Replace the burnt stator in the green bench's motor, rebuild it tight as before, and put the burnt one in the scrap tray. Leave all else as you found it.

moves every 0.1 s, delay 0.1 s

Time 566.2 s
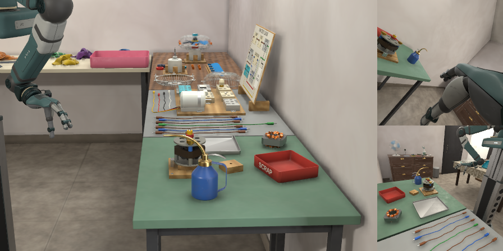C517 R399621634537588470562453437096t515488623i521606624m504606625e405525622

hold
Rm500498500
Ri498500500m500481499
Ri496500500m500456485
Ri495500500m501445462
Rm502460457
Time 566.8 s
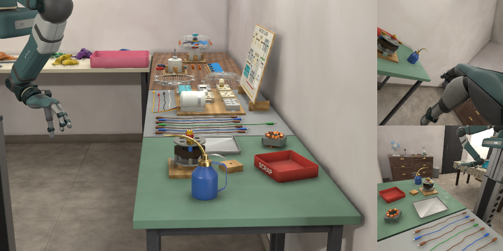C517 R399621634537588471562453437085t515488623i518605624m504571617e405525622

Ri498500500m502483470
hold
Rm500499493
Rt500501500i500499500m500500495
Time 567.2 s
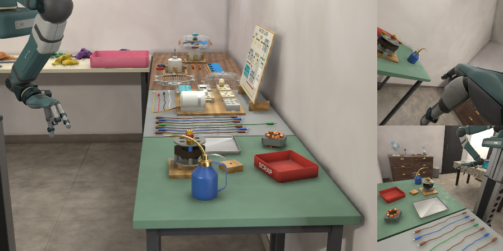C517 R399621634537588471562453437071t515488623i516605624m506544579e405525622

R507499497501499502500t500512501i500489501
R518498492503497505500t500513501i500487501
R531494489506495508500t500513499i499485495
R541489488508493511500t500511493i500486487
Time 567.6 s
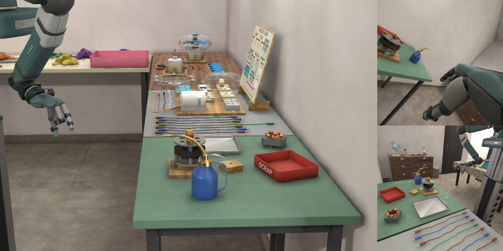C517 R404621632534591474566458438054t515499624i516593625m506544575e407520623

R544481492509492513500t500513485i500487483
R542473497509491515500t500511484i501490488
R536467503509491515500t501511489i501490495
R531463509508491515500t500505497i500499500
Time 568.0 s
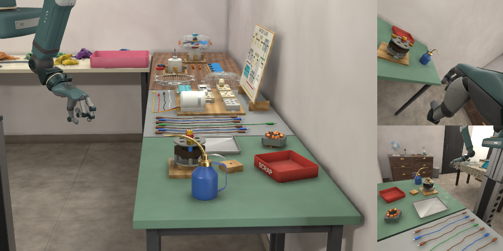C517 R421612629518598489579479443029t516515609i516575608m506544575e412488630

R523464512507492513500t501512496i502490496m500500497
R515469512506494511500t501504499i501497500m500500499
R507479509504496507500i500498500m500500501
R503491504t500499501
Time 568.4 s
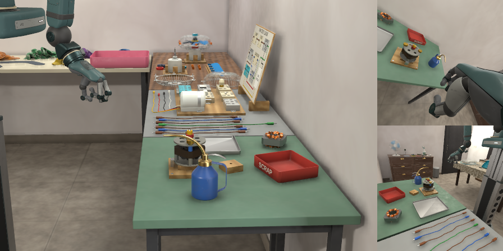C517 R429598634501600499587498450016t517524606i518568607m506544573e406460642

Rt500502499i500496499m500500501
Rt501510497i502489496m500500497
Rt500500501i500501500m500500499
Rt500497501i499505502m500500501 B504500502
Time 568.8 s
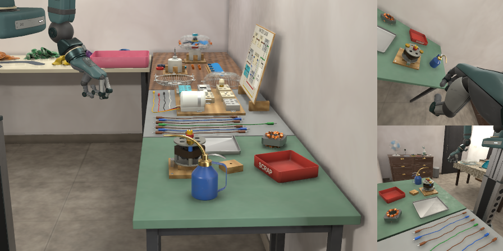C517 R429597635500600500587500451009t517529605i518562605m506544573e404456644

B513500506
R501500500m500500501 B526500512
B538501517
B549501522
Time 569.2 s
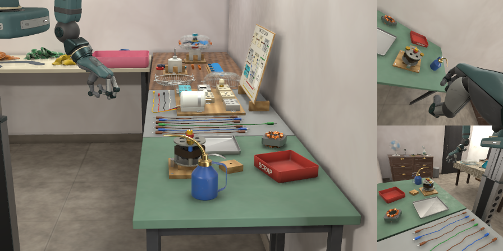C517 R437597636500600500588500453017t517524606i517569608m506544574e410457645

B557501525
B563502528
B565502530
B565502529
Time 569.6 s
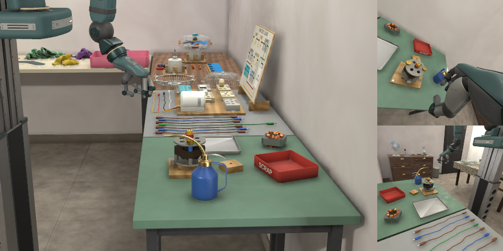C517 R465597641500600500592500460017t517524606i517569608m506544574e435456647

B562501526
B556501524
B546501521
B536501518
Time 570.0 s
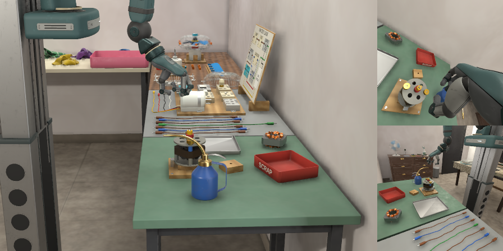C517 R493597648500600500594500467017t517524606i517569608m506544574e463456652

B523501511
B510500504
hold
hold
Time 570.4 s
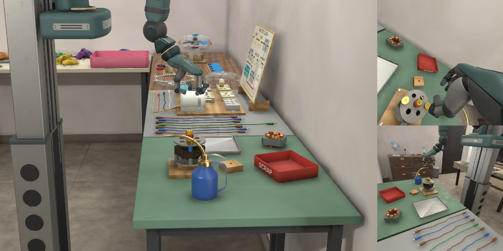C517 R502597651500600500595500470017t517524606i517569608m506544574e475456655

hold
hold
hold
hold
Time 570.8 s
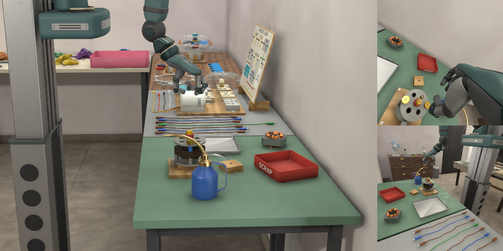C517 R501597651500600500595500470017t517524606i517569608m506544574e475456655

hold
hold
hold
R500502500
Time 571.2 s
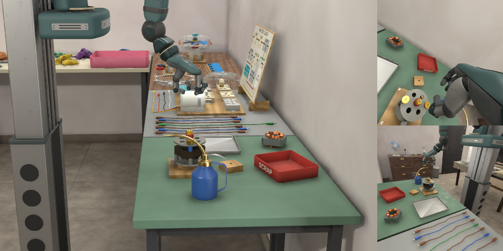C517 R501597651500600500595500470017t517524606i517569608m506544574e475456655

R500508500e500508500
R500516500e499516500
R500523500e500522500
R500525500e501525499
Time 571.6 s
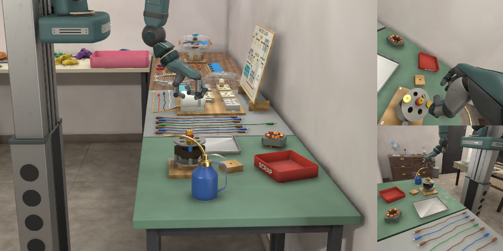C517 R501602651500600500595500470017t517524606i517569608m506544574e475460655

R500523500e501523500
R500518500e498518501
R500509500e497509501
hold
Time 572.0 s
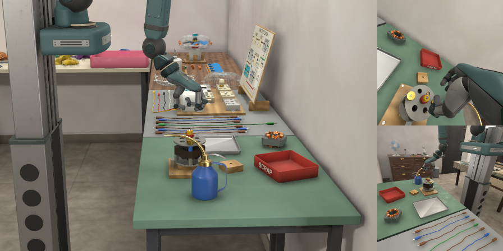C517 R501611651500600500595500470017t517524606i517569608m506544574e475470655

hold
hold
hold
R500507500
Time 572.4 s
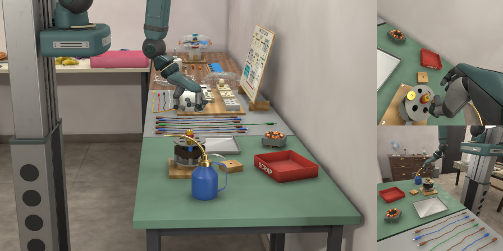C517 R501611651500600500595500470017t517524606i517569608m506544574e475470656

R500514499
R501520499
R501521499
R500517499
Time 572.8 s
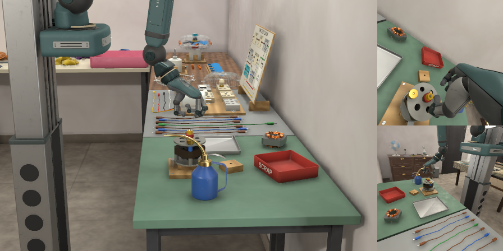C517 R501617651500600500595500470017t517524606i517569608m506544574e478475654

R500511500
R500506500
hold
hold
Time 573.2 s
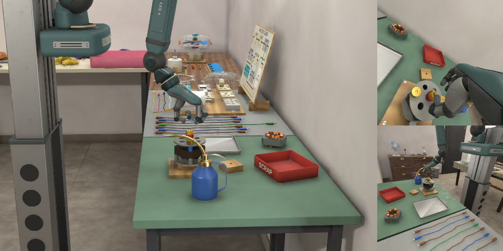C517 R502621651500600500595500470017t517524606i517569608m506544574e481481653

hold
R500511498500501500500
R500521497
R500522498
R500516499
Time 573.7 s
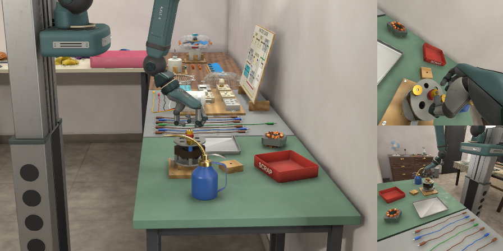C517 R501626650500600500595500469017t517524606i517569608m506544574e483486652

R500508500
hold
R500500500
hold
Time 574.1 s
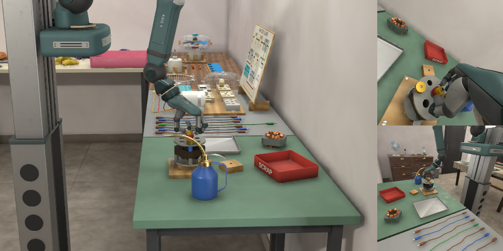C517 R502630650500600500595500469017t517524606i517569608m506544574e484490652

Rt500505500i500495500
hold
Ri500495500
Ri501495500
Rt501502500i501495500
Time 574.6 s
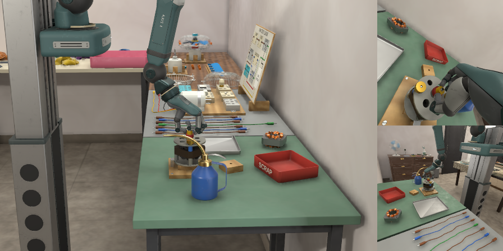C517 R501630650500600500595500469010t517529606i518564608m506543574e484490651

Ri501495500
Rt500503500i500495500
Rt500504500i500499499
Rt500504498i501496497m500500499
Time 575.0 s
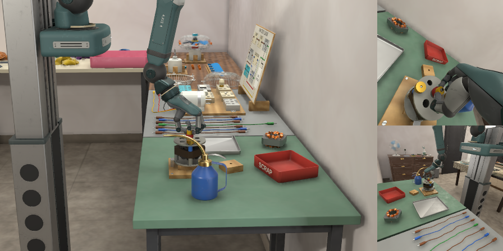C517 R502630650500600500595500469006t518531607i518559608m506543574e484490651

Rt501512494i503487492m500500497
Rt502520488i504480486
Rt503522487i504478485m500500497
R500499501t503523486i503477484m500500497
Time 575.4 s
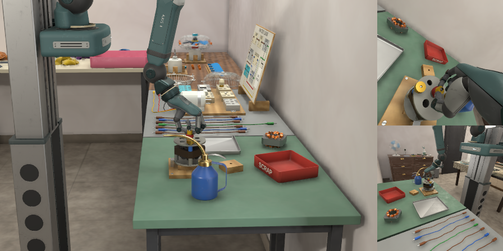C517 R502630650500600500595500469004t518532606i520559608m506544572e485490651

R500496500m500500497
R500492500m500500497
R500488500m500500497
R500489500
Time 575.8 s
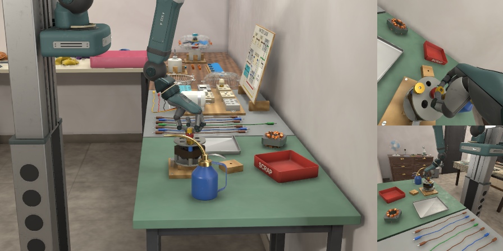C517 R502628650500600500595500469004t519532607i518559609m506544568e484488652

R500494500t502523484m500500497
hold
hold
R500495500t501522486i505478484m500501498
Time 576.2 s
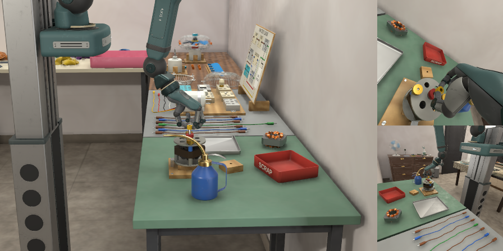C517 R502626650500600500595500469004t519533607i518559609m506544565e483485652

R502490500t501518489i504481487
R511491504500498500500t500514491i503484490
R521498510500496500500t500511493i502487492m500501499
R530510514500494500500t500509494i501488493
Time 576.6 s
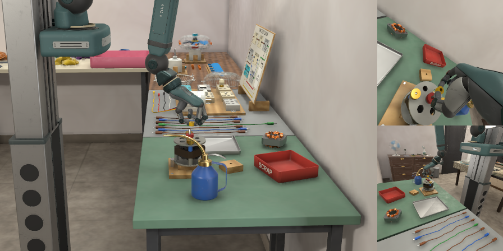C517 R504623651500600500596500471004t518533607i519559609m506545563e482482653

R535522516500493500500t500508495i502489494
R537527517500493500500t500507496i502490495
R538527517500494500500t500506496i502491495
R537527517500494500500
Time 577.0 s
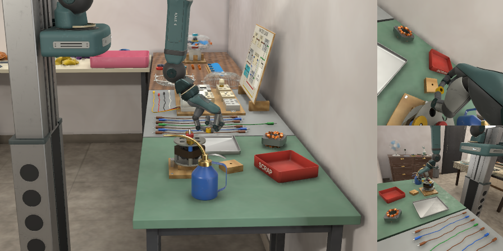C517 R519632657500600500598500480005t518532607i518559609m506545562e486489659

R537528518500495500500i502492495
R537528518500495499500t500505497
R537527517500495499500i501492496
R537527517500496500500
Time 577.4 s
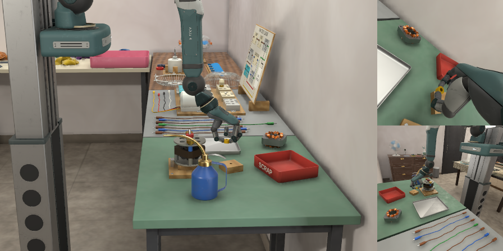C517 R535644665500600500599500488005t518532607i519559609m506545562e491502665

R535527516500496500500
R527528513500497499500
R516528508
R507523504
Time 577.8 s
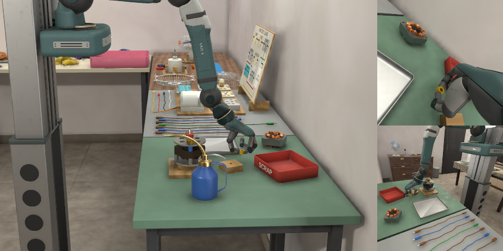C517 R548655670499600500600501493005t518532607i518559609m506545562e494517670

R502516501
R500508500
hold
hold
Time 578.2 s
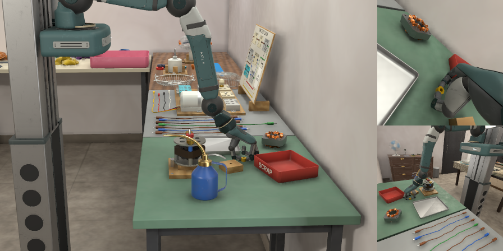C517 R549661671500600500600500493005t518532607i518559609m506545562e494525671

Rt500504498i501494497
Rt500501499i500498499
Rt500499500i500501500
Rt500496500i500503500
Rt500494500i500505500
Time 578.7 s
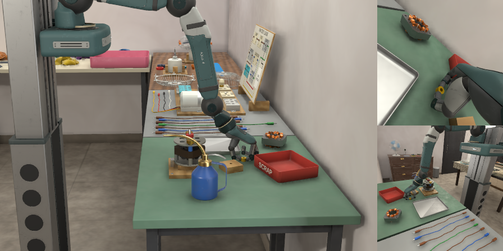C517 R549661671500600500600500493006t518532607i518560609m506545562e494525671

Rt498487500i498515499m500499505
Rt499491501i498516499m500499506
Rt499496499i498513498m500500506
Ri500503499m500500506
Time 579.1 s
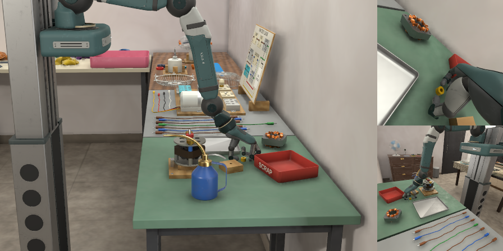C517 R549661671500600500600500493023t517520607i517573608m506544566e494525671

Ri500497500m500499505
Rm500499504
Ri500497501
hold
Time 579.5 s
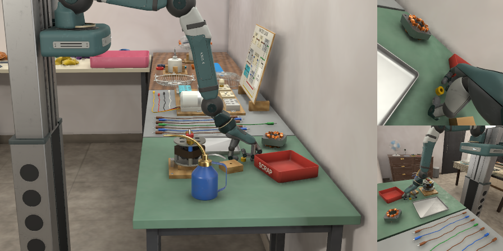C517 R549661671500600500600500493023t517521606i516575607m506544573e494525671

Rm500500501
Rt500500501
hold
R500499500
R500497500
R499492500
R495482498500501500500
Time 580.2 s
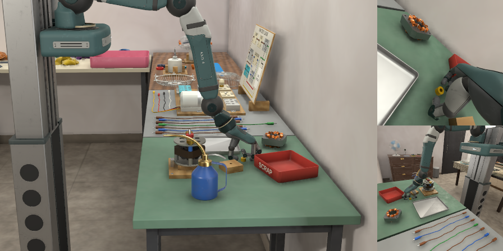C517 R549661671500600500600500493023t517521607i516573608m506544574e494524671

R488473494501503500500
R477469489502505500500
R467470486503508500500
R463470484503509500500
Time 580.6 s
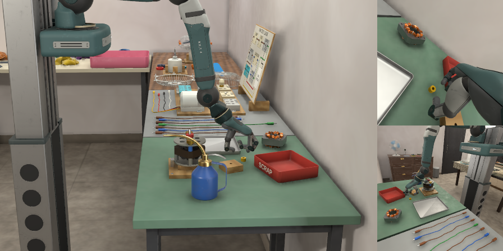C517 R544651669501600501599500489023t517521607i516573608m506544574e493513669

R463471483503509500500
R463471482503510500500
R463472482504511500500
R462473482504511499500
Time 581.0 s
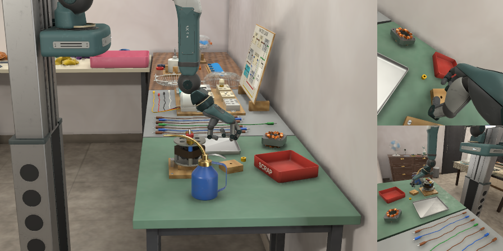C517 R528638662502600506597500476023t517521607i516573608m506544574e490498663

R460476482503511499500
R459478481503512499500
R460482481503512499500
R467498485503510500500
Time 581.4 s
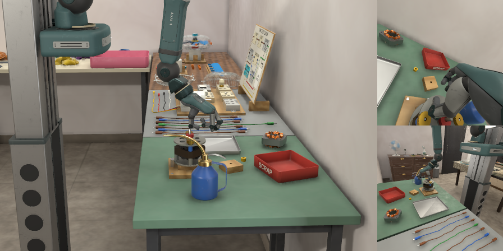C517 R512628655505599511592499460023t517521607i516573608m506544574e485488656

R477514489502508500500
R489520494
R497516497
R499509499
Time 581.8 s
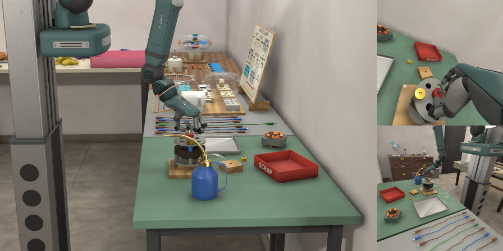C517 R502630650508599513586500449023t517521607i516573608m506544574e485492650

hold
hold
hold
Rt501505500i501495500
hold
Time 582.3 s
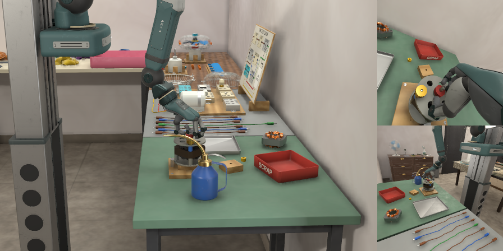C517 R502633650507599513586500450022t517521607i516573608m506544574e485494650

Ri500495500
Ri500495500
Rt500501500i501495500
Rt500502500i501495500
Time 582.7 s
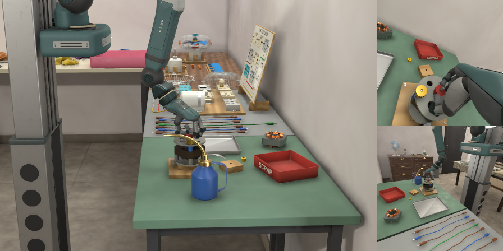C517 R502632650507599513586500450014t518526607i517566608m506544574e485494650

Rt500503500i501495500
Rt500499499i500499499
Rt500501498i500498498m500500499
Rt500504498i500496498m500500497
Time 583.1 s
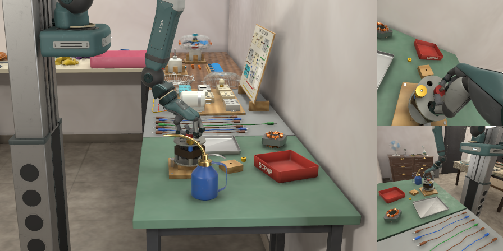C517 R502632650507599513586500450012t517526607i518563608m506544574e485494650

Rt500506498i501495498
Rt500504499m500500497
R500496500t500505498i501493497m500500497
R500489500m500500497
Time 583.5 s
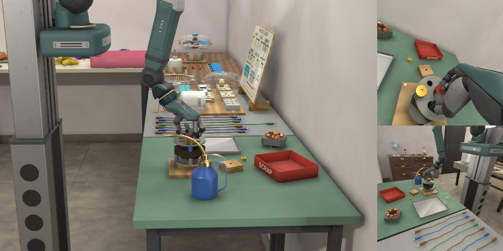C517 R502632650507599513586500450010t518528606i518564608m506544571e485494650

R500482500m500500497
R500476500
R493481498500501500500t499504498m500500497
R482492495500504500500
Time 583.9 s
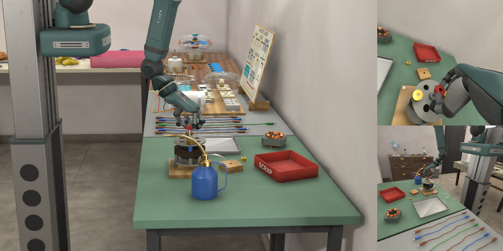C517 R501624650508599513586500449010t518529606i518564608m506544567e483487651

R470508491500506500500m500500497
R463523489500508500500
R462534489500508500500
R465540490500508500500m500501499
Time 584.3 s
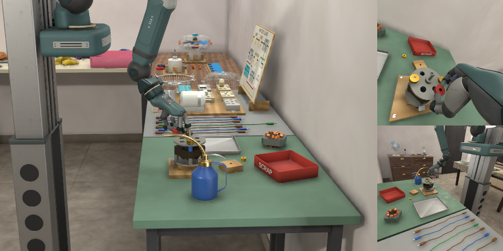C517 R489630647509599512581500442010t518529607i518564608m506544564e482491644

R468544491500508500500
R471546492500507500500
R477545493500506500500
R484541495500504500500
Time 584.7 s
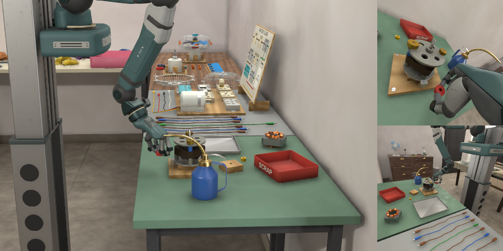C517 R476648643510599511574500433010t518529607i518564608m506545563e482515634

R491532497500503500500
R496522498
R499513499
hold
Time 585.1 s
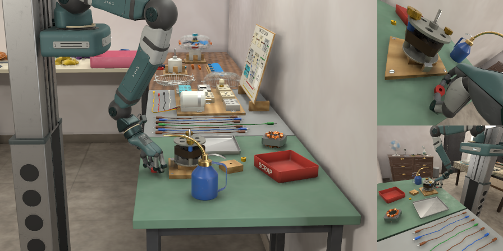C517 R473661642511599511572500430010t518529607i518564608m506545563e480531631

hold
hold
Rt499503499i501494498
Rt500501499i501498499
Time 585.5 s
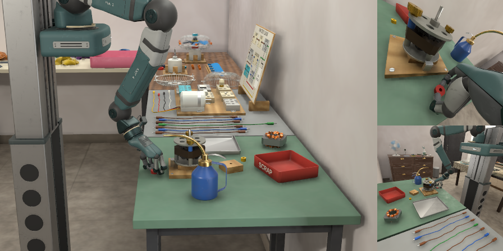C517 R473661642510599511572500430010t518529607i518564608m506545563e480532631

Rt500499500i500501500
Rt500496501i500503500
Rt499494500i499505499
Rt498491499i498509499m500499505
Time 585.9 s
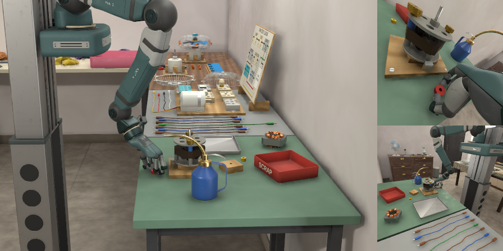C517 R473661642510599511572500431014t518526607i518566608m506545563e480532631

Rt499495500i499507500m500500506
Rt499498500m500500506
Rm500500506
Rm500499505
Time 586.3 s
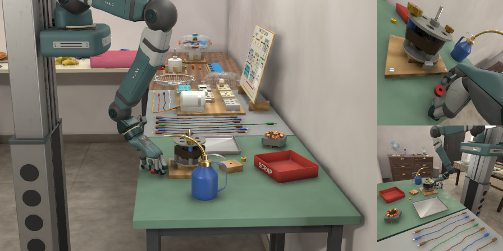C517 R473661642510599511572500431024t516520607i516574608m506544570e480532631

R500497500
R500487500i500499500
R502478500500499500500
R510476502500497500500
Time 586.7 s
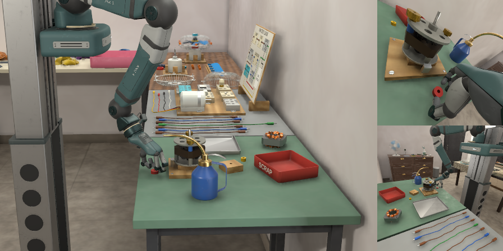C517 R473658642510599511572500431023t516520607i517573608m506543574e480530631

R518479505500495500500
R515487504500496500500
hold
hold
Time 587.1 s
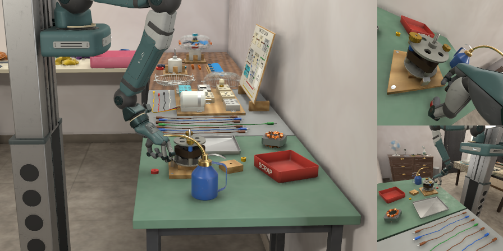C517 R478650643510599511576500434023t516520607i517573608m506543574e483520634

hold
Ri500501500
Rt501499504i499504506
Rt502491513i498514514
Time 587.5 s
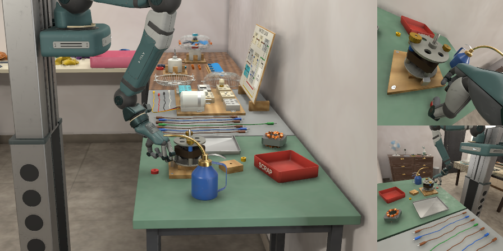C517 R478650644510599511576500434023t516520607i516573608m506543574e483520634

Rt501479516i499524515
Rt500472511i500526508
R500500501t500478504i501516502
Rt499488500i501507499
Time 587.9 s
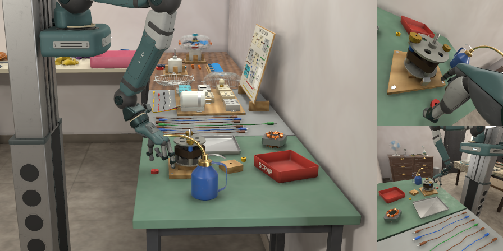C517 R478651643510599511576500434062t517496624i515603624m506543574e483520634

Rt498495499
hold
hold
Rt499500500
hold
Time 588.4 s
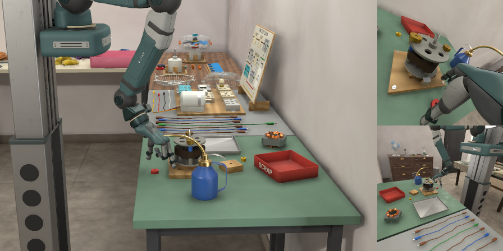C517 R478651644510599511576500435070t515487623i516603625m506543574e483520634

hold
R502493499499499500500t500502501i500497501
R505486498499498501500t500512502i500488501
R506482498499497501500t500512501
R506482498499497501500t500513500i500491499
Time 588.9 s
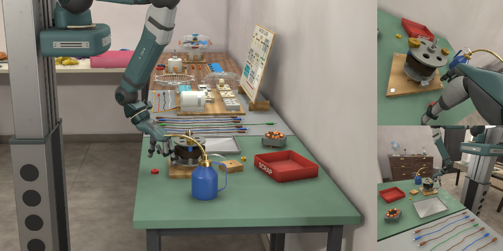C517 R479647643509599511577500436060t515493624i516594626m506543574e483516635

R506482498499497501500t500508500i500492499
R506482498499497501500i500490500
R506482498499497501500t500503498i500488500
R506482498499497501500t500509499i500495500
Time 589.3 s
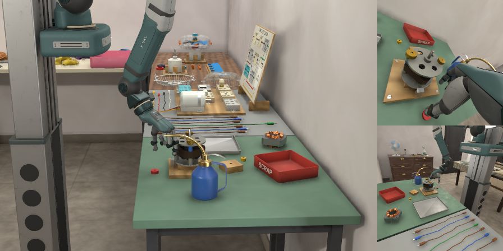C517 R482639642507599509579500439043t515504625i516582626m506543574e482507636

R506482498499497501500t500511500i500495500
R507482498498497501500t500506500i499500500
R509484497498496501500i500494499
R511485497498495502500t500503500i500498500
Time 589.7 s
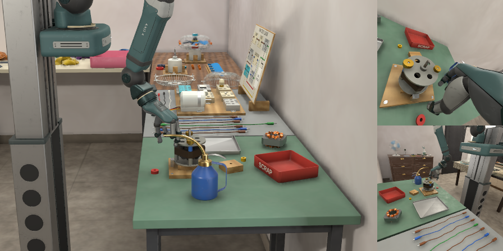C517 R485632641505600507582500443031t515514624i515577626m506543574e481497637

R512487497497494502500t500504500
R512488497497494502500t500501500i499500500
R512489496497495502500t500504500i500495500m500500499
R512491496497495502500t500502500i500501500m500500501
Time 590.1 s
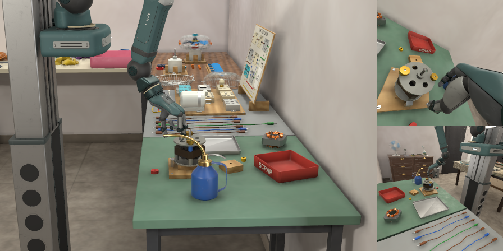C517 R489626640502600503587500450027t515516624i515574625m506543574e479488640

R510500497498496501500i500502500
R507509498498497501500
R504514499
R501514500
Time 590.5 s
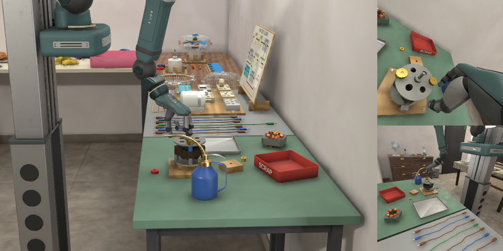C517 R493627638500600500589500455026t516518624i515575625m506543575e479487641

R500508500
hold
R500500500
hold
R501500500
R505500499500499500500
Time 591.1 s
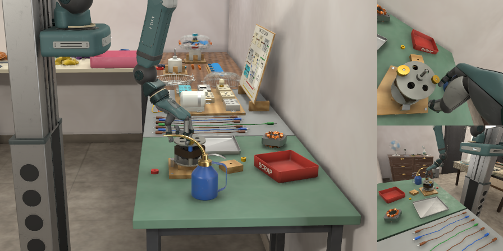C517 R493630638500600500589500455026t516518624i515575625m506543575e480491640

R510500499
R510500501500498500500
R507499503500498500500
R505499508500497500500
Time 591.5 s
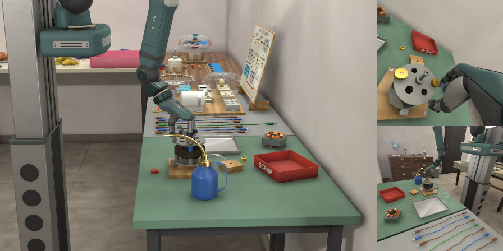C517 R496630638500600500590500456026t516518624i515575625m506543575e481490641

R503500513500496500500
R500500516500496500500
R496500518500496500500i502494500
R493500517500496500500i503490500
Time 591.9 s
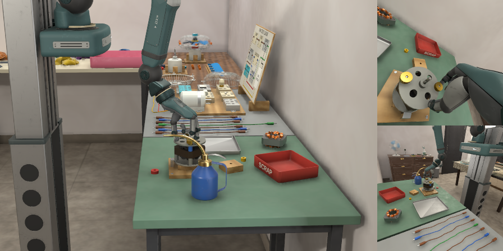C517 R498630642500600500592500460030t516518624i513583625m506543575e482490644

R490501513i502487499
R491501506i501486499
R493500499501501500500i500491499
R495500493500503500500i500501500
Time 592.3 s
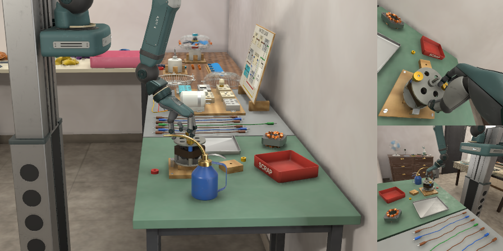C517 R495630646500600500593500463024t516518624i516572625m506543575e483491647

R497500489500504500500i499505500
R500500486500504500500i499506501
R504500482500504500500i498509501
R508500483500503500500i497512502
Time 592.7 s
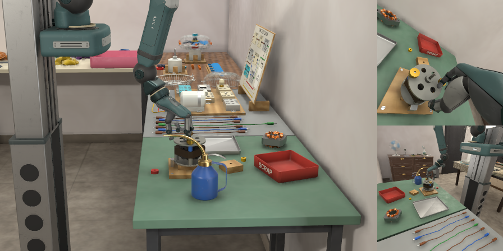C517 R493630643500600500591500459021t516518624i517566624m506543575e482491644

R510501486500502500500i497517502
R511501492i497521502
R511501499500499500500i498522502
R507501507500498500500i499514500
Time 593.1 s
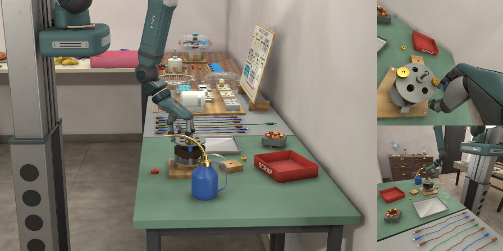C517 R495630638500600500590500456024t516518624i514573625m506543575e480490641

R503500512500497500500i501499500
R499500514500496500500i502492500
R497500515500496500500i502490500
R494500514500497500500i502488500
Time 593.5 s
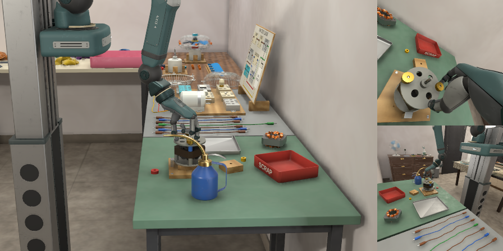C517 R497630642500600500592500460031t515518624i514585625m506543575e482490645

R491500512500498500500i501487500
R491500506i500486499
R492500499500501500500i500491499
R495500493500503501500i499500500
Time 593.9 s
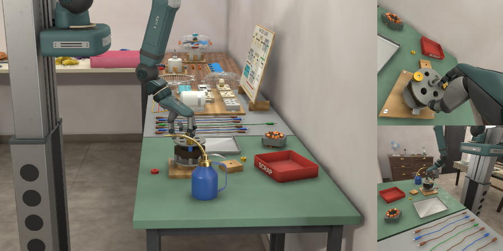C517 R495630647500600500593499463025t515518624i516573625m506543575e483491647

R498500489500504501500i500504500
R501500485500504500500i499506500
R504500482500504500500i499509501
R508500483500503500500i498513502
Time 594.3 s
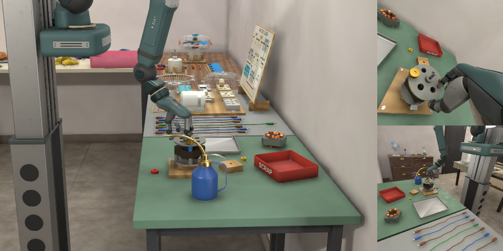C517 R493630643500600500591500459021t515518624i517565624m506543575e482491644

R510501486500503499500i497517502
R512501492500501499500i497521503
R511501499500499500500i498523502
R507501507500497501500i500514500
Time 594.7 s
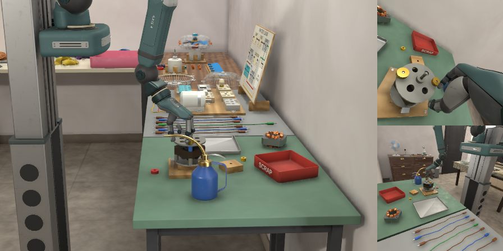C517 R495630638500600500590500456025t515518624i514573625m506543575e480490641

R502500512500496500500i501498500
R499499514500496500500i501491500
R497500515500496500500i501490500
R494500514500497500500i501488500
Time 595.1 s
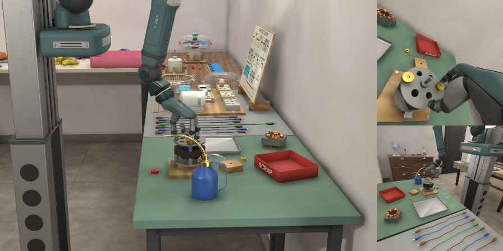C517 R497630642500600500592500460031t515518624i514585626m506543575e482490645

R491500512500498500500i502486499
R491500506i501485499
R492500499500501500500i500489499
R495500492500503500500i499500500
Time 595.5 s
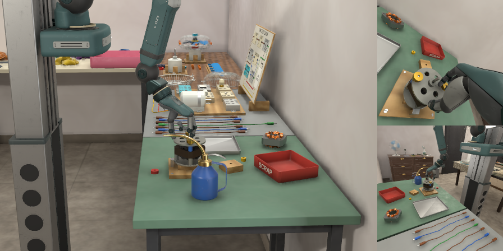C517 R495630647500600500593500464024t515518624i516573625m506543575e483491647

R498500488500504500500i500505500
R501500486500504500500i499506501
R505500483500504500500i499509501
R508500483500504500500i498513502
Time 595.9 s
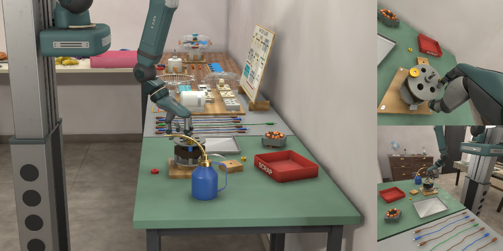C517 R493630643500600500591500459021t515518624i517565624m506543575e482491644

R510501486i498518502
R511501492i497521503
R512501499500499500500i498523502
R508501507500497500500i499515500
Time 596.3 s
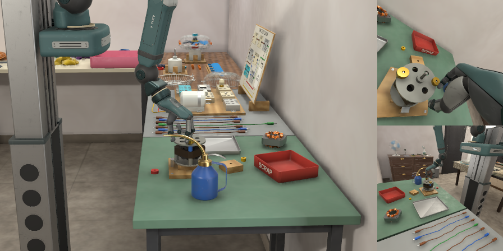C517 R495630638500600500590500456024t515518624i515573625m506543575e480490641

R502500512500496500500i501499500
R498499514500496500500i501491500
R497500515500496500500i501490500
R495500515500497500500i501488500
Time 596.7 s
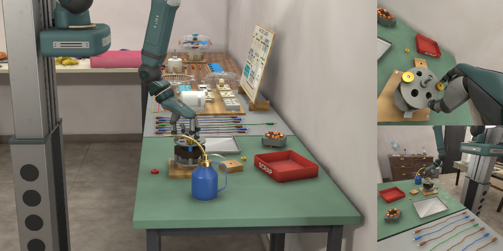C517 R497630642500600500592500460031t515518624i514585626m506543575e482490645

R492500512500498500500i502486499
R491500506i501486499
R492500499500501500500i501490499
R495500492501503500500i499500500
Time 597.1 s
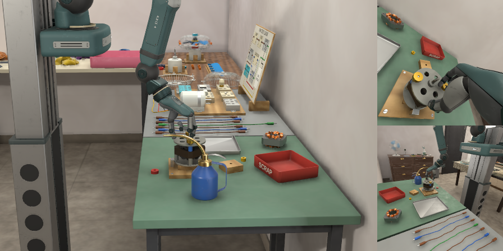C517 R495630647500600500593499464025t515518624i516573625m506543575e483491647

R498500488500504500500i499504500
R501500485500504500500i499506501
R504500482500504500500i499509501
R508500483500504500500i498513502
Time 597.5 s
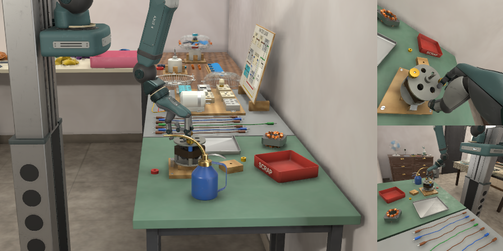C517 R493630643500600500591500459021t515518624i517565624m506543575e482491644

R510501486i497518502
R512501493i497521502
R511501499500499500500i498522502
R506501507500497500500i500512500
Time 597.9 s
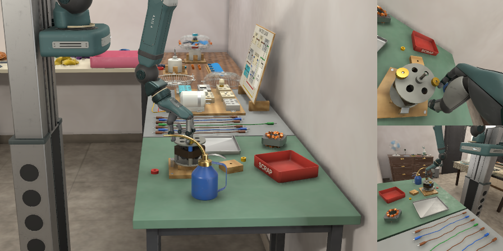C517 R495630638500600500590500456026t515518624i514575625m506543575e480490642

R502500512500496500500i501497500
R499499514500496500500i501491500
R497499515500496500500i501490500
R494500515500497500500i502488500
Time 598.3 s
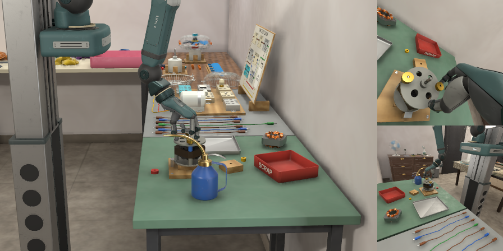C517 R497630642500600500592500460031t515518624i514585626m506543575e482490645

R492500512500498500500i502486499
R493500507i501486499
Ri500491499
Ri500501500
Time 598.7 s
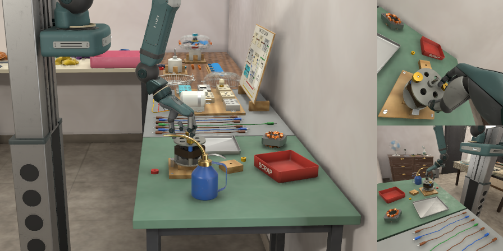C517 R495630647501600500593499464024t515518624i516572625m506543575e483491647

R501500500500500501500i499504500
hold
R500500500500500500500i500503500
hold
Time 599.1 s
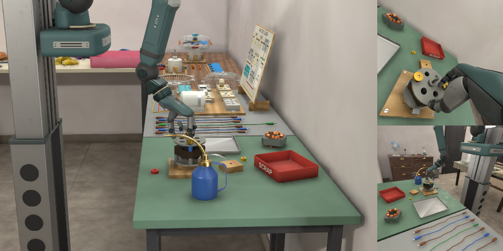C517 R495630647500600500593500464025t515518624i515574625m506543575e483490647

hold
R497500499
R495500497500501500500
R495501493500503500500
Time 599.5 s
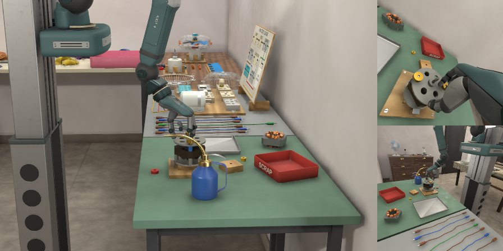C517 R495630647500600500593500464026t515518624i516575625m506543575e483491647

R498501488500504500500
R501501484500505500500i498501501
R504501481500505500500i498505501
R507501481500504500500i497511502
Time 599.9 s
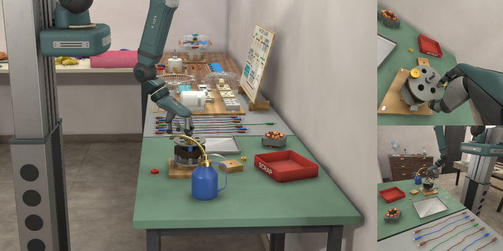C517 R493630644500600500592500460021t515518624i518566624m506543575e482491644

R509501484i496517502
R511501491i496521503
R511502498500499500500i496524502
R508501506500498500500i498518501
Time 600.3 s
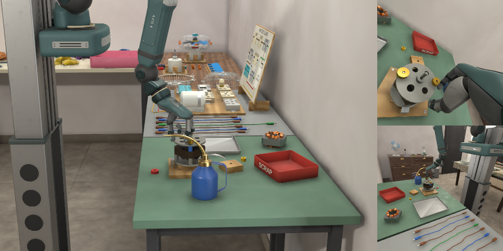C517 R495629638500600500590500456023t515518624i514569625m506543575e480490642

R503500512500496500500i501503500
R499499515500496500500i502493500
R497500515500496500500i502490500
R495500514500497500500i502488499
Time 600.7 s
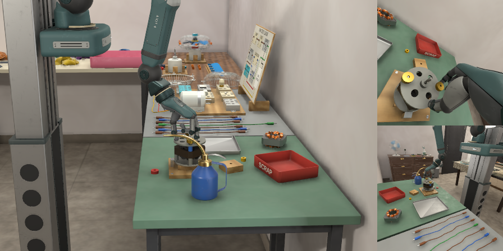C517 R497630642500600500592500460031t515518624i513585626m506543575e482490645

R492500512500498501500i502486499
R491500506i501486499
R492500499500501500500i501490499
R495500492500503500500i499500500
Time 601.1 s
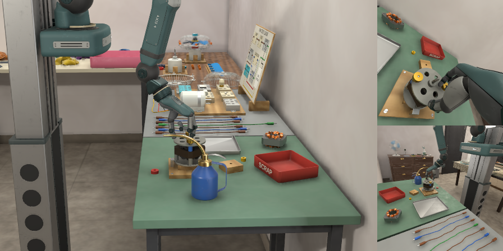C517 R495630647500600500593500464025t515518624i516573625m506543575e483491647

R498500488500504500500i499504501
R501500485500504500500i499506501
R504500483500504500500i498510501
R508501483500504500500i498514501
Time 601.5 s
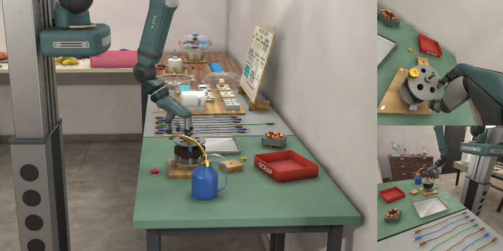C517 R493630643500600500591500460020t515518624i517565624m506543575e482491644

R511501486i497518502
R512501492i498522502
R512501499500499500500i498523502
R507501507500498500500i500513500
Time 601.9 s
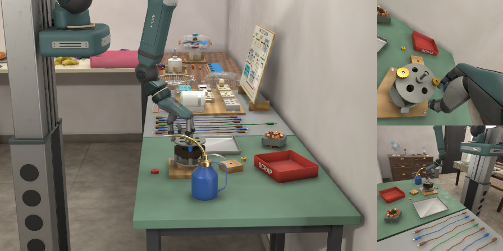C517 R495629638500600500590500456025t515518624i514574625m506543575e480490642

R502499512500496500500i501497500
R498499514500496500500i501491500
R497500515500496500500i501490500
R494501515500497500500i501489500
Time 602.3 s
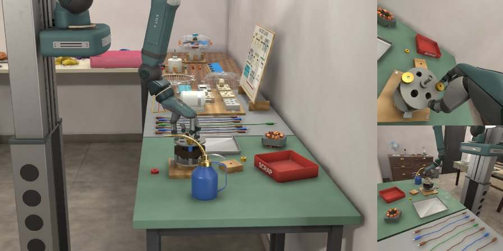C517 R497629642500600500592500460031t515518624i514585625m506543575e482490645

R491500512500498500500i501487500
R491500506i501486499
R492500499500501500500i501490499
R496501492500503500500i500499500
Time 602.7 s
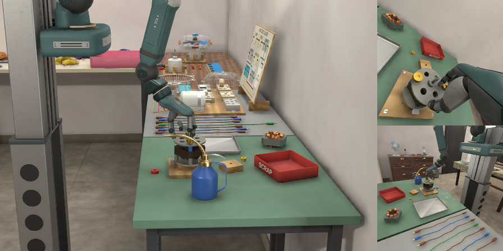C517 R495630647500600500593500464025t515518624i515573625m506543575e483491647

R498500488500504500500i499504500
R501500485500504500500i499506501
R504500483500504500500i498509501
R508500483500504500500i498514502
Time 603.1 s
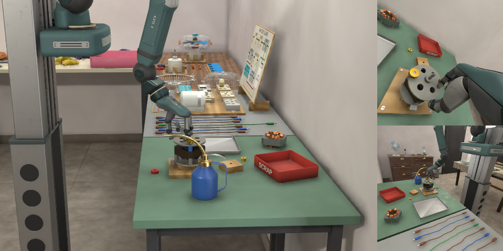C517 R493630643500600500591500459020t515518624i517565624m506543575e482491644

R510501486i497518502
R512501492i497522502
R512502498500499500500i498524502
R508501506500497501500i499516500
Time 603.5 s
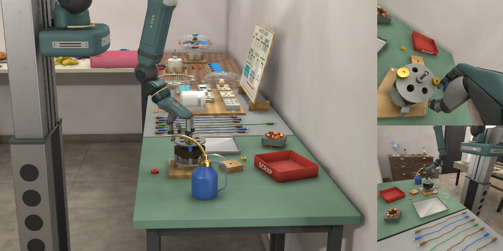C517 R495629638501600500590500456024t515518624i514572625m506543575e480490642

R502500512500496500500i501500500
R498499515500496500500i501491500
R497500516500496500500i501490500
R495500514500497500500i502488500
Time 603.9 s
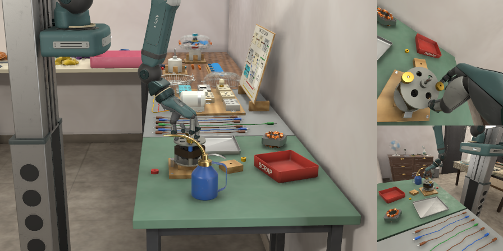C517 R497630642500600500592500460031t515518624i514585625m506543575e482490645

R492500512500498500500i502486500
R491500506i501486499
R492500499500501500500i500491499
R495500492501503500500i500501500
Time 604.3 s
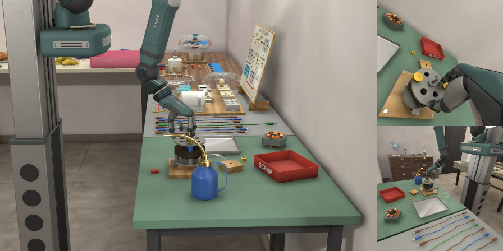C517 R495629647500600500593500464025t515518624i516573625m506543575e483491647

R498500488501504500500i499504500
R501500485500504500500i499506501
R504500482500504500500i498509501
R508500482500504500500i497513502
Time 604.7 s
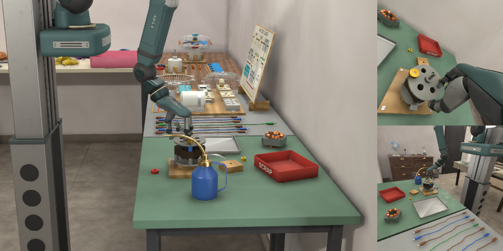C517 R493629643500600500591500459021t515518624i517565624m506543575e482490644

R511501486i497518502
R512501492i497521502
R510501500500499500500i499518501
R505500507500497500500i501503500
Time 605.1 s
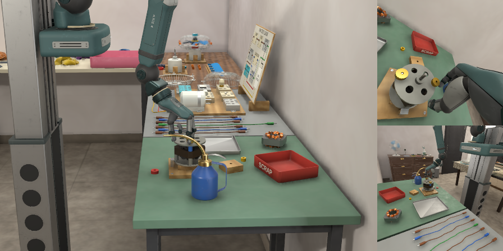C517 R496629638500600500590500456027t515518624i514578625m506543575e480490642

R501500512500496500500i501494500
R499500514500496500500i501492500
R497500516500496500500i501492500
R493500515500497500500i501490499
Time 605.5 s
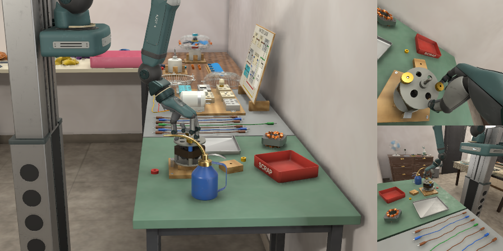C517 R497629642500600500592500460030t515518624i514583626m506543575e482490645

R491500511500498500500i501488499
R492500504i500490499
R494500498500501501500i500498500
R496500493501503501500i500502500
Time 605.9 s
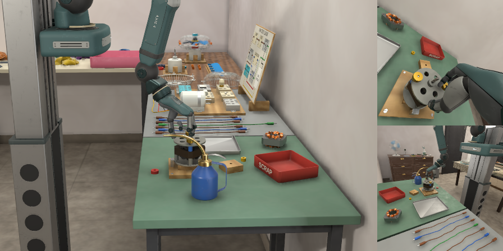C517 R495629647501600500593499464024t515518624i516572625m506543575e483491647

R498500489500504500500i500504501
R501500485500504499500i499506501
R504500482500504500500i498508501
R508501483500504500500i498513501
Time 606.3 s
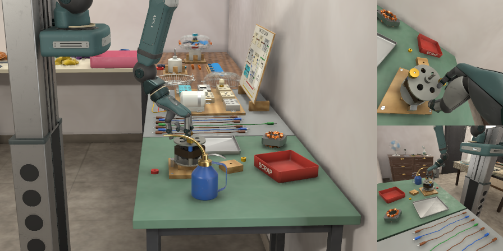C517 R493629643500600500591500459021t515518624i517566624m506543575e482490644

R510502486i497517502
R511502493i498520502
R510503500500499501500i499517501
R505500507500497501500i501501500
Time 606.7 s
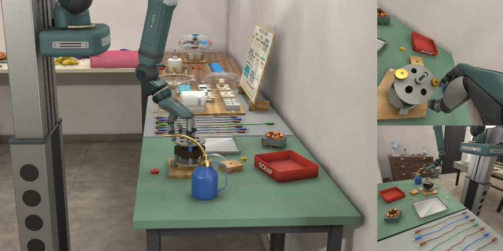C517 R496629638500600500590500456027t515518624i514578626m506543575e480490642

R501499512500496500500i501494500
R499500515500496500500i501492500
R497501516500496500500i501492500
R493500515500497500500i501490500
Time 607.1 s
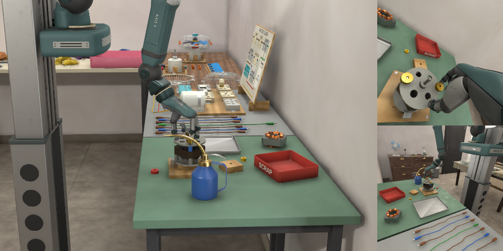C517 R498629642500600500592500460030t515518624i514583626m506543575e482489645

R491500511500498500500i501488499
R494500505i500491499
Ri500499500
R500500501i499503500
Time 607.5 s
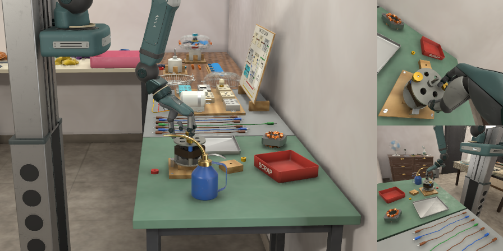C517 R495629647500600500593500464024t515518624i516572625m506543575e483490647

hold
hold
hold
R498500498500501500500
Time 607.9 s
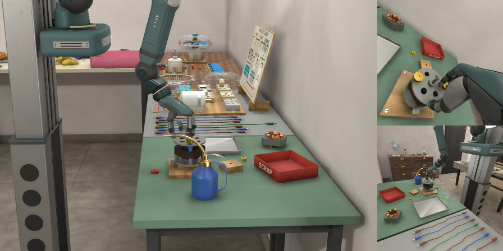C517 R495629647500600500593500464025t515518624i515574625m506543575e483490647

R496500497500502500500
R496500493500503500500
R498500488500503500500
R501500484500504500500i499503501
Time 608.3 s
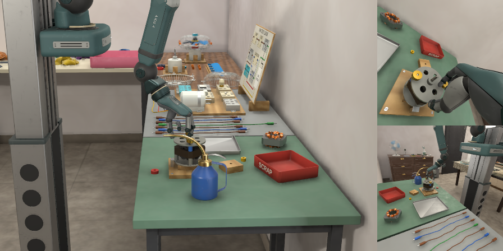C517 R494629646500600500592500462024t515518624i516572625m506543575e483490646

R504501482500504500500i499507501
R507501483500504500500i498512502
R510502486i498517502
R511503493i498519502
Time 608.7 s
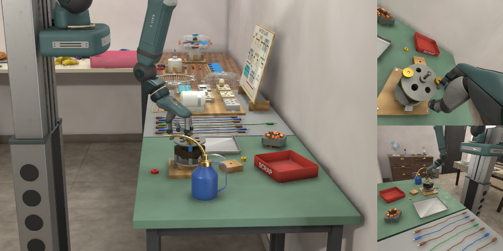C517 R494629640500600500590500457020t515518624i516563623m506543575e481489642

R510503500500499501500i499517501
R505500507500497501500i500503500
R501499512500496500500i501495500
R498500515500496500500i501493500
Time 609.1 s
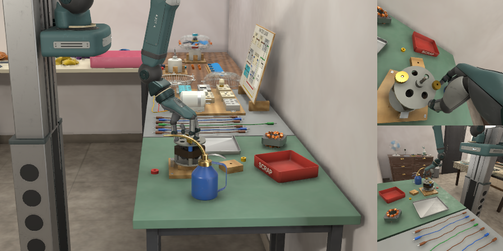C517 R497629639500600500591500458029t515518624i514582625m506543575e481489643

R497500516500496500500i501492500
R493500515500497500500i501489499
R491500511500498500500i501488499
R492500504500500500500i500492499
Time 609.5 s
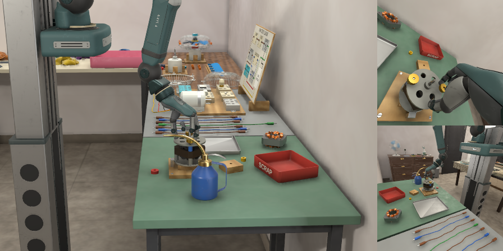C517 R497629645500600500593500463027t515518624i516578626m506543575e483490647

R494500498i500499500
R496500493500503500500i500502500
R498500489500504500500
R501500485500504500500i499505501
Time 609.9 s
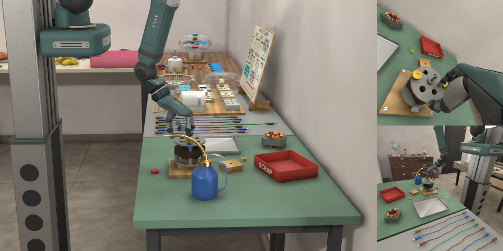C517 R494629645500600500592500462024t515518624i516571625m506543575e482490646

R504500482500504500500i498508501
R508501483500504500500i497512502
R510502487i497516502
R511503493i498519502
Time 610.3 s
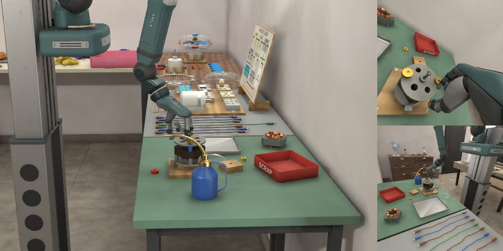C517 R494629640500600500590500457020t515518624i516564623m506543575e480489642

R509503501500499501500i499515501
R504500507500497500500i501501500
R503499510500497500500i501494500
R510499504500498500500i501493500
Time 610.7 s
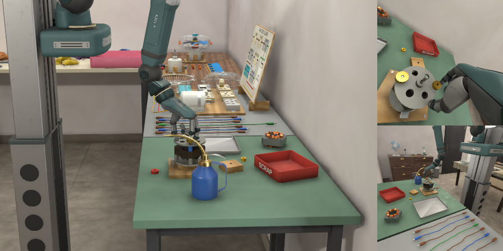C517 R497629640500600500591500458029t515518624i514583626m506543575e481489643

R517500496i501493500
R514500495i501495500
hold
Ri500500499
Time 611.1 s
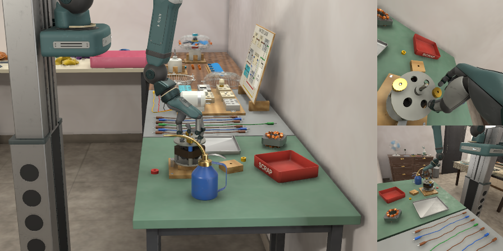C517 R502629639500600500591500460026t515518624i515575626m506543575e481489644

Ri500501500
Rt500504500i500495500
Rt500505500i500496500
Ri500495500
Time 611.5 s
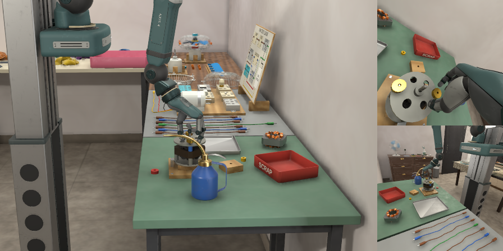C517 R502629639500600500591500460023t516520624i515572625m506543575e481489644

Rt500504500i500495500
Rt500504500
Rt500504500i500495500
Rt500504500i500495500
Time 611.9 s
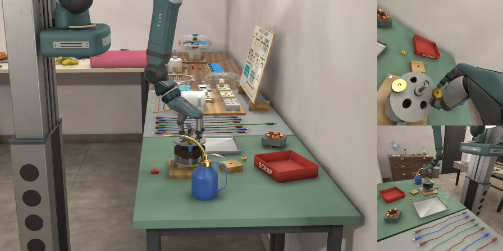C517 R502629639500600500591500460015t516525624i515567625m506543575e481489644

Rt500504500i500495500
Rt499504500i500495500
Rt499500500i500498500
Rt500504499i501495499m500500499
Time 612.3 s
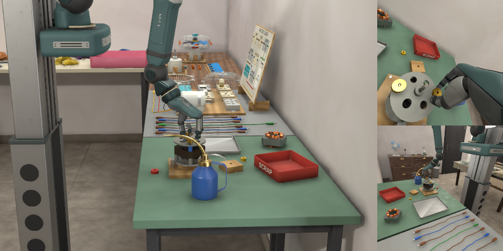C517 R502629639500600500591500460010t515528625i515563626m506543575e481489644

Rt501508498i501491497m500500497
R500498500t501511497i501490496
R500490500m500500497
R498483499t501512497i502490497m500500497
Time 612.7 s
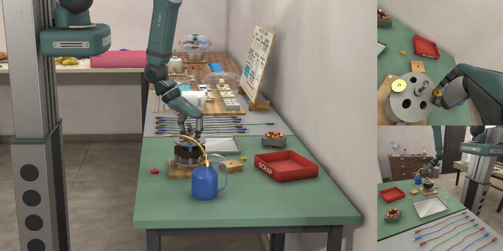C517 R502629639500600500591500460008t515529624i515561625m507543572e481489644

R491489493500503500500t501511497m500500497
R483501485500506500500m500500497
R477516479500508500500i501489497m500500497
R474528476500509500500
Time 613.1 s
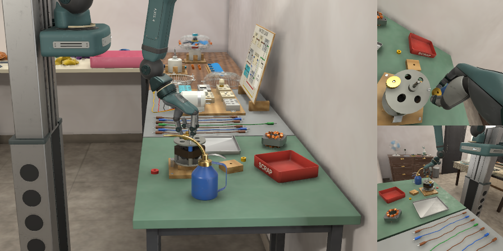C517 R498626635500600500589500454008t516530624i516562625m507544568e478485642

R473533476500510500500m500500497
R472534475500511500500
R472534475500511500500m500500497
R473534476500510500500
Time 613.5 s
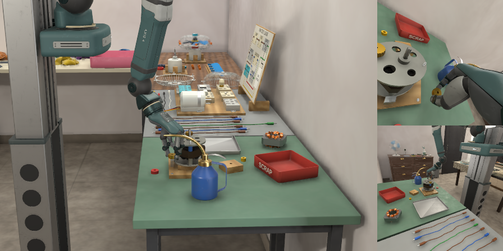C517 R486640626500600500581500441008t516530624i515562625m507544565e477499630

R480532482500508500500
R487530488500505500500m500501499
R493524494
R497517498
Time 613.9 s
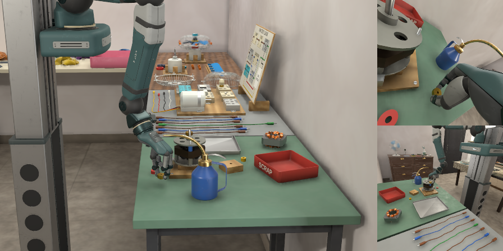C517 R479653619500600500575500433008t516530624i515562625m507544563e473514620

R499508499
R499502500500500500500
hold
hold
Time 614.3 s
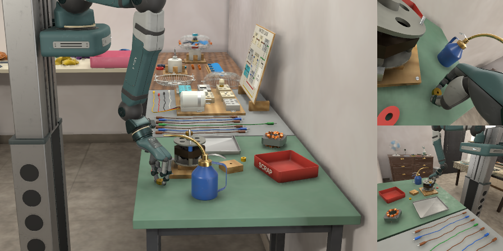C517 R479657619500600500575500433009t516530624i515562625m507545563e472519620

Rt500508498i501491497
Rt500503499i500497499
Rt500499500i500501500
Rt500497500i500503500
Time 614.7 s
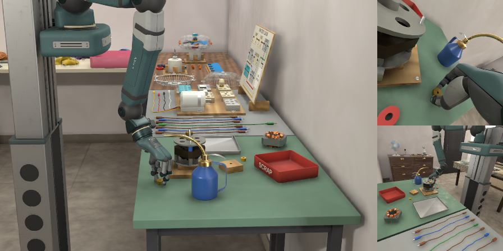C517 R479657619500600500575500433010t516529624i515563625m507545563e472519620

Rt500495500i500505500
Rt500488500i500513500m500501503
Rt500492500i500510500m500500506
hold
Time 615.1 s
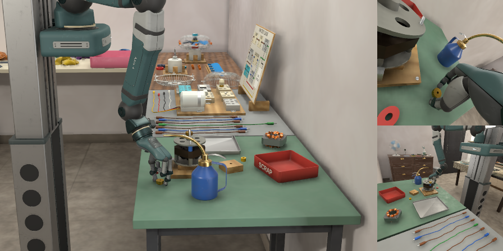C517 R479656619500600500575500433023t516521624i515572626m507545565e472519620

Rm499500506
Rm499499505
Rm500499505
Rm500500502
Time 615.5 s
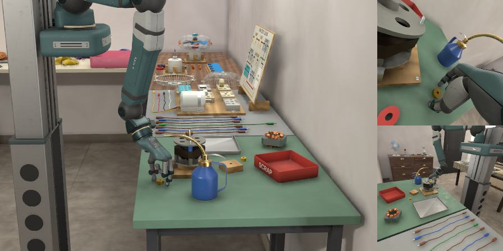C517 R479656619500600500575500433026t515518624i515575625m506544572e472519620

R500499500m500500501
R500497500
R501492501
R502481506500498500500
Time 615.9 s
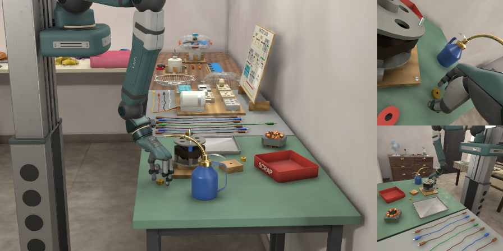C517 R479656619500600500575500433026t516518624i515575625m506544574e472518620

R504471513500496500500
R508466523500493500500
R511466532500490500500
R512466536500488500500
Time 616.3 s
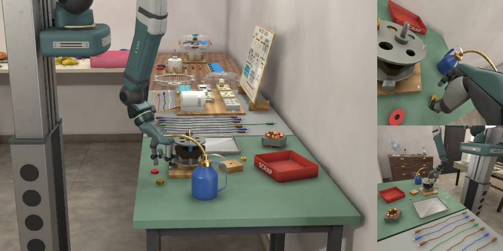C517 R481643626500600500579500439026t516518624i515575625m506544574e475508624

R513466537500488500500
R513467538500487500500
R513468540500486500500
R514471542501486500500
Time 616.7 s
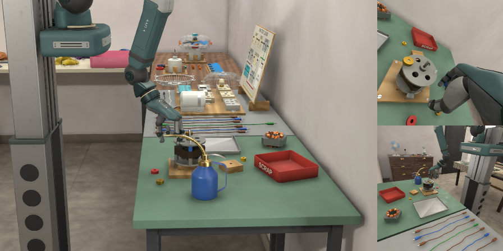C517 R486629641500600499589500455026t516518624i515575625m506544574e480493638

R514478542501486500500
R512498535501488500500
R509516525500491500500
R505522514
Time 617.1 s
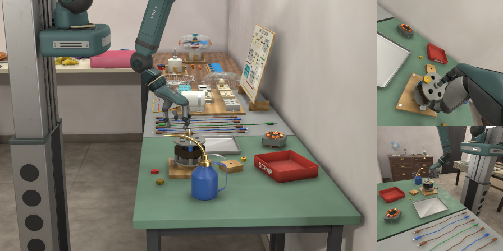C517 R491624656500600500596500472026t516518624i515575625m506544574e483485653

R502517506
R500509502
hold
R500500500500500500500
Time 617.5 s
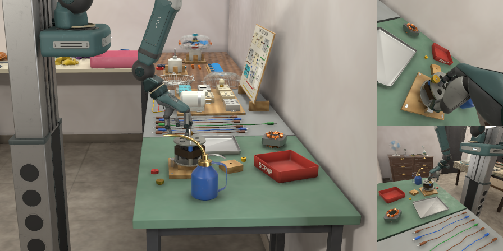C517 R492630658500600500597500475026t516518624i515575625m506544574e487492656

hold
R501500500
R506499500
R511499501500499500500
R511499502500498500500
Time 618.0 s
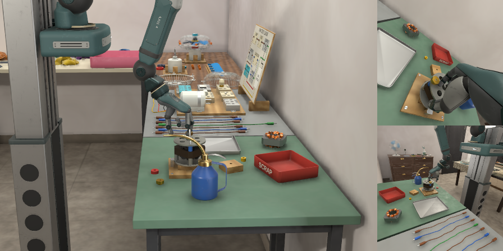C517 R493630659500600500597500475026t516518624i515575625m506544574e487492656

R507500504500498500500
R502500509500497500500
R499500512500496500500
R496500515500496500500
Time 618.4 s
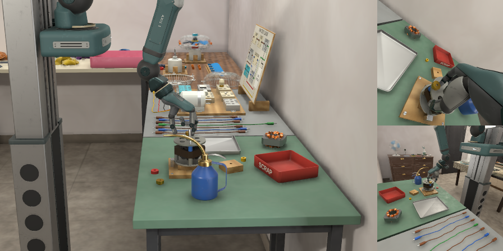C517 R496630661500600500598500478028t516518624i514579626m506544574e487491658

R493501517500496500500i502494499
R490501515500496501500i502490499
R488500511500497501500i502487499
R489500504i501487499
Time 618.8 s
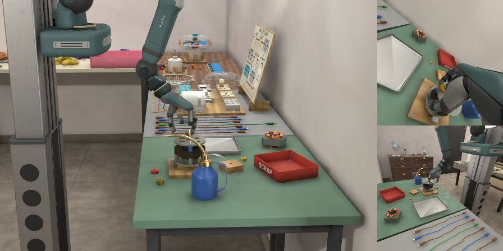C517 R494630666500600500599500484029t516518624i516581625m506544574e488492663

R492500498500501500500i500491499
R497500492500503500500i499501500
R501500488500504500500i499504501
R504500486500505500500i499505501
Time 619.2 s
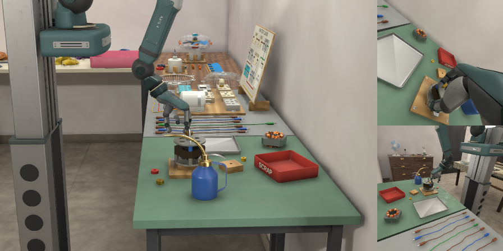C517 R491630665500600500598500482023t516518624i516569624m506544574e488493662

R508500484500505500500i498508501
R511500485500504500500i498512502
R512501489i497516502
R512501496i498520502
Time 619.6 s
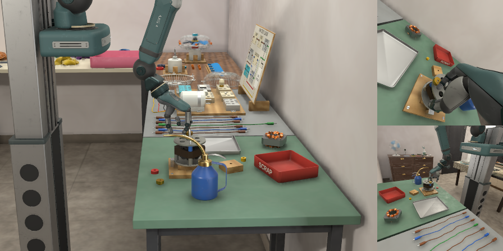C517 R493629660499600500597501476020t516518624i516563623m506544574e487492658

R510501502500499499500i498520502
R505501508500497500500i500512500
R499500511500496500500i501499500
R496500514500496500500i501492500
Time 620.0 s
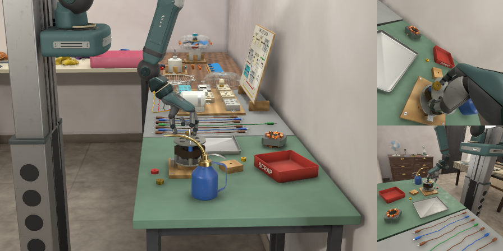C517 R496630661500600500598500479031t516518624i514584625m506544574e487491659

R493500514500496500500i501491500
R491500513500497500500i501489500
R489500510500498501500i502486499
R490500504i501485499
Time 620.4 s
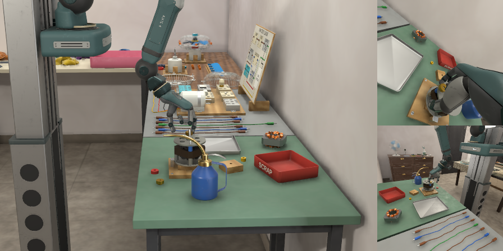C517 R494630666500600500599500484030t516518624i515582626m506544574e488492663

R493500497500501500500i500489499
R498500492500503500500i499500500
R501500488500504500500i499504500
R504500486500505500500i499506500
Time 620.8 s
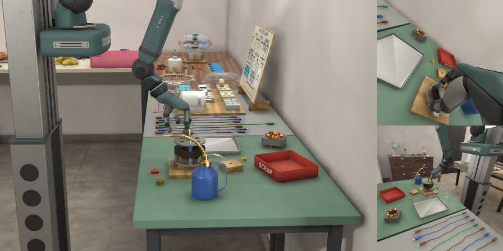C517 R491630665500600500598500482023t516518624i516568624m506544574e488493662

R507500484500505500500i499509501
R511500485i498512502
R513501489500502499500i498516502
R512501495i498520503
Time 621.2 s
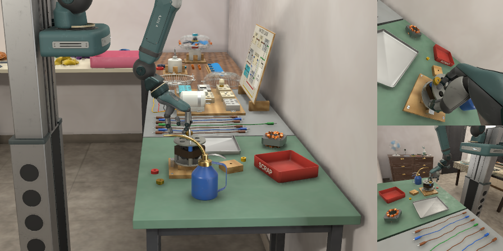C517 R493629660499600500597501477020t516518624i516563623m506544574e487491658

R511501501500499500500i498522503
R506501508500497500500i499515501
R499500512500496500500i500499500
R495500514500496500500i501492499
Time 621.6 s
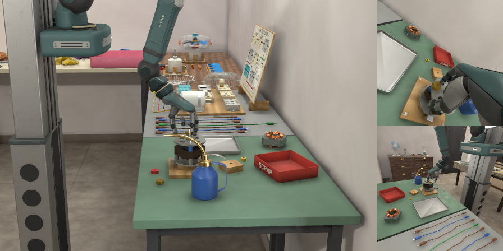C517 R496630661500600500598500478031t516518624i514585626m506544574e487491658

R494500514500496500500i501491499
R491500513500496500500i502488499
R489500510i502486499
R490500504i501485499
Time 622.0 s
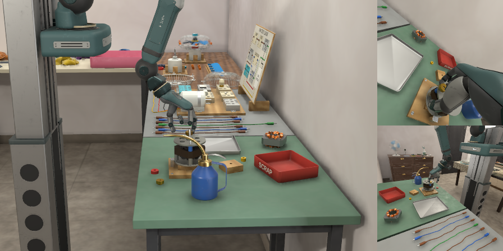C517 R494630666500600500599500484030t516518624i515582625m506544574e488492663

R493500497500501500500i500489499
R498500492500503501500i500500501
R501500488500504500500i499504501
R504499486500505500500i499506501
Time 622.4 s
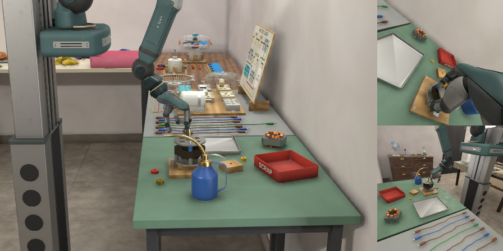C517 R491630665500600500598500482023t516518624i517568625m506544574e488493662

R507500484500505500500i498509501
R511500485i498512501
R513501489500502500500i497517501
R513501495i498520502
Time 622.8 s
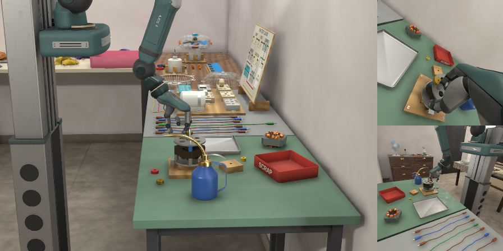C517 R493629660500600500597500477020t516518624i516563623m506544574e487492658

R511501501500499499500i498521502
R505501508500497500500i500513500
R499500512500496500500i501498500
R495499514500496500500i501492500
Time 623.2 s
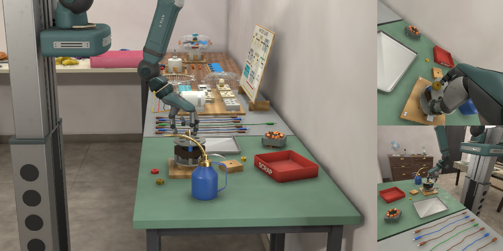C517 R496630661500600500598500478031t516518624i514585625m506544574e487491659

R493500514500496500500i501491500
R491500513500496500500i501489500
R489500510i501486499
R490500504i501485499
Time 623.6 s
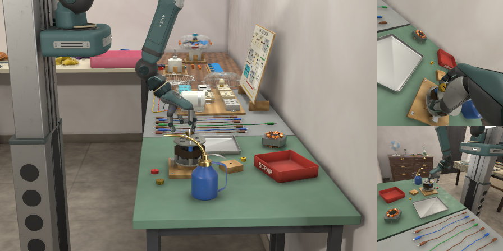C517 R494629666500600500599500484030t516518624i515582626m506544574e488492663

R493500497500501500500i500489499
R498500491500503500500i500499500
R501500488500504500500i500504500
R504500486500505500500i499506501
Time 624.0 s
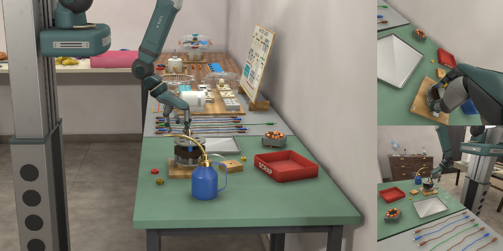C517 R491629665500600500598500482023t516518624i516568624m506544574e488493662

R507500484500505500500i498509501
R511500485500504500500i498513502
R513501489i498516502
R513501496i498519502
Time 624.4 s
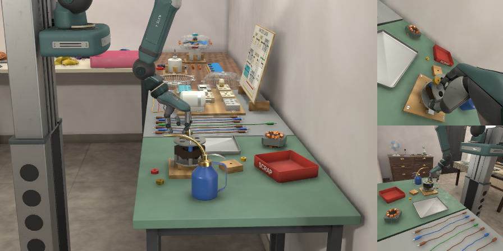C517 R493629660500600500597500476020t516518624i516564623m506544574e487491658

R510501502500499500500i498520502
R505501508500497500500i499512500
R499500512500496500500i501499500
R496499514500496500500i501492500
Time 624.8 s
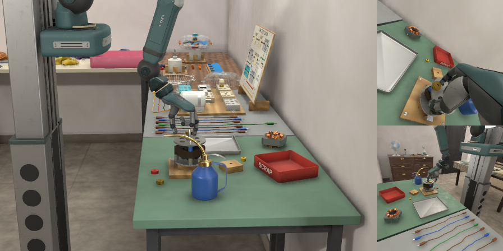C517 R496630661500600500598500478031t516518624i514585625m506544574e487491659

R494500514500496500500i501491500
R491500513500496500500i501489500
R489500510i502487499
R492500505i501486499
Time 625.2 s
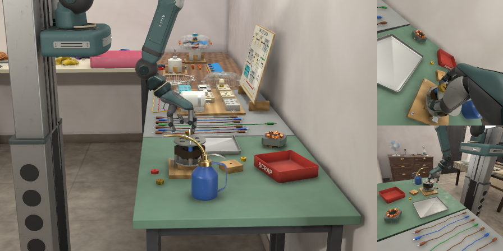C517 R494629666500600500599499484030t516518624i515582626m506544574e488492663

Ri500489499
R500500500i500499500
Ri500504500
hold
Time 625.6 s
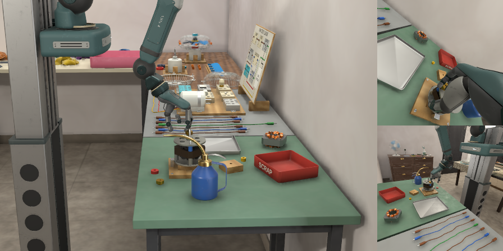C517 R493629667500600500599500484024t516518624i516571625m506544574e488492664

R498500498
R496500496500501500500
R497500492500503500500
R500500488500504500500
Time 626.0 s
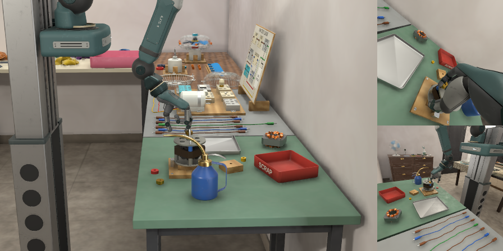C517 R491629666500600500599500483025t516518624i516574625m506544574e488492663

R504500485500504500500i498502501
R508500483500505500500i497506501
R511501484500504500500i497511502
R512501488i497516502
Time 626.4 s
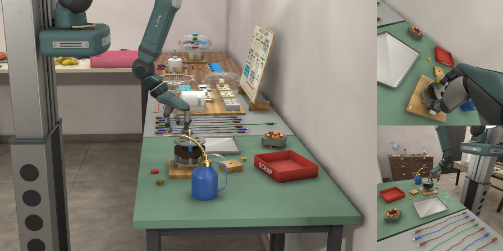C517 R492629661500600500597500477020t516518624i516563623m506544574e487492659

R512501494i497520503
R511502501500499500500i497522502
R506502508500498500500i499516501
R499500512500496500500i501500500
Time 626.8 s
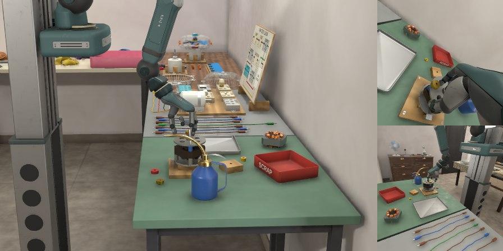C517 R496630660500600500597500477030t516518624i513582626m506544574e487491658

R495499514500496500500i502493500
R494500514500496500500i502491499
R492500513500496500500i502488499
R489500510i502486499
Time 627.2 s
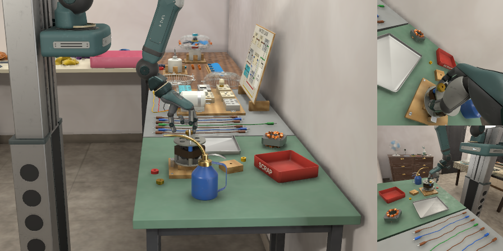C517 R495629665501600500599499483031t516518624i515584626m506544574e488491662

R489500504i501487499
R493500497500501500500i500491499
R498500491500503500500i499501500
R501500488500504500500i499504501
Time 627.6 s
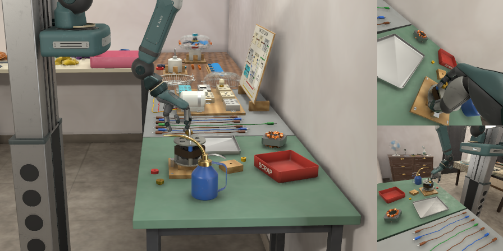C517 R491629666500600500599500483024t516518624i516570624m506544574e488492663

R504500486500505500500i499506501
R508500484500505500500i498509501
R511500485500504500500i498512501
R513501489i497516502
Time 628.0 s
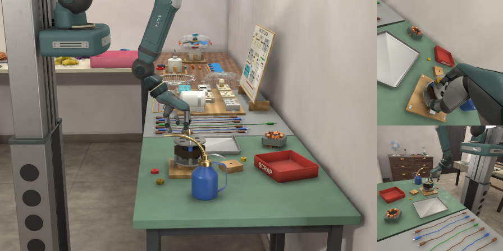C517 R492629661500600500597500477020t516518624i516563623m506544574e487492659

R513501495i498519502
R511501501500499500500i498521502
R505501508500497500500i500513501
R499500512500496500500i501499500
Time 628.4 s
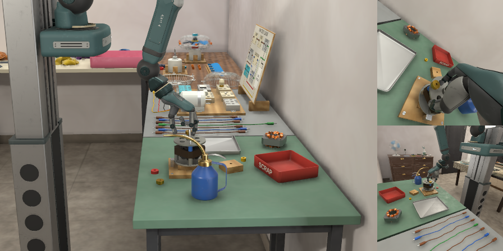C517 R496629660500600500597500477030t516518624i514583625m506544574e486491658

R495500514500496500500i501492500
R494500514500496500500i501491499
R491500513500496501500i501489499
R489500510i501487499
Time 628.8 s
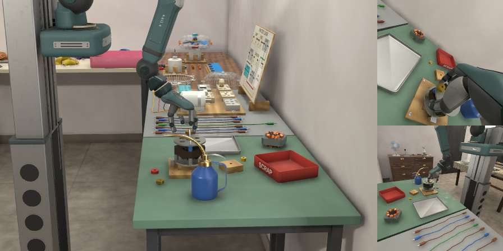C517 R495629665500600500599499483031t516518624i514584625m506544574e488491662

R489500504i501486499
R492500497500502500500i500489499
R498500492500503500500i500499500
R501500489500504500500i500504501
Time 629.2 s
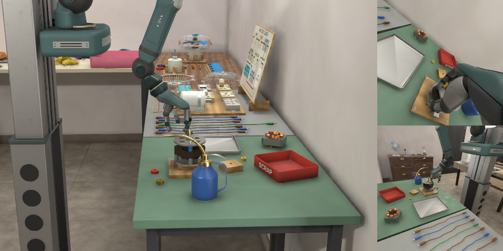C517 R491629666500600500599500483024t516518624i516570624m506544574e488492663

R504500486500505500500i499506501
R508500484500505499500i498509501
R511500485i498512502
R513500488500502500500i497517502
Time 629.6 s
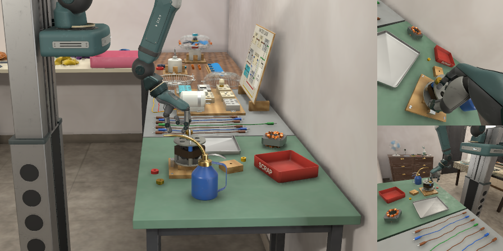C517 R492629661500600500597500477020t516518624i516563623m506544574e487492659

R513501495i498520502
R511501501500499500500i498522502
R505501508500497500500i500514500
R499500512500496500500i501499500
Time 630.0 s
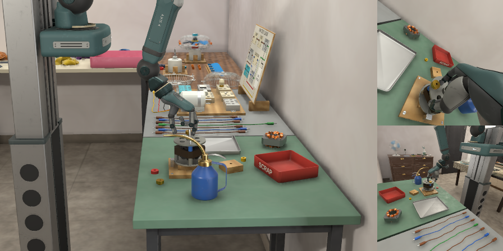C517 R496629660500600500597500477030t516518624i514583626m506544574e486490658

R496500514500496500500i501492500
R494500514500496500500i501490500
R491500513500496500500i501488500
R489500510i501486500
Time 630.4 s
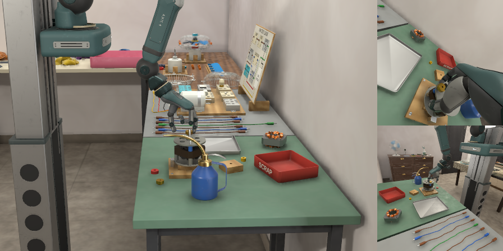C517 R495629665500600500599500483031t516518624i515585625m506544574e488491662

R490500504i501486499
R493500497500501500500i500490499
R498500491500503500500i499500500
R501500488500504500500i499504500
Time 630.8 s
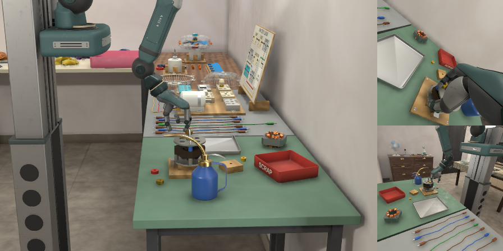C517 R491629666500600500599500483023t516518624i516570625m506544574e488492663

R504500486500505500500i499506500
R507500484500505500500i499509501
R511500485500504500500i498513502
R513501489i498517502
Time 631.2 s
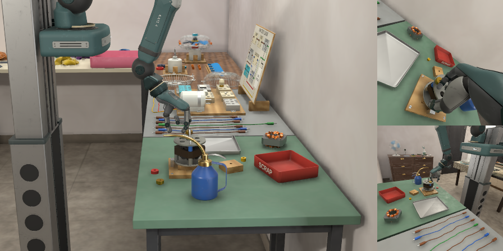C517 R492629661500600500597500477020t516518624i516563623m506544574e487491659

R512501495i498520502
R510501502500499500500i499517501
R504500508500497500500i500503500
R499500512500496500500i501494500
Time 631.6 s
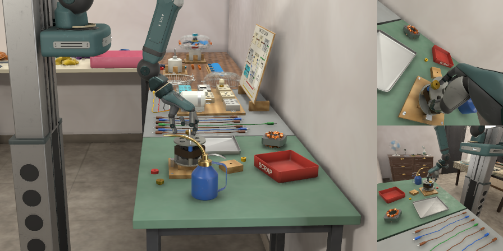C517 R496629660500600500597500477030t516518624i514583625m506544574e486490658

R495500514500496500500i501492500
R493500514500496500500i501492500
R490500513500496500500i501490500
R489500509i500488499
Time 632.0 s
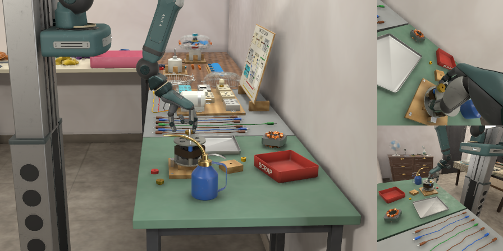C517 R495629665501600500599499483030t516518624i515583626m506544574e488491662

R490500503i500489499
R494500497500501500500i500498499
R498501492500503501500i500502500
R501500488500504501500
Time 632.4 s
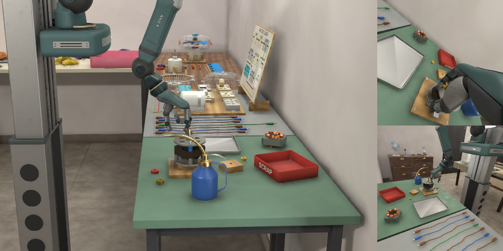C517 R491629666500600500599500483024t516518624i516572625m506544574e488492663

R504500485500505500500i499504501
R508501484500505500500i498507501
R511501486500504500500i498511502
R512501489i498515502
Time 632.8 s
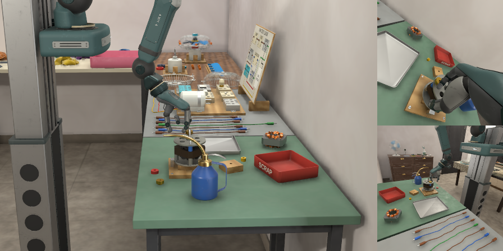C517 R492628661500600500597500477020t516518624i516564623m506544574e487491659

R511502496i498518502
R509502502500499500500i499516501
R503500508500497500500i500503500
R499499511500496500500i501495500
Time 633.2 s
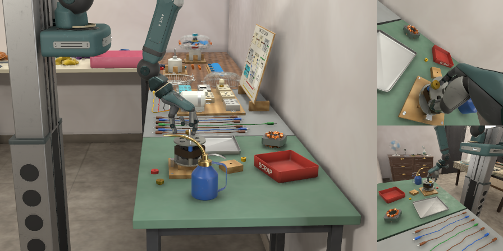C517 R496629660500600500597500477030t516518624i514582626m506544574e486490658

R496500514500496500500i501493500
R494501515500496500500i501492499
R490501514500496500500i501490499
R489500509i501488499
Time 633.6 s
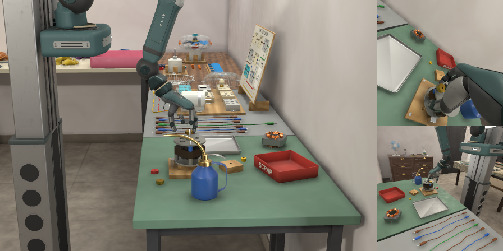C517 R495629665500600500599500483029t516518624i515582625m506544574e487491662

R492500504i500491499
Ri500497500
R500500501500500501500i500502500
Ri500503501
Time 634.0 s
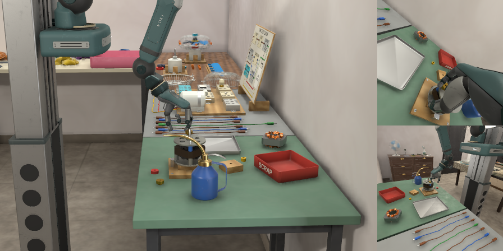C517 R492629667500600500599500484024t516518624i516572625m506544574e488492664

hold
R500500499
R499500498
R497500496500502500500
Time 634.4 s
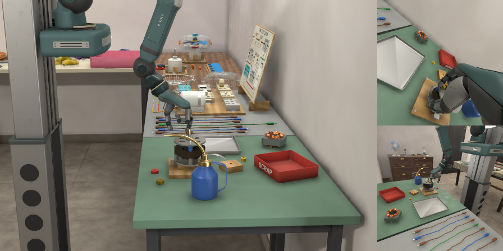C517 R492629667500600500599500484026t516518624i516575626m506544574e488491664

R497500492500503500500
R500500488500504500500
R504500485500505500500i499503500
R508501483500505500500i498507500
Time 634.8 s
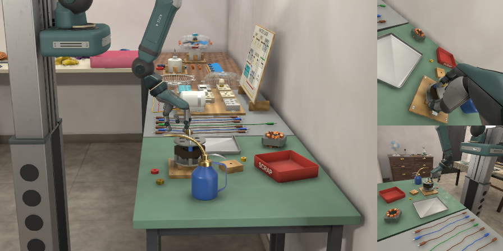C517 R491629664500600500598500480022t516518624i517568625m506544574e488491661

R510502485i497511501
R512502489500502500500i497515502
R511502496i498518502
R508502502500499500500i499514501
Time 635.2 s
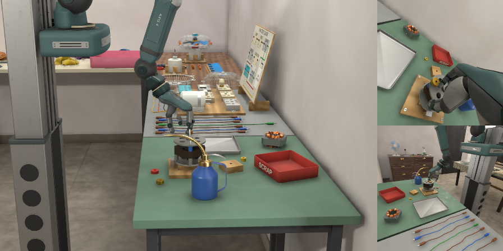C517 R495629659500600500597500476026t516518624i514575625m506544574e486490657

R503500508500497500500i501501500
R501499510500496500500i501495500
R509499506i501493500
R517500500i501493500
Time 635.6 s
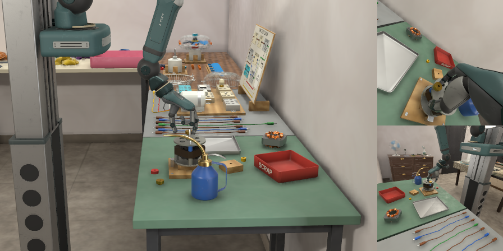C517 R497629662500600500598500479029t516518624i514581626m506544574e487490660

R514500498
Ri500499500
hold
hold
Rt500504500i500494500
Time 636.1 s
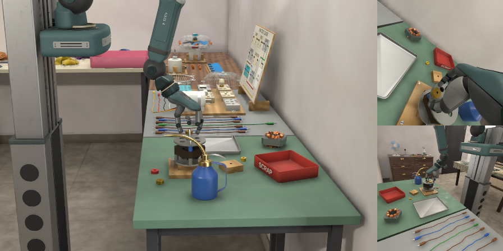C517 R501629661500600500598500480026t516518624i515575626m506544574e487489660

hold
Rt499504500i500494500
Rt500504500i500494500
Ri500494500
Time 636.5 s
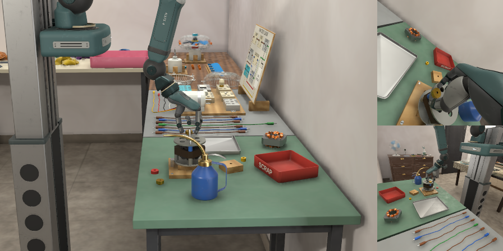C517 R501629661500600500598500480019t515522624i515569626m506544574e487489660

Rt500504500i500494500
Rt499504500i500494500
Rt500504500i501494500
Rt500504500i500499499
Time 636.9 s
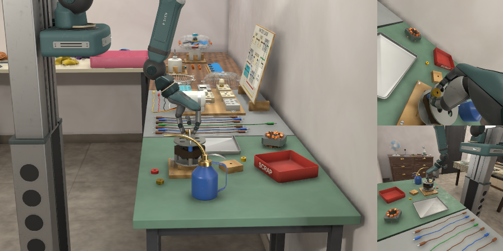C517 R501629661500600500598500480012t515527624i515563626m506544574e487489660

R500500500t500504500
Rt500502499i500493498
Rt500505499i501488498m500500498
Rt501509497i503485496m500500497
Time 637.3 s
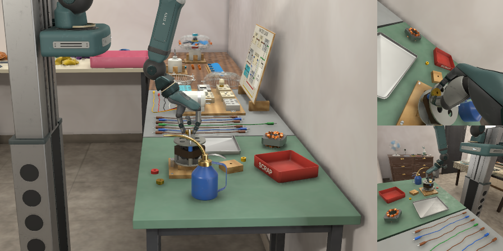C517 R501629661500600500598500480010t515528624i515562626m506544574e487489660

Rt501510497i502487496m500500497
R499495500m500500497
R499485500m500500497
R502478495500501500500m500500497
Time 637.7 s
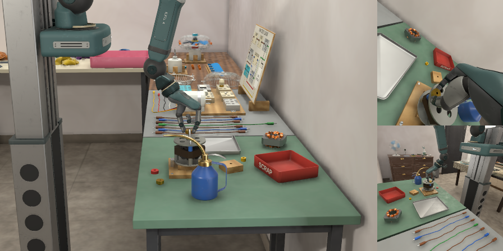C517 R501628661500600500598500480009t515528624i515560626m506544570e486489660

R508475486500503500500
R516481475500506500500m500500497
R521494465500508500500
R523509461500508500500
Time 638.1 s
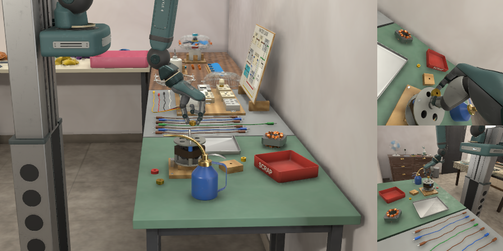C517 R506619654500600500596500474009t515527624i516560626m506544567e481479658

R523520462500508500500m500500497
R521526464500507500500
R520529465499506500500
R519531466499505500500
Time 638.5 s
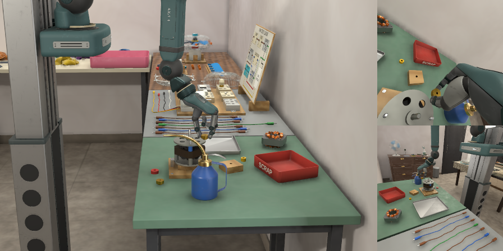C517 R515628639499600500593501463009t515527624i516560626m506544564e482486649

R519532467500505499500
R518533467500505499500
R518533468500505500500
R515532473500504500500
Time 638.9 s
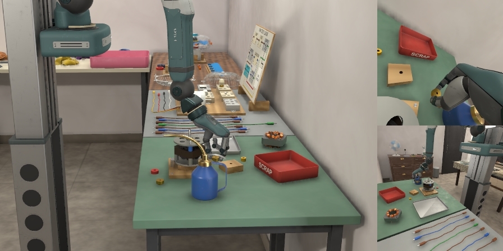C517 R523642625499600500590501456009t515527624i516560626m506544563e484500641

R510531482
R505527490499501499500
R502520496
R500512499
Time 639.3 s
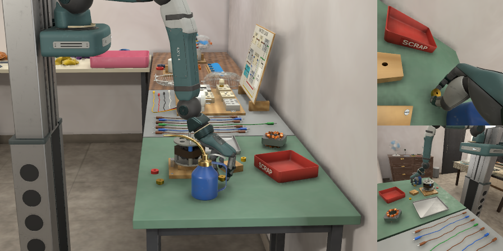C517 R528654618500600500589500454009t515528624i516560626m506544563e484514637

hold
hold
hold
Rt500505499i501494499
Rt500501500i500499500
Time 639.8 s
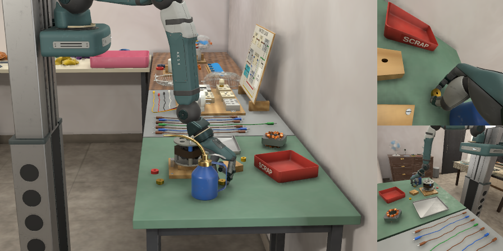C517 R527656618500600500589500454009t515527624i516560626m506544563e484517637

Rt500498500i500502500
Rt500496500i500504499
Rt500490500i500514499m500500502
Rm500499505
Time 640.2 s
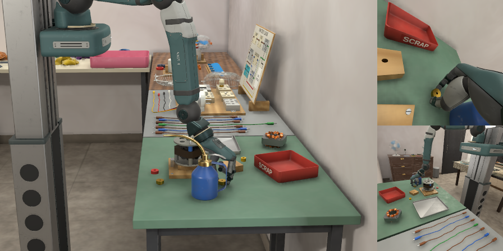C517 R527656618500600500589500454013t515525624i516562626m506544563e484517637

Rt500497500i499508500m500500506
Rt500501500m500500506
Rm500500506
R500499500i500499500
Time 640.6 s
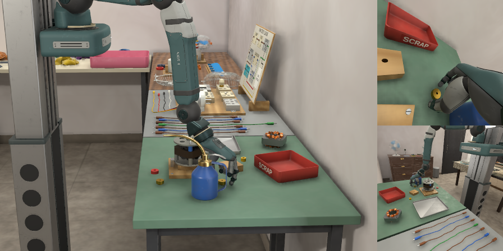C517 R527656618500600500589500454025t515519624i515574625m506544570e484517637

R500493500t500501500
R500482500
R497475504
R490476512500499500500
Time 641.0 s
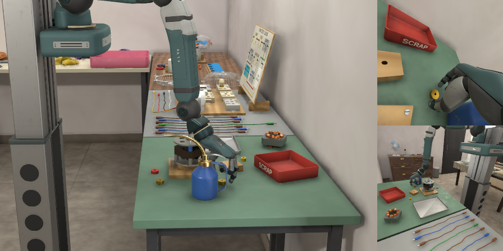C517 R527653618500600500589500454024t515520624i515574625m506543574e484514637

R489483514
R494492508500499501500
hold
hold
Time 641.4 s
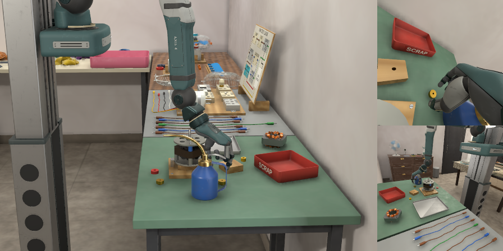C517 R524645623500600500589500455023t515520624i515574625m506543574e484506639

R500500500
Rt500497501i500505501
Rt500487502i500515502
Rt500476501i500525500
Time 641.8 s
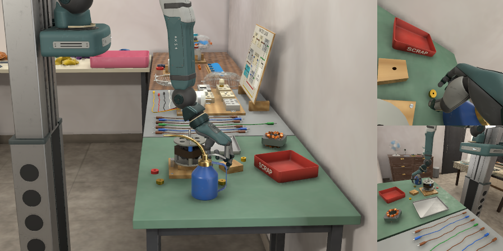C517 R524645623500600500589500455025t515519624i515575626m506543574e484506639

Rt500473498i501525497
Rt500481497
hold
hold
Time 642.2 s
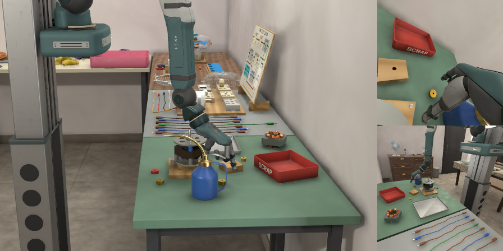C517 R524645623500600500589500455066t515491624i515602625m506543574e484506639

hold
hold
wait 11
R498492503t500510502i500493501
R495484506501501499500t500516501i499487501
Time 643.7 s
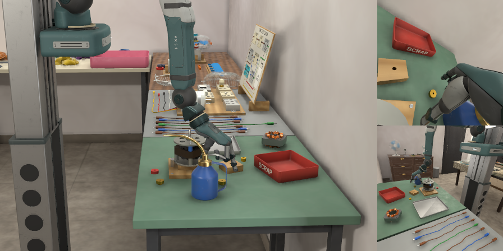C517 R524645623500600500589500455069t515488623i516603625m506543574e484506639

R493480508t500514499
R493479508501501499500t500510494i500495498
R494479508502501500500t500510488i500494489
R494479508502501500500t501511484i501490483
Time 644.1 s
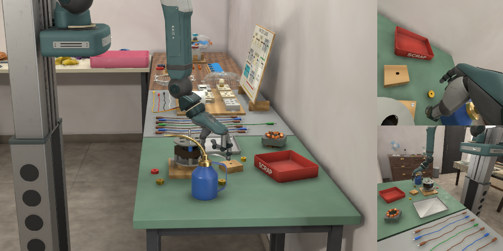C517 R521637626501600501589500454044t515507621i515589625m506543574e483498640

R492480509502501499500t501511488i501490484
R491481510t500505493i501491491
R491482512502501499500t500502498i501497498
R490485514503502499500t500503499i500498500
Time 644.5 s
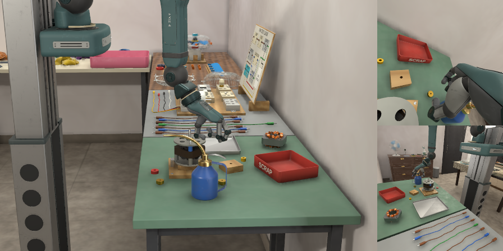C517 R518628630502600503588499452026t516518607i516575608m506543574e481489642

R488487515503502499500i500499499
R486489516502502499500t500504500i500497500
R486490516503501499500t500500499i500498500
R486492517503501499500t500502499i500496499m500500498
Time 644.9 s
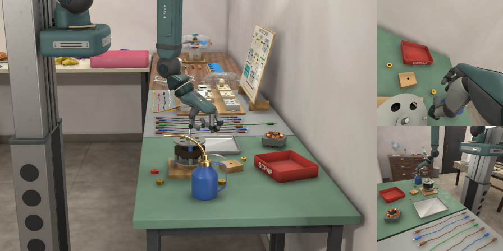C517 R513623636504600507587500450022t516521606i517573607m506543574e479483645

R487496517503502498500t500498500i500499500m500500501
R486502518503501498500t500501500i500498499m500500499
R486507518503501499500t500499500i500500501m500500501
R486509517503501499500t500501500i500501500
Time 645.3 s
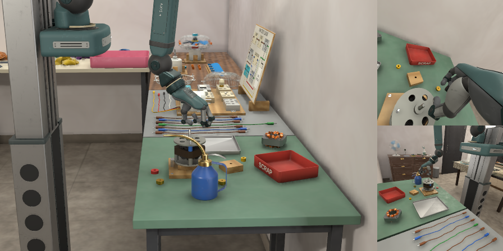C517 R507622644507599511586500448020t516521606i517571607m506543573e479482648

R488511515502501498500
R489515513502501499500i500501500
R493519509
R497521505
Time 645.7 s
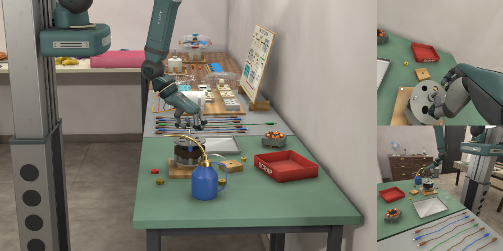C517 R502627649509599514585500447020t516522606i517572607m506543574e483488650

R499519502500500500500
R500515500
R500509500
hold
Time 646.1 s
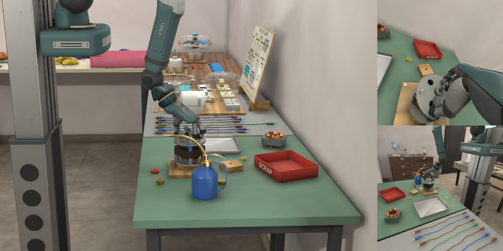C517 R501635650509599514585500447020t516522606i517572607m506543574e486496649

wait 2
Rt501504500i500495500
hold
Rt501504500i501495500
Ri500495500
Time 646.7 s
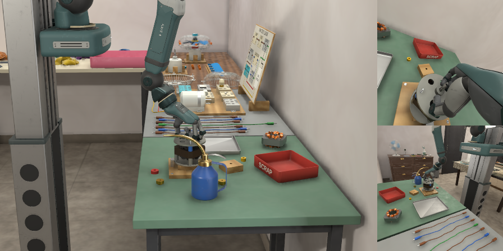C517 R502635650509599514585500447016t517525606i517568607m506543574e486497649

Rt500502500i500495500
Rt500497500i501495500
Ri501495500
Ri501495500
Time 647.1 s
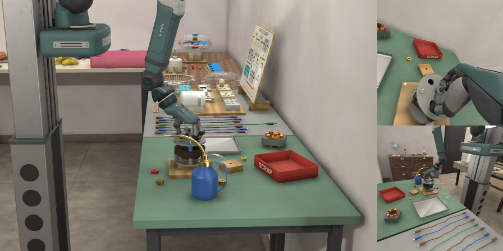C517 R502635650509599514585500447011t517527606i518563608m506543574e486497649

Rt500502500i500499499
Rt500505499i500498498m500500498
Rt500507499i500495497m500500497
Rt500506498i501494497m500500497
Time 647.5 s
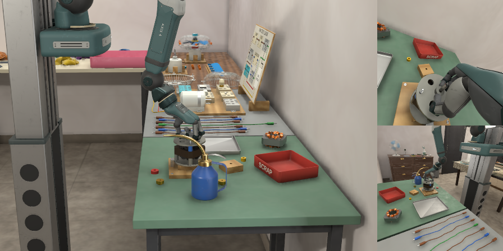C517 R502635650509599514585500447010t517527606i518561608m506543573e486497649

Rt501506498i502492497m500500497
Ri501493497m500500497
R500496500i501492496m500500497
R500489500i501491496m500500497
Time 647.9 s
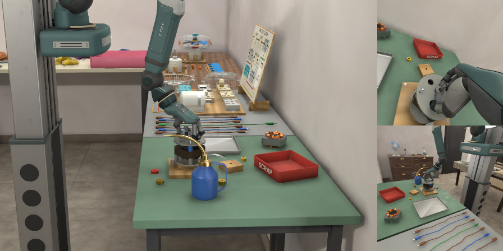C517 R502635650509599514585500447008t518530606i518562608m507544569e486497649

R500482499m500500497
R500478499m500500497
R500477500
R499478500t499503498i502492495m500501498
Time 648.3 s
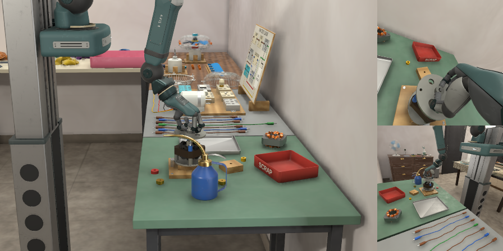C517 R502627650509599514585500447007t519530606i518562609m507544565e484490650

R496480505500499500500t498501499i501494497m500501498
R490484516500496500500
R483494528500493500500t498502498i501492496
R477508537500491500500t499503498
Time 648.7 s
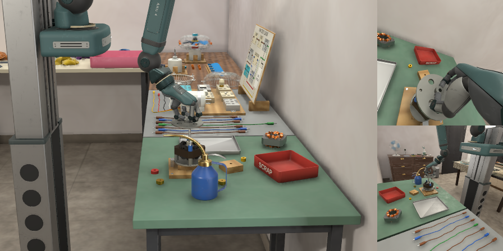C517 R499620654508599514587500450008t518530606i518562609m507545563e481482653

R475521540500490500500t500504498i502491495
R476529540500489500500t499504498
R478535537500489500500
R480540533500490500500
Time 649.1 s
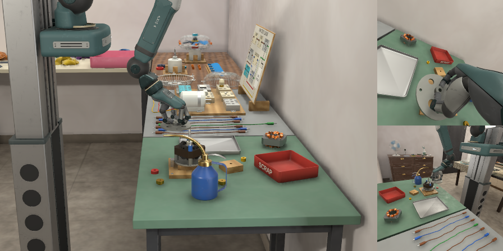C517 R488629670506599515593500464008t518530607i518562609m507545563e488493663

R482543530500490500500
R483544529500490500500
R485541524500491500500
R489538517500494500500
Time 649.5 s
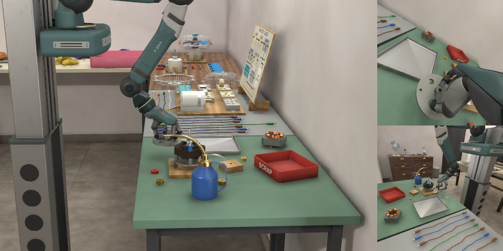C517 R481647682504599516598500478008t518530607i518562609m507545563e494517675

R494532510500496500500
R498522505
R499512501
R500505500
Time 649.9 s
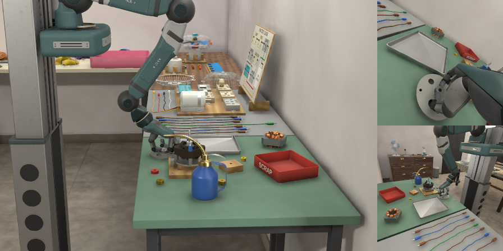C517 R479659686503599516599500483008t518530607i518562609m507545563e493531681

R500501500
hold
hold
R500500500
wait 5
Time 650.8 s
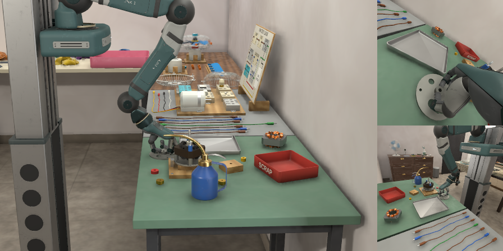C517 R478660686503599516599500483008t518530607i518561608m507545563e493532681

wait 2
Rt499503498i501494497
Rt500501499i500498499
Rt500499500i500501500
Rt500496500i500503500
Rt500494502i500505500
Rt499496500
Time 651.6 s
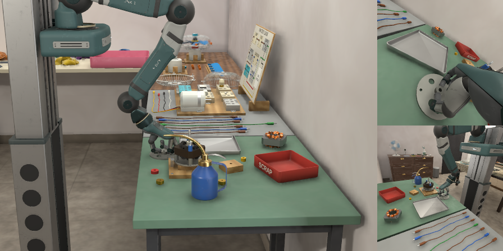C517 R478660686503599516599500483010t518529607i518563608m507545563e493532681

Rt499499500i499503500m500499504
Rt499501499m500499507
Rm500498507
Ri500500499m500500506
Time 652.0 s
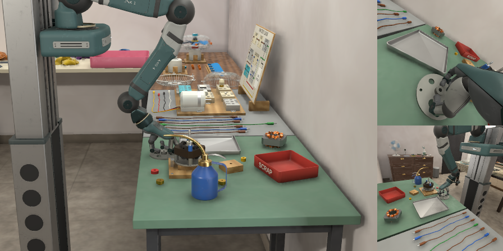C517 R478660686503599516599500483015t517525607i517568608m507543567e493532681

R500499500m500500504
R500496500m500501503
R501491499500501500500
R503480494500503500500
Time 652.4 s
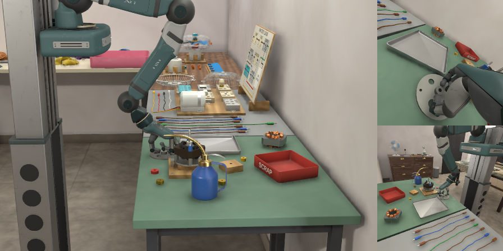C517 R479659686503599516599500483014t517526607i517567608m507543573e493532681

R506469487500505500500
R511463478499508500500
R515463470499510500500
R517463466499511500500
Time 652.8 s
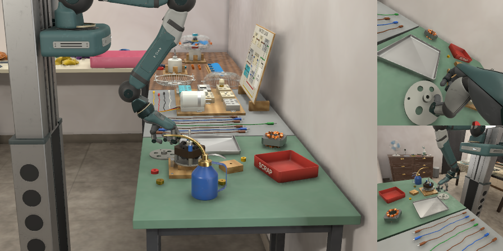C517 R481648681504599516597500477015t517526607i517568607m507544574e494519675

R517463465499510501500
R517463465499510501500
R518466463499510500500
R519473460498510500500
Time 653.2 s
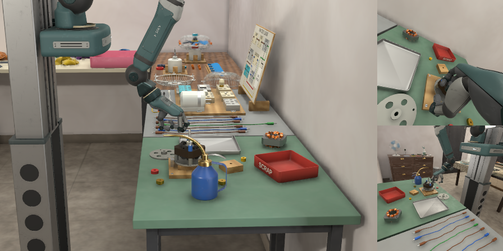C517 R489632667506599514592500462015t517526607i517568607m507544574e490498661

R520484457498509501500
R521501456499509501500
R521516458499508501500
R516526466499506501500
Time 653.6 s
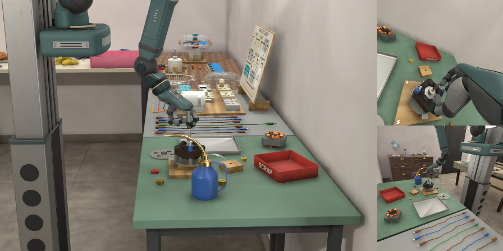C517 R497625650507599512586500450015t517526607i517568607m507544574e482487649

R511529476499504500500
R504524487
R500516496
R499508499
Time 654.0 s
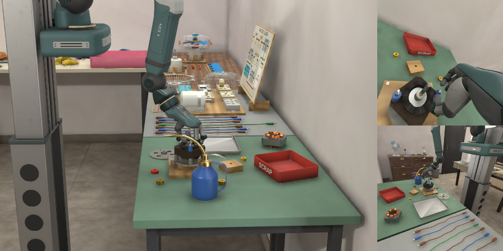C517 R502636639507599510583500444015t517526607i517568607m507544574e483497642

hold
hold
Rt500501500i500499500
Rt500505500i500495500
hold
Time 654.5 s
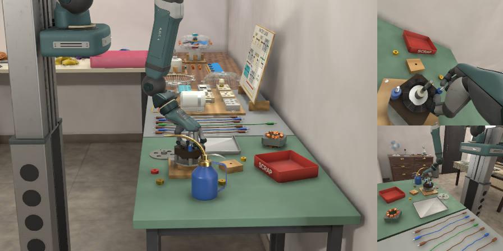C517 R502638639507599510583500444014t517526606i517567607m507544574e484499642

Ri501495500
Ri501495500
Rt501502500i501495500
Rt500502500i500495500
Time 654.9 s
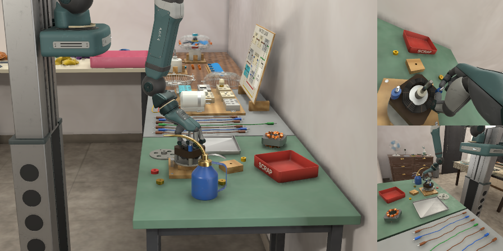C517 R502638639507599510583500444006t517531607i518560608m507544574e484499642

Rt500503500i500495500
Rt500499499i500500499
Rt500501498i500498498m500500499
Rt501504497i501496497m500500497
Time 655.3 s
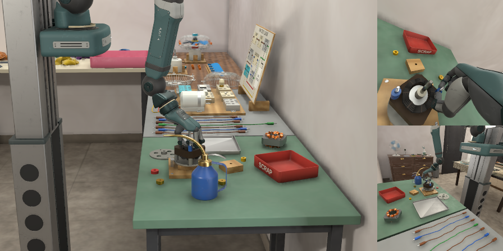C517 R502638639507599510583500444004t517532606i518558608m507544574e484499642

Rt501505498
Rt501505499i501495498m500500497
R500494500t500504499i501494498m500500497
R500485500m500500497
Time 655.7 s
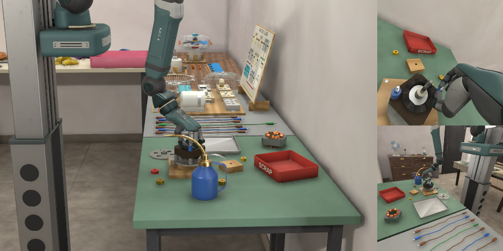C517 R502638639507599510583500444002t518534606i519558608m507544570e484499642

R500476500t500505498i501493497m500500497
R500470500
R505472507500497500500m500500497
R514479518500494500500
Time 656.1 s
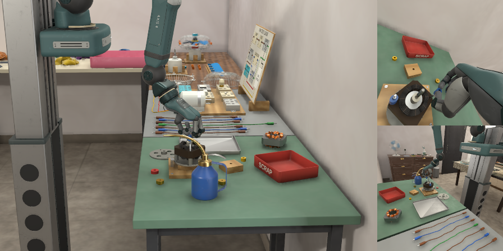C517 R502628639507599510583500444002t518533606i518557608m507544567e481490643

R522493528500491500500m500500497
R527507535500489500500
R528520537500488500500
R527529535500489500500m500501499
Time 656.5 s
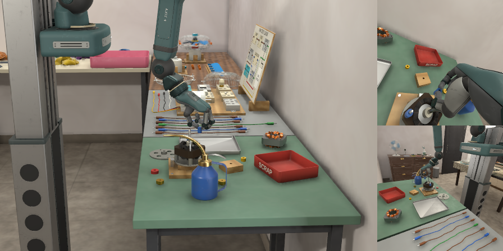C517 R512626651505599511590500456002t518533606i518557608m507544564e483486652

R525533533500490500500
R524534533500491500500
R524534533500492500500
R524534532500492500500
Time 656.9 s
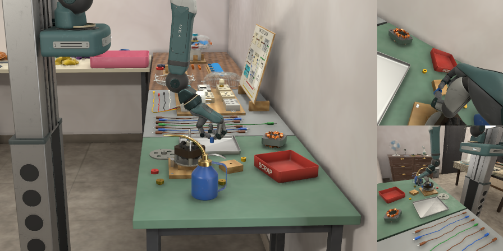C517 R522641664503599511595500470002t518533606i518557608m507545563e490499663

R520533527500493499500
R513532519500496499500
R507527510500498500500
R502520504500499500500
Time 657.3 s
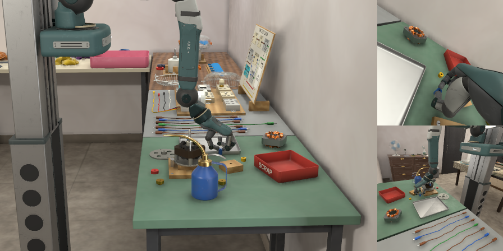C517 R529654674502599512598500478002t518533606i518557608m507545563e493513671

R500512501
hold
hold
Rt499505498
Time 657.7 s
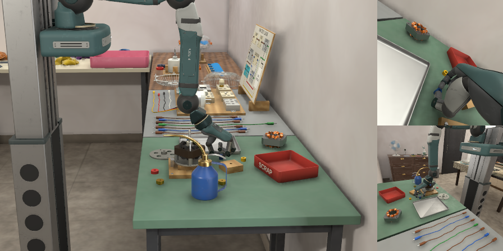C517 R530659675502599512598500479002t518534606i518557608m507545563e494519671

Rt500502499i501497498
Rt500499500i500501500
R500500500t500497500i500502500
Rt500495502i499504500
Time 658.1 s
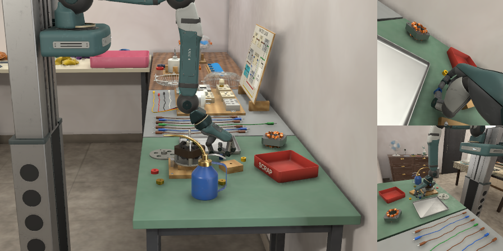C517 R529659675502599512598500479003t518533606i518558608m507545563e494519671

Rt499491501i498511499m500499503
Rt499495500i499509499m500499506
Ri499505500m500500506
Rt500501499m500500506
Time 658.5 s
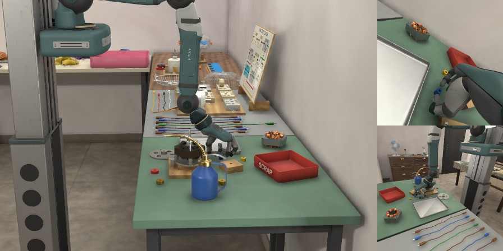C517 R529659675502599512598500479015t517525607i517568607m507544567e494519671

Rm499500506
R500499500
R500497500
R500495500m500500501
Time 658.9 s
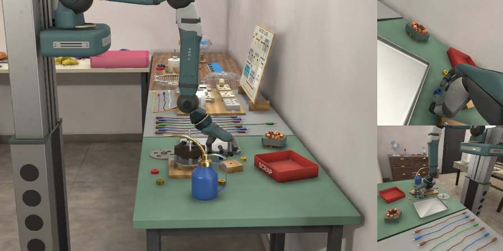C517 R529658675502599512598500479015t517526606i517568608m506544574e494519671

R497487498500501500500
R492476496
R482469492500502500500
R473467487500504500500
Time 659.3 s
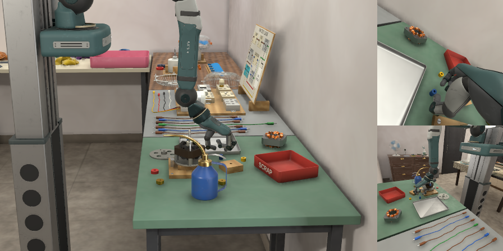C517 R527651674503599512597500478014t517526606i517568608m506544574e493513671

R467468484500505500500
R466468483500505500500
R465469483500506500500
R464471483500506501500
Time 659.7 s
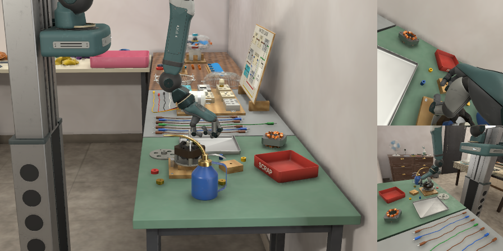C517 R514637667504599511596499471014t517526606i517568608m506544574e491499666

R468485485500506501500
R476506488500505500500
R486518492500503500500
R494519496
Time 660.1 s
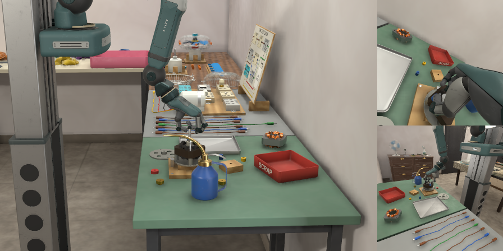C517 R502634662505599511593500463014t517526606i517568608m506544574e488495659

R498512499
R500505500
hold
hold
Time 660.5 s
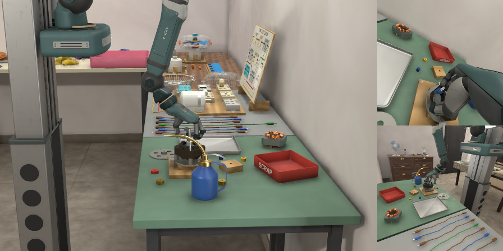C517 R501638661505599511593500463014t517526606i517568608m506544574e490500658

Rt500501500i500498500
Rt500505500i501495500
Ri501494500
Ri501494500
Ri500494500
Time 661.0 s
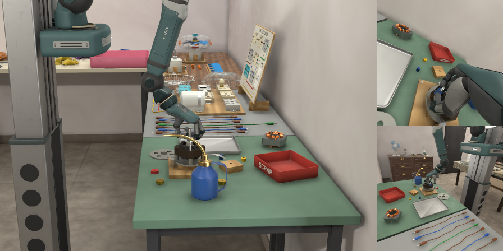C517 R501638661505599511593500463009t518530606i518564608m506544574e490500658

Rt500501500i500494500
Rt500502500i501494500
Rt500503500i501494499
Rt500500499i500498498
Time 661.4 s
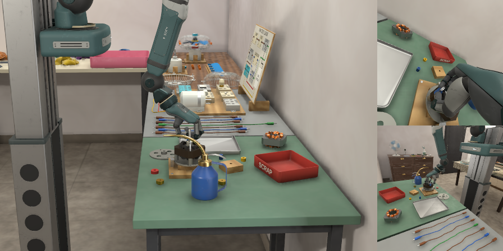C517 R501638661505599511593500463003t517532607i518557609m506544574e490500658

Rt500502498i500497497m500500499
Rt501504497i501495496m500500497
R499494500t501505498
R499485500t500505498i501493497m500500497
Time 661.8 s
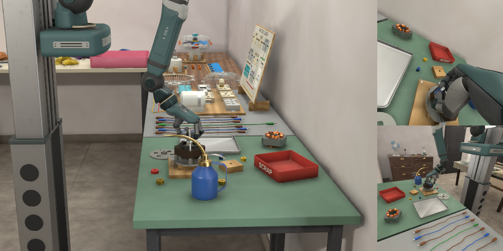C517 R501638661505599511593500463002t518533606i518557608m506544573e490500658

R500476500m500500497
R500470500m500500497
R498470492500503500500m500500497
R494473480500506500500
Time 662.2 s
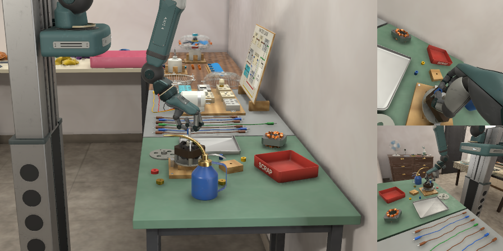C517 R501629661505599511593500463002t518534606i518557609m506544569e487491659

R491485468500510500500m500500497
R488502460500513500500
R487519458500513501500m500500497
R488531460500512500500
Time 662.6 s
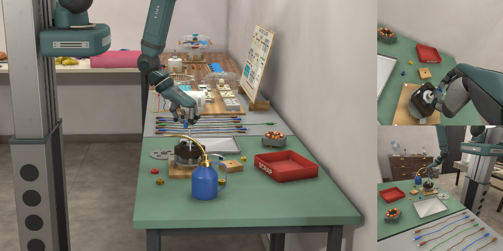C517 R498623650506599511587500451002t518534606i518557609m506544566e481484650

R489536463500511500500
R489538464500511500500m500501499
R488538464500511500500
R488537464499510500500
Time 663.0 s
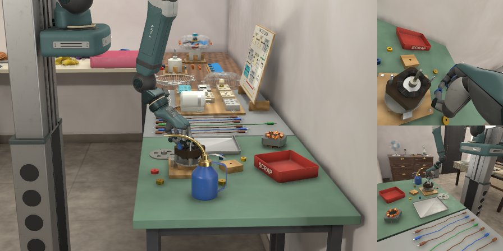C517 R493637634507599510578500437002t518534606i518557609m506544564e480499635

R490536469499508500500
R493535478499506500500
R495529488
R498520495500501500500
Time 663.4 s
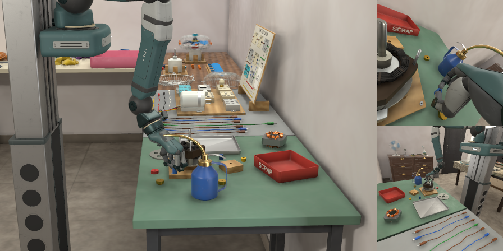C517 R490653622509599508569500428002t518534606i518557609m506545563e477515625

R499511499
hold
R499501500
hold
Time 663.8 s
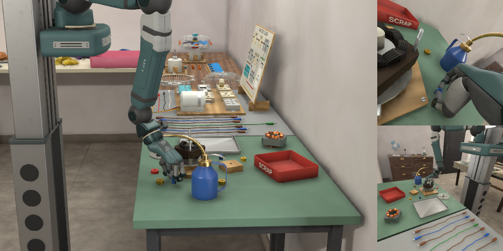C517 R489659621509599508569500427002t518534606i518557609m506545563e476520624

R500500500500500500500t500504498
Rt500502499i501497498
Rt500499500i500501500
Rt500497500i500502500
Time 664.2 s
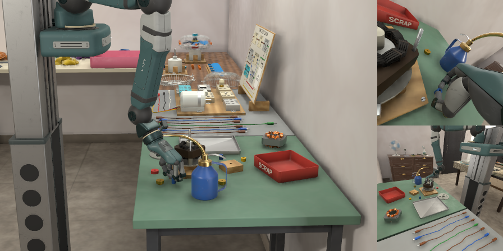C517 R489659621509599508569500427002t518534606i518557609m506545563e476520624

Rt500495502i499504500
Rt499491501i498511499m500499503
Rt499494500i499509499m500499507
Rt500498499m500498507
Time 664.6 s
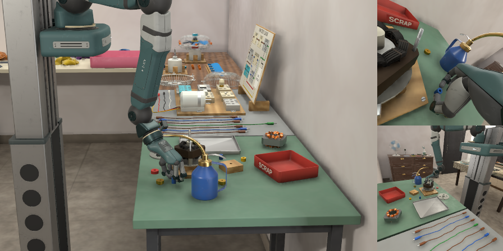C517 R489659621509599508569500427013t517526608i517565608m506544565e476520624

Rt500501499i500501500m500500506
Rm500500504
R500499500m500501503
R500492500
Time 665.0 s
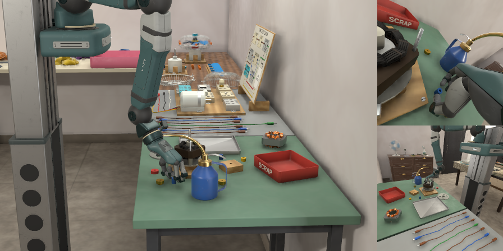C517 R489659621509599508569500427015t517526606i517568608m506543573e476520624

R500480500m500500501
R502475506500498500500m500500501
R506477515500495500500
R507485516500495500500
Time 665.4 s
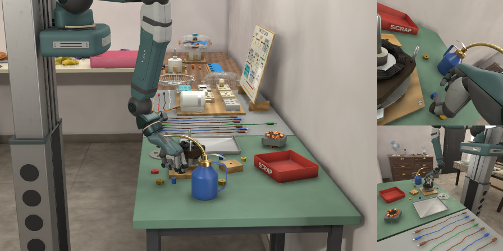C517 R490651623508599508570500428015t517526606i517568608m506544574e476514625

R505493509
hold
hold
R500500501
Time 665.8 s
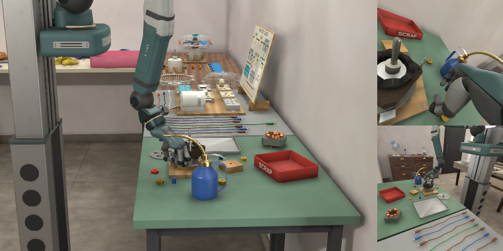C517 R491648626508599509572500431015t517526606i517568608m506544574e478510628

Rt500499501i500501502m500500501
Rt501493510i499509512m499501514
Rt502479517i501524517m498514535
Rt501469515i503532512m498544546
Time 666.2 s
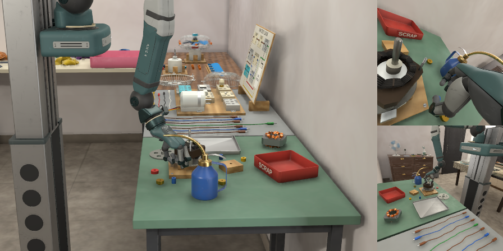C517 R491648626508599509572500431022t518522613i516575617m506543584e478510628

Rt498470506i505525503m499554534
Rt497482500m500546514
Rt497492499i502503499m500524502
Rm500511499
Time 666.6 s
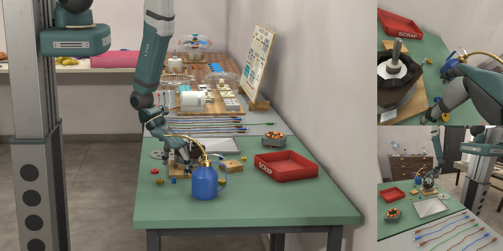C517 R491648626508599509572500431096t516489623i521603625m504600626e478510628

hold
R502496504500499500500i500503499m500502500
R504489510501498499500
R508480519501496499500
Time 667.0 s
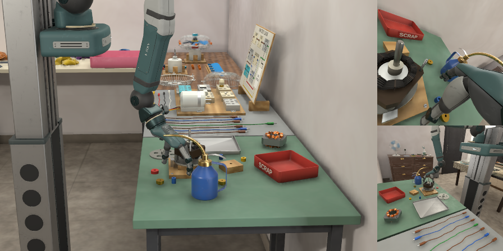C517 R492647627508599509573500432096t515488623i521604625m504607625e479509629

R512472526502495499500
R515473534502493498500
R517479540503492498500
R517492538503492498500
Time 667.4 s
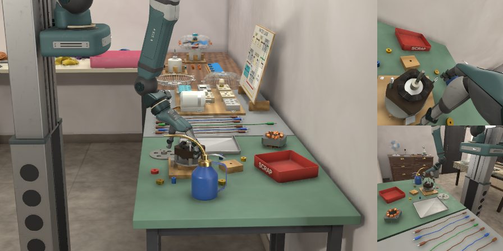C517 R497636639510599512579500438096t515488623i521605624m504607625e482500638

R514508532502494498500
R509516520502496499500
R504516509
R501511503
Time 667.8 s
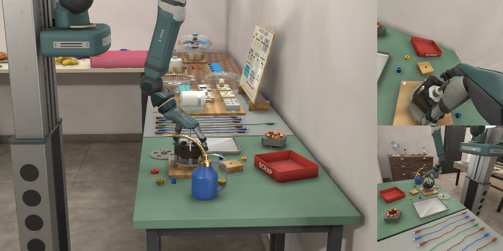C517 R502639650510598516583500444096t515488623i521605624m504607625e487501648

hold
hold
Rt500503501i500499501m500499500
Rt500509501i500495501m500495500
Ri500494501
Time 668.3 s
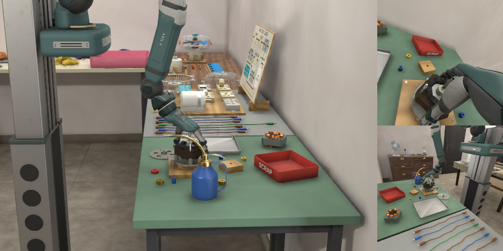C517 R502641650510598516583500444096t515488623i521605624m504606625e488504649

Rt500506500i500493500m500495500
Rt500505500i500495500m500495500
Rt500506500i500495500m500495500
Rt500501500i500495500m500495500
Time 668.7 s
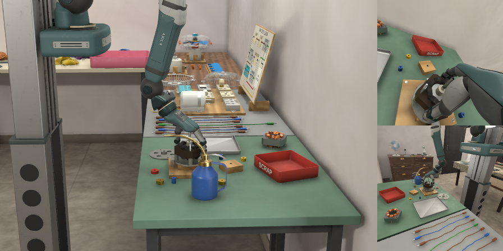C517 R502641650510598516583500444086t515497624i521596625m504600625e488504649

Ri500498500m500495500
Ri500501500m500495500
R500500500i500501500m500495500
Rm500495500
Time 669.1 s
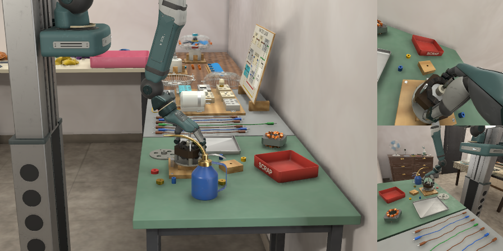C517 R502641650510598516583500444082t516497624i521595625m504593625e488504648

Rm500499500
Rt500518501i500490501m500496500
Rt501532499i500480500m500491499
Rt501542496i499474499m500487498
Rm500486498
Ri499474499m500485499
Rt502541495
Ri500474499
hold
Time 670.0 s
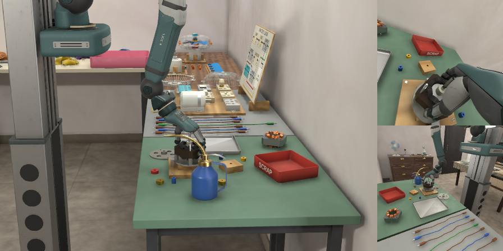C517 R502641650510598516583500444076t516501624i521593625m504591625e488504648

R500497500
R501493500
R501488500
R501485500
R500485500
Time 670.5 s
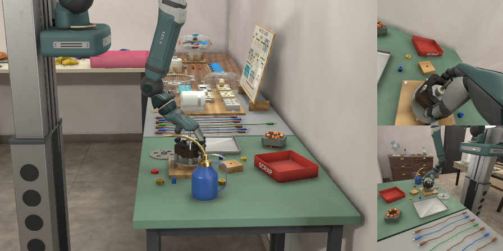C517 R502639650510598516583501444076t516501624i521593625m504591626e487502649

R500484500
R500484500
R500485500
R501486500
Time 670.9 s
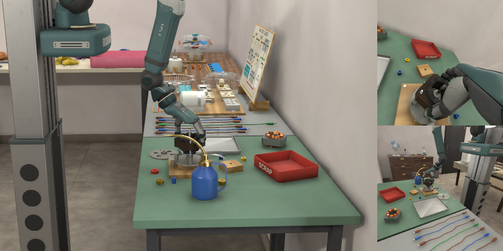C517 R502634650510598516583500444076t516501624i521593625m504591626e486496649

R501487500
R500487500
R500487500
R500490500
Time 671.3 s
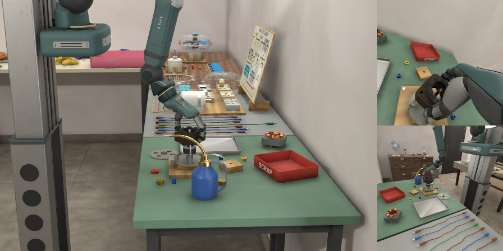C517 R502629650510598516583500444076t516501624i521593625m504591626e484491650

R500494500
R500496500
hold
hold
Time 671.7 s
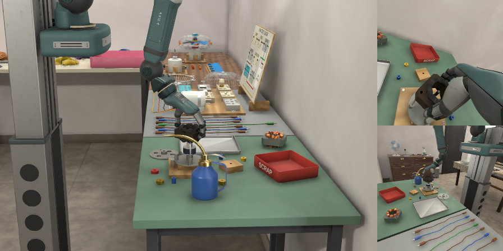C517 R502626650510598516583500444076t516501624i521593625m504591626e483488650

R500497501
R500490501
R500482500
R500476500
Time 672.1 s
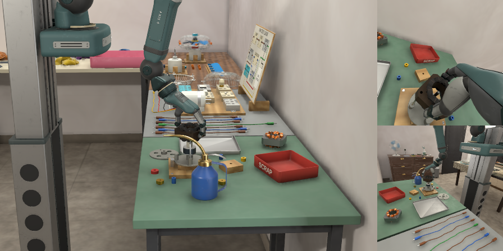C517 R502625650510598516583500444076t516501624i521593625m504591626e483487650

R501474499
R510477496
R521482490
R533494485500501500500
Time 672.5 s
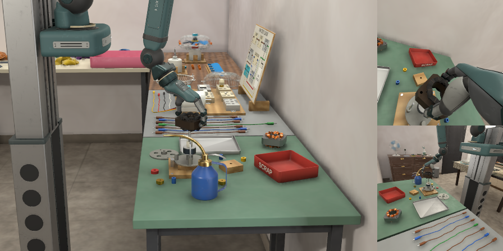C517 R503616649510598516583500444076t516501624i521593625m504591626e478477652

R540506481
R541518481
R539525482
R536529483500501499500
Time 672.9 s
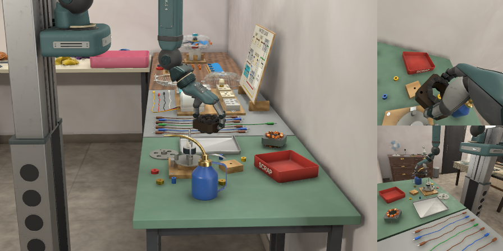C517 R519618642510598516583501443076t516501624i521593625m504591626e479479651

R535530483
R535531483
R535530483
R535530483
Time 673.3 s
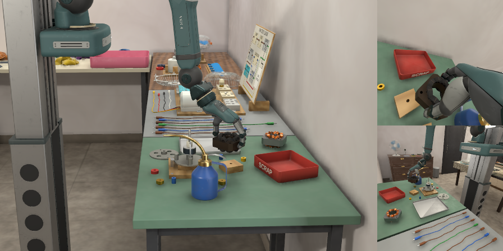C517 R534632636510598516582501443076t516501624i521593625m504591626e485494648

R534530484500501499500
R525530487
R515529491
R506523496
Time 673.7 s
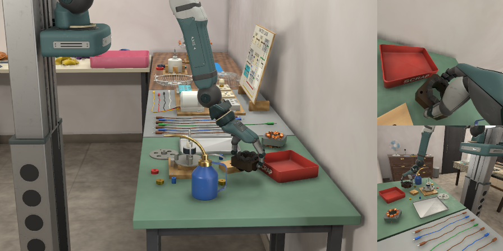C517 R548645629511598516581501442076t516501624i521593625m504591626e488511646

R501515498
R499506499
hold
R499499500
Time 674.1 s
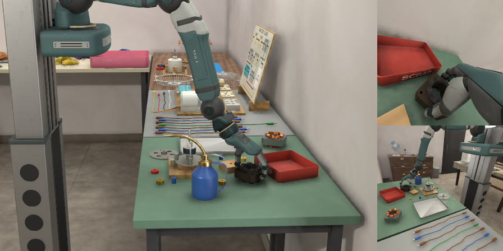C517 R550653628511598516581500442076t516501624i521593625m504591626e488520646

hold
R500501501t501530498i499480500m500489499
Rt500510501i500493501m500496500
R499500500t500499500i500501500m500501500
Rt500497500i500503500m500503500
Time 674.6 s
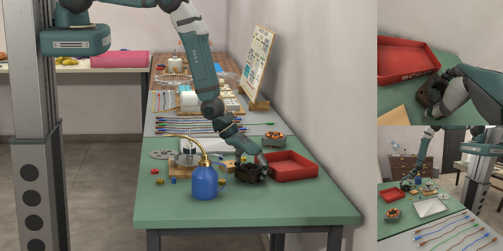C517 R550653628511598516581500442077t516500624i521593625m504592626e488520646

Rt500496500i500505500m500505500
Rt500488498i500508499m500515499
Rt500490499i500509499m500512500
hold
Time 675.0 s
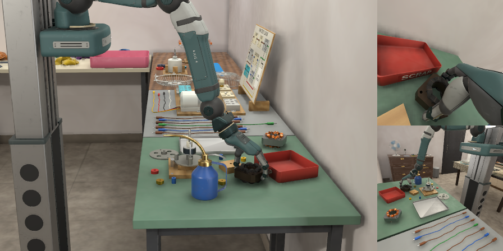C517 R550653628511598516581500442091t516494624i521600625m504599626e488520646

Rm500501500
hold
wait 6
R500498500
R500489500
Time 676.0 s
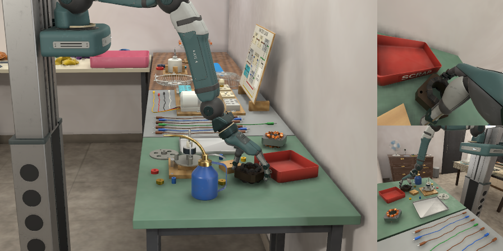C517 R550653628511598516581500442096t516487623i521606624m504606626e488520646

R501479502
R505474513500498500500
R509477526501496500500
R514485538501494499500
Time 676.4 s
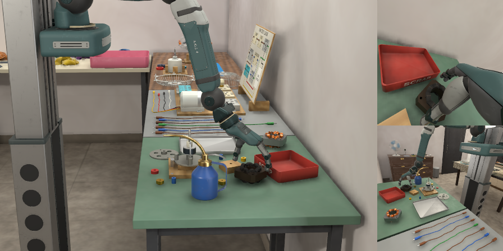C517 R551644632511598516582500443096t516487623i521606624m504606626e488513647

R518492546502494499500
R519496550502493499500
R519496550502493499500
R518496550502493499500
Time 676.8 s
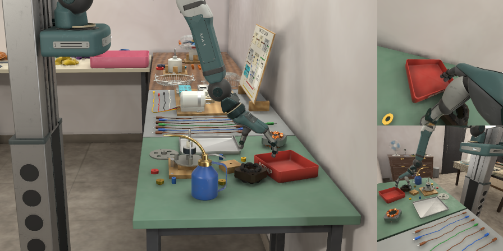C517 R558641650511597520588500452096t516487623i521606624m504606626e491510657

R519496551503494499500
R518497551503494499500
R519496550502494499500
R519496550502493499500
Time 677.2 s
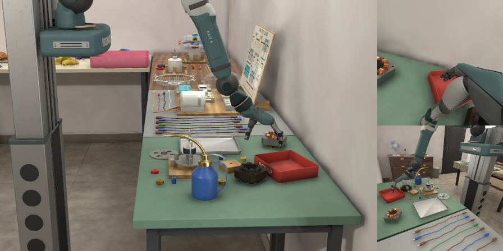C517 R566640671510597524592500460096t516487623i521606624m504606626e493511669

R518496550502494499500
R518496550503494499500
R518496550503494499500
R518496550503494499500
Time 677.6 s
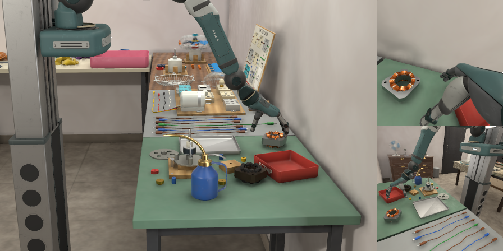C517 R574638692509596528595501469096t516487623i521606624m504606626e494513679

R518498549502495499500
R515505541502496499500
R511513530502497499500
R506514517
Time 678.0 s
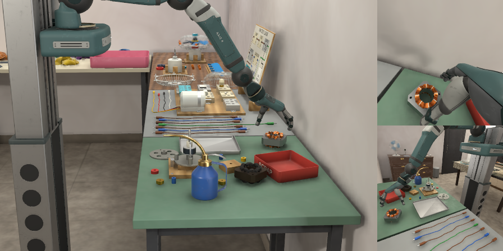C517 R581639711507595531597500475096t516487623i521606624m504606626e493520689

R502510506
R500505500
hold
R500501500
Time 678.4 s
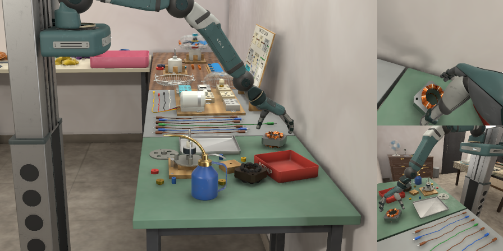C517 R581642713508594532597500476096t516487623i521606624m504606626e493527691

hold
hold
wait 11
R502506501
R503512502
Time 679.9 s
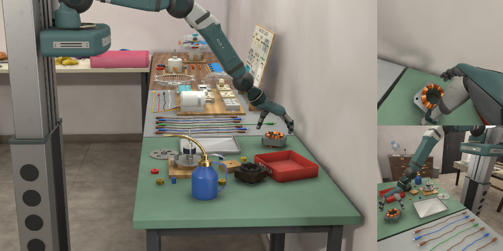C517 R582643713508594532597500476096t516487623i521606624m504606626e493527691

R503516502
R501516501
R500516500
R500514499
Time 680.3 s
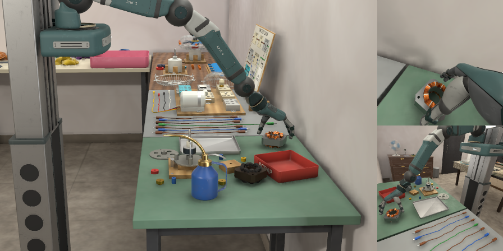C517 R583649714508594532597500476096t516487623i521606624m504606626e492535691

R500509499
R500504500
hold
hold
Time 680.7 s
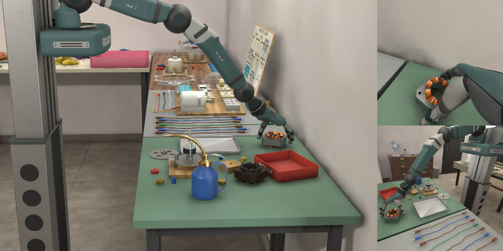C517 R583653714508594532597500476096t516487623i521606624m504606626e491540691

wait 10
Rt500505501i500497501m500498500
Rt500510502i500491502m500495500
Rt499510501i500492501
Rt499507501i500494500m500496500
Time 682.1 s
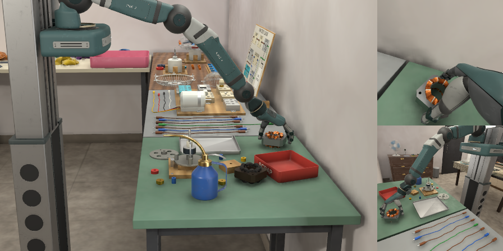C517 R582653714508594532597500476092t516494624i521600626m504603625e491540691

Rt500505500i500497500m500496500
Rt500499500i500496500m500495500
Ri500496500m500495500
Ri500501500m500495500
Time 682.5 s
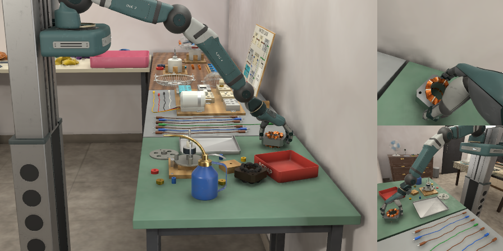C517 R582653714508594532597500476084t516497624i521595626m504597625e491540691

Rm500495500
Rm500495500
Rm500495500
Rt500502500m500500499
Rt500508501i500496501m500498500
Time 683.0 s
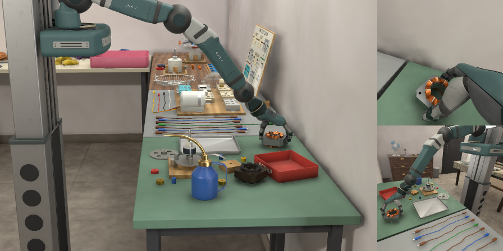C517 R583653714508594532597500476083t515496624i521596626m504591625e491540691

Rt500514502i500492501m500496500
Rt500517501i500490501m500494500
R501499500497496500500
R501499501493492501500m500493500
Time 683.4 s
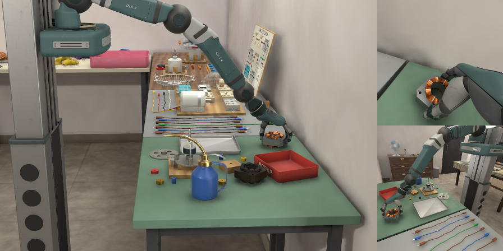C517 R582653714508595532597500477078t516499625i521594626m504592625e491540691

R501499502491489502500i500491501
R501499502491488502500
R500499502493491501500
hold
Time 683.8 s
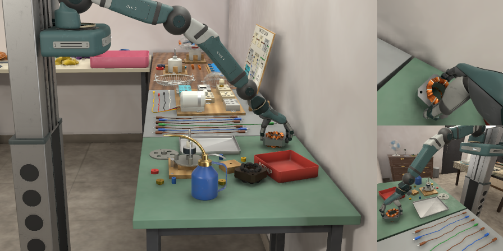C517 R583653714502598520600500491078t515500625i521594626m504592626e490541691

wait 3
Rt500510501i500494500m500496499
Rt500507501i500496500m500497499
Rt500505501i500497501m500498500
Rt501504501i500498501
Rt501504500i500498500
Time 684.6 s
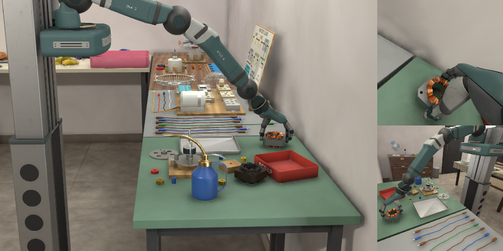C517 R583653714501598519600500493080t515498625i521594626m504592625e490541691

Rt501506501i500496500m500496500
Rt501519501i499489501m501492499
Rt502533499i499480500m501488498
Rt502539497i499476500m500486498
Rm500486498
Rt502538496i500476499m500485498
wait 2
R500494500
R499487499
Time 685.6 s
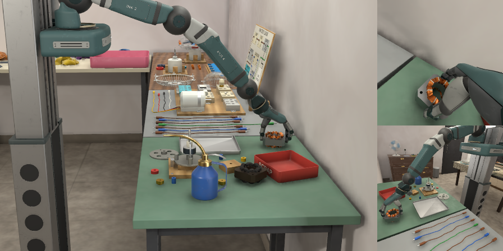C517 R582653714501598519600500493076t516500625i521593626m504591625e490541691

R493477493500501500500
R483470486500502500500
R472469477500503500500
R464475471500504500500
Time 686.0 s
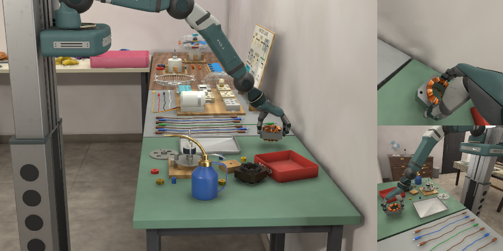C517 R578644711502598519600500491076t516500625i521593626m504591625e492528691

R460480469500504500500
R460481469500504501500
R461481468500505501500
R461481468500505501500
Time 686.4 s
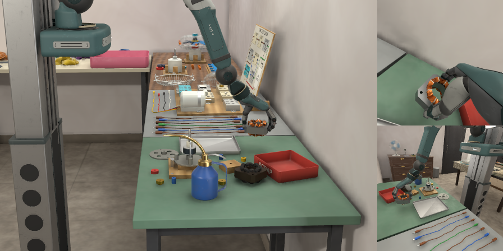C517 R562636698504598519599499485076t516500625i521593626m504591625e493507685

R460481468500506501500
R460481469500506501500
R460482469500506501500
R461482468500506501500
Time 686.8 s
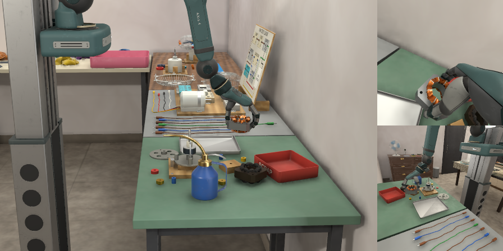C517 R545628685505598519597500477076t515500625i521593626m504591625e490494679

R461481467500507500500
R461481468500508500500
R460482468500508501500
R460482468500508501500
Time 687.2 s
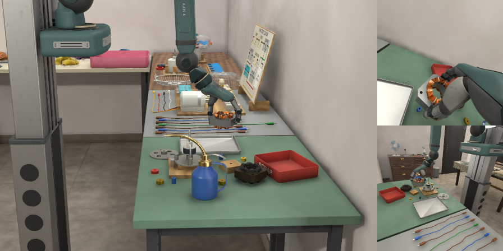C517 R529621672507598518594499466076t515500625i521593626m504591625e486484670

R460483468500509501500
R460486467500510500500
R460492467500511500500
R461499468500511501500
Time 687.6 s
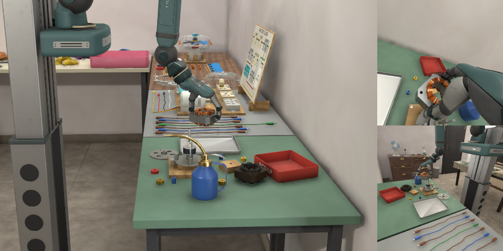C517 R512615658510598517588499453076t515500625i521593626m504591625e480476661

R472511477500508501500
R484521487500504500500
R494520494
R499513497
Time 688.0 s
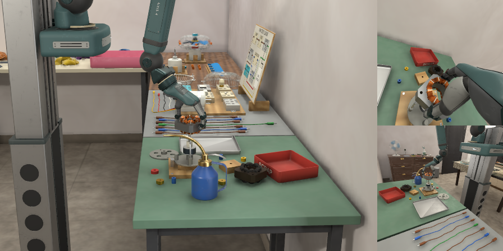C517 R502621651511598516583500445076t515500625i521593626m504591625e480481652

R499506499500500500500
hold
hold
hold
R500499499
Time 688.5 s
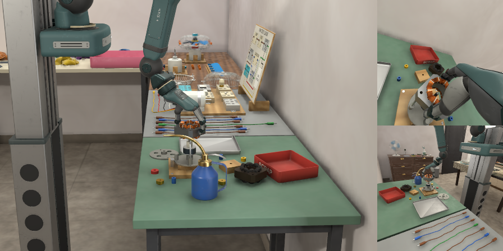C517 R502624650511598516583500445076t515500625i521593626m504591625e482486651

R500501499
R499503500
R499503500
R499503500
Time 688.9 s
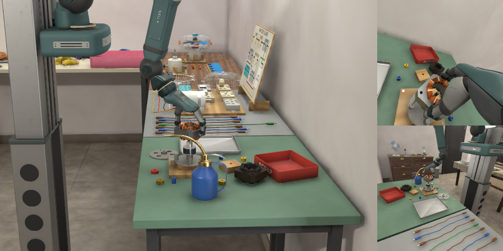C517 R502625650511598516583500445076t515500625i521593626m504591625e483487650

R500504500
R500504500
R500504500
R500504500
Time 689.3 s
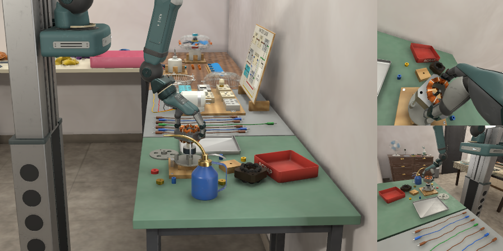C517 R502628650511598516583500445076t515500625i521593626m504591625e484489650

R499504500
R499504500
R499504500
R500504500
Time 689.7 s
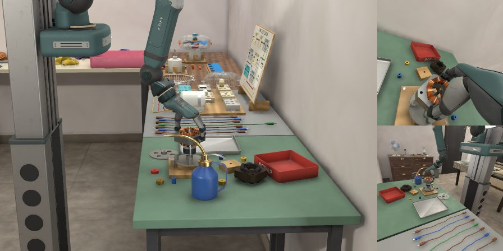C517 R502630650511598516583500445076t515500625i521593626m504591625e485492650

R500503499
R500504499
R499504500
R499504500
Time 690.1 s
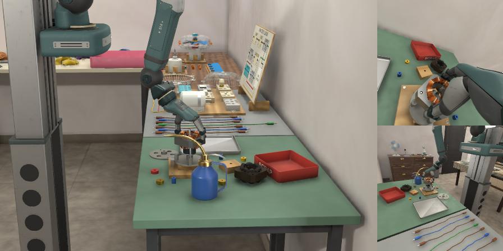C517 R502633650511598516583500444076t515500625i521593626m504591625e485495649

R500503500
R500504500
R500504500
R499504500
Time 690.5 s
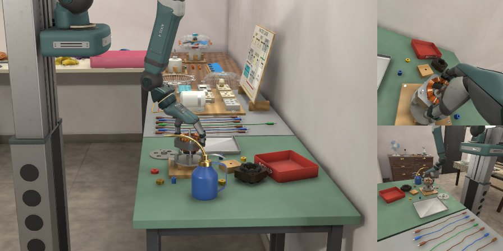C517 R502635650511598516583500445076t515500625i521593626m504591625e486497649

R499504500
R499504500
R500504500
R500503499
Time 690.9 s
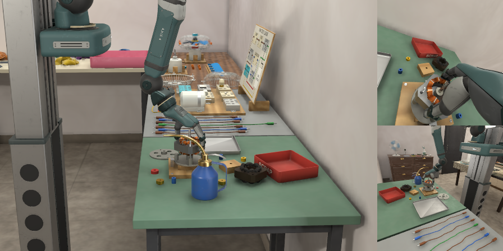C517 R502638650511598516583500445076t515500625i521593626m504591625e487500649

R500504499
R499504500
R499504500
R500503500
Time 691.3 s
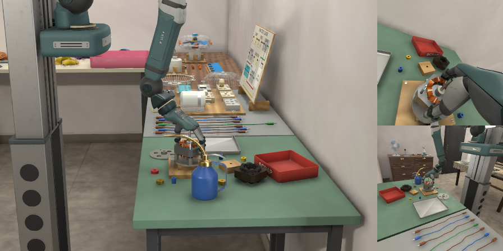C517 R502640650511598516583500445076t515500625i521593626m504591625e487503649

R500501500
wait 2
R500500500t501521500i499487500m500492499
Rt500502500i500499500m500499500
Rt500498500i500502500m500502500
Rt500497500i500504500m500504500
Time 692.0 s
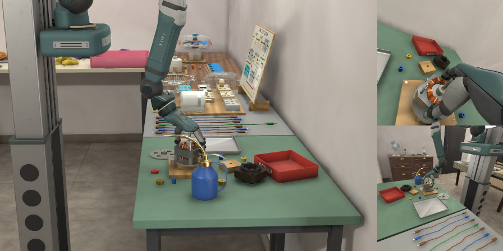C517 R502641650511598516583500445079t515498624i521594626m504592625e488504649

Rt500493500i500509500m500512500
Rt500489498i500510499m500514500
Rt500492499
Rt500497499m500504500
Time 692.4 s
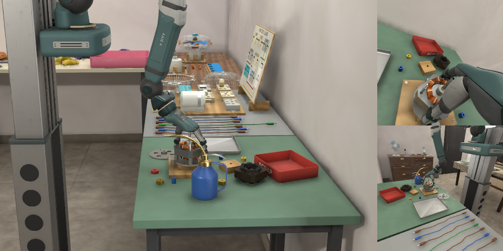C517 R502641650511598516583500445096t515489623i521605625m504605625e488504649

hold
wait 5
R500495500
R500485500
R500475500
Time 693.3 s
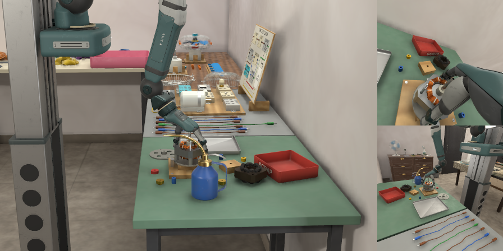C517 R502641650511598516583500445096t515488623i521604625m504607625e488503649

R499468499
R497468495500502500500
R494475486500504500500
R493484484500505501500
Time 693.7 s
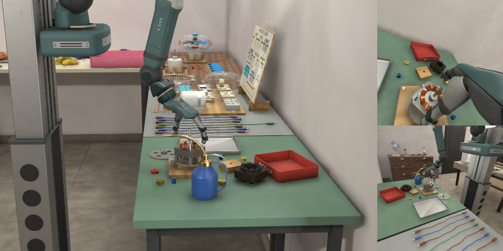C517 R501629649511598516583499444096t515488623i521604625m504607625e484491649

R496493490
R499498497500501500500
hold
hold
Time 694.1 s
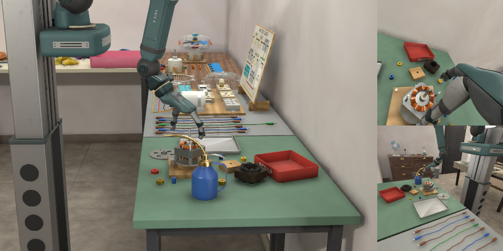C517 R499624645511598515580500440096t515488623i521604625m504607625e481486646

hold
hold
hold
Rm500493500
Ri497502499m500470495
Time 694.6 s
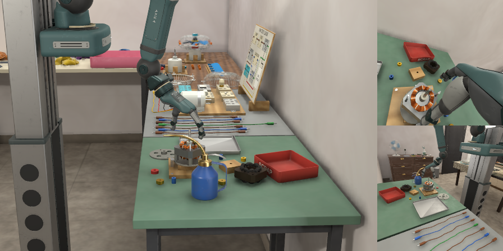C517 R499624645511598515580500440096t515488623i521604625m504607625e481486646

Ri495502499m501446475
Rm502449459
Rm503471457
Ri499500500
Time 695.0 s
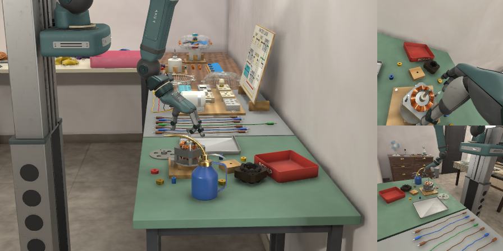C517 R499624645511598515580500440076t515488623i516605624m505553601e481486646

hold
Rm500499497
R500501499t500511502i499495502
R498504496500501500500t500516500i499489501m500500499
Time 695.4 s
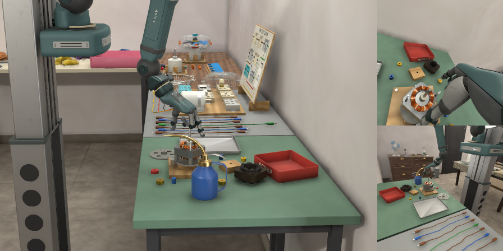C517 R499624645511598515580500440072t515488623i516606624m506544575e481486646

R497507493500502500500t500515498i500489501
R496509490499502500500t500511492i500488495
R496509490499502501500t500512485i500488489
R495510490499502501500t501510486i501487483
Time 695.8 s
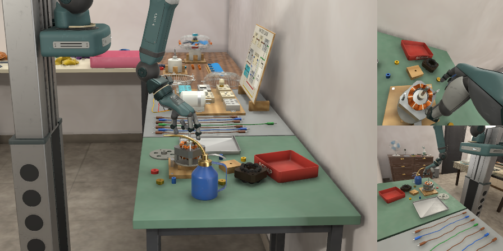C517 R499627643512598514579500438046t515506621i515591624m506544574e481489644

R496509490499502501500t501512490i501489487
R495509490499502501500t501511496i501490494
R495509490499502500500i501490499
R496509490499502500500t501502500i501495500
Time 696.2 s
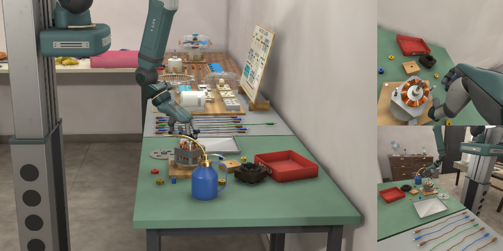C517 R497631639511599513577500436023t516521607i516575608m506544574e481493640

R496510490500502501500i500496500
R495509490500502501500t500499500i500498500
R495509490499502500500t500503500
R496509490499502500500t500501499i501498499
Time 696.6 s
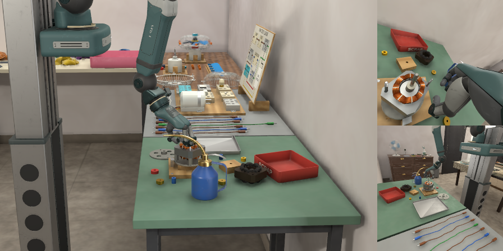C517 R495635634510599512575500434018t517523607i517568608m506544574e480497636

R496510489499502501500t500505498i501495498m500500497
R495510489499502501500t500501499i500499499m500500499
R495509490499502500500t500501500i499502500m500500501
R495509490500502500500i499503501
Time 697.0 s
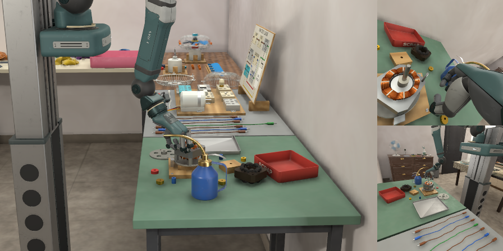C517 R493639630510599511573500432012t517527606i518565607m506544573e479501632

R496509490500502501500
R496509490499502501500
R495509490499502501500
R495510490
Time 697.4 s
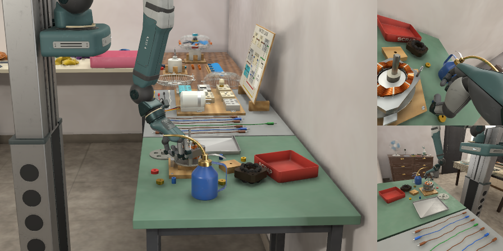C517 R491643626509599510571500430014t517527606i517567608m506544574e478505629

R496510490499502500500
R496511492500502500500
R497512494
R498513496500501501500
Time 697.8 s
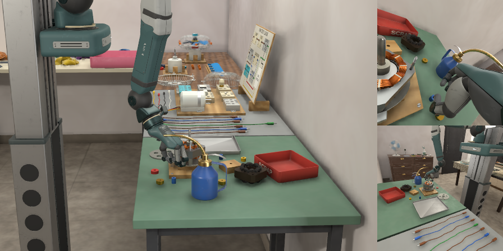C517 R490647622509599509569500428014t517527606i517567608m506544574e476509626

R499513497
R499511498
R499509499
R500505500
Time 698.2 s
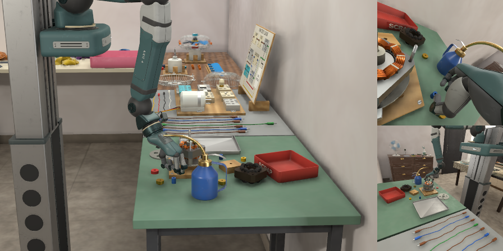C517 R489653621508599509568500427014t517527606i517567608m506544574e476514624

R500503500
hold
hold
hold
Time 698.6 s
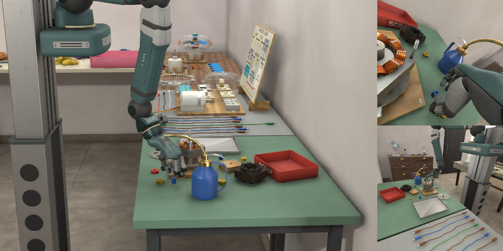C517 R489654621508599509568500427014t517527606i517567608m506544574e476516624

R500507500
R500513500
R500511500
R501505500
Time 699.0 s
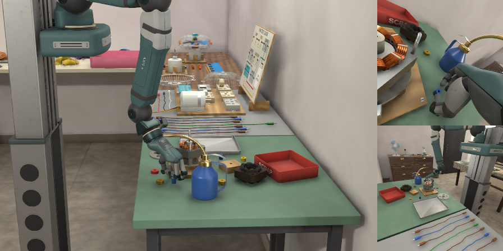C517 R489658621508599509568501427014t517527606i517567608m506544574e476519624

hold
hold
hold
Rt501505500i501495500
hold
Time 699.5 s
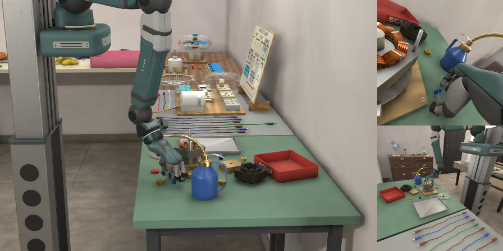C517 R489658621508599509568500427014t517527606i517567608m506544574e476520624

Ri501495500
Ri500495500
Rt500501500i500495500
Rt500502500i501495500
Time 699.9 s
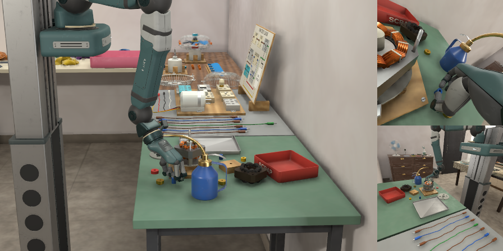C517 R489658621508599509568500427005t518532606i518561608m506544574e476520624

Rt500503500i501495500
Ri500497500
Rt500500499i500499499m500500499
Rt500503498i500497497m500500497
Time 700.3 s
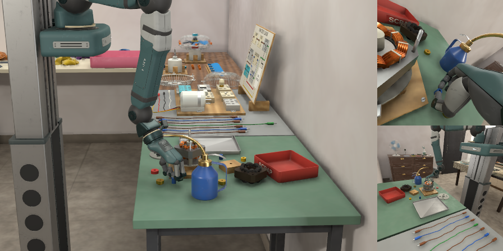C517 R489658621508599509568500427002t518533607i518557609m506544574e476520624

Rt500505497i501495496
Rm500500497
R500497500t500505498i501494497m500500497
R500492500m500500497
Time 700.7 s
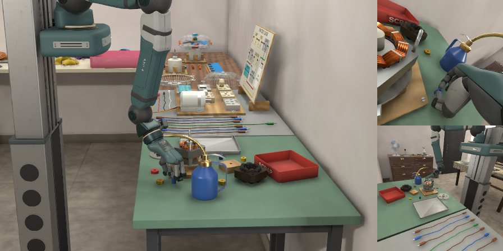C517 R489658621508599509568500427002t518534606i518558608m507544571e476520624

R501482504500499500500m500500497
R503470510500497500500
R506463519500494500500m500500497
R509461528500491500500
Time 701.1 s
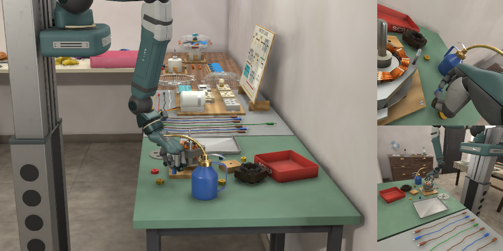C517 R490649624508599509570500429002t518534606i518558608m507544567e477513626

R510461534500490500500m500500497
R511462536500489500500
R511462536500489500500
R512462536500489500500m500501498
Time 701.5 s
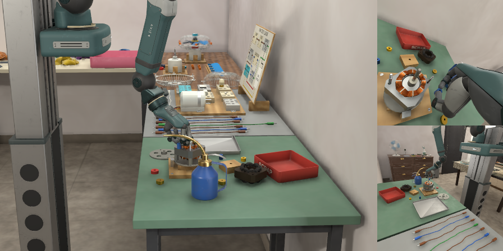C517 R494633637507599509580500440002t518534606i518558608m507544564e480496637

R513468540501488500500
R514478545501486500500
R513492543500487500500
R510507533500490500500
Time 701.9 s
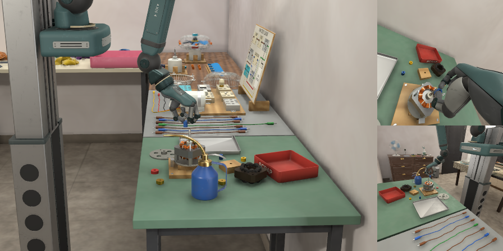C517 R499621654505599510590500456002t518534606i518558608m507545563e481482652

R506515520501494500500
R503514509
R501510503
R500505501
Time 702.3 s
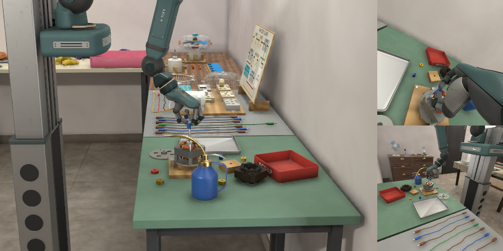C517 R501626661504599511593500463002t518534606i518558608m507545563e485486659

R501502500
hold
hold
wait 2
R500502501
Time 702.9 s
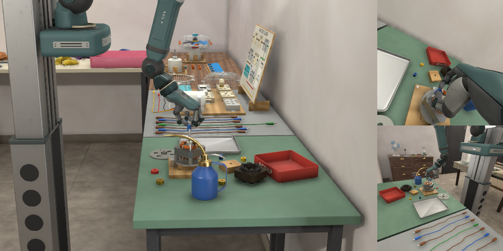C517 R501627661504599511593500463002t518534606i518558608m507545563e486488659

R500504501
R500505500
R500505500
R500506500
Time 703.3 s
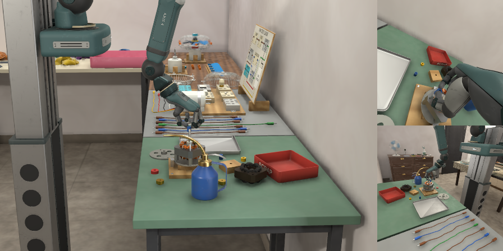C517 R501629661504599511593500463002t518534606i518558608m507545563e486490659

R500506500
R500506500
R500506500
R500506499
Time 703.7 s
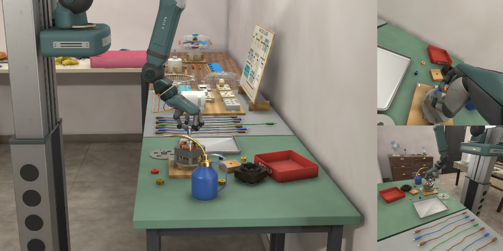C517 R501631661504599511593500463002t518534606i518558608m507545563e487492659

R500506499
R500506500
R500505500
R500505500
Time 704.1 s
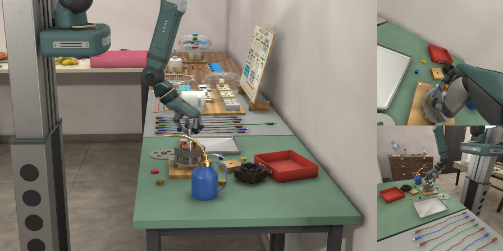C517 R501634661504599511593500463002t518534606i518558608m507545563e488495658

R500506500
R500506500
R500506500
R500506500
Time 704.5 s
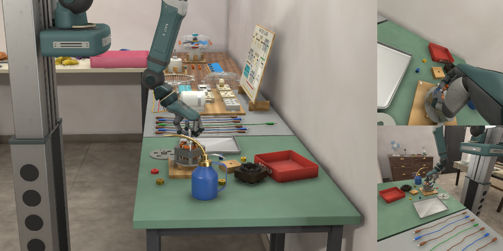C517 R501636661504599511593500463002t518534606i518558608m507545563e489498658

R500506500
R500504500
hold
hold
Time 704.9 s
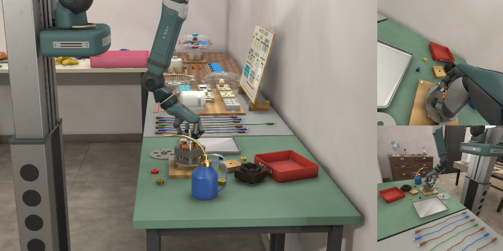C517 R501638661504599511593500463002t518534606i518558608m507545563e490500658

Rt500502499i500497499
Rt500499500i500499500
Rt500498500i500502500
Rt500495501i500504500
Rt500491501i499510499m500499503
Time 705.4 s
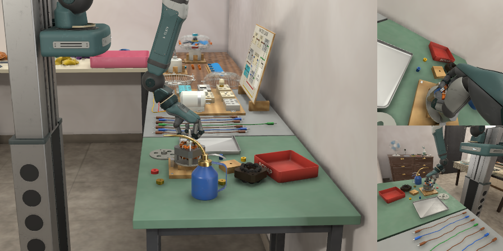C517 R501638661504599511593500463004t518532606i518559608m507545563e490500658

Rt500493501i499509500m500499507
Rt499498500i499505500m500499508
Rm500500506
Rm500500505
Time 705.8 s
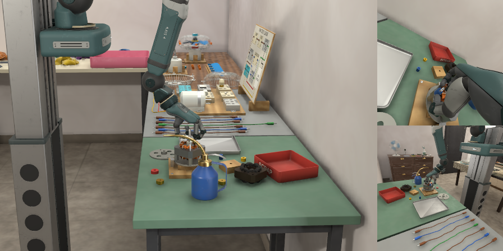C517 R501638661504599511593500463015t517525607i517568608m507543570e490500658

hold
R500497500
R500492500
R503486501500499500500
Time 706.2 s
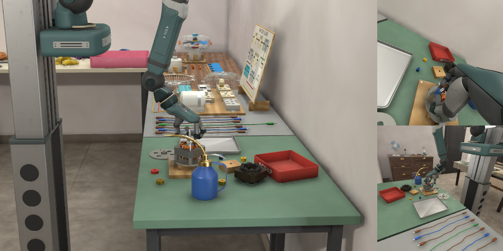C517 R501637661504599511593500463014t517526607i517568608m507543574e489500658

R509480505500498500500
R518486509500496500500
R528504514500495500500
R534519517500494500500
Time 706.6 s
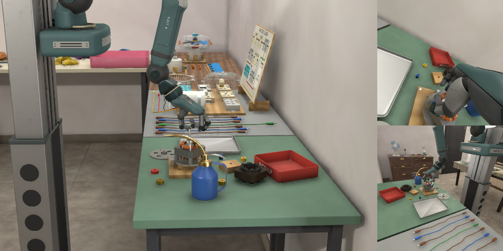C517 R506632664504599511594500467014t517526607i517568608m507543574e488492661

R535525518500494500500
R534525518500494500500
R534525518500494499500
R529527515500496499500
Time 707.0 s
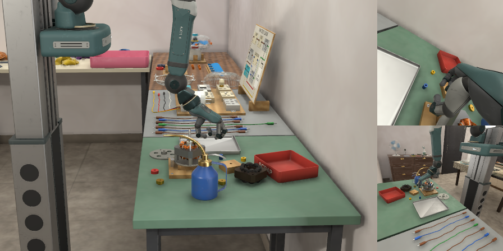C517 R521642671502599512597501475014t517526607i517568608m507543574e491501668

R520529511500497500500
R511524507
R505515503
R501508500
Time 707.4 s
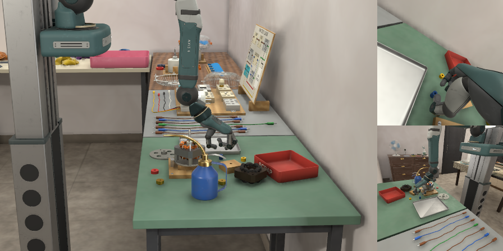C517 R529653675502599512598501479014t517526607i517568608m507543574e493512672

R500504499
hold
hold
hold
R500504500
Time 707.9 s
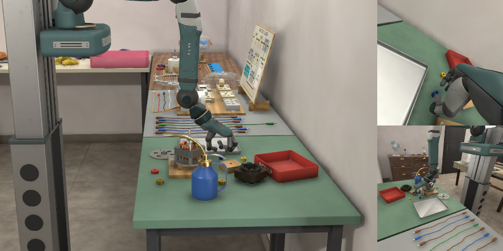C517 R529654675502599512598500479014t517526607i517568608m507543574e494514672

R500509500
R500510500
R500508500
R500505500
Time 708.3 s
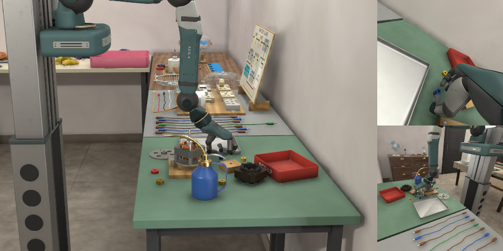C517 R529657675502599512598500479014t517526607i517568608m507543574e494517672

R500503500
hold
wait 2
Rt501505500i501495500
hold
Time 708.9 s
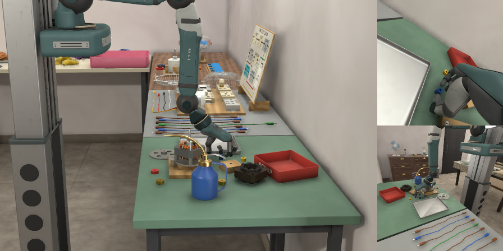C517 R529659675502599512598500479014t517526607i517568608m507543574e494519672

Ri501495500
Ri500495500
Rt500501499i500495500
Rt500502500i500495500
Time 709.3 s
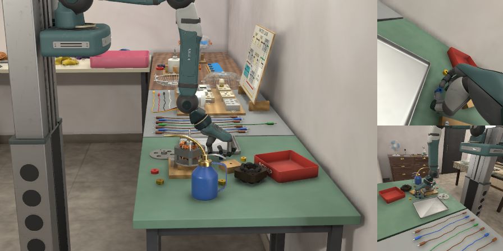C517 R529659675502599512598500479006t518531607i518561608m507543574e494519672

Rt500503500i501495500
Rt500501500i500499500
Rt500501498i500498498
Rt501503497i501496497m500500497
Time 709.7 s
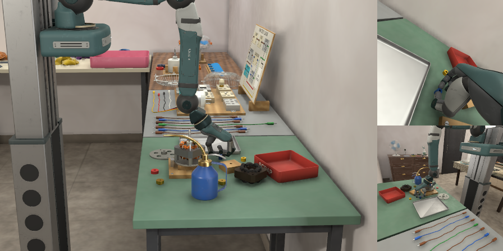C517 R529659675502599512598500479003t518533607i518557609m507543574e494519672

Rt501505497i501495497
Rt500504498m500500497
R500497500t500505498i501494497m500500497
R500491500m500500497
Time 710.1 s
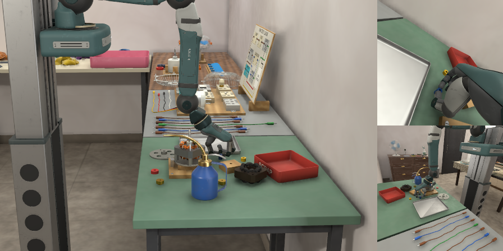C517 R529659675502599512598500479002t518534606i518557608m507544571e494519672

R497481496500501500500m500500497
R492471490500502500500
R487465482500505500500m500500497
R481464474500507500500
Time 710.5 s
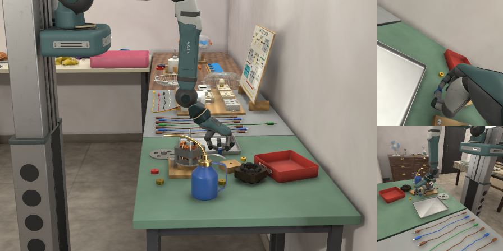C517 R528651673503599512597500477002t518534606i518557608m507544567e493511670

R477465469500508500500m500500497
R475465468500509500500
R475465467500509500500
R476465467500510500500m500501499
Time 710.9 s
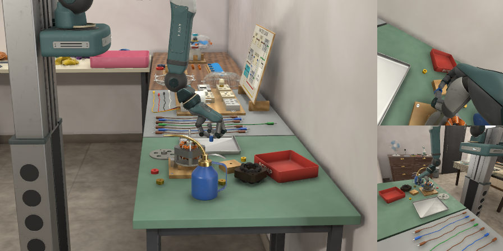C517 R519636661504599511594500466002t518534606i518558608m507544564e489496661

R474470465500511501500
R471476462500512501500
R474488464500511500500
R480502472500509500500
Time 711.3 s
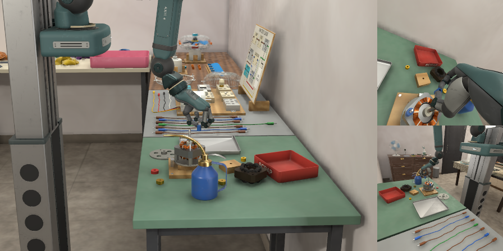C517 R508623647506599511588500452002t518534606i518557608m507545563e481483651

R488511482500505500500
R494512492
R498509497
R499505499500500500500
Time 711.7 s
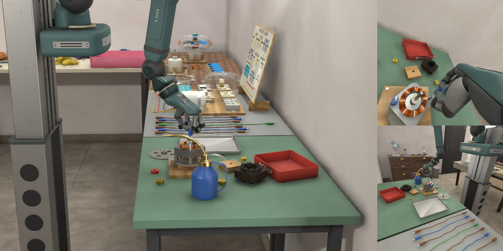C517 R502626639507599510583500444002t518534606i518557608m507545563e480486644

R500502499
hold
hold
hold
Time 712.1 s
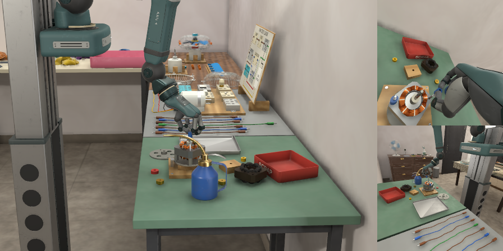C517 R502627639507599510583500444002t518534606i518557608m507545563e480487643

R500501500
R500503499
R500504499
R500505500
R500506500
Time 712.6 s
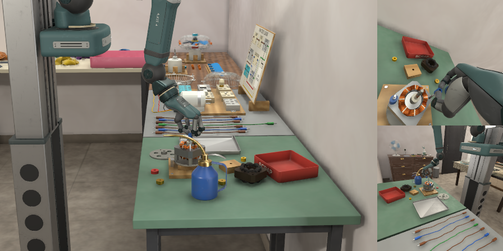C517 R502628639507599510583500444002t518534606i518557608m507545563e480488643

R500506500500500500500
R500505500
R500505500
R500506500
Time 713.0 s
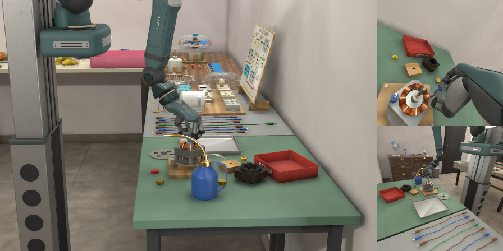C517 R502631639507599510583500444002t518534606i518557608m507545563e481491643

R500506500
R500506500
R500506500t499504498i501493497
R500506500
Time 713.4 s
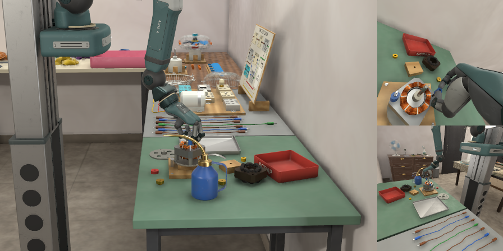C517 R502633639507599510583500444002t518534606i518557608m507545563e482493642

R500506500
R500506500
R500506500
R500505500
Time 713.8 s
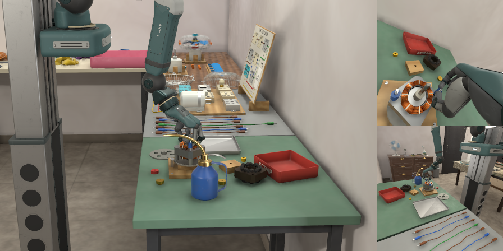C517 R502636639507599510583500444002t518534606i518557608m507545563e483496642

R500505500
R500506500
R499505500
hold
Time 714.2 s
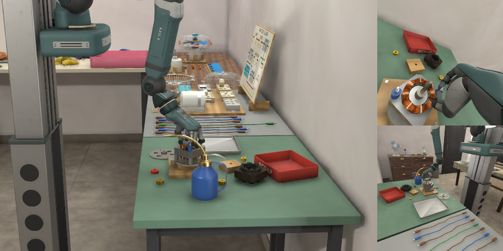C517 R502638639507599510583500444002t518534606i518557608m507545563e484499642

hold
hold
Rt500502499i501496498
Rt499500500i500499500
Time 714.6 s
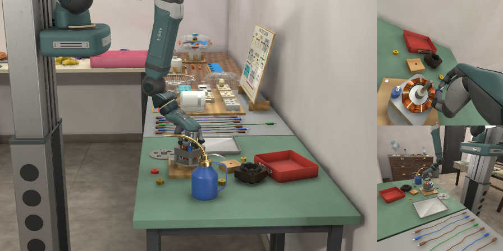C517 R502638639507599510583500444002t518534606i518557608m507545563e484499642

Rt500498500i500502500
Rt500495500i499504500
Rt499490500i498512499m500499503
Rt499486501i498514499m500500506
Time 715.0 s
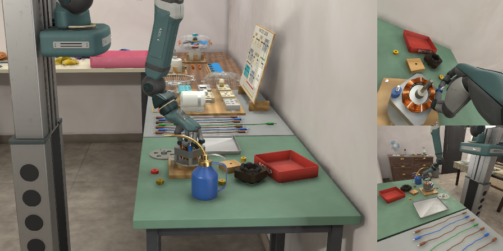C517 R502638639507599510583500444007t518531606i518561608m507545563e484499642

R500500500t499486501i499509499m500499507
R500500500t499490500m499500506
Rm499500505
hold
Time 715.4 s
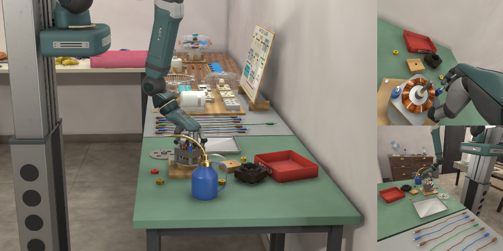C517 R502638639507599510583500444026t516517607i517572607m506544571e484499642

R500498500t500498499m500500502
R500493500t501499499
R498484504t501504499
R494475512501499500500t501505499
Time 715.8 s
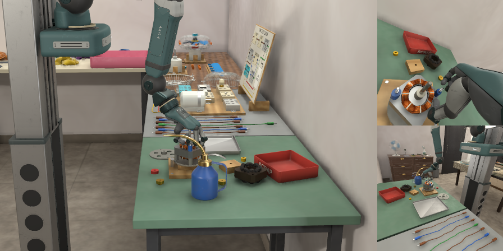C517 R502636639507599510583500444026t516517607i517572607m506544574e483498642

R488471522501497499500t500505500
R483473532502496499500
R481483539502494499500
R480498543503493499500
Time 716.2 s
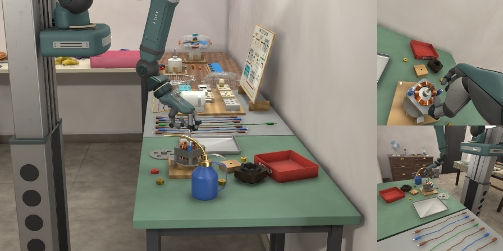C517 R496625649507599512585500448021t517522606i517572607m506544574e482488647

R480513543503493498500
R481524540503492498500
R482529538502492499500
R483531536502491499500
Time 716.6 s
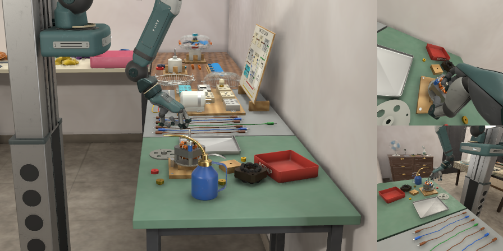C517 R488631666508598516591500458020t517522606i517572607m506544574e488496658

R482532537503491499500
R483532537503490499500
R485532532502491500500
R488533523502493500500
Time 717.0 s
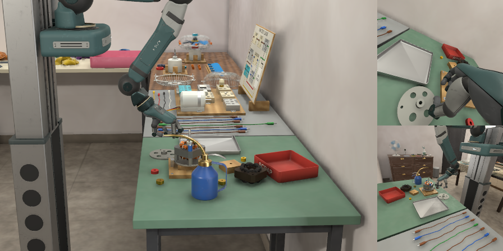C517 R481645681506598520596500471020t517522606i517572607m506544574e494516673

R493528514501496500500
R497518506
R500509502
R500504500500500500500
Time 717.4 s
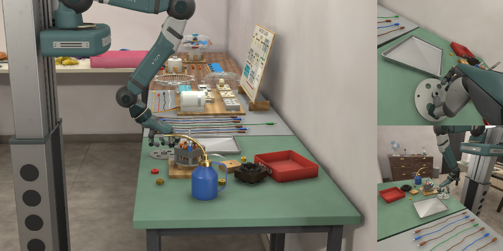C517 R478655686505597522597500476020t517522606i517572607m506544574e493528680

hold
hold
R501504500
R501509500
R500511500
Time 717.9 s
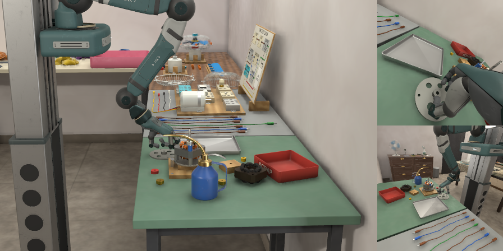C517 R478656686505597522597500476020t517522606i517572607m506544574e493530680

R499509500
R500505500
R500503500
hold
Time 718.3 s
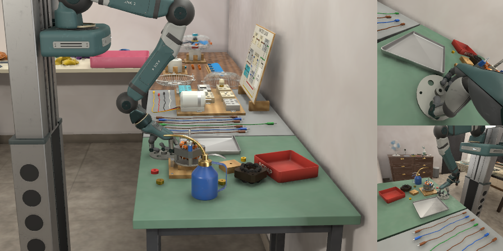C517 R479659686505597522597500476020t517522606i517572607m506544574e493533680

hold
hold
Rt500503500i500495500
hold
Rt501503500i501495500
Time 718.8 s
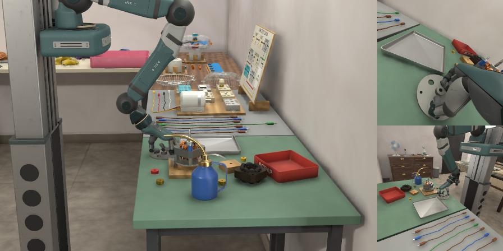C517 R479660686505597522597500476018t517524607i517569607m506544574e493534680

Rt501503500i501495500
Ri501495500
Rt500503500i500495500
Rt500503500i500495500
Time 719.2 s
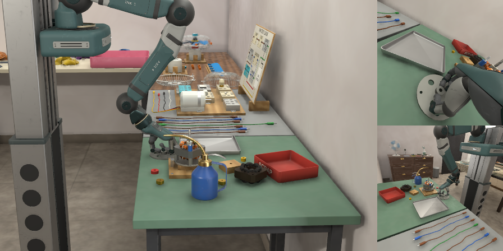C517 R479660686505597522597500476011t517527607i518563608m506544574e493534680

Rt500503500i500495500
Rt500500499i500499499
Rt500503498i500497498m500500499
Rt500506497i501495497m500500497
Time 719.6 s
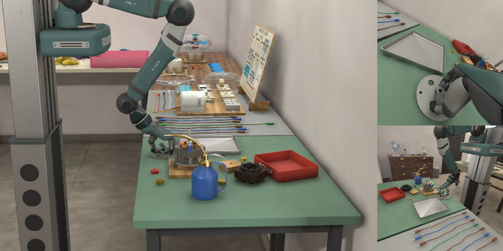C517 R479660686505597522597500476009t517528607i518561608m506544574e493534680

Ri501494497
R500497500t501507497i502492496m500500497
R500491500m500500497
R502481497500501500500m500500497
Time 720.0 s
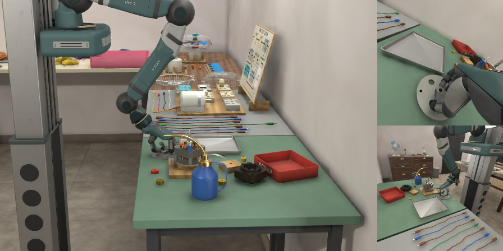C517 R479659686505597522597500476007t518530606i518562608m506544570e493533680

R506468491500504500500i501491496m500500497
R510460483500507500500
R515457477500509500500m500500497
R518457472500510500500
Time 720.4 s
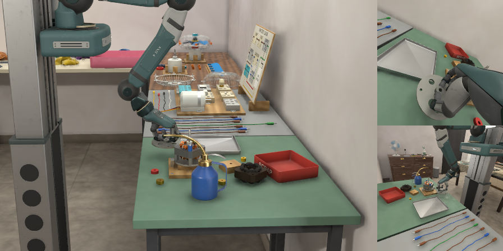C517 R482645681507597522595500469007t519531606i518562608m506544567e494521676

R518457471500510500500m500500497
R519459469500510500500
R521462466500511500500
R523467463500511500500t499505497m500501499
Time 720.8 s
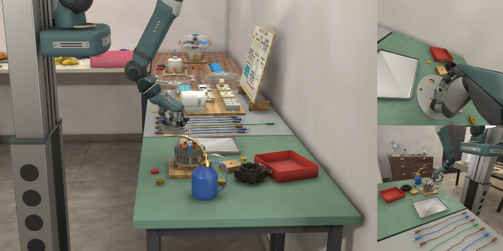C517 R490628669510597520589500455007t519531606i518562608m506544563e490498664

R525472460500510500500
R523483463499509500500
R518498470500507500500
R511507481500504500500
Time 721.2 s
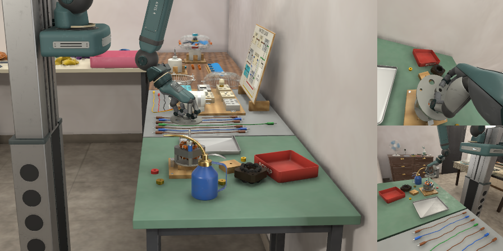C517 R500618654513597519582500443008t519531606i518562608m506545563e481481654

R505510491
R500508497
R500505499
hold
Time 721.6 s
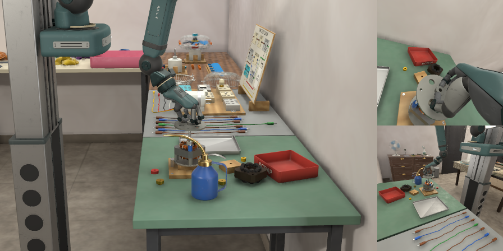C517 R502622650513597518581500441008t519531606i518562608m506545563e481484651

hold
R499500500
hold
hold
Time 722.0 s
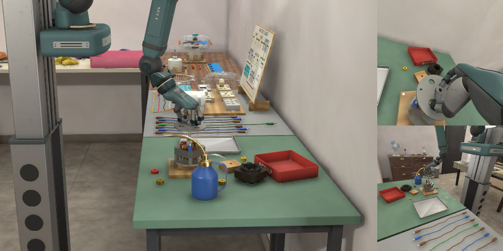C517 R502622650513597518581500441008t519531606i518562608m506545563e482484651

R500500499500500500500
R499501499
R499503499
R499504500
R500505500
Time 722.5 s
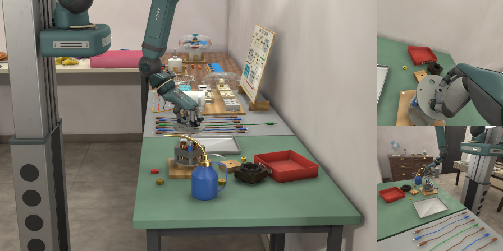C517 R501623650513597518581500441008t519531606i518562608m506545563e482485650

R500506500
R500506500
R500505500t498505498
R500505500
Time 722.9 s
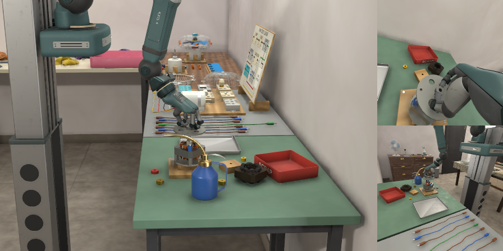C517 R502626650513597518581500441008t519531607i518562608m506545563e483488650

R500504500499498501500
R500503500497496502500
R500502500495492503500
R500502501493490504500
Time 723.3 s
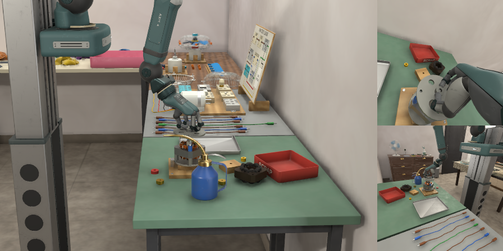C517 R501627650511598516583500444008t517531607i518562608m506545563e484489650

R501502501493490504500
R501502500495491503500
R500501500497495502500i502490494
hold
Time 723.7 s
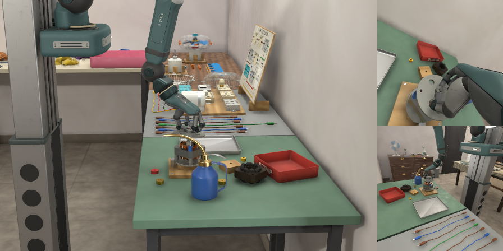C517 R501628650504600508590500456008t517531607i518562608m506545563e484489651

hold
hold
R500500500
R501501500501501499500
R501502500501502499500
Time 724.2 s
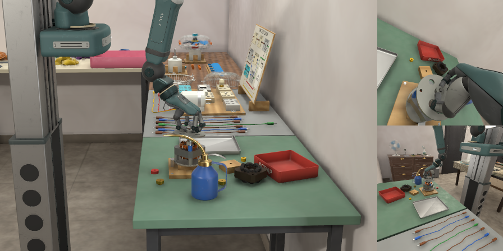C517 R501629650504600508590500456008t517530607i518562608m506545563e484489651

R500504500
R500505500
R500506500
R500506500
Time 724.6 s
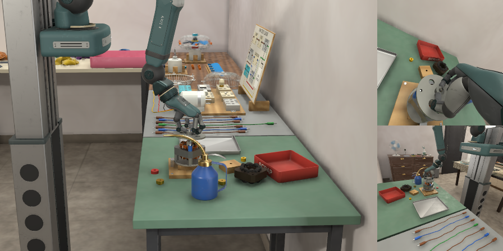C517 R502630650505599509589500455008t517530607i518562608m506545563e484491650

R500505500
R500505500
R500506500
R499506500
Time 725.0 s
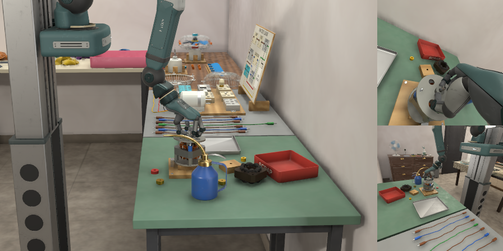C517 R502633650505599509589500455008t517530607i518562608m506545563e485494650

R500505500
R500503500
hold
hold
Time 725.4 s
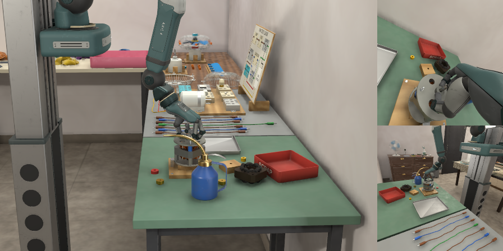C517 R502635650505599509589500455008t517530607i518562608m506545563e486496650

Rt500504498i501493496
Rt500501499i500497499
Rt500499500i500501500
Rt500496500i500503500
Rt500494502i500505500
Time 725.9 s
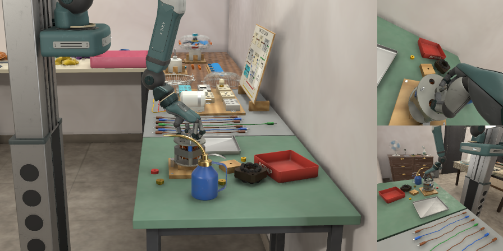C517 R502635650505599509589500455008t517530607i518562608m506545563e486496650

Rt499489501i499512499m500499505
Rt499493500i499509499m500498507
Rt499497498m500498507
Rm500500506
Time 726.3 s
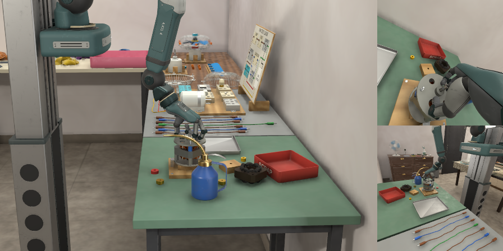C517 R502635650505599509589500455023t517520608i517573607m506543567e486496650

Rm500501504
Rm500501503
hold
R500499500
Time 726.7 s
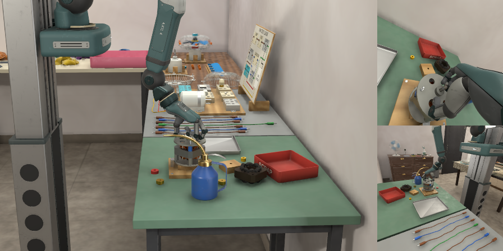C517 R502635650505599509589500455023t516520606i517574607m506543573e486496650

R500495500
R498489500
R491480498500502500500
R482477495501504500500
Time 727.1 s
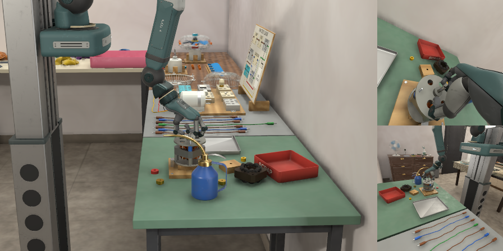C517 R501631650505599509589500455023t516520606i517574607m506544574e485494650

R471492491501508499500
R463514489502510499500
R461528489502511499500
R463532489501511499500
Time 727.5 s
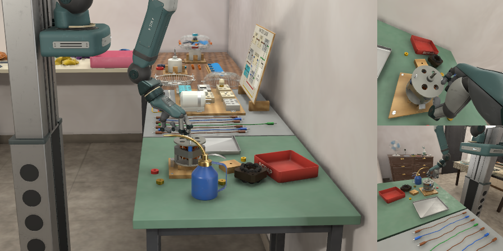C517 R488631647507599511583500444023t516520606i517574607m506544574e483493644

R466536490501510499500
R471540491501509500500
R479540493501507500500
R487536495500505500500
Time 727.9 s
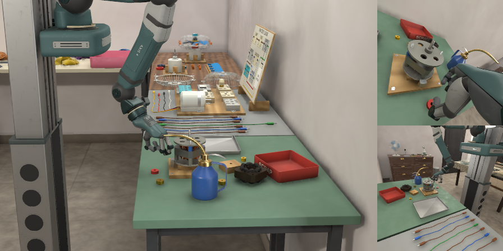C517 R475647643509599511574500433023t516520606i517574607m506544574e482514634

R493525498
R497514499
R499506499
R500502499
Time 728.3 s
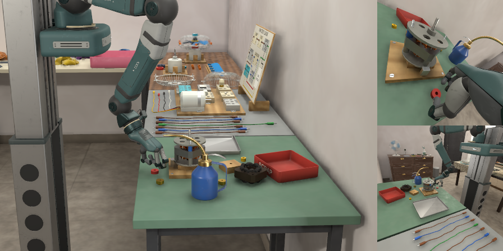C517 R473656642510599511572500431023t516520606i517574607m506544574e480527631

hold
R500500500
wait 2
R500504500
R500509500
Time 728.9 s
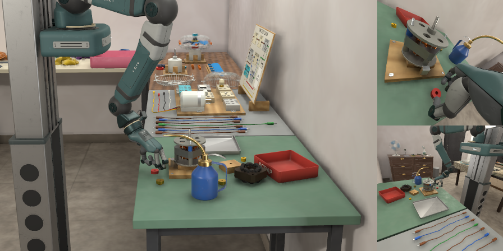C517 R473657642510599511572500431023t516520606i517574607m506544574e480527631

R500510500
R500508500
R501506500
hold
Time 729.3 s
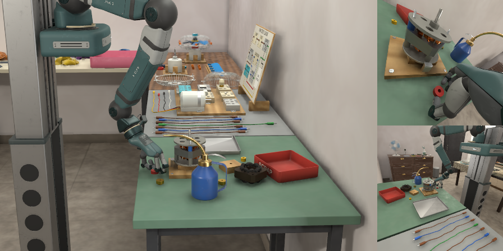C517 R473661642510599511572500431023t516520606i517574607m506544574e480531631

R500501500
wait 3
Rt501505500i500495500
hold
hold
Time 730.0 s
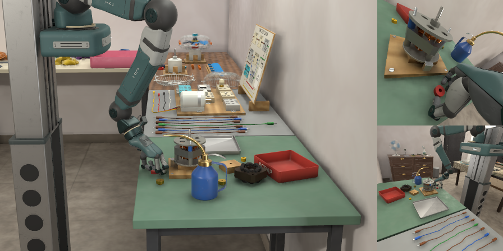C517 R473661642510599511572500431022t516521606i517573607m506544574e480532631

Rt500502500i500496500
Ri500496500
Rt500502500i500496500
Rt501503500i501495500
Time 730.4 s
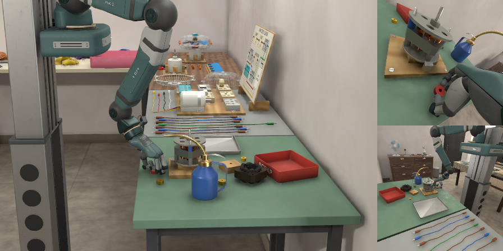C517 R473661642510599511572500431014t517526606i517567607m506543574e480532631

Rt501503500
Rt500501500i500500501
Rt500501499i500499499
Rt500503498i500497498m500500497
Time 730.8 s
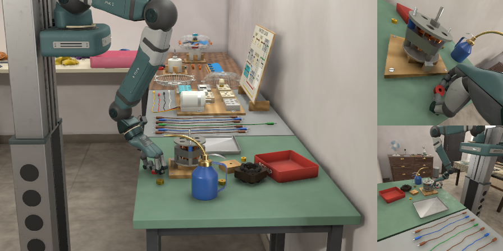C517 R473661642510599511572500431011t518528607i518564608m506543574e480532631

Rt500504498i501495497
R500497500m500500497
R500491500t500505499i501493498m500500497
R503480501m500500497
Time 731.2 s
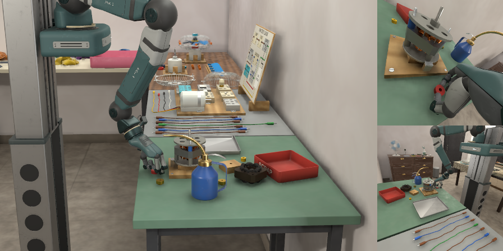C517 R473661642510599511572500431010t518529606i518564607m506544571e480531631

R508466503500498499500m500500497
R514456504500496500500m500500497
R521452506500494500500
R527452508500493500500m500500497
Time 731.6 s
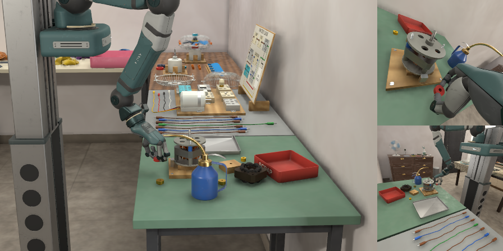C517 R476648643510599511574500433010t518529607i518564608m506544567e482518633

R532454509500492500500
R536458510500492500500
R539461512500492500500m500501498
R537471511500493500500
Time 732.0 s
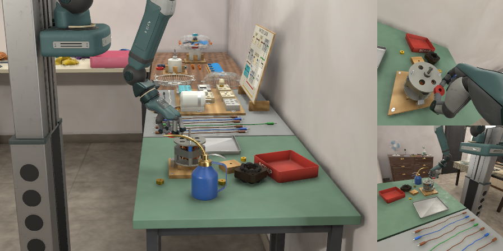C517 R489628646509599512581500442010t518529607i518564608m506544564e482492643

R530486509500494500500
R520499506
R510506503
R502508502500500500500
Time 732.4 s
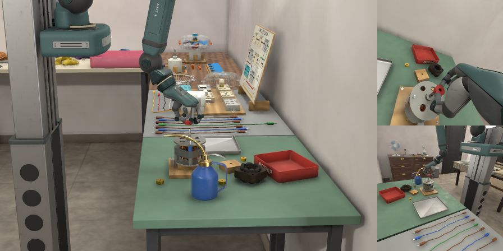C517 R501621650508599513586500449010t518529607i518564608m506545563e481482651

R500505501
R500502500500500500500
R500501500
hold
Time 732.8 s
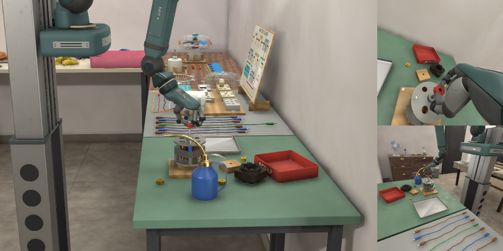C517 R502623650508599513586500449010t518529607i518564608m506545563e482484651

hold
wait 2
R499502500
R499504500
R499505499
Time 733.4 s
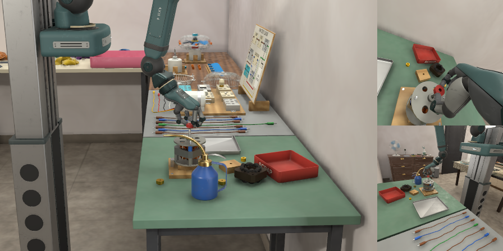C517 R502624650508599513586500449010t518529607i518564608m506545563e482485651

R500505499
R500506500
R500506500
R500506500
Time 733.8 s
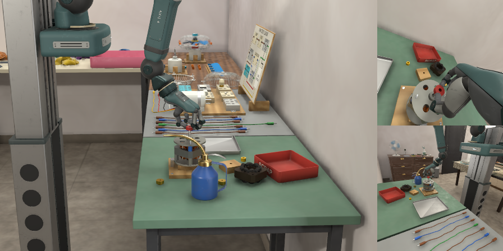C517 R501626650507599513586500449010t518529607i518564608m506545563e483487650

R500506500
R500506500
R500506500
R500506500
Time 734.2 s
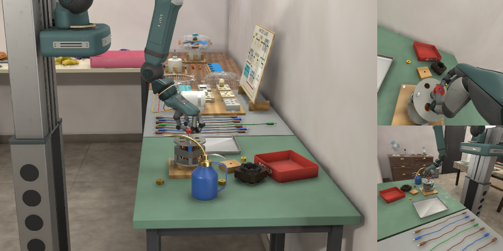C517 R502629650508599513586500449010t518529607i518564608m506545563e484490650

R499506500
R499506500
R500505500
R500505500
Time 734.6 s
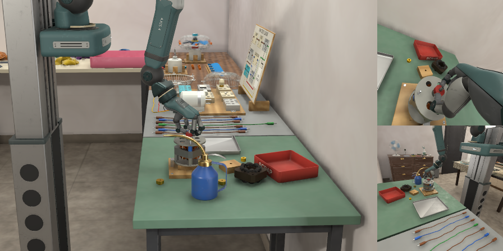C517 R501631650507599513586500449010t518529607i518564608m506545563e485493650

R500503500
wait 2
Rt500503499i501495498
Rt500501500i500499500
Rt500499500i500501500
Rt500496501i500504500
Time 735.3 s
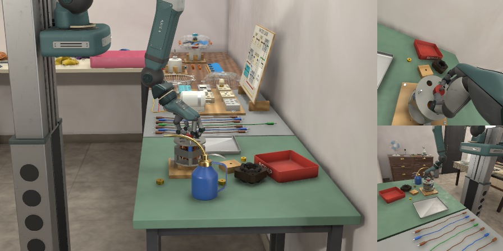C517 R501632650508599513586500449011t518529607i518564608m506545563e485494650

Rt499494500i499505500
hold
Rt499499499m500499505
Rm500499506
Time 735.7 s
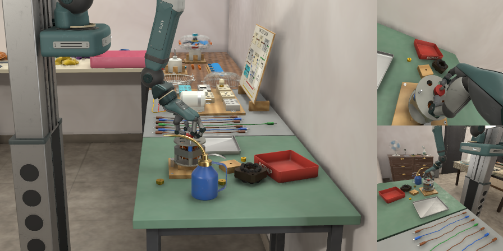C517 R501633650508599513586500449019t517523607i517569608m506545563e485494650

Rm500500507
Rm500500506
R500498500i500500499m500500505
R500494500
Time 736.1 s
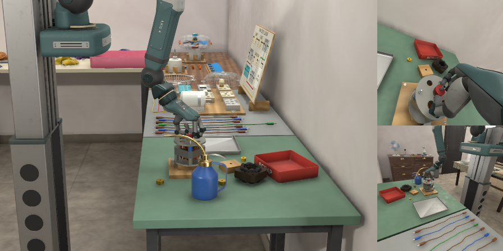C517 R501633650508599513586500449017t517524606i517569608m506544572e485494650

R502489501500499500500m500500502
R512482505499496500500
R523482510498492501500
R534498515497489502500
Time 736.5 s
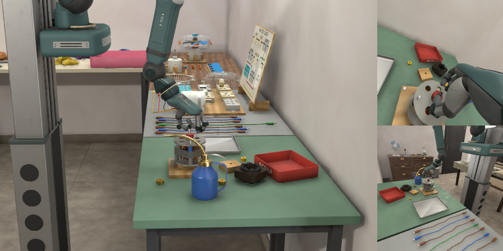C517 R505627651507599512588500452017t517524606i517569607m506544574e484489651

R542516519497487502500
R546526521497487501500
R546526521496487501500
R545526521496488501500
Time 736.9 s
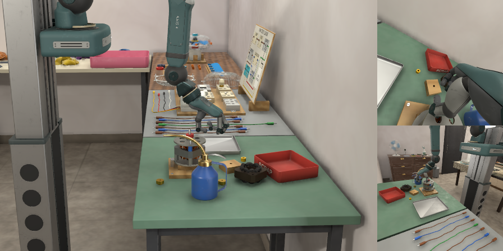C517 R522634659502600508595500469017t517524606i517569607m506544574e487492659

R544526521496488500500
R545526521496489500500
R543526520496490500500
R534529516497492500500
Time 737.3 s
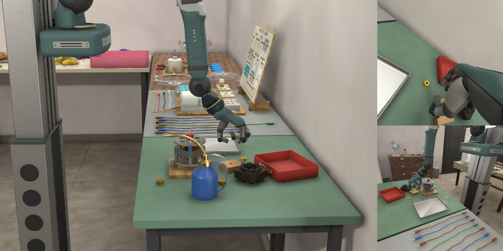C517 R541645667500600503599500486017t517524606i517569607m506544574e492504667

R523529511498494500500
R511521505
R503512502
R500505501500500499500
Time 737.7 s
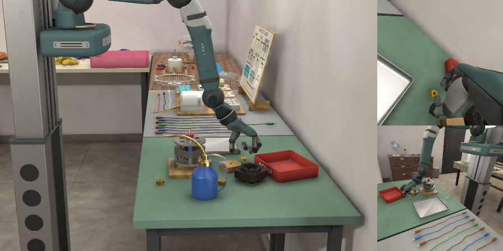C517 R549655671499600500600501493017t517524606i517569607m506544574e494518671

R500502500
hold
hold
R500501500
R499505500
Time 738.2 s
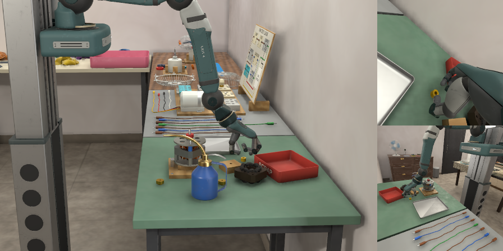C517 R549656671500600500600500493017t517524606i517569607m506544574e494519671

R498509501
R498511500
R499510500
R500506500
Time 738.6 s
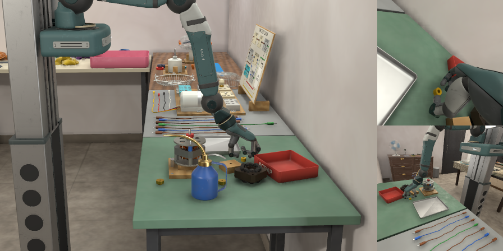C517 R549659671500600500600500493017t517524606i517569607m506544574e494522671

R499503500
R500501500
hold
hold
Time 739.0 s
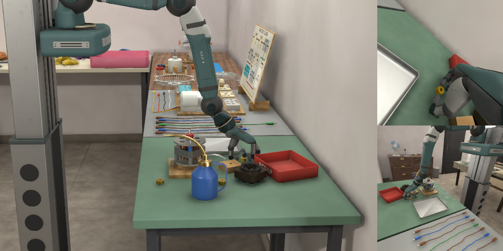C517 R548661671500600500600500493017t517524606i517569607m506544574e494524671

Rt501505500i501495500
hold
hold
Rt500502500i500495500
hold
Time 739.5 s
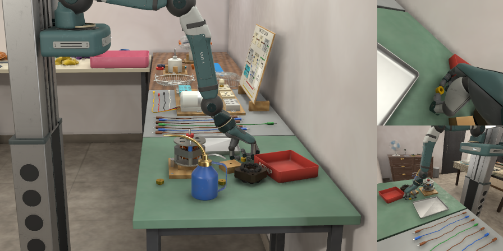C517 R549661671500600500600500493011t517528606i518565607m506544574e494524671

Rt500502500i500495500
Rt500503500i500495500
Rt500503500i500495500
Rt500500499i500499499
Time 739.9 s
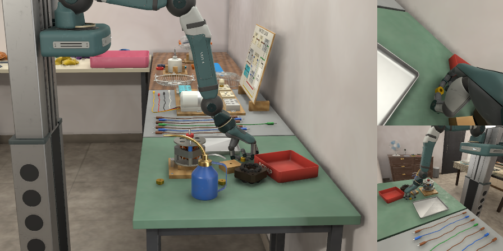C517 R549661671500600500600500493006t517531607i518560608m506544574e494524671

Rt501502498i501498498m500500498
Rt501504497i501496497m500500497
Rt501505498m500500497
R500499500t500505498i501494497m500500497
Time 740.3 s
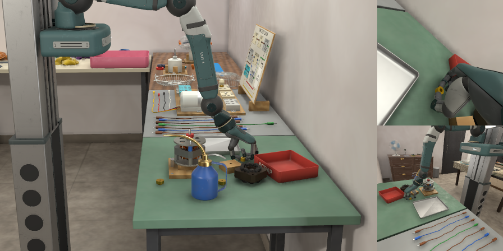C517 R549661671500600500600500493005t518532606i519559608m506544572e494524671

R500494500m500500497
R499487499m500500497
R492477497m500500497
R485470493500502500500
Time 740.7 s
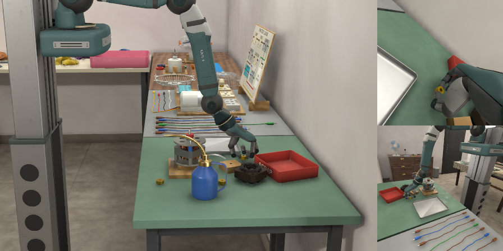C517 R548658671500600500600500493004t518532606i518560608m506544569e494521671

R475468488500503500500m500500497
R467469485500504500500
R463470483500505501500m500500497
R462471483500505501500
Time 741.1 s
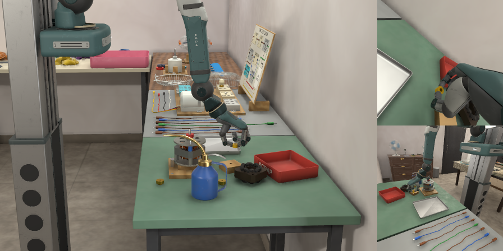C517 R539645666501600500599499489004t518532606i518560608m506544565e492506668

R462471483500505501500
R462471483500505500500m500501499
R463471482500506500500
R463471482500506501500
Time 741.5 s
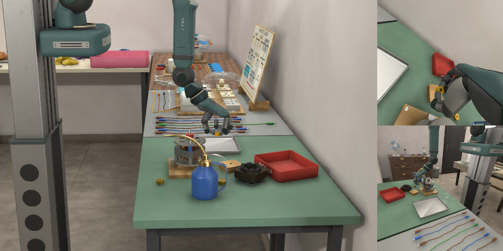C517 R523633660500600500598500482004t518532606i518560608m506544563e488492662

R463471482500507501500
R464473483500507500500
R470486486500506500500
R479500490500504501500
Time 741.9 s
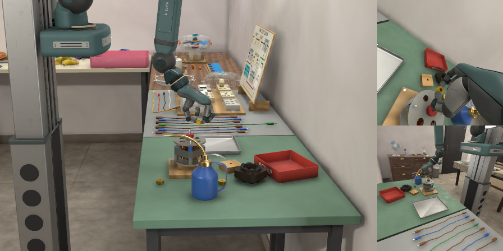C517 R507621653501600500596499472005t518532606i518560608m506545563e481480656

R489509494
R497510497
R500507499
R500504499
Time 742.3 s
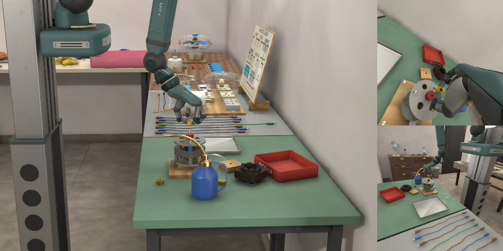C517 R502622650500600500595500469005t518532606i518560608m506545563e481482653

hold
hold
hold
R500501500
R500502500
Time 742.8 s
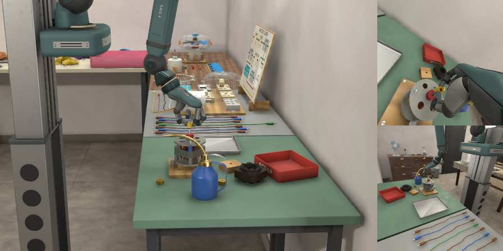C517 R502623650500600500595500469005t518532606i518560608m506545563e482483652

R500504499
R500505499
R499506500
R499506500
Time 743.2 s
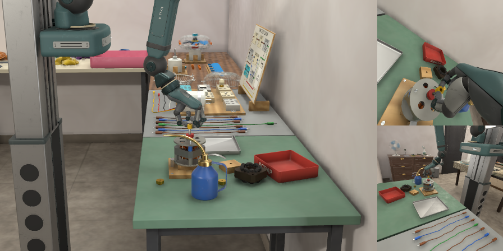C517 R502625650500600500595500469005t518532606i518560608m506545563e482484652

R500505500
R500505500
R500506500
R500506500
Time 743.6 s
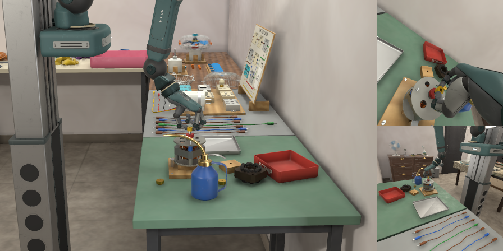C517 R501627650500600500595500469005t518532606i518560608m506545563e483487652

R500505500
R500504500
hold
hold
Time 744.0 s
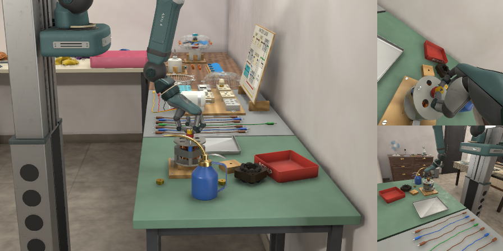C517 R501629650500600500595500469005t518532606i518560608m506545563e484489652

R500500499500500500500
R500501499t500510495i502488493m500500501
R500503500t501518490i504481488m500500502
R500506500t502522486i505477484m500500501
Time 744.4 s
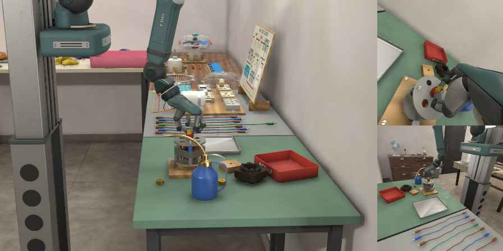C517 R501629650500600500595500469005t518532606i518560608m506545563e484489651

R500509500
R500511500m500500499
R500511500t503523486i505477485
hold
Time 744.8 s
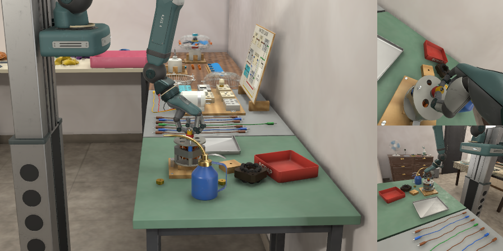C517 R502630650500600500595499469005t518533606i519560607m506545564e485490651

hold
R500504500
R500499500
R500499500
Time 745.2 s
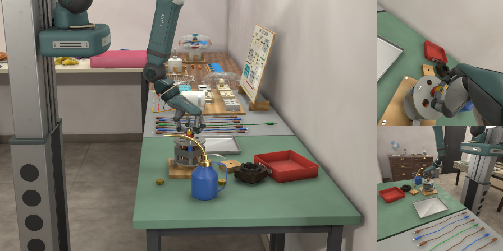C517 R501630650500600500595500469005t519532606i518560608m506545563e484490651

hold
hold
hold
Rt501513493i503487493
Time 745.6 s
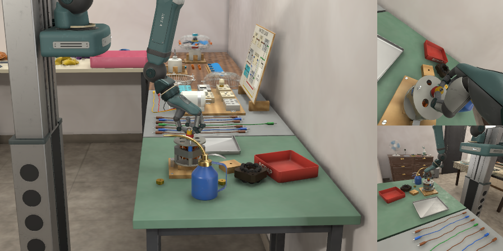C517 R501630650500600500595500469004t519532607i518559608m506545563e484489651

R500499500t500499500i500499500
Rt500497500i499502500
Rt500495501i498504500
Rt499491500i498511499m500499503
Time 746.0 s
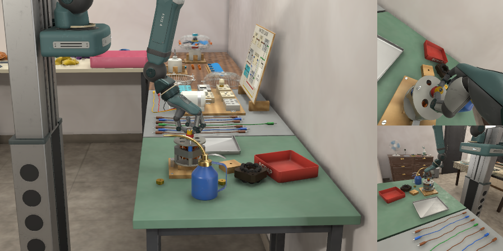C517 R501629650500600500595500469007t519530607i519561609m506545563e484489651

Rm500500506
Rt499497499i499506499m500499507
Ri499501500m500500506
Rt499501499m500500505
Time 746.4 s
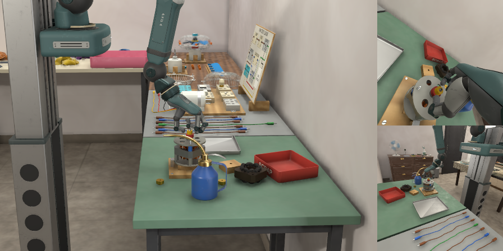C517 R501629650500600500595500469019t518523607i517570608m506544570e484489651

Rt499501500
R500493500
R500482500m500500501
R504475496500501500500
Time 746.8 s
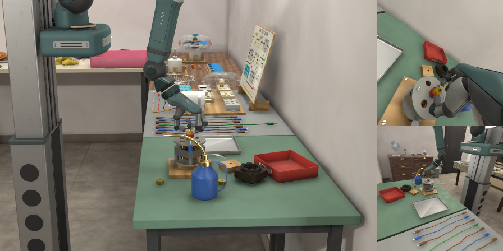C517 R502627650500600500595500469018t517524607i517570608m506544574e484488652

R510476488500503500500
R511483486500503500500
R506492491
hold
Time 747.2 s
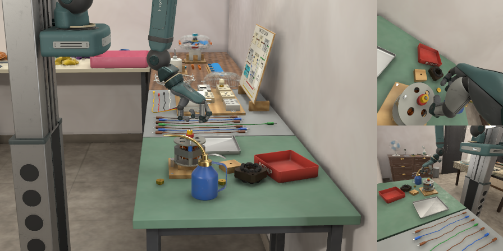C517 R505619646500600500594500466017t517524607i517570608m506544574e479478651

hold
hold
Rt500499501i500501502
Rt501494508i499508510
Rt501482516i498521516
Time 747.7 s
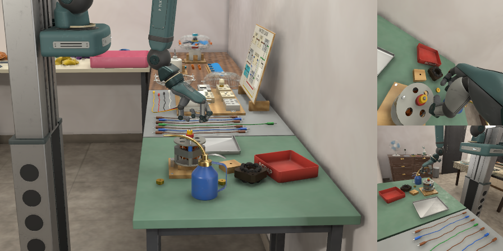C517 R505619645500600500594500466018t517524607i517570609m506544574e478478651

Rt501471515i499528513
Rt498471507i500522505
Rt499483501i501512500
Rt498492499i500506499
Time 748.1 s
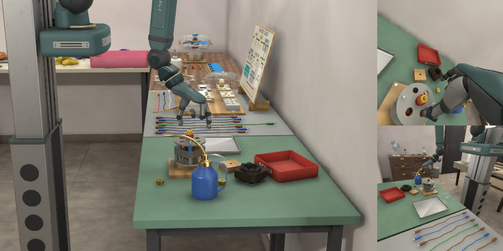C517 R505619645500600500594500466061t517496624i515600625m506544574e478478651

hold
hold
R505503494500501500500t499516501i500489501
R510506488500503500500t500511501i500487501
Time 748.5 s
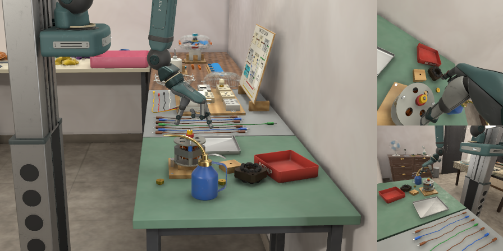C517 R505619645500600500594500466071t515488623i515604624m506544574e478478651

R513508484500503500500t500513500i500487500
R514508483500503500500t500511500i500489500
R514508483500503500500t500513500i500488500
R513508483500503500500t500513500i500487500
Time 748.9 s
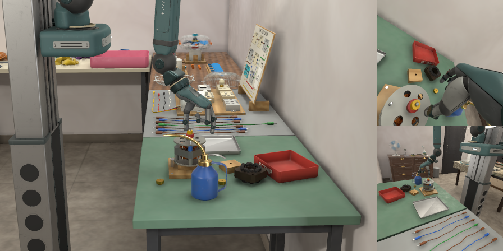C517 R510622640500600500593500462046t515505624i515588625m506544574e479481648

R513509483t500511500i500490500
R513509483500502500500t501509499i501491499m500500499
R512511485500502500500t500501500i500497500m500499500
R510514486500502499500t499500500i500497500m500500501
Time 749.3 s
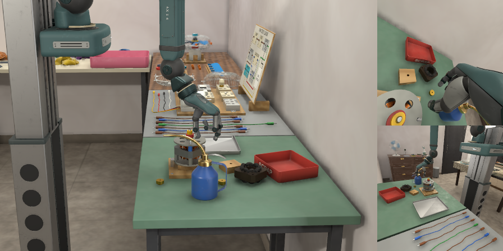C517 R516625633499600500591501459025t515519624i515574625m506544574e480485645

R509516487t501515497i502484496m500500498
R510517487500502500500t500501500i499500500m500501500
R510517488i499506501
R509517489500501500500m500500501
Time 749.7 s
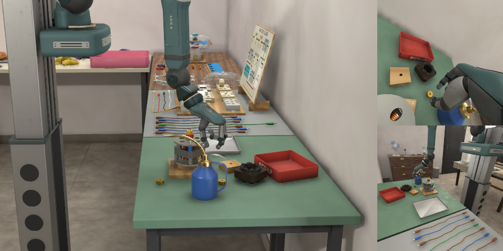C517 R520632627500600500590500456011t516527623i517564623m506544573e481492642

R509517488499501499500
R509517488500501499500
R508518489500502500500
R507519490
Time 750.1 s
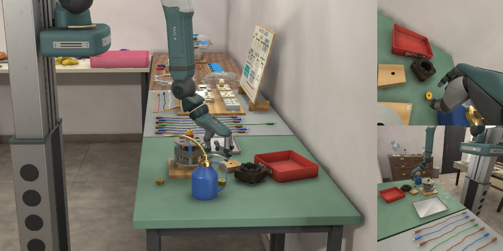C517 R524639622500600500589500455023t515520624i515573625m506544574e483500639

R505520493
R504520495
R502516498
R500510499
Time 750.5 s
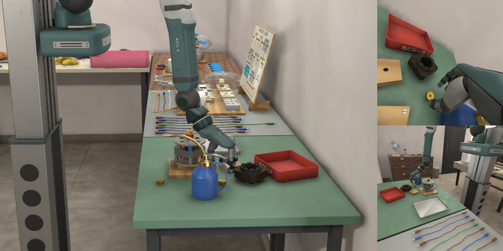C517 R527648619500600500589500454023t515520624i515573625m506544574e484509637

R499505500
R500502500
hold
hold
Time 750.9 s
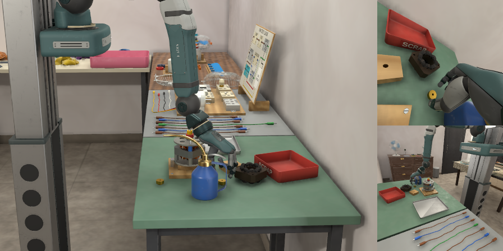C517 R527651619500600500589500454023t515520624i515573625m506544574e484512637

R500500500
hold
R500501500
R500506500
R500511499
R499513499
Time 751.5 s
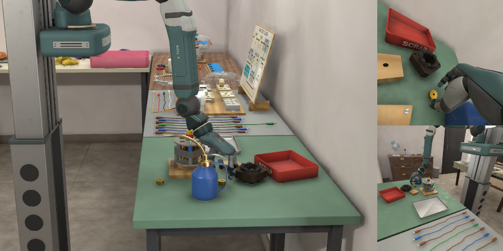C517 R527652619500600500589500454023t515520624i515573625m506544574e484513637

R500511499
R500507500
R500503500
hold
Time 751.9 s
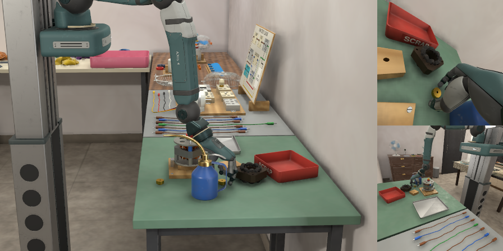C517 R527656619500600500589500454023t515520624i515573625m506544574e484517637

hold
R500500500
hold
Rt500506500i500495500
hold
Ri500495500
Rt500504500i500495500
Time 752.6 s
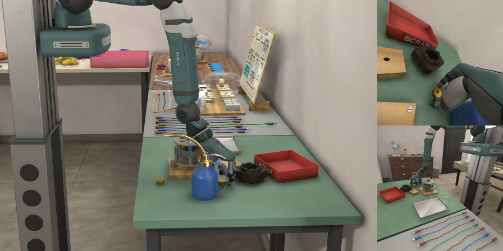C517 R527657619500600500589500454018t515524624i515570625m506544574e484517637

Rt500504500i500495500
Rt500504500i500495500
Rt500504500i500495500
Rt500501500i500499500
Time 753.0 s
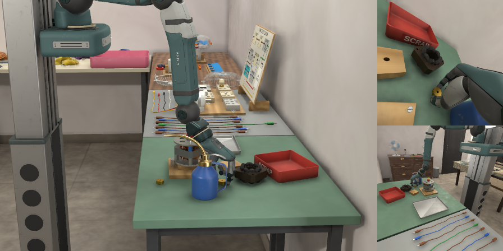C517 R527657619500600500589500454010t515529624i515565626m506544574e484517637

Rt500503499i501496499
Rt500507498i501492498m500500497
R500499500t500510497i501489497
R500494500m500500497
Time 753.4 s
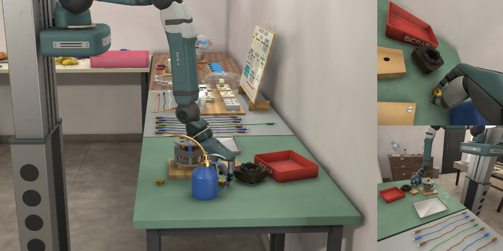C517 R527657619500600500589500454009t515530624i516563626m506544573e484517637

R499487501t501511497i502489497m500500497
R497477506m500500497
R493468512500499500500m500500497
R488464521500497500500
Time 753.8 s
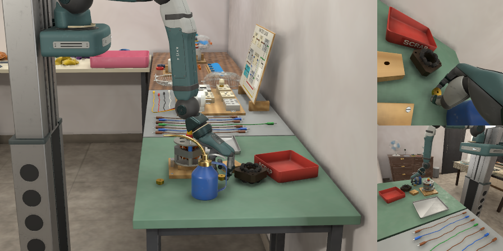C517 R526651620500600500589500454008t515530624i516562626m507544569e484512637

R483465528500496500500m500500497
R481466531500495500500
R482467531500495501500
R482467532500495501500m500500497
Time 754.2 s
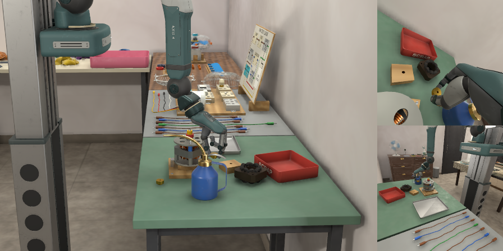C517 R520636630501600500591499459008t515530624i516562626m507544566e483496642

R480469534501494500500
R479471536500494500500
R479475537500493501500
R478483540500492501500
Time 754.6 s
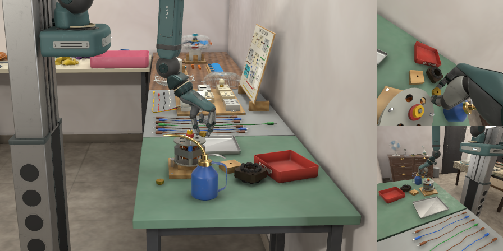C517 R511623644501600500594499466008t515530624i516562626m507544563e481482651

R478493540500491500500
R482506532500493500500
R489514522501495500500
R495515511
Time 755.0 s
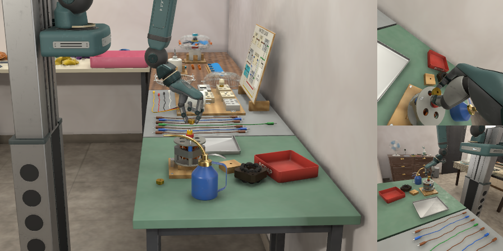C517 R502619659500600499598499478008t515530624i516562626m507544563e482479659

R499512504
R500507501
R500504501
R500501500
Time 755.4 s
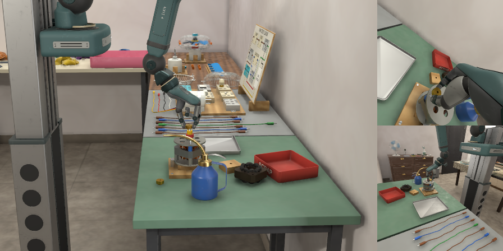C517 R501625661500600500598500480008t515530624i516562626m507544563e485485661

hold
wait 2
R500500500
R500501500
R500503499
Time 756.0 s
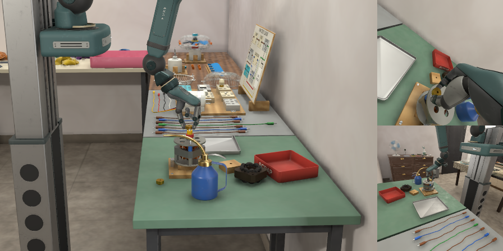C517 R501625661500600500598500480008t515530624i516562626m507544563e485485661

R500505499
R500505500
R500506500
R500506500
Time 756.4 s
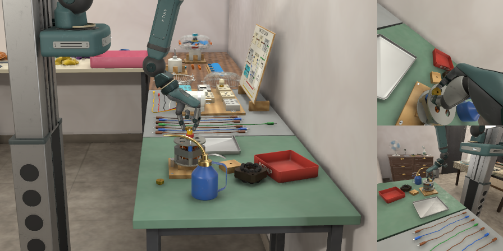C517 R501627661500600500598500480008t515530624i516562626m507544563e486487661

R499506500
R499504500
R500502500
hold
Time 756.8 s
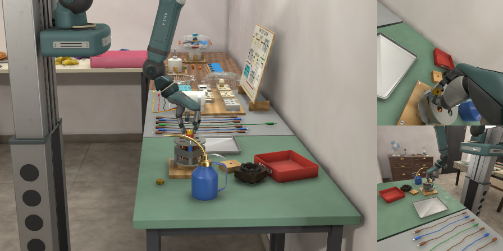C517 R501629661500600500598500480008t515530624i516563626m507544563e487490660

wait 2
Rt501506499i500493498m500501500
R500499501t500501500i500499500m500501500
R499499499t500498500i500502500m500499500
R498499496500501500500t500497500i500504500m500499500
R497500493500502500500t500492500i500508500m500499502
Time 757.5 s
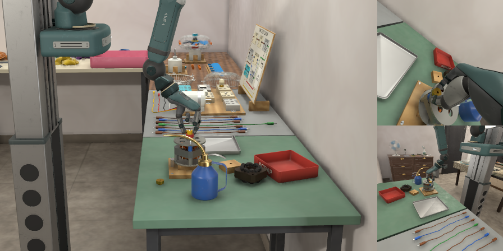C517 R501629661500600500598500480010t515529624i515564626m507544563e487490660

R495500492500503500500t500490500i500512499m500500506
R489500492500503500500i500508499m500500508
R484500494500503500500
R482500499m499500505
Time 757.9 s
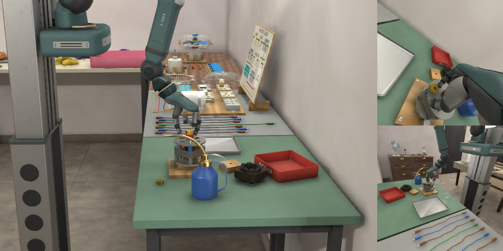C517 R498629658500600500597500476024t515520624i515575625m507543568e486490657

R484500502i500499500
R488500504m500500503
R492500504500499501500
R495500505500498500500
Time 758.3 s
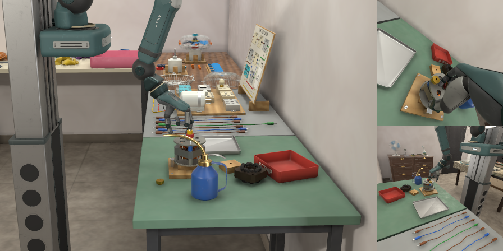C517 R492629659500600500597500474026t515518624i515575625m506543573e486492656

R497500506500498500500
R501501509500497500500i500500501
R506501512500496500500
R511501514500495500500i501502501
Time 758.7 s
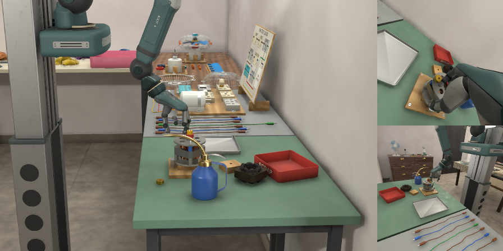C517 R490629661500600500597500477025t515518624i514573625m507543574e487492658

R515501514500495500500i501506501
R517501510500496500500i501511501
R516501505i500514501
R511501499i499516501
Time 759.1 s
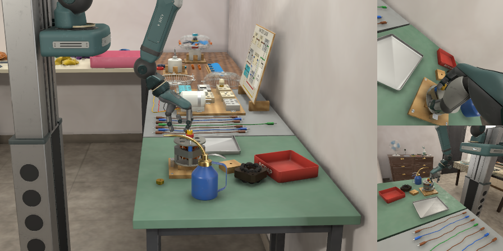C517 R494629666500600500599500483021t515518624i517566625m507543574e488491663

R506500495500501500500i499511501
R499500492500502500500i499500500
R495500490500504500500i499495500
R491500489500504500500i500494499
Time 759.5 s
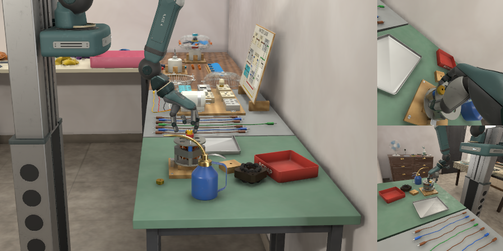C517 R497629664500600500598500482029t515518624i515581626m507543574e487491662

R487500489500504501500i500493499
R485500491500504501500i500490499
R485500495i500486499
R489500501i501485499
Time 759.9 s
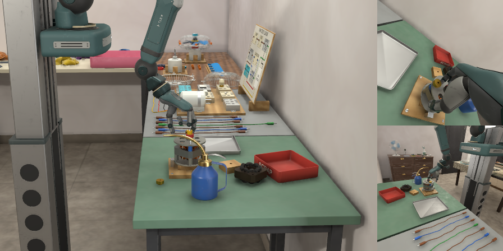C517 R494629660500600500597500476030t515518624i514584625m507543574e487491658

R494500505500499500500i502488499
R501500509500497500500i501496500
R505501511500496500500i500503501
R509500511500495500500i500507501
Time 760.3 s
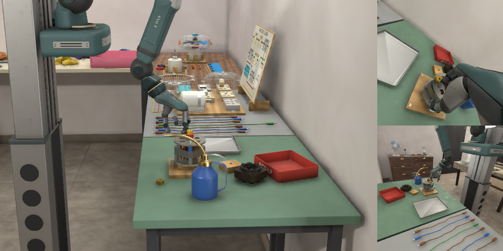C517 R491629661500600500597500477022t515518624i515568624m507543574e487492658

R513500511500495500500i500510501
R516501509i500512502
R515501505500498500500i499515502
R511501499i498516502
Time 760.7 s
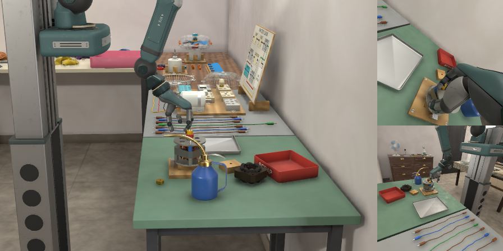C517 R494629666500600500599500483021t515518624i517566624m507543574e488491663

R506500495500501500500i498510500
R499500492500503500500i500499500
R495500490500504500500i500495499
R491500488500504500500i500494500
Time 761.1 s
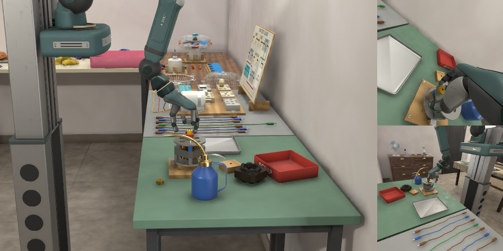C517 R497629664500600500598500482029t515518624i515581626m507543574e487490662

R487500488500504500500i500492499
R485500491500504500500i500490499
R485500495i501487499
R489500501i502487499
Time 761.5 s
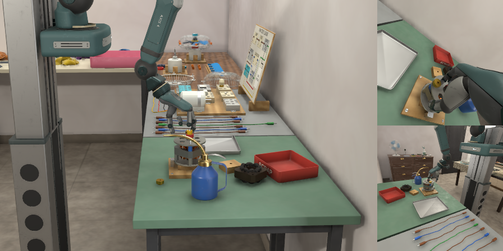C517 R493629660500600500597500477030t515518624i514583625m507543574e487491658

R494500506500499500500i502489499
R501501509500497500500i501495500
R505501510500496500500i500503501
R509500512500495500500i500507501
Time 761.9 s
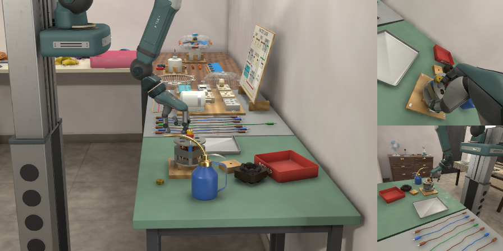C517 R491629661500600500597500477022t515518624i516568624m507543574e487492658

R513500512500495500500i499510501
R516501509i499512502
R515501504500498500500i499514502
R511500499i498516502
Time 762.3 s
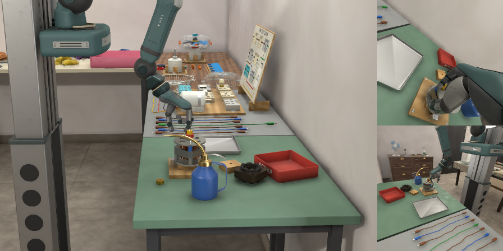C517 R494629666500600500599500483021t515518624i516566624m507543574e488491663

R506500495500501500500i499511500
R499500492500503500500i500501500
R495500490500504500500i500495499
R491500488500505500500i500494500
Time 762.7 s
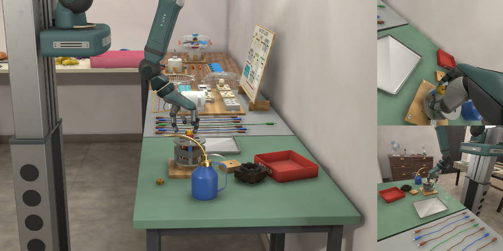C517 R497629664500600500598500482029t515518624i515582626m507543574e487491662

R487500488500504500500i500492499
R485500491500504501500i500490499
R485501496i501487499
R489501501i502487499
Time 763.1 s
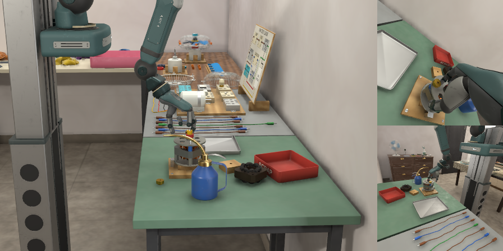C517 R493629660500600500597500476030t515518624i514583625m507543574e487491658

R494500505500499500500i502489499
R501500509500497500500i501494500
R505500511500496500500i500502501
R509500512500495500500i500506501
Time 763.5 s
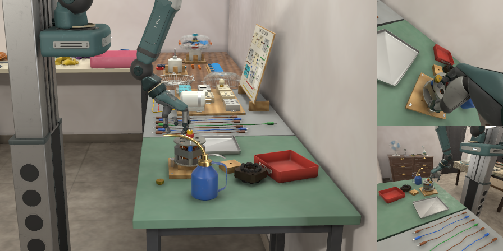C517 R491629661500600500597500477022t515518624i516568624m507543574e487492658

R513500512500495500500i500509501
R516501509500496500500i499512501
R515501504i499514502
R511501499i498515502
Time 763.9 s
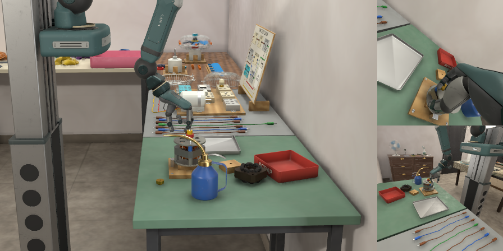C517 R494629666499600500599500483021t515518624i516566624m507543574e488491663

R505500495500501499500i499511501
R499500492500503500500i500501500
R495500490500504500500i500495499
R491500488500504500500
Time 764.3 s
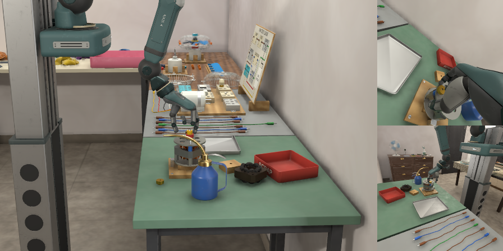C517 R497630664500600500598500482029t515518624i515581626m507543574e488491662

R487500488500504500500i500492499
R485500491500503500500i500489499
R486500495500503500500i500487499
R490500498i501486499
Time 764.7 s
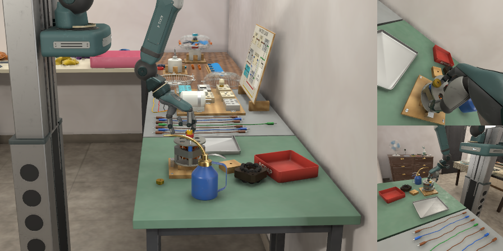C517 R493630660500600500597500477030t515518624i514583625m507543574e487492658

Ri502489499
Ri501497500
Ri500503501
R500500501i500505501
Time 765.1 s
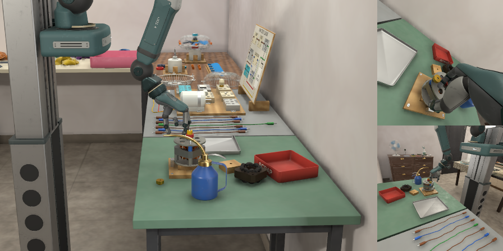C517 R491630659500600500597500475023t515518624i516569624m507543574e487493656

R499500503500499500500
R498500505500498500500i500502500
R501500509500497500500i500502500
R505500512500496500500
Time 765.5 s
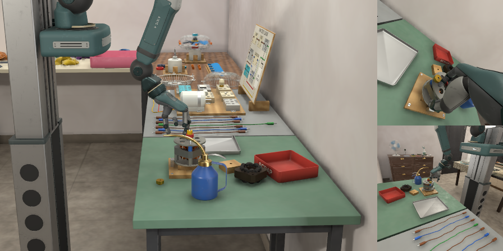C517 R490630660500600500597500476025t515518624i515574625m507543574e487493657

R511500513500495500500
R515501513500495500500i501507501
R517501510500496500500i501511502
R516501505500497500500i500515502
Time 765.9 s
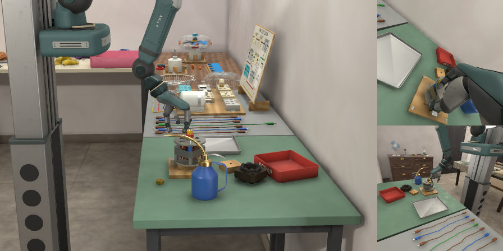C517 R492629665500600500598500482021t515518624i516565624m507543574e488492662

R512501500500499500500i499516502
R506500495500501500500i499511501
R499500492500503500500i499500500
R494500490500504500500i499495499
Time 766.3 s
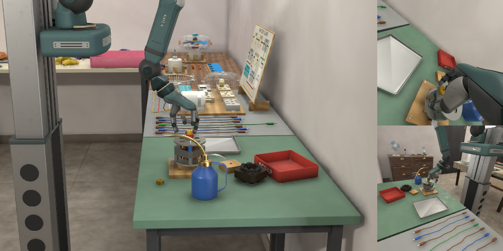C517 R497630665500600500599500483029t515518624i516581626m507543574e488491663

R490500489500504500500i500494499
R487500489500504500500i500493499
R485500491500504500500i500489499
R485500495i500486499
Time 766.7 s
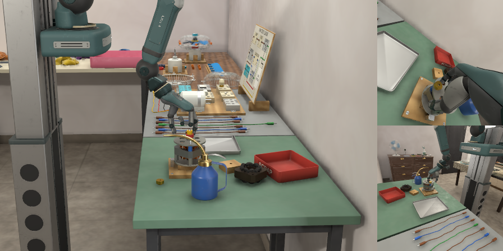C517 R495630661501600500598499478031t515518624i515585625m507543574e487492659

R489500501i501485499
R495500505500499501500i502489499
R501500509500497501500i501498500
R505500511500496500500i500504501
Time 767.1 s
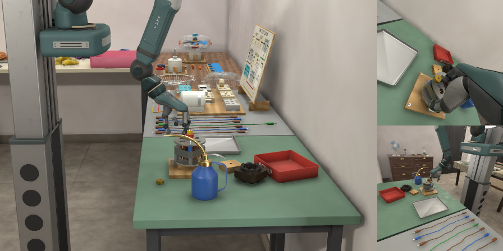C517 R490630661500600500597500476023t515518624i515570624m507543574e487493657

R509500512500495500500i500507501
R514501511500496500500i500509502
R516501509500497499500i499512502
R515501505500498499500i499515502
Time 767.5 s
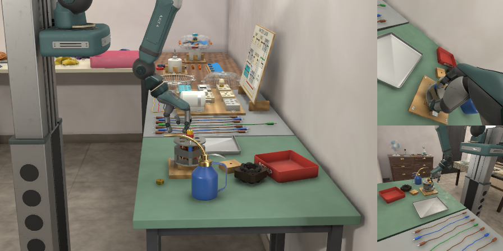C517 R493629665500600500598500482021t515518624i516565624m507543574e488492662

R511501499500499500500i498516501
R506500495500501500500i499510500
R499500492500503500500i499500500
R495500490500504500500i500495500
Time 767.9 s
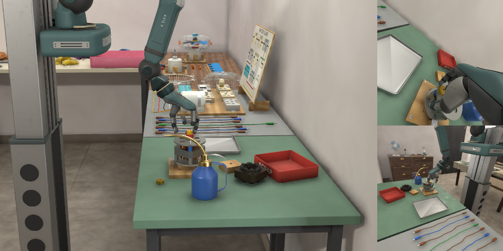C517 R497630665500600500599500483029t515518624i515581626m507543574e488491663

R491500488500504500500i500494500
R487500488500504501500i500492499
R485500491500503501500i500490499
R485500495500502500500i501487499
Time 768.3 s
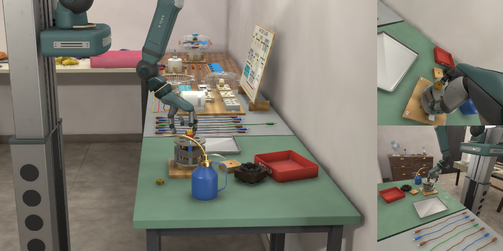C517 R495630661500600500597500478030t515518624i514584626m507543574e487492659

R489500501i502487499
R495500505500499500500i502490499
R501500509500497500500i501498500
R505500511500496500500i500503501
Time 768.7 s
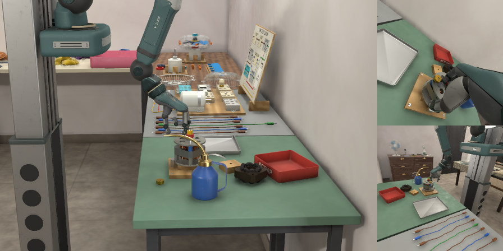C517 R490630661500600500597500476024t515518624i515570624m507543574e487493657

R509500512500495500500i500506501
R514501512500495500500i500509501
R516501509i499512502
R515501504500498500500i499514502
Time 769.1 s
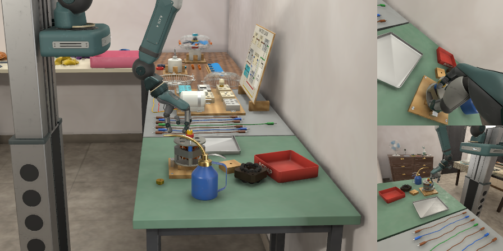C517 R493630665500600500598500482021t515518624i516566624m507543574e488492662

R511500499i498515502
R506500495500501500500i499511500
R499500492500503500500i500501500
R495500490500504500500i500495499
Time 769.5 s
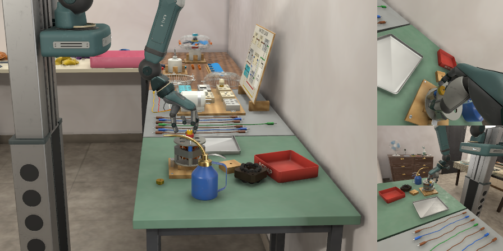C517 R497630665500600500599500483028t515518624i515581626m507543574e488491663

R491500488500504500500i500494500
R487500488500504500500i500492499
R485500491500504500500i500490499
R485500496i500487499
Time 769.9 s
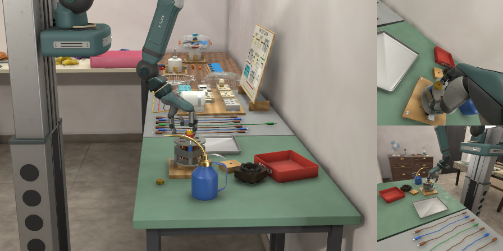C517 R495630661500600500598500478030t515518624i515584626m507543574e487492659

R489500501i501486499
R494500505500499500500i502489499
R501500509500497500500i501497500
R505500511500496500500i500504501
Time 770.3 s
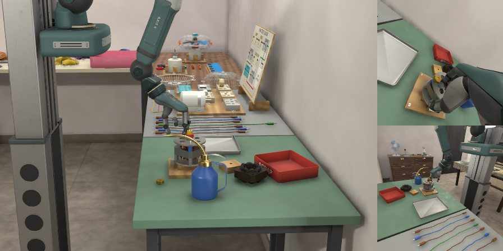C517 R490630660500600500597500476023t515518624i515570624m507543574e487493657

R510500512500495500500i500507501
R514500511500496500500i500509501
R516500508500497500500i499512501
R515501504500498500500i499514502
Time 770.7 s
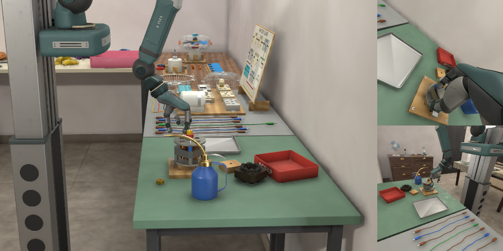C517 R493630665500600500598500482021t515518624i516566624m507543574e488492662

R511500499i498516502
R506500495500501500500i498513501
R499500492500503500500i499503500
R495500490500504500500i500495500
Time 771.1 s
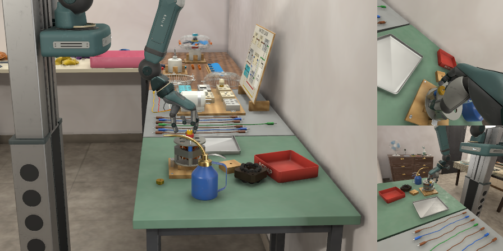C517 R497630665500600500599500483029t515518624i515581626m507543574e488491663

R491500488500504500500
R488500489500504500500i501492499
R485500491500504500500i500489499
R485500494i501486499
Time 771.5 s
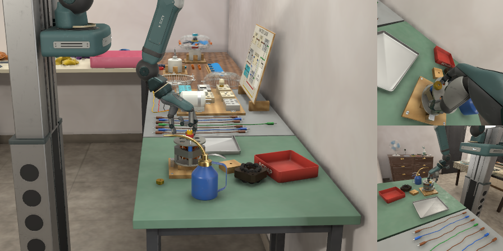C517 R495630661500600500597500478031t515518624i515585626m507543574e487492659

Ri501484499
R496500500i502488499
Ri500497500
Ri500504500
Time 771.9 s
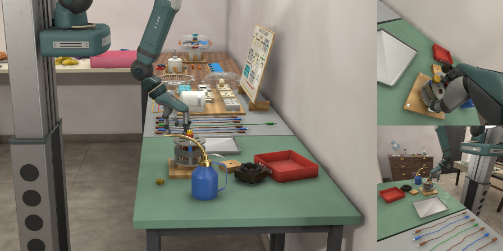C517 R491630660500600500597500475023t515518624i516570625m507543574e487493657

Ri499506501
R499500502
R498500504500499500500
R499500505500498500500
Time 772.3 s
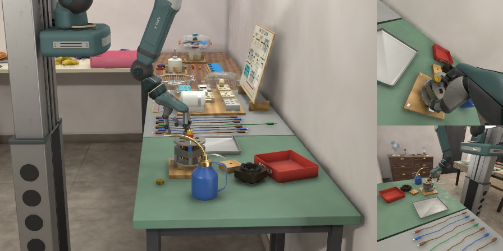C517 R491630660500600500597500476025t515518624i515574625m507543574e487493657

R501500506500498500500
R503500507500498500500i502501500
R505500508500497500500
R506501509
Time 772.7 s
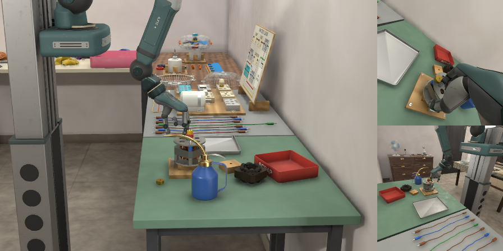C517 R490630661500600500597500477025t515518624i514574625m507543574e487493658

R507501509500497500500
R508501509500497500500i502507501
R509501508500497500500i502509501
R510501508500497500500i502512501
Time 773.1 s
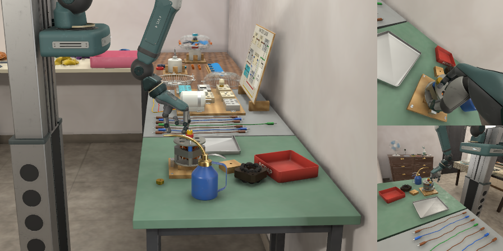C517 R491629663500600500598500480022t515518624i515567624m507543574e488493660

R510502507i501515502
R510501505500498500500i500516502
R510501503500498500500i499518502
R510501502i499519501
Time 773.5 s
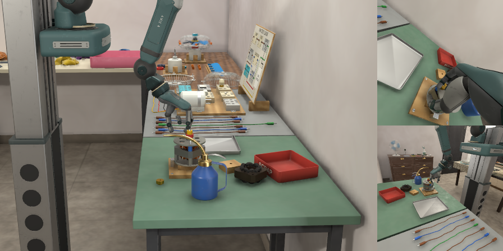C517 R493630666500600500598500483022t515518624i518568624m507543574e488492663

R508500501i499515500
R505500499i498499500
R503500497i498491500
R502500496500501500500i499490500
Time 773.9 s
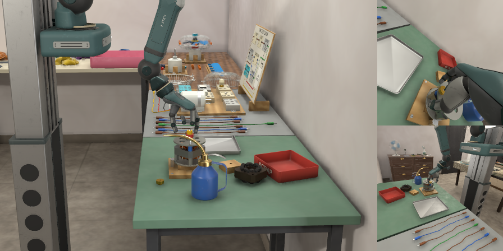C517 R497630666500600500599500484031t515518624i516585626m507543574e488491664

R500500495500502500500
R498500494500502500500
R496500494500502500500i500498500
R495500494500502500500i499496499
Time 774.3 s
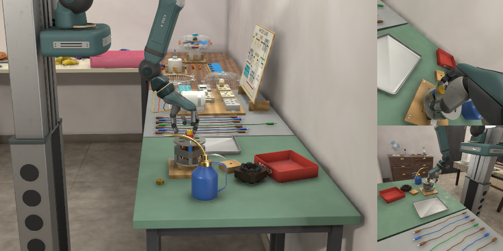C517 R497630664500600500598500482027t515518624i516578626m507543574e488491662

R495500494500502500500
R494500494i499493499
R492500494500502501500i499491499
R491500494i499489499
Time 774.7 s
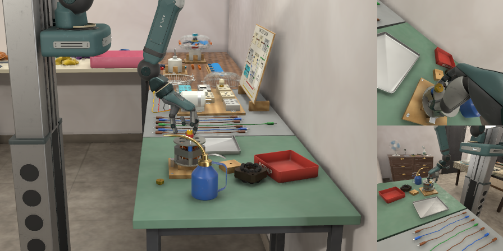C517 R496630663501600500598499480029t515518624i516581626m507543574e487492660

R491500493500503501500i498487499
R490500493i498484499
R488501493500503500500i498482498
R489501496i501481498
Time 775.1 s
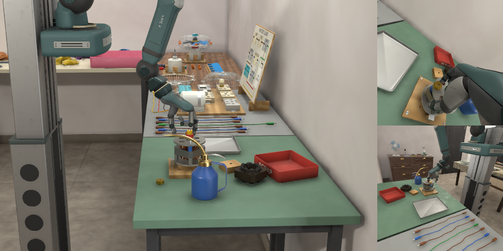C517 R495630661500600500597500478030t515518624i514583626m507543574e487492659

R490500499i502481498
R492500501500501501500i502486498
R494500502500500500500i501495499
R497500503500499500500i500507501
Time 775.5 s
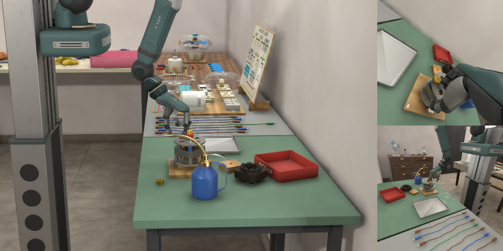C517 R491630660500600500597500475021t515518624i515565624m507543574e487493657

R500500505500498500500i500510502
R502500506500498500500i500509501
R503500506500498500500
R504500506500498500500i500506501
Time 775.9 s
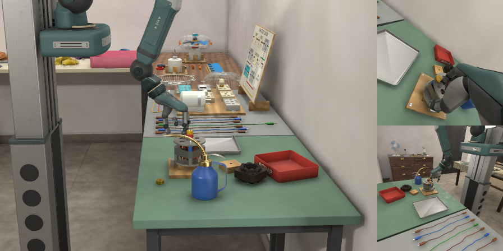C517 R490630661500600500597500477023t515518624i515570625m507543574e487493658

R506500506500498500500i500508501
R507501506500498500500i500509501
R508501505500498500500i500511501
R509501505500498500500i501513502
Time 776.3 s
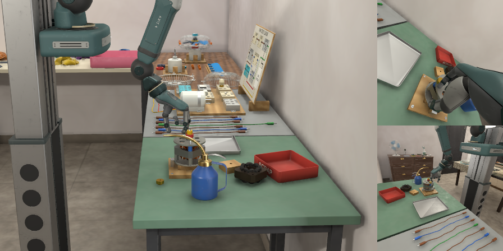C517 R491630663500600500598500480022t515518624i515568624m507543574e488493660

R510501506500497500500i501515502
R511502507i501517502
R511502505500498500500i500519502
R510501502i499521501
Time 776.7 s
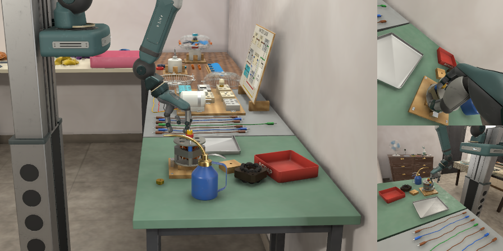C517 R493630665500600500598500482022t515518624i517567624m507543574e488492662

R510500501500499500500i498522501
R509500501500499500500i498516500
Ri498502500
R501500501i500490500
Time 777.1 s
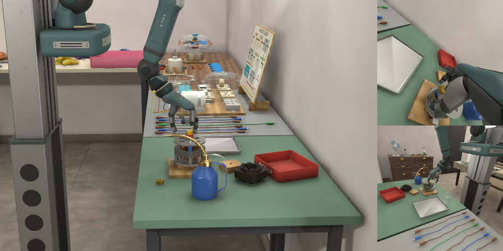C517 R496630666500600500599500484032t515518624i515588626m507543574e488491664

Ri500488499
Ri500491499
Ri500496500
R500500500t500502500i500497500
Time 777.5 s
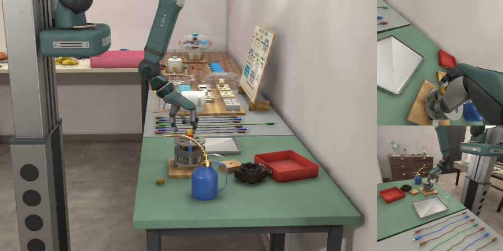C517 R497630666500600500599500484027t515518624i515577625m507543574e488491664

R501500501m500500499
R502499501500499500500t500501500i500498500m499500500
R502493501t500502500i500497500
R501487500t500501500i500499500
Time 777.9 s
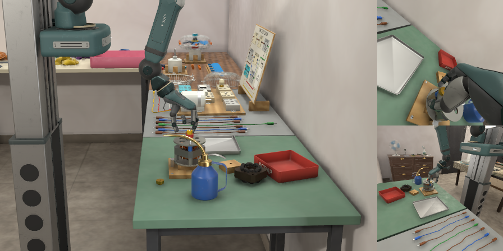C517 R497629667500600500599500485024t515520624i515574625m506543574e488491664

R496480490500504500500
R491476476500508500500
R486483463500513500500
R482496455500515500500
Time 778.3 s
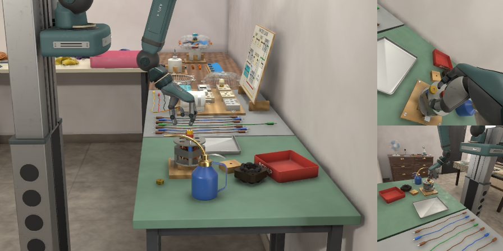C517 R495621660500600500597500477023t515520624i515573625m506543574e484483661

R481512453500516500500
R482524455500516500500
R483530456500515500500
R483532456499515500500
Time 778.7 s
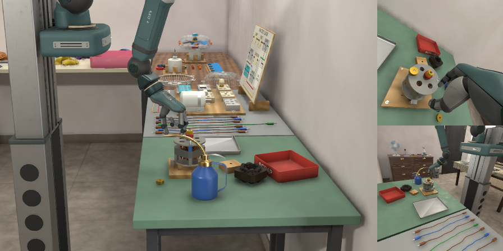C517 R488627642500600501589500455023t515520624i515573625m506543574e480487644

R482532456499514500500
R482532457499514500500
R485533464500512500500
R489533473500508500500
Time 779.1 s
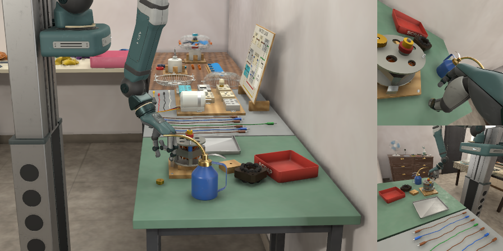C517 R481641625500600500578500438023t515520624i515573625m506543574e475501627

R493526485499504500500
R496515494
R499506498
R499503500500500500500
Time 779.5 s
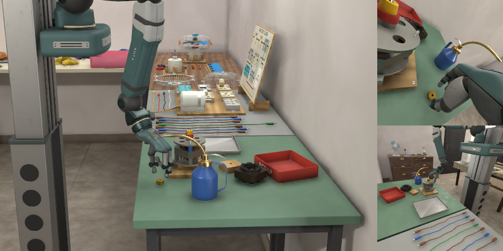C517 R479650619500600500575500434023t515520624i515573625m506543574e472512620

hold
R500500500
hold
hold
R500505499
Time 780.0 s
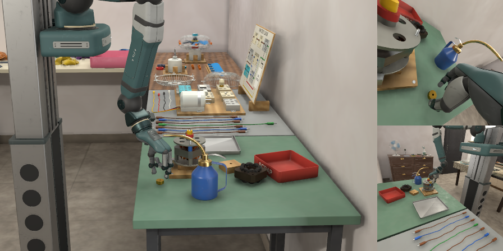C517 R479651619500600500575500434023t515520624i515573625m506543574e472513620

R500511499
R500513499
R500512500
R500507499
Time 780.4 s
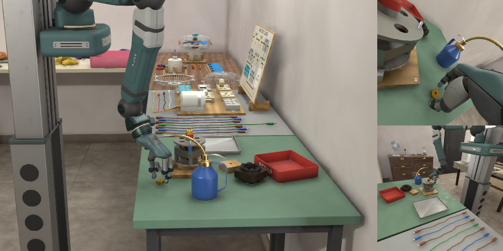C517 R479655619500600500575500433023t515520624i515573625m506543574e472517620

R500504500
hold
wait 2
Rt500504500i500495500
hold
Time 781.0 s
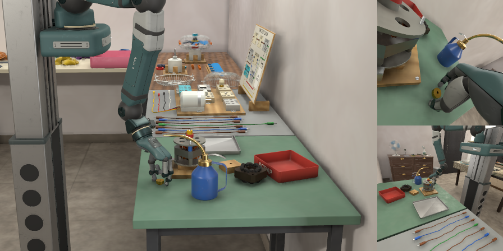C517 R479656619500600500575500434023t515521624i515573625m506543574e472519620

Rt500504500
Rt500504500i500495500
Rt500504500
Rt500504500i500495500
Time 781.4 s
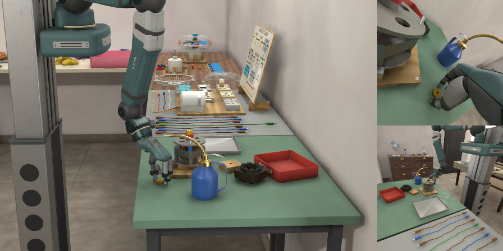C517 R479656619500600500575500434015t515526624i515567625m506543574e472519620

Rt500504500i500495500
Rt500504500i500495500
Rt500501500i500497500
Rt500503499i500496499m501500500
Rt500507498i501492497m501500497
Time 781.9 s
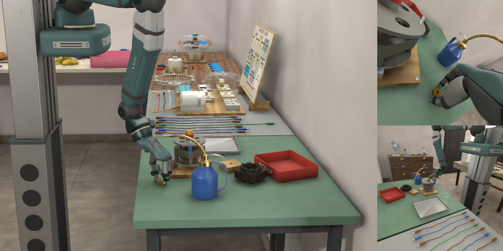C517 R479656619500600500575500434010t515529625i515563626m506543574e472519620

Rt501511497i502490497
R500497500i501491497m500500497
R500491500i501490497m500500497
R503481502500499500500m500500497
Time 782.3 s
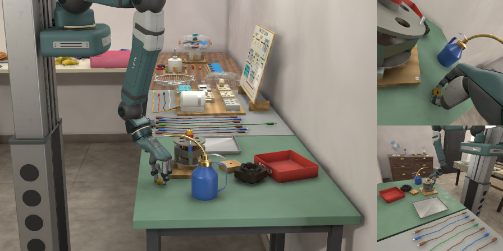C517 R479656619500600500575500434008t516530624i516562625m507543571e472518620

R507471507500497500500m500500497
R515464513500494500500
R522462520500491500500t500511497m500500497
R527463524500489500500
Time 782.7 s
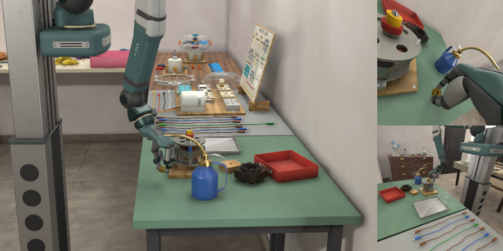C517 R482645621500600500578500437008t516529624i515562625m507544568e474507623

R529463525501489500500m500500497
R529463525501490500500
R528463525501490500500m500501498
R526472523500491500500
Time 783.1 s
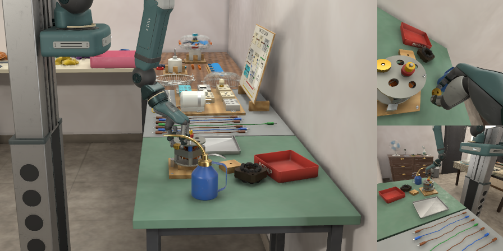C517 R493629631500600500586500449008t515530624i515562625m507544565e477489636

R521487518500493500500
R514500512500495500500
R507507506
R501508502
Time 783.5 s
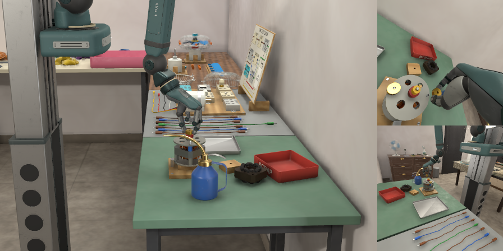C517 R502622639500600500591500459008t515530624i515562625m507545564e478481645

R500505501
R500502500
R500501500
hold
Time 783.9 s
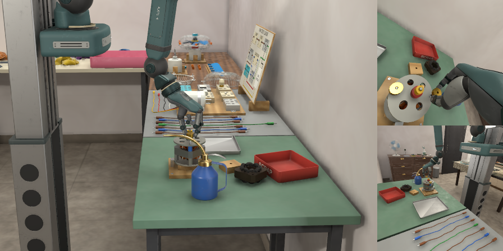C517 R502625639500600500591500460008t515530624i515562625m507545564e479484645

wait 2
R500501500
R500502501
R500503502
R500505501
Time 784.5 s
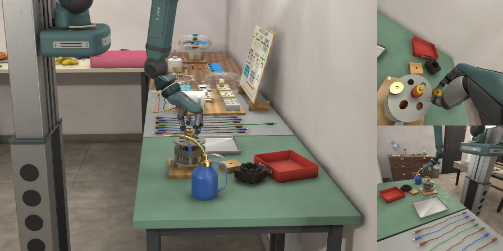C517 R502625639500600500591500460008t515530624i515562625m507545564e480485645

R500506500
R499506500
R499506500
R500505500
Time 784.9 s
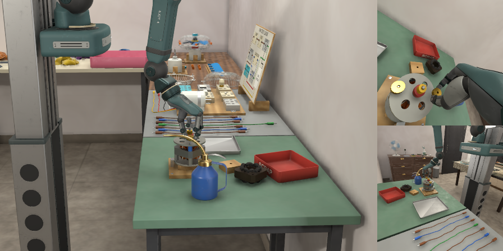C517 R502627639500600500592500460008t515530624i515562625m507545564e481487645

R500504500
hold
R500501500
hold
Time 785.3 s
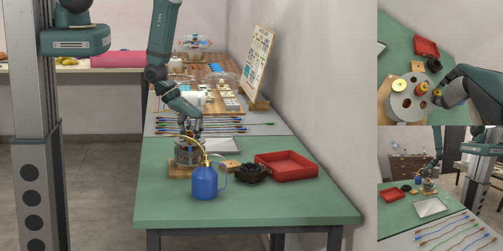C517 R502629639500600500592500460008t515530624i515562625m507545564e481489644

hold
Rt501506499i501494499
Rt500501500i500499500
R499499499t500498500i500502500
R497499497500501500500t500496500i500503500
R495500494500502500500t500492500i500508500m500500502
R493500493500503500500t500491500i500512499m500499505
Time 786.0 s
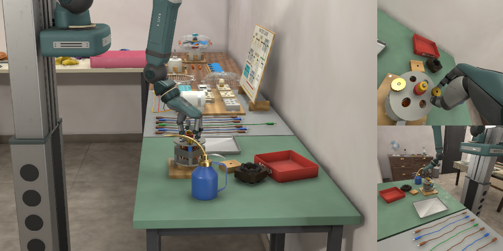C517 R501629639500600500591500459013t515527624i515566626m507545564e481489644

R488500495500503500500m500499507
R483500498500503500500i500504500m499499507
R482500502m499500505
R485500505m500500503
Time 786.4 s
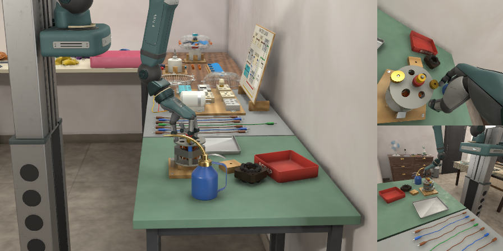C517 R496629637500600500589500455025t515519624i515576625m506543572e480489641

R489500506
R493500506500499500500m500500501
R496500506
R499500507500498500500
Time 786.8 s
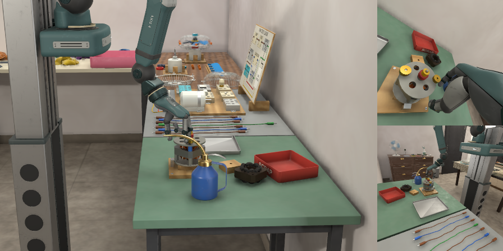C517 R492629640500600500590500456025t515519624i515576625m506543574e480490641

R504500509500497500500
R508500511500496500500
R514501511500495500500
R518501510500495500500i501505501
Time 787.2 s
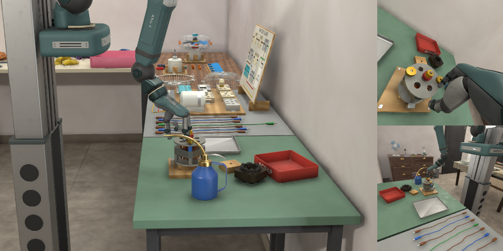C517 R492629643500600500591500459022t515519624i515569625m506543574e481490643

R519501506500496500500i501510501
R517501502i500514502
R511501497i499515502
R505500494500501500500i499511501
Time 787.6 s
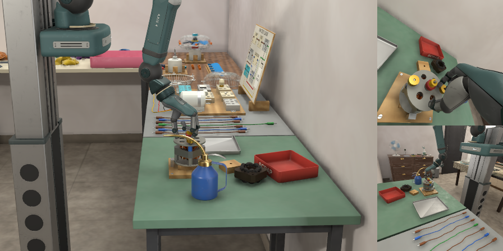C517 R499629645500600500593500463025t515519624i516575626m506543574e483489647

R498500492500502500500i499501500
R493500491500503500500i499496499
R488500491500504500500i499495499
R485500492500504500500i500493499
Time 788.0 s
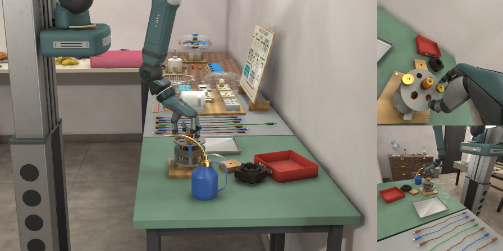C517 R498629642500600500592499460029t515519624i515582626m506543574e482489645

R484500495500504501500i500489499
R485500498i501486499
R490500503i501485499
R495500507500499500500i502489499
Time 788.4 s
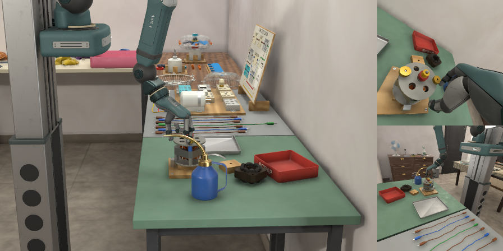C517 R492629639500600500590500456026t515519624i514576625m506543574e480490641

R502500509500497500500i501497500
R507500509500496500500i500503501
R512500509500496500500i499507501
R516501508500496500500i499509501
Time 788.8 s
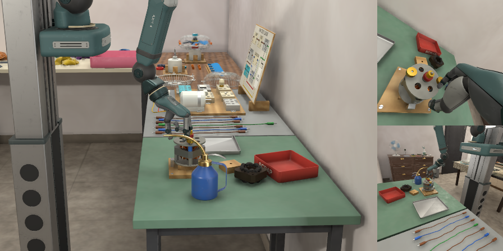C517 R493629643500600500591500459021t515519624i516567624m506543574e481490643

R518501506500497500500i499512502
R516501502500498500500i499515502
R511501497i499517502
R505500493500501500500i499511500
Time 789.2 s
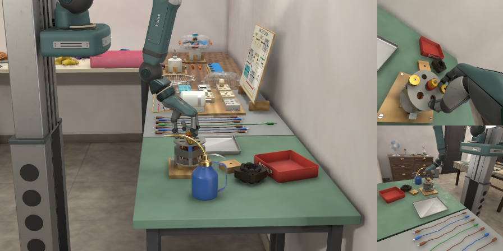C517 R499629645500600500593500463026t515519624i515576626m506543574e483489647

R497500492500503500500i499500500
R492500491500504500500i500494500
R489500491500504500500
R486500491500504500500i501492499
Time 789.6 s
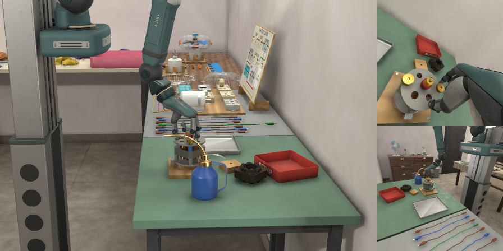C517 R498629642500600500591500460029t515519624i515583626m506543574e482489645

R483500494500503500500i500489499
R484500498500502500500i501486499
R489500503i501486499
R496500507500499500500i502490499
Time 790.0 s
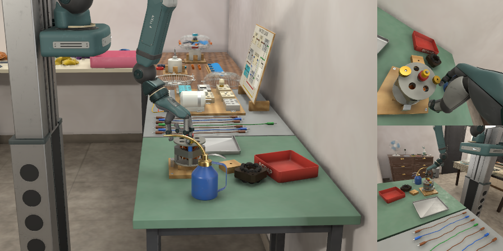C517 R492629639500600500590500456026t515519624i514576625m506543574e480490641

R503501509500497500500i501497500
R507501509500496500500i500503501
R512500509500496500500i499507501
R516500509500496500500i499509501
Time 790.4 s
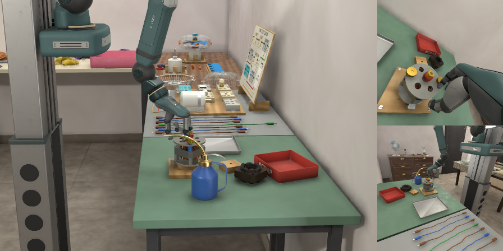C517 R493629643500600500591500459021t515519624i516566624m506543574e481490643

R517501506500496500500i499513501
R516501501i499515502
R511501497i499516502
R505500494500501500500i499512501
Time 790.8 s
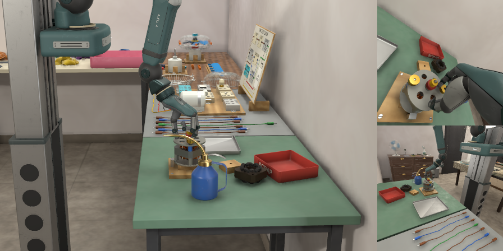C517 R499629645500600500593500463025t515519624i515576626m506543574e483490647

R498500492500503500500i500501500
R493500491500504500500i500495499
R489500490500504500500i500494499
R485500491500504501500i500492499
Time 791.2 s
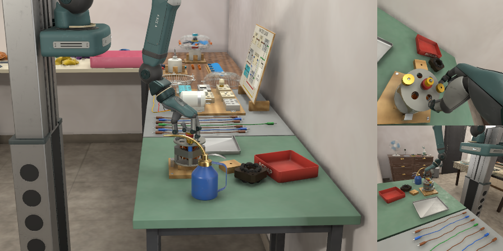C517 R498629642501600500591500460029t515519624i516583626m506543574e482490645

R483500494500503501500i500489499
R484500499500502500500i500487499
R490500504i501486499
R496500506500499500500i501489500
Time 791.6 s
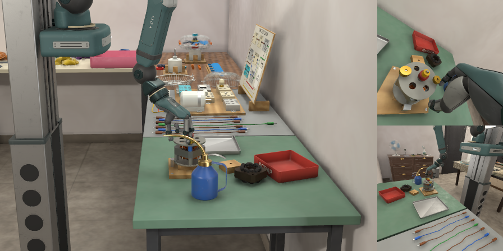C517 R492629640500600500590500456026t515519624i514576625m506543574e480490641

R502500508500497500500i501494500
R507500510500496500500i500502501
R512500510500496500500i500506501
R515500509500496500500i500509501
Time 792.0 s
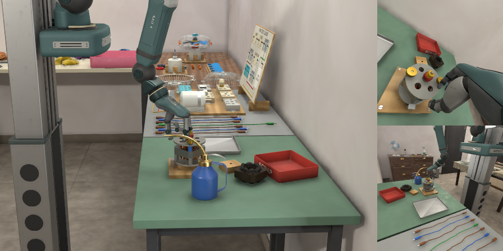C517 R493629643500600500591500459021t515519624i515566624m506543574e481491643

R517501506500496500500i500512501
R516501501i499515501
R511500497i499515501
R504500494500501500500i499511501
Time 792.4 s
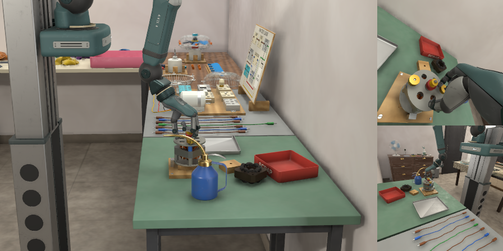C517 R499630645500600500593500463025t515519624i516576625m506543574e483490647

R497500492500503500500i500501500
R493500491500504500500i500495500
R489500490500504500500i500494500
R485500491500504500500i499492500
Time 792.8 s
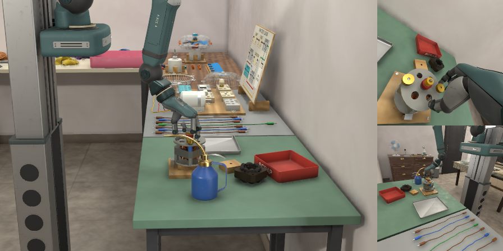C517 R498629642500600500591500460029t515519624i516582626m506543574e482490645

R483500495500503501500i499490499
R485501498500502501500i500487499
R491500500i502486499
R496500501i502490499
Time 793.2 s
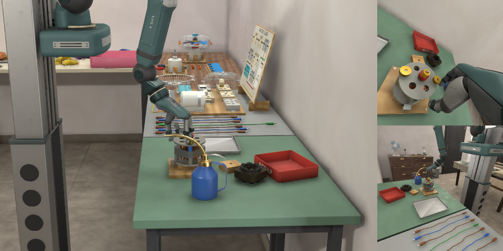C517 R492630639500600500590500456026t515519624i514576625m506543574e480490641

Ri501496500
Ri500503500
R500500500i500505501
R500500503
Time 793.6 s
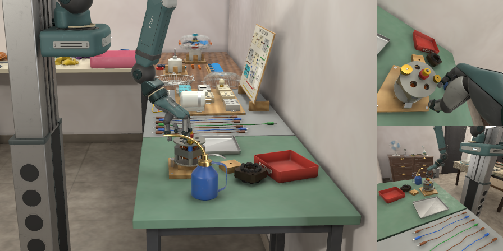C517 R492630640500600500590500456023t515519624i515572625m506543574e480490641

R500500506500499500500
R503500508500497500500i500501500
R508500511500496500500i501501500
R513500512500495500500i501503500
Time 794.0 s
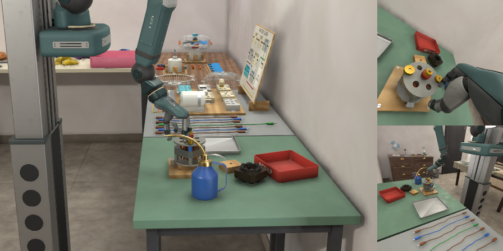C517 R492629641500600500591500458023t515519624i514571625m506543574e481491642

R517501510500495500500i501507501
R518501506500496500500i500511501
R517501502i500514502
R512501497i499516502
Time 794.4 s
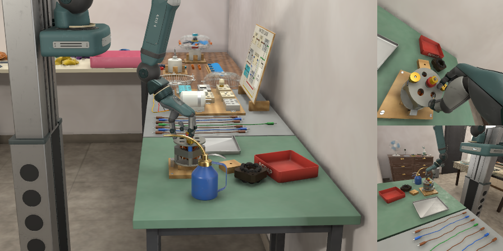C517 R497629645500600500593500463021t515519624i517567624m506543574e482490646

R506500494500501500500i499513501
R498500492500502500500i499501500
R493500491500503499500i499495500
R488500491500504500500i500494500
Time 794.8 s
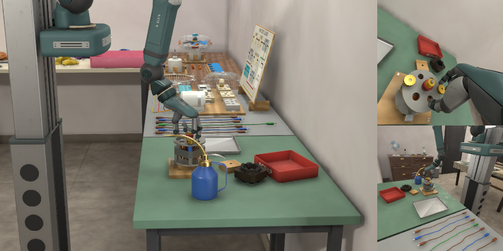C517 R498630643500600500592500461028t515519624i515581626m506543574e482489646

R485500492500504500500i500493499
R484500495500504500500i500490499
R484500498i500486499
R489500503i501485499
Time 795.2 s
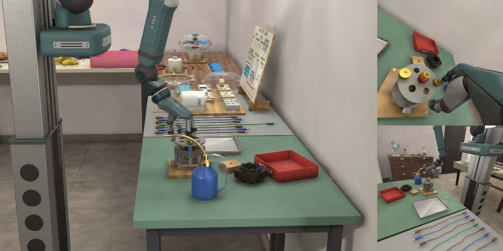C517 R494630639501600500590499456029t515519624i514582625m506543574e481490642

R495501507500499501500i502488499
R503501509500497500500i501497500
R508500509500496500500i500504501
R512500509500496500500i500508501
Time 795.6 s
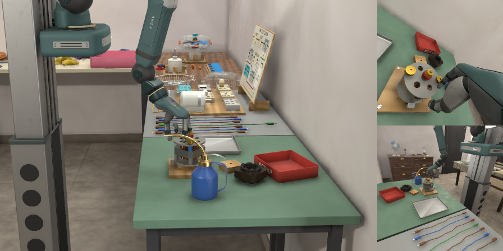C517 R492630642500600500591500458021t515519624i515567624m506543574e481491642

R516500509500496500500i499510501
R517501506500496500500i499513501
R516501501i499515502
R511500496i499516502
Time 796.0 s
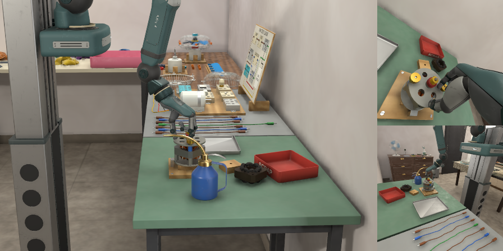C517 R497630645500600500593500463022t515519624i516569624m506543574e483490647

R504500494500501500500i499511501
R497500492500503500500i500499500
R493500491500504500500i500494499
R489500490500504500500i500493499
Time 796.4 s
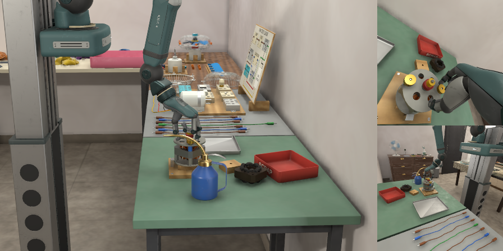C517 R498630643500600500592500461029t515519624i515582626m506543574e482490646

R485500491500504500500i500492499
R484500495500503500500i500489499
R484500499500502500500i500487499
R489500503i501486499
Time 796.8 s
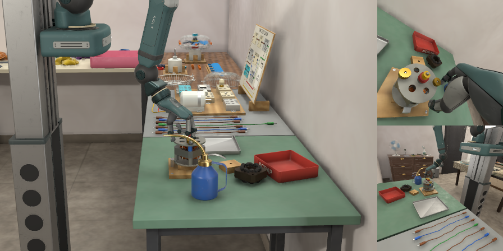C517 R494630639501600500590500456029t515519624i514581625m506543574e481490642

R495500507500499501500i502489499
R503500509500497501500i501497500
R508500509500496500500i500503501
R512501509500496500500i500507501
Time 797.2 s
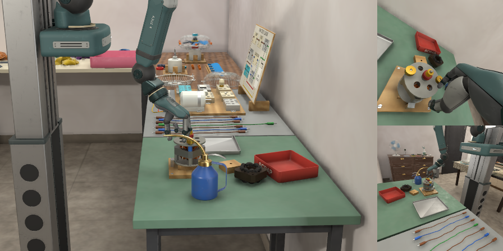C517 R492630642500600500591500458021t515519624i515567624m506543574e481491642

R515501509500496500500i500510502
R517501506500497500500i499513502
R516501501500498500500i499515502
R511500496i498515501
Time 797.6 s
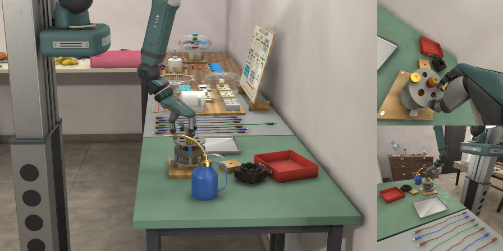C517 R497630645500600500593500463022t515519624i516569625m506543574e483490646

R504500494500501500500i499510500
R497500492500503500500i499500500
R493500491500504500500i500495500
R489500491500504500500i500494500
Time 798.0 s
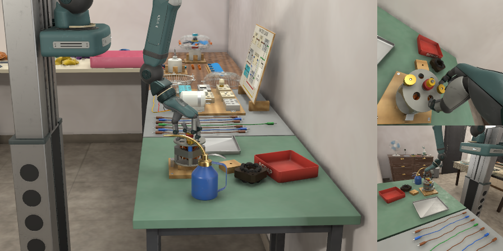C517 R498630643500600500592500461029t515519624i515582626m506543574e482490646

R485500491500504500500i500492499
R484500494500503500500i500489499
R485500499500502500500i501486499
R490500503i502487499
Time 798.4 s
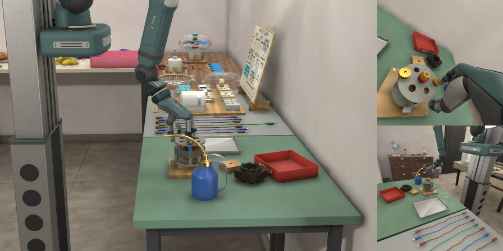C517 R494630639500600500590500456028t515519624i513580625m506543574e481490642

R495500506500499501500i502490499
R501501509500497501500
R507500510500496500500i500502501
R512500510500496500500i500506501
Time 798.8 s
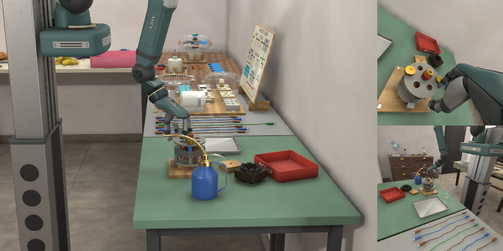C517 R492630642500600500591500458022t515519624i515568624m506543574e481491642

R515500509500496500500i500509501
R517501506500496500500i499512502
R515501501i499515502
R511500497i498516502
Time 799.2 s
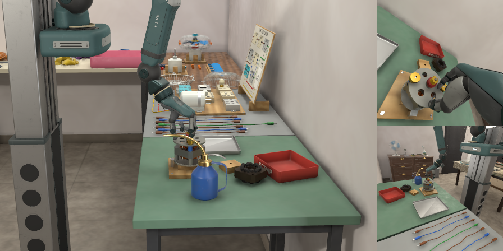C517 R497630645500600500593500463022t515519624i516568625m506543574e483490646

R505500494500501499500i499511500
R498500492500503500500i500501500
R492500491500504500500i500495499
R489500490500504500500i500494500
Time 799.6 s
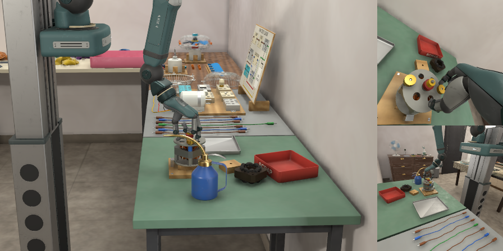C517 R498630643500600500592500461028t515519624i515581626m506543574e482490646

R485500491500504500500i500492499
R484500495500503500500i500489499
R484500498500502501500i500487499
Ri501486499
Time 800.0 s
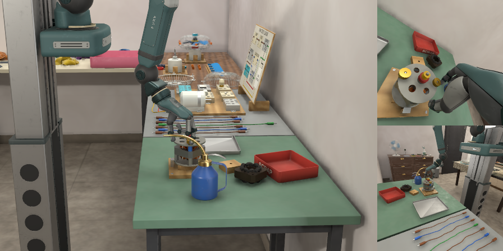C517 R494630639500600500590500456029t515519624i514582625m506543574e481490642

R496500501i502489499
R499500501500500500500i501498500
Ri500503501
Ri499505501
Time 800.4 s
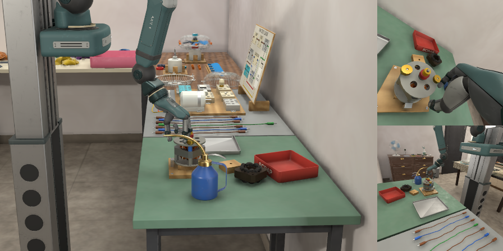C517 R492630640500600500590500456023t515519624i516571625m506543574e480491641

R499500502
R499500504500499500500i500502500
R500500505
R502501506500498500500
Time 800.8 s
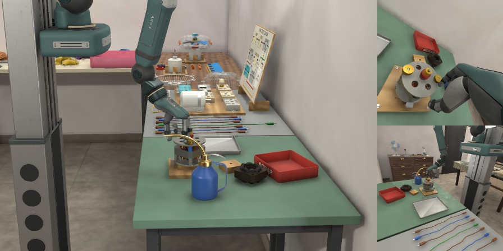C517 R491630641500600500590500456025t515519624i514575625m506543574e481491641

R505501506
R506500507500497500500
R507500507
R508501506500497500500i502505501
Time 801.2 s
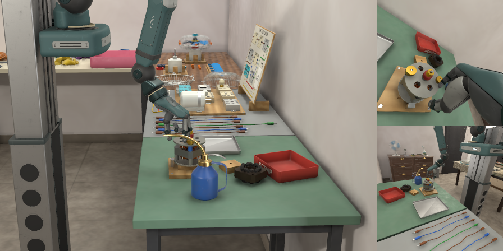C517 R492630642500600500591500458023t515519624i514570625m506543574e481491643

R510501505i502507501
R510501504500498500500i502510501
R510502504500498500500i501512502
R510502504500498500500i500515502
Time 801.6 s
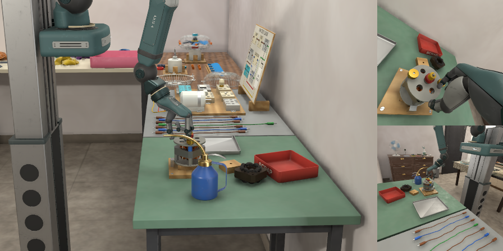C517 R494629644500600500592500460021t515519624i516566624m506543574e482490645

R511502503500498500500i500517502
R512501501500498500500i500519502
R511500500i499519501
R509500499i499518501
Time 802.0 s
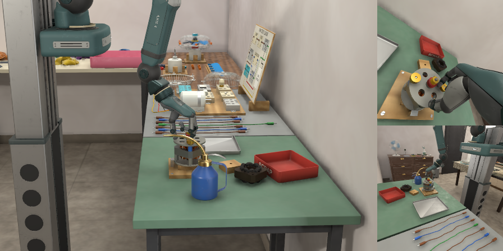C517 R497630645500600500593500463026t515519624i517577626m506543574e483490647

R505500498i498499500
R503500497i499491500
R501500495500501500500i499490499
R499500494
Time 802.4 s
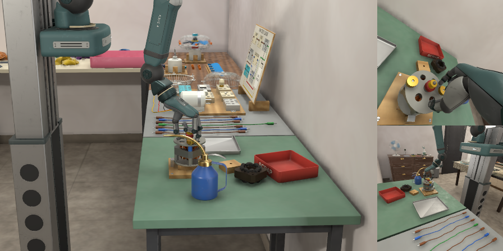C517 R499630644500600500593500463027t515519624i515579626m506543574e483490647

R497500495500502500500i500497500
R495500496
R494500495500502500500
R494500494500502500500i499495499
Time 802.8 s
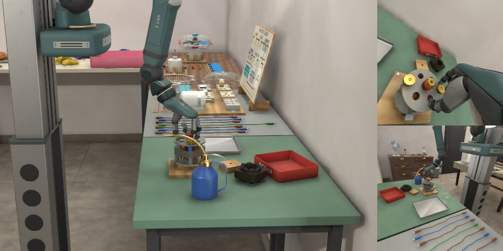C517 R498630643500600500592500461027t515519624i516579626m506543574e482490645

R493500494500502500500i498494499
R491500495500502500500i498492499
R490500495i498490499
R489500494500503501500i498488499
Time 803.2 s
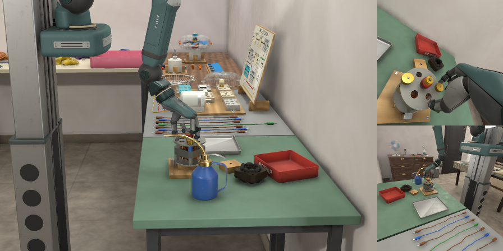C517 R497630642501600500591499459029t515519624i517583626m506543574e482490644

R488501494i498485498
R487501495i498482498
R486500497500502501500i498480498
R488500499501502500500i501480498
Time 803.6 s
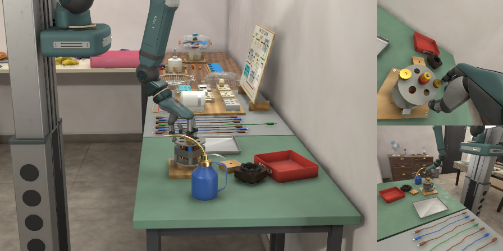C517 R495630639500600500590500457029t515519624i513582625m506543574e481490642

R491500501i502483498
R495500504500500500500i501493499
R498500505500499500500i500507501
R500500504500498500500i500510501
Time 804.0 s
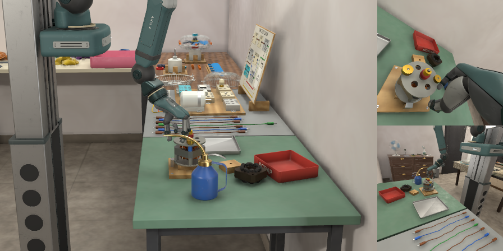C517 R492630640500600500590500456020t515519624i515564624m506543574e481491641

R502500505i500509501
R504500505500498500500i500505501
R506501505500498500500i500506501
R507501504500498500500i500507501
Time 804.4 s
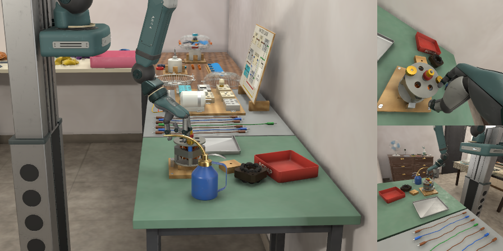C517 R492630642500600500591500458023t515519624i515570625m506543574e481491643

R508501504500498500500i500509501
R509501504500498500500i500510501
R510501504500498500500i501512502
R511501504500498500500i501515502
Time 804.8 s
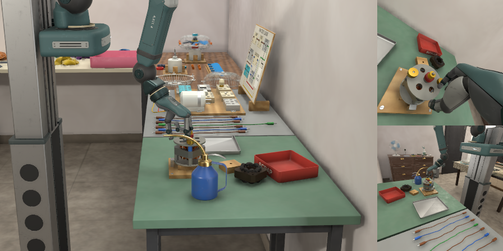C517 R493629643500600500592500460021t515519624i515567624m506543574e482491644

R512502504500498500500i501517502
R511502503500498500500i500519502
R511501501i499521501
R511500499500499500500i499522501
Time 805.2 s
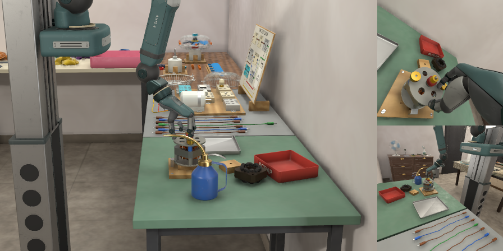C517 R496630645500600500593500462022t515519624i517569625m506543574e483490646

R509500499500499500500i498516500
R505500500i498501500
Ri499490500
Ri500488499
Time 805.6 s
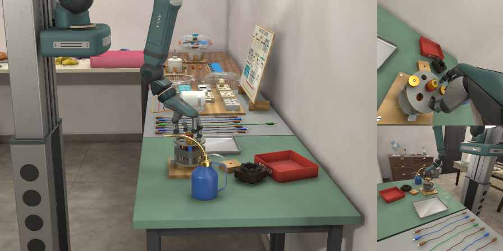C517 R499630645500600500593500463031t515519624i515586626m506543574e483490647

Ri500491499
Ri500496500
R501500500
R502499501
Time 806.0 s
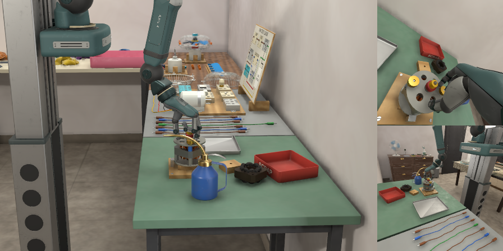C517 R499630645500600500593500463026t515519624i515576625m506543574e483490647

R503492501500499500500
R502483500
R507480498
R516483494
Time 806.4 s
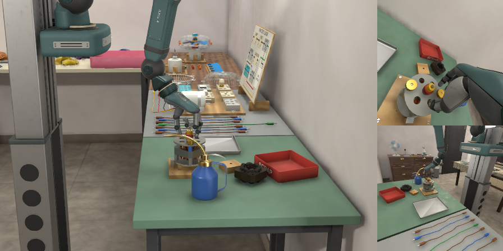C517 R500625645500600500593500464025t515519624i515576626m506543574e482486648

R516490495
R508496497
hold
hold
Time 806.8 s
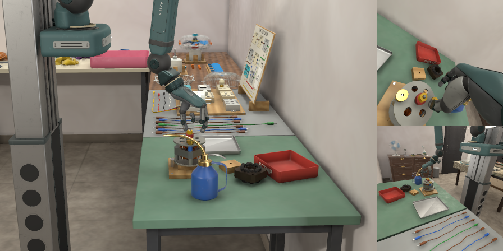C517 R505622644500600500593500464025t515519624i515576626m506543574e479481649

hold
R500500500t500498500i500502500m500500502
Rt500490501i501511501m499502516
Rt500480501i502518501m498520539
Rt500474499i503524498m498544546
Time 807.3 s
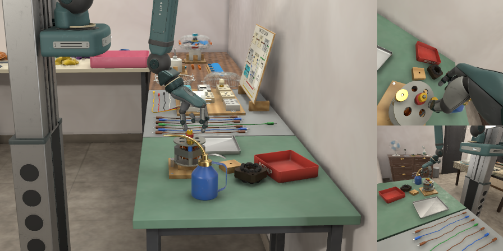C517 R505622644500600500593500464030t515516625i515580626m506543579e479481649

Rt500479498i502519497m499552532
Ri504511498m500542512
Rm500524501
hold
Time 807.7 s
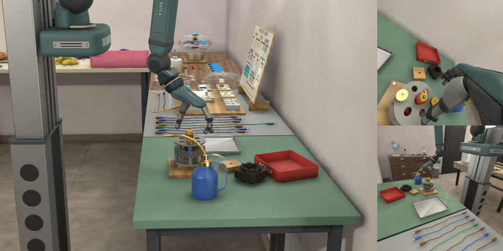C517 R505622644500600500593500464096t515489623i519605624m504595626e479481649

Ri501500500
hold
R506499498501501500500m500501500
R515497495502503499500
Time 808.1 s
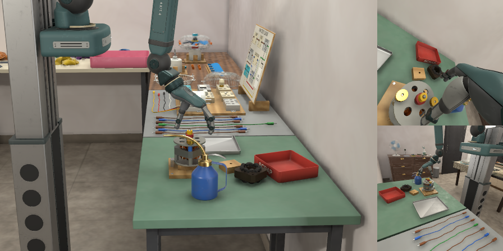C517 R505622644500600500593500464096t515488623i521605625m504606625e479481649

R527498490503505498500
R536502487505507498500
R541509485505508498500
R543515484505508497500
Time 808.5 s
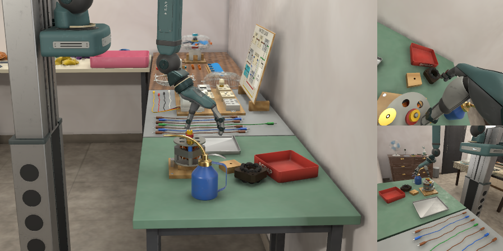C517 R515621640502600505591500458096t515488623i521604625m504606625e479481649

R543518484505508497500
R542519484505508496500
R541519484505508496500
R541519484505508496500
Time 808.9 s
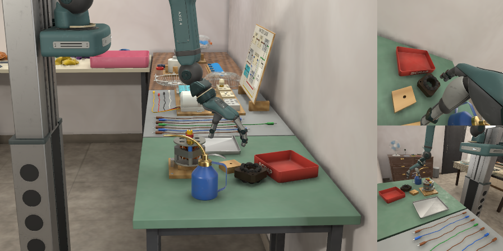C517 R533629634507599512585500448096t515488623i521604625m504606625e484491647

R535522487504506497500
R525525490503505497500
R513522495
R504514498
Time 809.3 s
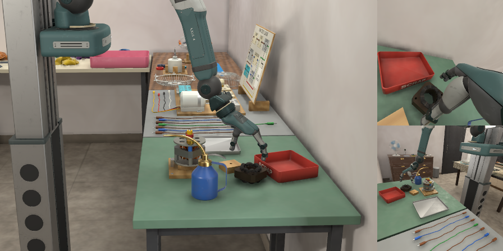C517 R548638629512598517580501440096t515488623i521604625m504606625e487505646

R500507499
R499503499
hold
R500501500
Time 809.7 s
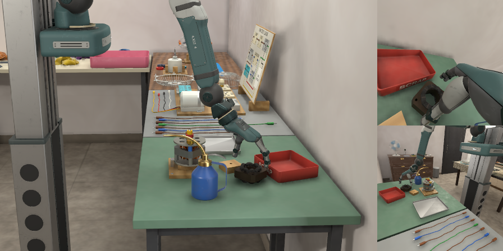C517 R549642628513598517579500439096t515488623i521604625m504606625e487509646

hold
hold
R501506500
R501513500
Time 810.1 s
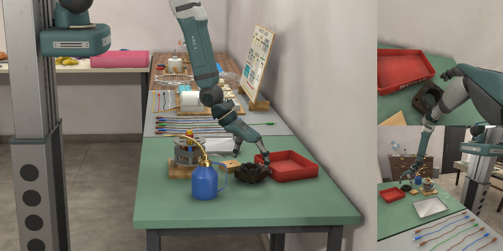C517 R549642628513598517579500439096t515488623i521604625m504606625e487510646

R501517500
R501517500
R500516500
R499514500
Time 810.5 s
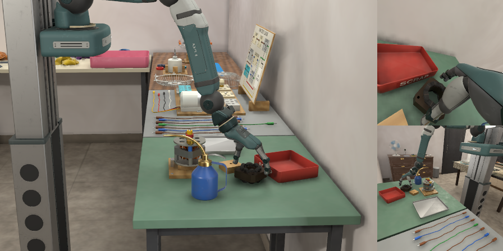C517 R550648628513598517579500439096t515488623i521604625m504606625e488516645

R499509500
R501504500
hold
hold
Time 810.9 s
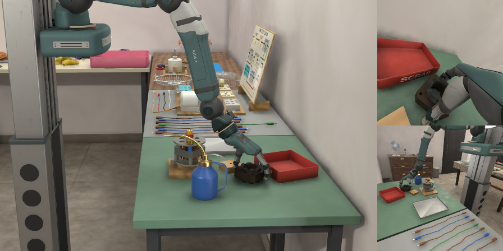C517 R550653628513598517579500439096t515488623i521604625m504606625e488520645

hold
Rt500509501i500495500m500495500
hold
Rt500508501i500497500m500495500
Rt500506500i500506498m500495500
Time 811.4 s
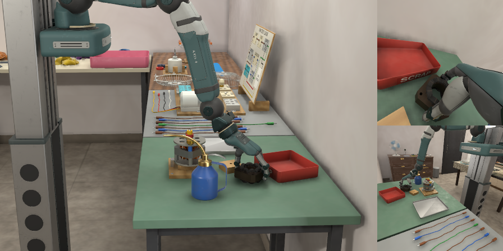C517 R550653628513598517579500439088t515496624i521598627m504602625e488520645

Rt500501500m500495500
R499500500m500495500
Rm500495500
Rm500495500
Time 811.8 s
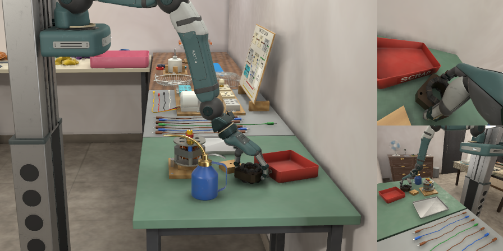C517 R550653628513598517579500439086t515497624i521601626m504596625e488520645

Rm500495500
Rm500495500
Rt500508501i500499500m500498500
Rt501523501i500490503m500494500
Rt502536498i500481503m500489499
Rt502539496i500480502m500486498
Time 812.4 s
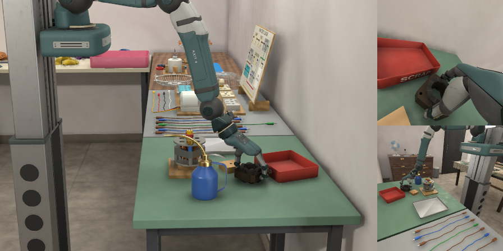C517 R550653628513598517579500439080t515500625i521597627m504592625e488520645

Rt502539496i500481502m500484498
hold
Rt501538495
hold
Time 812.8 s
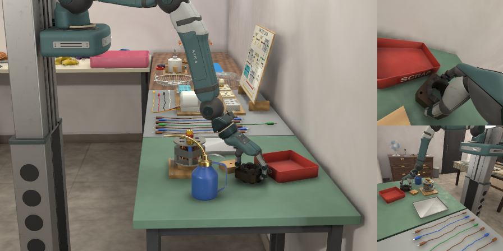C517 R550653628513598517579500439076t516502625i521595627m504592625e488520645

hold
R500495500
R500487500
R503475501
R508468504500499500500
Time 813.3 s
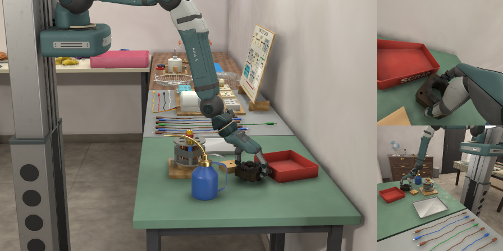C517 R550650628513598518579500439076t515502625i521595627m504593625e488518646

R519472511500496500500
R532481518500494500500
R539490523500494500500
R541495524500494500500
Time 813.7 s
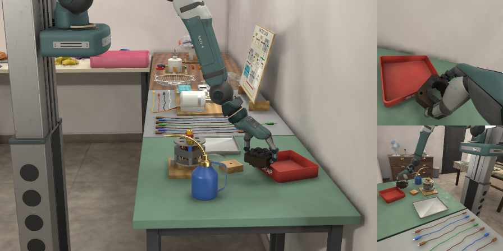C517 R560641634512598518583500444076t515502625i521595627m504593625e489511649

R540497525500494499500
R538496524500494499500
R531496520500495499500
R524496515500497499500
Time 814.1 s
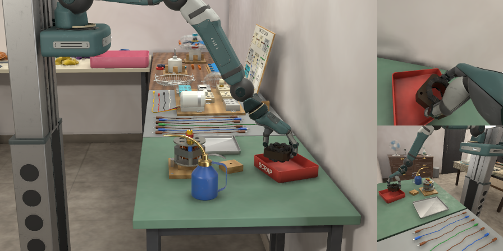C517 R576640644510598519587500451076t515502625i521595627m504593625e492518656

R513497508
hold
R500498500500500500500
hold
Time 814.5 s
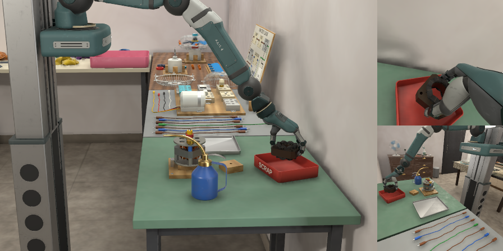C517 R581640647510598519588500453076t515502625i521595627m504593625e492522659

hold
R499505499
R498512497
R498519497
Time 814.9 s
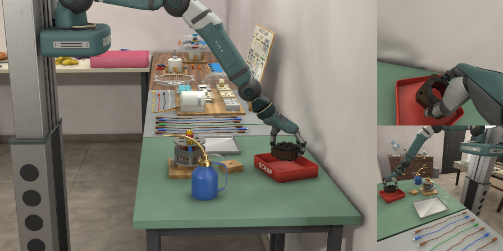C517 R581642647510598519588500453076t515502625i521595627m504593625e492523659

R500520497
R499519499
R499513499
R499506499500500499500
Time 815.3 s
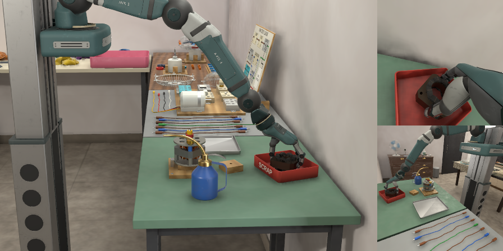C517 R580651646510598519588501453076t515502625i521595627m504593625e491533659

hold
R499499500
hold
R500501500t502528498i499486502m501487499
Rt500510500i500495501m500496500
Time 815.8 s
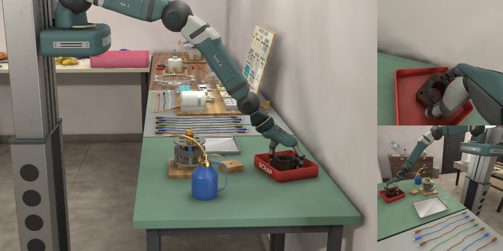C517 R580652646510598519588500453076t515503625i521595627m504593625e491535659

Rt500499500i500501500m500501500
Rt500497500i500502499m500503500
Rt500496500i500502499m500505500
Rt500492500i500505499m500509500
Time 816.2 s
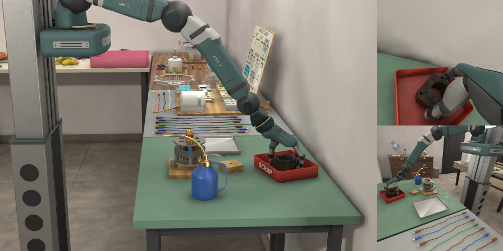C517 R581652646511598519588500453082t515499624i521598627m504594625e491535659

Rt500492499i500509497m500507500
Ri500511497
R500499500t500499500i500507498
Rt500501501i500502499
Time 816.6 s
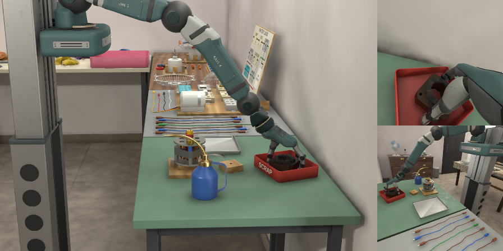C517 R580652646511598519588500453096t515490624i521603625m504602625e491535659

R500497500i500496501
R500487500
R500475500
R495466501499499501500
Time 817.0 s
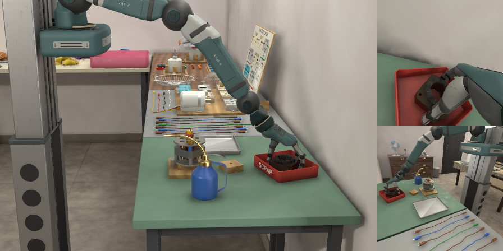C517 R580650646511598519588500453094t515491624i521599626m504603625e491533659

R490462502498497502500
R483460504496495502500
R478460506495493503500
R475459506495492503500
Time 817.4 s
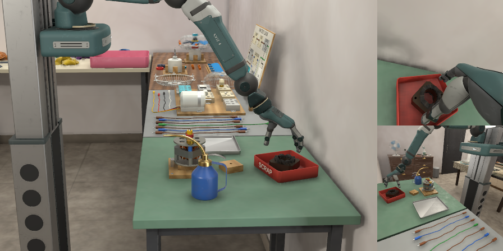C517 R576635646509598517590499456093t515492624i521598627m504603625e492514658

R474459506494492503500
R474460506494492503500
R475460507494491503500
R475460507494491503500
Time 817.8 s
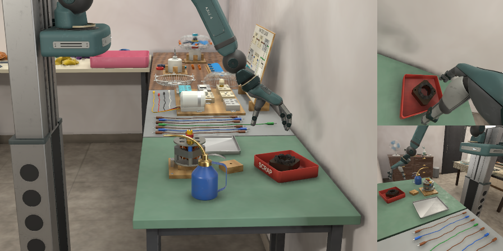C517 R565617648504600509594499467093t515492624i521598627m504603625e487492660

R476462506495492502500
R480469505496494502500
R486477504497495502500
R492488503
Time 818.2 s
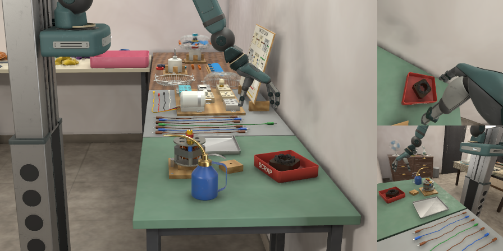C517 R555602650501600502597499477093t515492624i521598627m504603625e480475662

hold
hold
R501500500
hold
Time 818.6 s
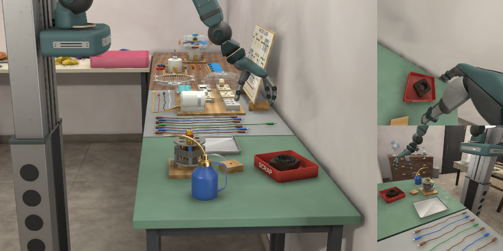C517 R553599651500600500598500480093t515492624i521598627m504603625e478472662

hold
hold
hold
hold
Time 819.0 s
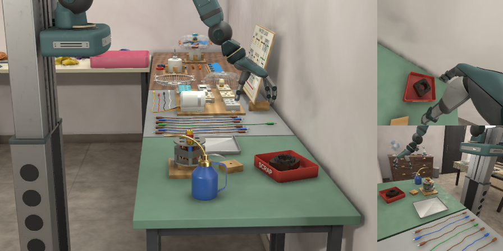C517 R553599651500600500598500480093t515492624i521598627m504603625e478472663

hold
hold
hold
hold
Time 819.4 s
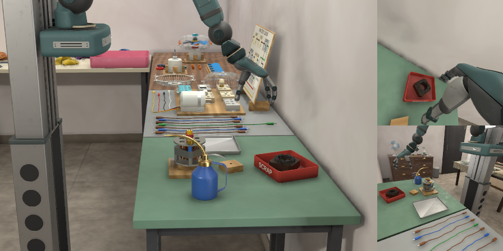C517 R553599651500600500598500480093t515492624i521598627m504603625e478472662

done
